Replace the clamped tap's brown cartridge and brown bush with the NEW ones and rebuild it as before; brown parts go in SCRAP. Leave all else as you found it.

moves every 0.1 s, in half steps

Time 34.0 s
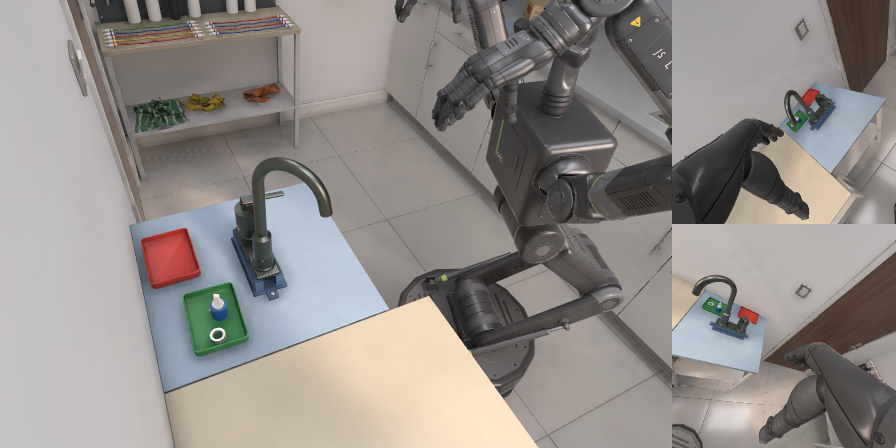C545 R554584490500600500400500491096t515488623i521606624m504606625r487607622l472604602e591577558 L560589404500600500600500509096t515512623i521394624m504394625r487393622l472396602e640585373

R500498502 L500498502
L502500502
L507506495498502502500
L515518483e528514485
R500500502 L526530471497506505500e545524480
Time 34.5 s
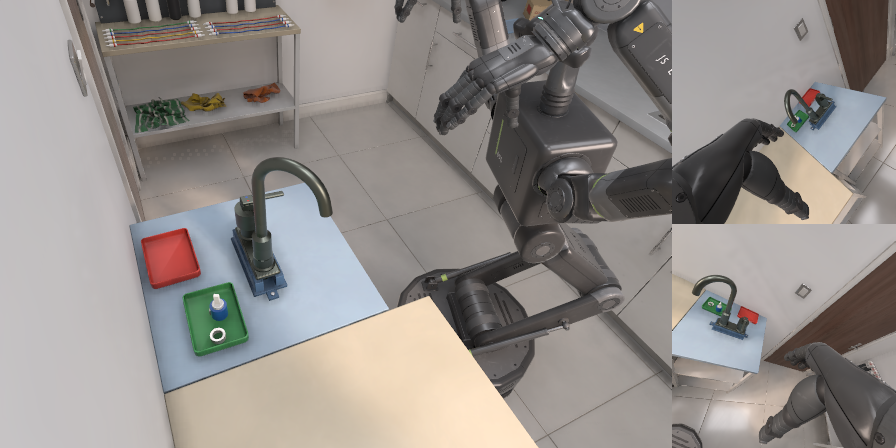C545 R554583490500600500400500491096t515488623i521606624m504606625r487607622l472604602e591577558 L562591402499600499600501508096t515512623i521394624m504394625r487393622l472396602e642586371

L533544464497510505500e558536472
L537560466499512506500e561550466
L534570474501516506500e559558462
L530574487501520504500e549562464
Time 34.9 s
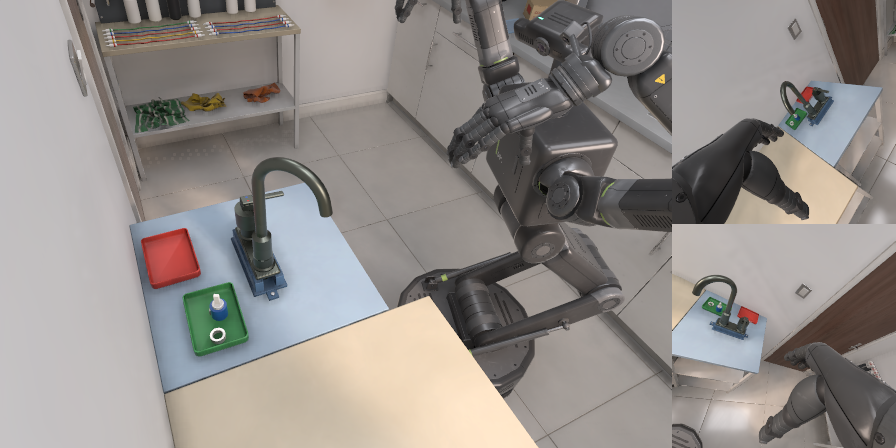C545 R554584490500600500400500491096t515488623i521606624m504606625r487607622l472604602e590577558 L569603395494600499600506500096t515512623i521394624m504394625r487393622l472396602e655596364

L526572500501522504500e540560469
L520566509501520504500e530554475
L514550512501516504500e519542481
L508530511500510502500e510526488
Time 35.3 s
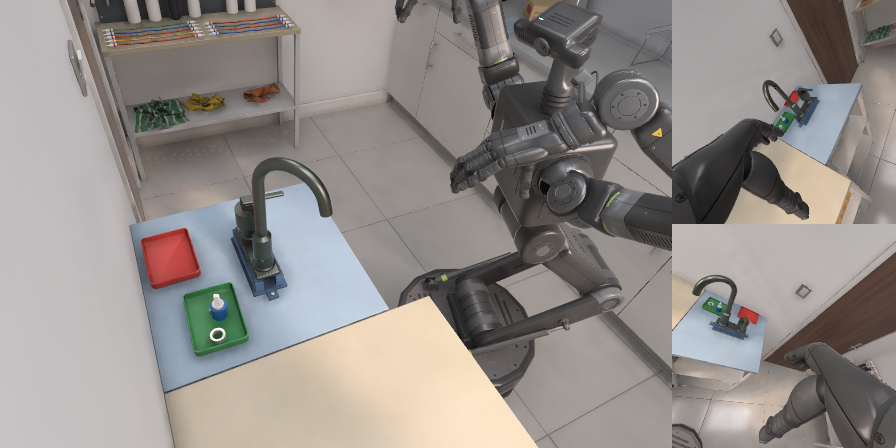C545 R554584490500600500400500491096t515488623i521606624m504606625r487607622l472604602e590577558 L573616395491600501599509486096t515512623i521394624m504394625r487393622l472396602e661608359

L503512508500506500500e503510493
hold
hold
hold
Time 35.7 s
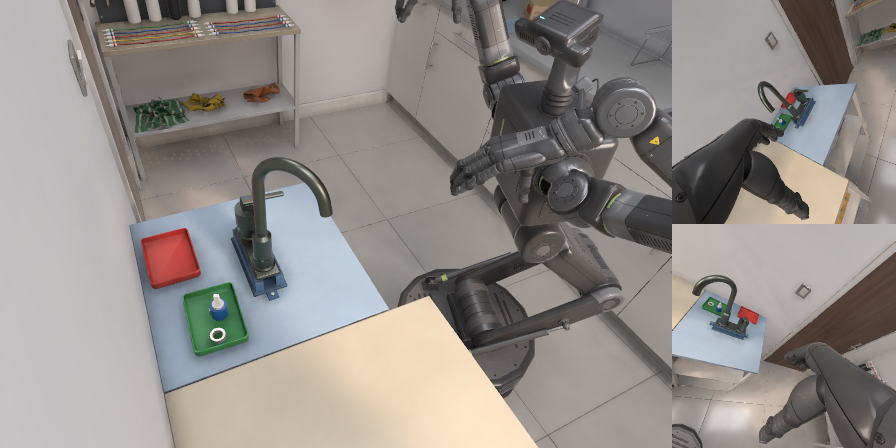C545 R554584490500600500400500491096t515488623i521606624m504606625r487607622l472604602e590577558 L574618396491600501598509483096t515512623i521394624m504394625r487393622l472396602e662609358

hold
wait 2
L499496504
hold
hold
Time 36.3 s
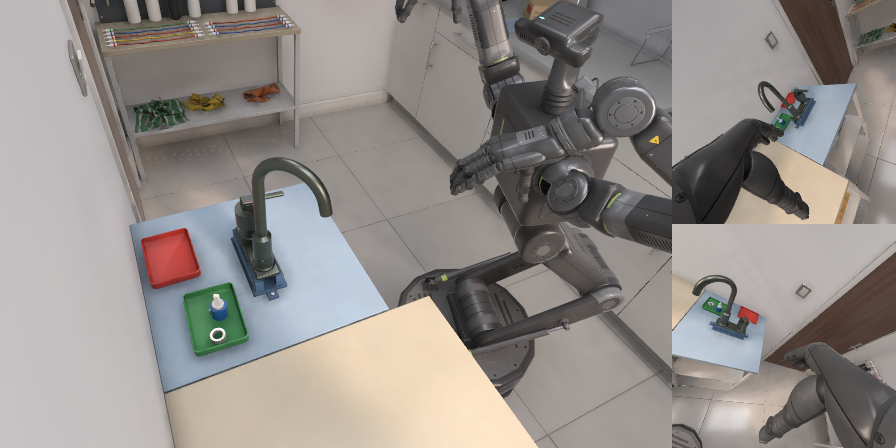C545 R554584490500600500400500491096t515488623i521606624m504606625r487607622l472604602e590577558 L573618396491600501598509483096t515512623i521394624m504394625r487393622l472396602e662608358

hold
B502500502
B509499511
B519498526
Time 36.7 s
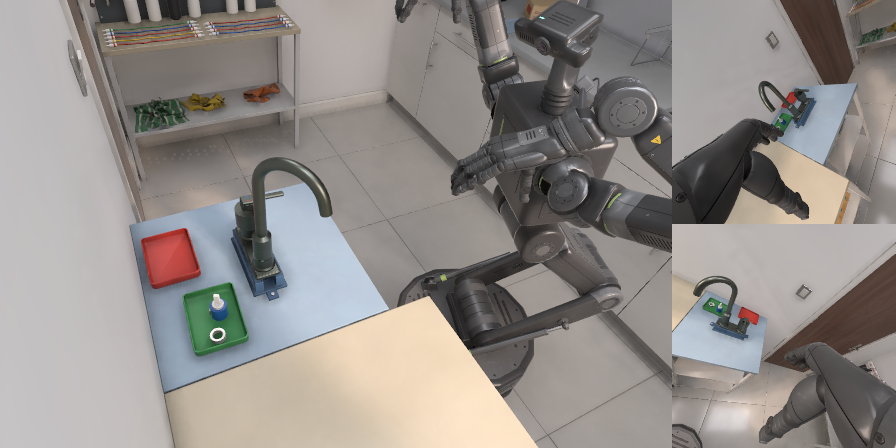C545 R553583489499600500401499489096t515488623i521606624m504606625r487607622l472604602e588577558 L574618395491600501598509484096t515512623i521394624m504394625r487393622l472396602e662608358

B530498541
B540498552
B548497561
B552497568
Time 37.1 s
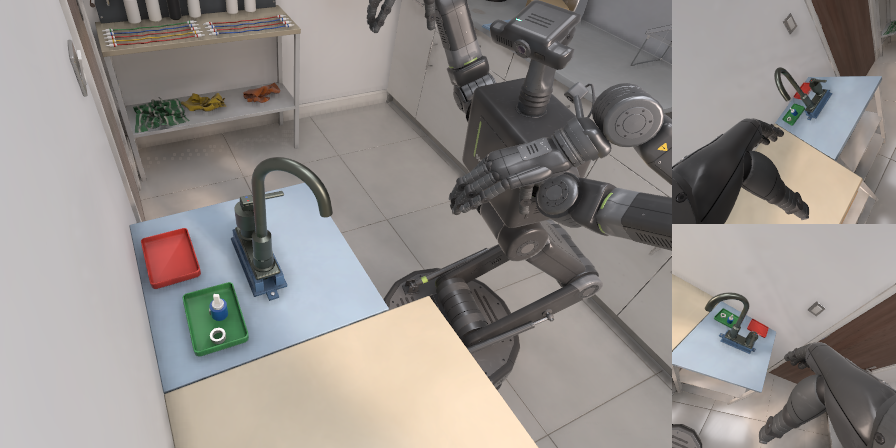C545 R539584477500600500403500477096t515488623i521606624m504606625r487607622l472604602e561577547 L571618386491600500600509497096t515512623i521394624m504394625r487393622l472396602e664608361

B554498571
B553498570
B550498566
B544498559
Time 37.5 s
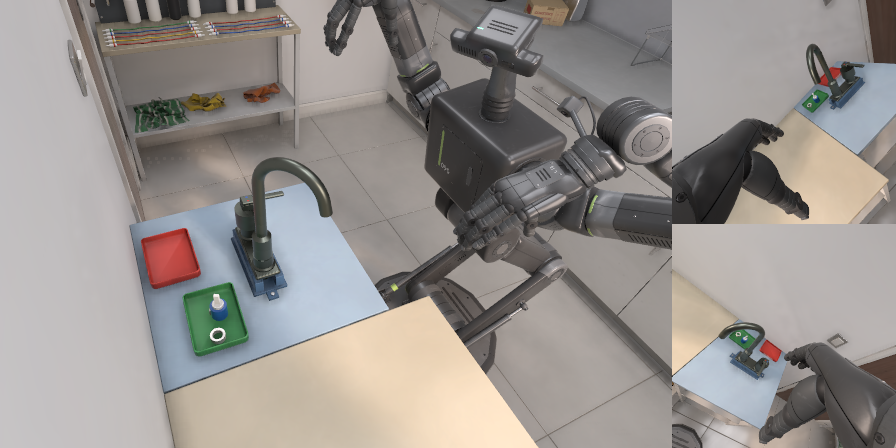C545 R517584448500600500411500454096t515488623i521606624m504606625r487607622l472604602e526577525 L570618368492600498597509520096t515512623i521394624m504394625r487393622l472396602e666609366

B537498548
B527498536
B516498521
hold
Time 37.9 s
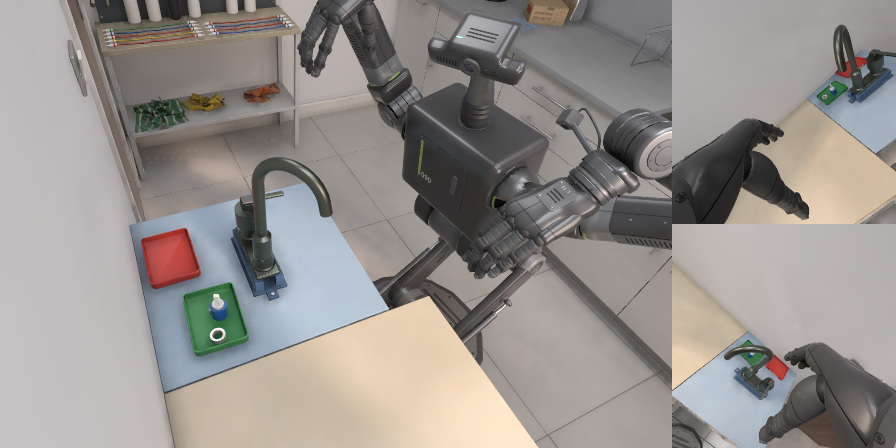C545 R509584433500600500417500445096t515488623i521606624m504606625r487607622l472604602e510577511 L570618359492600497595508532096t515512623i521394624m504394625r487393622l472396602e667609368

hold
hold
hold
hold
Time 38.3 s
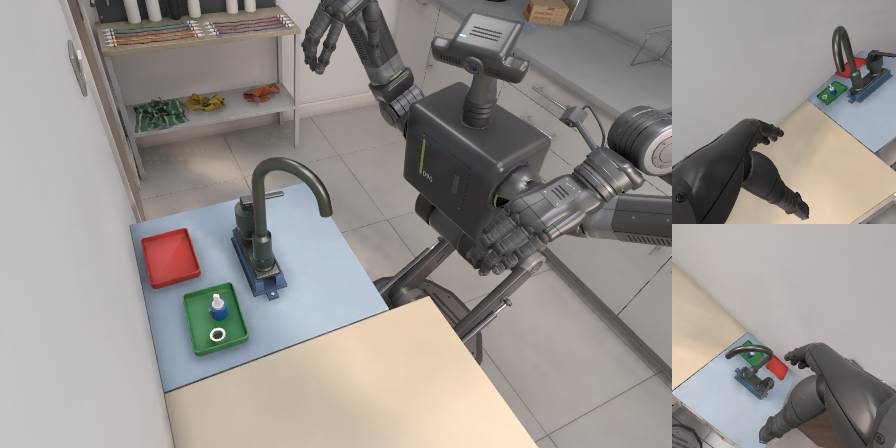C545 R510583434499600500417500445096t515488623i521606624m504606625r487607622l472604602e510577511 L572618360492600497595509531096t515512623i521394624m504394625r487393622l472396602e667608368

hold
hold
hold
hold
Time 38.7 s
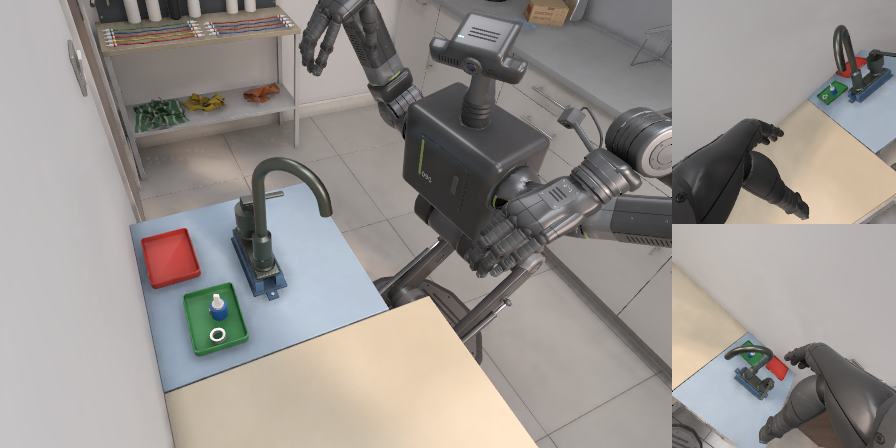C545 R509584433500600500417500445096t515488623i521606624m504606625r487607622l472604602e509577511 L571618360492600497595509532096t515512623i521394624m504394625r487393622l472396602e667608368

hold
Li501500500r500513502l500503502
Li502500500m501500500r501546492l502524507
Li502500500m502500500r502561468l506556494
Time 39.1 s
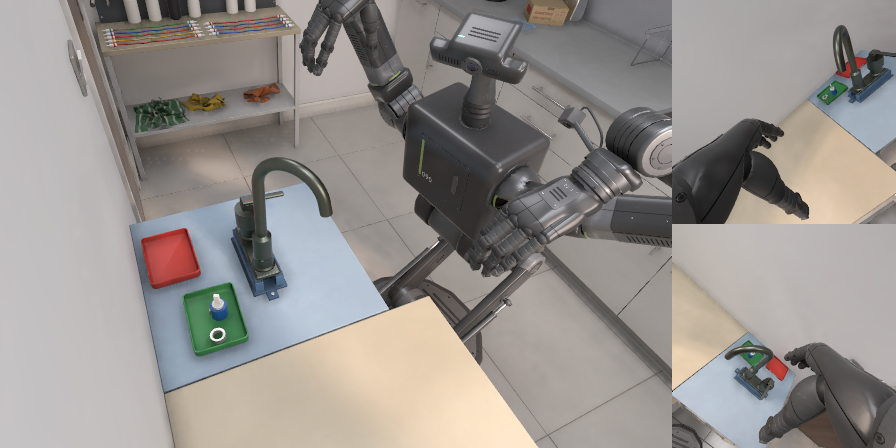C545 R509584433500600500417500445096t515488623i521606624m504606625r487607622l472604602e509577511 L571618360492600497594509532096t515512623i522395624m504394625r488412623l472403606e667608368

Lr502550450l507561465
Lr501520456l504538454
Lr501504475l501510464
Ll500500488
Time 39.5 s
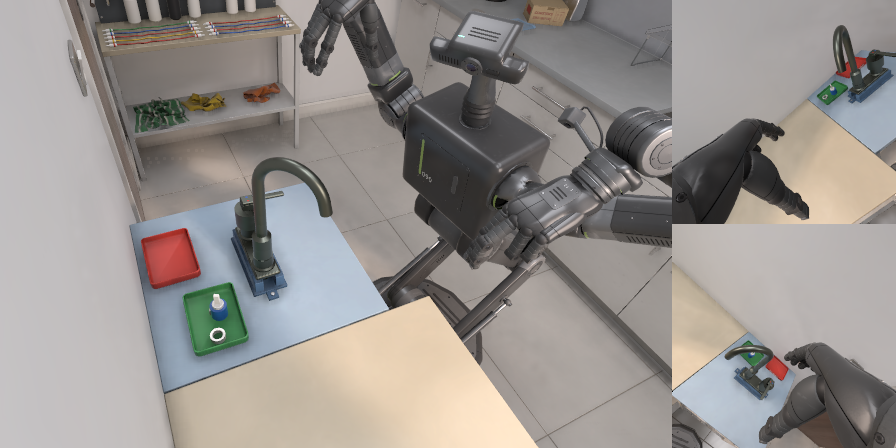C545 R510584433500600500417500445096t515488623i521606624m504606625r487607622l472604602e509577511 L571618360492600497594509532096t515512623i523394624m506394625r489460572l478463569e667608368

Lr501500498l501500498
Lr500500498l501500498
Ri501500500r500487501l500497502 Lr500500499l501500498
Ri502500500m501500500r500460494l502476507
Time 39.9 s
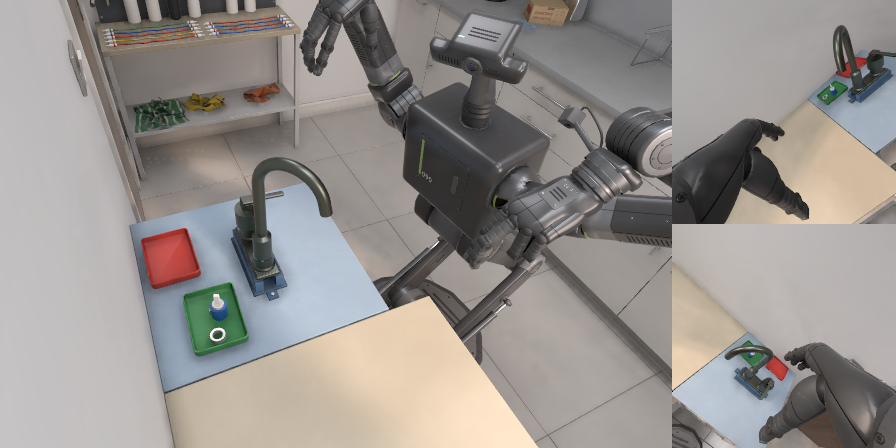C545 R510584433500600500417500445096t515488623i522605624m504606625r487599622l472602603e509577511 L571618360492600497595509532096t515512623i523394624m506394625r490460566l479462561e667608368

Ri502500500m502500500r502439468l506444494 Ll500499499
Rm502500500r503449451l507439465
Rr502476453l504462454
Rr501495474l501490464
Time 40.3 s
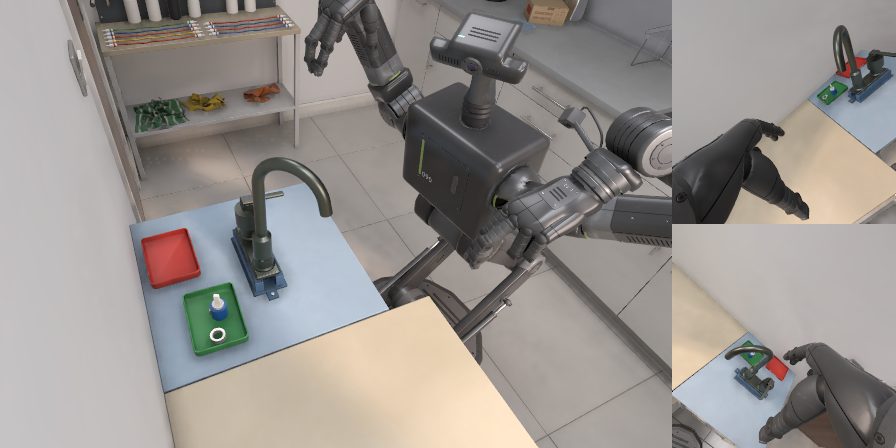C545 R510584434500600500417500445096t515488623i523606624m506606625r490540571l478537569e509577511 L571618360492600497595509532096t515512623i523394624m506394625r490460566l479461560e667608368

Rl500500488
Rt500501500i501497501m500499500r500500497l501501495 Lt500499500i501503501m500501500
R489510506t500506501i501490501m500493500 L495514497501500504500t500494501i501510501m500507500
R476526514500502500500t500511501i500485501m500488500 L490534491502500510500t500488501i500515501m500512500
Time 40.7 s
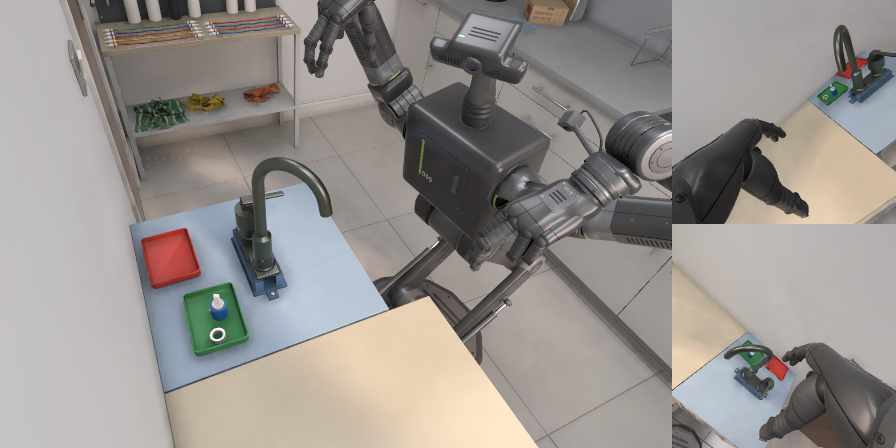C545 R508585434500600500417500445094t515492624i524598626m506602625r490540566l479539560e509577512 L571620359490599497594510532094t515509624i524402626m506398625r490460566l479461560e667610368

R465536520t500515501i500488500m500488500 L486548486503500516500t500486501i500512500m500512500
R461538523500504500500t500513500i500489500m500488500 L485552484503500518500t500488500i500511500m500512500
R461538521t500512500i500489500m500488500 L485554484503500518500t500489500i500511500m500512500e502592461
R463538520500504500500t500513500i500489500m500488500 L484554486503500516500t500487500i500511500m500512500e509574480
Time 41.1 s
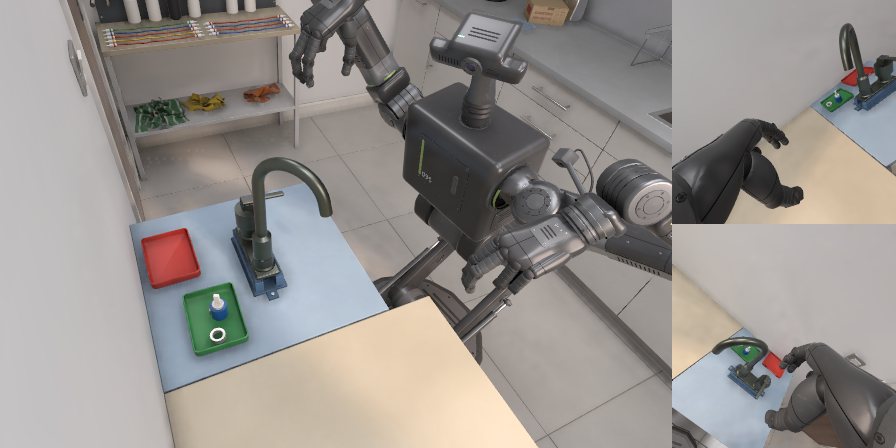C545 R501593438499600500415499447061t515508624i524583626m506586625r490540566l479539560e503582518 L568631356477597500592521532062t515493624i524417626m506414625r490460566l479461560e668627359

R463542524t500513500i500489500m500488500 L484554488503500516500t500487500i500511500m500512500e524544510
R460544527500502498500t500510500i500495500m500489500 L484558486503500518500t500489500i500505500m500512500
R458544527500504498500t500502500i500495500m500495500 L485562484503500520500t500497500i500505500m500505500
R452550528500504500500t500502500m500496500 L470552493505494517500t500498500i500503500m500504500
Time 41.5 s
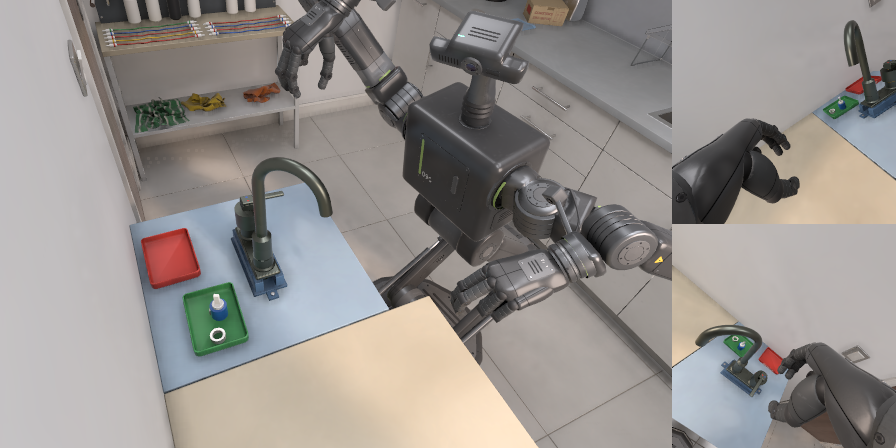C545 R494601443500600500414500448041t515519624i524575626m506575625r490540566l479539560e497588524 L564642353466594502589531532041t515481624i524425626m506426625r490460566l479461560e675633364

R442564532500504500500t500502500i500497500 L444534507507486515500t500501500i500501500m501500500
R442564532500506500500t501512498i499493499m500494498r500501498l500501498e477540544 L435514521508484509500t500493499i500503499m500505499r500500499l500500499
R457548523t500501500i500499500m500499500r500500501l500500499 L449494523504486501500t500498500i500501500m500501500r500500499l501500500
R474528516i500502500m500501500r500500501 L467480520502490498500t500494499i500504499m500503499l500500499
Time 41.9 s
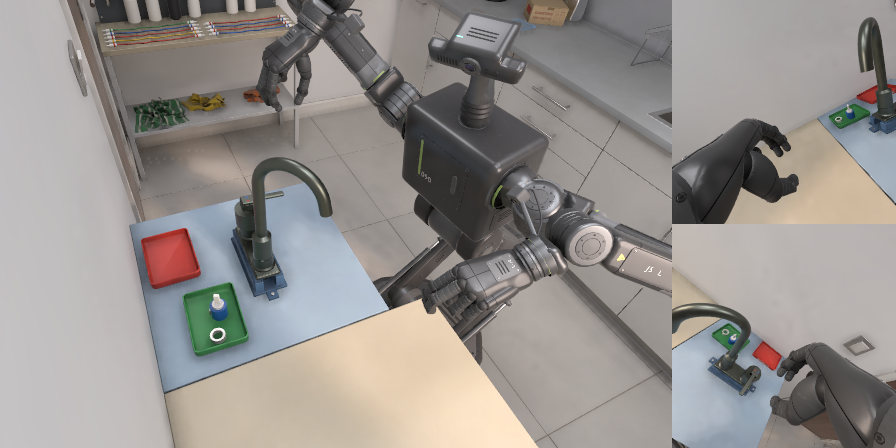C545 R484613449500600500413500451030t516525624i523569625m506571624r490540565l479539559e492596533 L553646356460592503584535542034t515478624i524428625m506429625r490460566l479461559e668634357

R480522513500502500500l500500501 L476476516501490496500t500501500i500499500m500499500r500500501l501500500
R480522511 L478476516501490496500i500499500l500499500e370598410
R478526512 L478478514502490498500l500500501e356586428
R474528514500502500500 L471472521501490496500e357542446
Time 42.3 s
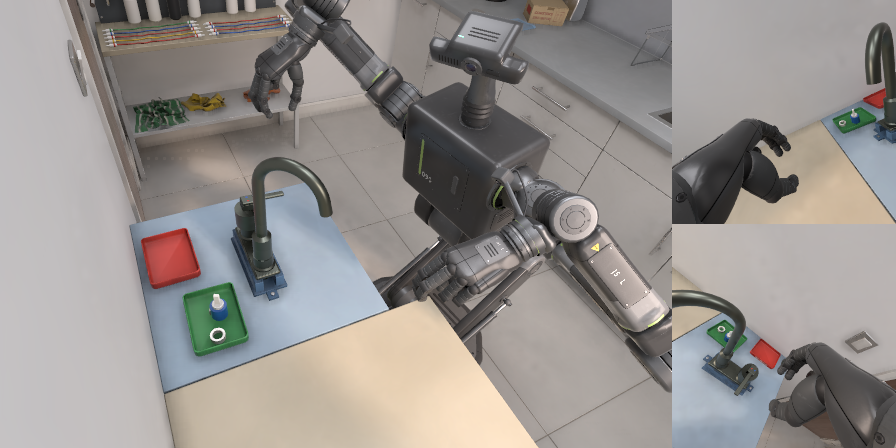C545 R479619451500600500412500452038t515520624i524573625m506573625r490540566l478539560e490599536 L548641360462592501581533549036t515479624i524428625m506428625r490460566l479461560e644651341

R465540522500504500500 L460464531503488491500e339502458
R458550527500504500500 L452452538502484489500e329470469
R451562532500504500500 L443446546502480489500e342436488
R445570535500504500500 L433438551502476488500e362396509
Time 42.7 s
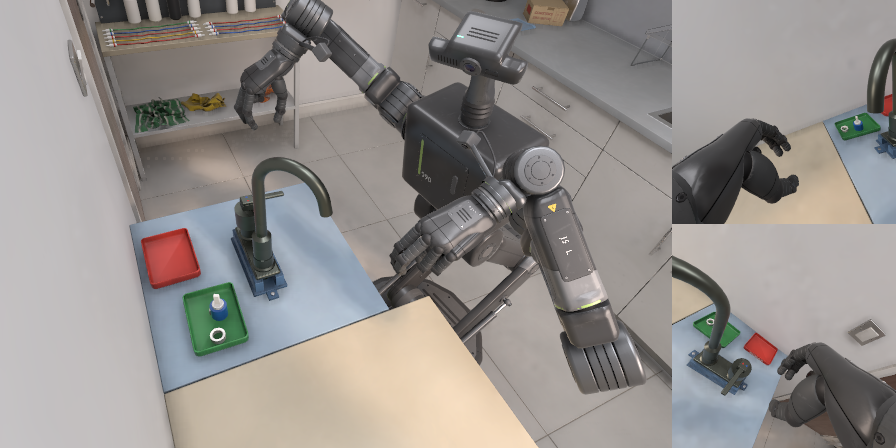C545 R469631456500600500411500455038t515520624i524573625m506573625r490540566l478539560e488607542 L537631367468595499576526560036t515479624i524428625m506428625r490460567l479461560e611647335

R451570532500506500500 L428430556504474485500e387372525
R465558524e497524517 L428428556504474487500e414362543
R480540515e497526519 L430428554504474489500e434362557
R493522507 L430428552504474489500e447368570
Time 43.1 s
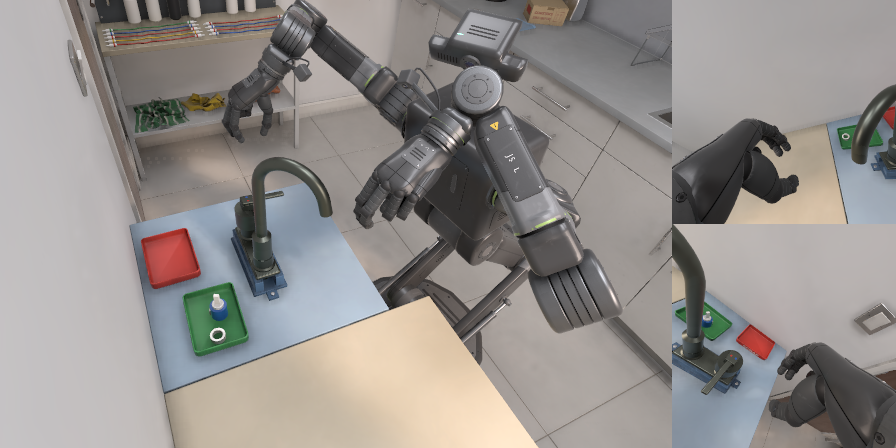C545 R462642461500600500410500457038t515520624i524573625m506573625r490540566l478539560e487614548 L522617379479598497565516574036t515479624i524428625m506428625r490460567l479461560e591619344

R500512502 L426434553504474487500e443380584
L422440557504474489500e439394597
L417454560504472489500e432412606
L413470563506470487500e426432616
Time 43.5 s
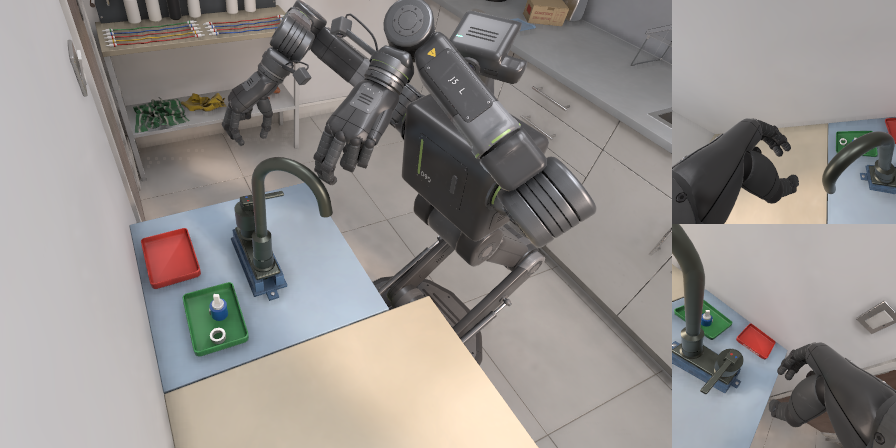C545 R462643461500600500410500457038t515520624i524573625m506573625r490540566l478539560e486616548 L508607390488599497552509585036t515479624i524428625m506428625r490460567l479461560e578596363

L411490563506470487500e425448624
L411510563506472487500e428464629
L420518556505476491500e435484620
L440516542503482493500e443504595
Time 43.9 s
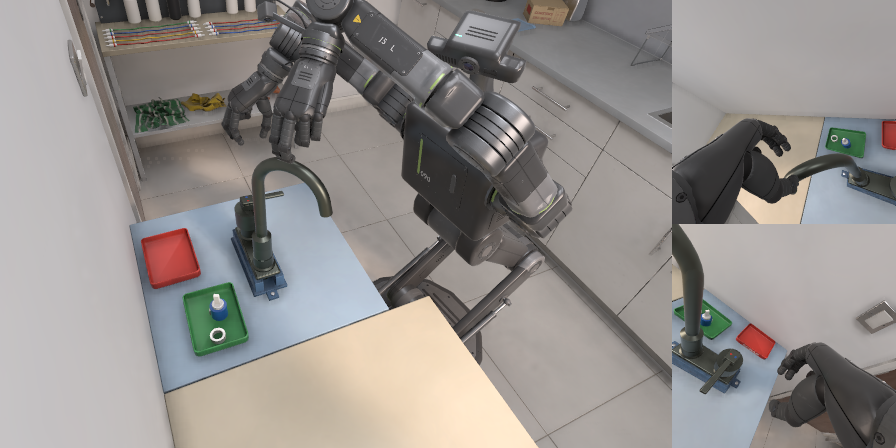C545 R462643461500600500410500457038t515520624i524573625m506573625r490540566l478539560e486615548 L488608404499600499533501594036t515479624i524428625m506428625r490460567l479461560e563588390

L464512526501488496500e457514562
L486510510
L500508500
hold
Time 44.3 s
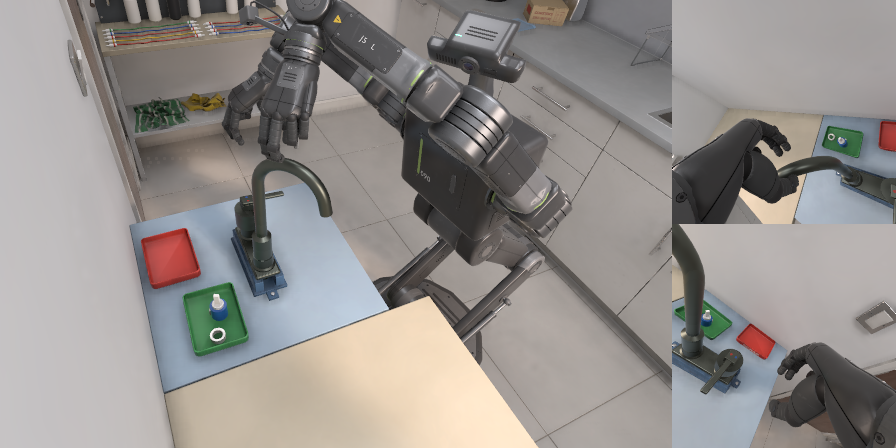C545 R462643461500600500410500457038t515520624i524573625m506573625r490540566l478539560e486615548 L484610407501600500529500596036t515479624i524428625m506428625r490460567l479461560e558590397

hold
hold
hold
hold
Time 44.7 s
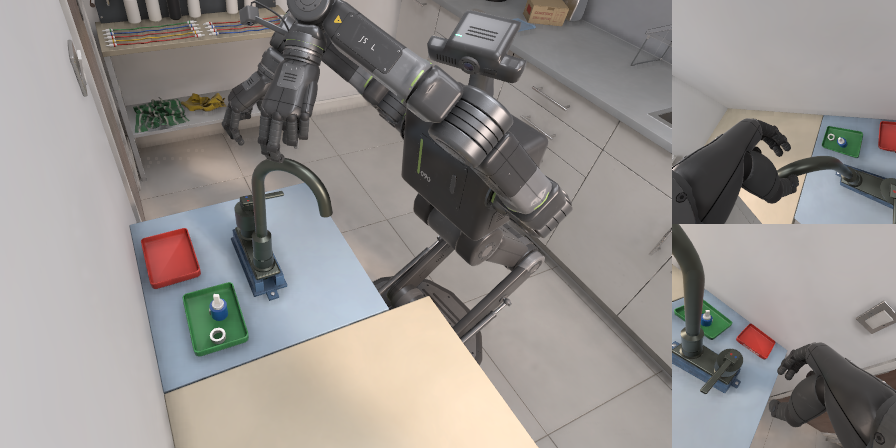C545 R462643461500600500410500457038t515520624i524573625m506573625r490540566l478539560e486615548 L484610407500600500530500596036t515479624i524428625m506428625r490460567l479461560e558590397

R504496499 L506498499
R506494499 L510498496
hold
hold
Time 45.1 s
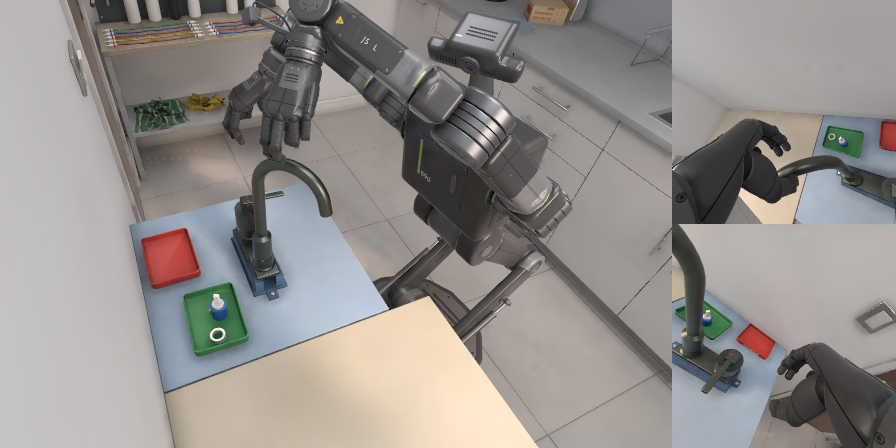C545 R463643461500600500410500457038t515520624i524573625m506573625r490540566l478539560e487615548 L485610406500600500530500596036t515479624i524428625m506428625r490460567l479461560e559590396

hold
L502500502
L504518501
L506538499502500502500t500498500i500502500m500502500
R504498497 L506550497t500492500i500508500m500507500
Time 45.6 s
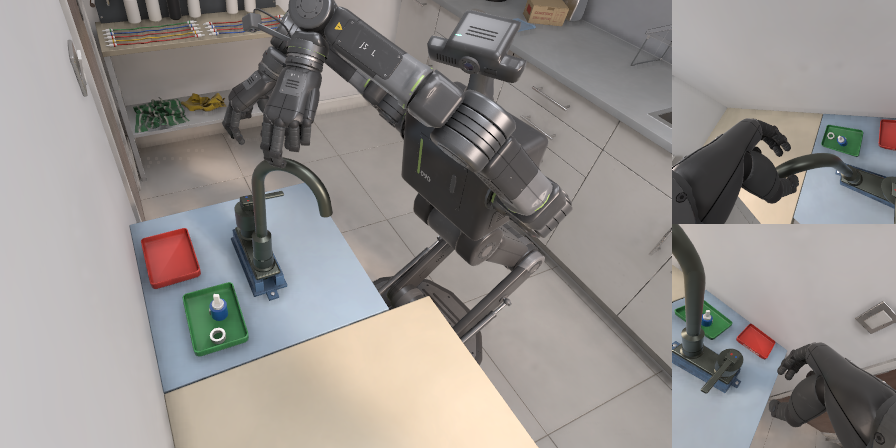C545 R463643461500600500410500457038t515520624i524573625m506573625r490540566l478539560e487615548 L485614407500600500530500596035t515479624i524428625m506428625r490460567l479461560e559591394

L504548497t500497500i500503500m500502500
L504536501t500494499i500502499m500502499r500500499l500500499
L504520501t500500501i500502500m500501500
Lt500498501i500504501m500504501
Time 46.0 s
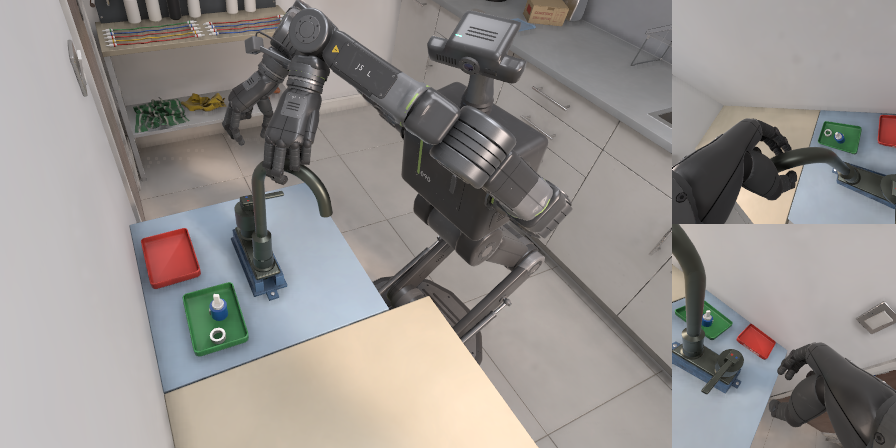C545 R463643461500600500410500457038t515520624i524573625m506573625r490540566l478539560e486615548 L485622407500600501530500596025t515473624i524433625m506432624r490460566l478461559e558594389

Lt500498501i500503501
Lt500495500i500505500m500504500
Lt500494500i500506500m500505500
Lt500494500i500506500m500505500
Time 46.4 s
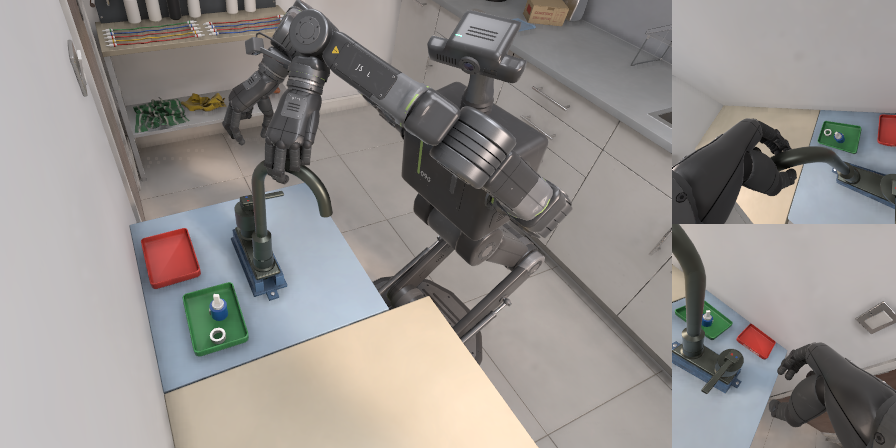C545 R463643461500600500410500457038t515520624i524573625m506573625r490540566l478539560e486615548 L485623407500600501530499596018t515470625i524437626m506436625r490460566l478461559e558594389

Lt500495500i500506500m500505500
Lt500499500i500507500m500505500
Li500502499m500505499
Lt500500499m500505500
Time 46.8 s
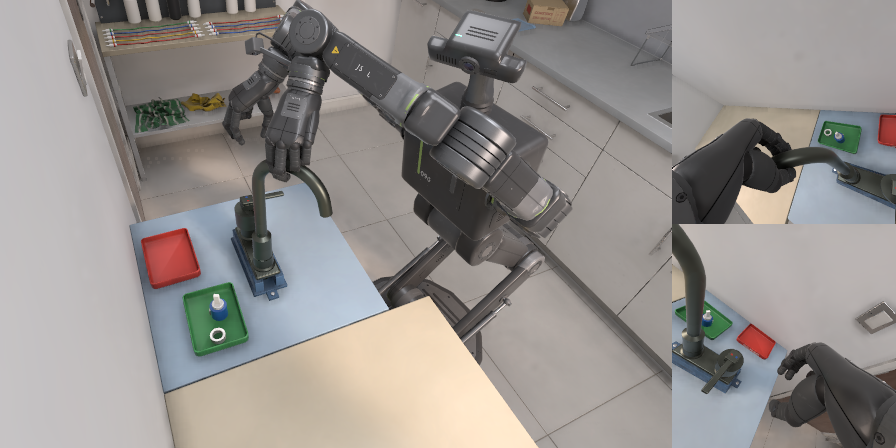C545 R463643461500600500410500457038t515520624i524573625m506573625r490540566l478539560e486615548 L485623407500600501529499596010t515468625i525443627m506444625r490460566l478461559e558594389

Li499500499m500505500
Lm500505500
Lt501490498i499505499m500502498
Lt502482495i498509497m500504497r500500497l501499498
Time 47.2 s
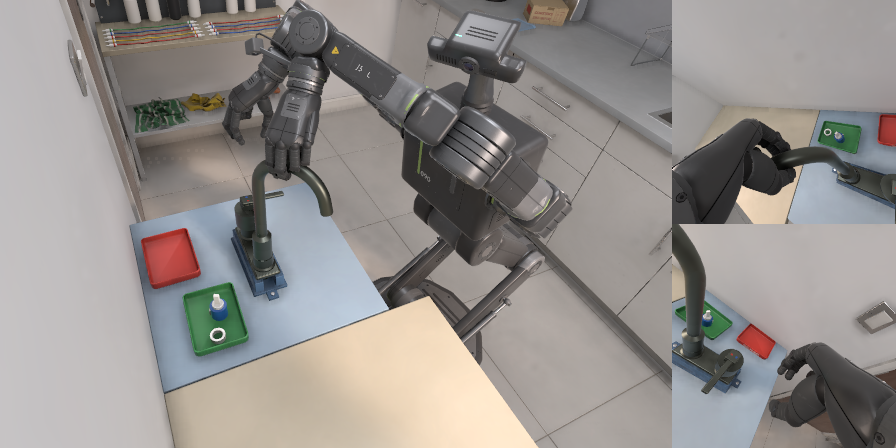C545 R463643461500600500410500457038t515520624i524573625m506573625r490540566l478539560e486615548 L485623407500600501530499596007t515467624i524443626m506448626r490460566l478461559e558594389

Lt502476492i498512496m499507495
Lt502480492i498512495m499508495r500500497l501499497
Lt502481493i497514495m499509495r500500497
L504496499t503484494i497513495r500500497l500500498
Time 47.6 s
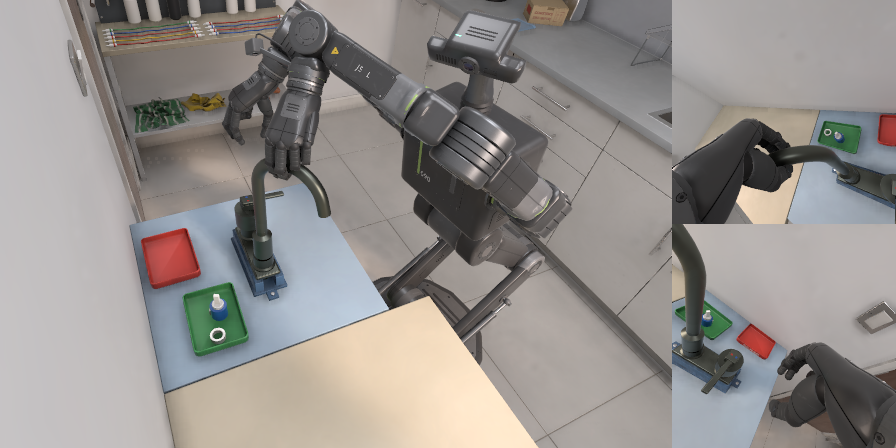C545 R463643461500600500410500457038t515520624i524573625m506573625r490540566l478539560e487615548 L485623407500600501530499596000t514460623i524444625m506449623r490460562l479460556e558594389

Lm500506497r500500497l500500498
hold
Lm500505498r500499497l500499498
hold
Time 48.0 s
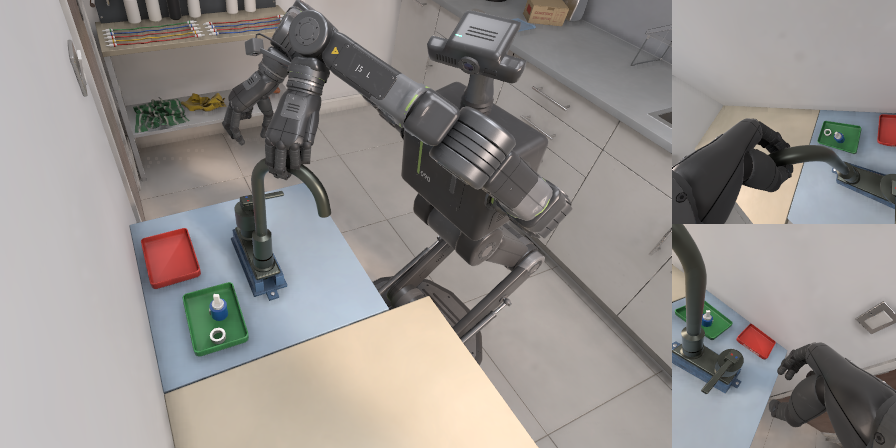C545 R463643461500600500410500457038t515520624i524573625m506573625r490540566l478539560e487615548 L485623407500600501530499596000t515460623i524444625m506450623r490460559l479460554e558594389

hold
Lr499499498l500499498
L504494499
hold
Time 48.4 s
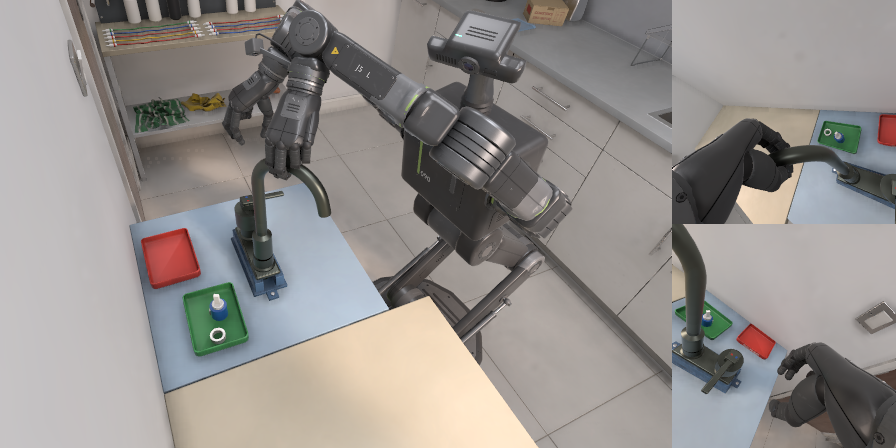C545 R463643461500600500410500457038t515520624i524573625m506573625r490540566l478539560e487615548 L485623407500600501530499596000t515460623i524444625m506450623r490459556l478458552e558594389

Lr500498499
hold
hold
L504482499e502490514
L504466499
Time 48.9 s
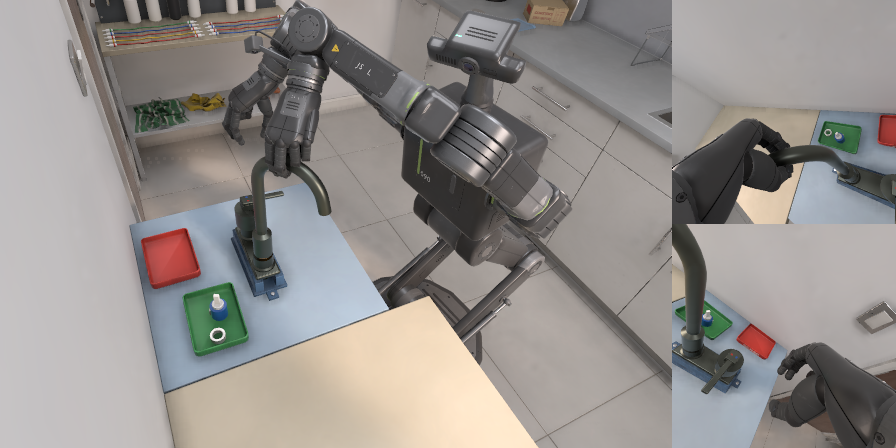C545 R463643461500600500410500457038t515520624i524573625m506573625r490540566l478539560e486615548 L485621407500600501530499596000t515460623i524444625m506450623r490457556l478458551e558593390

L504450499
R504498499500504500500 L504444499
R502502489500516500500 L504440499
R503510479500532502500 L508442497
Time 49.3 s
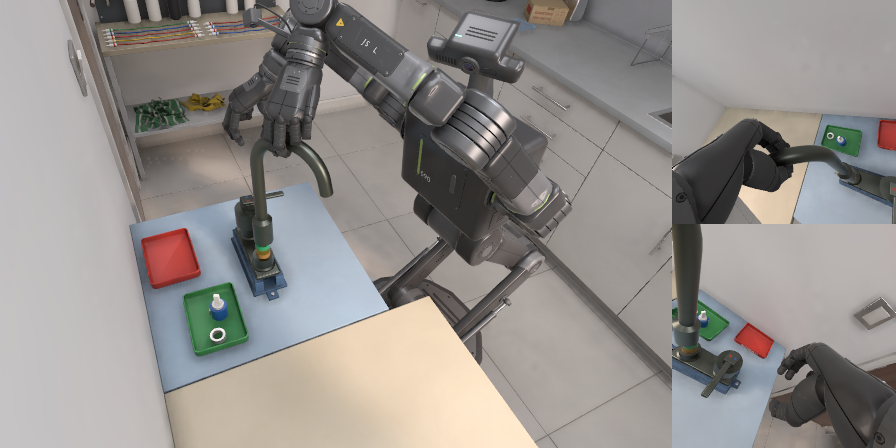C545 R462644460500600500407500464038t515520624i524573625m506573625r490540566l478539560e486614547 L485610407500600501530499596000t515460623i524444625m506450623r490457556l478458551e559590395

R502518465500552502500 L525442480e518478513
R503524455500568500500 L546444460e541468489
R502526449500576500500 L565458439e565462461
R502528449500578502500e502452386 L577478427t503485495i497513495m499504498e577472437
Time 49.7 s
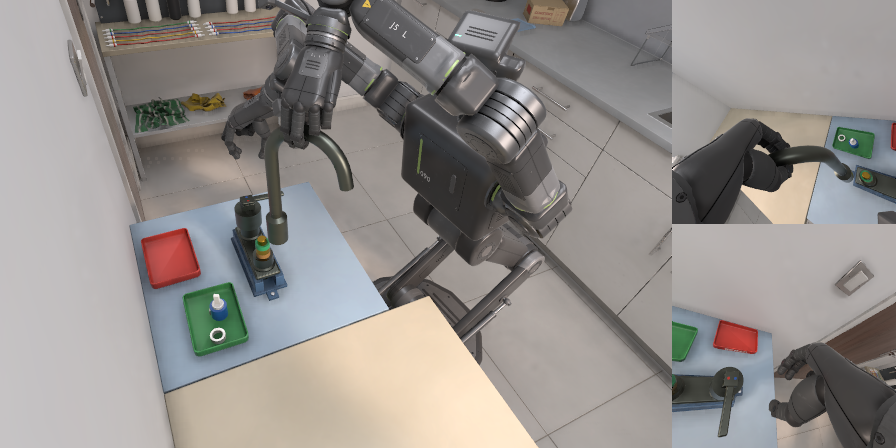C545 R462649451500600500401500512038t515520624i524573625m506573625r490540566l478539560e483606529 L495601397500600501530500596000t515460623i524444625m506450623r490457556l478458551e567584393

R502530451500580502500e515446384 L583494424e578486422
R501528455500580502500e523454383 L583502426e581492428
R499530456500580500500e519476383 L583506428e589492437
R501534457500578500500e522488385 L583510428e587502439
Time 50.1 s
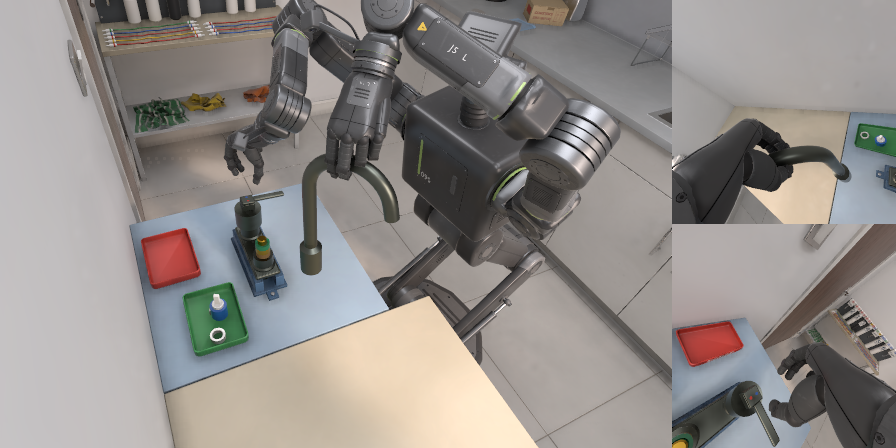C545 R462656441501600500423500564038t515520624i524573625m506573625r490540566l478539560e487598505 L511602381499600501530499596000t514461623i523444625m505450623r490457556l478458551e585582377

R502536461500578502500e517504394 L579512428e579514438
R501540467498572502500e507522410 L576514431e573522441
R499544482498548500500 L560512444e558520456
R499544494500524500500t500504500i500497500m500498500 L543508465
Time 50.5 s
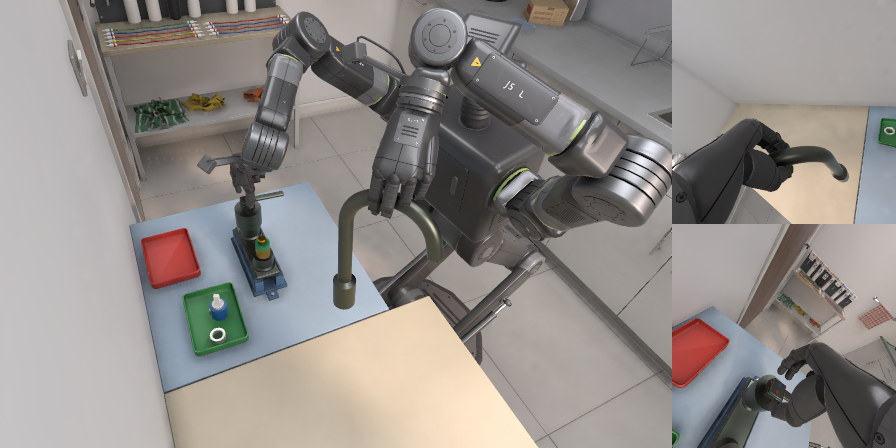C545 R462664435500600500455500589038t515520624i524573625m506573625r490540566l478539560e488601487 L524606368499600501530499596000t514461623i523444625m505450623r490457556l478458551e600585365

R501530504t500506500i500495500m500496500 L520500487
R501516506t500506500i500495500m500496500 L506496501
Rt500505500i500495500m500496500 Lt503485494i498514494m500503499
R500500502t500504500i500495500m500496500
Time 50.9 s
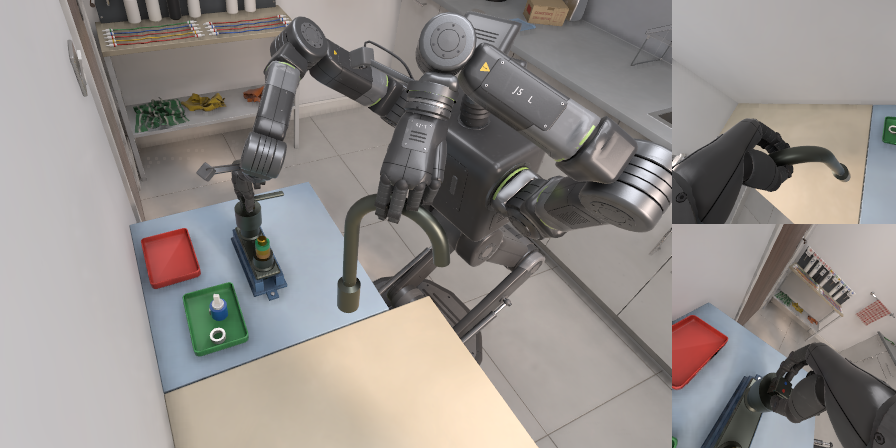C545 R462669435500600500458500591026t515527625i524567625m506568625r490540566l478539560e487603486 L527606366500600501530499595000t514460623i523445625m506450624r490457556l478458551e603586363

Rt500504500i500495500m500496500
Rt500499500i500497500m500496500
Rt500502499m501500500
Rt501512497i499494498m500496498r500500498l501500499
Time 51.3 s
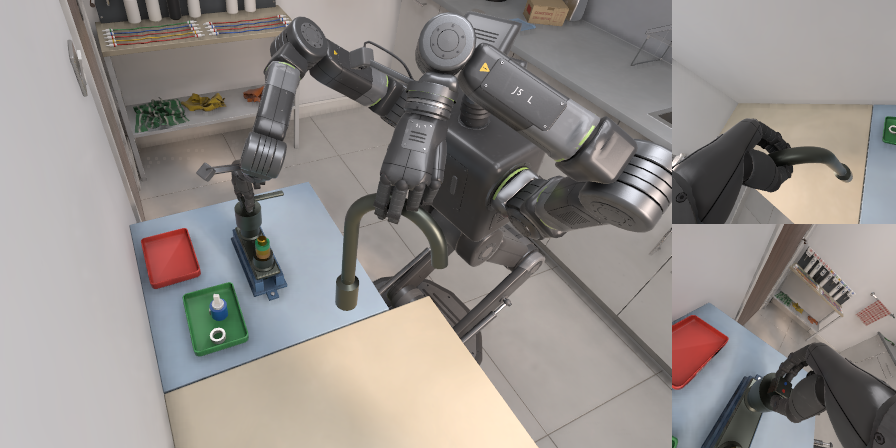C545 R461669435500600501458500591024t515527625i524565626m506566625r490540566l478539560e487603486 L527606366500600501530499596000t514460623i524445625m506450624r490457556l478458551e603586363

Rt502523492i498489496m500491496r500500497l501500497
Rt503529490i498485495m499487495 L501496504
Rr500500497l501500497 L499496504
Rr500500497
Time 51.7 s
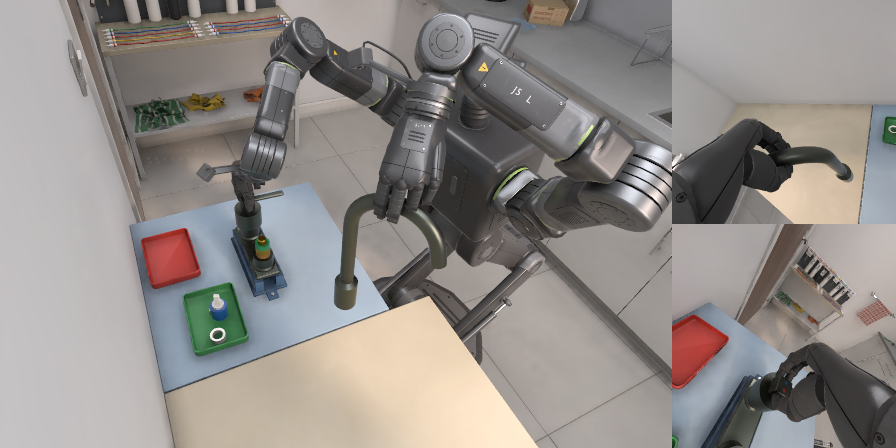C545 R462669435500600500458500591020t515530624i524565625m506565625r490540563l479539556e487603486 L526606367500600501530499596000t514460623i524445625m506450624r490457556l478458551e603586363

Rl501500498 L501496504
Rr500500497l500500498
hold
R500488502r500501497l500500498
R500468502
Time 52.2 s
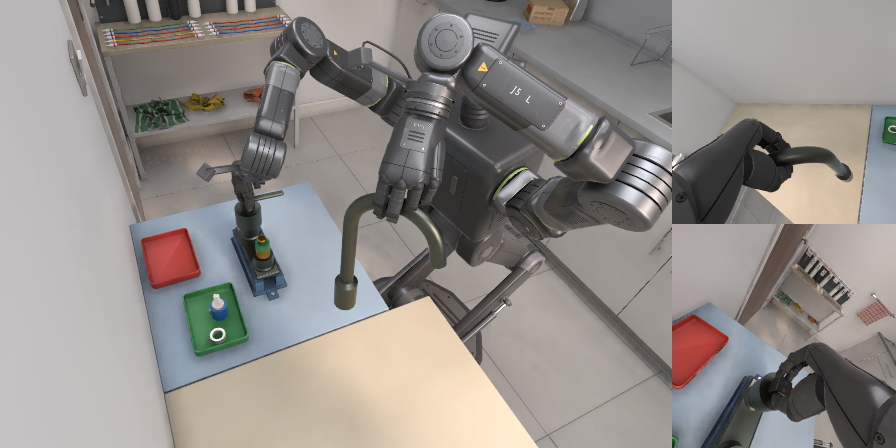C545 R461668435500600500458500591020t515530624i524565625m506565625r490540559l479539554e487603486 L526606367500600501530499596000t514460623i524445625m506450624r490457556l478458551e603586363

R503450516498500502500r500501498l500501498
R503446542497500505500
R501472569495500507500
R500518583495500509500r500501499l500501499
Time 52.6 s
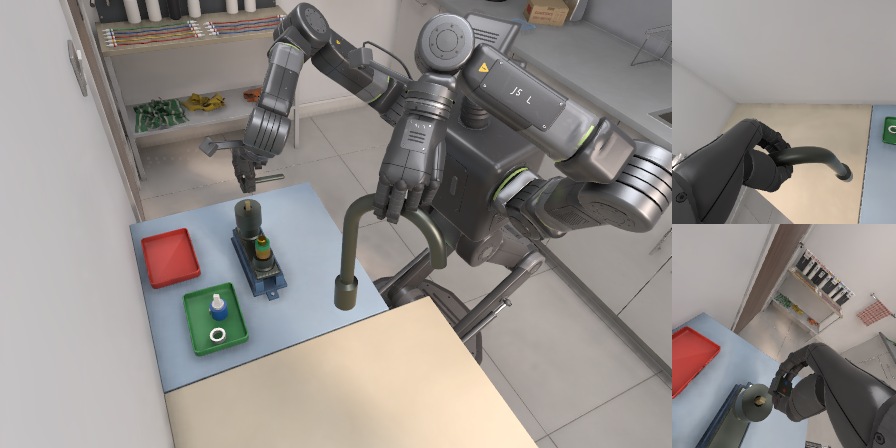C545 R462660442497600498458500591020t515530624i524565625m506566625r490541557l478540552e488598495 L526606366500600501530499596000t514460623i524445625m506450624r490457556l478458551e603586363

R500562585497500509500
R499584579497500507500e478520562
R501592569497500507500t504527490r499501499l500501499e480524550
R502594561497500509500
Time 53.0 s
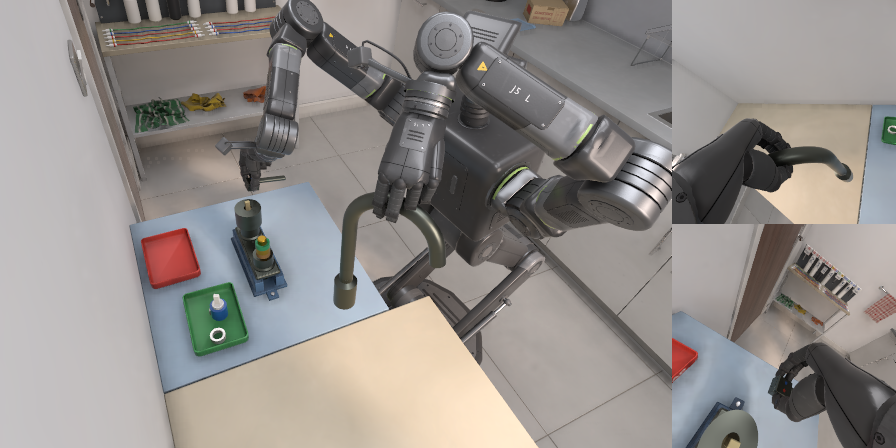C545 R461676458491599496458500591020t515530624i524565625m506566625r490542556l478541551e484601509 L526606367500600501530499596000t514460623i524445625m506450624r490457556l478458551e602586363

R503598552497502509500
R503600540497502507500e465562520
R502592526497500507500e463570512 Lt504486495m500504498
R502572514e470564505
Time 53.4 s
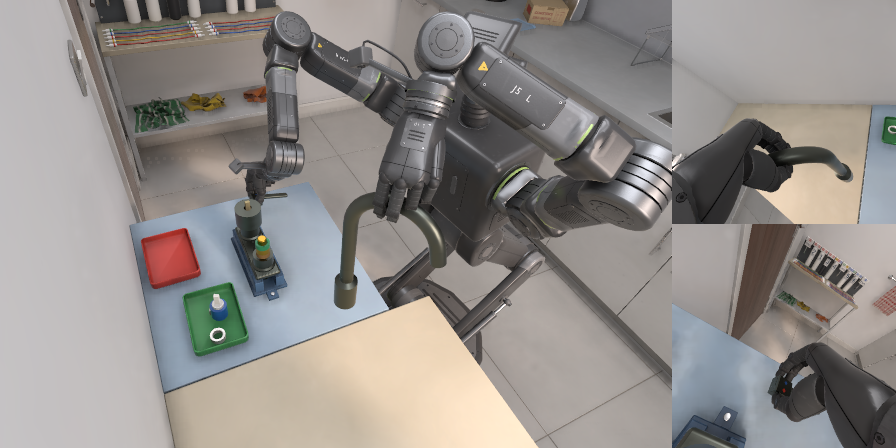C545 R461694466486599494458500591020t515530624i524565625m506565625r490542556l478542550e478613514 L526606367500600501530499596000t514460623i524445625m506450624r490457556l478458551e603586363

R503544506498500502500t502515495i499492497m500493497e482544501
R502520502t500501500i500499500m500499500e490526502
R502504500t500499500i500501500m500501500
Rt500499500i500502500m500502500
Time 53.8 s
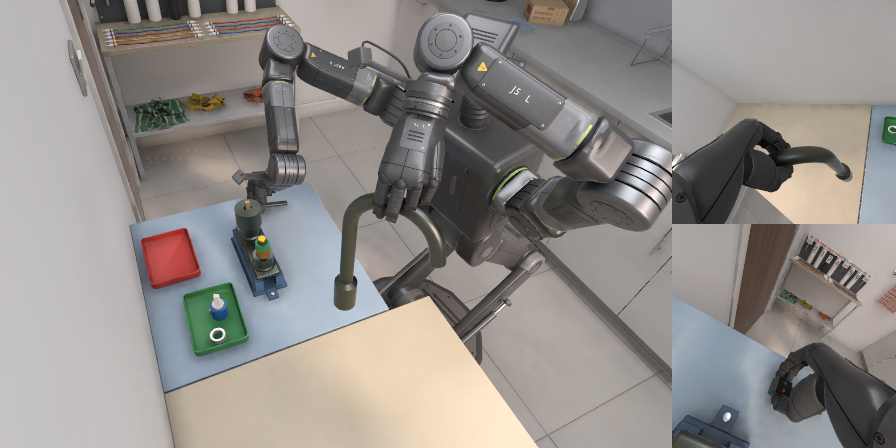C545 R461703467484599493458500591023t515528624i524566626m506566625r490542556l478542550e475619514 L526606367500600501530499596000t514461623i524445625m506450624r490457556l478458551e602586363

Rt500499500i500502500m500502500
Rt500498500i500502500m500502500
Rt500493500i500506500m500506500r500498502l500499501
Rr500498506l501498505
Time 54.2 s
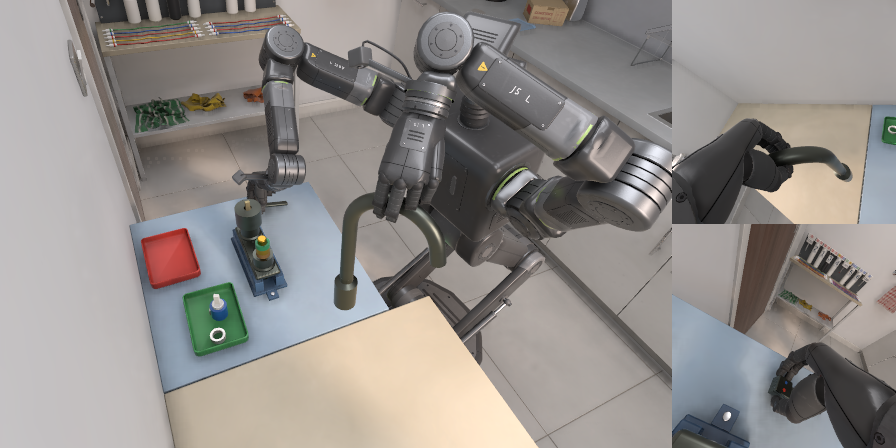C545 R461703467485599493458500591029t515525624i524569626m506570625r490542556l478542551e475619514 L526606367500600501530499596000t514461623i524445625m506450624r490457556l478458551e602586363

Rm500503500r500500505l501498504
Rr500500504l501499506
R500498502
Rr500500502l500499504
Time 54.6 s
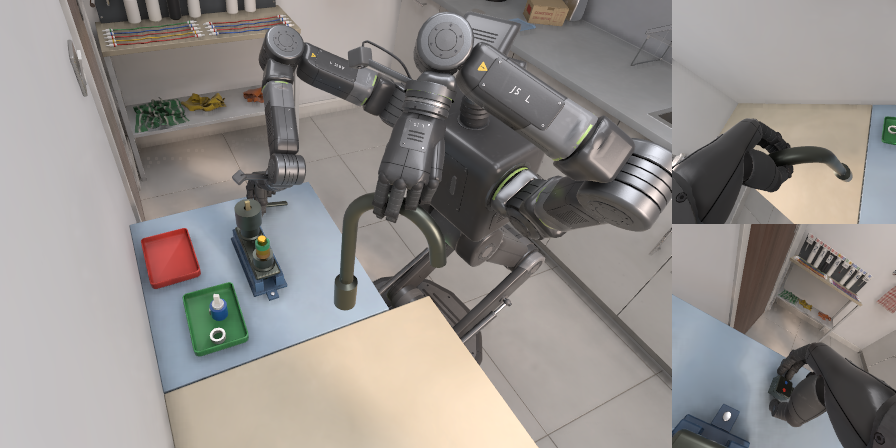C545 R461703467485599493458500591037t515521624i524573626m506573625r490541562l478540557e475619514 L526606367500600501530499596000t514461623i524445625m506450624r490457556l478458551e602586363

Rr500500502l500500502
Rr500500502
Rr500500502l501500501
R502494502t500498500i500502500m500502500r500500502 Li497514494m500503498
R502480502t500492500i500508500m500508500
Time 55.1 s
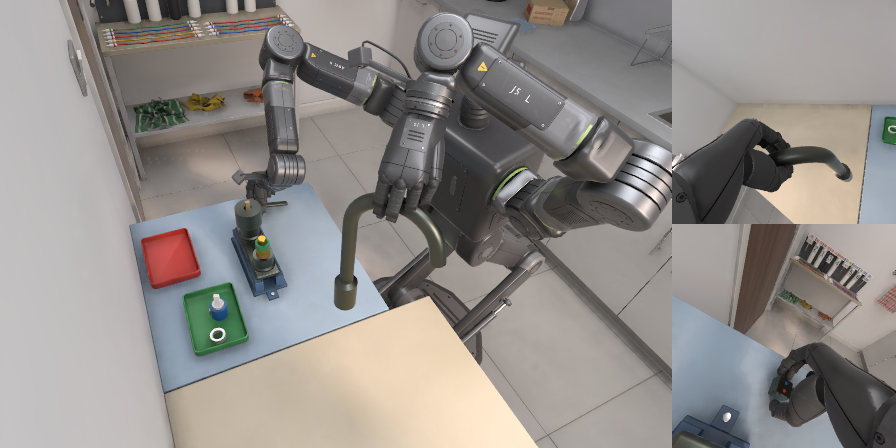C545 R461703467485599493458500591038t515520624i524573626m506573625r490541565l479539560e475619514 L526606367500600501530499596000t514461623i524446625m506450623r490457556l478458551e602586363

R502462500500498500500t500487500i500513500m500513500
R503436491502490498500t500486500i500514500m500514500
R501416482503482495500i500509500
R503406469505478495500
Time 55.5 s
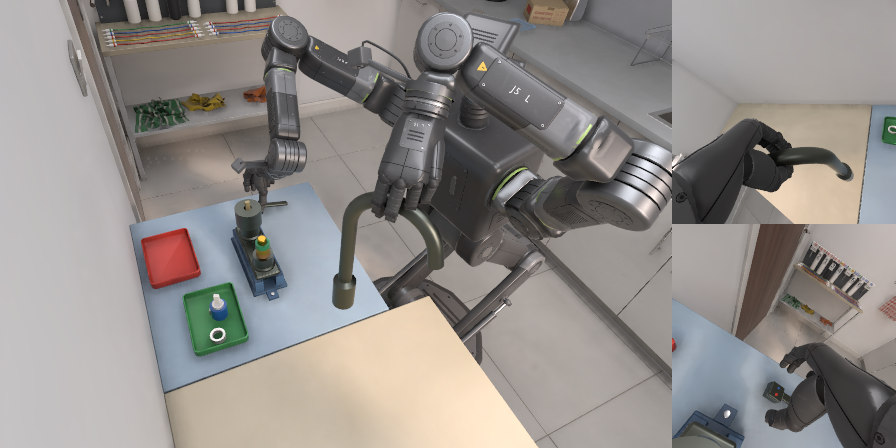C545 R461691465487599493452500588067t515506624i524588626m506588625r490541566l479539560e477614517 L526606367500600501530499596000t515461623i526446624m506450623r490457556l478458551e602586363

R501408459505476495500e522454486
R502412449505474495500
R503414443505474493500
R504418439505476493500
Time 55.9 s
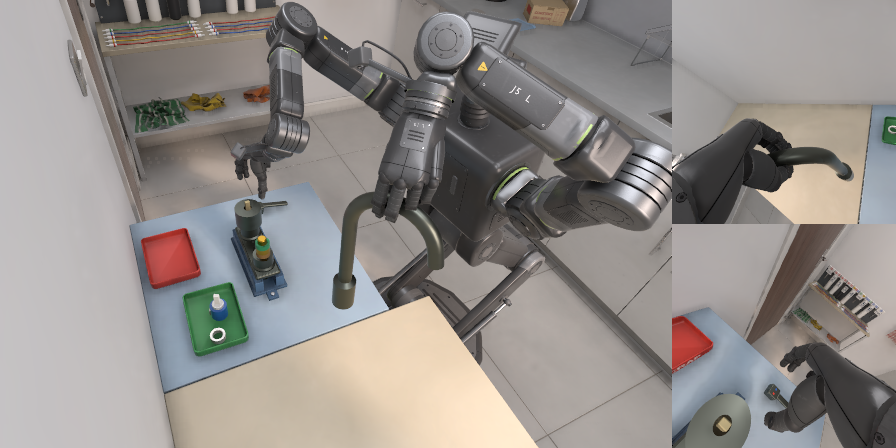C545 R462673455492600495437499578070t515504624i524589626m506589625r490541566l479539560e482605513 L526606367500600501530499596000t515461623i526446624m506450623r490457556l478458551e602586363

R503426433505476495500 Lt505486495
R504450424505474495500
R503482420505474495500
R502528441503476495500e499512447
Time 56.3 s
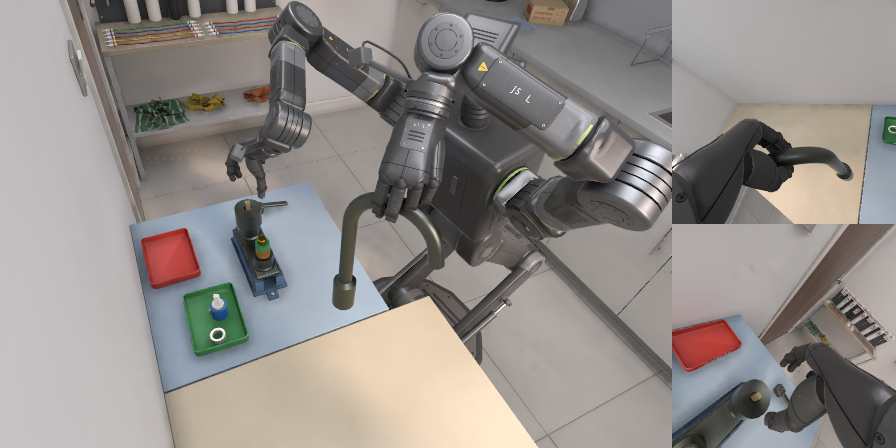C545 R462662442497600498426499567070t515504624i524589626m506589625r490541566l479539560e484602501 L526606367500600501530499596000t515461623i526446625m506450623r490457556l478458551e602586363

R501566467503480495500e489524469
R501572492502488498500
R500554502t500502500i500499500m500498500
R501534504t500505500i500496500m500495500
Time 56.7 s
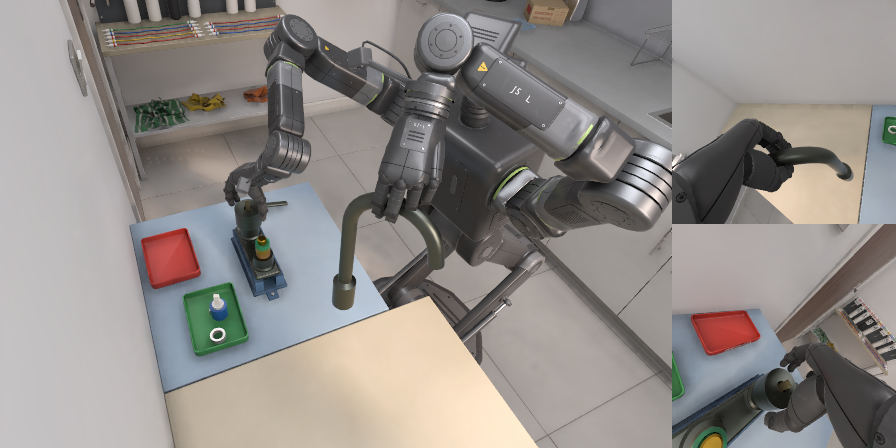C545 R462675435499600500418499557070t515504624i524589626m506589625r490541566l479539560e482606496 L526606367500600501530499596000t515461623i526446625m506450623r490457556l478458551e603586363

R500516502
Rt500505500i500496500m500495500
R502500502t500504500i500496500m500495500 L502496502
Rt500504500i500496500m500495500
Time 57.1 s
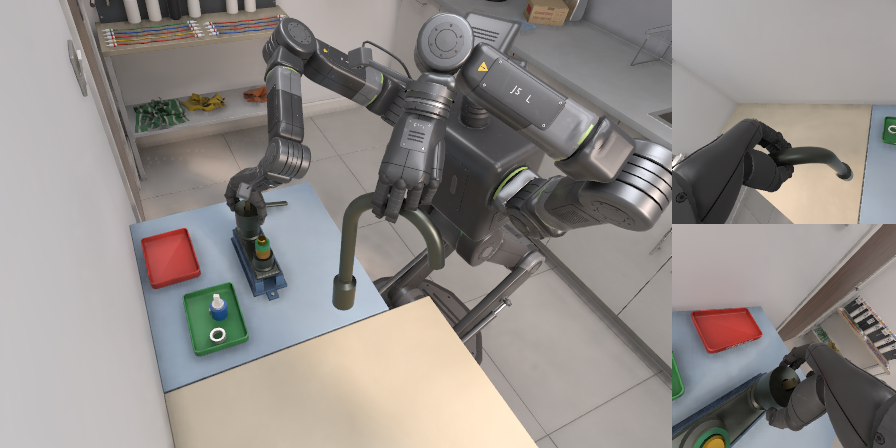C545 R462678435499600500418499558058t515510624i524584626m506583625r490541566l479539560e481608496 L526606367500600501530499596000t515461623i526446625m506450623r490457556l478458551e603586363

Rt500504500i500496500m500495500
Rt500499500i500495500m500501500
Ri500495500m500501500
Rt500503500i500499500m500498500 Li495514493m499503499
R500488502t501513499i499496499m500493499r500500499l500500498
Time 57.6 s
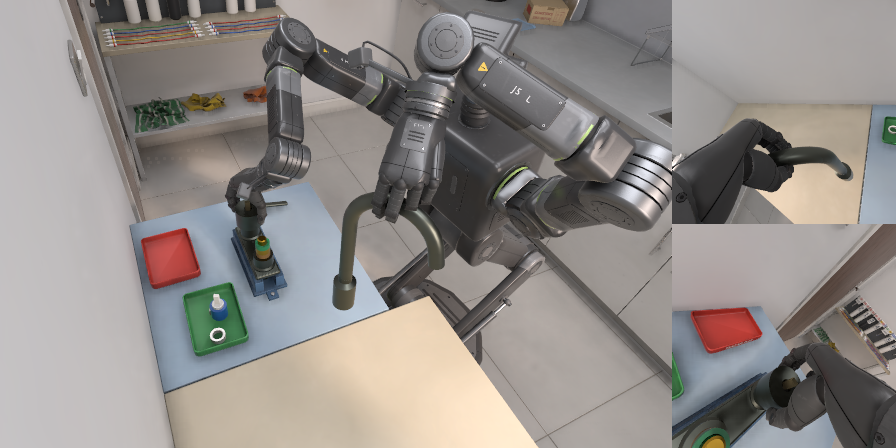C545 R462678435499600500418499558056t515510624i524580626m506582625r490541566l479539560e481608496 L526606367500600501530499596000t515461623i525446624m506450623r490457556l478458551e603586363

R502466502t501521498i499492499m500490498r500500497
R502438502t501523497i499490499m500489498l501500497
R500412502t501523496i499488498m500488497r500500497
R503394504r500500497l501501497e527456514
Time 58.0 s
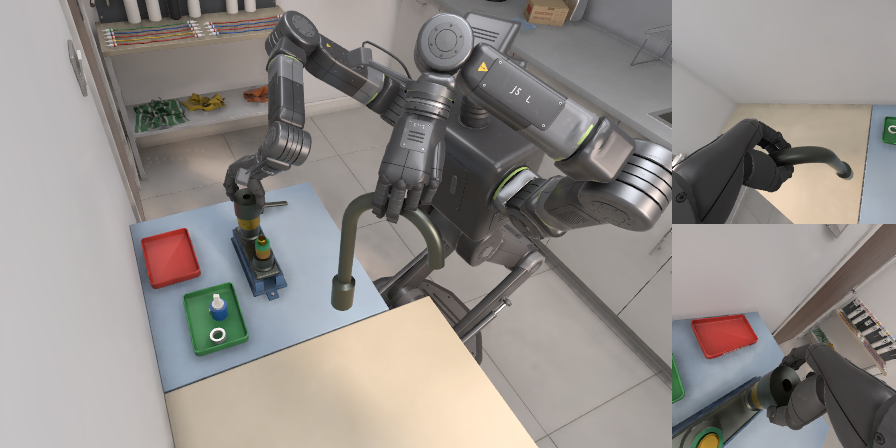C545 R462667435499600500418499558052t515513625i524580625m506580625r490541563l479539557e484603498 L526606367500600501530499596000t515461623i525447624m506450624r490457556l478458551e603586363

R509390507e540442512
R525420514500498498500i499489499r500500497l500500498e539446518
R545478529l500500498
R557536537r500501497l500500498
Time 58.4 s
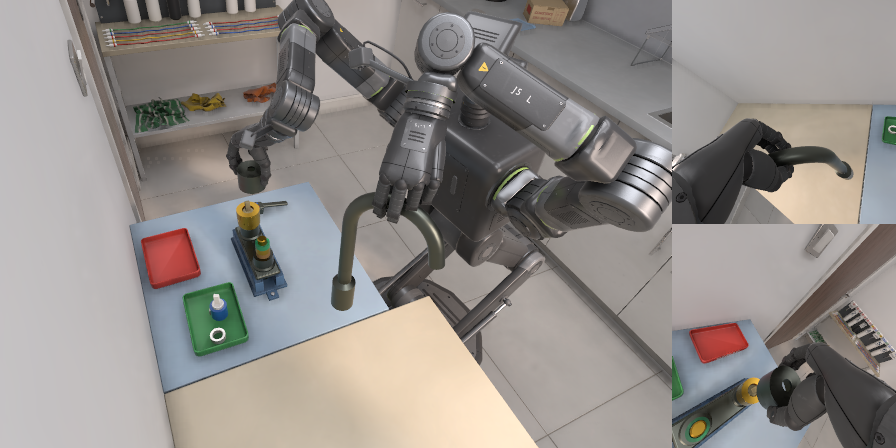C545 R467652438500600500418500557052t515513624i524580625m506580625r490540559l479540554e490594502 L527606367500600501530499596000t515461623i525447624m506450624r490457556l478458551e603586363

R553572536
R545588529r500501498l500501498
R541596526
R538598524e483526485
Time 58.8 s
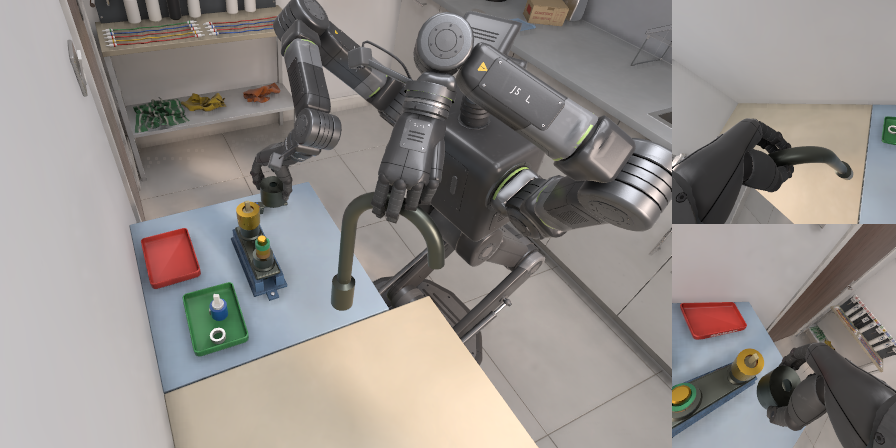C545 R477669444500600500418500557052t515513624i524579625m506580625r490541557l478541552e487598504 L526606367500600501530499596000t515461623i525447624m506450624r490457556l478458551e602586363

R536598522r500501499l500501499e482530477
R532596519e473546474
R527594518
R519586515
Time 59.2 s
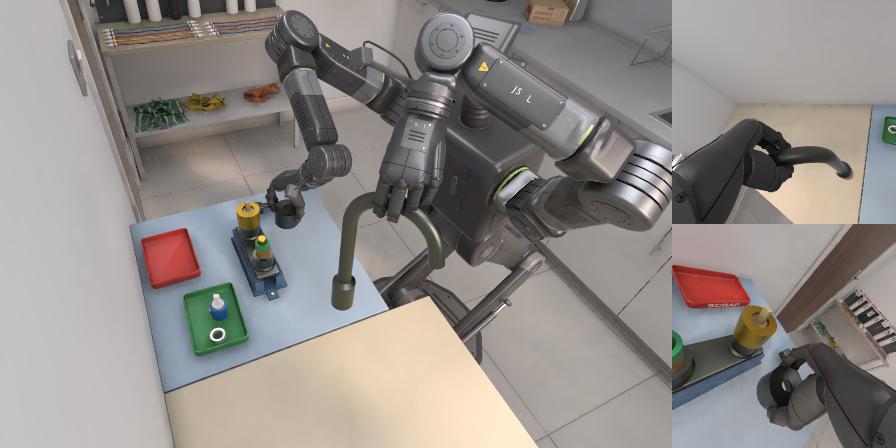C545 R483690448500600500418500557052t515513624i524579625m506580625r490542556l478542551e482606499 L526606367500600501530499596000t515461623i525447624m506450624r490457556l478458551e603586363

R511564508
R505540503t501513499i499494500m500493499
R502518502t500501500i500499500m500499500
Rt500499500i500501500m500501500
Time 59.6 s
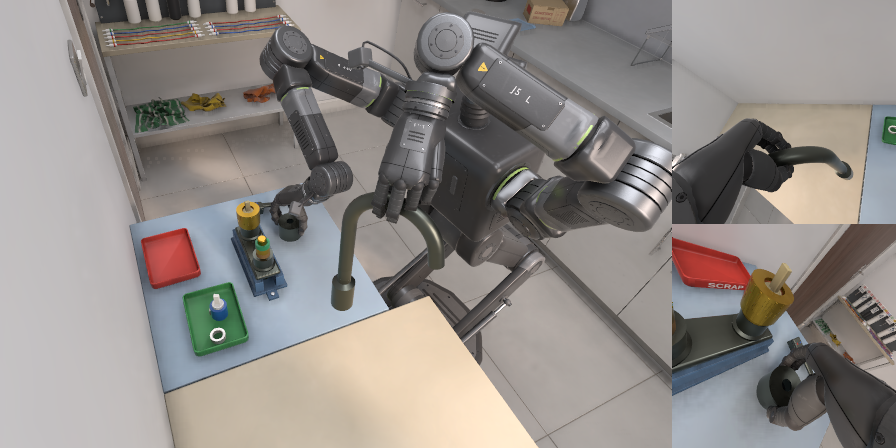C545 R485700449500600500418500557053t515512624i524580626m507581625r490542556l478542551e479612495 L526606367500600501530499596000t515461623i525447624m506450624r490457556l478458551e603586363

Rt500499500i500502500m500502500
R500498502t500499500i500502500m500502500
Rt500498500i500503500m500502500
Rt500494500i500507500m500507500r500498502l500499501
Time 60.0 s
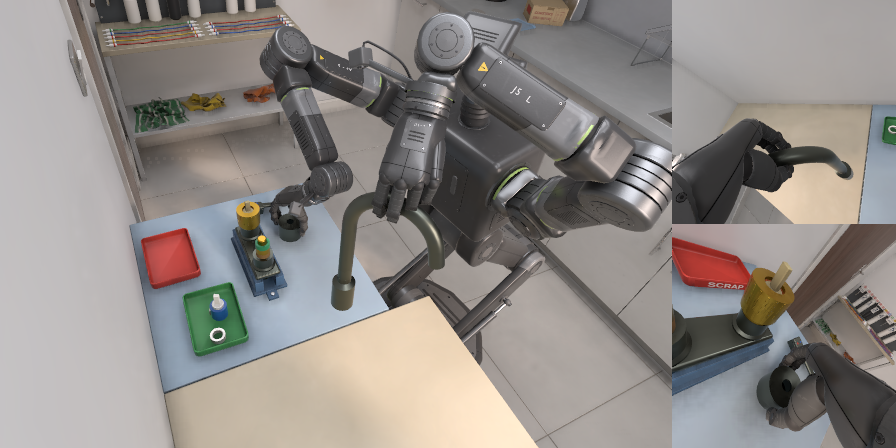C545 R485701449500600500418500557059t515509624i524583626m507583625r490542556l478542551e479612495 L526606367500600501530499596000t515461623i525447624m506450624r490457556l478458551e603586363

Rm500506500r500498506l501498505
Ri499504500l500499504
R502492502t500499500l500499503
R502468502r500500502l500500502
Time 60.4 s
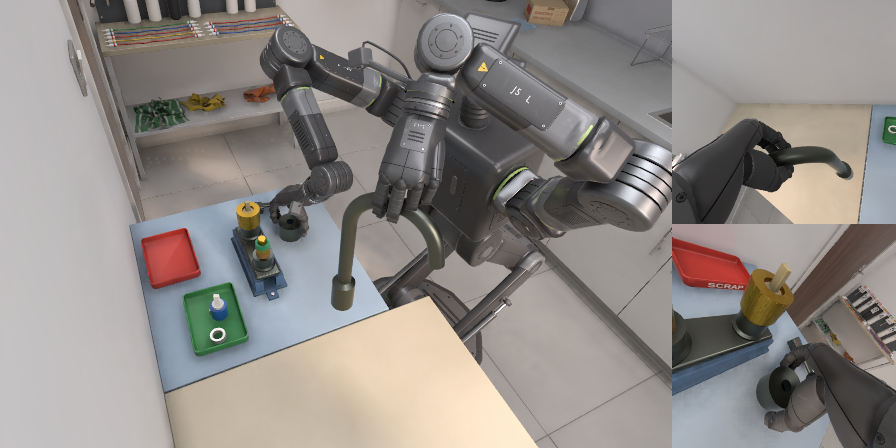C545 R485700449500600500418500557069t515504624i524588626m507589625r490540562l478540555e479612495 L526606367500600501530499596000t515461623i525447624m506450624r490457556l478458551e603586363

R500442500500502500500t500503500i500498500m500497500r500500504l501499504
R489418494500510500500t501506500
R478408487500516500500t501520499i500492500m500491499r500501500l501500501e521460517
R468404479500518500500t500502500i500500499m500498500r500500501l500500501e524460508
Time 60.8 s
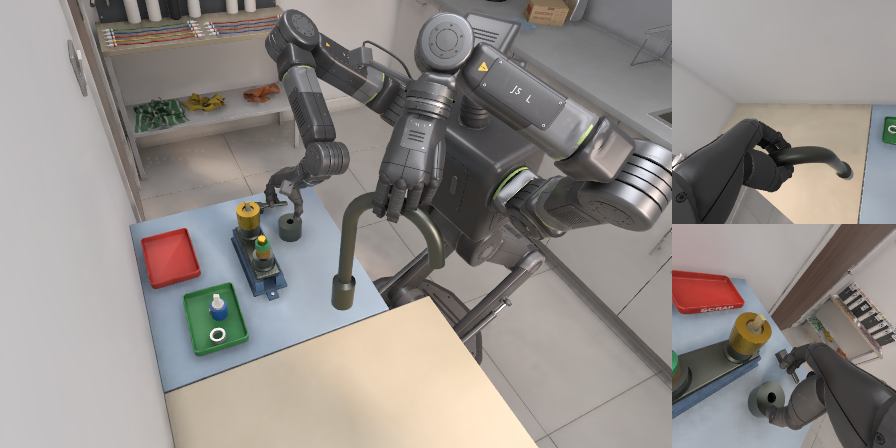C545 R481683447500600500422501563052t515516624i524584626m507583625r490541565l479539558e483605500 L526606367500600501530499596000t515461623i525447624m506450624r490457556l478458551e603586363

R462408476502520500500t500496500i500501500m500501500
R455412473500520500500i500503500
R448420468500518500500
R437436464500520502500
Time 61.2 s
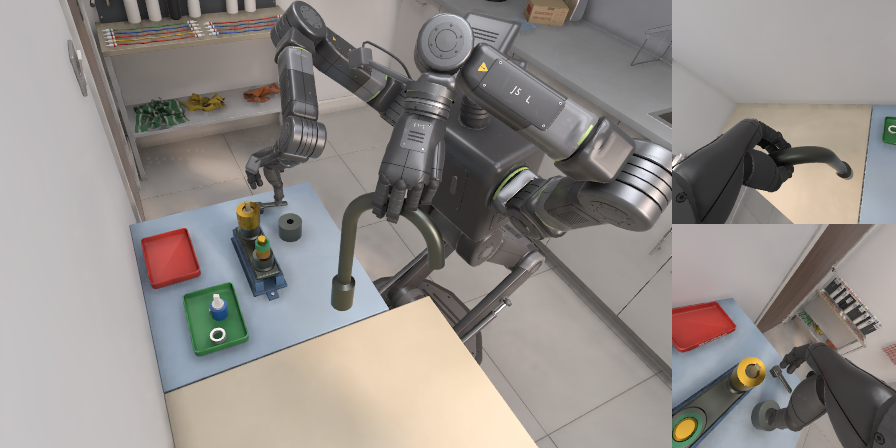C545 R471665440501600500432500573062t515508625i524586626m507585625r490540566l479539559e486599498 L526606367500600501530499596000t515461623i525447624m506450624r490457556l478458551e603586363

R437468462500520502500
R453522471500518502500
R473566486500516502500e488534463
R489572498
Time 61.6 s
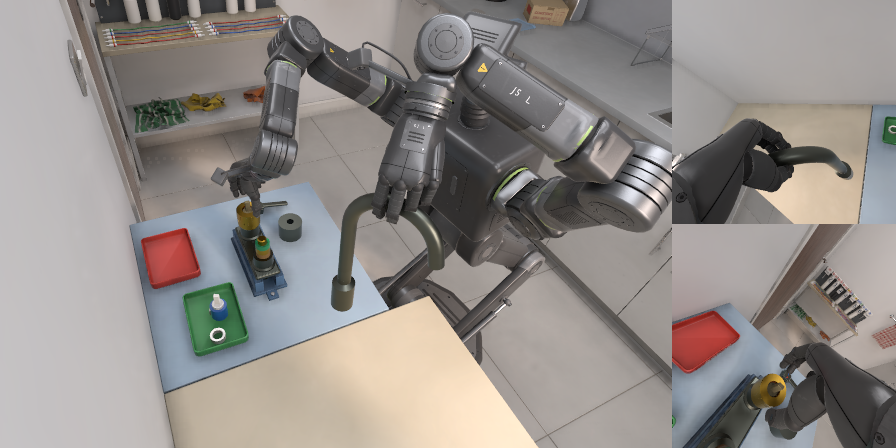C545 R462672435500600501442499582063t515508625i524586626m507585625r490540566l479539559e485604490 L526606366500600501530499596000t515461623i525447624m506450624r490457556l478458551e603586363

R498552502498504502500t500504500i500497500m500497500
R502528502t500505500i500496500m500495500
R502514502t500505500i500495500
Rt500504500i500495500m500495500
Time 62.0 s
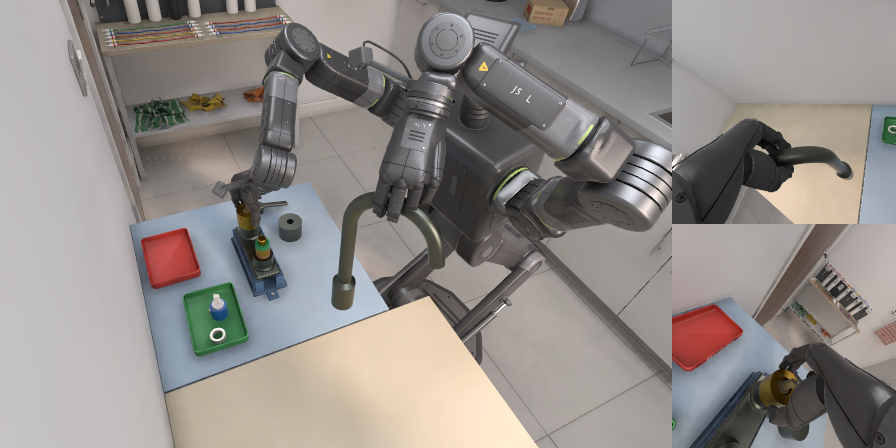C545 R462677435500600500443499582055t515512625i524583626m507581625r490540566l479539559e484607488 L526606367500600501530499596000t515461623i525447624m506450624r490457556l478458551e603586363

Rt500504500i500495500m500495500
Rt500504500i500495500m500495500
Rt500504500i500495500m499500500
Rt500499500i500498500m500501500
Rt501518497i499491499m500491498r500500499l500500499 Lt503486496i495514494m500502499
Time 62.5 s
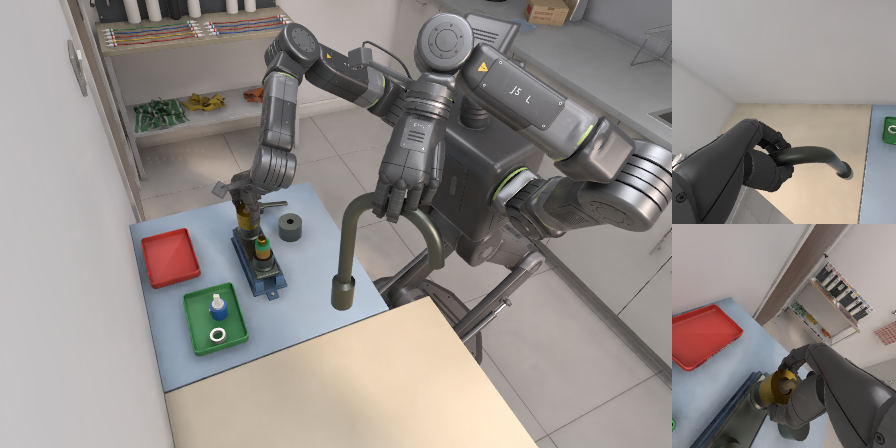C545 R462678435500600500443499582048t515515625i524577626m506579625r490540566l479539559e484607488 L526606367500600501530499596000t515461623i525447624m506450624r490457556l478458551e603586363

Rt503536490i498482496m500482495r500500497l501500497
R501498504500472498500t504547482i498476494m499476492
R501498506500430498500t504545482r500500497l501501497
R501496504498402498500t502546481i498474493m500476492r500500497l501500498e490486575
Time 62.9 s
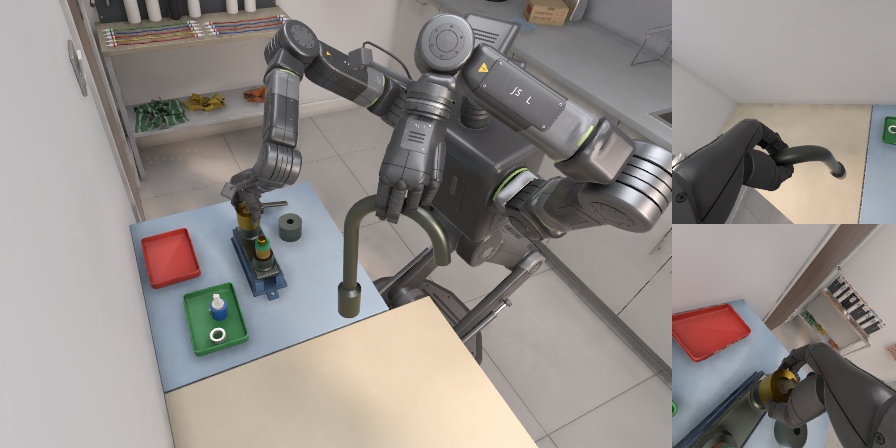C545 R462678435501600500426500567043t521518624i523576625m505575625r490540563l479539556e483606493 L526606366500600501530499596000t515461624i521445624m506451623r490457556l478458551e603586363

R498498502498392500500t498546481l500500498
R498498502498388500500t496546481r500500497l500500498
R500498502500390500500e487516604
R501498504500392500500i497476493r500500497l500501498
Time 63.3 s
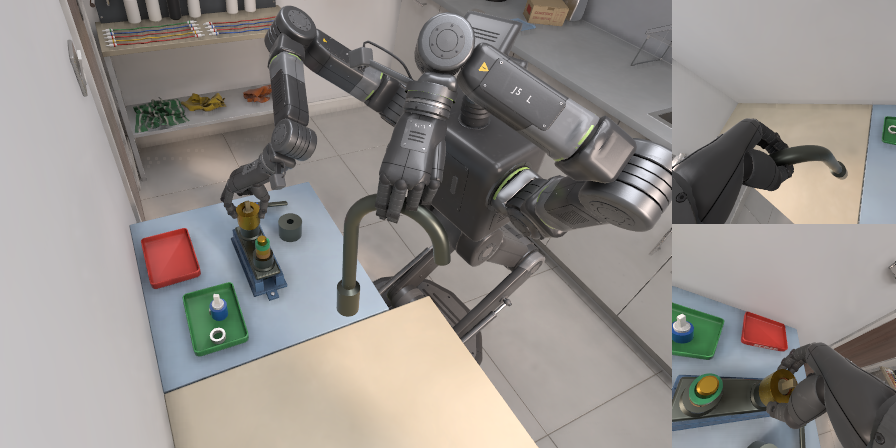C545 R462677435500600500400500495043t517517625i524575625m507576625r491540560l479540554e480607513 L526606367500600501530499596000t515461624i521445624m506451623r490457556l478458551e603586363

R501500504500392500500t501546482i497477493m499478492
R494498499498418500500t500523495i499489498m499489497r500500499
R485498492498460500500t501500500i501500500m500499500r500500501l500499501e497516529
R467498499500496498500t501500500i500502500m500501500 Lt503486495
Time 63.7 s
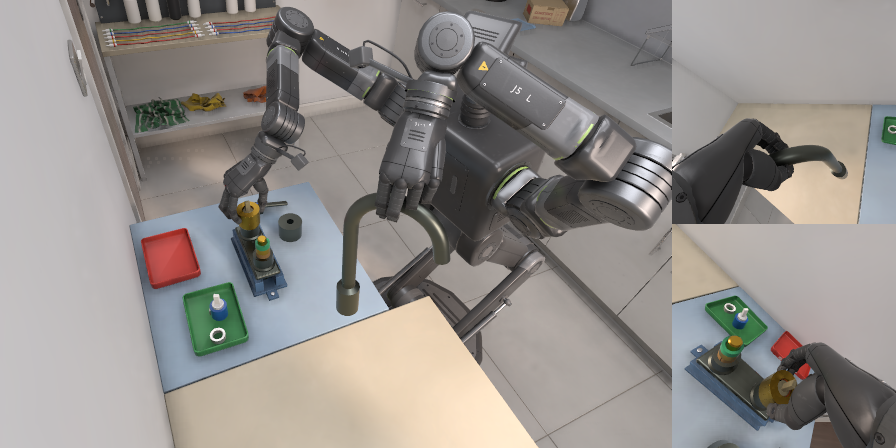C545 R461677435500600500418500442045t517513625i525573625m506574625r491540558l479540553e479613527 L526606367500600501530499596000t515461624i521445624m506451623r490457556l478458551e603586363

R449498512500516500500t500502499i500504500m500504500
R439500512500526500500t499506499i500504500m500505500
R440500496498528500500t499509500i500504500m500504500
R457498471498528500500t503506500i500508500m500508500r500500502l500500502
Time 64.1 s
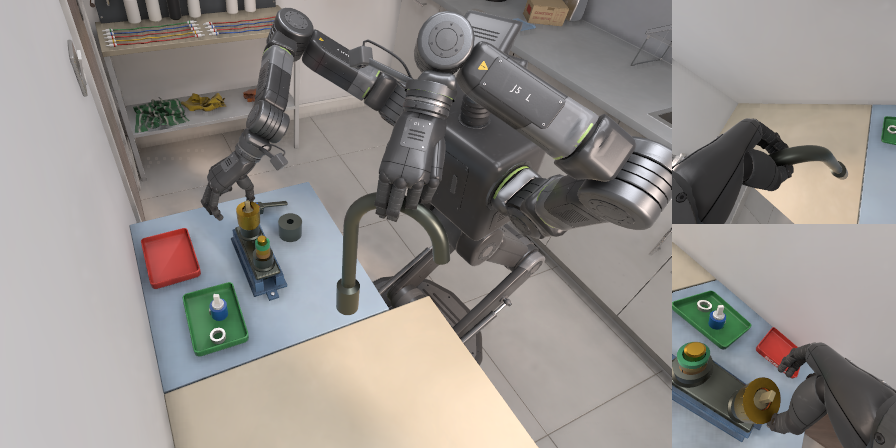C545 R451677437500600500412500453059t510504624i525578625m507579625r491540559l479539554e479614526 L526606367500600501530500595000t514461624i521445624m506451623r490457556l478458551e602586363

R480498455500530500500t507507501i499505500m500505500
R512498451500530500500t510507501i499502500m500502500r499501504
R540498459500530500500t515504501r499501504l500500502
R558502484500530500500t515494501e511476454 Lt502486495
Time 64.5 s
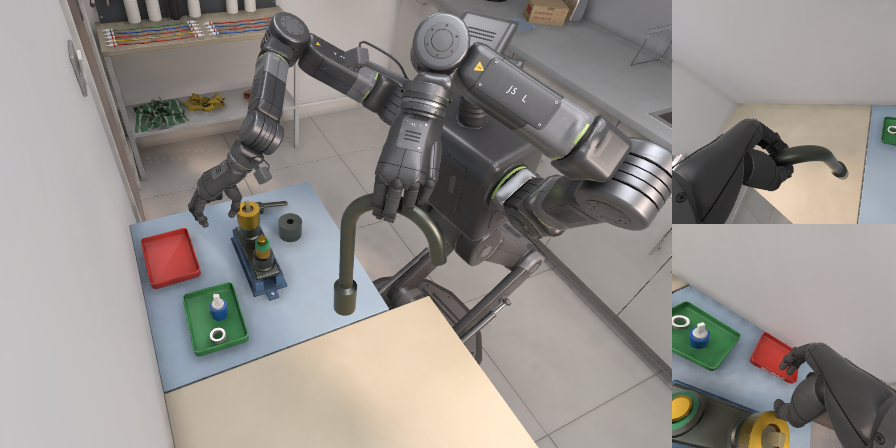C545 R449677428500600500405500470042t513525623i524583625m507583625r490541563l478539556e478611514 L525606367500600501530499596000t514461624i521445624m506451623r490457556l478458551e603586363

R561504516500530500500t510486502r500500502
R544504545500530500500t502485501r500500502l501500502
R520504562500530500500t497487501
R492502564502528500500t495491500
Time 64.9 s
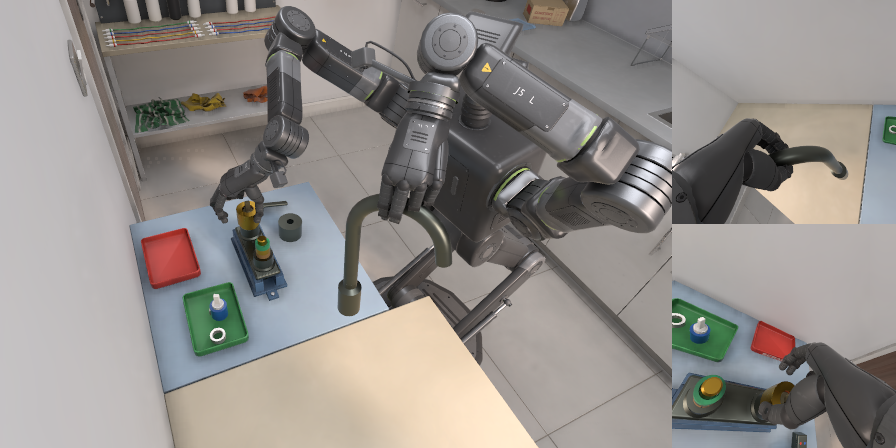C545 R459677433500600499401500489059t528508624i524582625m507583625r490541566l479539558e480608514 L527606366500600501530499596000t514461624i521446624m506451623r490457556l478458551e603586363

R469502556502528500500l500500501
R451502536502528500500t492505500l500500501
R441500512500530500500t491512501
R447500484500530500500t496517500
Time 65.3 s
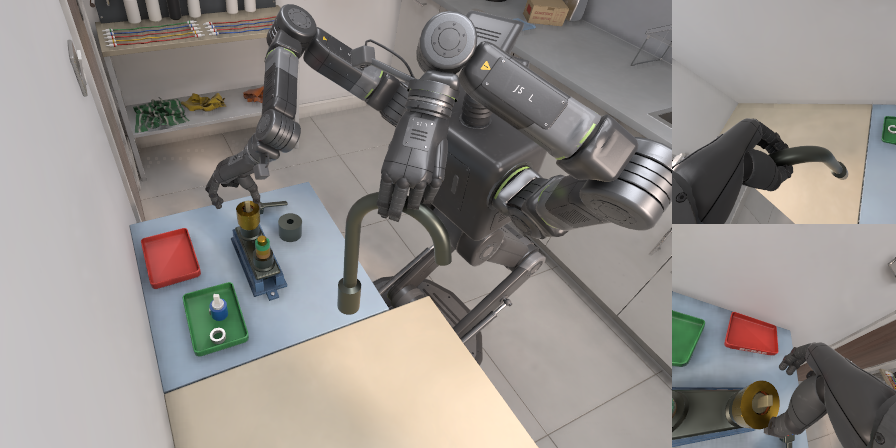C545 R452677442500600500400500507069t508499623i524582625m507583625r490541566l479539559e480609517 L527606367500600501530500595000t514461624i521446624m506451623r490457556l478458551e602586363

R469500459500530500500t505517500
R502500451500530502500t510513501
R533502454500530502500t514504501
R555502477500530500500t512494502e513486445
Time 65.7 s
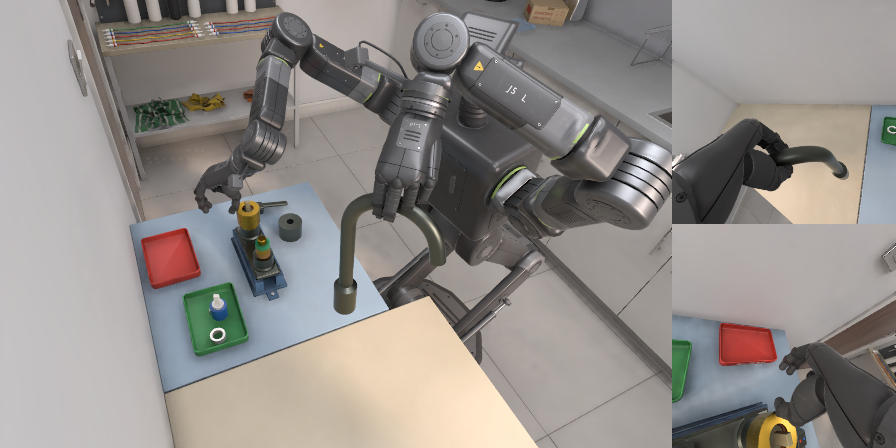C545 R448677434500600500403500525040t513528622i524582625m507583625r490541566l479539559e480608505 L525606367500600501530499596000t514461624i521446624m506451623r490457556l478458551e602586363

R565504503500530500500t507485502
R558504535502528502500t499482502
R538504559502528502500t493484501
R509502567502528500500t489491500 Lt502486495i499514494m500501500
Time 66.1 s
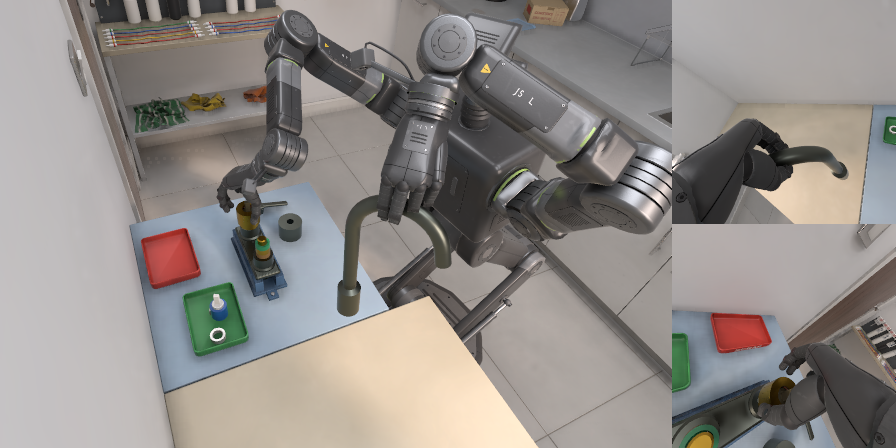C545 R459677437500600499410500543062t527505624i524582625m507583625r490541566l479539559e482605502 L527606366500600501529499596000t513461624i521446624m506451623r490457556l478458551e603586363

R480502564502528498500t488500500
R457502548502528500500t490508500
R441500526500530502500t497512500
R446500493500530500500t505512501
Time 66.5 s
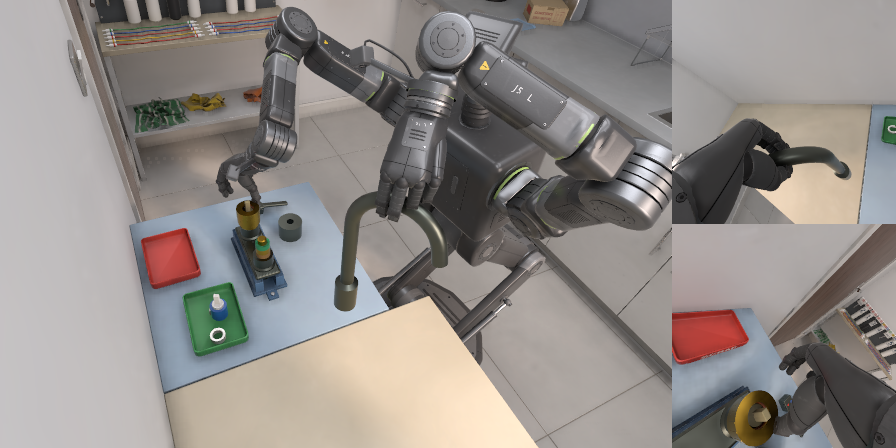C545 R453677447500600500419500558063t503504623i524582625m507583625r490541566l479539559e481607507 L527606367500600501530500595000t513461623i522446624m506450624r490457556l478458551e602586363

R463500459500530500500t511510501
R497502442502530500500t513504501
R531502440502530502500t512496501
R562504457502528502500t507491501
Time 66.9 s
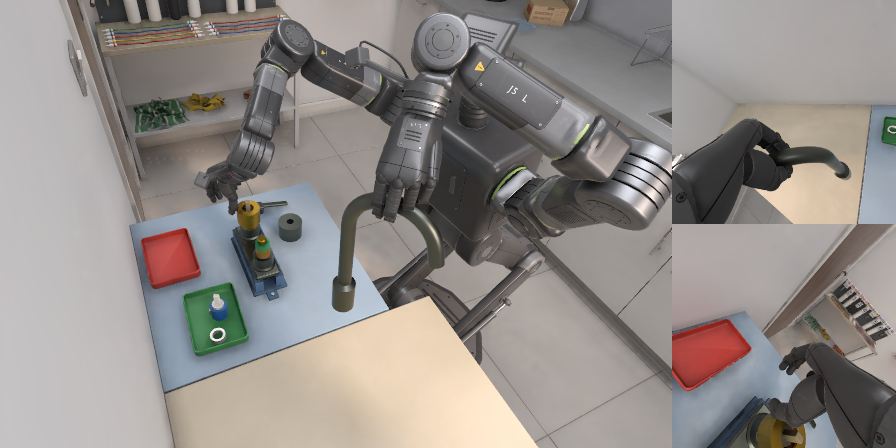C545 R449677438501600499431501573047t518520624i524582625m507583625r490541566l479539559e481609495 L525606367500600501530499596000t513461623i522446624m506450624r490457556l478458551e602586363

R579500485500528502500t501496501e516488463
R565498503500522502500t496504500i500495500m500495500
R533498505t494500500
R508500501i500495500m500495500 Lt504487495i498513495m500503498
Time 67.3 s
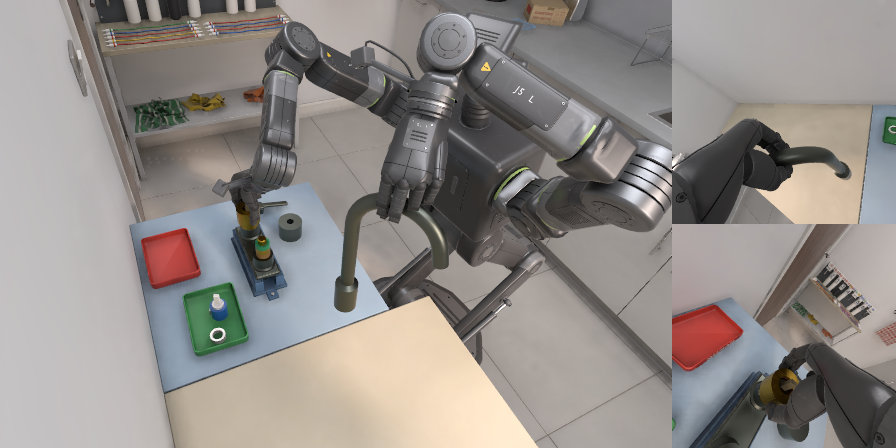C545 R462677435500600500442500582050t518515624i524580625m507580625r490541566l479539559e483607489 L527606366499600501530499596000t513461623i522446624m506450624r490457556l478458551e603586363

Ri500495500m500495500
Ri500501500m500495500
R502498502t500510499i500496499m500496499
Rt502529494i499488498m499489497r500500497l500500498
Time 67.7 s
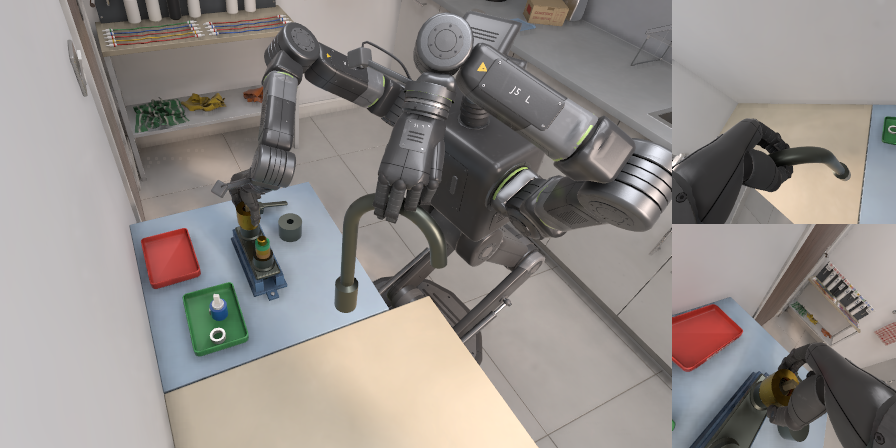C545 R462678435500600500443500582048t515514624i524577625m507576625r490541566l479539559e483607489 L526606367500600501530499596000t514461623i523446625m506451623r490457556l478458551e603586363

R502498502500490500500t504544486i498479495m499481493l501500497
R502498502500454500500t504539488i498481496m499482494r500500497
R500496502500416500500t503535490r500500497l501501497
R502496502500398498500t503532491i498482496m500483495
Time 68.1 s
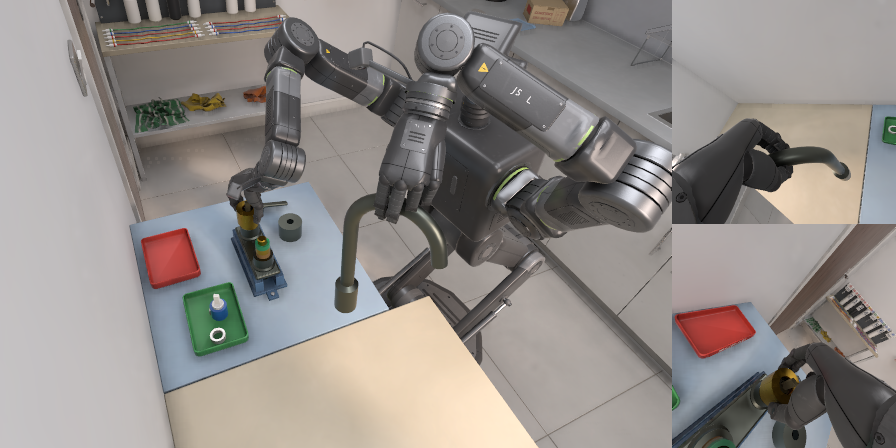C545 R462678435500600500420500560044t515517624i524576625m506576625r490541562l479539556e483606495 L526606366500600501530499596000t514461623i523446625m506451623r490457556l478458551e603586363

R502496502498394498500t502531492i498483497m500484495r500500497l500500498e488498589
R500498502498394500500t502530493m500485496r500500497l500500498
R503498504500394500500t502529493i499484497l500500498
R502496502500394500500t502528493i499485497m500486496r500501497l500501498
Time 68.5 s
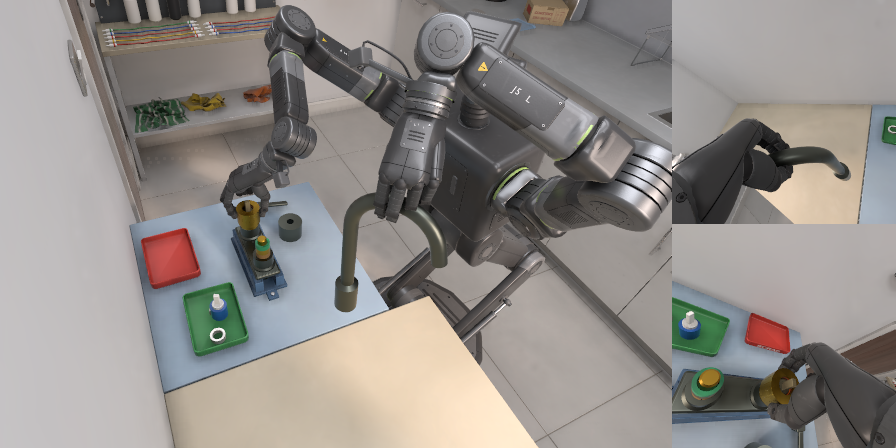C545 R462677435500600500401500488044t515516624i524576625m506576625r490541559l479540553e480608515 L526606367500600501530499596000t514461623i523446625m506451623r490457556l478458551e603586363

R502496502498394500500l500501498e494538596
R502496502498400498500r500501498
R502494502498408498500t502527494r500501499l500501499
R502482502500438500500
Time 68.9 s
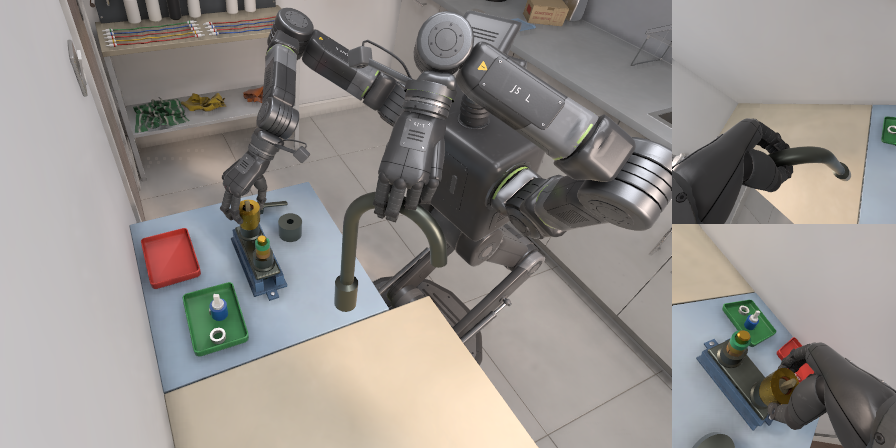C545 R462677435500600500434500425044t515516624i524576625m506576625r490542557l478541551e479616532 L526606367500600501530499596000t514461623i523446625m506451623r490457556l478458551e603586363

R502462502500474500500
R502434500i498486497m500487496r499501499
R502410500e514468502
R510394498500506500500e519456495
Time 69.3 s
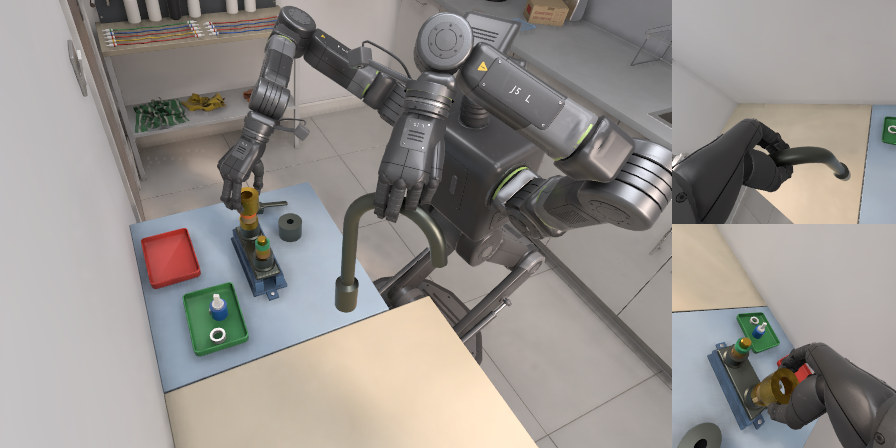C545 R462665435500600500443500418044t515516624i524576625m507576625r490543556l478542551e481614534 L526606367500600501530499596000t514461623i523446625m506451623r490457556l478458551e603586363

R524394496500512500500e522452488
R549442490500516500500e517460483
R574504484500516500500e512468476
R580554483500516500500e503480469
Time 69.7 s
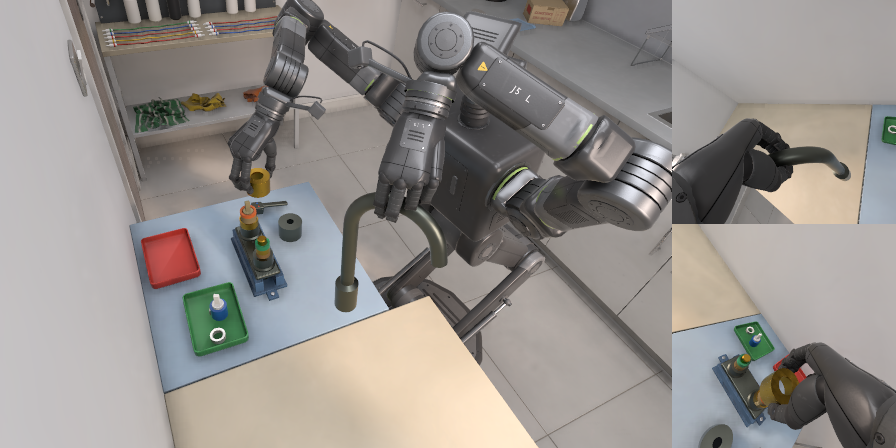C545 R471654433500600500435500424044t515516624i524576625m507576625r489543556l478542551e485605531 L526606367500600501530499596000t514461623i523446625m506451623r490457556l478458551e603586363

R574578484500516500500e497488460
R567590487500516498500e494494448
R563596488500516498500
R559596488500516500500
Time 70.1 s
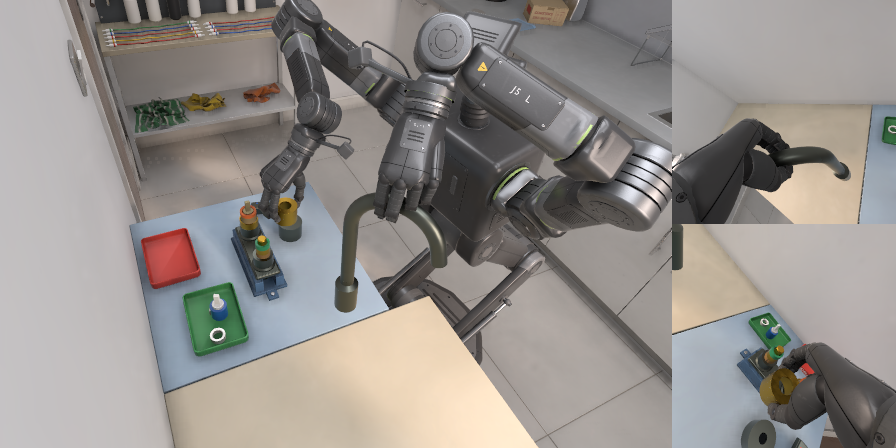C545 R485672430500600500427500432044t515516624i524576625m507576625r489543556l478542551e483604521 L526606367500600501530499596000t514461623i523446625m506451623r490457556l478458551e602586363

R555598491500516500500
R549596492500514500500
R543594493500514500500e486534413
R530578495500512500500e488536429
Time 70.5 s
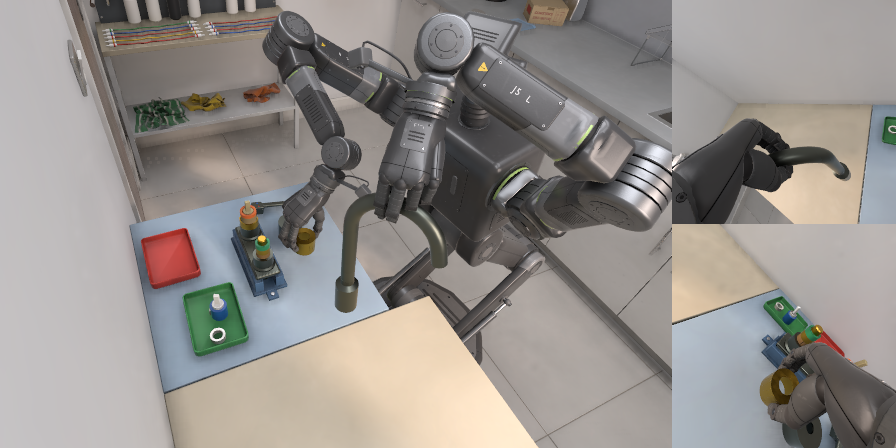C545 R495693427500600500420500440044t515516624i524576625m507576625r489543556l478542551e480609504 L526606367500600501530499596000t514461623i523446625m506451623r490457556l478458551e602586363

R516560499t502523495i499488498m499489497e492530453
R506534501t501510499i500495500m500495499e496518476
R502512502t500499500i500501500m500501500e498510490
R500500502t500499500
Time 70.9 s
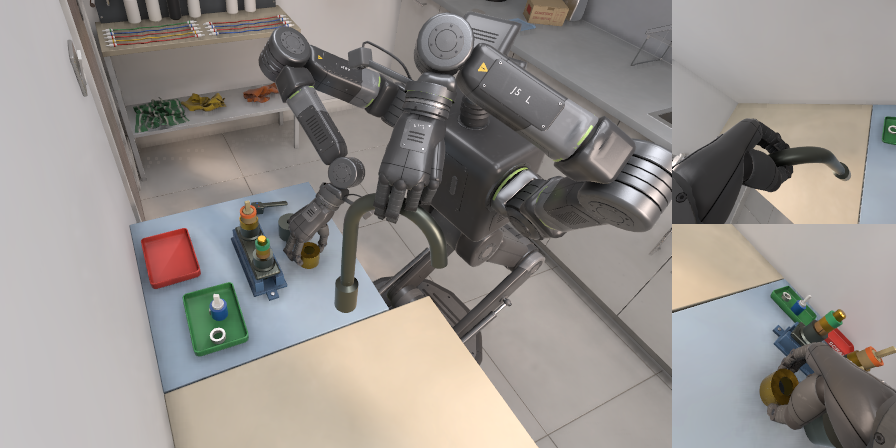C545 R497701427500600500419500442046t515515625i524576626m506576625r489543556l478542551e478613497 L526606367500600501530499596000t514461623i523446625m506451623r490457556l478458551e603586363

Rt500499500i500502500m500502500
Rt500499500i500502500m500502500
Rt500496500i500505500m500505500r500500501
Rt500493500i500508500m500508500r500498503l500500503
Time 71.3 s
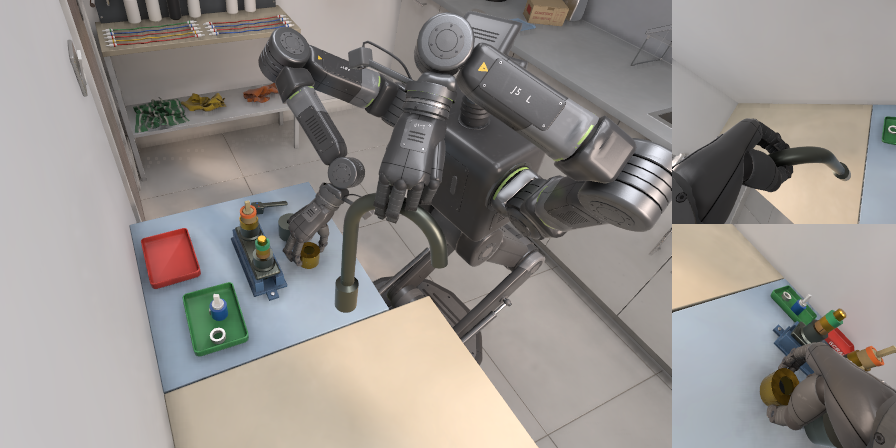C545 R497702427500600500419500442052t515512625i524579625m507579625r489543556l478542551e478613497 L526606367500600501530499596000t514461623i523446625m506451623r490457556l478458551e603586363

Rt500495500i500506500m500506500r500498506l500499503
Rr500500504l501498506
R502484502r500500503l501499503
R502460502t500501500r500500502l500500503
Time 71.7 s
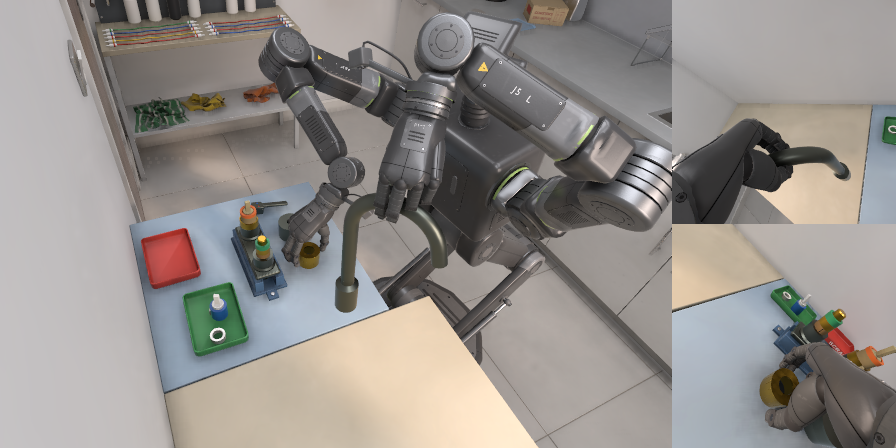C545 R497702427500600500419501442062t515508625i524585625m507585625r490541561l478540556e478613498 L526606367500600501530499596000t514461623i523446625m506451623r490457556l478458551e603586363

R494436503t500505500i500495500m500495500r500499505l501499503
R479420508500502500500
R461408510t500505500i500495500m500495500l501499502
R451410512t500504500i500497500m500497500
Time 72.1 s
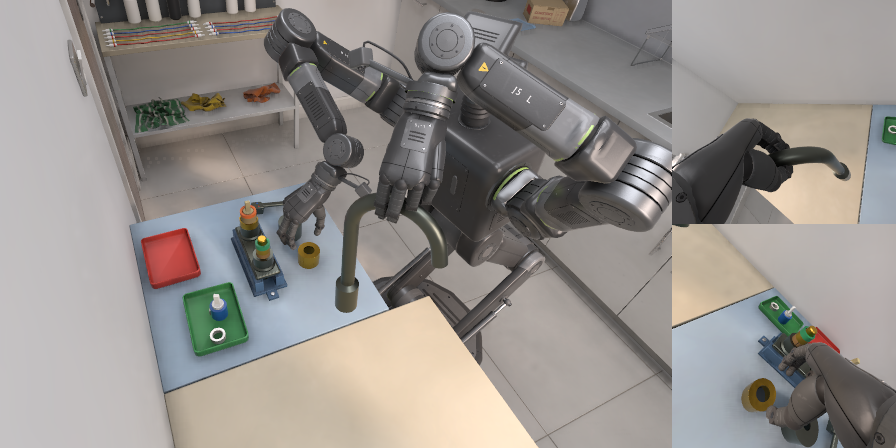C545 R493685428500600500418500443053t515512625i524580625m507580625r490540566l479539559e481606508 L526606367500600501530499596000t514461623i523446625m506451623r490457556l478458551e603586363

R447414513r500500499e515476566
R443416513t500501500r501500500e514482563
R440418516t500502500i500498500m500498500e513488557
R434424517t500501500i500499500m500499500
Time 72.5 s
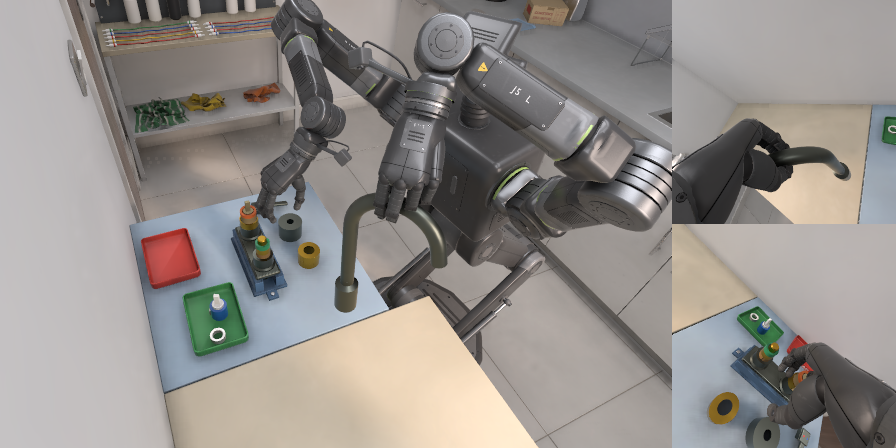C545 R483670430500600500418500443049t515514625i524579625m506579625r490540566l479539560e484602521 L526606367500600501530499596000t514461623i523446625m506451623r490457556l478458551e603586363

R428438518
R420464519i500501500m500501500r499500500
R426504518
R450552514
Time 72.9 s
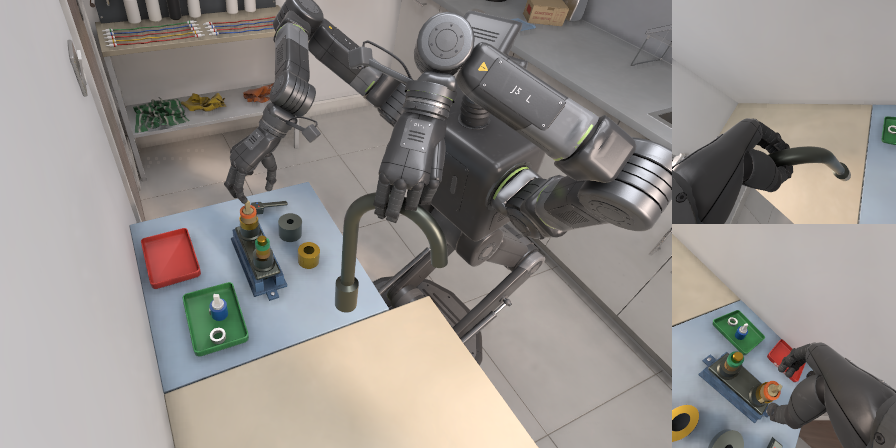C545 R465661434501600500418501443048t515515625i524578625m506578625r490540566l479539560e484605528 L526606367500600501530499596000t514461623i523446625m506451623r490457556l478458551e603586363

R475572508e484528503
R492564503 Lt504486495i498512495
R500542502498500502500t500505500i500495500m500495500
R502522502
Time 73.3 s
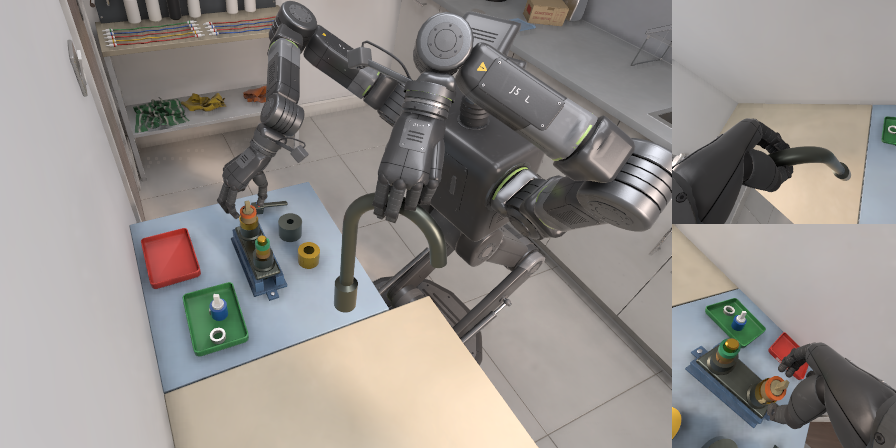C545 R462674436500600500418500443046t515516625i524578625m506577625r490540566l479539560e481610528 L526606367500600501530499596000t514461623i523446625m506451623r490457556l478458551e603586363

R502508500t500505500i500495500m500495500
Rt500504500i500495500m500495500
R502500502t500504500i500495500m500495500
Rt500504500i500495500m500495500
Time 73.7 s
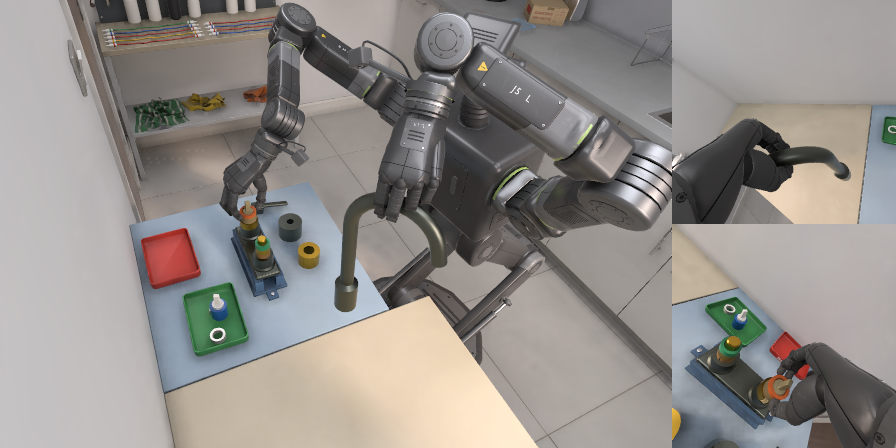C545 R462676435500600500418500443034t515522625i524571625m506571625r490540566l479539560e480611528 L526606367500600501530499596000t514461623i523446625m506451623r490457556l478458551e603586363

Rt499500500i500494500m500495500
Rt500503499i499499499m500499499
Rt500508498i499497499m500498499r500500498l500500498
R502496502t501513497i499496499m500496498r500500497
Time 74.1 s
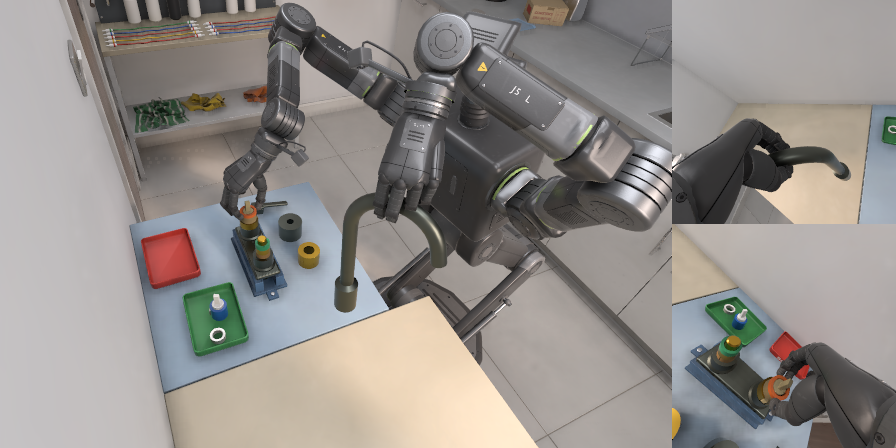C545 R462676435500600500418500443032t515522624i524569625m506569625r490540566l479539559e480611528 L526606367500600501530499596000t514461623i523446625m506451623r490457556l478458551e603586363

R502486502l501500497
R502474500i499494499m500494498r500500497
R502456500r500500497l501501497
R502440498
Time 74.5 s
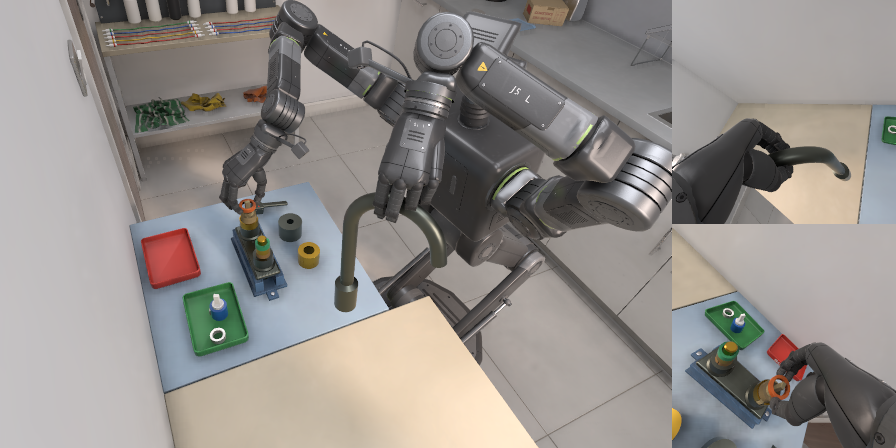C545 R462669435500600500418500443030t515524624i524569626m507569625r490540561l479540555e481610528 L526606367500600501530499596000t514461623i523446625m506451623r490457556l478458551e603586363

R496432474r500500497l500500498
R491436447l500500498e508468448
R487466419r500501497l500500498e503474418
R484502403e496492401
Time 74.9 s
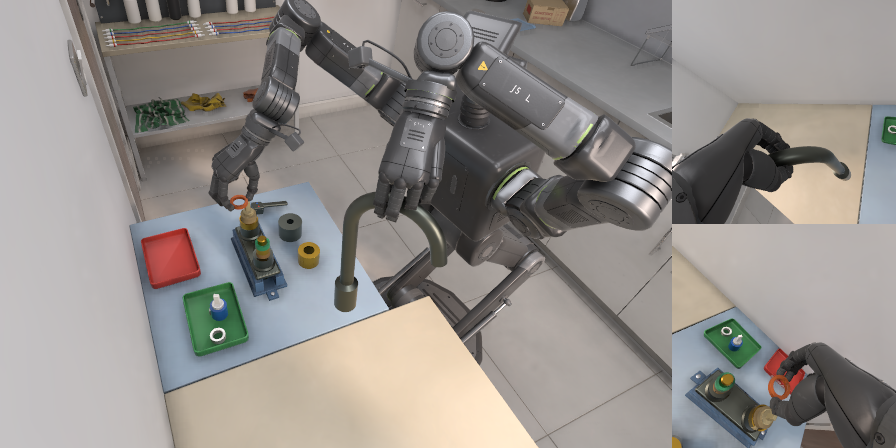C545 R459660426500600500418500443030t515524624i524569626m507569625r490540559l479540553e483604519 L526606367500600501530499596000t514461623i523446625m506451623r490457556l478458551e602586363

R481530400r500501498l500501498
R482542402
R483550408
R483554412r500501499l500501499
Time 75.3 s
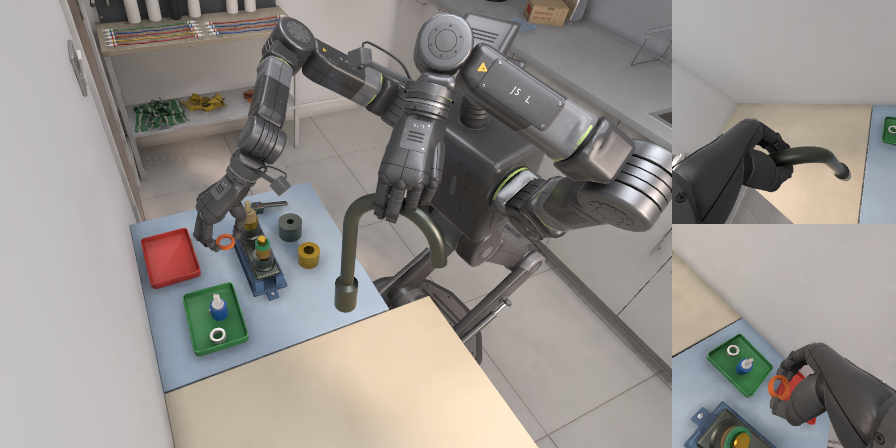C545 R455668405501600501418501443030t515524624i524569626m507569625r490541557l478541551e481608498 L526606367500600501530499596000t514461623i523446625m506451623r490457556l478458551e603586363

R484558415
R485562419
R488556441r499502499
R492546461
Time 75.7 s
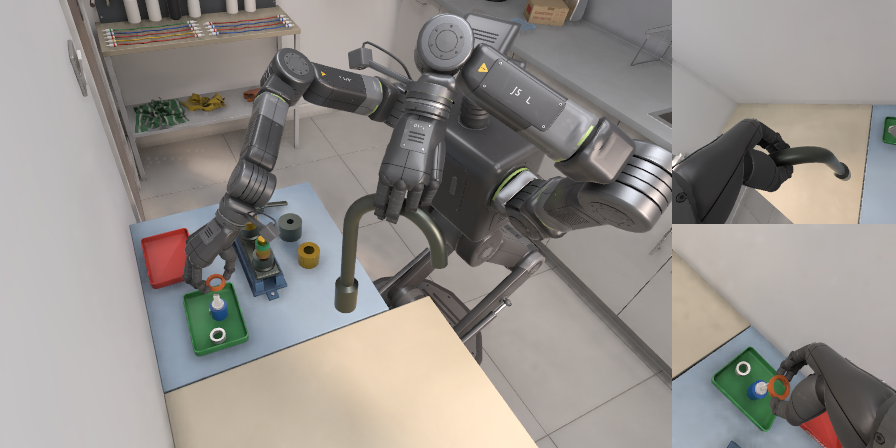C545 R452682387501600501418501443030t515524624i524569626m507569625r490543556l478542551e481617480 L526606366500600501530499596000t514461623i523446625m506451623r490457556l478458551e603586363

R495530485
R499516496
hold
R501500504
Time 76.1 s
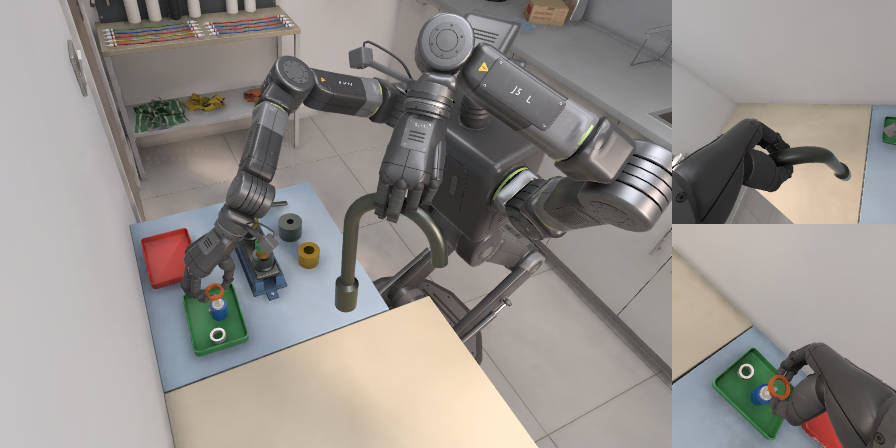C545 R451685386500600500418500443030t515524624i524569626m507569625r489543556l478542551e482620477 L526606367500600501530499596000t514461623i523446625m506451623r490457556l478458551e603586363

hold
hold
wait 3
R499496504
hold
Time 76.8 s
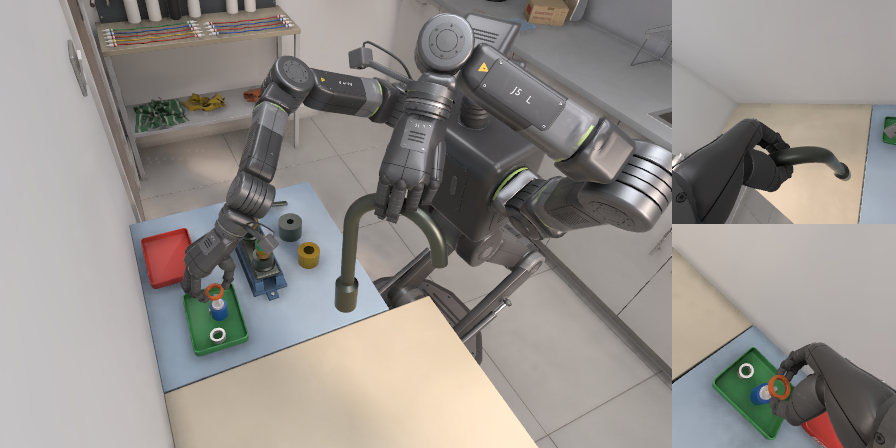C545 R451685386500600500418500443030t515524624i524569626m507569625r489543556l478542551e481620478 L526606367500600501530499596000t514461623i523446625m506451623r490457556l478458551e603586363

hold
hold
R505500505495500505500
R507504507489500508500e498490512
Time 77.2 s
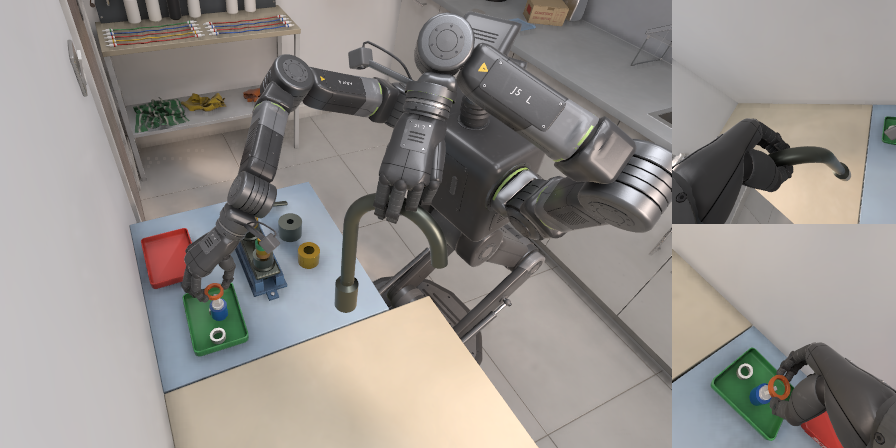C545 R451685386499600499418498443030t515524624i524569626m507569625r489543556l478542551e481620478 L526606366500600501530499596000t514461623i523446625m506451623r490457556l478458551e603586363

R507522505e497498507
R505538503496498503500e495516497
R502546502e491532493
R500540502500500500500t500508499i500495499m499496499e487540496
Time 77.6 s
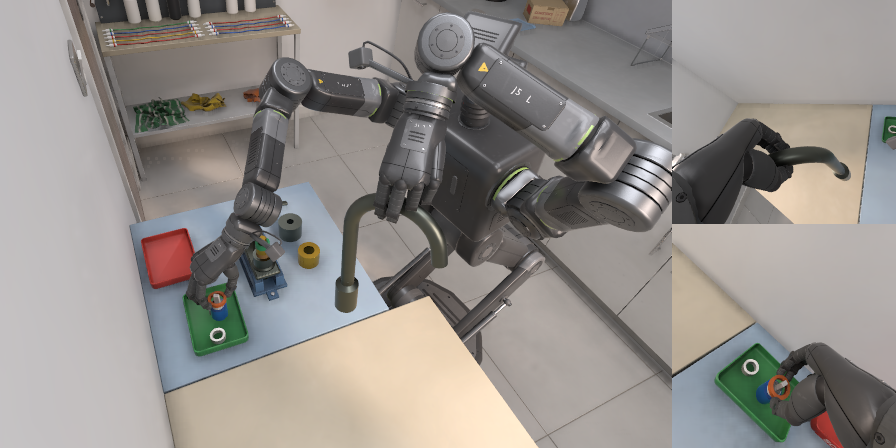C545 R452693386496600495419494442030t515524624i524569626m507569625r489543556l478542551e480622479 L526606366500600501530499596000t514461623i523446625m506451623r490457556l478458551e603586363

R500524502t500503500i500498500m500498500e492528499
Rt500499500i500501500m500501500e496514501
R500496502t500499500i500502500
Rt500499500i500502500m500502500
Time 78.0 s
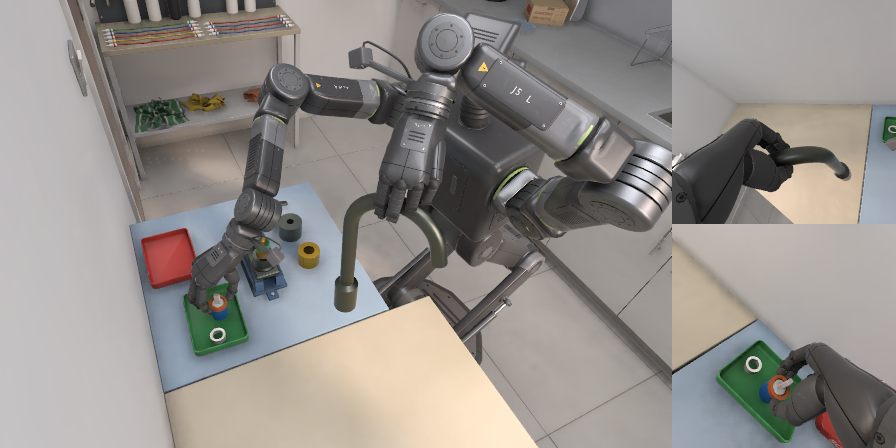C545 R452696386496600495418494442034t515522624i524571626m506570625r489543556l478542551e479626479 L526606367500600501530499596000t514461623i523446625m506451623r490457556l478458551e603586363

Rt500498500i500503500m500503500
Rt500495500i500507500m500506500r500499501l500499501
Rt500495500m500506500r500499502
Rr500498506l500499504
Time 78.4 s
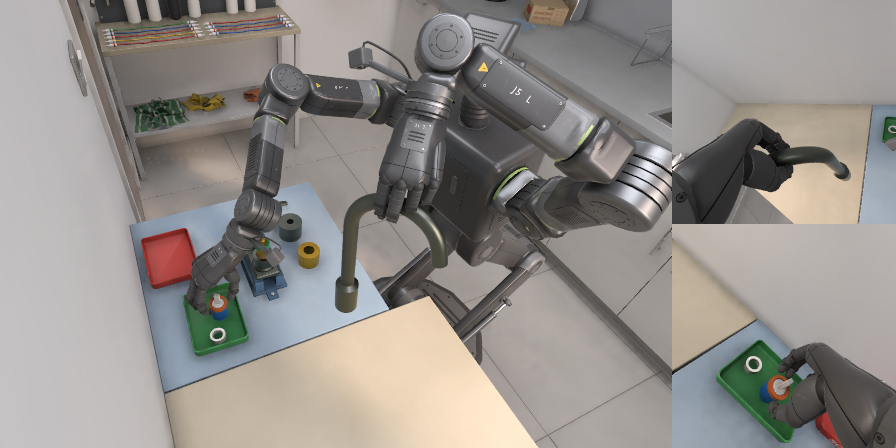C545 R452696386496600495418494443045t515517624i524577626m506577625r490542557l478541552e479626479 L526606367500600501530499596000t514461623i523446625m506451623r490457556l478458551e603586363

Rt500498500r500499504
Rr500499506l501499506
R500490502r500499505
R501478504l501499504
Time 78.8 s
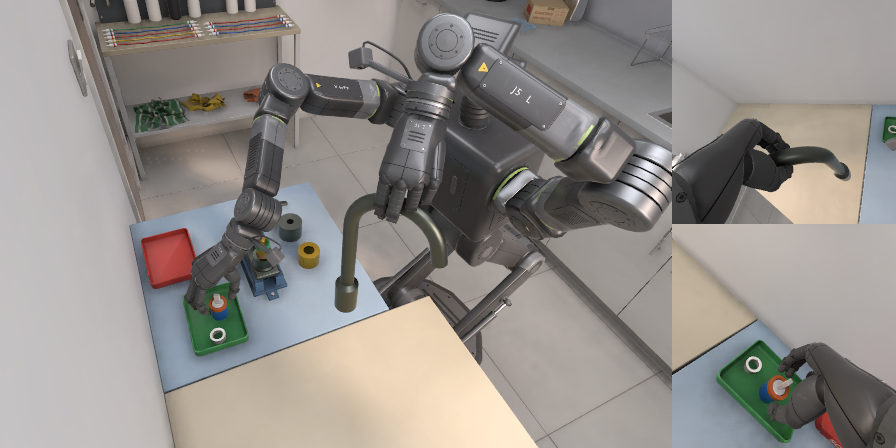C545 R452695386496600495418494443046t515516624i524578626m506577625r490540564l478539558e479625479 L526606367500600501530499596000t514461623i523446625m506451623r490457556l478458551e603586363

R501452508
R505426515r500500501
R507408529502500498500
R509406543
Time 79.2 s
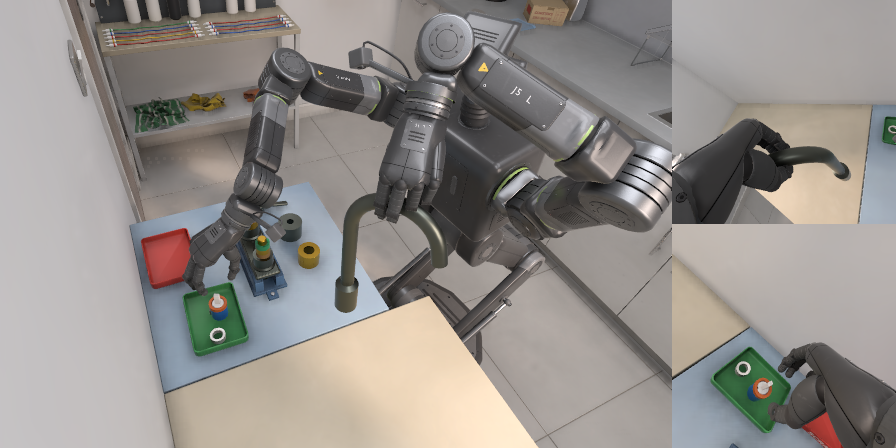C545 R452682389497600496418495443047t515516624i524578626m506577625r490540566l479539559e480619484 L526606367500600501530499596000t514461623i523446625m506451623r490457556l478458551e603586363

R510408559502500498500
R514418571502500498500
R516428583502500498500
R519440588504500497500
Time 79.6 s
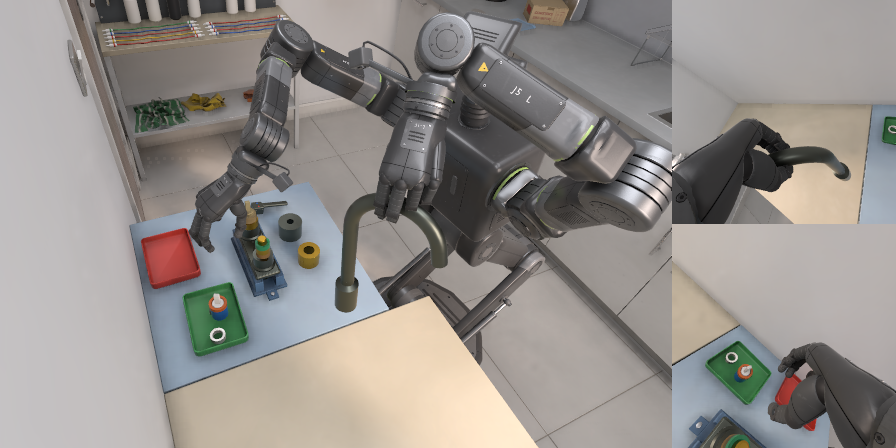C545 R455664405498600497418496443047t515516624i524578626m506578625r490540566l479539559e480610498 L526606367500600501530499596000t514461623i523446625m506451623r490457556l478458551e603586363

R520454596
R521468600504500497500e507482594
R519494602
R518520596
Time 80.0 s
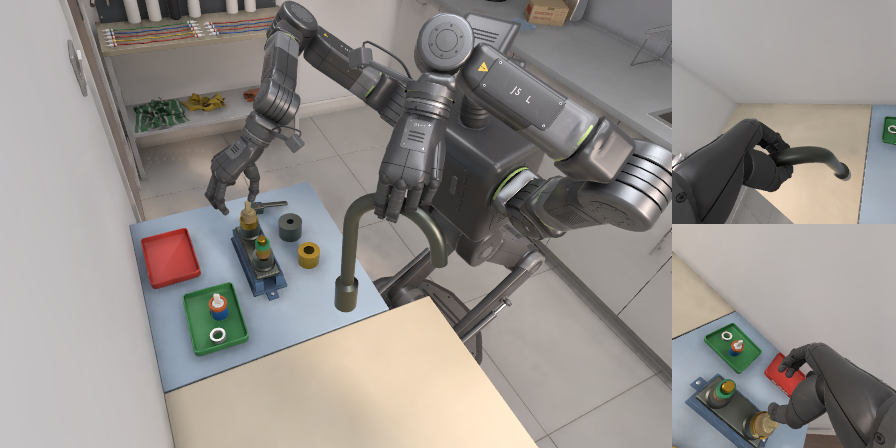C545 R460660426499600498418498443047t515516624i524578626m506578625r490540566l479539559e481606518 L526606367500600501530499596000t514461623i523446625m506451623r490457556l478458551e603586363

R515554579504500497500
R510578551
R507580527
R504564510t500501500i500498500m500499500
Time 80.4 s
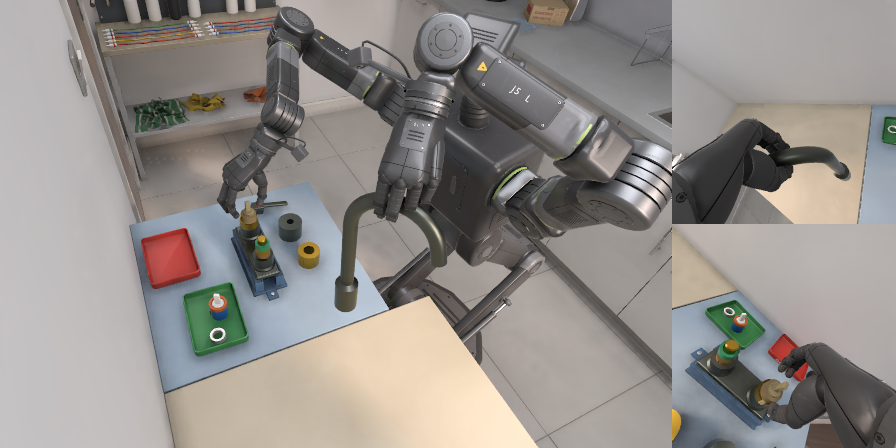C545 R461673435500600499418499442047t515516624i524578626m506578625r490540566l479539559e479613529 L526606367500600501530499596000t514461623i523446625m506451623r490457556l478458551e602586363

R502540502t500505500i500494500m500495500e495508493
R504520501e499500492
R502504502t500505500i500494500m500495500e499500496
Rt500504500i500494500m500495500
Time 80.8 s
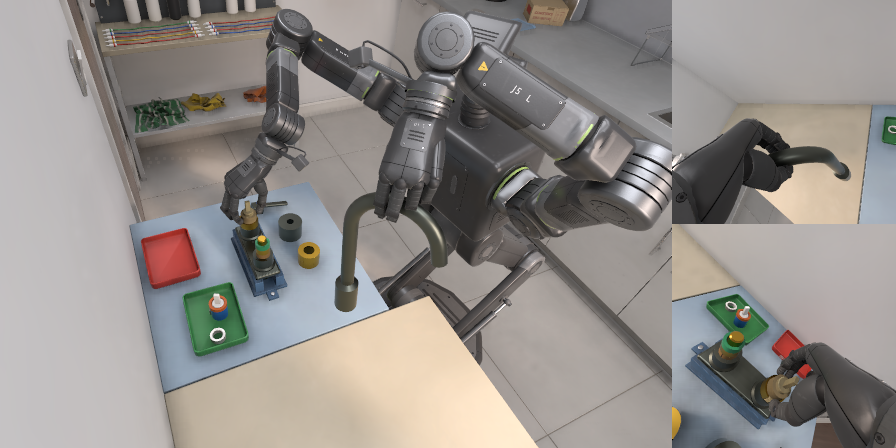C545 R462679435500600500418500443035t515521624i524571626m506572625r490540566l479539559e479615528 L526606367500600501530499596000t514461623i523446625m506451623r490457556l478458551e603586363

R500498500t500504500i500494500m500495500
R502498500t500504500i500493500m500495500
Rt500499500i500499500m500495500
Rt501510498i499494498m500495498
Rt502525492i498487495m499489495r500500497l500501498
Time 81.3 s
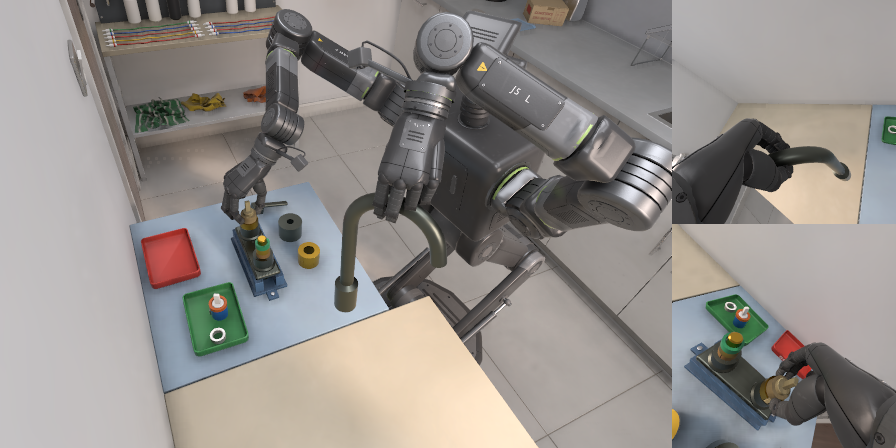C545 R461679435500600500418500443029t515523624i524567626m506568626r490540566l479539559e479615528 L526606367500600501530499596000t514461623i523446625m506451623r490457556l478458551e603586363

R504484501t504538486i497480493m499482492l501500497
R502462502t504538485i497480493m499480491r500500497l501501497
R487444492500502500500t505537485i496477492r500500497l501501498
R468440481500506500500l501501498
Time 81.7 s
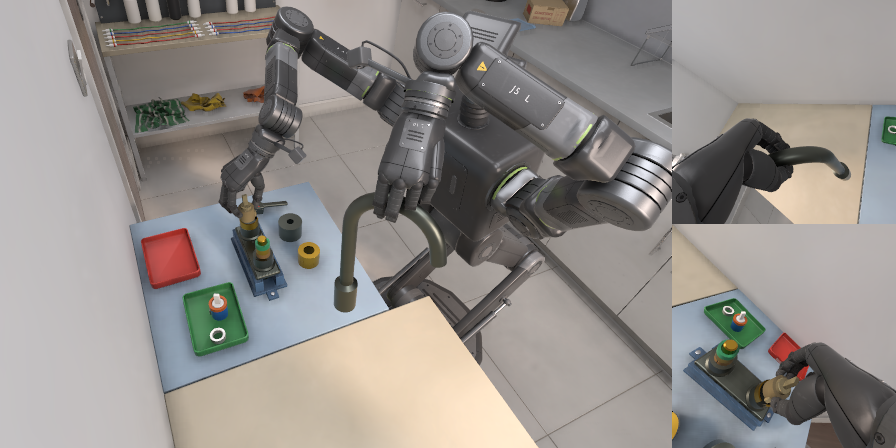C545 R461674435501600500418501443026t514525624i524566625m506566625r490540562l479540556e479613528 L526606367500600501530499596000t514461623i523446625m506451623r490457556l478458551e603586363

R444462469500508500500t505538484i497478492m500483492r500500497l500500498
R426500459500508500500l500500498
R418526455500508500500r500501497l500500498e486514441
R420534454498510502500
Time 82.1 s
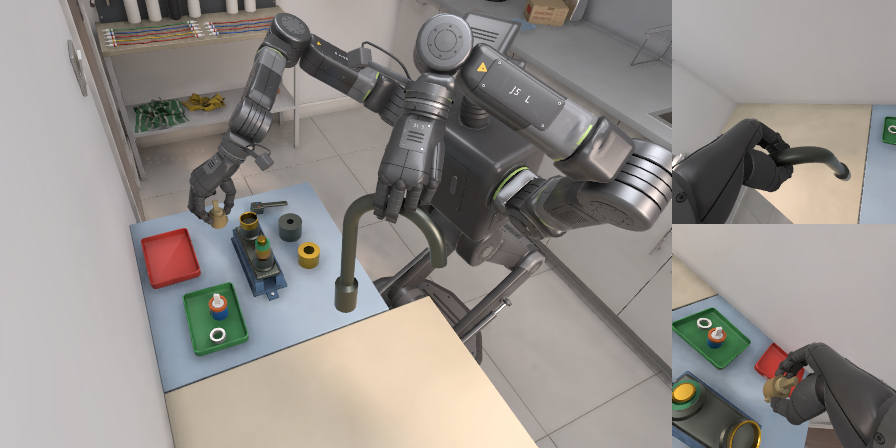C545 R444673426501600500414501448026t514525624i525566625m507566625r490541559l479540553e478613518 L526606367500600501530499596000t514461623i523446625m506451623r490457556l478458551e602586363

R424540460498510502500r500501498l500501498
R427546461498510502500
R431554463500510502500r500501498
R438560466500508502500
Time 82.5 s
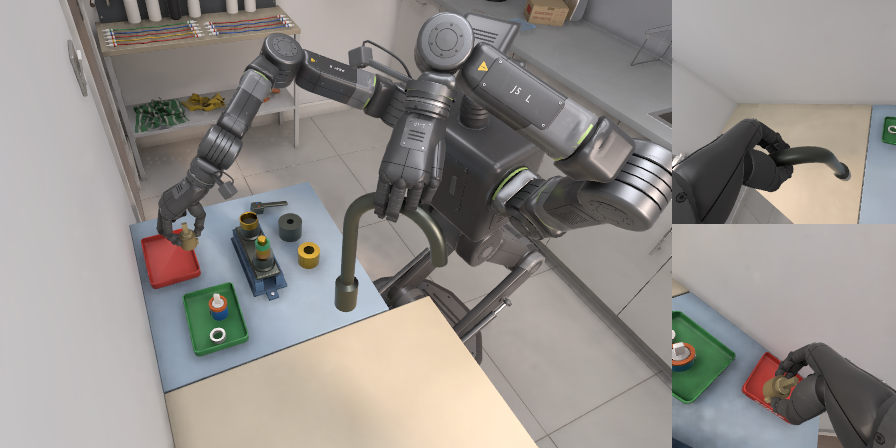C545 R430682419501600500411501454026t514525624i525566625m507566625r490542557l478541552e475620505 L526606367500600501530499596000t514461623i523446625m506451623r490457556l478458551e603586363

R453558473498506502500
R471548484498506502500
R489530494
R498514500t505534487i496481494m499485494r500501499l500501499
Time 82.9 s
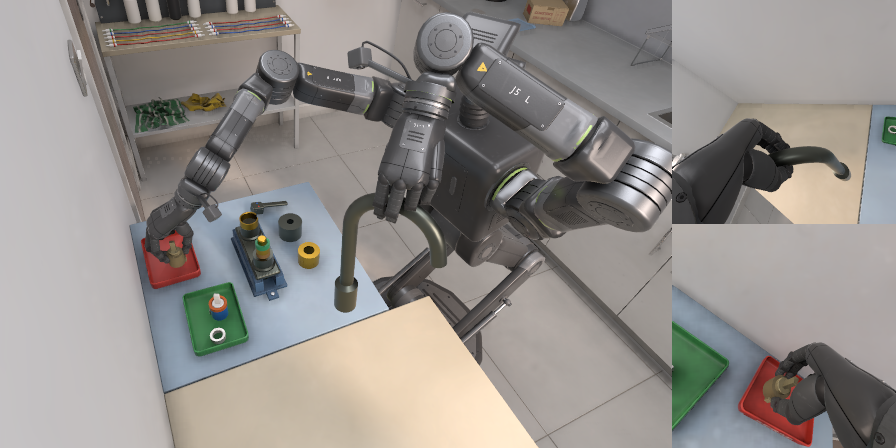C545 R423692415500600500410500457026t514525624i525566625m507566625r490542556l478541551e473627498 L526606367500600501530499596000t514461623i523446625m506451623r490457556l478458551e603586363

R502506502t504527491i496484495m499488496
hold
hold
hold
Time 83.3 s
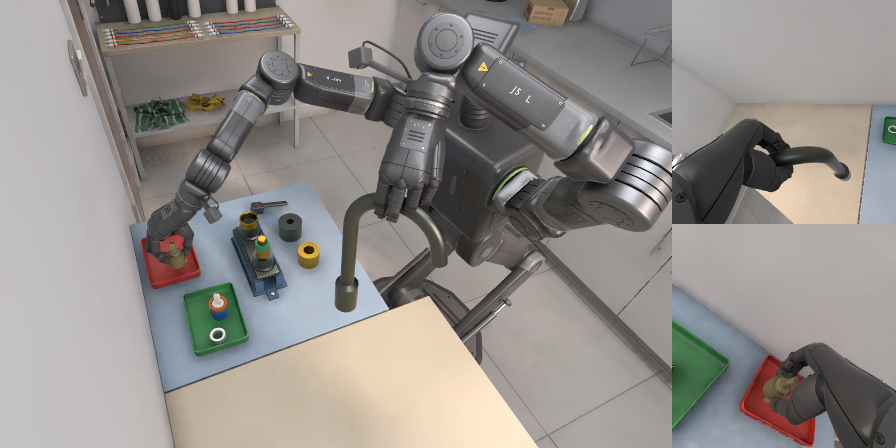C545 R423693415500600500409500457026t515525624i524567626m506566625r490543556l478542550e473627498 L526606367500600501530499596000t514461623i523446625m506451623r490457556l478458551e603586363

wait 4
R502496500
hold
hold
hold
R503500504
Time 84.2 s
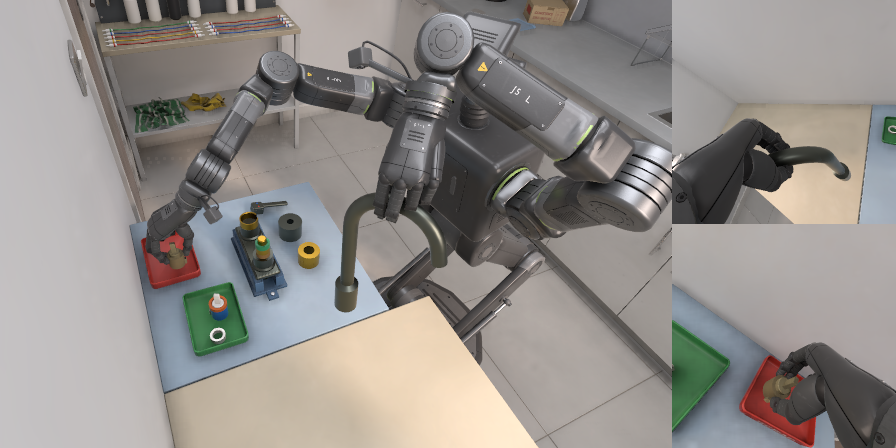C545 R423693414500600500410500457026t515525624i524567626m506566625r490543556l478542550e473627498 L526606367500600501530499596000t514461623i523446625m506451623r490457556l478458551e603586363

R505504503
R505520503
R502534502t502521494i499487497m500491497
R502528502t500507498i500496499m500497499
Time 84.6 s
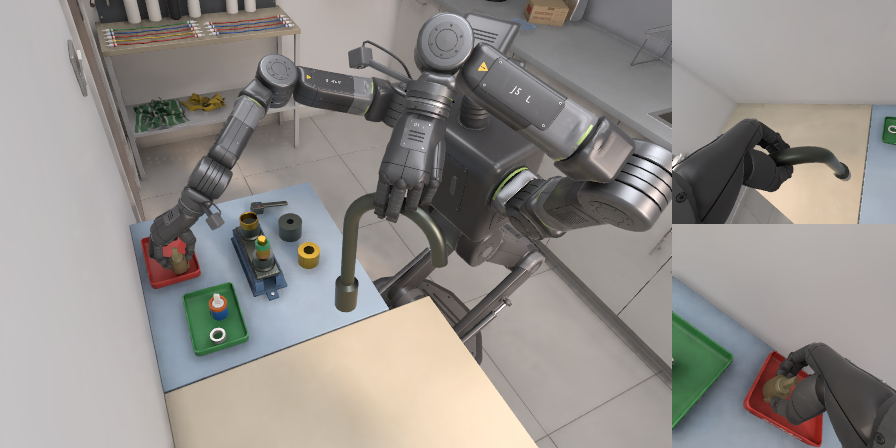C545 R423699415500600500410500457027t515525624i524567626m506566625r490543556l478542550e473629498 L526606367500600501530499596000t514461623i523446625m506451623r490457556l478458551e603586363

R502510500t500499500i500501500m500501500
Rt500499500m500501500
Rt500499500i499502500m500502500
Rt500498500i499502500m500502500
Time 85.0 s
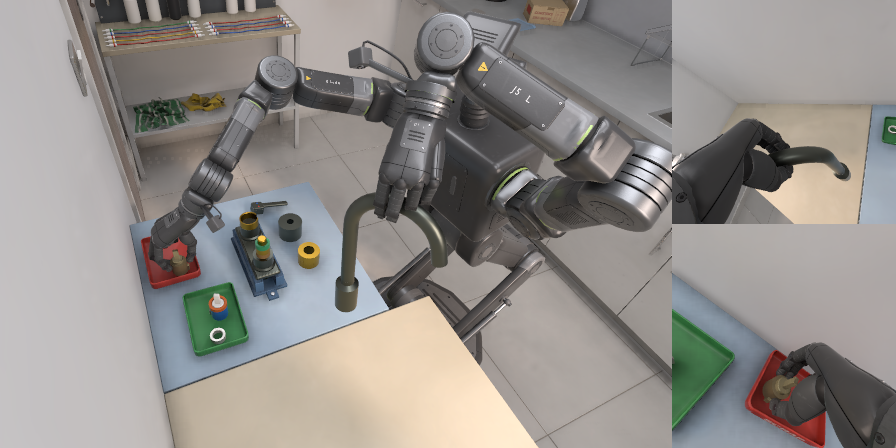C545 R424699415500600500410500457031t515522624i524569626m506568626r490543556l478542550e473630497 L526606367500600501530499596000t514461623i523446625m506451623r490457556l478458551e603586363

Rt500495500i499505500m500506500r500499502l500499501
Rt500492500i500509500m500509500l501497503
Rt500495500i500507500r500499505l500499504
Rr500499504l501498504
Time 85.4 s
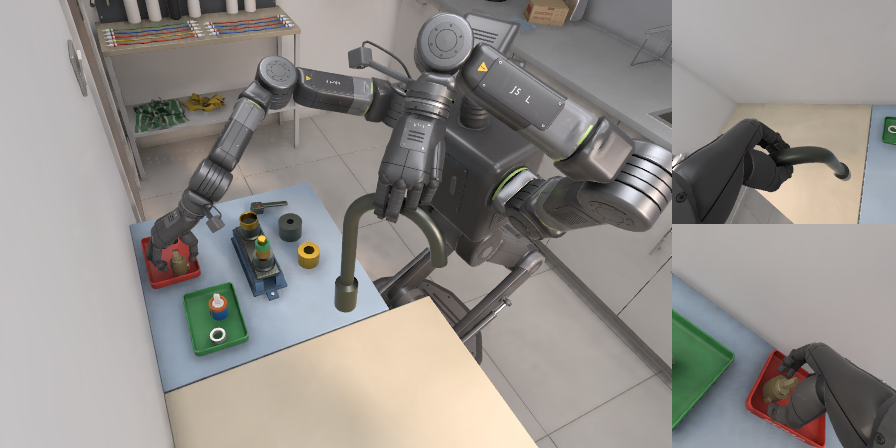C545 R423699415500600500410500457046t515516624i523577626m506577626r490542558l478540553e473630497 L526606367500600501530499596000t514461623i523446625m506451623r490457556l478458551e603586363

Rt500501500i500499500m500500499r500499506l501499505
R500482502t501500500i500500499m500501500r500499505l500500503
R502460502r500499504l500500503
R516444487500488500500m500501500r500500502e506476501
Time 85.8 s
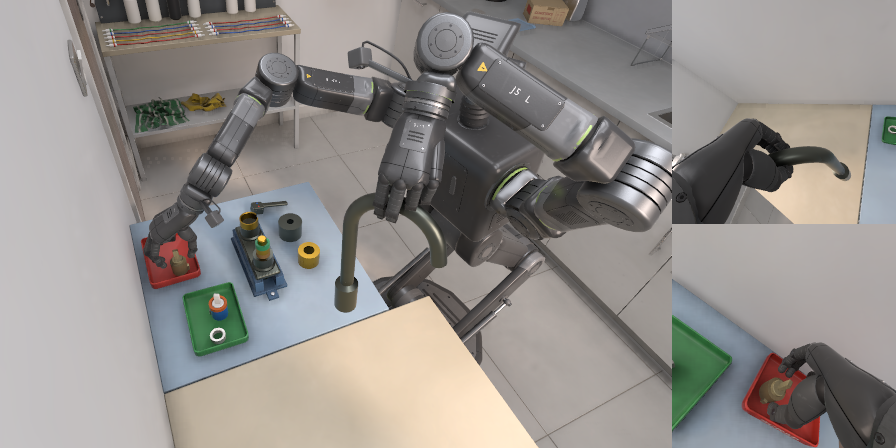C545 R423696415500600500409500457046t515516624i523577625m506578625r490540565l478540558e473629498 L526606367500600501530499596000t514461623i523446625m506451623r490457556l478458551e603586363

R537442466500472500500r500500501e508478497
R554450448500460500500l501500501e508482487
R563462439500456500500t499500500
R565470437500456500500
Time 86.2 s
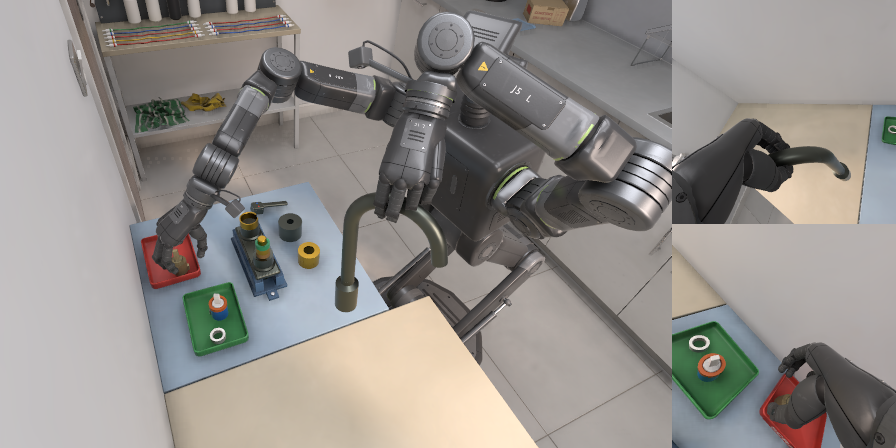C545 R435685403500600500426500433047t515516624i523577625m506578625r490540566l479539559e474624496 L526606367500600501530499596000t514461623i523446625m506451623r490457556l478458551e603586363

R567476436500456498500
R567480436498456498500
R565488439498458500500
R555498450498466500500
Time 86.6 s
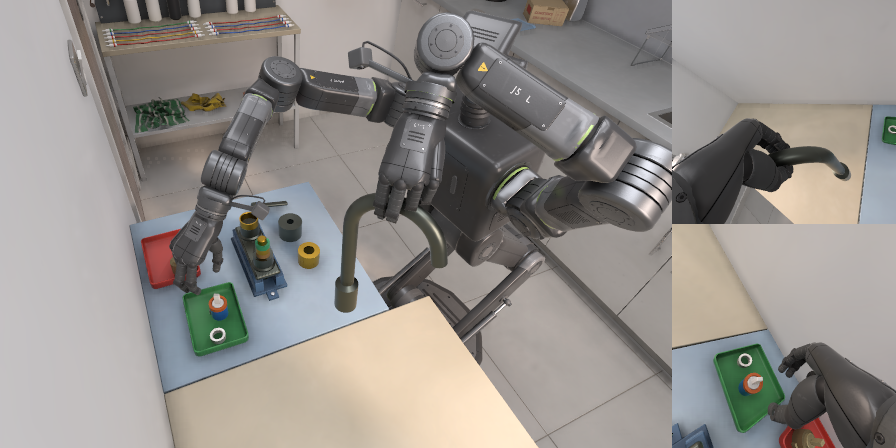C545 R448682389500600500449500414047t515516624i523577625m506578625r490540566l479539559e475626489 L526606367500600501530499596000t514461623i523446625m506451623r490457556l478458551e603586363

R539508465500474500500
R519512483500486500500
R507510495
R502504502
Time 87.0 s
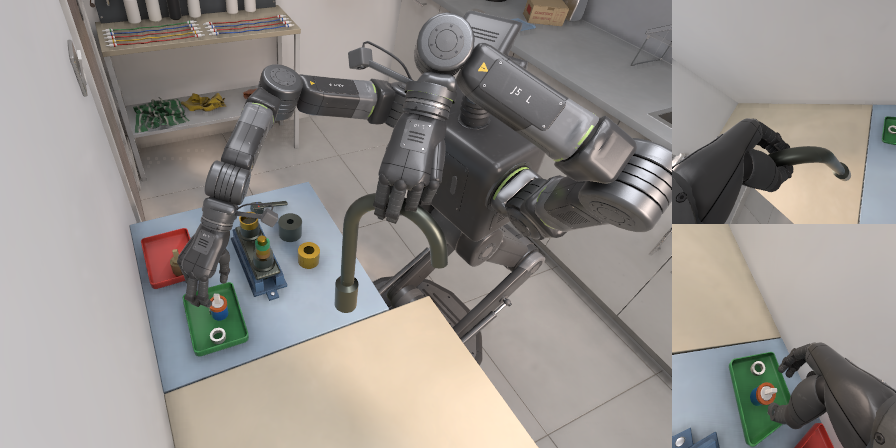C545 R451685386500600500457500410047t515516624i523577625m506578625r490540566l479539559e476629485 L526606367500600501530499596000t514461623i523446625m506451623r490457556l478458551e603586363

hold
hold
hold
R503524504500498500500
R505550505
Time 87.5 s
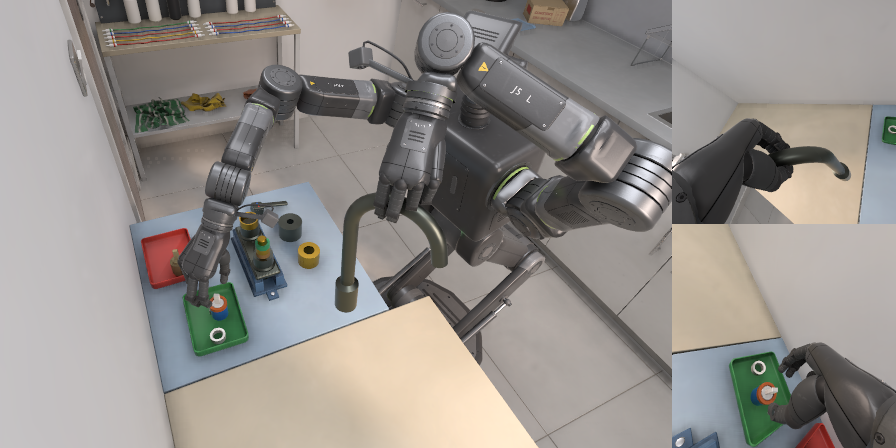C545 R451686386500600500458500409047t515516624i523577625m506578625r490540566l479539559e476630485 L526606367500600501530499596000t514461623i523446625m506451623r490457556l478458551e603586363

R505564505500498500500
R503556504t500503500i500498500m500497500e497522496
R503540504t500505500i500496500m500495500
R502518502t500505500i500496500
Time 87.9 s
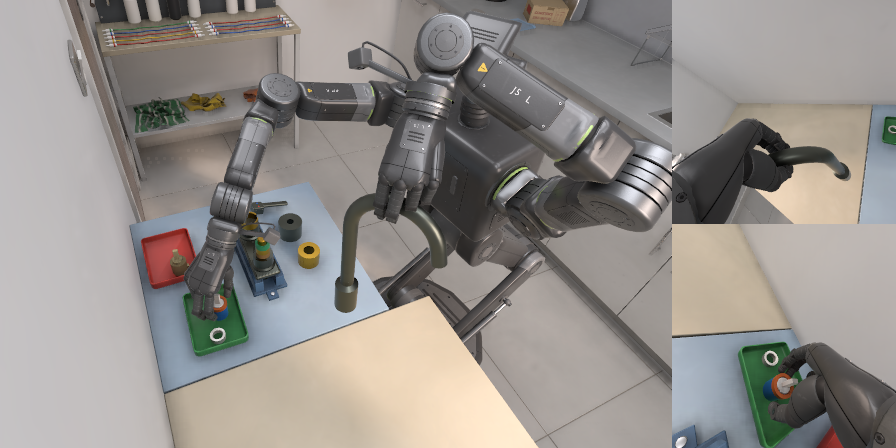C545 R452699386500600500458500409042t515518624i523576625m506575625r490540566l479539559e475635485 L526606367500600501530499596000t514461623i523446625m506451623r490457556l478458551e603586363

Rt500505500i500496500m500495500
Rt500504500i500496500m500495500
Rt500504500i500496500m500495500
Rt500504500i500496500m500495500
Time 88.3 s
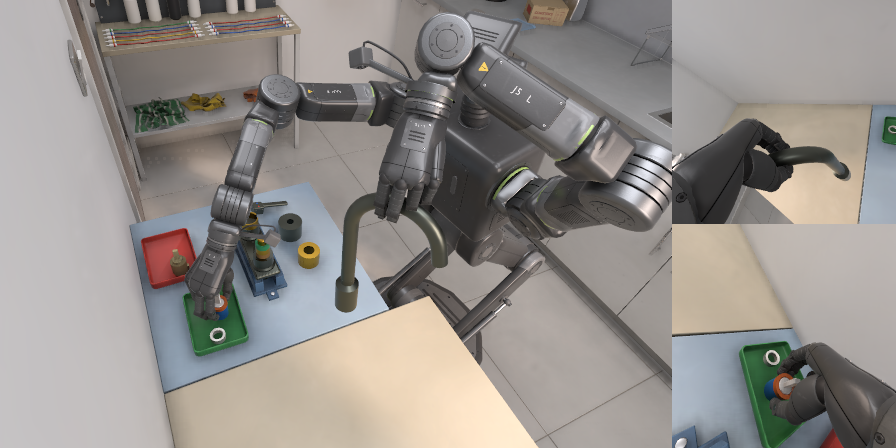C545 R452699386500600500458500409032t515523625i523570625m506570625r490540566l479539559e475635485 L526606367500600501530499596000t514461623i523446625m506451623r490457556l478458551e603586363

Rt500499500i500496500m500501500
Rt500499500i500496500m500501500
Rt501508499i500498500m500496499
R501488504t502524494i499493498m500489497r500500498l500500498
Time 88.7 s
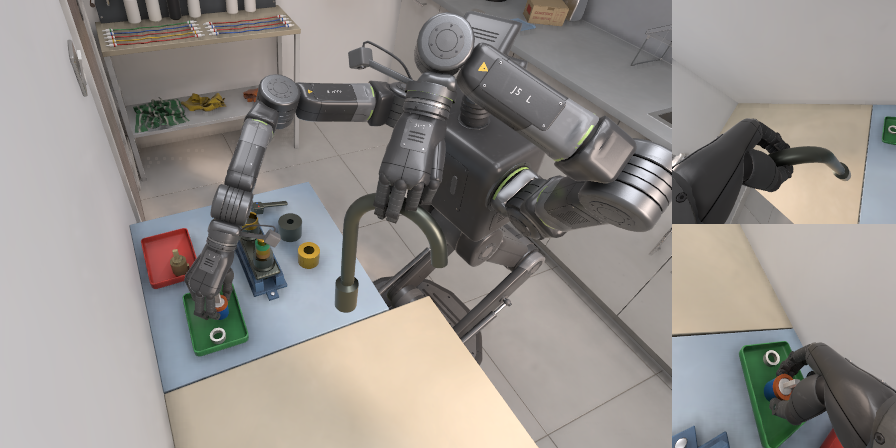C545 R452699386500600500458500409030t515524625i524568625m506569625r490540566l479539559e475635485 L526606367500600501530499596000t514461623i523446625m506451623r490457556l478458551e603586363

R501468504t502526493i499491498m500488496r500500497
R502454510500516500500t502526491i499489496m499487495l501500497
R506450523500546500500t502527491i498487496m499485494r500500497
R508454537500570500500r500500497l501500498
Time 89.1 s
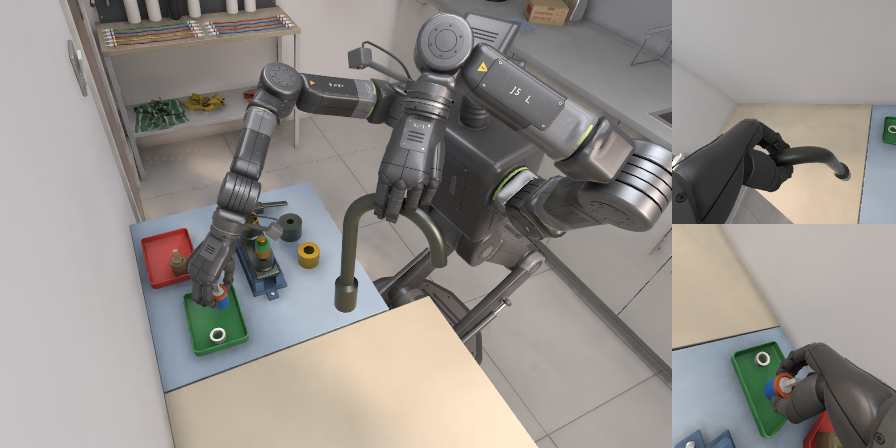C545 R453691389501600500440500420027t515526624i524568625m506569625r491540562l480539556e476629486 L526606367500600501530499596000t514461623i523446625m506451623r490457556l478458551e603586363

R507458543500578500500t503528490i498486496m500484494l500500498
R508462547500580500500t503532487i498484495m500483493r500500497l500500498
R508466549500580500500t504536485i498482494m500481492l500500498
R510468551500580500500t504536484m499480491r499501497l500501498
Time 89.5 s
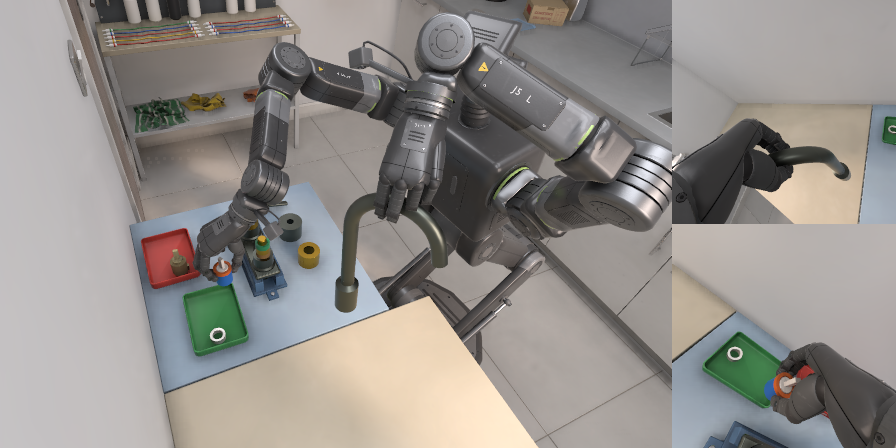C545 R454684399500600499406500465026t515527624i525568625m507569625r491540559l479539553e479617486 L526606367500600501530499596000t514461623i523446625m506451623r490457556l478458551e603586363

R511468553502580500500l500501498e526462475
R513468553502580500500
R513470553502580500500e516488475
R513472553502580500500r500501499l500501499e507504481
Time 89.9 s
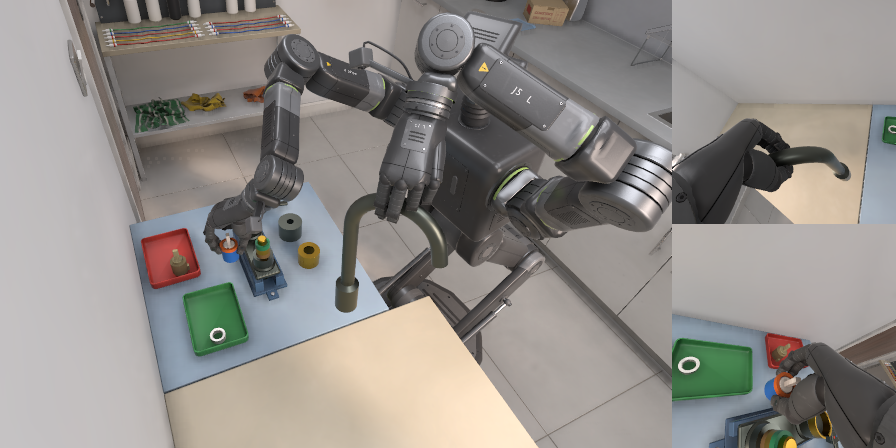C545 R456678409499600499402500521026t515527624i525568625m505569625r490541557l479540552e484611482 L526606367500600501530499596000t514461623i523446625m506451623r490457556l478458551e603586363

R511474555502580498500
R511474555502580498500
R511474555502580498500r500501499e514488486
R513476555500580500500e511490490
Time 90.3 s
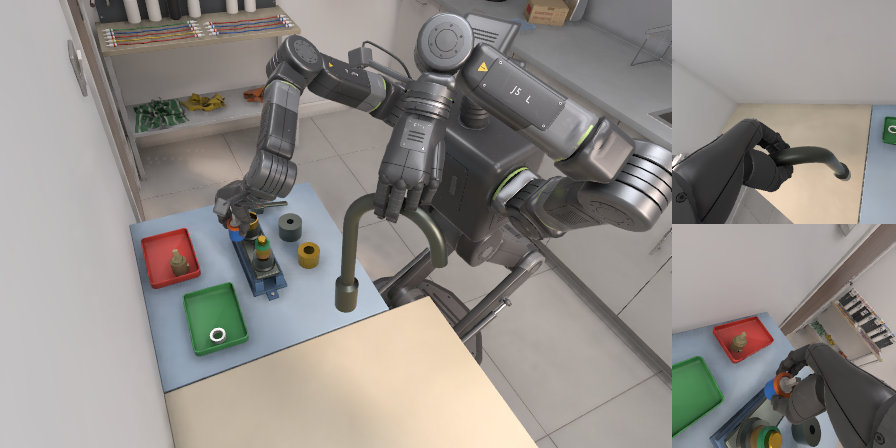C545 R458673420500600499429500571026t515527624i525568625m505569625r490542556l478541551e485610480 L526606367500600501530499596000t514461623i523446625m506451623r490457556l478458551e603586363

R513478557500580500500e503498493
R512486559502580498500e496506501
R510490559502578498500
R510498549500570498500
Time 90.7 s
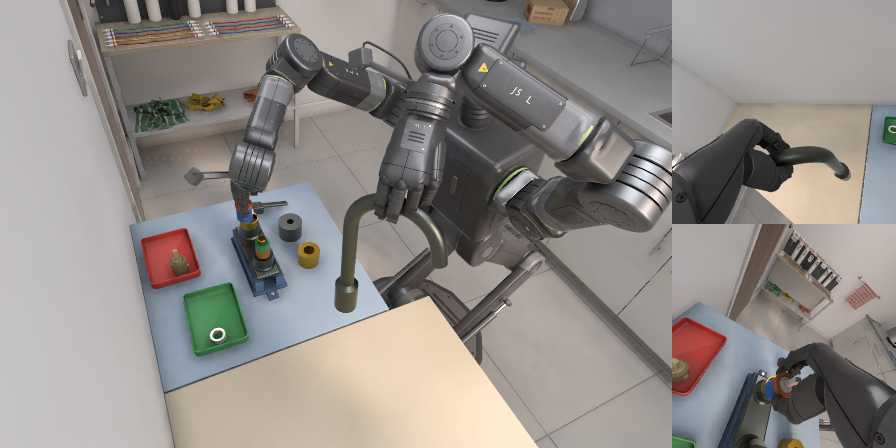C545 R460670431499600500472500596026t515527624i525568625m505569625r490542556l478541551e485610481 L526606366500600501530499596000t514461623i523446625m506451623r490457556l478458551e603586363

R508508535500554498500
R505514519500534498500
R504512510500516500500e497506496
R503506504e501500496
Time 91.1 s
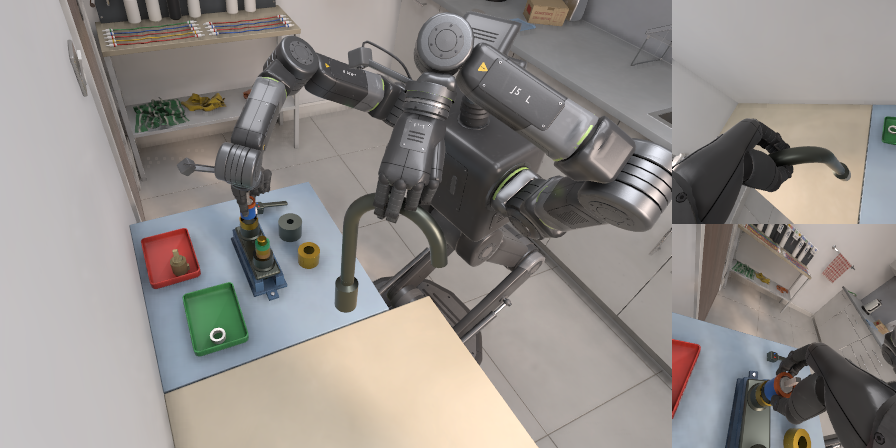C545 R461673435500600500500500600026t515527624i525568625m505569625r490542556l478541551e483612483 L526606367500600501530499596000t514461623i523446625m506451623r490457556l478458551e603586363

R502500502
hold
R500498502
Rt503535485i497481493r500501500
hold
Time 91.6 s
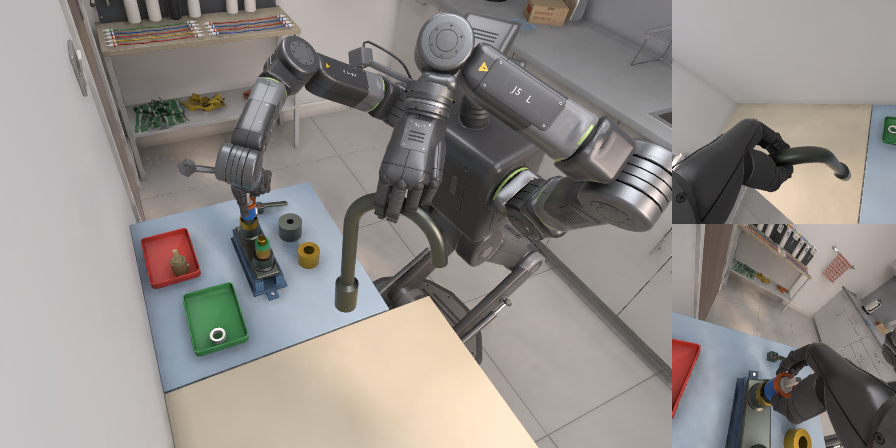C545 R461673435500600500500500600026t515527624i525568625m505569625r490542556l478541551e483612482 L526606367500600501530499596000t514461623i523446625m506451623r490457556l478458551e603586363

hold
hold
hold
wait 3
R502500500502502498500
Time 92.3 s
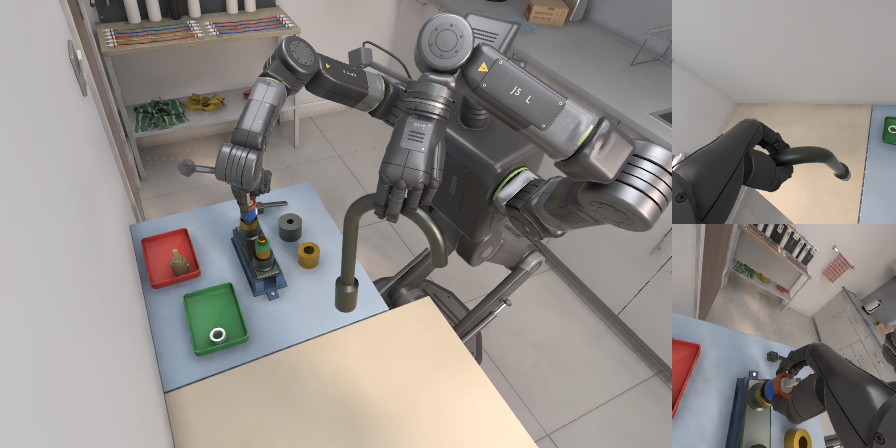C545 R461673435500600500499500600026t515527624i525567625m505569625r490543556l478541551e483612482 L526606367500600501530499596000t514461623i523446625m506451623r490457556l478458551e603586363

R502502498502504498500
R502512500
R502518502
R500514502
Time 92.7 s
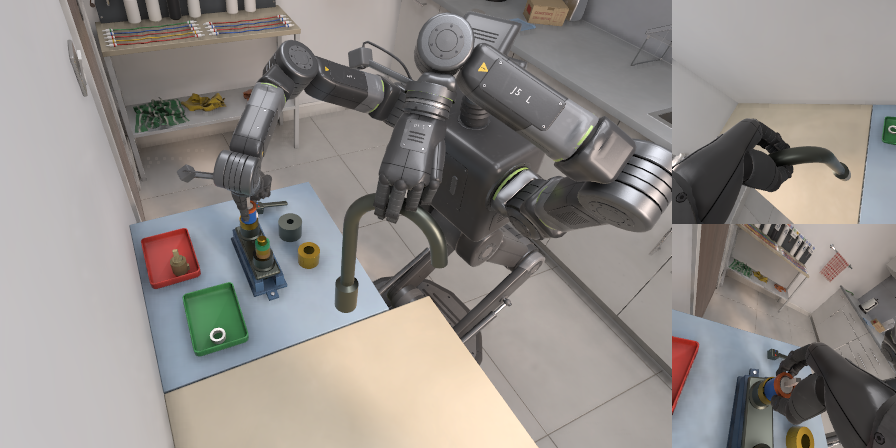C545 R462676435501600501501499600026t515527624i525567625m505569625r490543556l478541551e483613481 L526606367500600501530499596000t514461623i523446625m506451623r490457556l478458551e603586363

R500504502
hold
hold
R502508502
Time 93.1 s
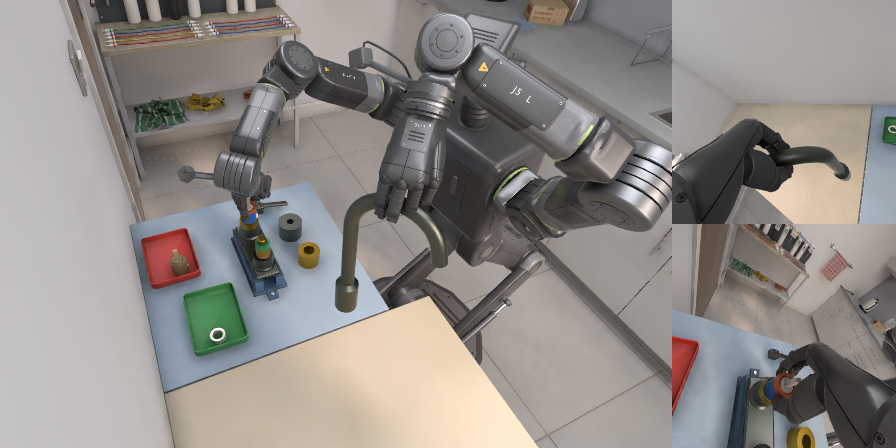C545 R462676435501600501501499600026t515527624i525567625m505569625r490543556l478541551e483614481 L526606367500600501530499596000t514461623i523446625m506451623r490457556l478458551e603586363

R502516502
R500522502
R500522502
R502516502
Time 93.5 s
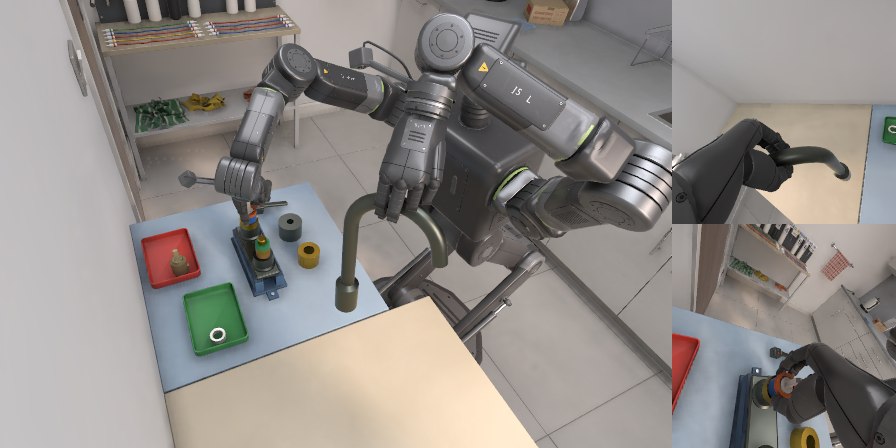C545 R461679435501600501501499600026t515527624i525567624m505568625r490543556l478541551e482615481 L526606367500600501530499596000t514461623i523446625m506451623r490457556l478458551e603586363

Rt503528490i497486496m500485494
R502500502t501510498i499495499m500495499
R502496502t500499500i500501500m500501500
Rt500499500m500501500
R502496502t500499500i500502500m500501500
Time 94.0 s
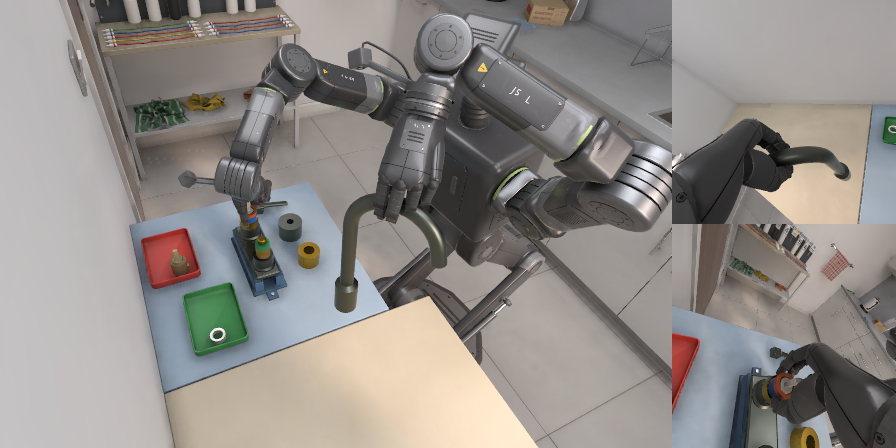C545 R461679435501600501501499600030t515525624i525569625m505570625r490543556l478541551e482615481 L526606367500600501530499596000t514461623i523446625m506451623r490457556l478458551e603586363

Rt500498500i500502500m500502500
Rt500494500i500505500m500505500r500499501l500499501
Rt500490500i500509500m500509500r500498504l501498503
Rt500493500i499507500m501506500r500499503l501498505
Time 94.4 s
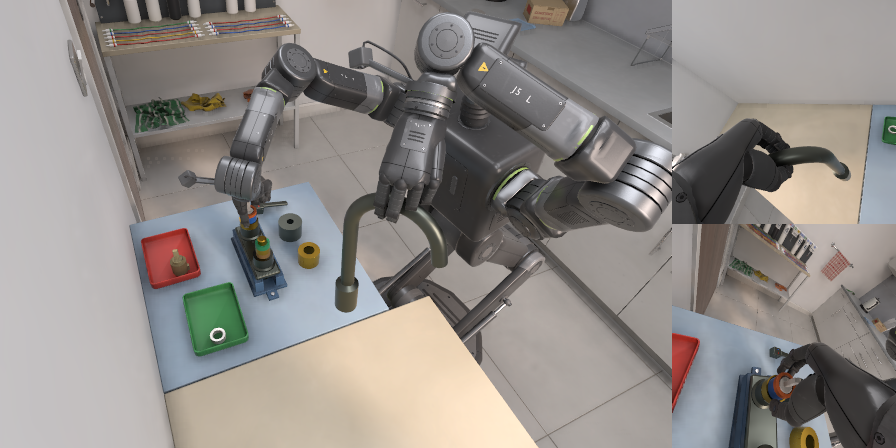C545 R462679435501600501501499600037t515521624i525573625m505574625r490542557l478541552e482615481 L526606367500600501530499596000t514461623i523446625m506451623r490457556l478458551e603586363

R500498502t500499500i499501500m501499500r500499507
R500484502t500497500i499503500m501502500
R500460502t500492500i500508500m500508500r500499505l500500502e512478498
R504440501500480500500l500500502
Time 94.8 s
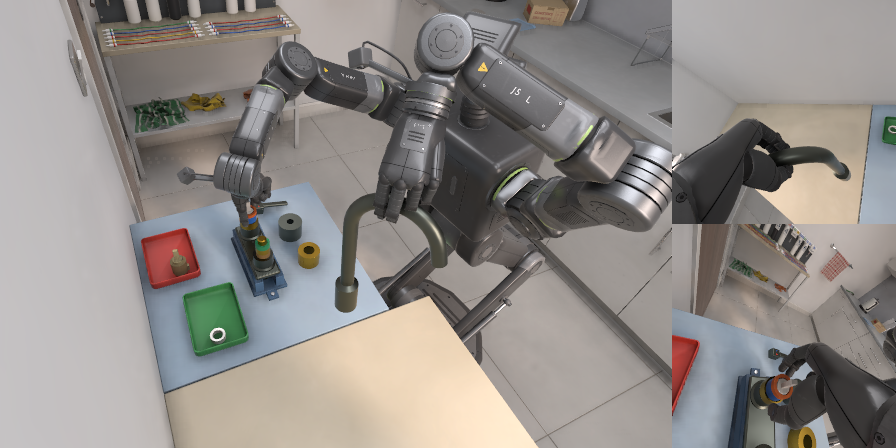C545 R461676435501600501501499600052t515514624i524580625m506580625r490540564l479539557e483613481 L526606367500600501530499596000t514461623i523446625m506451623r490457556l478458551e603586363

R510434500500448500500
R520438499500426500500l500500502e529436526
R534446496500416500500e532432533
R548466494500418500500e522450537
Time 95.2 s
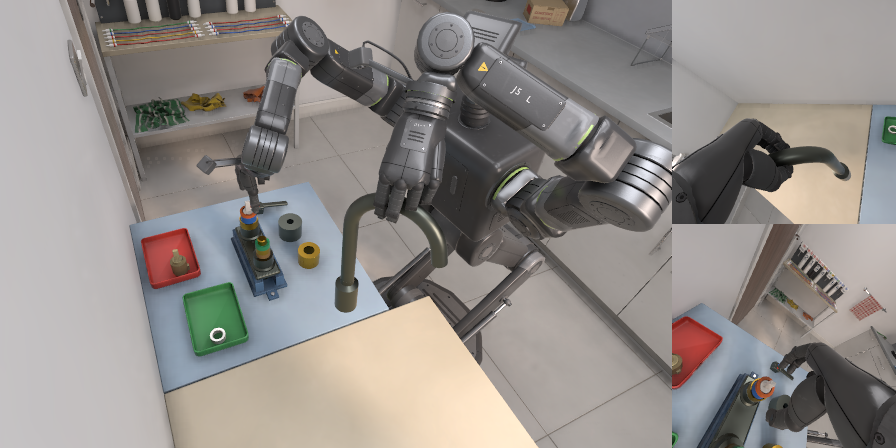C545 R465663434501600501456499590062t514508624i524586625m506586625r490540566l478539559e489601486 L526606367500600501530499596000t514461623i523446625m506451623r490457556l478458551e603586363

R559490490500418498500e510470537
R561512488500418498500e502484534
R559524490498418500500e495494533
R557534491498418500500e489502534
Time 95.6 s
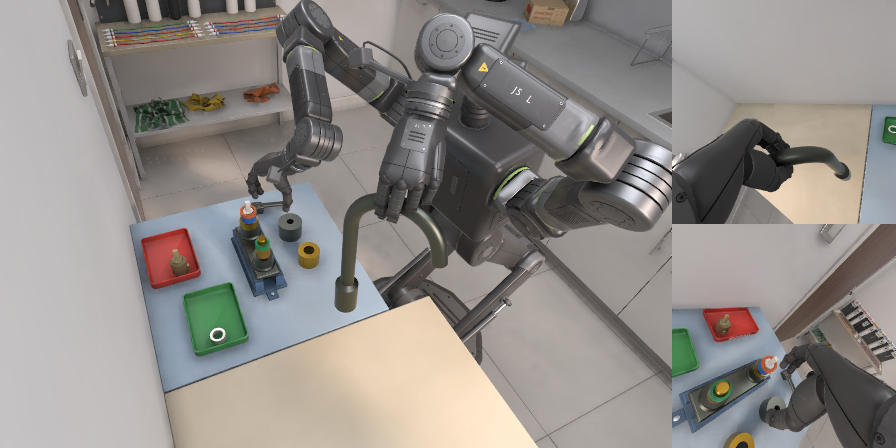C545 R478665431500600501413500549062t514508624i524586625m506586625r490540566l478539559e490596494 L526606367500600501530499596000t514461623i523446625m506451623r490457556l478458551e603586363

R554538493500418498500e481514533
R552544494500418498500e471528533
R547548492500420498500
R545552493498418498500
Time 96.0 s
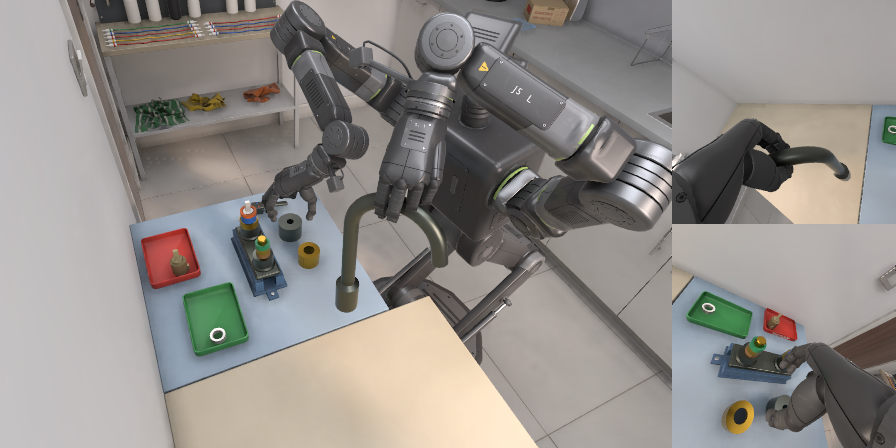C545 R488674429500600501400500491063t514508624i524586625m506586625r490540566l478539559e485601500 L526606367500600501530499596000t514461623i523446625m506451623r490457556l478458551e603586363

R541552493498418498500
R536554496498418498500
R530558497500420498500e472546541
R522552498500430500500
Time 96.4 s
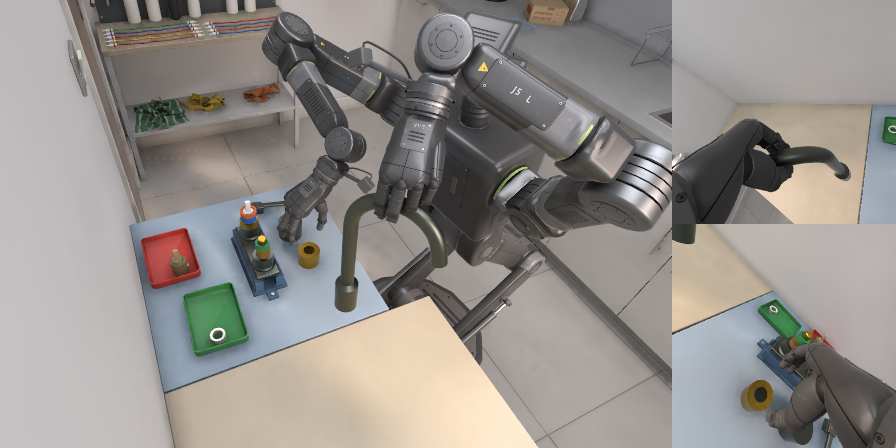C545 R496685427500600501423501436063t514508624i524586625m506586625r490540566l478539559e479610508 L526606367500600501530499596000t514461623i523446625m506451623r490457556l478458551e603586363

R514542500498446500500
R506528501498466498500
R502516502
R500506502
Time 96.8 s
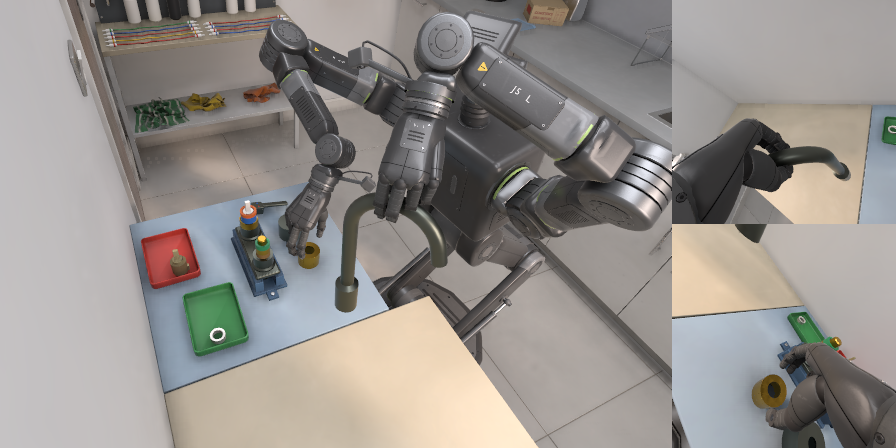C545 R498692427500600500443500418063t514508624i524586625m506586625r490540566l478539559e476616513 L526606367500600501530499596000t514461623i523446625m506451623r490457556l478458551e603586363

R500502502500500500500
hold
hold
hold
hold
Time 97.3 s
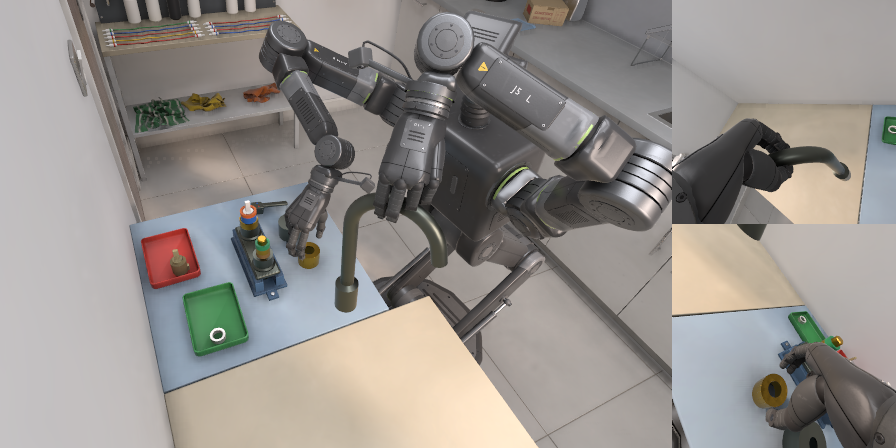C545 R497693427500600500443500418063t514508624i524586625m506586625r490540566l478539559e476616513 L526606367500600501530499596000t514461623i523446625m506451623r490457556l478458551e603586363

R502512500
R502526500500502500500
R500534500
R500530502t500503500i500496500m500497500
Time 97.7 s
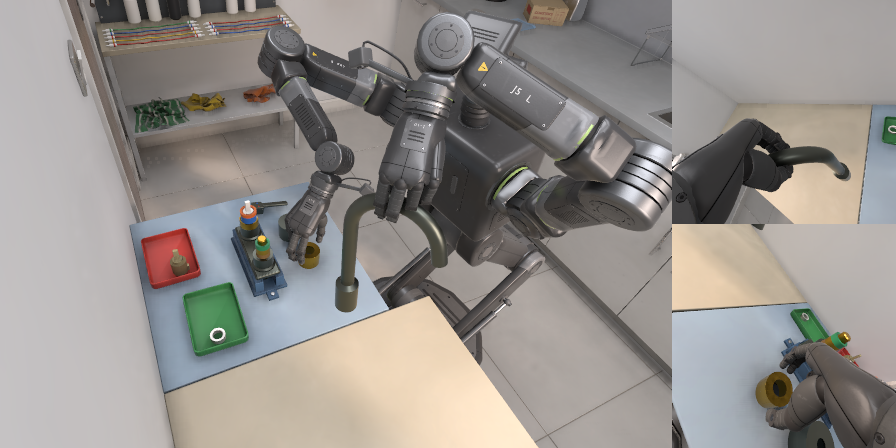C545 R497697427500600500442500418063t515508624i524586625m506586625r490540566l478539559e475619511 L526606367500600501530499596000t514461623i523446625m506451623r490457556l478458551e603586363

R500522502t500506500i500494500m500495500
R502512502m500495500
R502504502t500505500i500495500m500495500
Rt500504500i500495500m500495500
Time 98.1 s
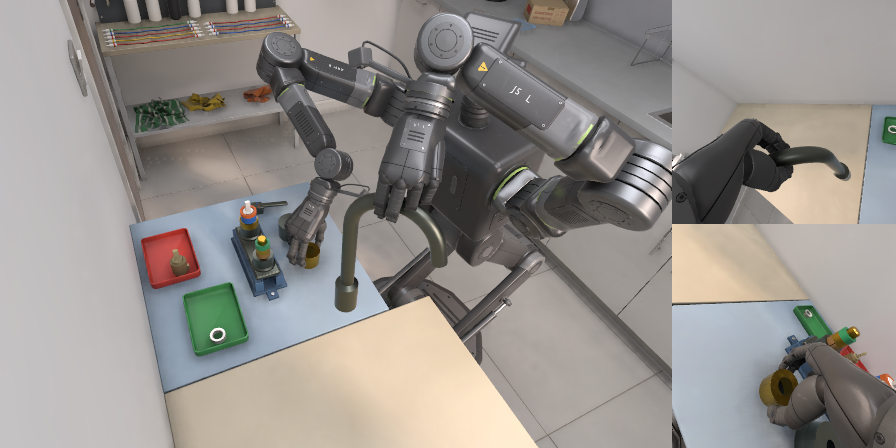C545 R497701427500600500442500418051t515513624i524579625m506580625r490540566l478539559e474622510 L526606367500600501530499596000t514461623i523446625m506451623r490457556l478458551e603586363

Rt500504500m500495500
Rt500499500i500499500m500495500
Rt501505499i499498500m500498499
Rt501517497i499493499m500493498r500500498l501500498
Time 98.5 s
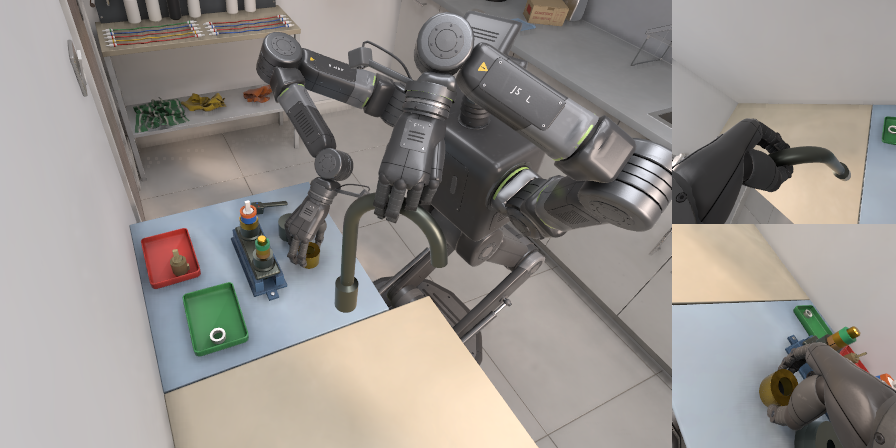C545 R497701427500600500442500418047t515514624i524577625m506577625r490540566l478539559e474622510 L526606367500600501530499596000t514461623i523446625m506451623r490457556l478458551e603586363

Rt502528494i499488498m500489496r500500497
R500492502t502529494i499486498m500487497l501500497
R502482502t502529493i499485497m500485496r500500497
R498456500i498484497r500500497l501500498e512466512
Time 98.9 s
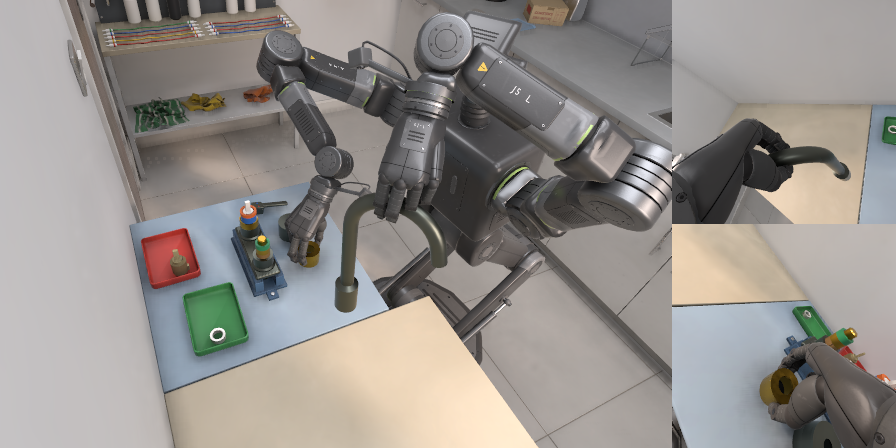C545 R497700427500600500442500418045t515517624i524576625m506577625r490540562l479539556e474621510 L526606367500600501530499596000t514461623i523446625m506451623r490457556l478458551e603586363

R492426503l500500498
R483404505i498485497r500500497l500500498
R471396509
R457400511r500501497l500501498
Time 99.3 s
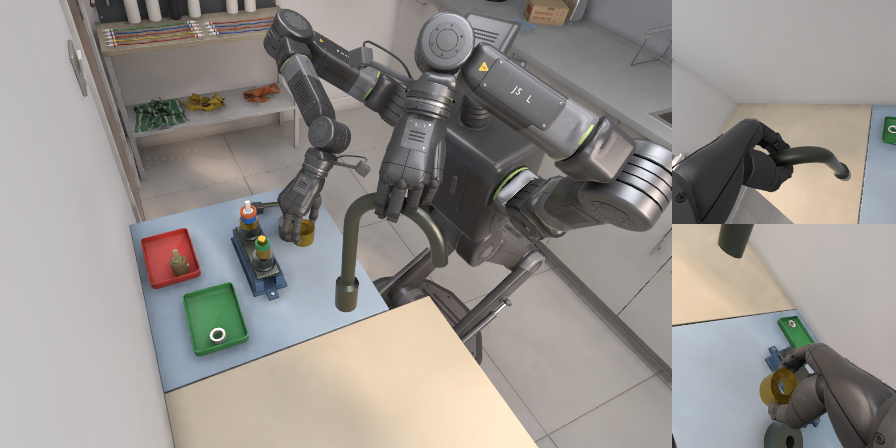C545 R493680428500600500442500418044t515517624i524576625m507576625r491540559l479539554e479611519 L526606367500600501530499596000t514461623i523446625m506451623r490457556l478458551e603586363

R443406513e519478556
R434414515e516486550
R426420516498498502500r499501499l500501499e511498545 Lt502486495i498511495
R418434520e506508537
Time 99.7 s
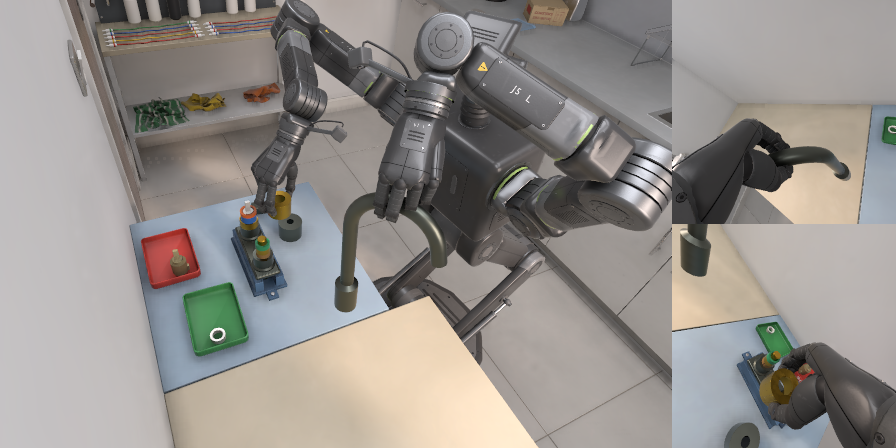C545 R480665431500600500443500418044t515517624i524576625m507576625r490541557l479540552e482608529 L526606367500600501530499596000t514461623i523446624m506451623r490457556l478458551e603586363

R410448521e503512528
R418468520t503529493r500501499l500501499
R439496514
R467514509
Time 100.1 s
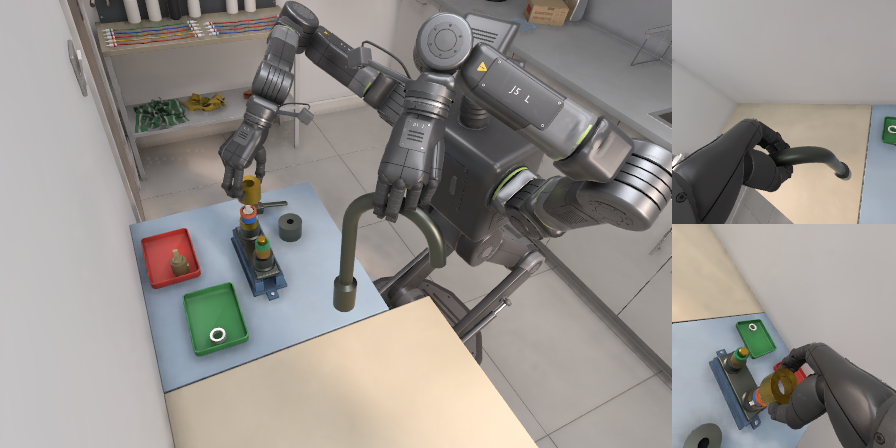C545 R463659435500600500443500418044t515517624i524576625m507576625r490542556l478542551e482612534 L526606367500600501530499596000t514461623i523446624m506451623r490457556l478458551e602586363

R488514504
R500506502
R504500499
hold
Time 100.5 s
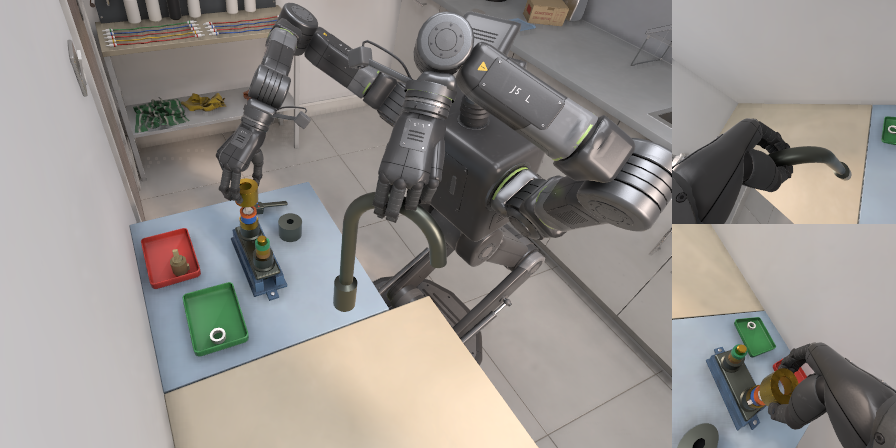C545 R462661435499600500443499418044t515517624i524576625m507576625r490542556l478542551e481613534 L526606367500600501530499596000t514461623i523446624m506451623r490457556l478458551e603586363

hold
hold
R502500502502500498500t504539488i498480496m499480494r500501500
R502508502t504541486i498479495m499479493
R502528502t505543484i498477494m499477492
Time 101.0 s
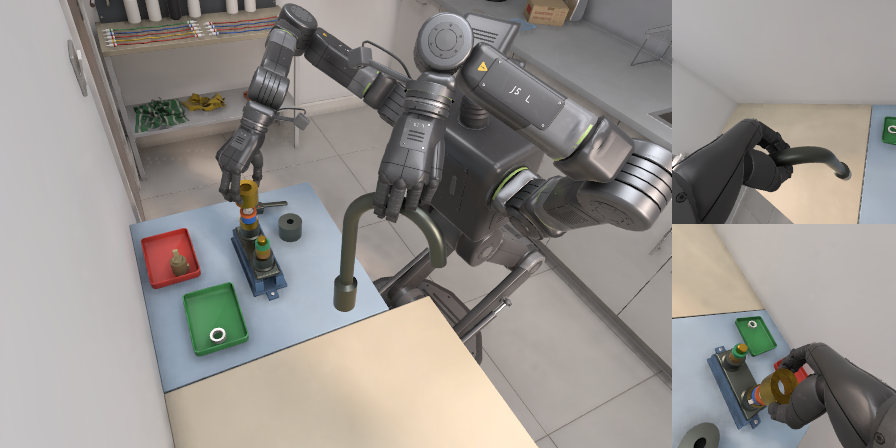C545 R462662435500600500443501418044t515517624i524576625m506576625r490543556l478542551e481613534 L526606367500600501530499596000t514461623i523446624m506451623r490457556l478458551e602586363

R502548502
R502556502
R502554502e494512499
R502542502e495508497
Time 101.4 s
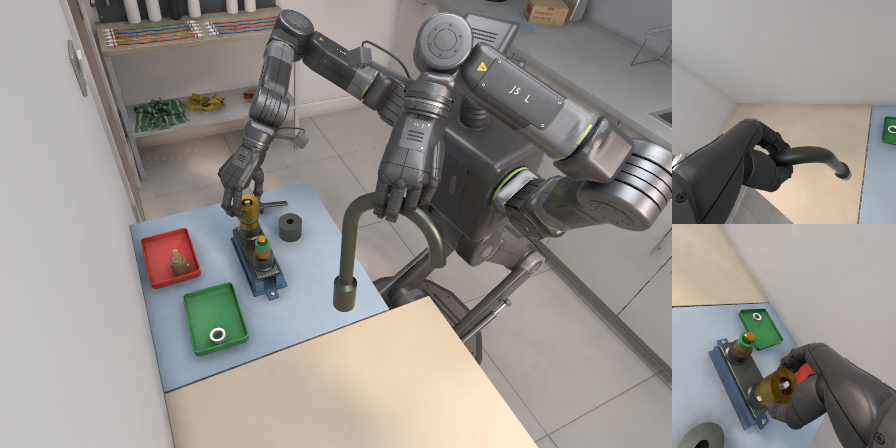C545 R462674435501600500443501418044t515517624i525576625m506576625r490543556l478542551e480617534 L526606367500600501530499596000t514461623i523446624m506451623r490457556l478458551e602586363

R504528499500506500500e493512495
R504516499500538500500e493502481 Lt504486495m500503498
R502504500500572500500e497480458
R502502502500594500500
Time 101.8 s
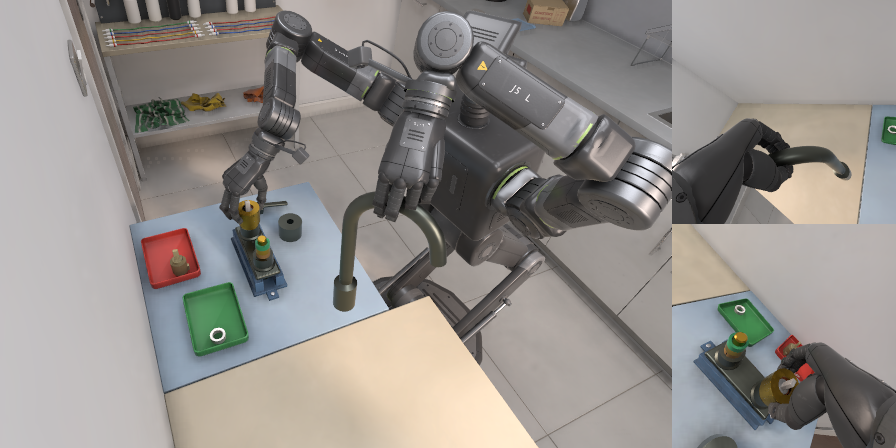C545 R462677435501600500419501441043t515517624i525575625m506576625r490543556l478542551e479616530 L526606367500600501530499596000t514461623i523446624m506451623r490457556l478458551e603586363

R502502502502606500500
R502500502502612500500e507458395
R502500502502614502500
R502500502502612502500
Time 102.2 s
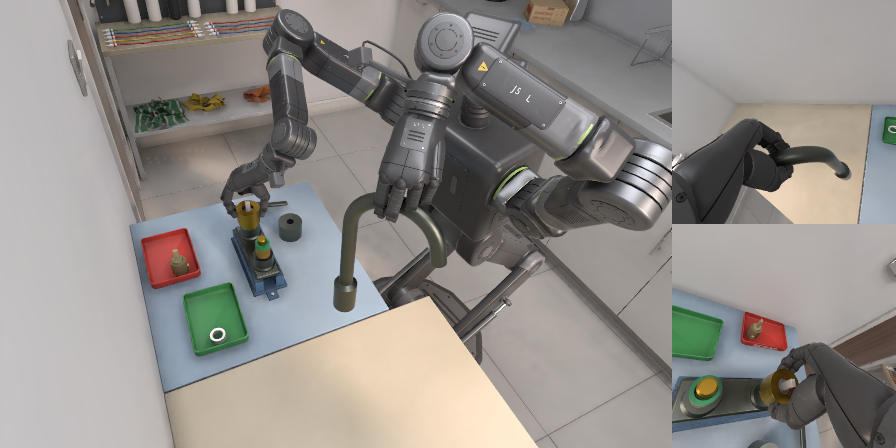C545 R462677435501600499401501516043t515517624i525575625m506576625r490543556l478542551e479609511 L526606367500600501530499596000t514461623i523446624m506451623r490457556l478458551e603586363

R502500502502612500500t505541486i497478495m499479493e513494396
R502500502502612500500t502521496i498489498m500489497
R502500502500612500500t500499500i501500500m500499500
R504500501500584500500i500501500m500501500
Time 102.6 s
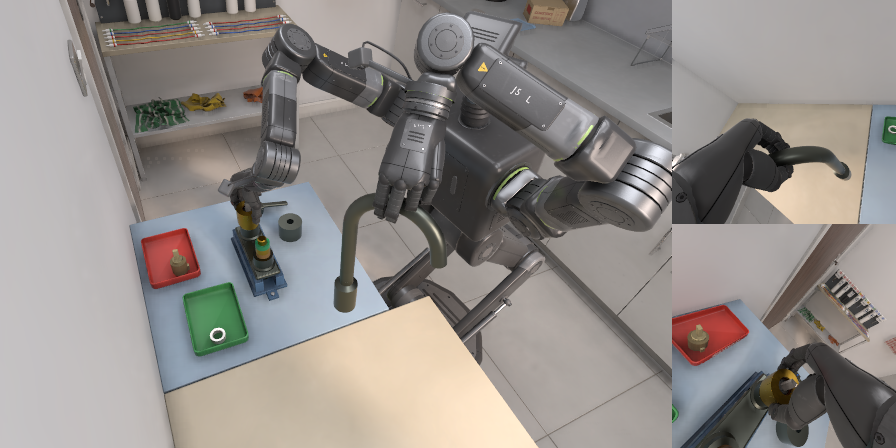C545 R462677435500600498442501581046t514515624i525576625m506577625r490543556l478542551e481609492 L526606367500600501530499596000t514461623i523446624m506451623r490457556l478458551e603586363

R504500501502540500500t501499500i500502500m500501500
Rt501499500i500502500m500501500
R504498501500502500500t501497500i500503500m500502500
Rt501493500i499507500m500507500r500498504l500500502
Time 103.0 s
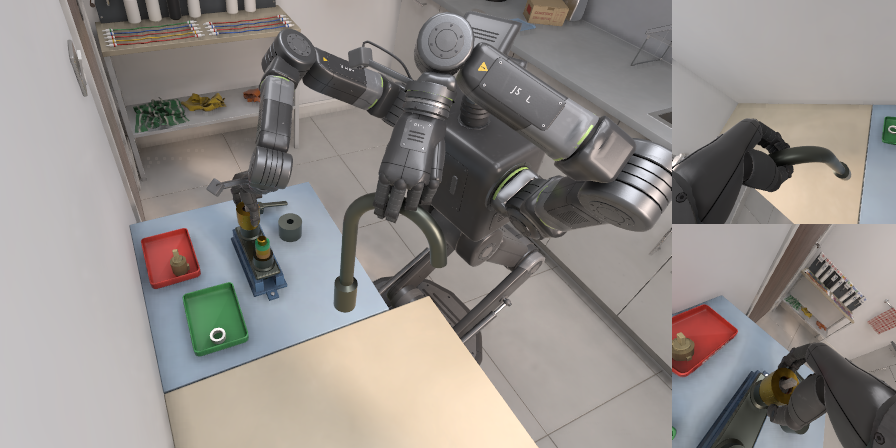C545 R462677435500600499450500587052t515513624i525580625m506580626r490543556l478542551e482611489 L526606367500600501530499596000t514461623i523446624m506451623r490457556l478458551e603586363

Rt500496500i499506500m500507500r500499504l500499503
R499498504i499503500m500503500r500497504l500498503
R492498515t500501500i500499500m500498500r500499505l501498506
R481498521502498498500i500498500r500499505
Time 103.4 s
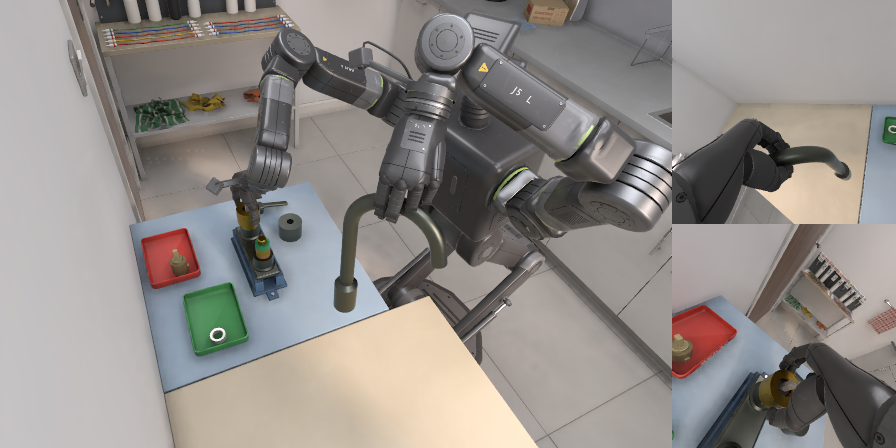C545 R461677436500600499450500586059t515509624i524584625m506584626r490540563l478540557e481611489 L526606366500600501530499596000t514461623i523446624m506451623r490457556l478458551e603586363

R464498514502488498500t500501500r500501503
R447498509500478500500t501504500r500500502l500500502
R447498521500472502500t502509500
R458500539500472502500t501513500r500500501e492494550
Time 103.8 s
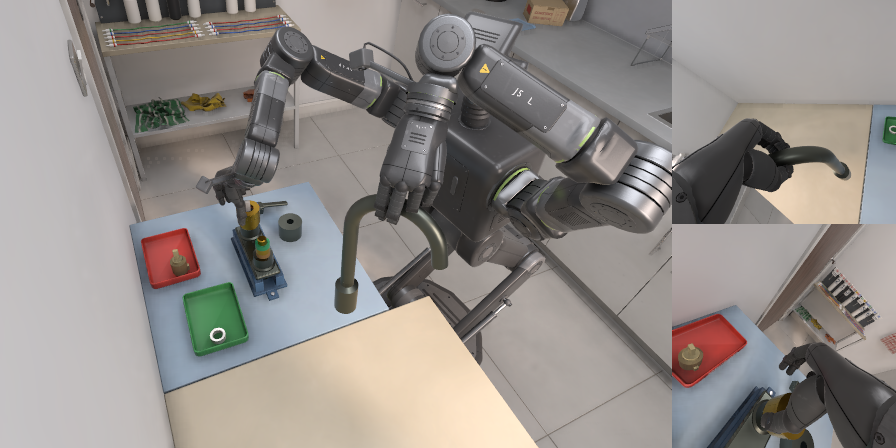C545 R452677438500600500437500578066t521502624i524583625m506583626r490540565l478539559e480611494 L526606366500600501529499596000t514461623i523446624m506451623r490457556l478458551e603586363

R482498552500472500500t497515500e494490560
R511498553500470500500t491514500e496488563
R538500536500468500500t489508500e500488551
R555502511500468500500t486498500
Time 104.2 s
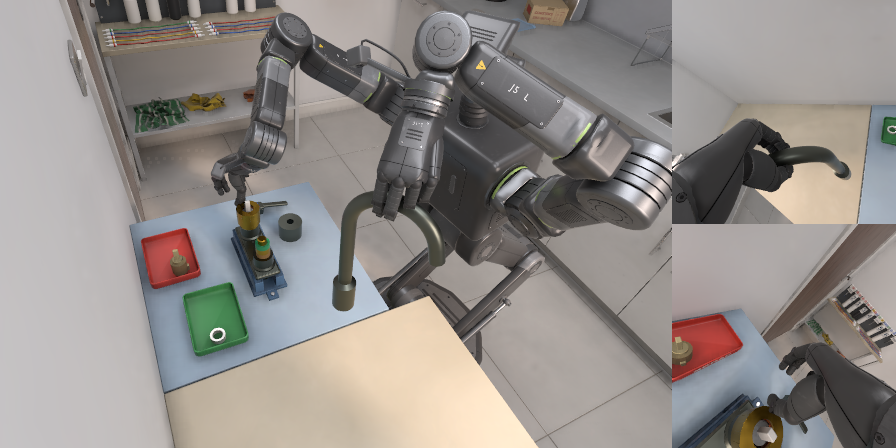C545 R453677447500600499423501564041t519527623i524583625m506583626r490540566l478539560e480609506 L526606368500600501530500595000t514461623i523446624m506451623r490457556l478458551e603586363

R551504477502468500500t488491501
R539502451502468500500t492486501
R514500437502470500500t498485501
R488498437500472500500t506487501
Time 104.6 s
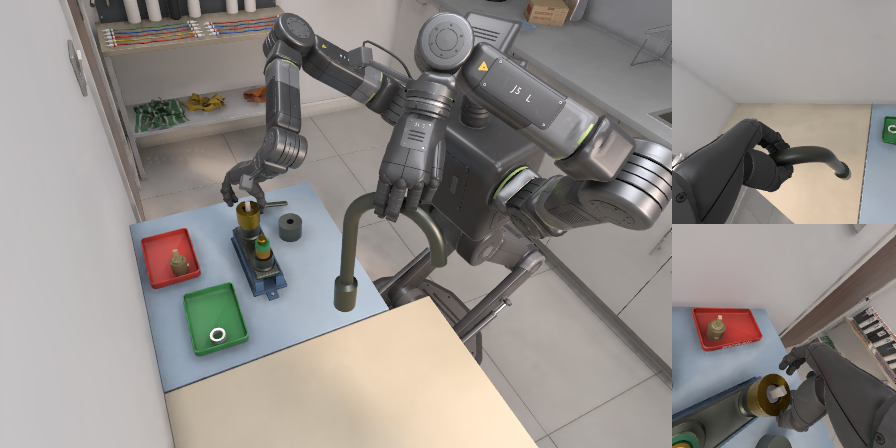C545 R459678438501600500411501546059t500509623i524582625m506583626r490540566l478539560e480608503 L526606367500600501530499596000t514461623i523446624m506451623r490457556l478458551e602586363

R463498449498472500500t511494501
R449498472498472502500t514502502
R444498503498472502500t511509501
R452500528500472502500t505512501
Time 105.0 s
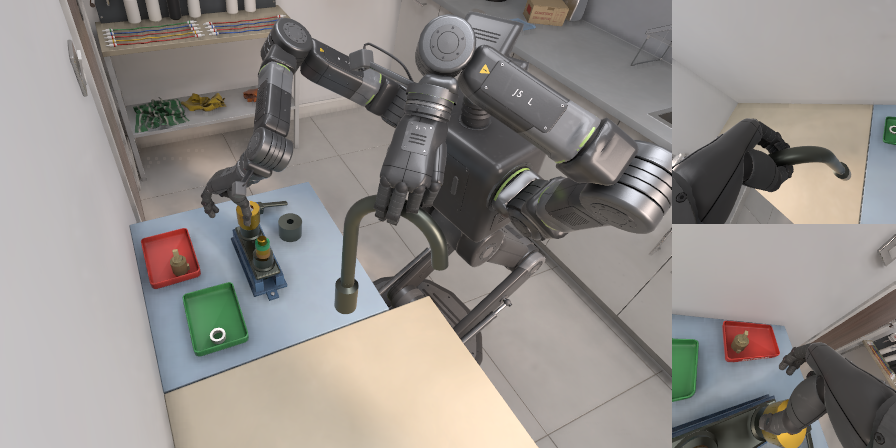C545 R450677432501600500404501527067t523500624i524582625m506583626r490540566l478539560e479610503 L526607366500600501529499596000t514461623i523446624m506451623r490457556l478458551e603586363

R473500545500472500500t498515500
R501500553500470500500t491513500
R532502545500468500500t487505500
R555504523500468500500t485494501e505496542
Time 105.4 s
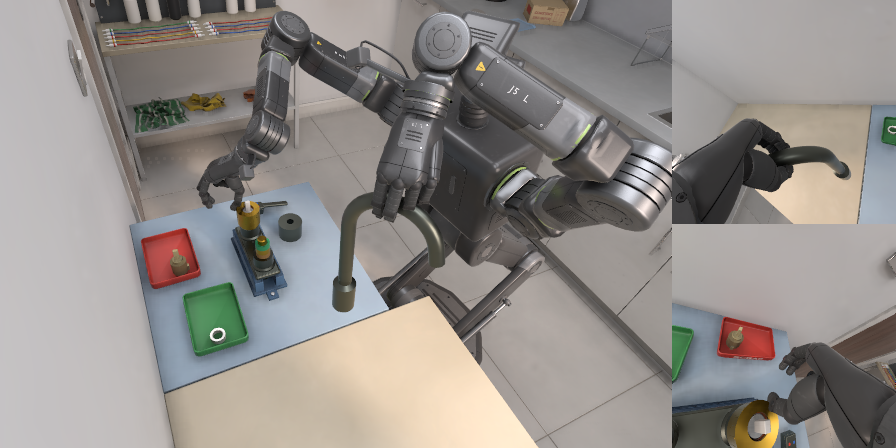C545 R449677441501600499400501508039t518528623i524582625m506583626r490540566l478539560e478611516 L526606367500600501530499595000t514461623i523446624m506451623r490457556l478458551e603586363

R563504492500468500500t489486501
R559502464500468502500t496481501
R538498437500470502500t502484501
R512498425500472500500t507490501
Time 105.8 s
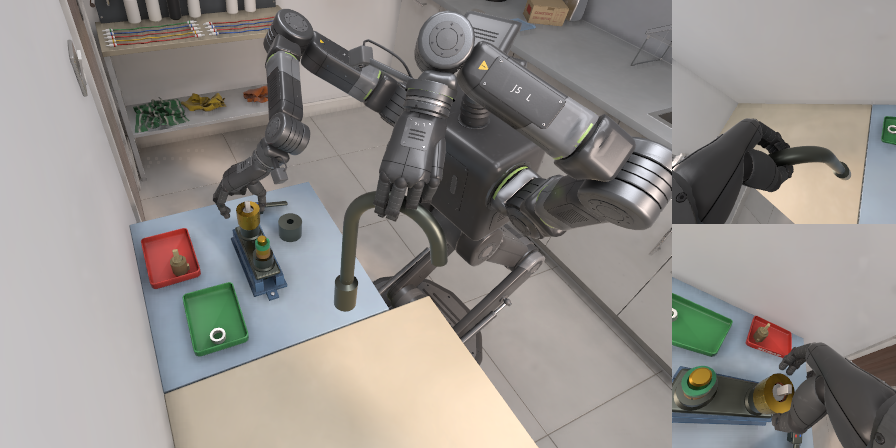C545 R459677436500600500401500489060t505508623i524582625m506583626r490540566l478539560e479610516 L526606367500600501530499596000t514461623i523446624m506451623r490457556l478458551e603586363

R479498435500472500500t510498501
R454498455498472500500t509504501
R441496487498472500500t505508501
R444498517498470500500t501510500
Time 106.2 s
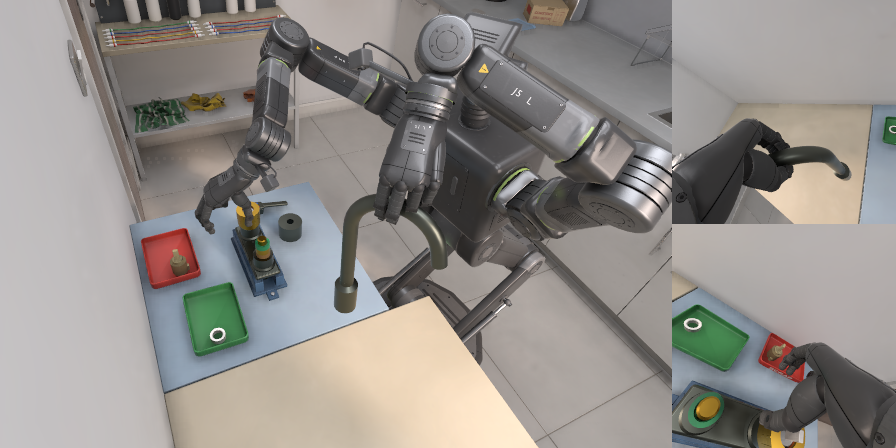C545 R450677425501600500406501467063t524505624i524582625m506583626r490540566l478539560e477614512 L526606366500600501529499596000t514461623i523446624m506451623r490457556l478458551e603586363

R463498547498470500500t495510500e499512567
R490500562500470502500t492505500e503512579
R528502560500470500500t489496500e506512576
R558502543500470500500t491490500
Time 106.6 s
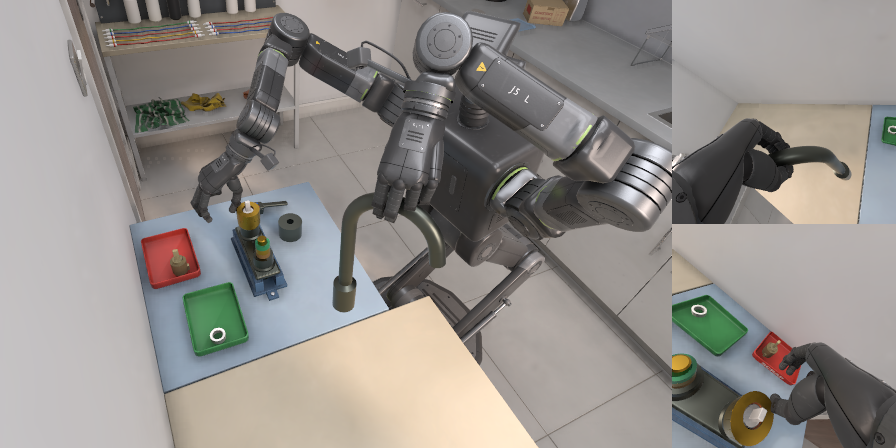C545 R449677436501600500414501449042t514526623i524582625m506583626r490540566l478539560e478616526 L526606367500600501530499596000t514461623i523446624m506451623r490457556l478458551e603586363

R577504514500470500500t493482501
R577500487500472500500t501499501i500496500m500496500
R550498484500482500500t505505501i500495500m500495500
R521498494t505501500i500495500m500495499
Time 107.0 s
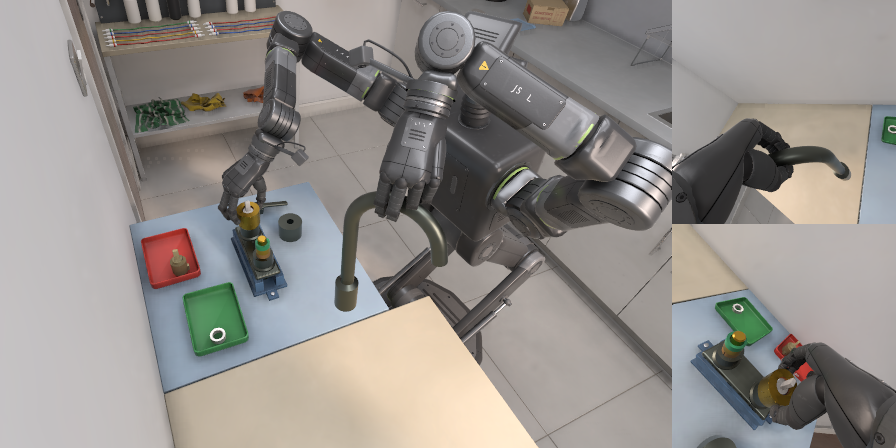C545 R462678435500600500424500435048t512515624i524579625m506579626r490540566l478539560e478617530 L527606367500600501530499596000t514461623i523446624m506451623r490457556l478458551e603586363

R504498501i500495500m500494500
Ri500495500m500495500
Rt501510499i499497499m500497499
Rt502527495i498490498m500491497r500500498l500500498
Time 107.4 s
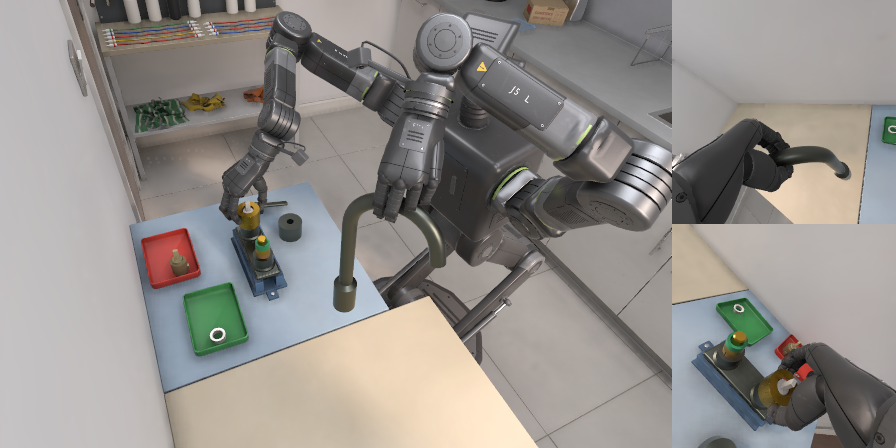C545 R462678435501600500424500435047t514515624i524576625m506576625r490540566l478539559e478617530 L526606367500600501530499596000t514461623i523446624m506451623r490457556l478458551e603586363

Rt503541488i498483496m499483494r500500497l501500497
R502496502500510502500t505545484i498478495m499479493
R504496501500522502500t505546483i498475494m499476492r500500497l501501497
R504496501500534502500t506546482m499475491r500500497
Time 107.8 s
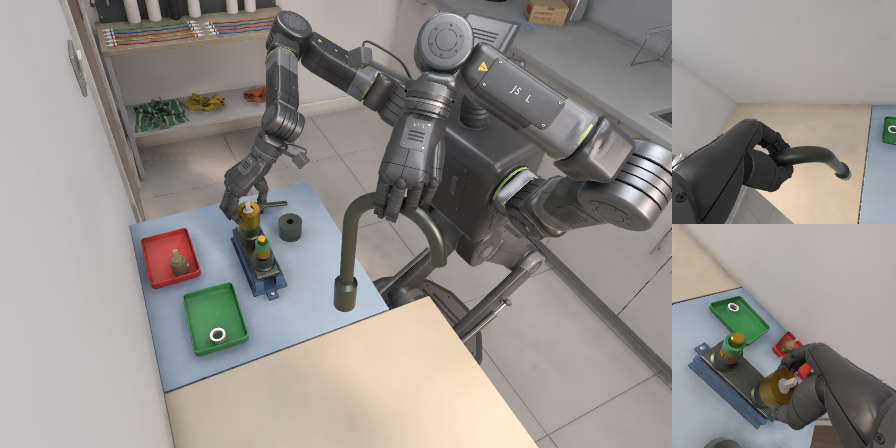C545 R462678435500600500418500443043t510518624i525575625m507577625r490540562l479540556e478616528 L526606367500600501530499596000t514461623i523446624m506451623r490457556l478458551e603586363

R502496502500540500500t509546482l500500498
R503496504500538500500r500500497l500500498
R501496504500528500500
R501496504500522500500t514546482m499474490r500501497l500501498
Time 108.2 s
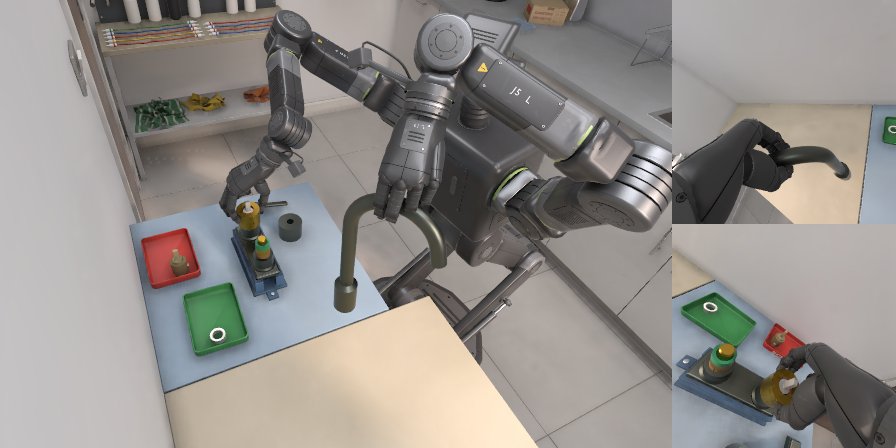C545 R462678435500600499407500463042t507518623i527574625m506577625r491540559l479540553e478613523 L526606366500600501530499596000t514461623i523446624m506451623r490457556l478458551e603586363

R501496504500520500500
R502498502500500500500t516546482l500501498
Ri494476493r499501499
hold
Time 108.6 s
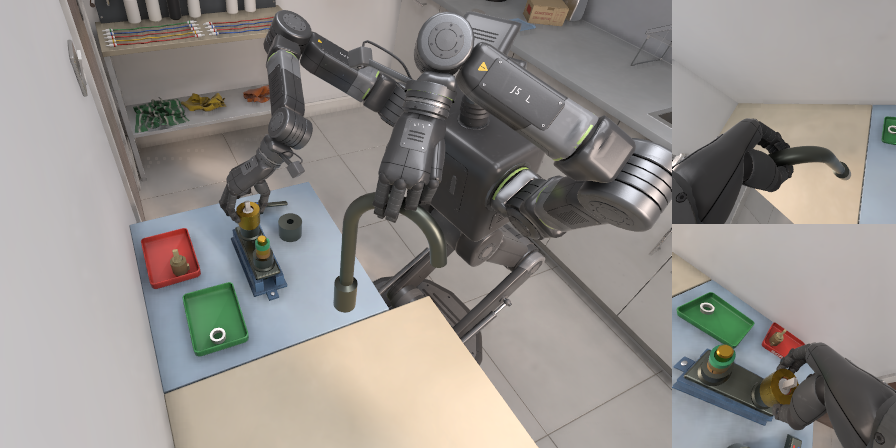C545 R462678435500600499407500464042t509518624i526575625m506577625r490542557l478541551e478613522 L526606367500600501530499596000t515461623i523446624m506451623r490457556l478458551e603586363

Rt515546481r499501499
hold
Rt516545483i496477493m500476491r500501499
Rt508523496i498488498m500488497
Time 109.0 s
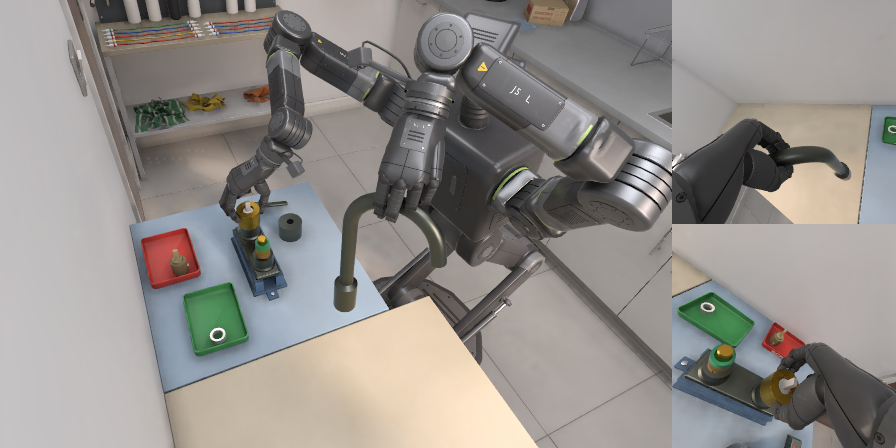C545 R462678435500600499407500464043t510518624i525575625m506577625r490542556l478541551e478613522 L526606367500600501530499596000t515461623i523446624m506451623r490457556l478458551e603586363

Rt499500500i500499500m500499500r500499500
R502498502t499499500i500501500m500501500r500499501
Rt500499500i499502500m500501500
Rt501499500i499502500m500502500 Lt502486495i498510496
Rt501498500i500503500m500503500
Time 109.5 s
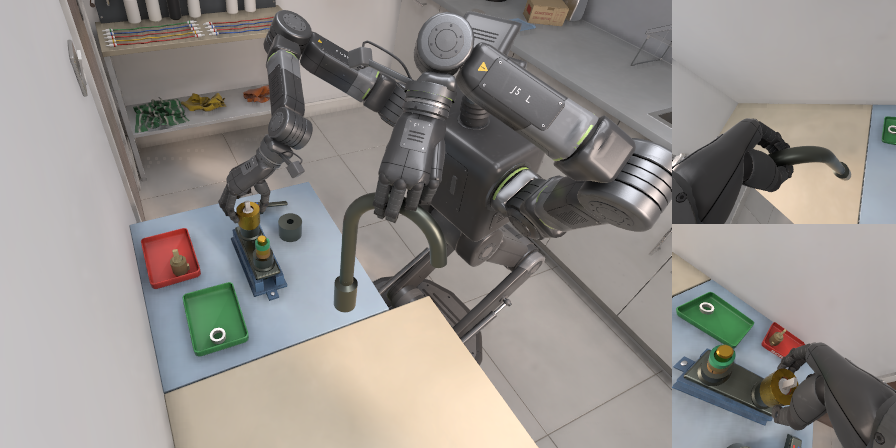C545 R462678435500600499407500464048t508515624i525578625m506580626r490541557l478541551e478613522 L526606367500600501530499596000t514461623i523446624m506451623r490457556l478458551e603586363

Rt503491500i499508500m500509500r500500503l501498502
Rt504491500i499510500m500509500r500499504l500498505
Rt504494500i499505500m500505500l500498505
Rt503499501i499500500m500499500r500499505l500499503
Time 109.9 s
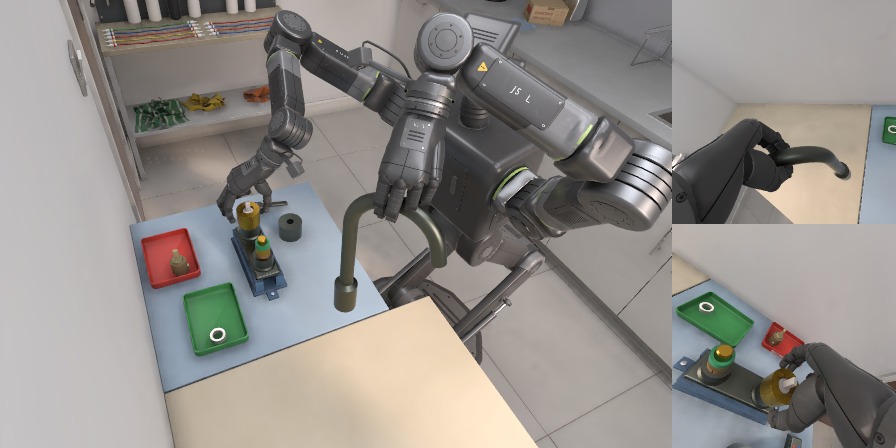C545 R462678435500600499406500465066t512507624i524587626m506588626r490541561l478539555e478613522 L526606367500600501530499596000t514461623i523446624m506451623r490457556l478458551e603586363

R502482502t502497501i500502500m500501500r500500504l501500502
R502462502t502497500i500503500r500500504l501500502
R513436508500504500500
R532416519500510500500l500500502
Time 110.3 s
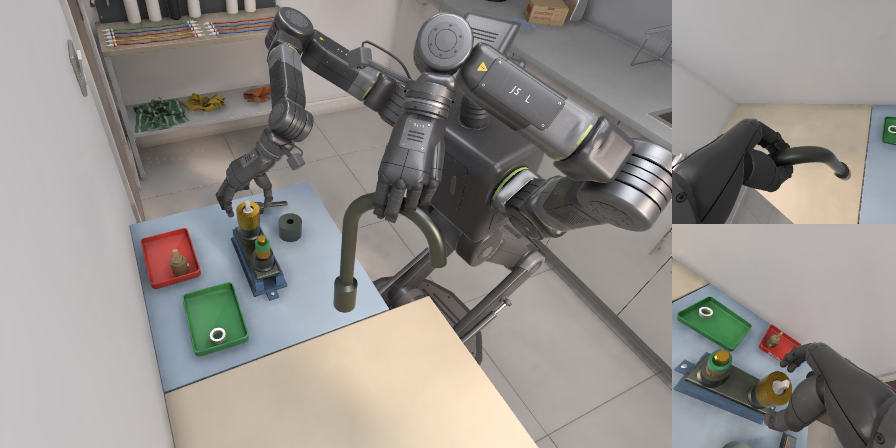C545 R463671436500600499406500466069t515504624i524589626m506589626r490540565l479539558e480611523 L526606367500600501530499596000t514461623i523446624m506451623r490457556l478458551e603586363

R558430535500516500500r500500501e527458518
R581468549500518500500e525464518
R581520549502518500500
R568564542502518500500
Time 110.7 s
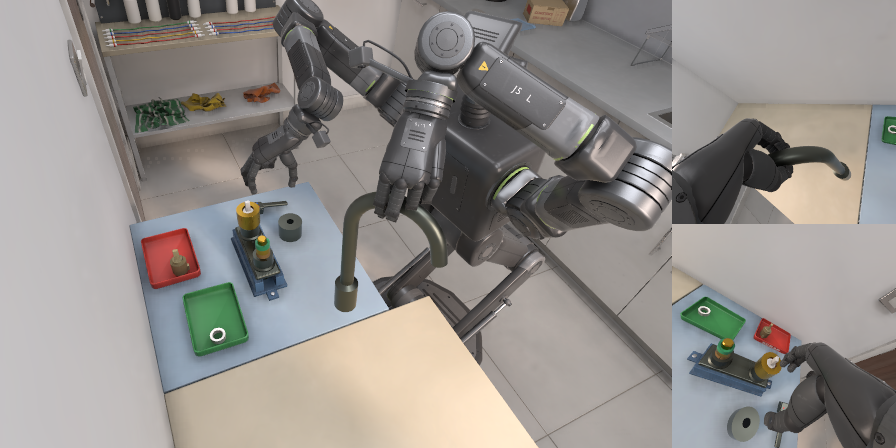C545 R477664444500600499403499477070t515504624i524589626m506589626r490540566l479539559e484604527 L527606367500600501530499596000t514461623i523446624m506451623r490457556l478458551e603586363

R548596531502518500500
R530606519502516500500
R518598511502514500500e478526453
R511576508500512500500
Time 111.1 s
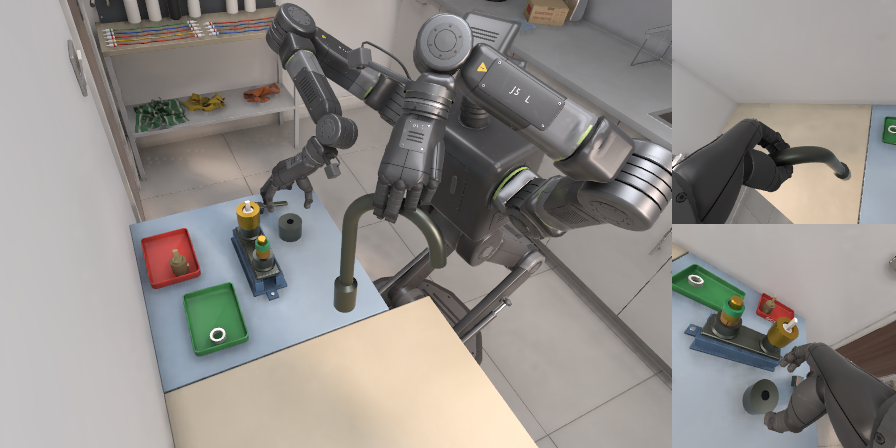C545 R484685448500600500401500489070t515504624i524589626m506589626r490540566l479539559e480609519 L526606367500600501530499596000t514461623i523446624m506451623r490457556l478458551e602586363

R507546505500508500500
R504522501
R502508502
R500502502
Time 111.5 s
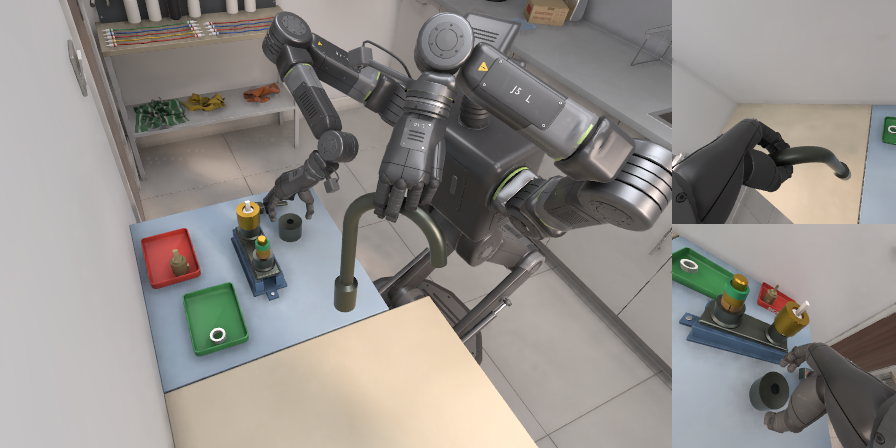C545 R485691449500600500400500492070t515504624i524589626m506589626r490540566l479539559e478612515 L526606367500600501530499596000t514461623i523446624m506451623r490457556l478458551e603586363

hold
hold
R502500500
R500512502500498500500
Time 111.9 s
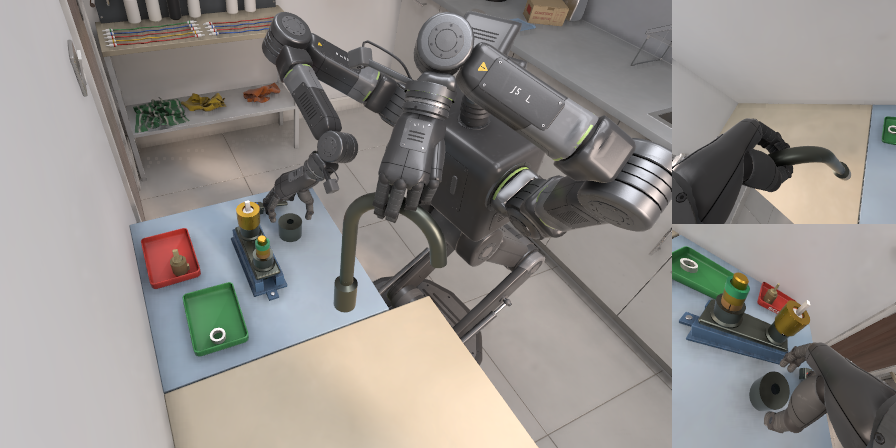C545 R485692448500600500400500492070t515504624i524589626m506589626r490540566l479539559e478612515 L526606367500600501530499596000t514461623i523446624m506451623r490457556l478458551e603586363

R498528502
R498536502
R500534502t500504500i500498500m500497500
R502524502t500506500i500496500m500495500
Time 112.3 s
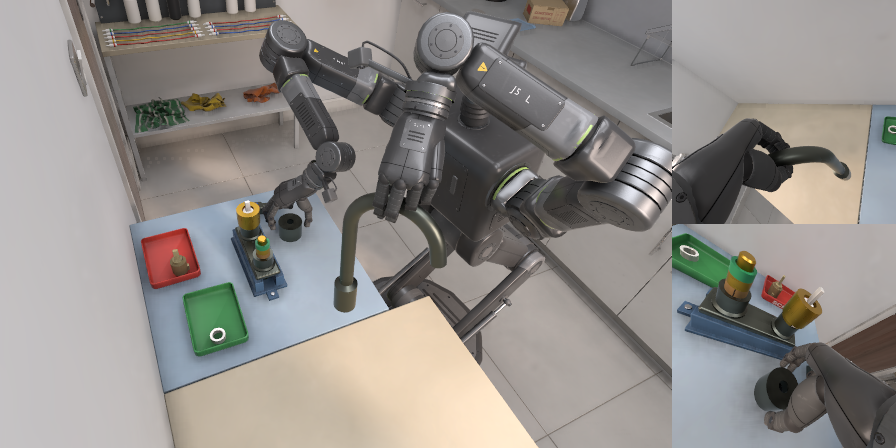C545 R484699449500600500400500491069t515505624i524589626m506589626r490540566l479539559e476616513 L526606367500600501530499596000t514461623i523446624m506451623r490457556l478458551e602586363

R502512502t500506500i500496500
R502504502t500505500i500496500m500495500
Rt500505500i500495500m500495500
Ri500495500m500495500
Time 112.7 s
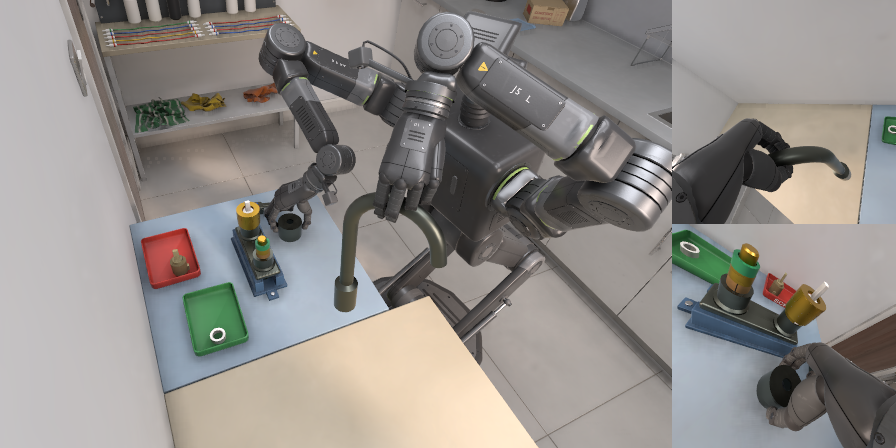C545 R485701449500600500400500491056t515511624i524583626m506582626r490540566l479539559e476617512 L526606367500600501530499596000t514461623i523446624m506451623r490457556l478458551e603586363

Rt500499500i500495500m500499500
Rt500503500i499499500m500498499
Rt500512499i499496499m500495498r500500498l500500499
R500496500t501522497i499493499m500491498r500500497l501500497
R500486500t501523497i499490499m500490498
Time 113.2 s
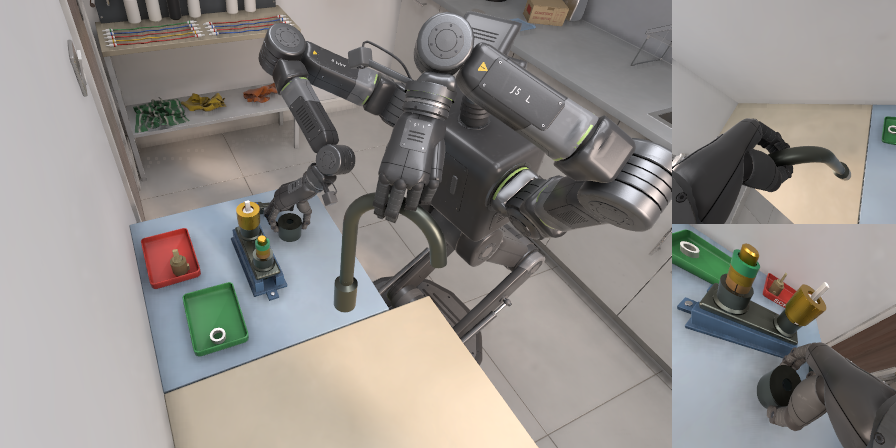C545 R484700449500600500400500491053t515513624i524581625m506581625r490540564l479539557e476617512 L526606367500600501530499596000t514461623i523446624m506451623r490457556l478458551e603586363

R502470502t502523496i499489499m500488498r500500497l501501497
R500442500i499488499r500500497l501501498e516464522
R498418498l501501498
R491402493r500500497l500500498
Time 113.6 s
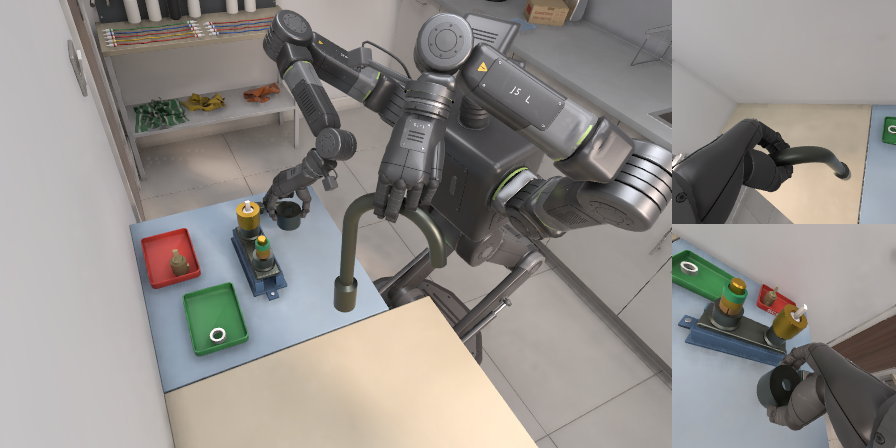C545 R484688448500600500400500491052t515514624i524581625m506581625r490540561l479540555e479611517 L526606367500600501530499596000t514461623i523446624m506451623r490457556l478458551e602586363

R486398490
R477400485r500501497l500500498
R468404481498500500500e522468521
R457410475e518474511
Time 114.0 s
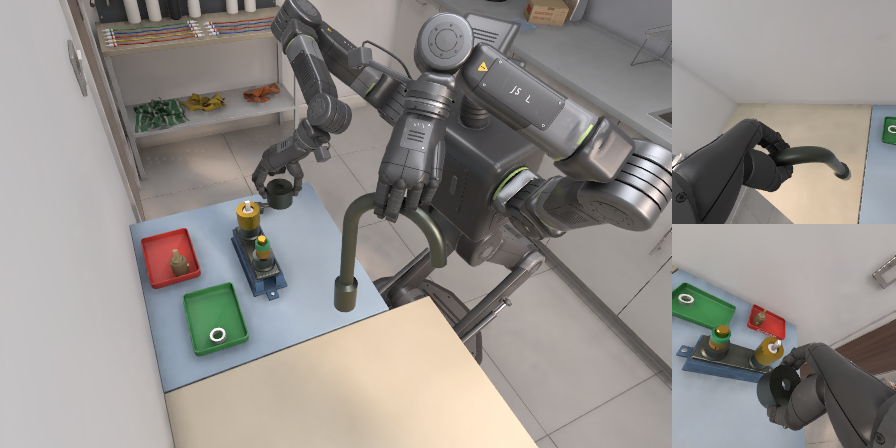C545 R478667445500600500400500491052t515514624i524581625m506581625r490541558l479540552e483604522 L526606367500600501530499596000t514461623i523446624m506451623r490457556l478458551e602586363

R448418468r499501498l500501499e512480498
R437438462500498500500e503492481
R432460458e497498472
R448492466t501522497r500502499l500501499
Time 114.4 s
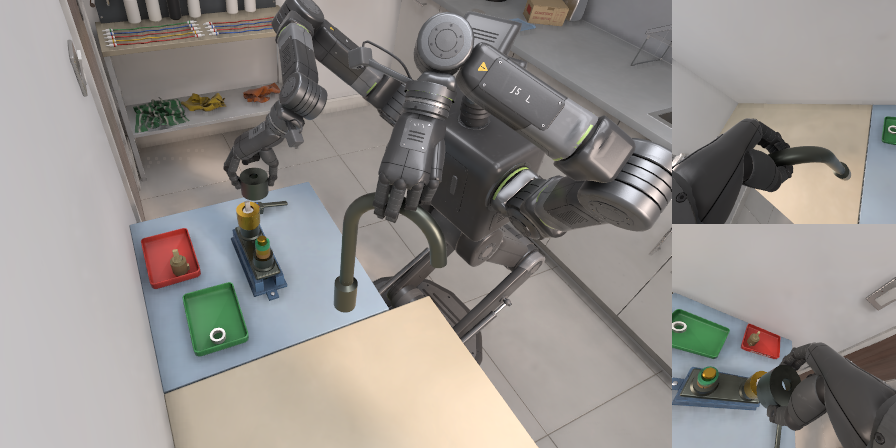C545 R466657438501600500400501491052t515514624i524581625m506581625r490542556l478541552e484601519 L526606367500600501530499596000t514461623i523446624m506451623r490457556l478458551e602586363

R468516479
R487520494
R498512500
R502504502
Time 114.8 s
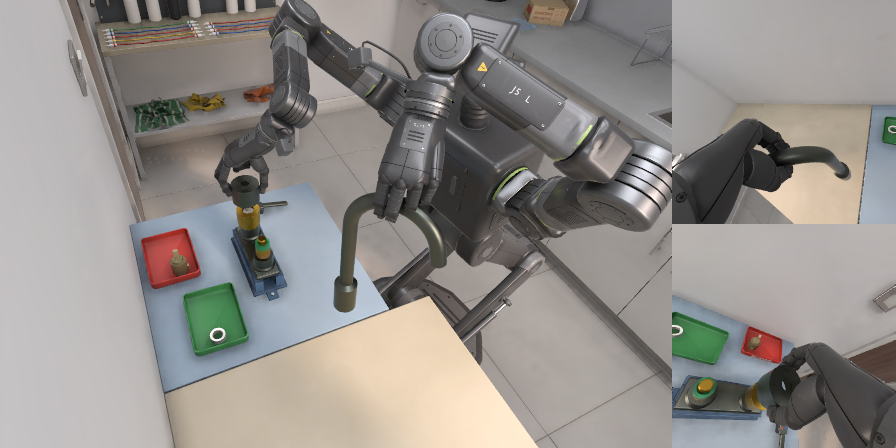C545 R462660435500600500400500491052t515513625i524581625m506580625r490543556l478542551e483603517 L526606367500600501530499596000t514461623i523446624m506451623r490457556l478458551e603586363

R502500502 Lt504486495i498511496
hold
hold
R502500502502500500500
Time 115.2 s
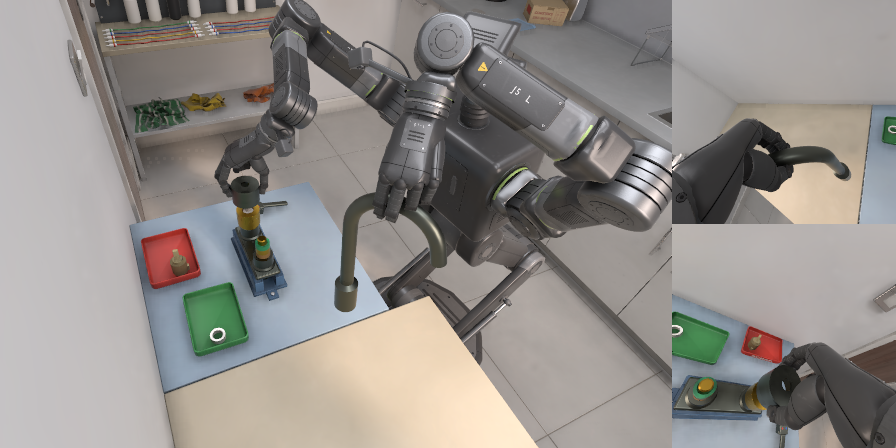C545 R462660435500600500400500491052t515513625i524580625m506580625r490543556l478542551e483604517 L526606367500600501530499596000t515461623i524446625m506451623r490457556l478458551e603586363

R504504501
R504524501502500500500
R504544501
R502556502
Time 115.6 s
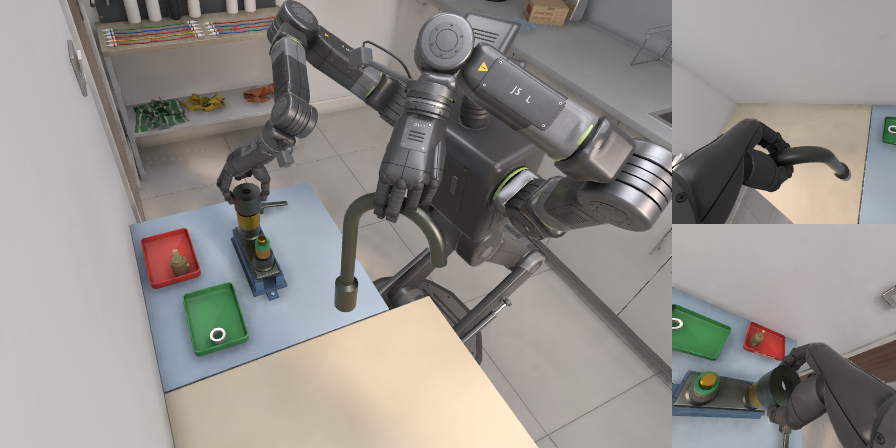C545 R462667435500600501400500490052t515513625i524580625m506580625r490543556l478542551e482605516 L526606367500600501530499596000t515461623i524446625m506451623r490457556l478458551e603586363

R500556502
R500550502
R502540502t500517497i499492499m500492498
R502524502t500506500i500497500m500497500
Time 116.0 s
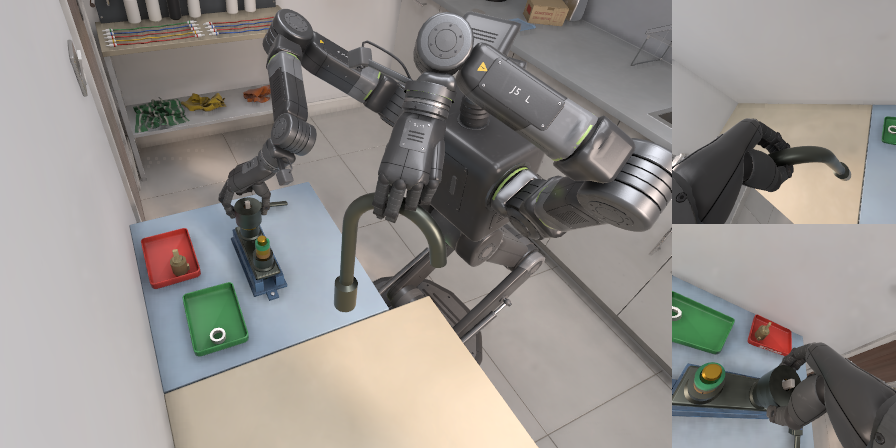C545 R462677435500600501400501491052t515513624i524581625m506580625r490543556l478542551e479610514 L526606367500600501530499596000t515461623i524446625m506451623r490457556l478458551e603586363

R502510502t500499500i500501500m500501500
Rt500499500i500501500m500501500
Rt500499500i500502500m500502500
Rt500498500i500502500m500502500
Rt500494500i500506500m500506500r500499501l500499501
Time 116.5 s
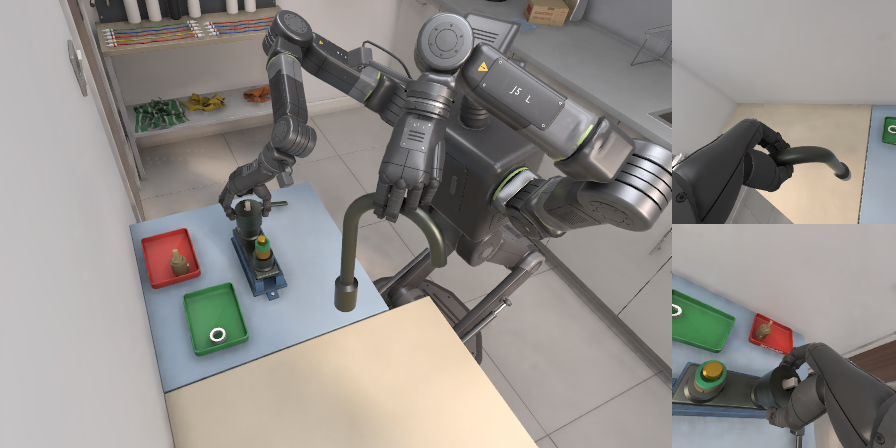C545 R462678435500600501400501491058t515510625i524583625m506583625r490543556l478542551e479610514 L526606367500600501530499596000t515461623i524446625m506451623r490457556l478458551e603586363

Rt500493500i500506500m500506500r500500503
R502498500t500495500r500499505l501498505
Rt500498500r500497505l501499504
R502478502i499500500r500498506l501498504
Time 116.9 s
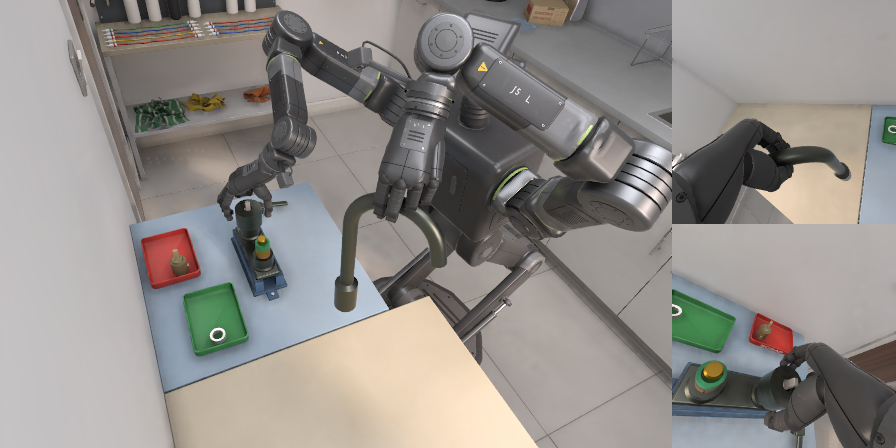C545 R462678435500600501400501491069t515504625i524589625m506589625r490542561l479540555e479610514 L526606367500600501530499596000t515461623i524446625m506451623r490457556l478458551e603586363

R500450502500502500500i499499500m500499500r500499506l500499505e513476506
R501430520496522503500t500506500i500493500m500493500r500500504e520464513
R502426548493550505500t500511500i500488500m500488500e523462518
R501458577489568506500t500511500i500488500m500488500e515478530
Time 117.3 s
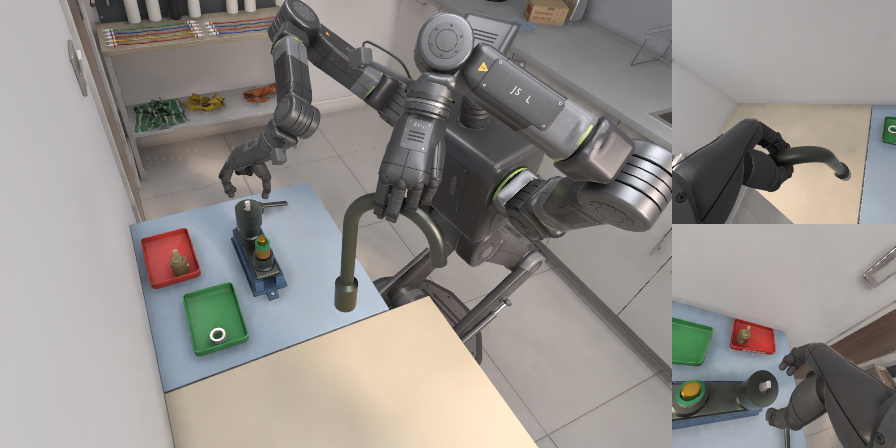C545 R462664441498600497401498514053t515511625i524580626m506580626r490540566l478539559e482604516 L526606367500600501530499596000t515461623i524446625m506451623r490457556l478458551e603586363

R499510595489572506500t500510500i500495500m500495500e504500536
R500554597489574506500t500498500i500498500m500498500e493518530
R500578589489574508500t500506499i500495499m500495499r500500499l501501499e485530517
R500590573489572508500t500502500i500497500m500497500r500499500l501500500e480536499
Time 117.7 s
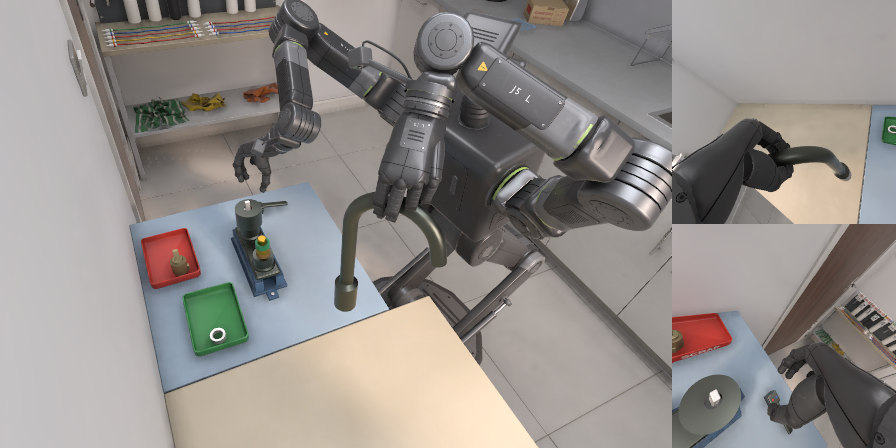C545 R461676460490599491422497562042t515517624i524574625m506574625r490540566l479539559e482607523 L526606367500600501530499596000t515461623i524446625m506451623r490457556l478458551e602586363

R502598559491572506500t500505500r500499500e475542486
R503590542491562506500t501507499i500497500m500496499r500500499
R504570524493548505500t500501500i500501500m501500500r500501500
R504542510496528503500i500501500
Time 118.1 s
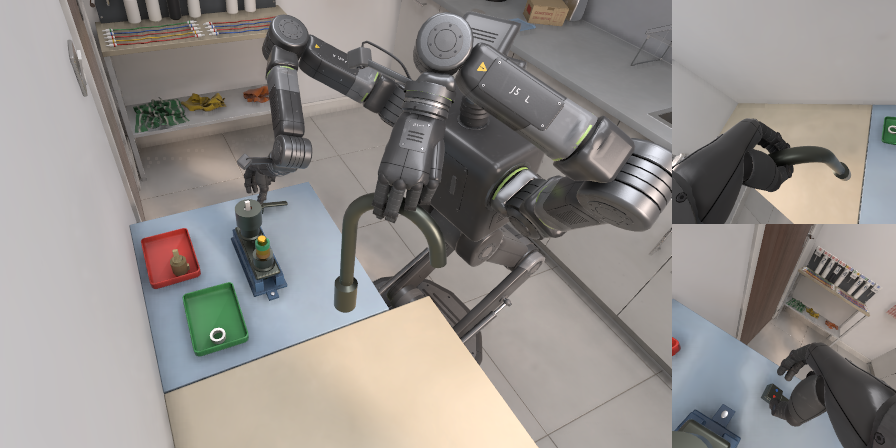C545 R461694467483598491452500588035t515522624i524573625m506572625r490540566l479539559e477615520 L526606367500600501530499596000t515461623i524446625m506451623r490457556l478458551e602586363

R503522504498512500500i500501500
R502508500t500499500m500501500
hold
hold
hold
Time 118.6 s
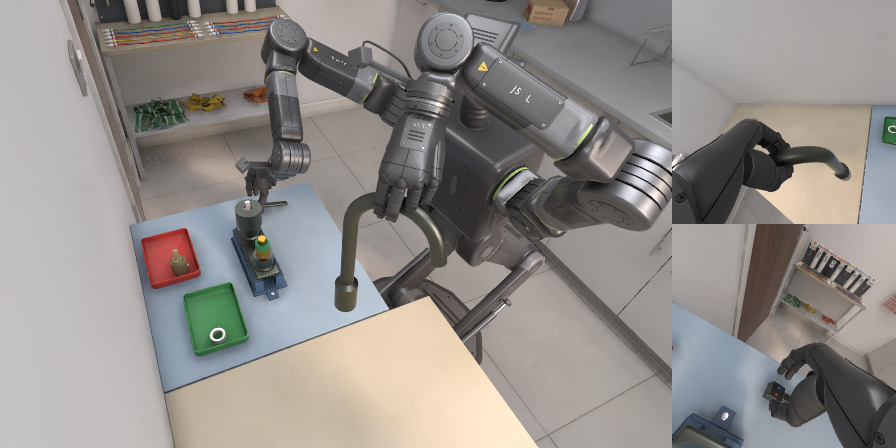C545 R462696467482598491455500589038t515520624i524573625m507573625r490540566l479539560e476617518 L526606367500600501530499596000t515461623i524446625m506451623r490457556l478458551e603586363

Lt503486495i497512495m499502499
hold
hold
hold
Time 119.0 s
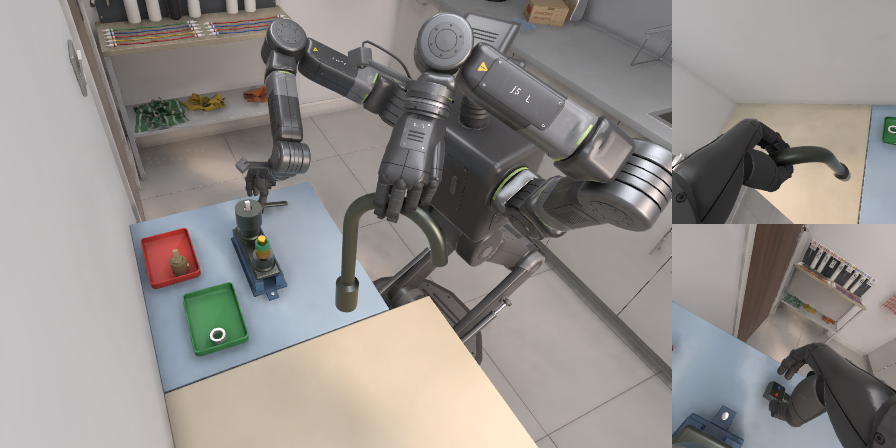C545 R462696467482598491455500589038t515520624i524573625m507573625r490540566l479539560e476617518 L526606367500600501530499596000t514461623i523446625m505451623r490457556l478458551e603586363

R500510500500500502500 Lm500501500
R500522500500502502500
R500528502
R502526502t500503500i500498500m500497500
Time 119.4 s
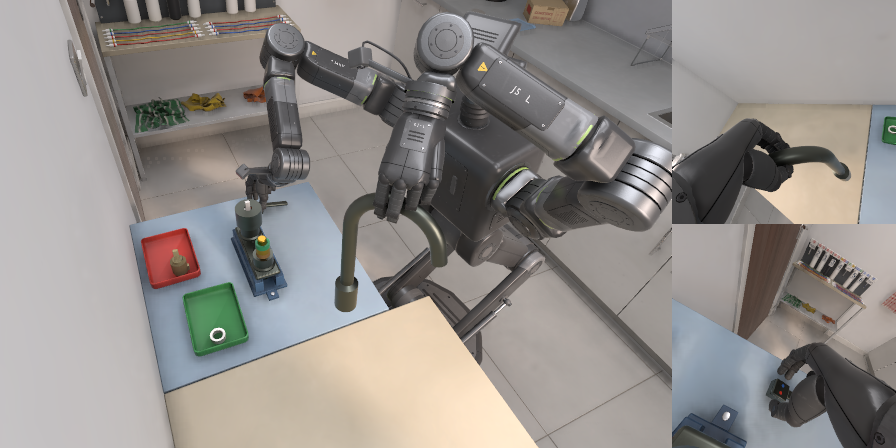C545 R461700467482598491455500589038t515520624i524573625m507573625r490540566l479539560e475619517 L526606367500600501530499596000t514461623i523446625m505450624r490457556l478458551e603586363

R502520502t500505500i500495500m500495500
R502512502
Rt500504500i500495500m500495500
Rt500504500i500495500m500495500
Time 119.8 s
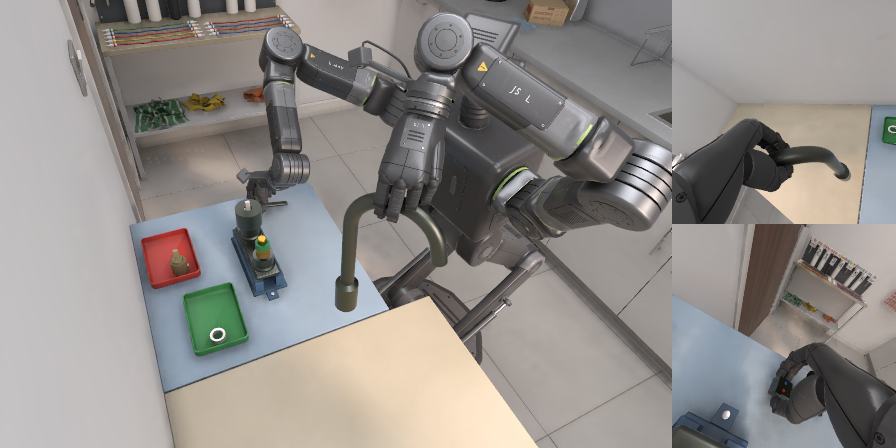C545 R461703467482598491455500589027t515526624i524567625m507567625r490540566l479539560e474621516 L526606367500600501530499596000t514461623i523446625m505450624r490457556l478458551e603586363

R502498500t500504500i500495500m500495500
Rt500504500i500495500m500495500
Rt500505499i500498499m500498499
Rt501516496i499494498m499494497r500500498l500501498
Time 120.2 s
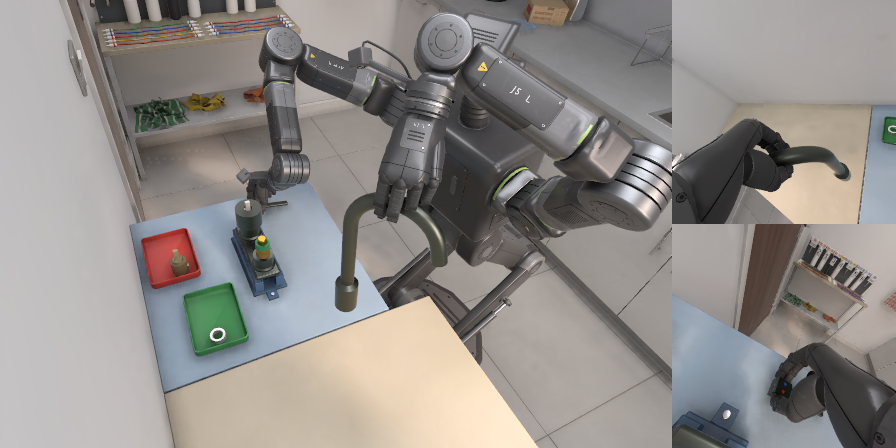C545 R461703467482598491455500589023t515527625i524564625m507565625r490540566l479539560e474621516 L526606367500600501530499596000t514461623i523446625m505450624r490457556l478458551e603586363

Rt502526491i498489496m499489495r500500497l500500497
R502492502t503528490i498487496m499487495
R502480502i498485495m499486494r500500497l501500497
R501458496502500500500r500500497
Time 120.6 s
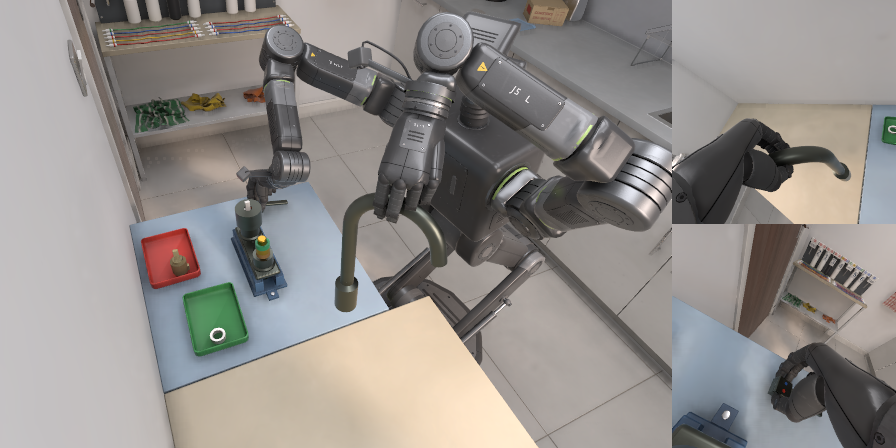C545 R461701467482598491455500589020t515529624i524564625m506564625r490540562l479539556e475620516 L526606367500600501530499596000t514461623i523446625m505450624r490457556l478458551e603586363

R502432486503500495500t503527490l501501498e514462498
R504414473503500491500r500500497l500500498 Lt502486495m500502499
R506408463505502491500
R507412454505502491500r500501497l500500498
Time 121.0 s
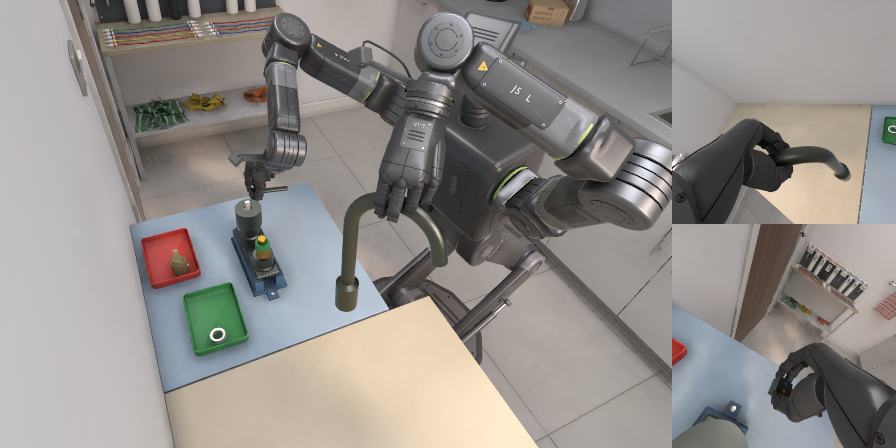C545 R462686462486599494456500590020t515529624i524564625m505564625r490540559l479539554e478612514 L526606367500600501530499596000t514460623i523446625m505450624r490457556l478458551e603586363

R505412446505502491500e521460454
R507416442505502491500e531448444
R508418440505500491500r499501498l500501499e536448437
R509424434505500491500e543450430
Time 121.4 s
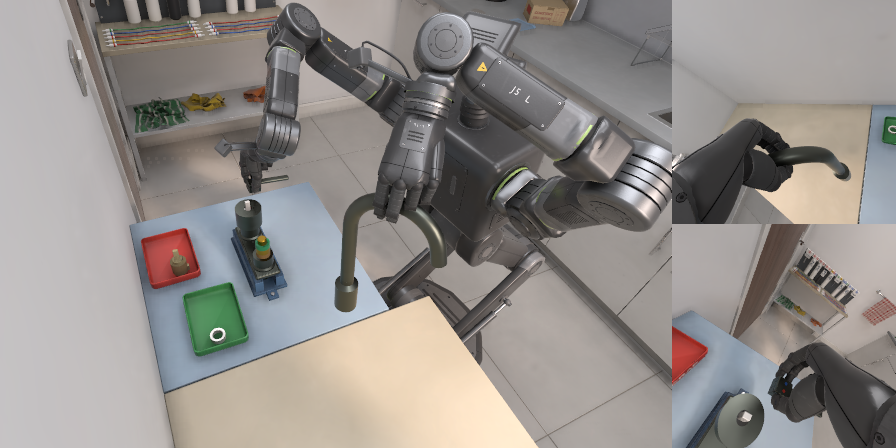C545 R463667448494600498457500590020t515529624i524564625m505564625r490542557l479540552e484602503 L526606367500600501530499596000t514460623i523446625m505450624r490457556l478458551e603586363

R508434428505502491500e540466422
R508460436503502493500e525488433
R505496457501500494500t502527489r500501499l500501499
R503518479501500496500
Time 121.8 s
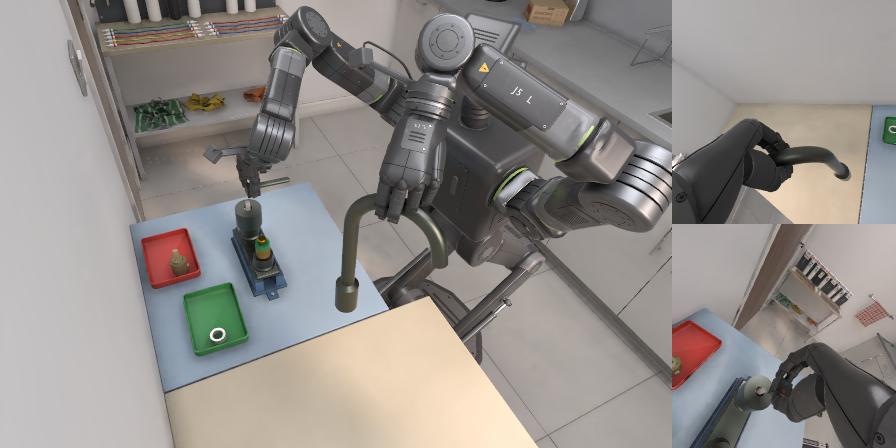C545 R465661436500600500457500590020t515529624i524564625m505564625r490542556l478541551e489599490 L526606366500600501530499596000t514460623i523446625m505450624r490457556l478458551e603586363

R501518494
R500508502
hold
R503498504
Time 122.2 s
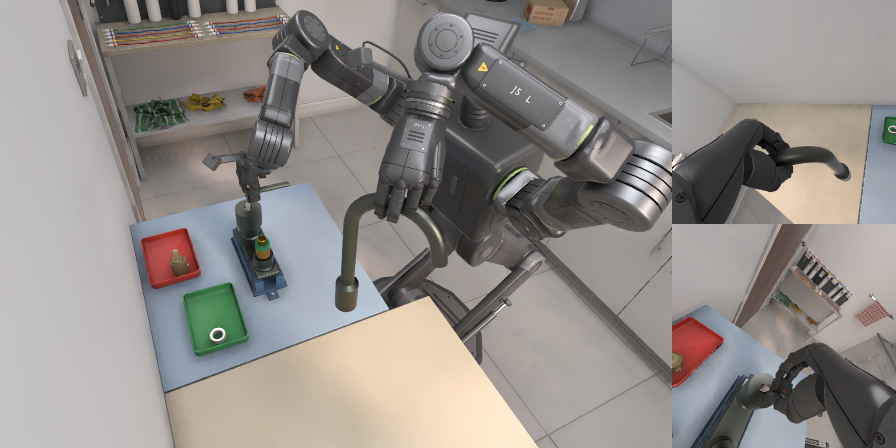C545 R464663436500600500457500591020t515529624i524564625m505564625r490543556l478542551e488600488 L526606367500600501530499596000t514460623i523446625m505450624r490457556l478458551e603586363

hold
hold
R500498502
hold
R501498504
R501498504
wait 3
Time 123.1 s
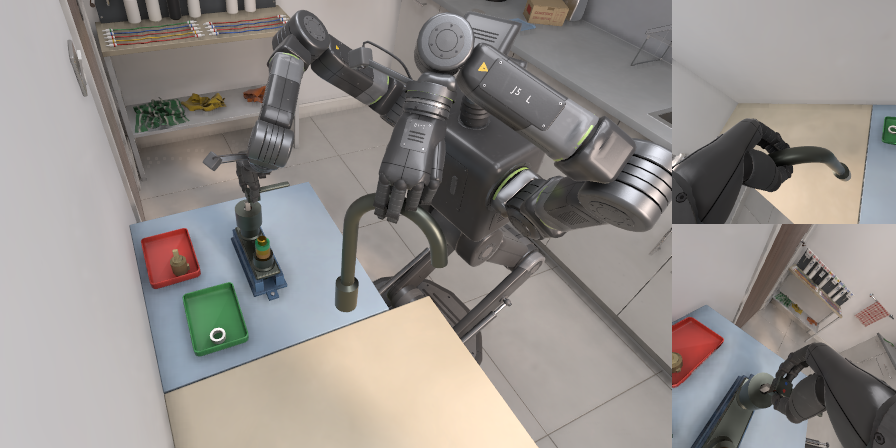C545 R464664436500600500457500591020t515529624i524564625m505564625r490543556l478542551e488600488 L526606367500600501530499596000t514460623i523446625m505450624r490457556l478458551e603586363

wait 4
R500498502
R496498501
R492498499502500500500
R491498497
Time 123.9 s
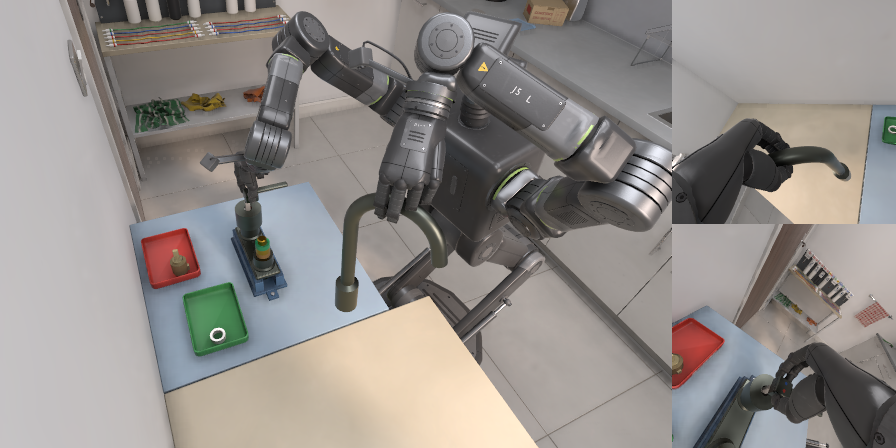C545 R463664436500600501458499591020t515529624i524564625m505564625r490543556l478542551e488601488 L526606367500600501530499596000t514460623i523446625m505450624r490457556l478458551e603586363

R491498497502500500500
R491500497502500500500
R491502497502500500500
R496504501
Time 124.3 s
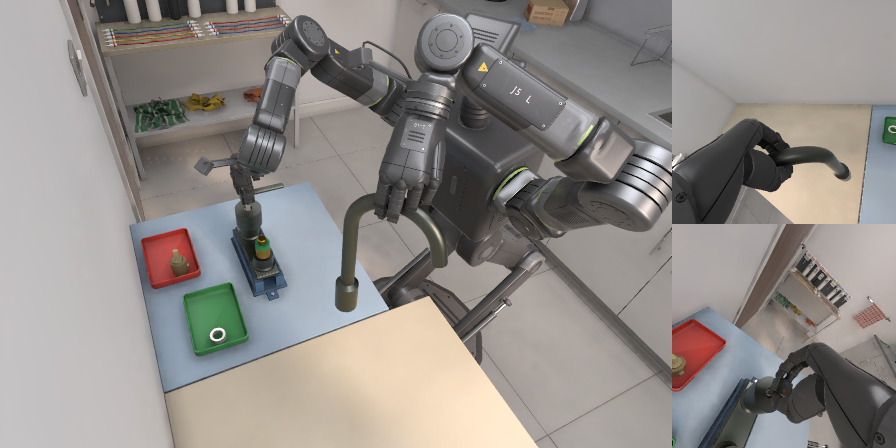C545 R461664435500600503458498591020t515529624i524564625m505564625r490543556l478542551e488602486 L526606367500600501530499596000t514460623i523446625m505450624r490457556l478458551e603586363

R500506502
R502508502500500500500
R500508502
R500508502
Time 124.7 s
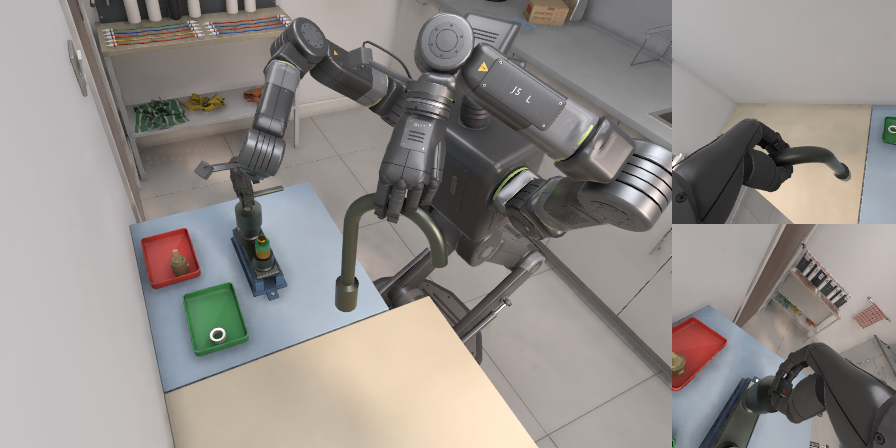C545 R461666435500600503458498590020t515529624i524564625m505564625r490543556l478542551e487603485 L526606367500600501530499596000t514460623i523446625m505450624r490457556l478458551e603586363

R503508504
R503508504
R501508504
R500508502
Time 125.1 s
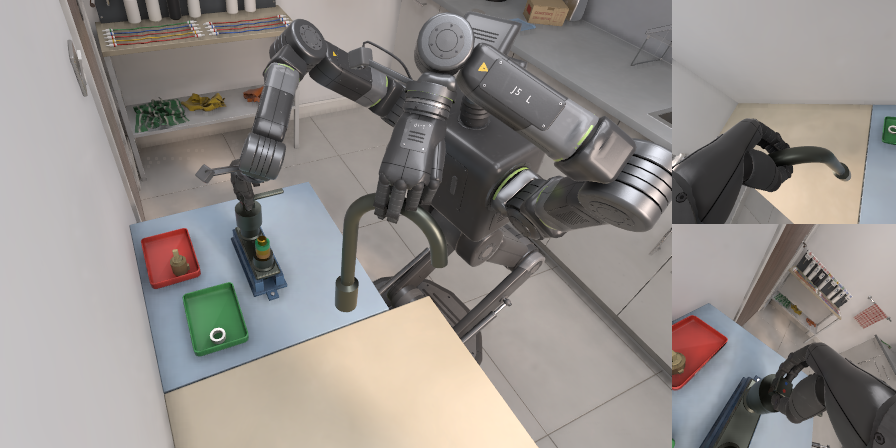C545 R461668435500600503457498590020t515529624i524564625m505564625r490543556l478542551e487604485 L526606367500600501530499596000t514460623i523446625m505450624r490457556l478458551e603586363

R500506502
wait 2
Rt502522493i498488496m500489495
Rt500508498i499495499m500496499
Rt500499500i500501500m500501500
Rt500499500
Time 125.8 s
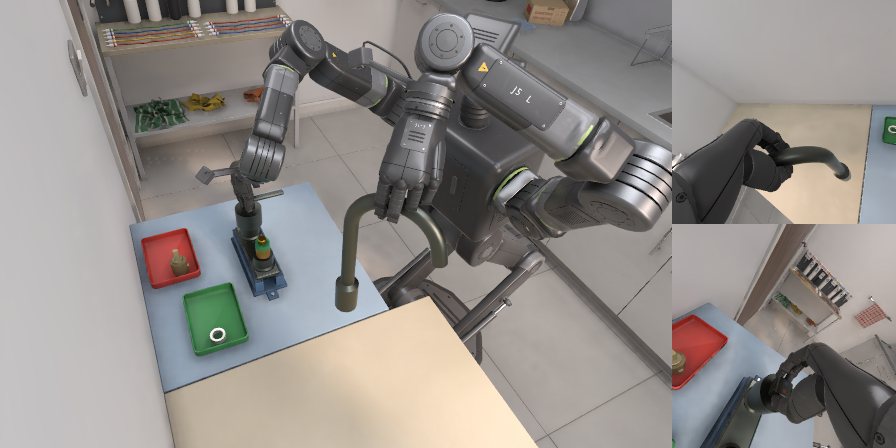C545 R461669435500600503458498591022t515527624i523565625m506565625r490543556l478542551e487604485 L526606367500600501530499596000t514460623i523446625m505450624r490457556l478458551e603586363

R502500502t500499500i500502500m500502500
Rt500499500i500502500m500502500
Rt500495500i500505500m500505500r500500501l500500501
Rt500494500i500506500m500506500r500500503l500499504
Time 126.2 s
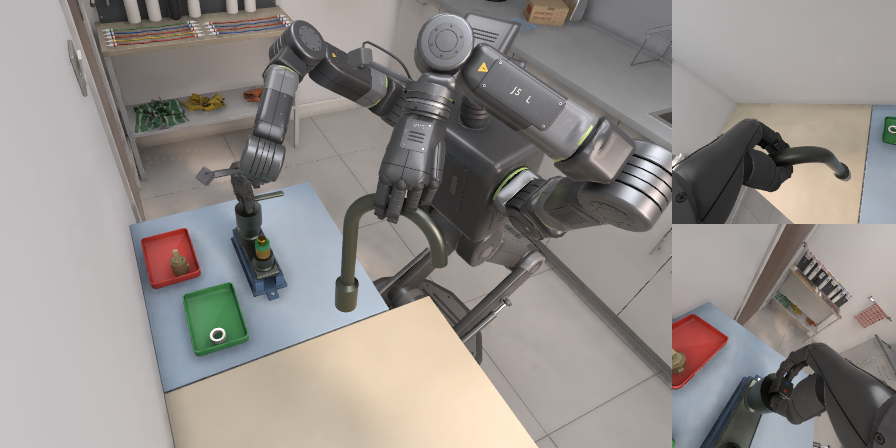C545 R461669435501600503458498591026t515526624i524567625m506567625r490543556l478542551e487604485 L526606367500600501530499596000t514460623i523446625m505450624r490457556l478458551e603586363

Rr500497505l501497504
Rr500498506l500499504
R500494502i500502500m501502500r500499503l500500502
R500480502t501498500i500502500m501502500r500500502l501500502
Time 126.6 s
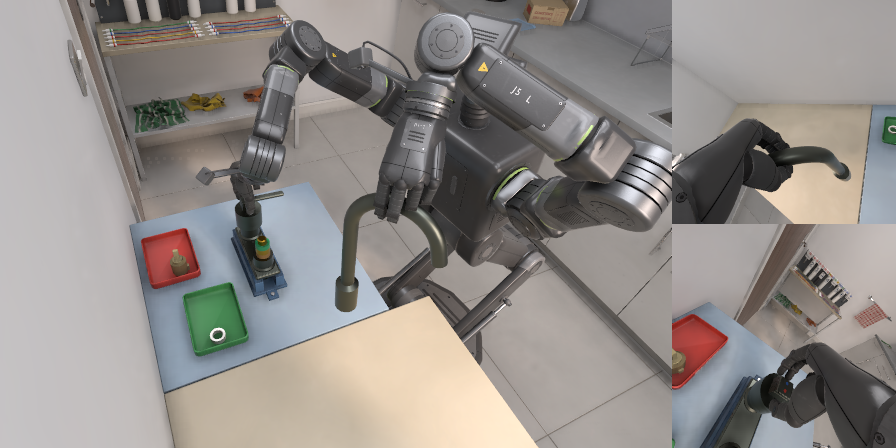C545 R461669435501600503458498590037t514520624i524573625m506573625r490540562l478540556e487604485 L526606367500600501530499596000t514460623i523446625m505450624r490457556l478458551e603586363

R502462502500496500500i500502500r500500502l501500502
R509442490500472500500m500501500
R515430477498444498500r500500502l500500502
R525440455498428498500r500500502e522466513
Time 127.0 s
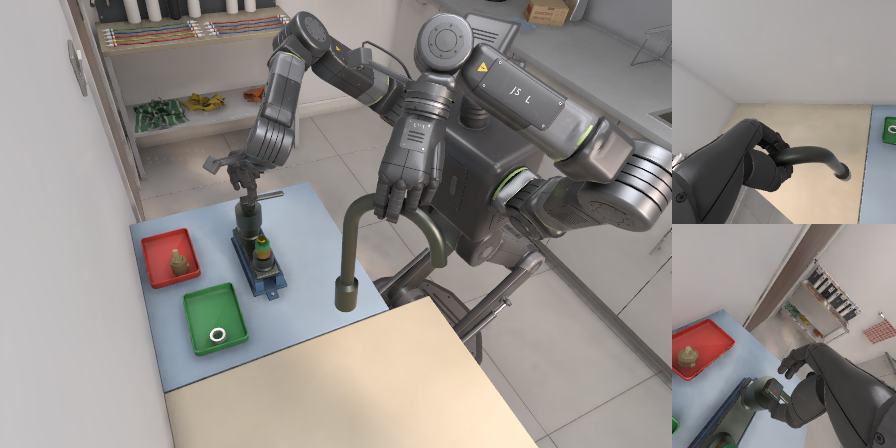C545 R462661433500600503446498584040t515519624i524575625m506575625r490540564l479540557e489599487 L526606367500600501530499596000t514460623i523446625m505450624r490457556l478458551e603586363

R534464438498422500500r500500502e520476499
R541498428498420500500l501500501e509492494
R537528431498422498500e495508495
R530556446498422498500e481520507
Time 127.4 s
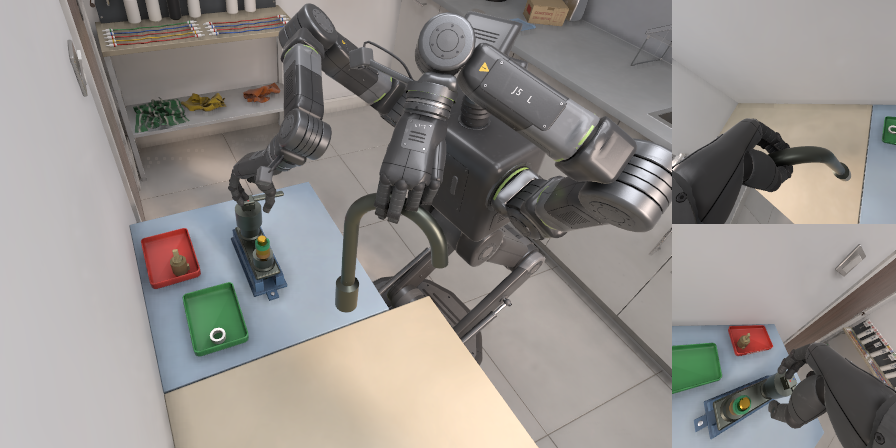C545 R470657418500600502407499536041t515519624i524575625m506575625r490540566l479539559e491597487 L527606366500600501530499596000t514460623i523446625m505450624r490457556l478458551e603586363

R520574462496424499500
R512582484496442499500
R505586495498462498500
R502578502498482500500
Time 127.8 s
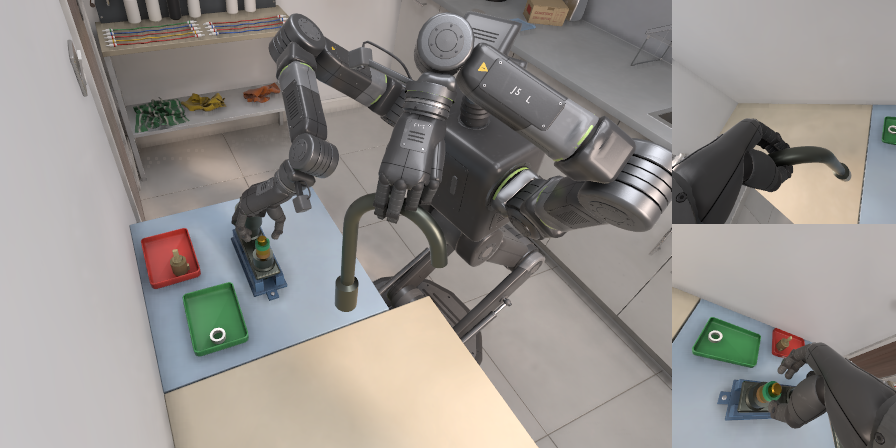C545 R472674412500600500400500494041t515519624i524575625m506575625r490540566l479539559e485604490 L526606367500600501530499596000t514460623i523446625m505450624r490457556l478458551e603586363

R500560502t500502500i500498500m500497500
R503536504500500500500t500504500i500495500m500495500
R503518504t500504500m500495500
Rt500504500i500495500m500495500
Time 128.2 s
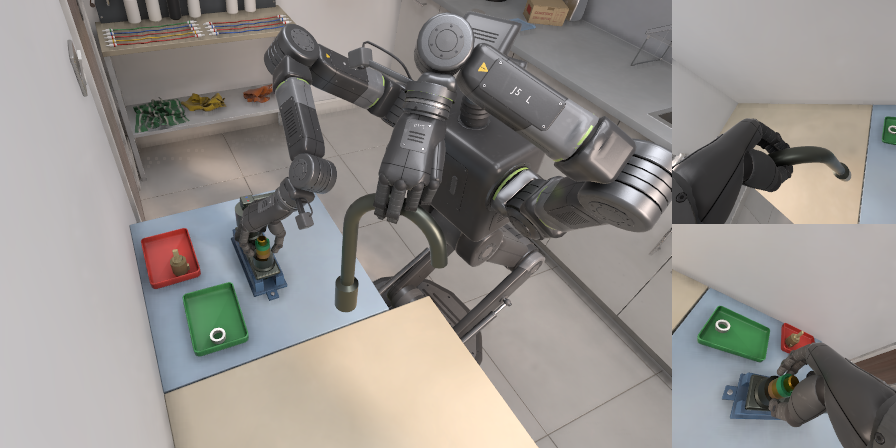C545 R473683412500600500400500491035t515521624i524571625m506571625r490540566l479539559e483608488 L526606366500600501530499596000t514460623i523446625m505450624r490457556l478458551e603586363

R500500502t500503500i500495500m500495500
Rt499503500i500495500m500495500
Rt499503500i500495500m500495500
Rt500501500i500495500m500494500
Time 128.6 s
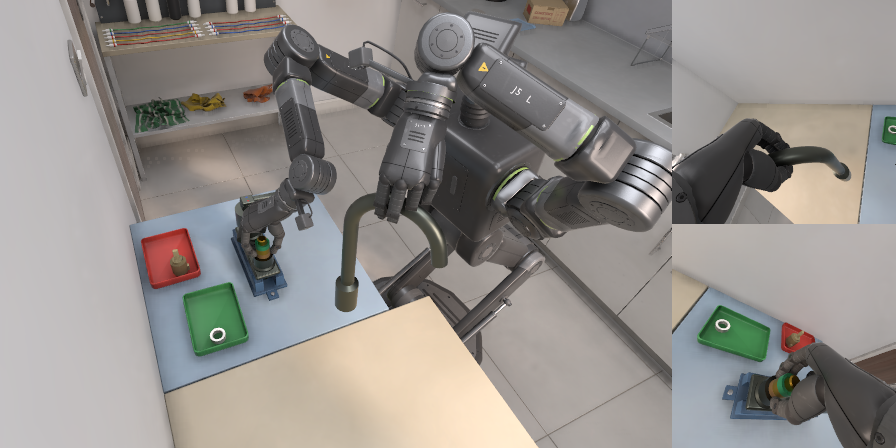C545 R472683412500600500400500491026t515524624i524565626m506565626r490540566l479539559e483608488 L526606367500600501530499596000t514460623i523446625m505450624r490457556l478458551e603586363

Ri500499500m500499499
Rt501506499i500498499m500498498r500500499l500500499
R502490502t501511498i499497499m500496498r500500497l500500497
R500472502t501512497i499495498m500495498
R500450502t501512497i499494498m500493498r500500497
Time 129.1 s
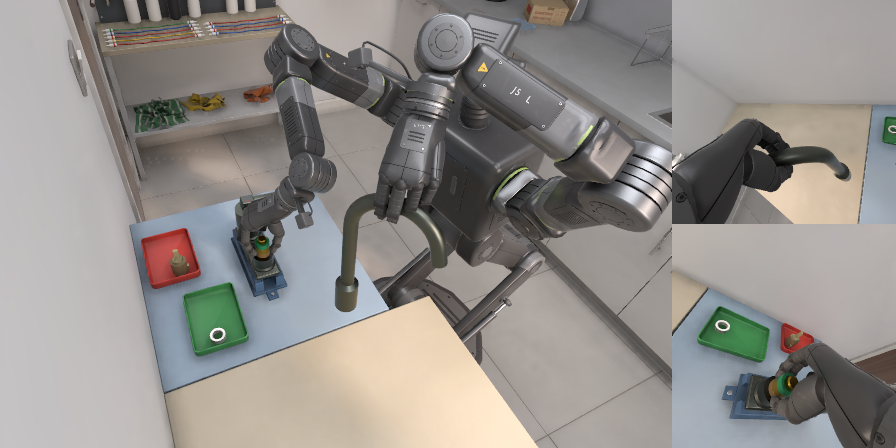C545 R472681412500600500400500491024t515526624i524565625m507564625r490540563l479540557e483607489 L526606367500600501530499596000t514460623i523446625m505450624r490457556l478458551e603586363

R501430504r500500497l501501498e515468516
R491418506l501501498
R471412511r500500497l500501498
R442432520
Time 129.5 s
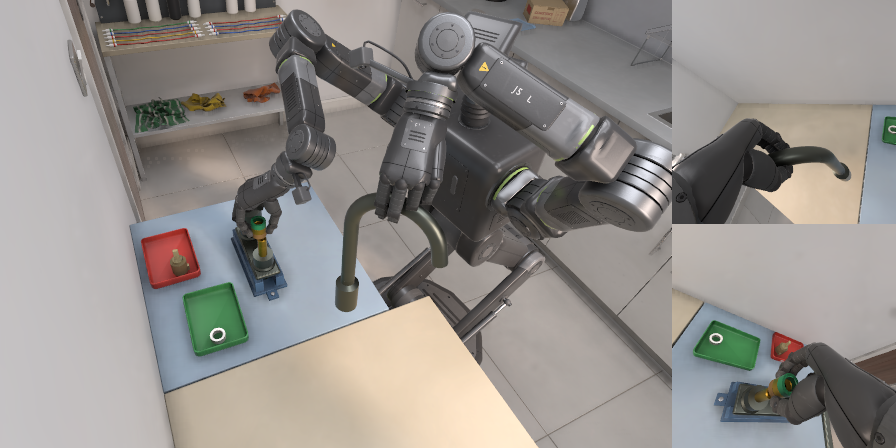C545 R471668413500600500400500491023t516526624i524564625m507564625r490540561l479540555e486601493 L526606367500600501530499596000t514460623i523446625m505450624r490457556l478458551e603586363

R415472528r500501497l500500498
R400514533
R400540533r500501498l500501498
R404552530
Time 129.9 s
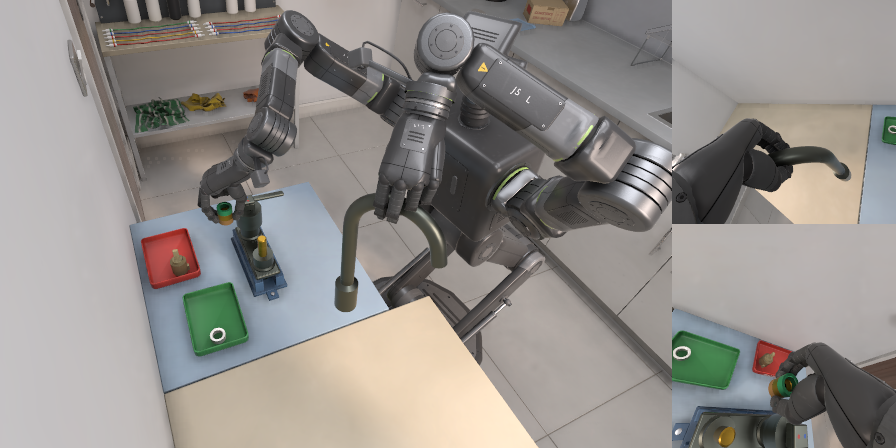C545 R451666419501600500400501491023t516526624i524564625m507564625r490541558l479541552e482606500 L526606367500600501530499596000t514460623i523446625m505450624r490457556l478458551e603586363

R410556529t500511498r500501499e476540516
R411562529e478542514
R415566528e477548508
R417570526t500512497r499501499l500500499e480548503
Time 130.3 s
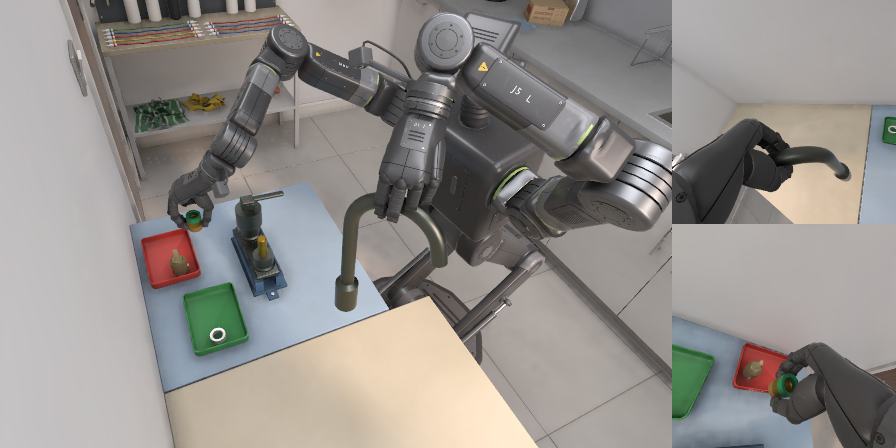C545 R434677424501600500400501491023t515526624i524564625m507563625r490542557l478542552e477615503 L526606367500600501530499596000t514460623i523446625m505450624r490457556l478458551e603586363

R421574523
R433570521498500502500
R452558516
R473540510 Lm500503498
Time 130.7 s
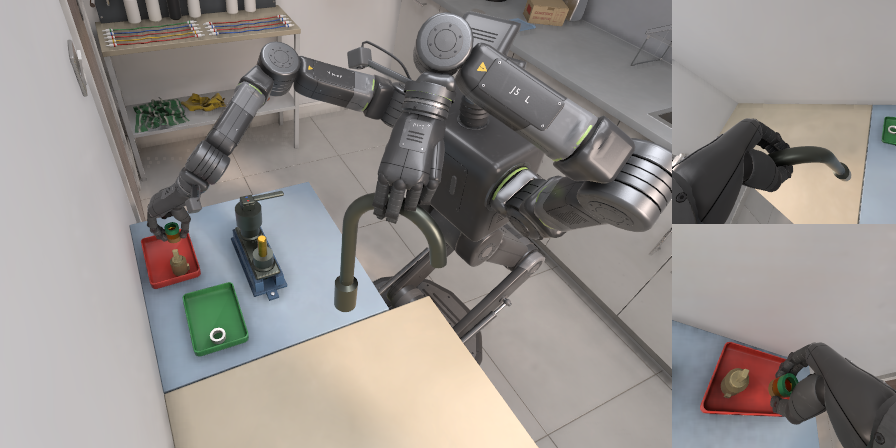C545 R418693429500600500400500491023t515526624i524564625m507564625r490543556l478542551e473625503 L526606367500600501530499596000t514460623i523446625m505450624r490457556l478458551e603586363

R490522504
R500508500
R502500500
hold
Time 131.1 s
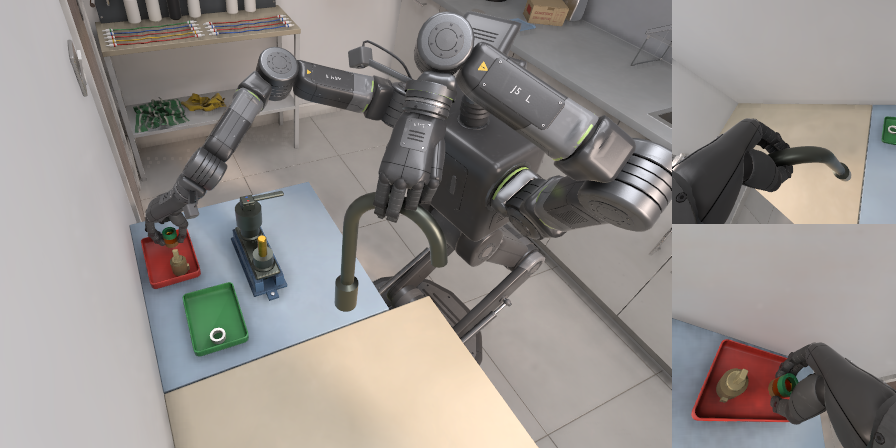C545 R416698430500600500400500491023t515526624i524564625m507564625r490543556l478542551e473627502 L526606367500600501530499596000t514460623i523446625m506451623r490457556l478458551e603586363

hold
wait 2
R502494500
hold
hold
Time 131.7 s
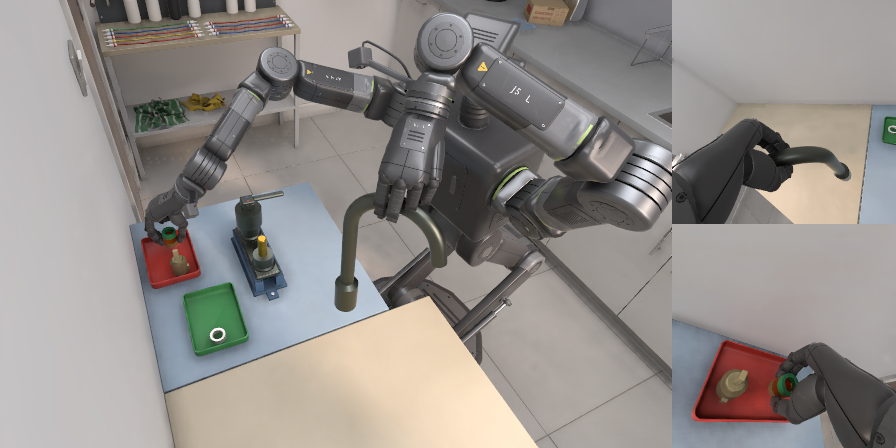C545 R416697430500600500400500491023t515526624i524564625m507564625r490543556l478542551e473627502 L526606367500600501530499596000t514460623i523446625m506451623r490457556l478458551e603586363

hold
R502500502506500501500
R500504500511500504500
R500520500509498503500
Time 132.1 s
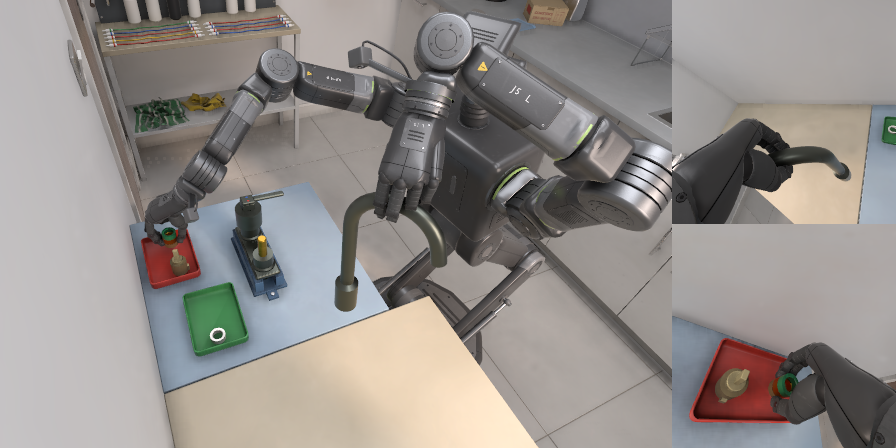C545 R415698430499600504400499491023t515526624i524564625m507564625r490543556l478542551e473627500 L526606367500600501530499596000t514460623i523446625m506451623r490457556l478458551e603586363

R502534502504498501500t501509498i499496499m499496498
R503528504t500503500i500499500m500499500
R502512502t500499500i500501500m500501500
Rt500499500i500501500
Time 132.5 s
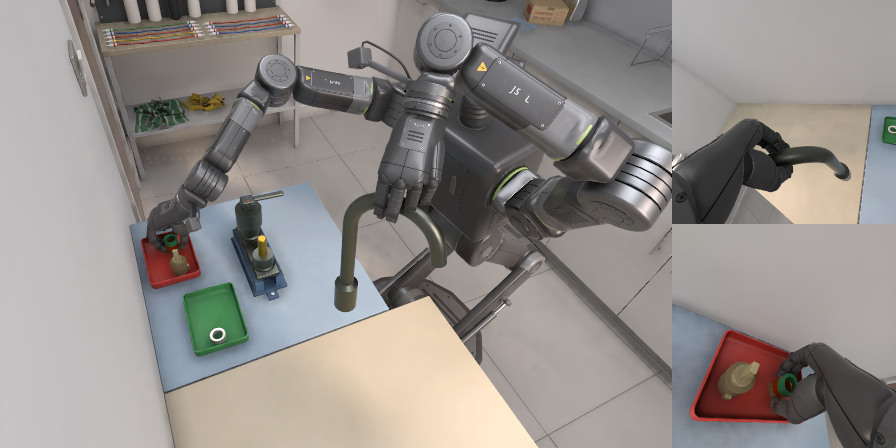C545 R415703430498600506400499490025t515525625i524565625m507564626r490543556l478542551e473630499 L526606367500600501530499596000t514460623i523446625m506451623r490457556l478458551e603586363

Rt500498500i500502500m500502500
Rt500498500i500502500m500502500
Rt500495500i500506500m500507500r500499501l500499501
Rt500495500i500507500m500508500r500497503
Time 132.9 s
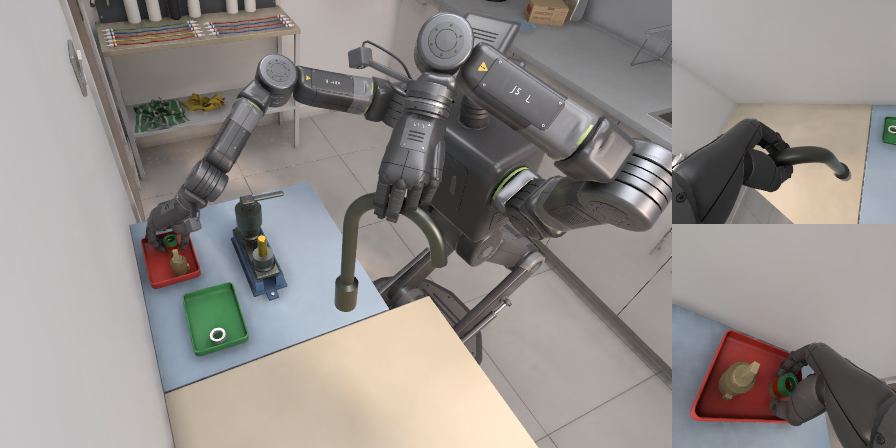C545 R415703430498600506400499490031t515522624i524568625m507568626r490542556l478542551e473630499 L526606367500600501530499596000t514460623i523446625m506451623r490457556l478458551e603586363

Rt500497500i500506500r500498506l501498505
Rl501499503
Rt500501500l501499503
R502490502t500499500i500501500m500501500r500500502l501499504
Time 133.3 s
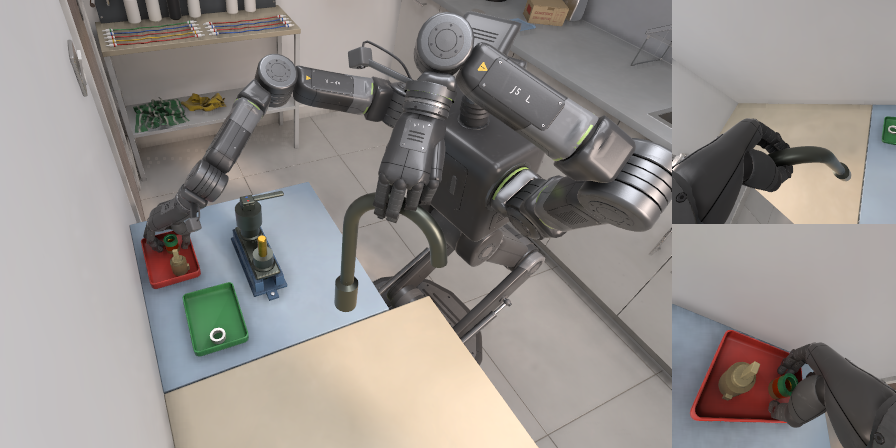C545 R416703430498600506400499490040t515519624i524574625m507574626r490540562l478539555e473630499 L526606367500600501530499596000t514460623i523446625m506451623r490457556l478458551e603586363

R502478502r500500502
R502460500t500499500r500500502l500500503
R502446500r500500502
R512434486r500500502l500500501
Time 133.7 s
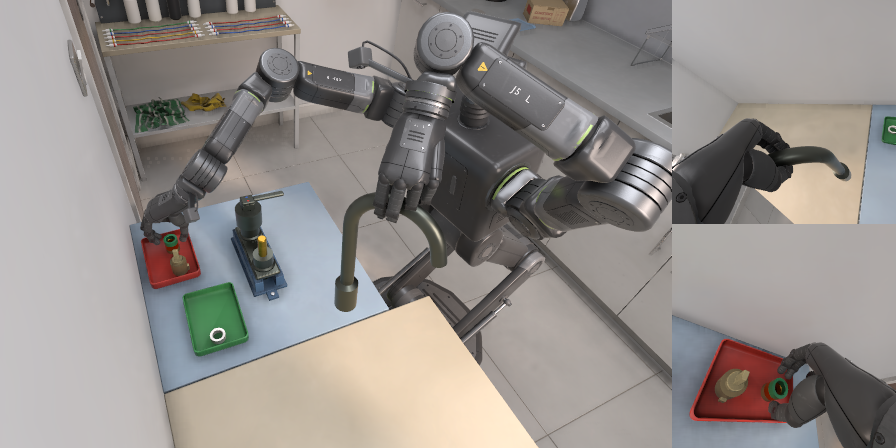C545 R416695430498600505400499491041t515518624i524575625m507575626r490540565l478539559e473626500 L526606367500600501530499596000t514460623i523446625m506451623r490457556l478458551e603586363

R526422463498502500500
R546432436
R557456418498500498500e520480434
R562478409e524490423
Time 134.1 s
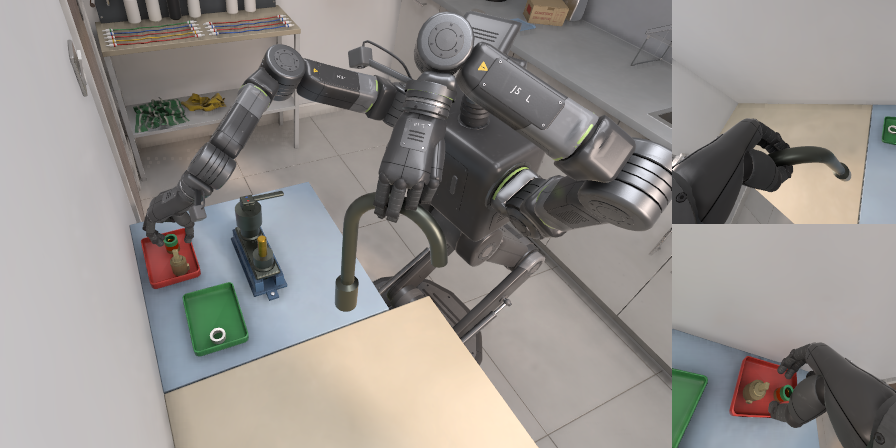C545 R425683415499600504400499491041t515518624i524575625m507575626r490540566l478539559e476621492 L526606367500600501530499596000t514460623i523446625m506451623r490457556l478458551e603586363

R564490406498500498500e527500419
R564502406
R564508406496500501500
R564512406496500501500
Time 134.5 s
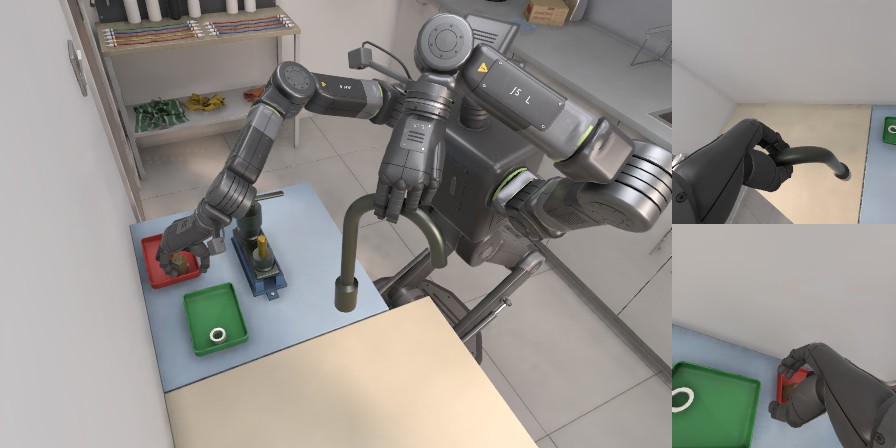C545 R438684395499600502400500491041t515518624i524575625m507575626r490540566l478539559e482622475 L526606367500600501530499596000t514460623i523446625m506451623r490457556l478458551e603586363

R562520411
R561526413498500500500e543548418
R559534413496500499500e544568422
R547538431e540568437
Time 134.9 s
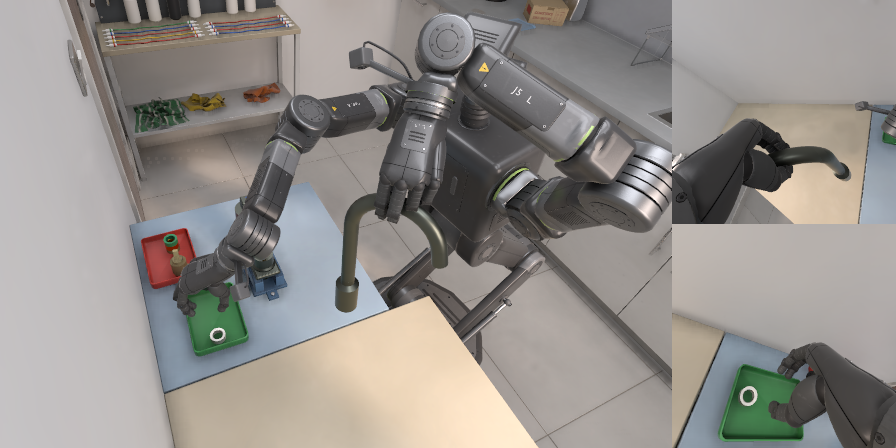C545 R450691376500600501400500491041t515518624i524575625m507575626r490540566l478539559e491631457 L526606366500600501530499596000t514460623i523446625m506451623r490457556l478458551e603586363

R533540456e531558456
R517530479e519540479
R505516495e507524493
R501504504498500500500e500512498
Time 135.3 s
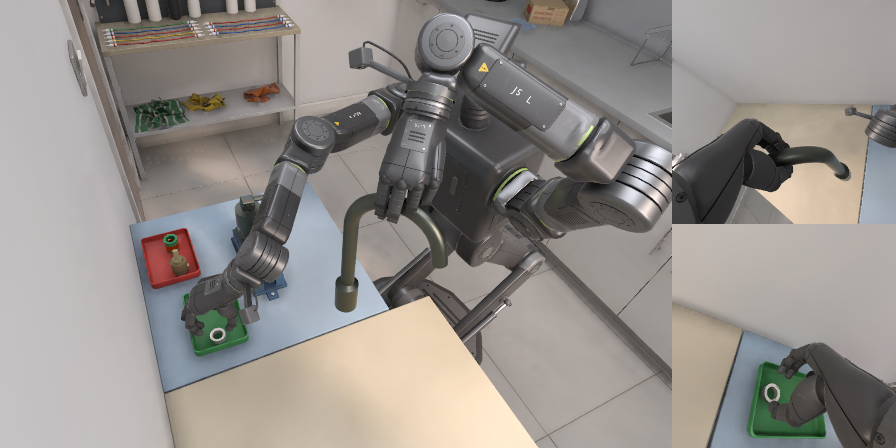C545 R453696371500600500400500491041t515518624i524575625m507575626r490540566l478539559e495640451 L526606367500600501530499596000t514460623i523446625m506451623r490457556l478458551e603586363

hold
hold
R500498502
hold
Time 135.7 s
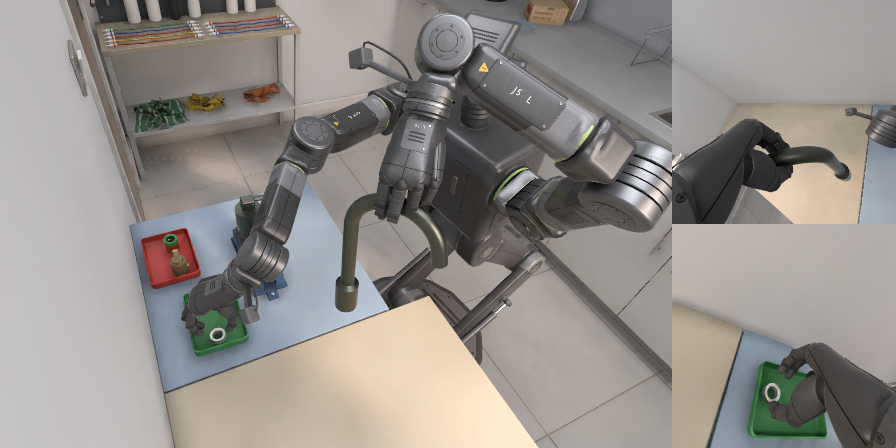C545 R453697371500600500400500491041t515518624i524575625m507575626r490540566l478539559e495641451 L526606366500600501530499596000t514460623i523446625m506451623r490457556l478458551e603586363

R503500504
R505508505
R507518505
R505522503e498526500
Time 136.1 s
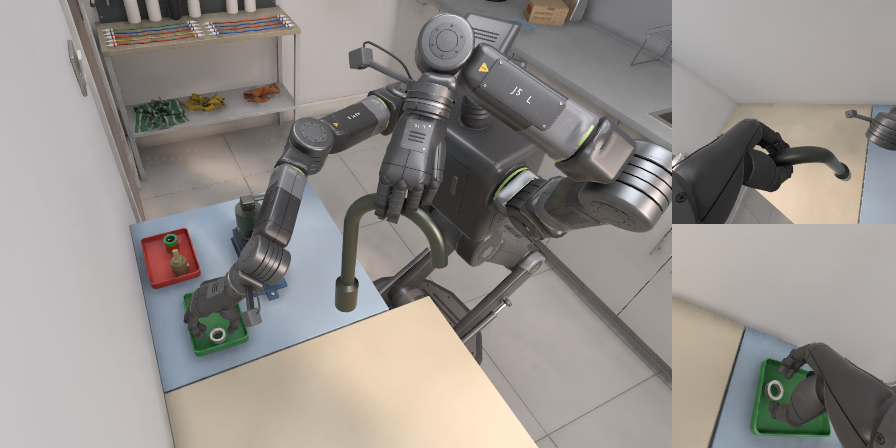C545 R454700372500600500400500491041t515518624i524575625m507575626r490540566l478539559e495641452 L526606367500600501530499596000t514460623i523446625m506451623r490457556l478458551e603586363

R503522504t500504500i500496500m500495500e498526500
R501518504t500505500i500495500m500494500e500522500
R501508504t500505500i500495500m500494500e500514500
Rt500505500i500495500m500494500
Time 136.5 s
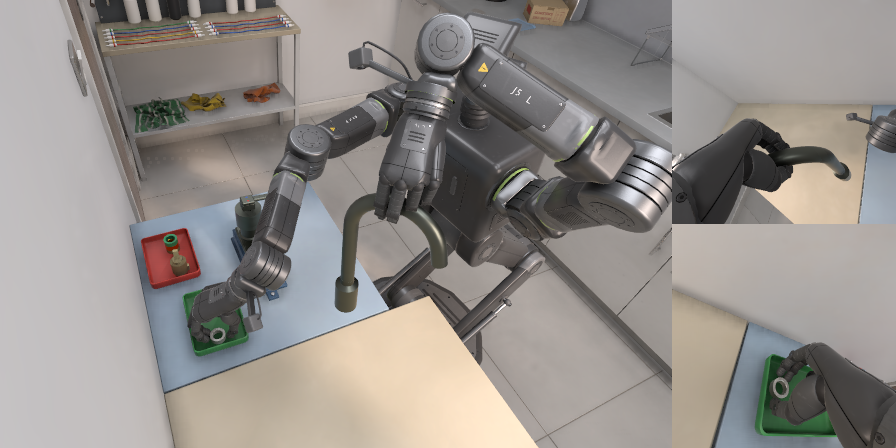C545 R454703372500600500400500491031t515523624i524570625m507569626r490540566l478539559e494646452 L526606366500600501530499596000t514460623i523446625m506451623r490457556l478458551e603586363

Rt500504500i500495500m500494500
Rt500505500i500495500m500494500
Rt500500499i500495500m500498499
Ri500495500
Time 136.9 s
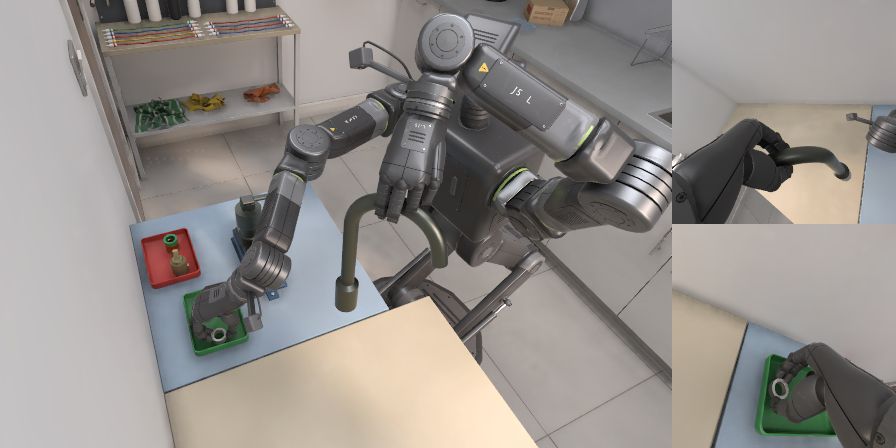C545 R454703372500600500400500491025t515525625i524564625m507565626r490540566l478539559e494646452 L526606366500600501530499596000t514460623i523446625m506451623r490457556l478458551e603586363

Ri500495500
Rt500504500i500499500m500497500
R501498504t501510499i499499499m500496499r500500499l501501499
Rt501511499i499498499m499495499r500500497l501500497
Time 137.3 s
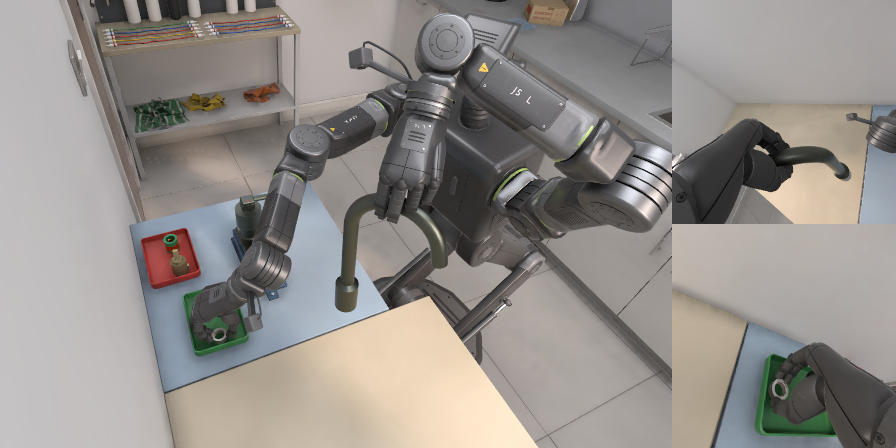C545 R454703372500600500400500491023t515525624i524563626m507564626r490540565l479539559e494646452 L526606366500600501530499596000t514460623i523446625m506451623r490457556l478458551e603586363

Ri499496499m499495498
Rm500494498r500500497l501500497
Rt501510498r500500497l501500497
Rm500494498
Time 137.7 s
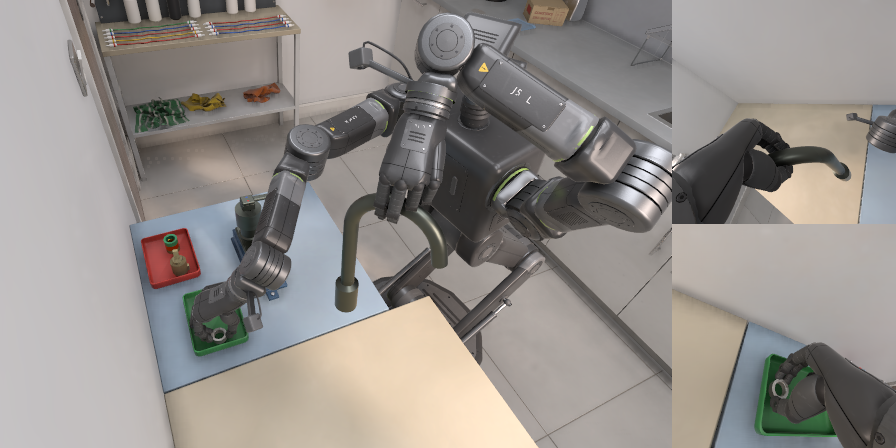C545 R454703372500600500400500491023t515525625i524563626m507564626r490540561l479539555e494646452 L526606366500600501530499596000t514460623i523446625m506451623r490457556l478458551e603586363

R501482504r500500497l500500498
R501462504t500511497i499495498r500501497l500500498e499494504
R507436515l500501498e485480517
R513420532r500501498e471464533
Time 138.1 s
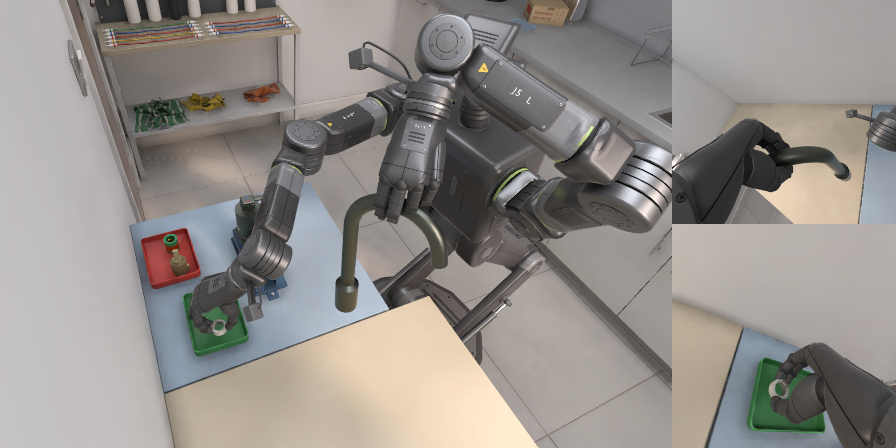C545 R454695373500600500400500491022t515526624i524562625m506564626r490541558l479540553e492644454 L526606366500600501530499596000t514460623i523446625m506451623r490457556l478458551e603586363

R520412549m500493498r500501498l500501499 Lt504486496m500502500
R527418563t501513497m500493497l500501499
R532428574r500501499e461446571
R535434579r500501499l500501499
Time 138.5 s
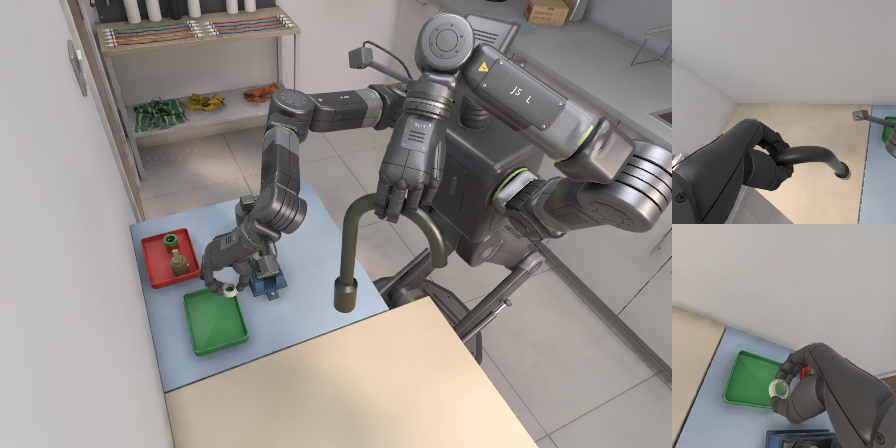C545 R459680384499600499400499491022t515526624i524562625m507564626r490541557l478541551e484633467 L526606367500600501530499596000t514461624i523446625m506450624r490457556l478458551e603586363

R536442583r499502499
R536448585
R537456587
R539464587
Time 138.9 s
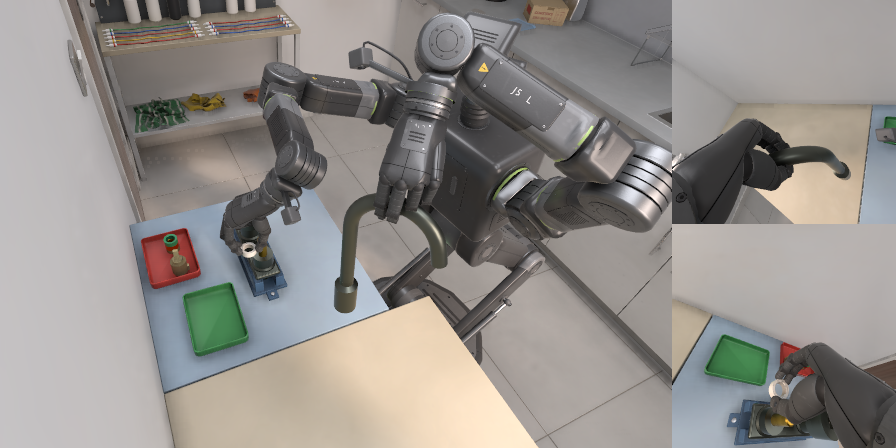C545 R467669401499600499400499491022t515526624i524562625m507564625r490543556l478541551e478625482 L526606366500600501530499596000t514461624i523446625m506450624r490457556l478458551e603586363

R532482574502498500500
R523504553
R515514530
R506512513
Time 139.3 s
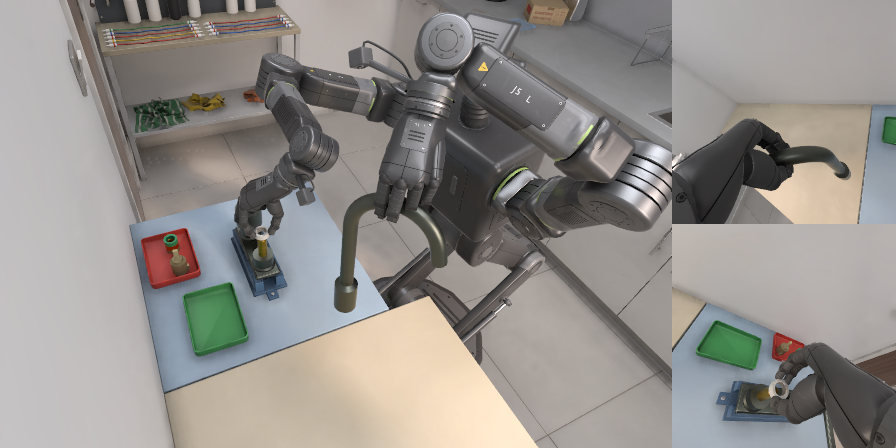C545 R472669413499600500400499490022t515526624i524562625m507564625r490543556l478541551e475624491 L526606367500600501530499596000t514461624i523446625m506450624r490457556l478458551e603586363

R503506504
hold
hold
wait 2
Lt503486495m500503498
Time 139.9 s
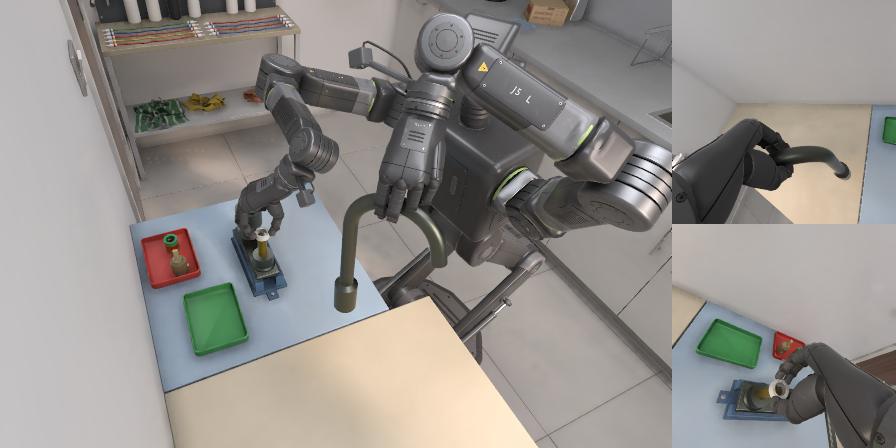C545 R472669413499600500400499490022t515526624i524562625m507564625r490543556l478541551e475625491 L526606367500600501530499596000t514461624i523446625m506450624r490457556l478458551e603586363

hold
hold
hold
hold
R500500500502500502500
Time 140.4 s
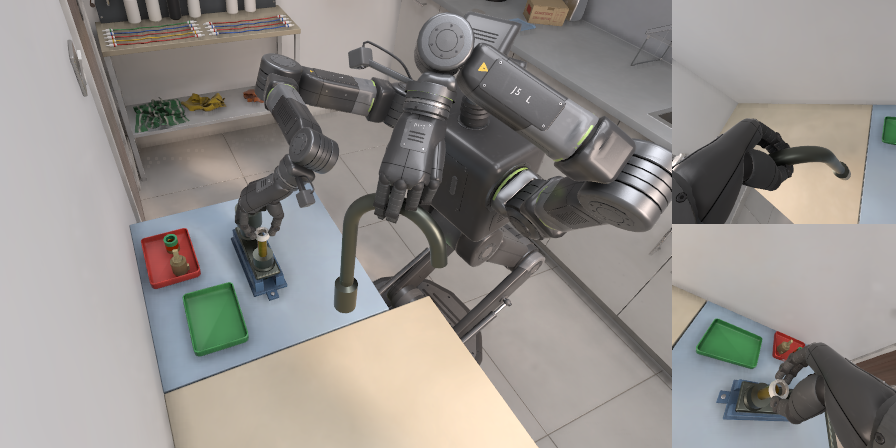C545 R472669413499600500400499490022t515526624i524562625m507564625r490543556l478541551e475625491 L526606367500600501530499596000t514461624i523446625m506451624r490457556l478458551e603586363

R500502498505500503500e507486491
R500508498e507484493
R502514500e504488499
R500530502
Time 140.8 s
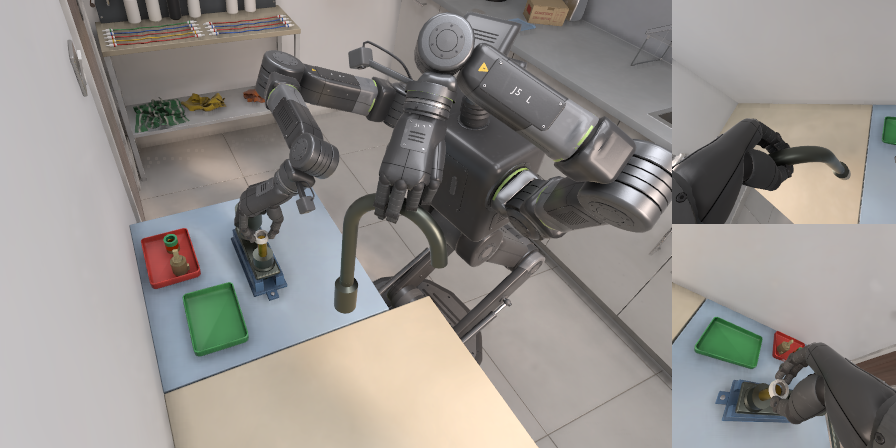C545 R472671412498600502400498490022t515526624i524562625m507564625r490543556l478541551e476622490 L526606366500600501530499596000t514461624i523446625m506451624r490457556l478458551e603586363

R501544504
R501552504
R500548502t500509498i500497499m499494498
R500530502t500503500i500499500m500498500
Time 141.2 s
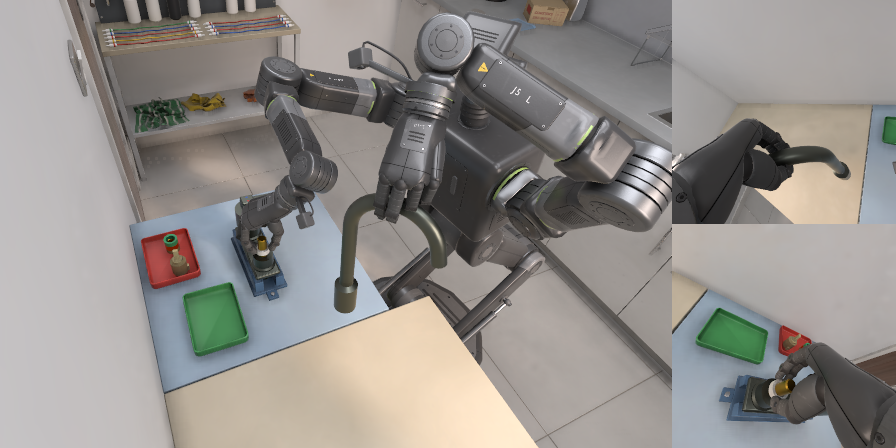C545 R472682412498600502400498490022t515525624i524562625m506564625r490543556l478541551e475627489 L526606367500600501530499596000t514461624i523446625m506450624r490457556l478458551e603586363

R500510502t500499500i500501500m500501500
Rt500499500i500502500m500501500
Rt500499500i500502500m500502500
Rt500498500i500503500m500503500
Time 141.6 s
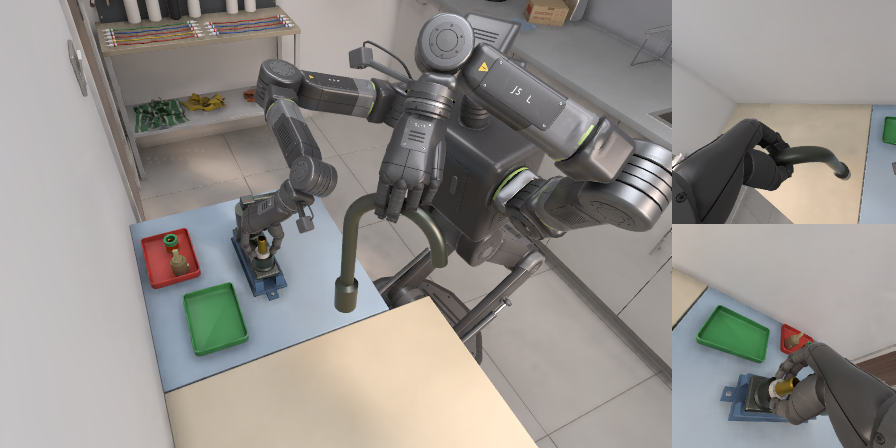C545 R472683412498600502400498490026t515523625i524564625m506565626r490543556l478541551e475628489 L526606367500600501530499596000t514461624i523446625m506451624r490457556l478458551e603586363

Rt500495500i500507500m500507500r500499501l500499501
Rt500493499i500509500m500509499r500499502
Rt500496500r500498506l501498505
Rt500499500i500504500m500503500r500499504l501499504
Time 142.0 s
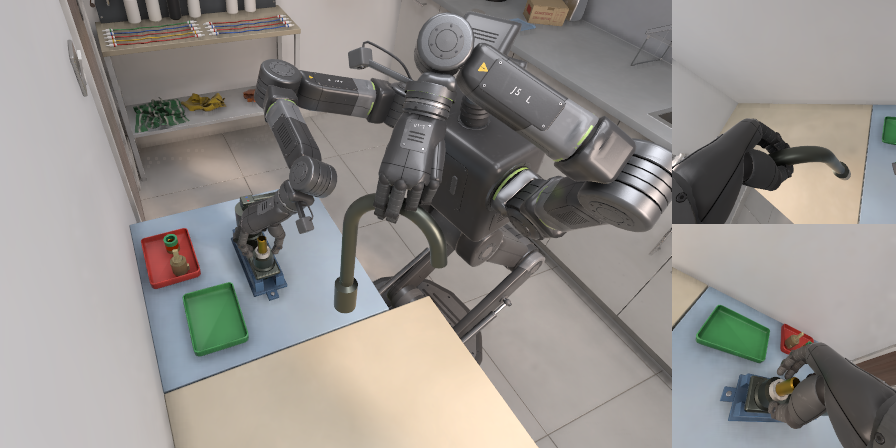C545 R472683412498600502400498490041t515518624i524573625m506574625r490542558l478540553e475628489 L526606367500600501530499596000t514461624i523446625m506450624r490457556l478458551e603586363

Rt500501500i500502500m500501500r500499507
R502488502l500500502
R502472502r500499504
R502450502l500500502
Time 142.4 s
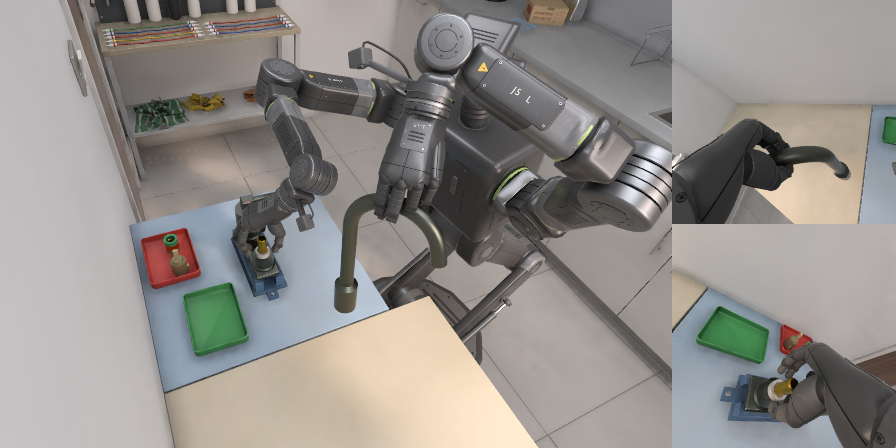C545 R472681412498600502400498490041t515518624i524575625m506575625r490540565l478539557e475627489 L526606367500600501530499596000t514461624i523446625m506451624r490457556l478458551e603586363

R501430504 Lt502486494
R487412508l501500502
R468402513
R438422520498502500500
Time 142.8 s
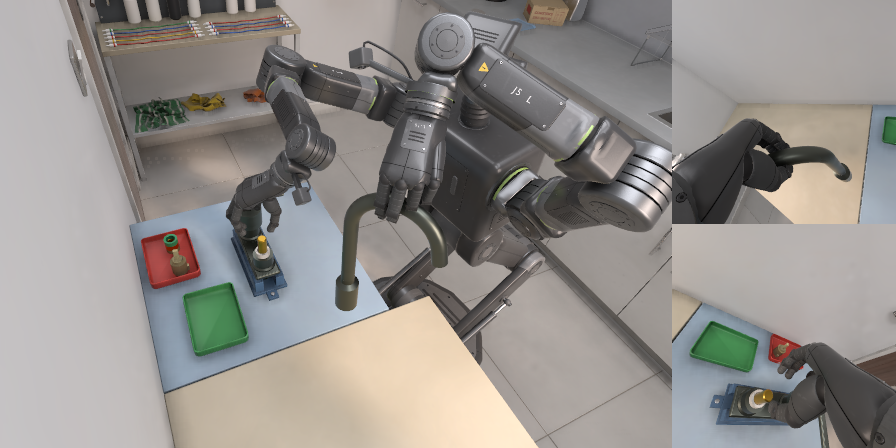C545 R469664413498600502400498490041t515518624i524575625m506575625r490540566l479539559e477619492 L526606367500600501530499596000t514460623i523446625m506451623r490457556l478458551e603586363

R410456529l500500501
R392492536
R390516536
R394536536498500498500
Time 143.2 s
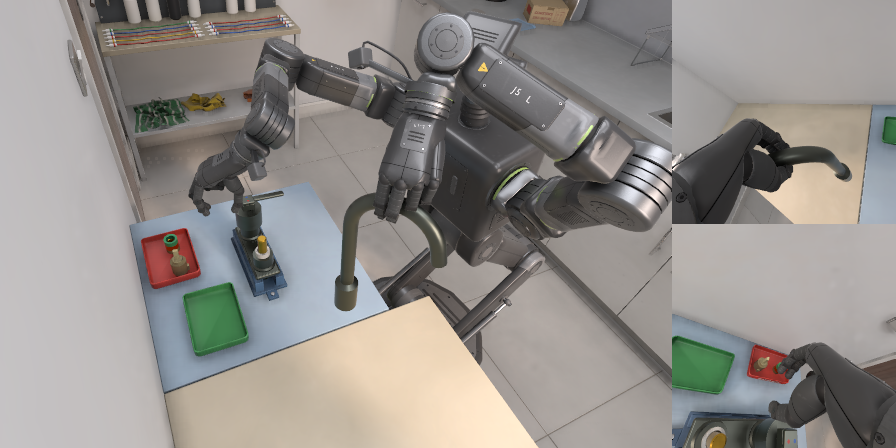C545 R448661420499600502400499491041t515518624i524575625m506575625r490540566l478539559e475621500 L526606367500600501530499596000t514460623i523446625m506451623r490457556l478458551e603586363

R398546535
R406558532
R411566529
R419574525498500500500
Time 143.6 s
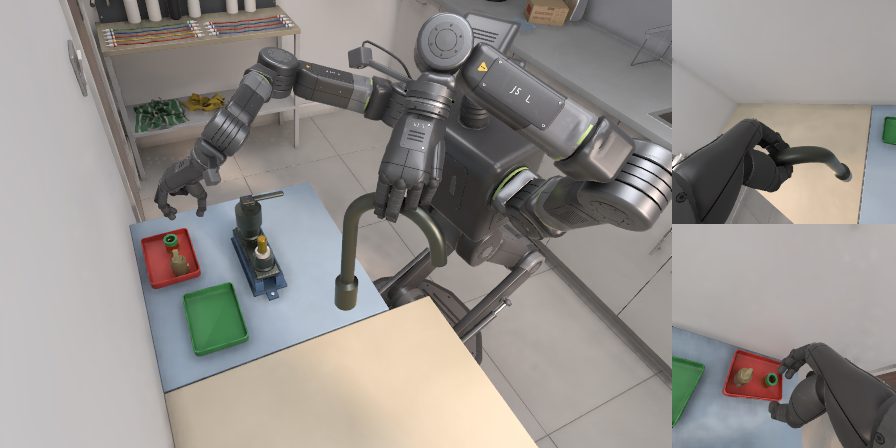C545 R430671426500600501400500491041t515518624i524575625m506575625r490540566l478539559e472629506 L526606367500600501530499596000t514460623i523446625m506451623r490457556l478458551e603586363

R429584524
R450580518
R473566510
R490542504
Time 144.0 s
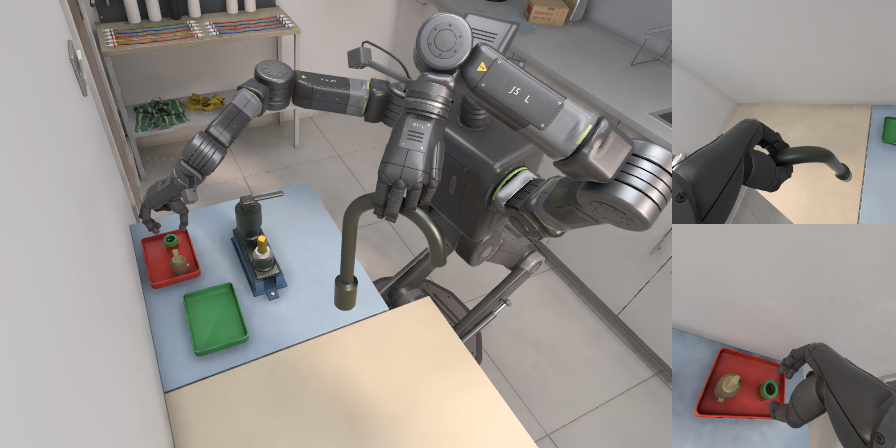C545 R416689430500600500400500491041t515518624i524575625m506575625r490540566l478539559e471637507 L526606367500600501530499596000t514460623i523446625m506451623r490457556l478458551e603586363

R498522500
R502506500
hold
hold
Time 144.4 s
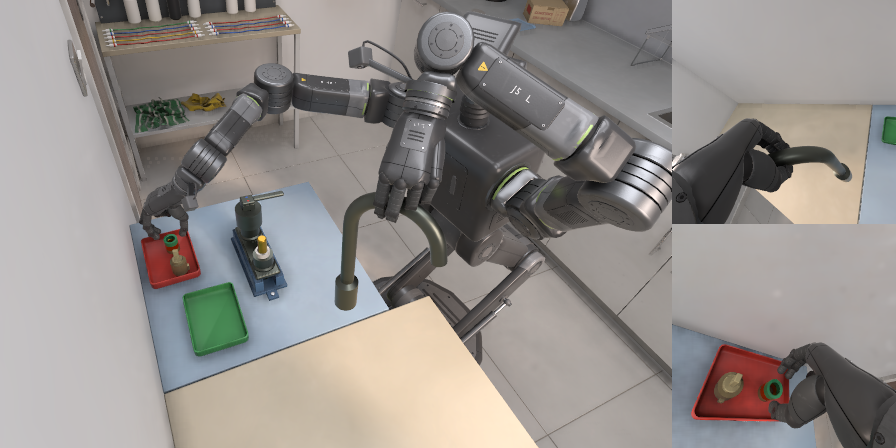C545 R416692430500600500400500491041t515518624i524575625m506575625r490540566l478539559e470639507 L526606367500600501530499596000t514460623i523446625m506451623r490457556l478458551e603586363

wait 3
R502496500
hold
hold
R502498500
hold
hold
R502508502
R500522500
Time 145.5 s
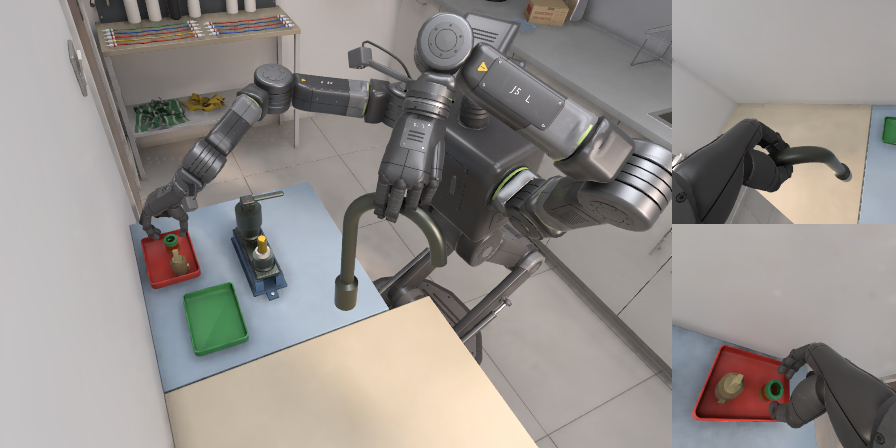C545 R416692430500600500400500491041t515518624i524575625m506575625r490540566l478539559e470639506 L526606367500600501530499596000t514460623i523446625m506451623r490457556l478458551e603586363

R500534500
R500534500498500500500t500501500i500499500m500499500
R502528502t500505500i500495500m500495500 Lt502487496m499504498
R502516502
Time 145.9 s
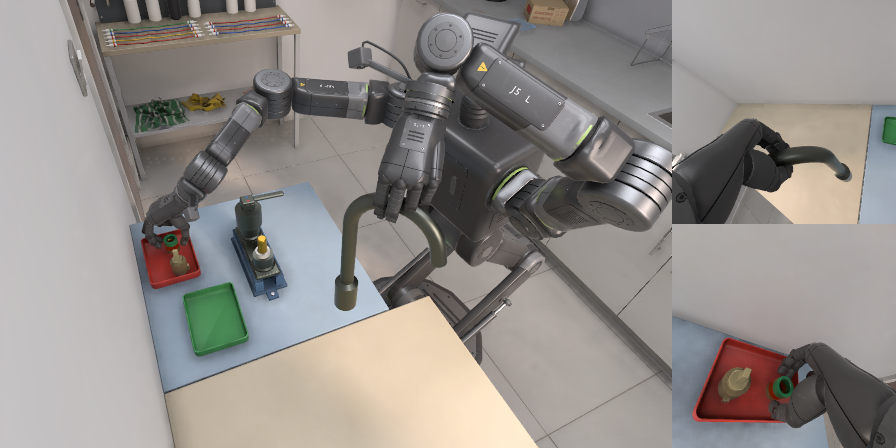C545 R416699430500600500400500491040t515519624i524574625m506574625r490540566l478539559e470643506 L526606367500600501530499596000t514460623i523446625m506451623r490457556l478458551e603586363

Rt500504500i500495500m500495500
R502500502t500504500i500495500m500495500 Lt503486495m500502499
Rt500504500i500495500m500495500
Rt500504500i500495500m500495500
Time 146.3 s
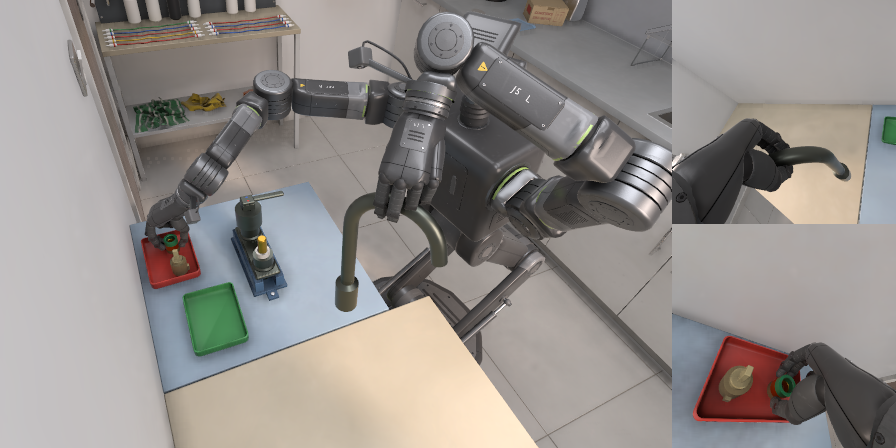C545 R416701430499600499400499491027t515525624i524566625m506567625r490540566l478539559e470643506 L526606367500600501530499596000t514461623i523446624m505451623r490457556l478458551e603586363

Rt500499500i500495500m500501500
Rt500502500i500499500m500499500
Rt500507499i499499499m500497499r500500499l501500499
R502494502t501511498i499498499m500495499r500500497l501500497
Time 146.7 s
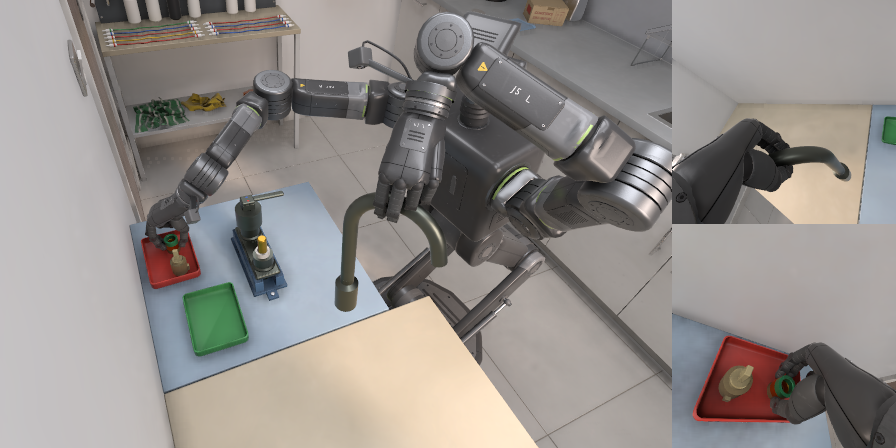C545 R416701430499600500400499491025t515525625i524565625m506566625r490540566l478539559e470643506 L526606367500600501530499596000t514461623i523446624m505451623r490457556l478458551e603586363

R502484502t501509498m500496499
R508468499i500495499m500495498r500500497
R531450491r500500497l501500498
R556436485l501501498
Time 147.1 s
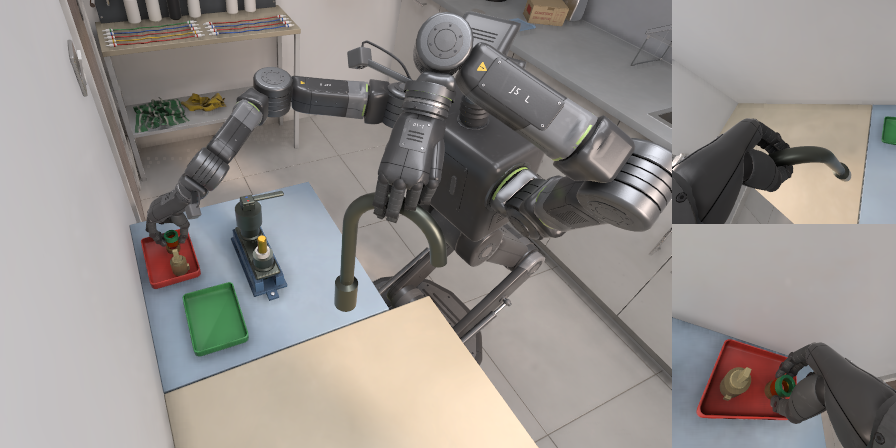C545 R418696429500600499400500491024t515526624i524564625m507566625r490540562l479539556e470640507 L526606367500600501530499596000t514461623i523446624m505451623r490457556l478458551e603586363

R574434480i499496499r500500497l500501498
R583438476502500498500t501510498r500501497l500500498
R587442476t501511498i499495499m499495499l500500498
R587446476t501512497m499494498r500501498l500501498e509460478
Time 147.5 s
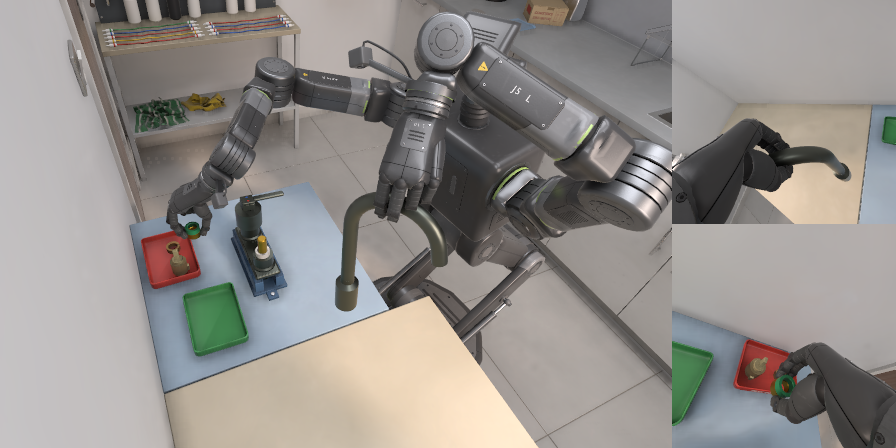C545 R434683424500600500400500491024t515526624i524564625m507566625r490540559l479540553e471634505 L526606367500600501530499596000t514461623i523446624m505451623r490457556l478458551e603586363

R589448475r500501498l500501498e510460476
R591448475i499494498e510468474
R591450475r500501499l500501499e511472468
R593456475r500501499
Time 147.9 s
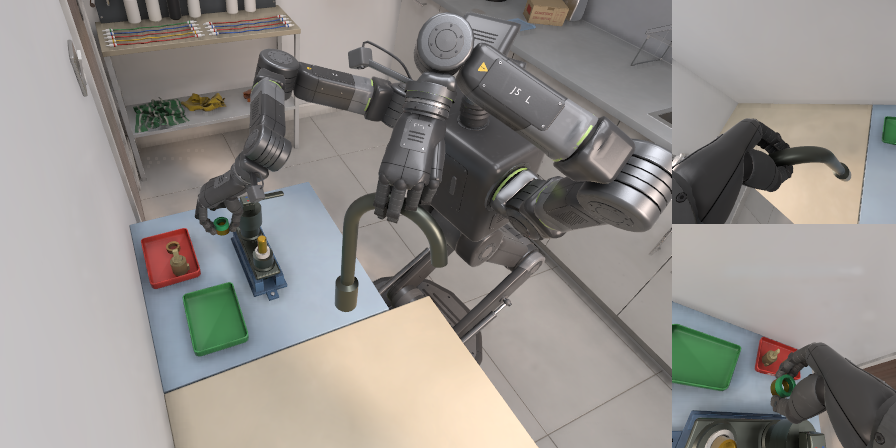C545 R450674419500600500400500491023t515527624i524564625m506566625r490541557l478541552e473626500 L526606367500600501530499596000t514461623i523446624m505451623r490457556l478458551e602587363

R593462473
R587472476
R568490483r499501499
R543504489
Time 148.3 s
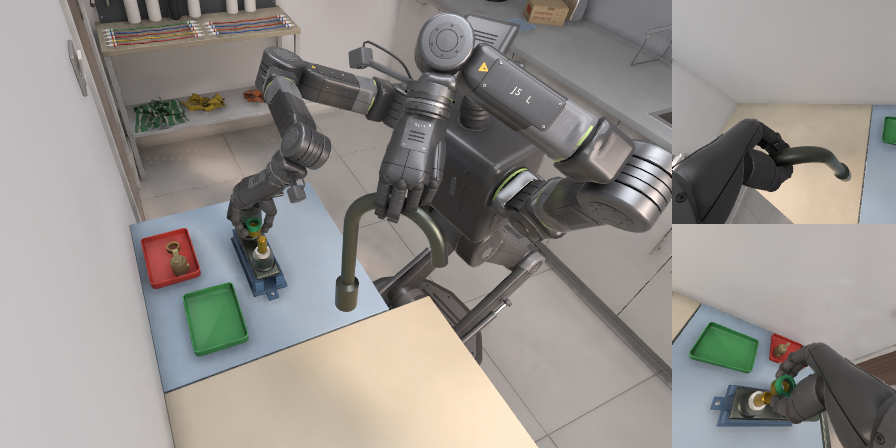C545 R469667413500600500400500491023t515527624i524564625m506565625r490542556l478542551e476622492 L526606367500600501530499596000t514461623i523446624m505451623r490457556l478458551e602587363

R520510497
R506508501
hold
hold
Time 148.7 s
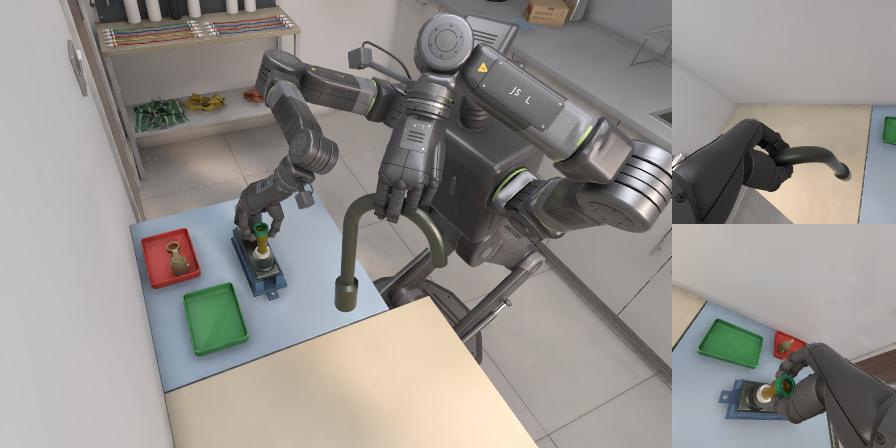C545 R472670412500600500400500491023t515527624i524564625m506565625r490543556l478542551e476622491 L526606367500600501530499596000t514461623i523446624m505451623r490457556l478458551e602587363

hold
R500498502
hold
R499500504
hold
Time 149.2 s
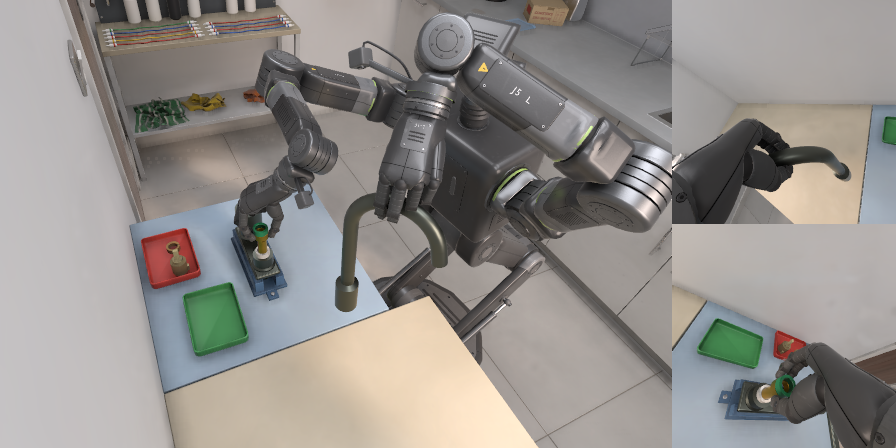C545 R472670412500600500400500491023t515527624i524564625m506565625r490543556l478542551e476622491 L526606367500600501530499596000t514461623i523446624m505451623r490457556l478458551e602587363

hold
hold
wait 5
R504500499503500506500
R506502499506500511500
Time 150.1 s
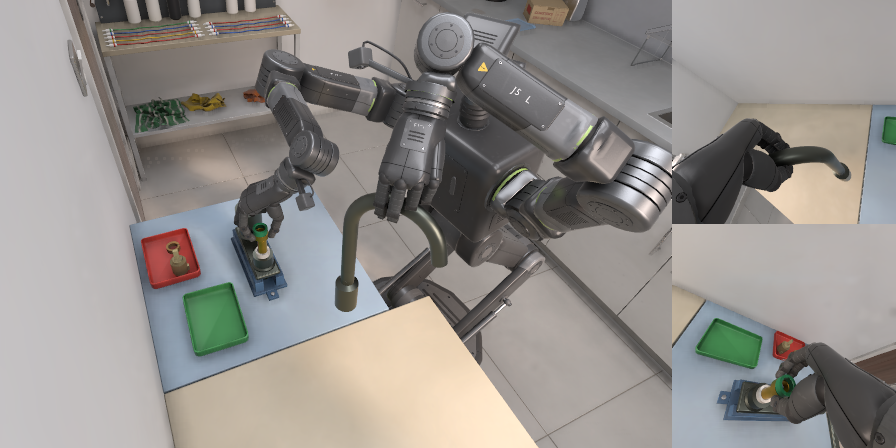C545 R472670412498600501400498491023t515527624i524564625m506565625r490543556l478542551e476622491 L526606367500600501530499596000t514461623i523446624m505451623r490457556l478458551e602587363

R506506499504500510500
R502512502
R501524504
R501534504
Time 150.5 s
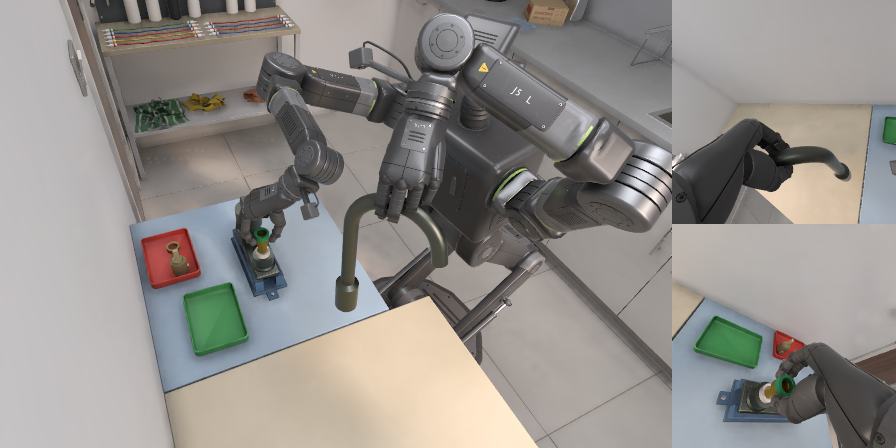C545 R473673412495600502400495491023t515526624i524564625m506565625r490543556l478542551e476623489 L526606367500600501530499596000t514461623i523446624m505451623r490457556l478458551e602587363

R500538502
R500534502t500509498i499496499m500496499
R500522502t500503500i500499500m500498500
R500508502t500499500i500501500m500501500
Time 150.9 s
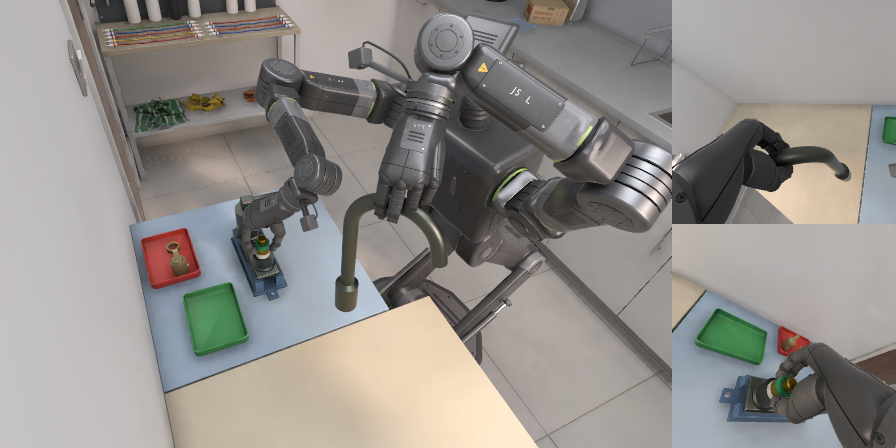C545 R472681412495600502400495491025t514526625i524565625m506566626r490543556l478542551e475627488 L526606367500600501530499596000t514461623i523446624m505451623r490457556l478458551e602587363

Rt500499500i500501500
Rt500498500i500502500m500502500
Rt500498500i500503500m500502500
Rt501495500i500507500m500506500r500499501l500499501
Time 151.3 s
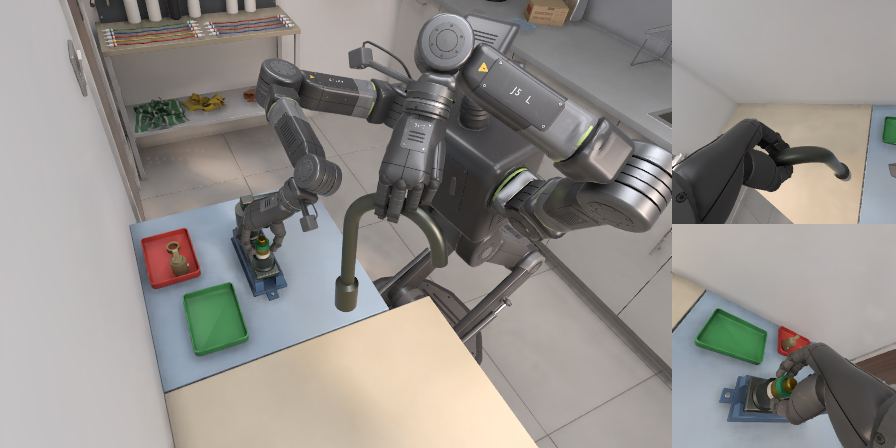C545 R472681412495600502400495491029t514523625i524568625m506568626r490543556l478542551e475627488 L526606367500600501530499596000t514461623i523446624m505451623r490457556l478458551e602587363

Ri500507500m500506500r501497503l500500503
Rr500498506l500499504
R503498504r500499504l501498506
R503496504t500499500i500501500r500500503
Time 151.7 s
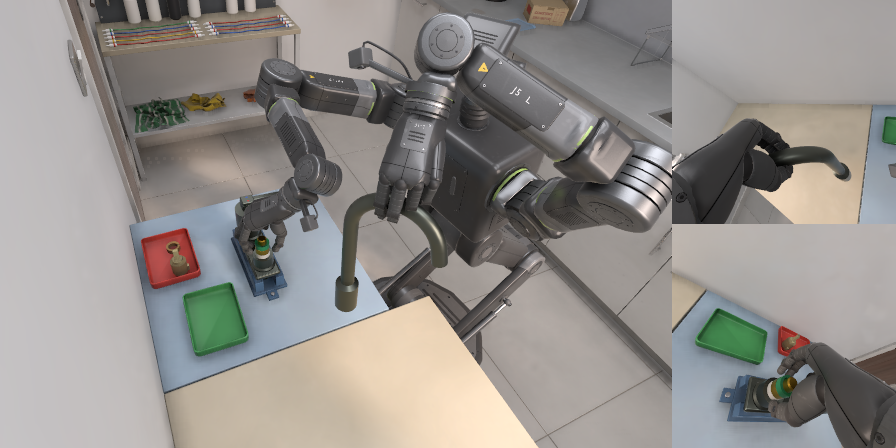C545 R473681412495600502400495491039t515520625i524574625m506574626r490540561l478540557e475627488 L526606367500600501530499596000t514461623i523446624m505451623r490457556l478458551e602587363

Rr500501504l500500502
Rr500500504l500500502
Rr500501503
Rr500500502
Rl501499501
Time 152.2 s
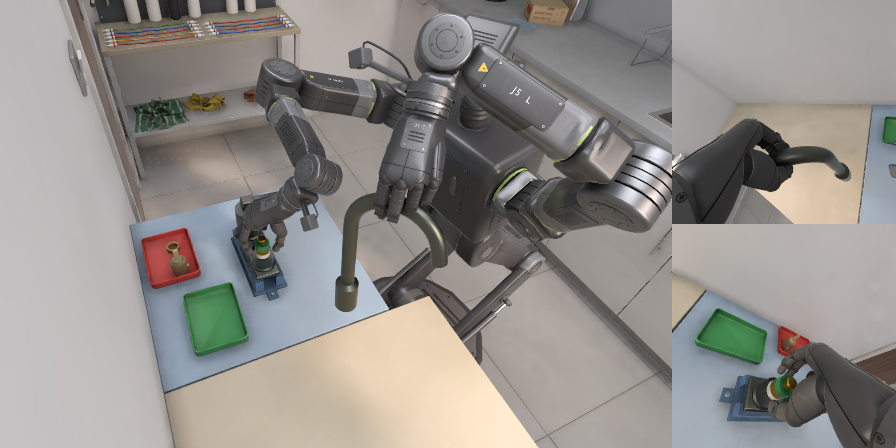C545 R473681412495600502400495491040t515519625i524574625m506574626r490541566l478540559e476627488 L526606367500600501530499596000t514461623i523446624m505451623r490457556l478458551e602587363

R502492502
R502482502
R502464502 L494494511
R500448502 L478494526
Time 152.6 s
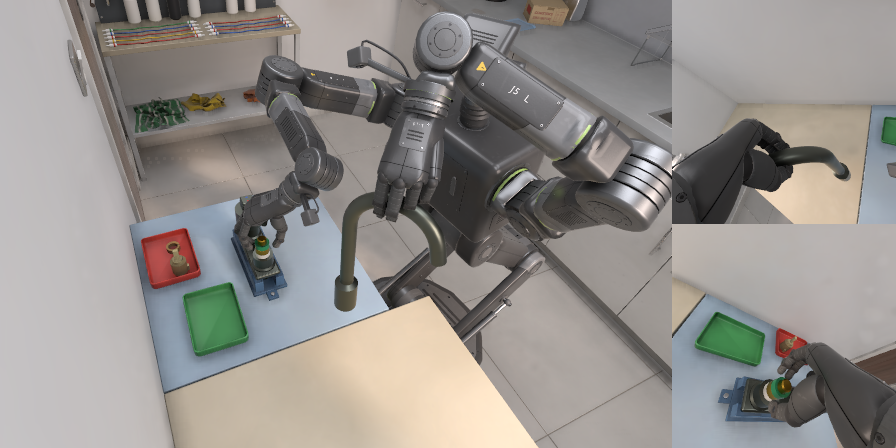C545 R473676412495600502400495491040t515519625i524574625m506574626r490540566l479539560e476625488 L525606368500600501529499596000t514461623i523446624m505451623r490457556l478458551e602586364

R495438509491488495500t500502500i500499500m500498500 L457492546500498502500
R487438518475466484500t500507499i500497500m500496499r500500499l500500499 L436490565502496502500e436478545
R475440531464450476500t500502500i500499500m500499500r500499500 L424490579503496504500e424478557
R466444538457444475500t500505499i500497499m500497499r500500499 L419490586e419484564
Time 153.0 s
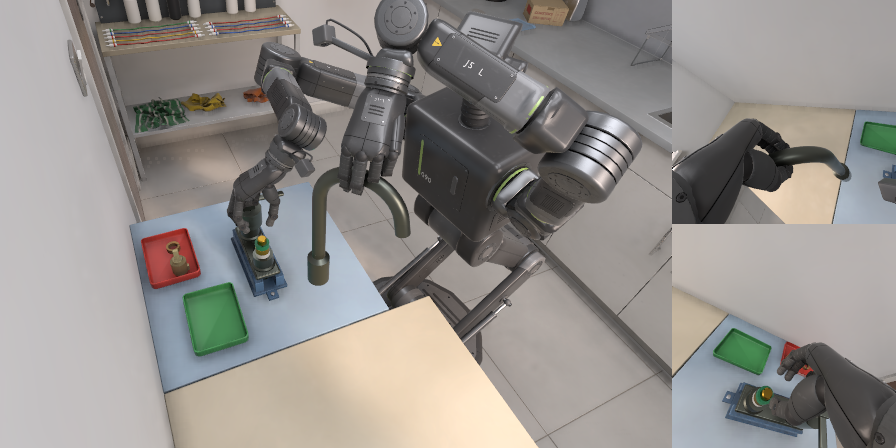C545 R470663415508598485406503467034t515523624i524572625m506571625r490540566l479539559e473624504 L512605381498600502527498596000t514461623i523446624m505451623r490457556l478458551e590582373

R464452540457444475500t500499500i500499500m501500500r500500501l500500501 L420494582503496504500e420494568
R462456539457444475500 L422494578e419498574
R463470534462450478500m500501500 L423498575503496504500e420506578
R472492525469464485500 L425500575503496504500
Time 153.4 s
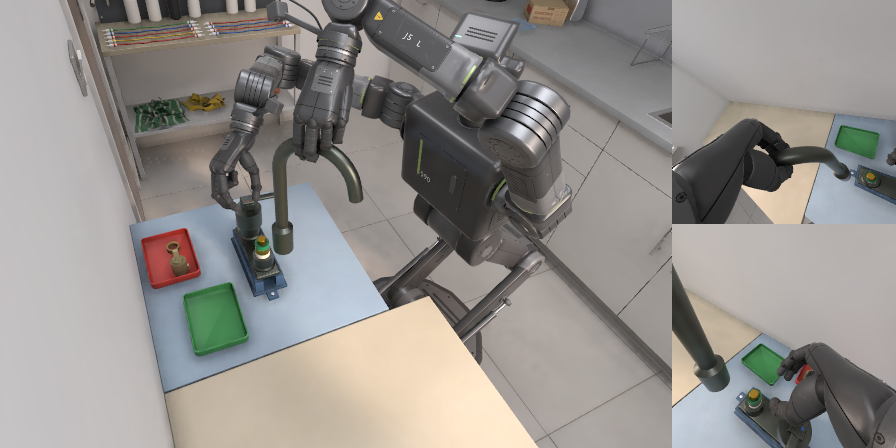C545 R462656422532588466425502434033t515523624i524571625m507571625r490540566l478539560e473635529 L495605398497600504525497597000t514461623i523446624m505451623r490457556l478458551e573582388

R484506515480478491500 L438506565e428524565
R495508505491490495500 L455514548501498504500e444526544
R504506499 L476514524
L491510508
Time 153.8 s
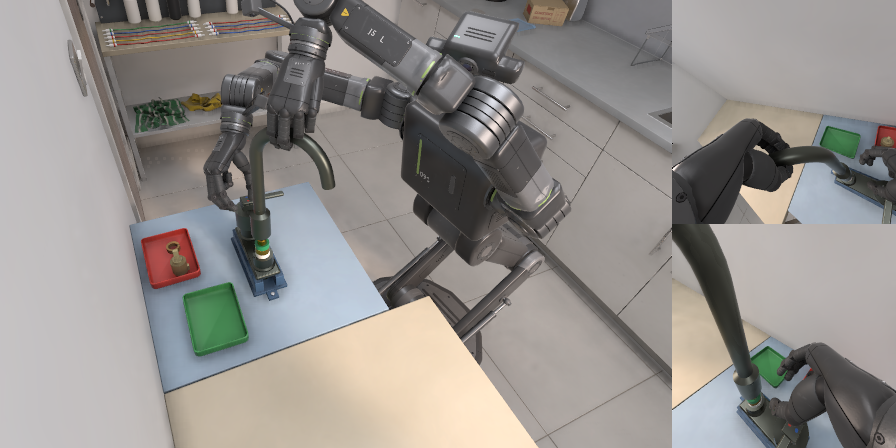C545 R461658423538585463430500429034t515523624i524571625m506571625r490540566l478539560e473640533 L485608407496600504523497597000t514461623i523446624m505451623r490457556l478458551e562587398

L502502502
L504500501
hold
hold
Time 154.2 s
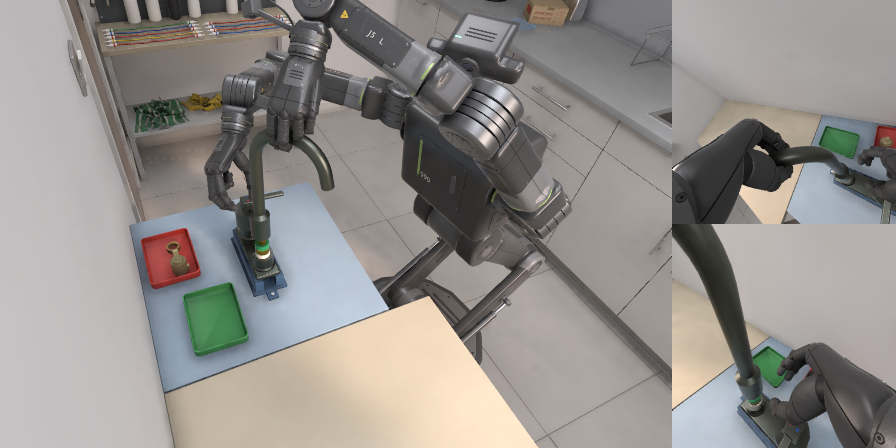C545 R461658424538585463430500429034t515523624i524571625m506571625r490540566l478539560e473641533 L485609407495600504524497597000t514461623i523446624m505451623r490457556l478458551e561587398

hold
hold
Lt502486495
R504496497 L506496497
R506496497 L508496497
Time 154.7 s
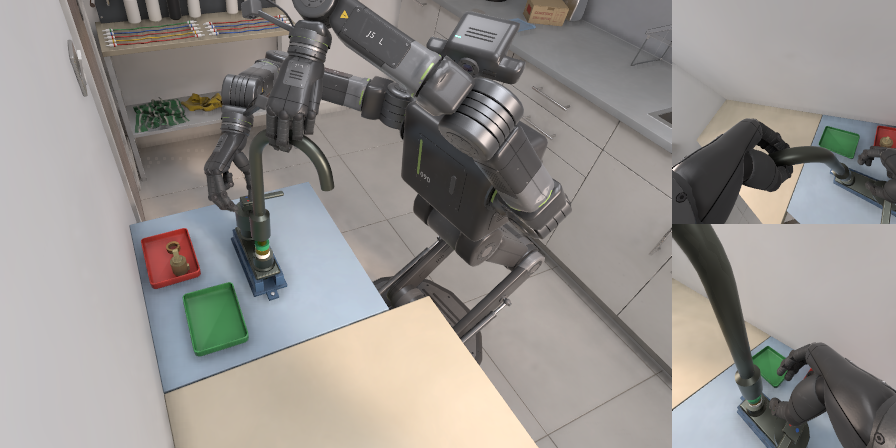C545 R461658423538585463430500429034t515523624i524571625m506571625r490540566l478539560e473640533 L485609407495600504524497597000t514460623i523446624m505451623r490457556l478458551e561587398

L508496497
R504498497
hold
hold
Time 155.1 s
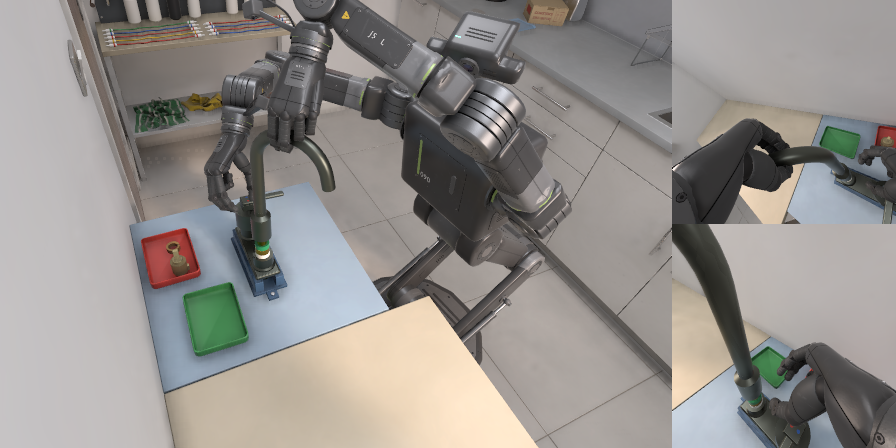C545 R461658423538585463430500429034t515523624i524571625m506571625r490540566l478539560e473640533 L486609407495600504524497597000t514460623i523446624m505451623r490457556l478458551e562587397

L504510499502498502500
L504524499
L504522497
L504508497502500500500
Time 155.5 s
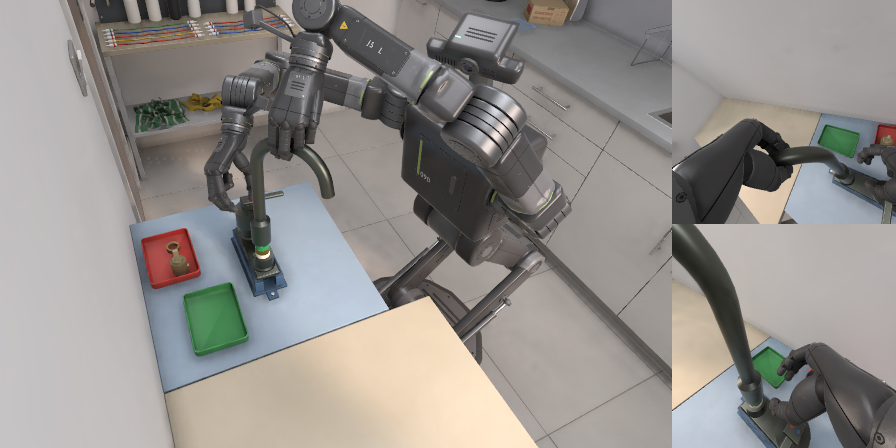C545 R461658423538585463430500429034t515523624i524571625m506571625r490540566l478539560e473640533 L486613407495600505523496597000t514460623i523446624m505451623r490457556l478458551e562588395

hold
hold
hold
R506498499 L506498501500498500500
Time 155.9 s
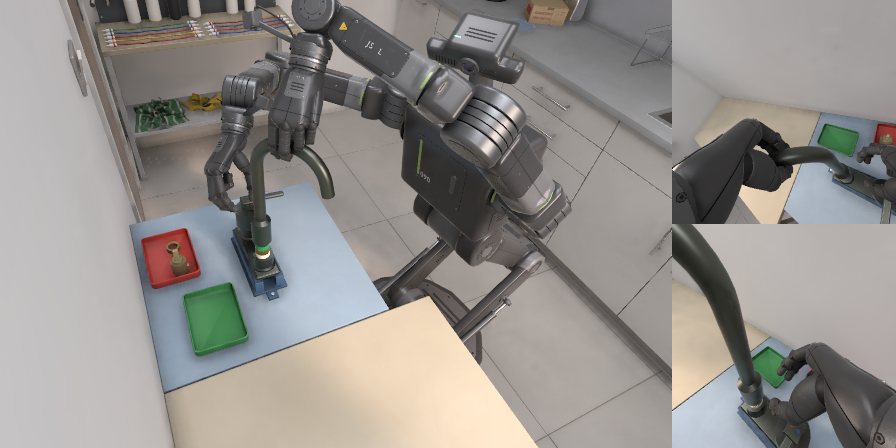C545 R461658423538585463430500429034t515523624i524571625m506571625r490540566l478539560e473640533 L486613407495600506523495597000t514460623i523446624m505451623r490457556l478458551e562588395

R508498497 L507502503498494500500
R509498494 L505504503498494500500
R509498494 L505504503500496500500
R509498494 L504506501
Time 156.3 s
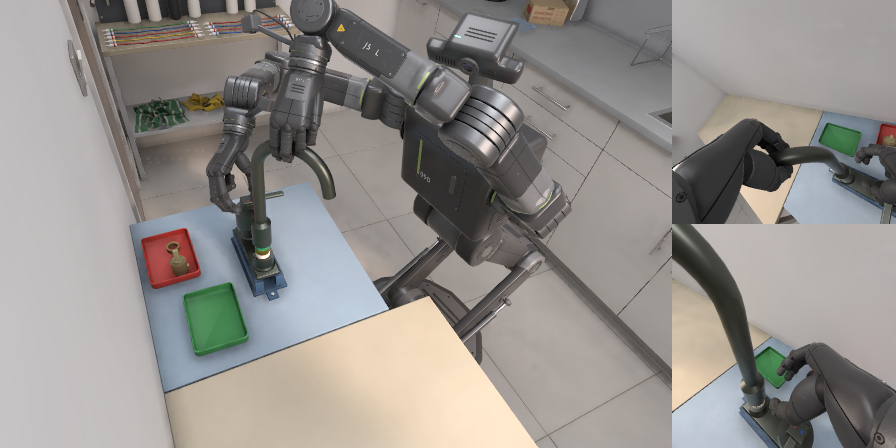C545 R463658422538585463430500429034t515523624i524571625m506571625r490540566l478539560e473640532 L486614408495600505519496598000t514460623i523446624m505451623r490457556l478458551e561588395

R511498492 L504508499
R511498492 L504506499
R509498494 L504506499
R509498494 L504506501
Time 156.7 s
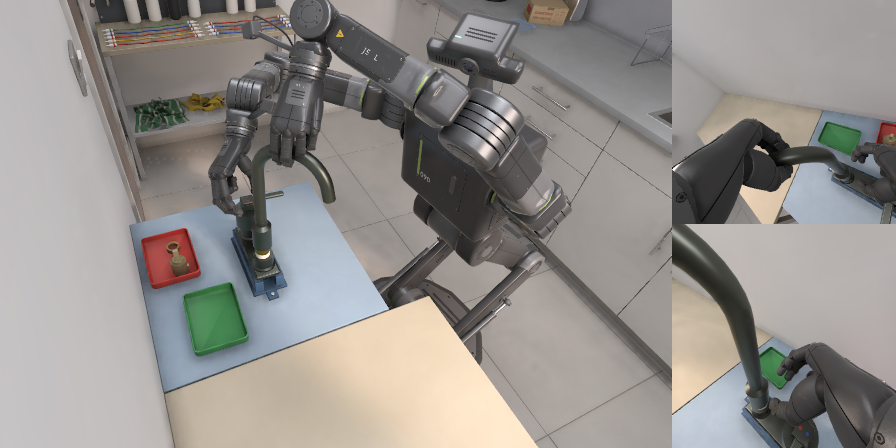C545 R464658421538585463430500429034t515523624i524571625m506571625r490540566l478539560e473640531 L486617408495600505519496598000t514460623i523446624m505451623r490457556l478458551e561589394

R509498494 L504508499
R509498494 L504506499
R509498494 L504506499
R509498494 L504508499
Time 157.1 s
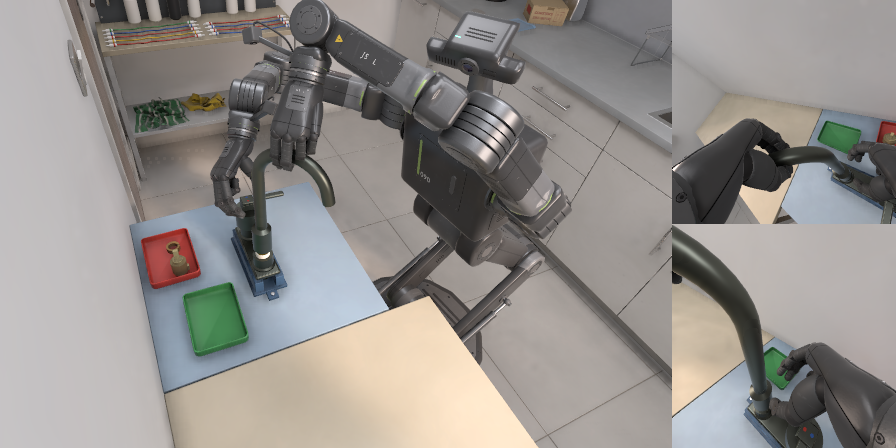C545 R465658420538585463430500429034t515523624i524571625m506571625r490540566l478539560e473640530 L486619408495600505519496598000t514460623i523446624m505451623r490457556l478458551e561589393

R509498494 L504508499
R511498492 L504506499
R511498492 L504506499
R511498494 L504508499
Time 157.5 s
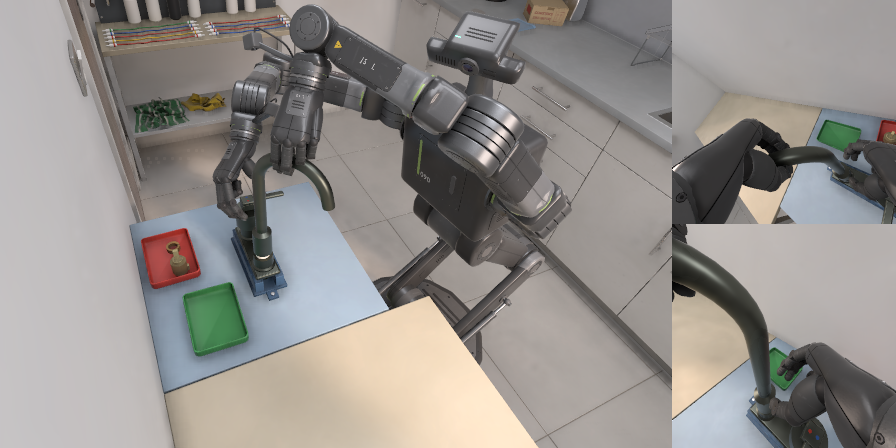C545 R467658418538585463430500429034t515523624i524571625m506571625r490540566l478539560e472640529 L486622408495600505519496598000t514460623i523446624m505451623r490457556l478458551e561590392

R509498494 L504508499
R509498494 L504506499e500498502
R509498494 L504506499
R509498494 L504506499
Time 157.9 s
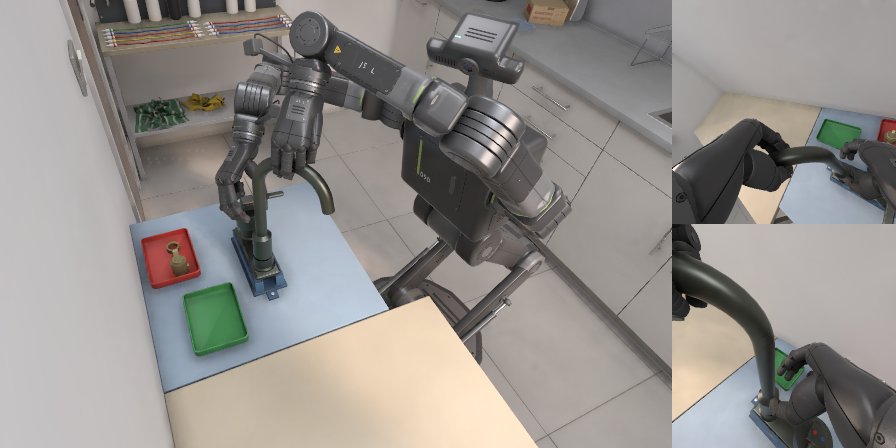C545 R468658417538585463430500429034t515523624i524571625m506571625r490540566l478539560e472640528 L486624408495600505519496598000t514460623i523446624m505451623r490457556l478458551e561590391

R509500494 L504508499
R502498500 L504496499
hold
hold
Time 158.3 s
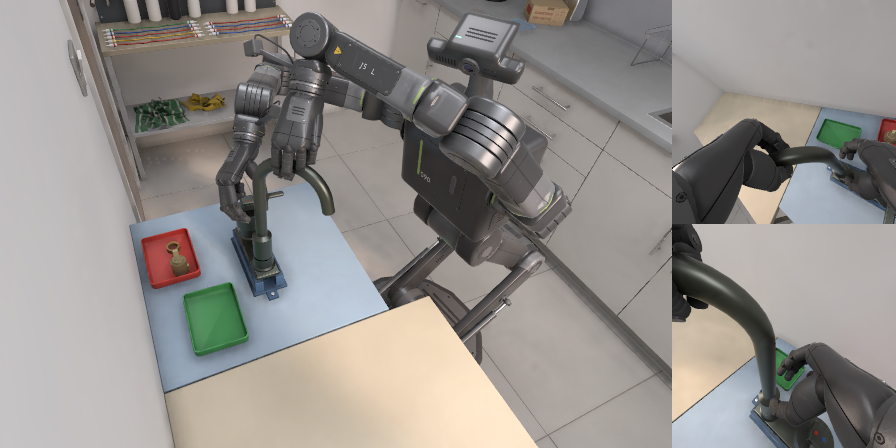C545 R468659417538585463430500429034t515523624i524571625m506571625r490540566l478539560e472640528 L486624408495600505519496598000t514460623i523446624m505451623r490457556l478458551e561590391

hold
hold
hold
R514512488498500500500t500502500i500498500m500498500
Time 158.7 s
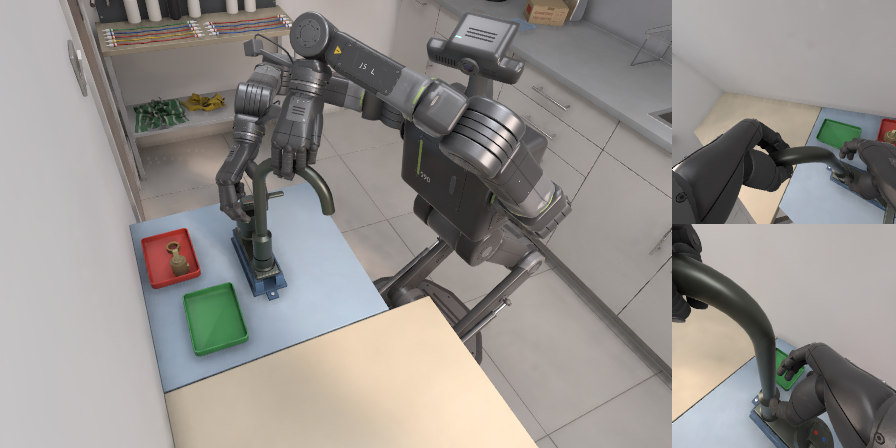C545 R468659417538585463430500429034t515523624i524571625m506571625r490540566l478539560e472640528 L486624408495600505519496598000t514460623i523446624m505451623r490457556l478458551e561590391

R525526478t500503500m500499500r500500499l501500499
R525538478t500501500i500498500m500499500
R516538485t500504500i500496500m500496500
R509532494i500496500
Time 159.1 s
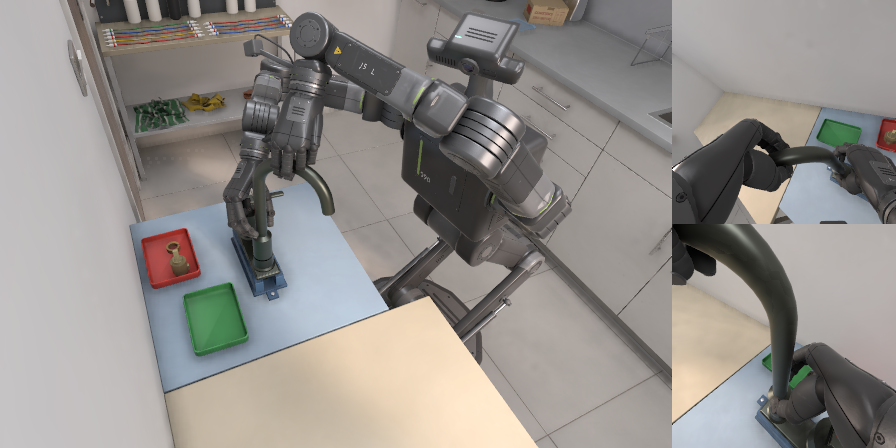C545 R472666413538585462430500429029t515525624i524568625m506569625r490540566l479539559e471643526 L486624407495600505519496598000t514460623i523446624m505451623r490457556l478458551e561590391

R506526499t500499500i500499500m500501500
R502522502t500506499i499497499m500498499
R502530502r500501498l500501498
R504530499i500497499r500500497l500500498
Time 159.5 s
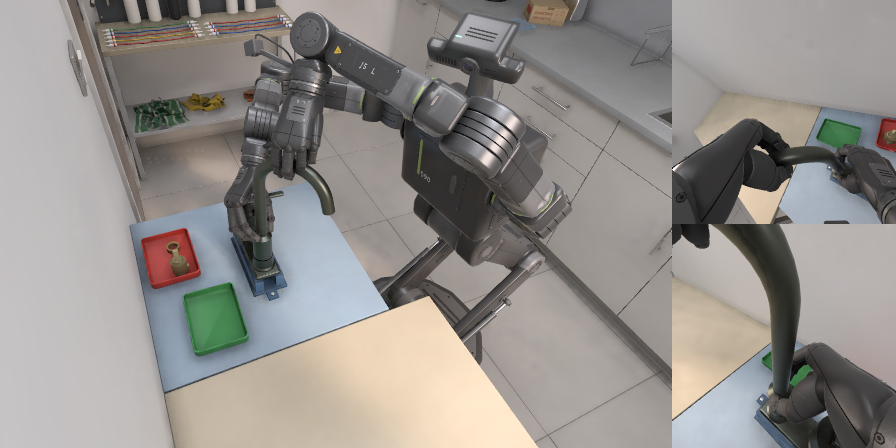C545 R472669413537584461430498429025t517527624i523564625m507569624r490540564l479539558e472645527 L486624408495600505519496598000t514460623i523446624m505451623r490457556l478458551e561590391

R504534499r500500497l500500498 L502496498
R504534499r500501498l500500498
hold
Rr500501499l500501499
hold
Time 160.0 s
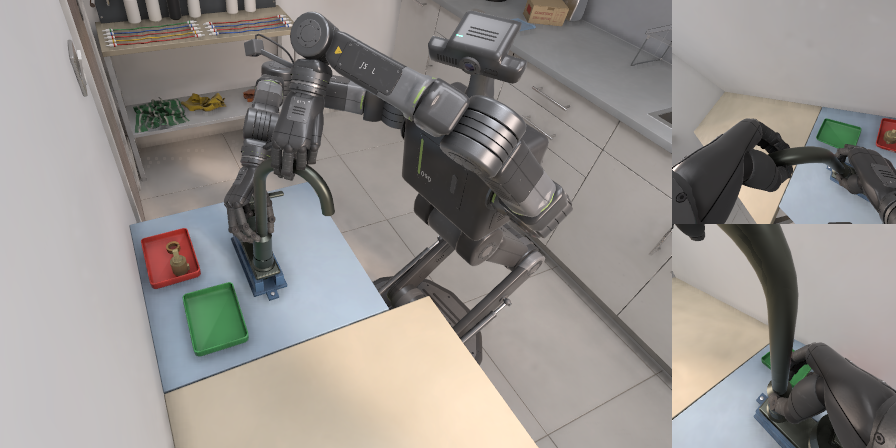C545 R472670413537584461430498429025t520527624i524564624m507571625r490541562l479540556e472646527 L486624408495600505519496598000t513460623i523446624m505451623r490457556l478458551e561590391

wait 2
R506530497
R506538497
R506544497
L502496498500498500500
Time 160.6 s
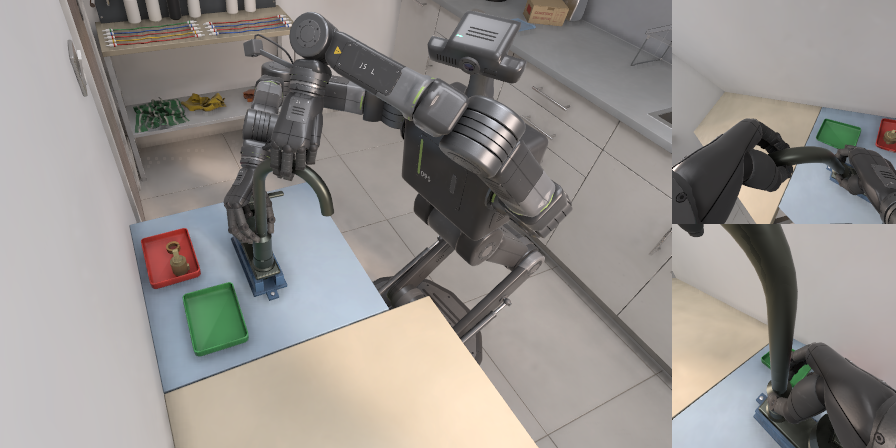C545 R471671414538584460430498429025t522527623i524565624m507571625r490541562l478540556e472646527 L486624408495600505519496598000t514460623i523446624m505450624r490457556l478458551e561590391

R507540495
R507540495
hold
hold
L501498496
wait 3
L502500498t503488496i498511496
Lt501494498i499505498m500501499
Lt500501500i499500500m500499500
Li500499500
Lt500501500i500499500m500498500
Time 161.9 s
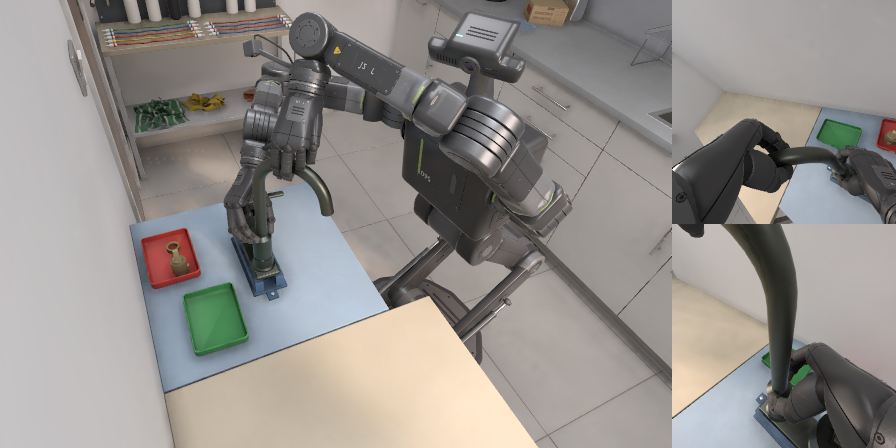C545 R471671414538584460430498429025t522527623i524565624m507571625r490541562l478540556e472646527 L486624408495600505519496598001t513462623i523443625m505449624r490457556l478458551e561590391

Lt500502500i500499500m500498500
Lt500504500i500497500m500496500
Lt501511500i500489500m500486501r500502503l501502502
Lt501515501i500483500m500482502r500501503l500501503
Lt501511501i501488500m501485501r500502507l501502506
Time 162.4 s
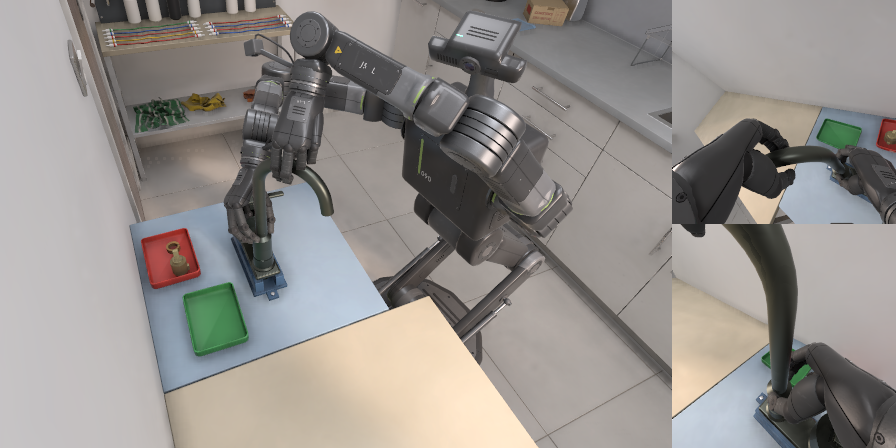C545 R471671414538584460430498429025t522528623i524565624m507571625r490541562l478540556e472646527 L486624408495600505519496598022t514472624i523433625m505436625r490458558l478460553e561590391

Lr500501504l500500504
Lt501502500m501497500l500500502
Lr500500503l500500502
hold
Rt495505500 L499500494t500501500r500500504
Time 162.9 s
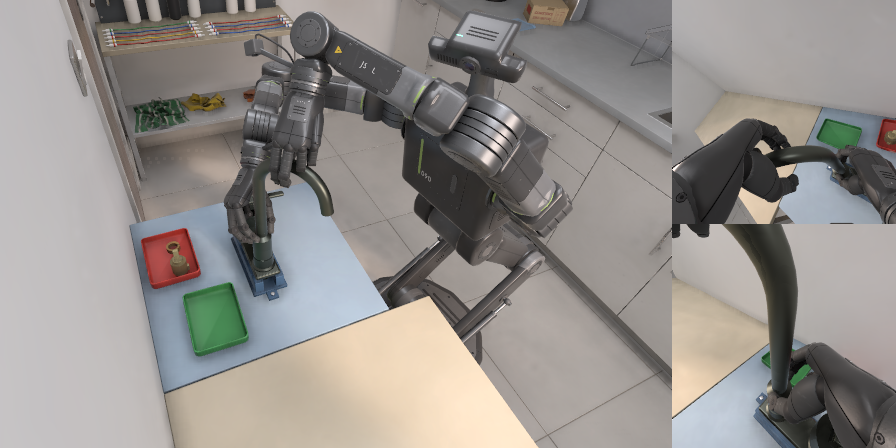C545 R471671414538584460430498429025t522528623i524565624m507571625r490541562l478540556e472646527 L486624408495600505518496598035t515478624i524428625m507428625r490459563l478460558e561590391

R507532495t498502500i500499500m500497500 L499486496r500500505l501500501
R507520495t500499500i500501500m500501500 L501466496
R507506493 L511442494r500500501
R507494495t499498500i500502500m500502500 L525426490r500500499l500501501
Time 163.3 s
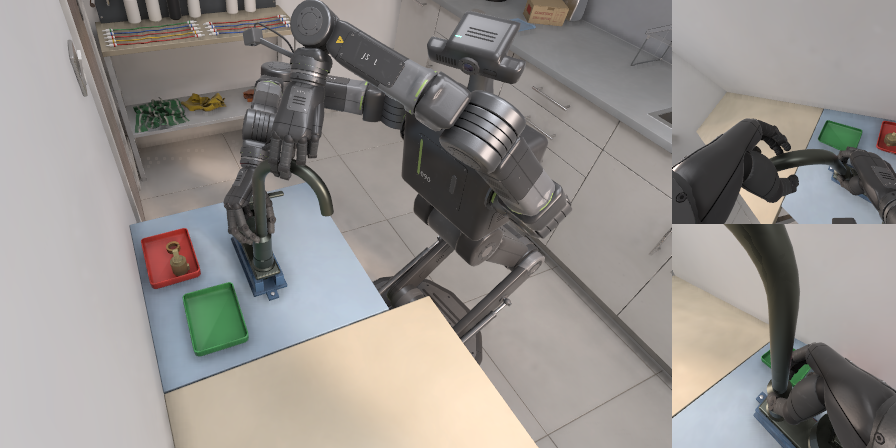C545 R472671413538584462430499429028t522526623i525565624m507572625r490541562l478540556e471646526 L487618407495600505518496598036t515479624i524428625m507428625r490459568l479460559e561589393

R508480497t499498500i500503500m500502500 L550430484r500500498e545460505
R506468499t500498500i500503500m500503500 L577448475e570456480
R506464501t498497501i500505501m500501500r500500501l500500501 L579466475e565468467
R502468502t496497501i499505501r500500502l500500502 L560480480e546484470
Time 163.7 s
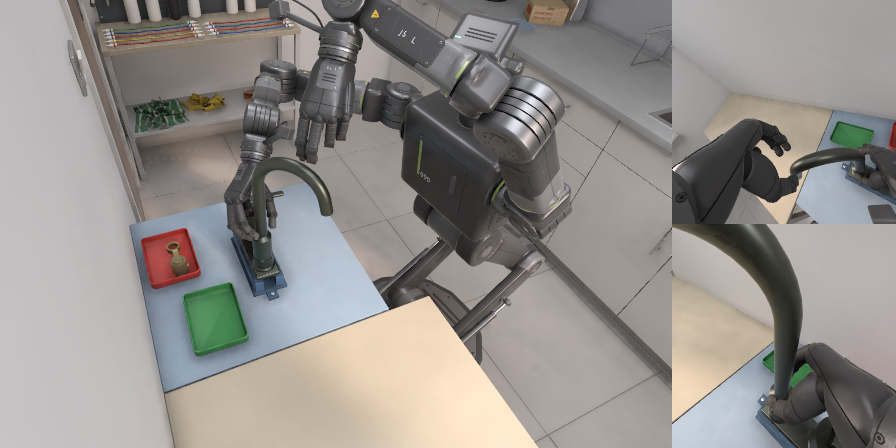C545 R472666413538585462430500429033t521524623i525569625m507575625r490541562l478540556e471643526 L499606403495600505519496598036t515479624i524428625m507428625r490460566l479461560e573581390

R489466510t495497501i499505501r500499503l500499503 L531490489
R474462525t496497500r500499503 L512498496
R457454544
R443444558t498499500l501500501
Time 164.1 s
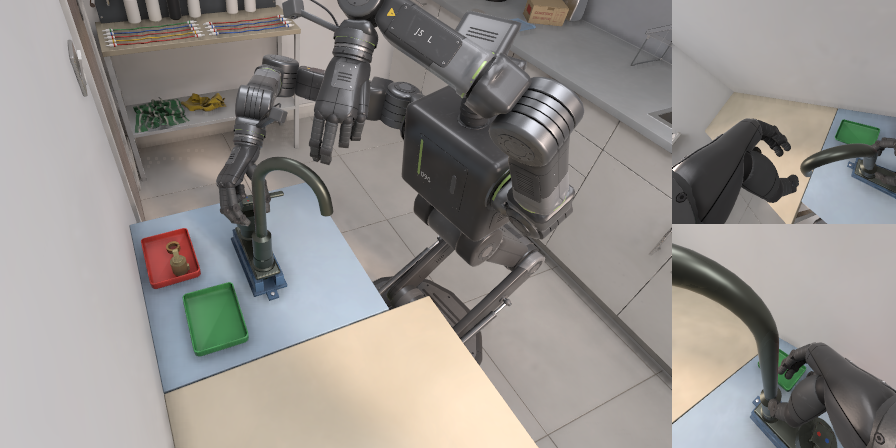C545 R467658418538585462430500429039t516520624i524574626m507574625r490540565l478539559e472641529 L503605401495600505519496598036t515479624i524428625m507428625r490460566l479461560e576580388

R436440565r500500501
R436442565t499500500
R446454553
R462466539 L502500498
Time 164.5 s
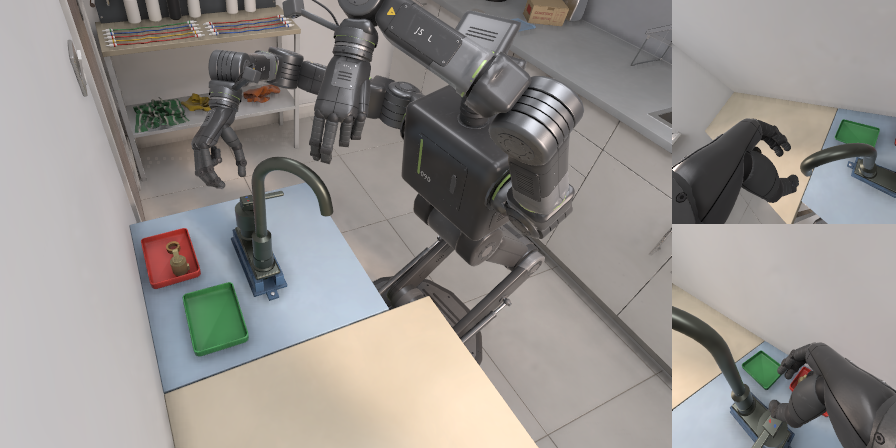C545 R454647431538585462429500429039t515520624i524574626m507574625r490540566l479539559e474639535 L503605402495600505519496598036t515479624i524428625m507428625r490460566l479461560e576580388

R479480522
hold
hold
hold
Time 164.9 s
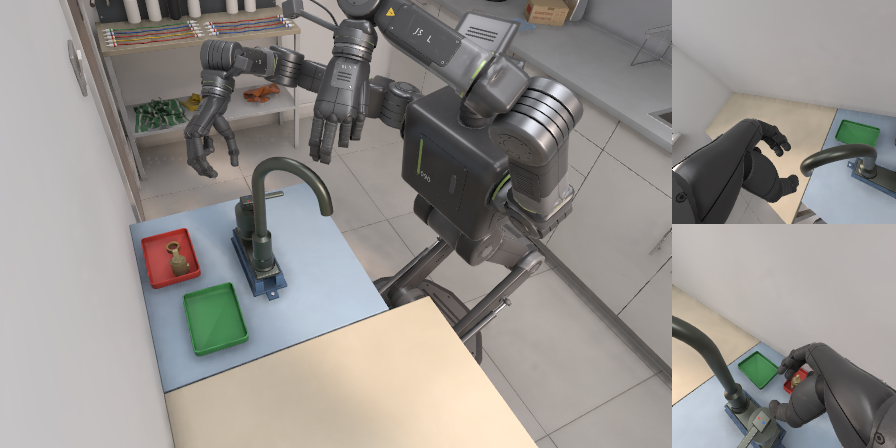C545 R451645434538585462430500429040t515520624i524574626m507574625r490540566l479539559e475639536 L503605402495600505519496598036t515479624i524428625m507428625r490460566l479461560e576580388

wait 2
R502500500 L502500500
hold
R500500500 L502500500
hold
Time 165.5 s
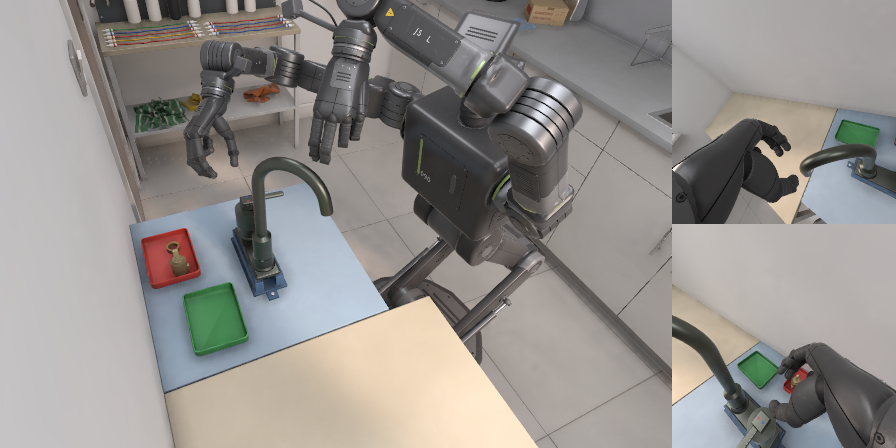C545 R451645434538585462430500429040t515520624i524574626m507574625r490540566l479539559e475639536 L503605402495600505519496598036t515479624i524428625m507428625r490460566l479461560e576580388

hold
hold
hold
hold
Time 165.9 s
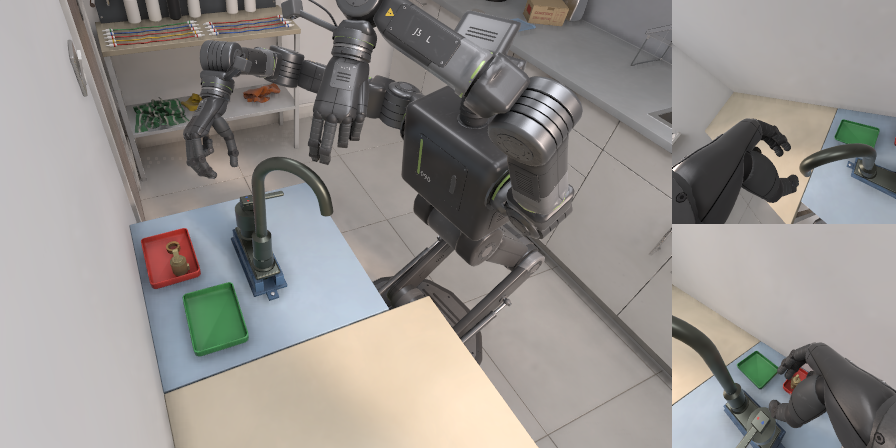C545 R451645434538585462430500429040t515520624i524574626m507574625r490540566l479539559e475639536 L503605402495600505519496598036t515479624i524428625m507428625r490460566l479461560e576580388

hold
R504498499
hold
hold
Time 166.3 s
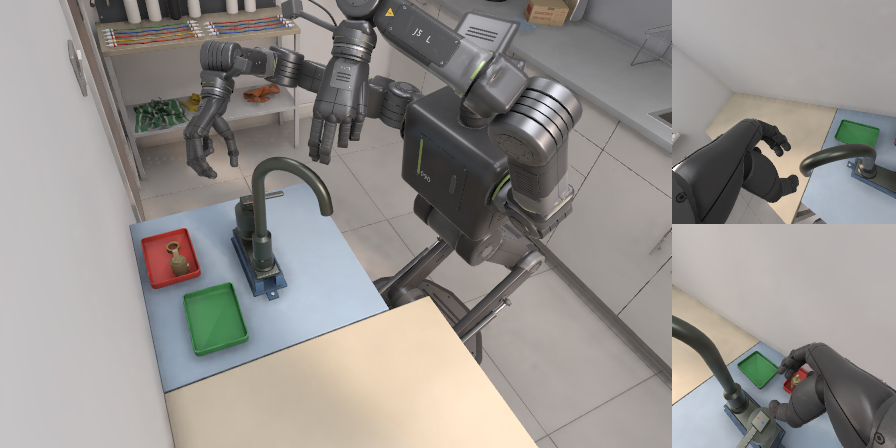C545 R451645434538585462430500429040t515520624i524574626m507574625r490540566l479539559e475639536 L503605402495600505519496598036t515479624i524428625m507428625r490460566l479461560e576580388

done
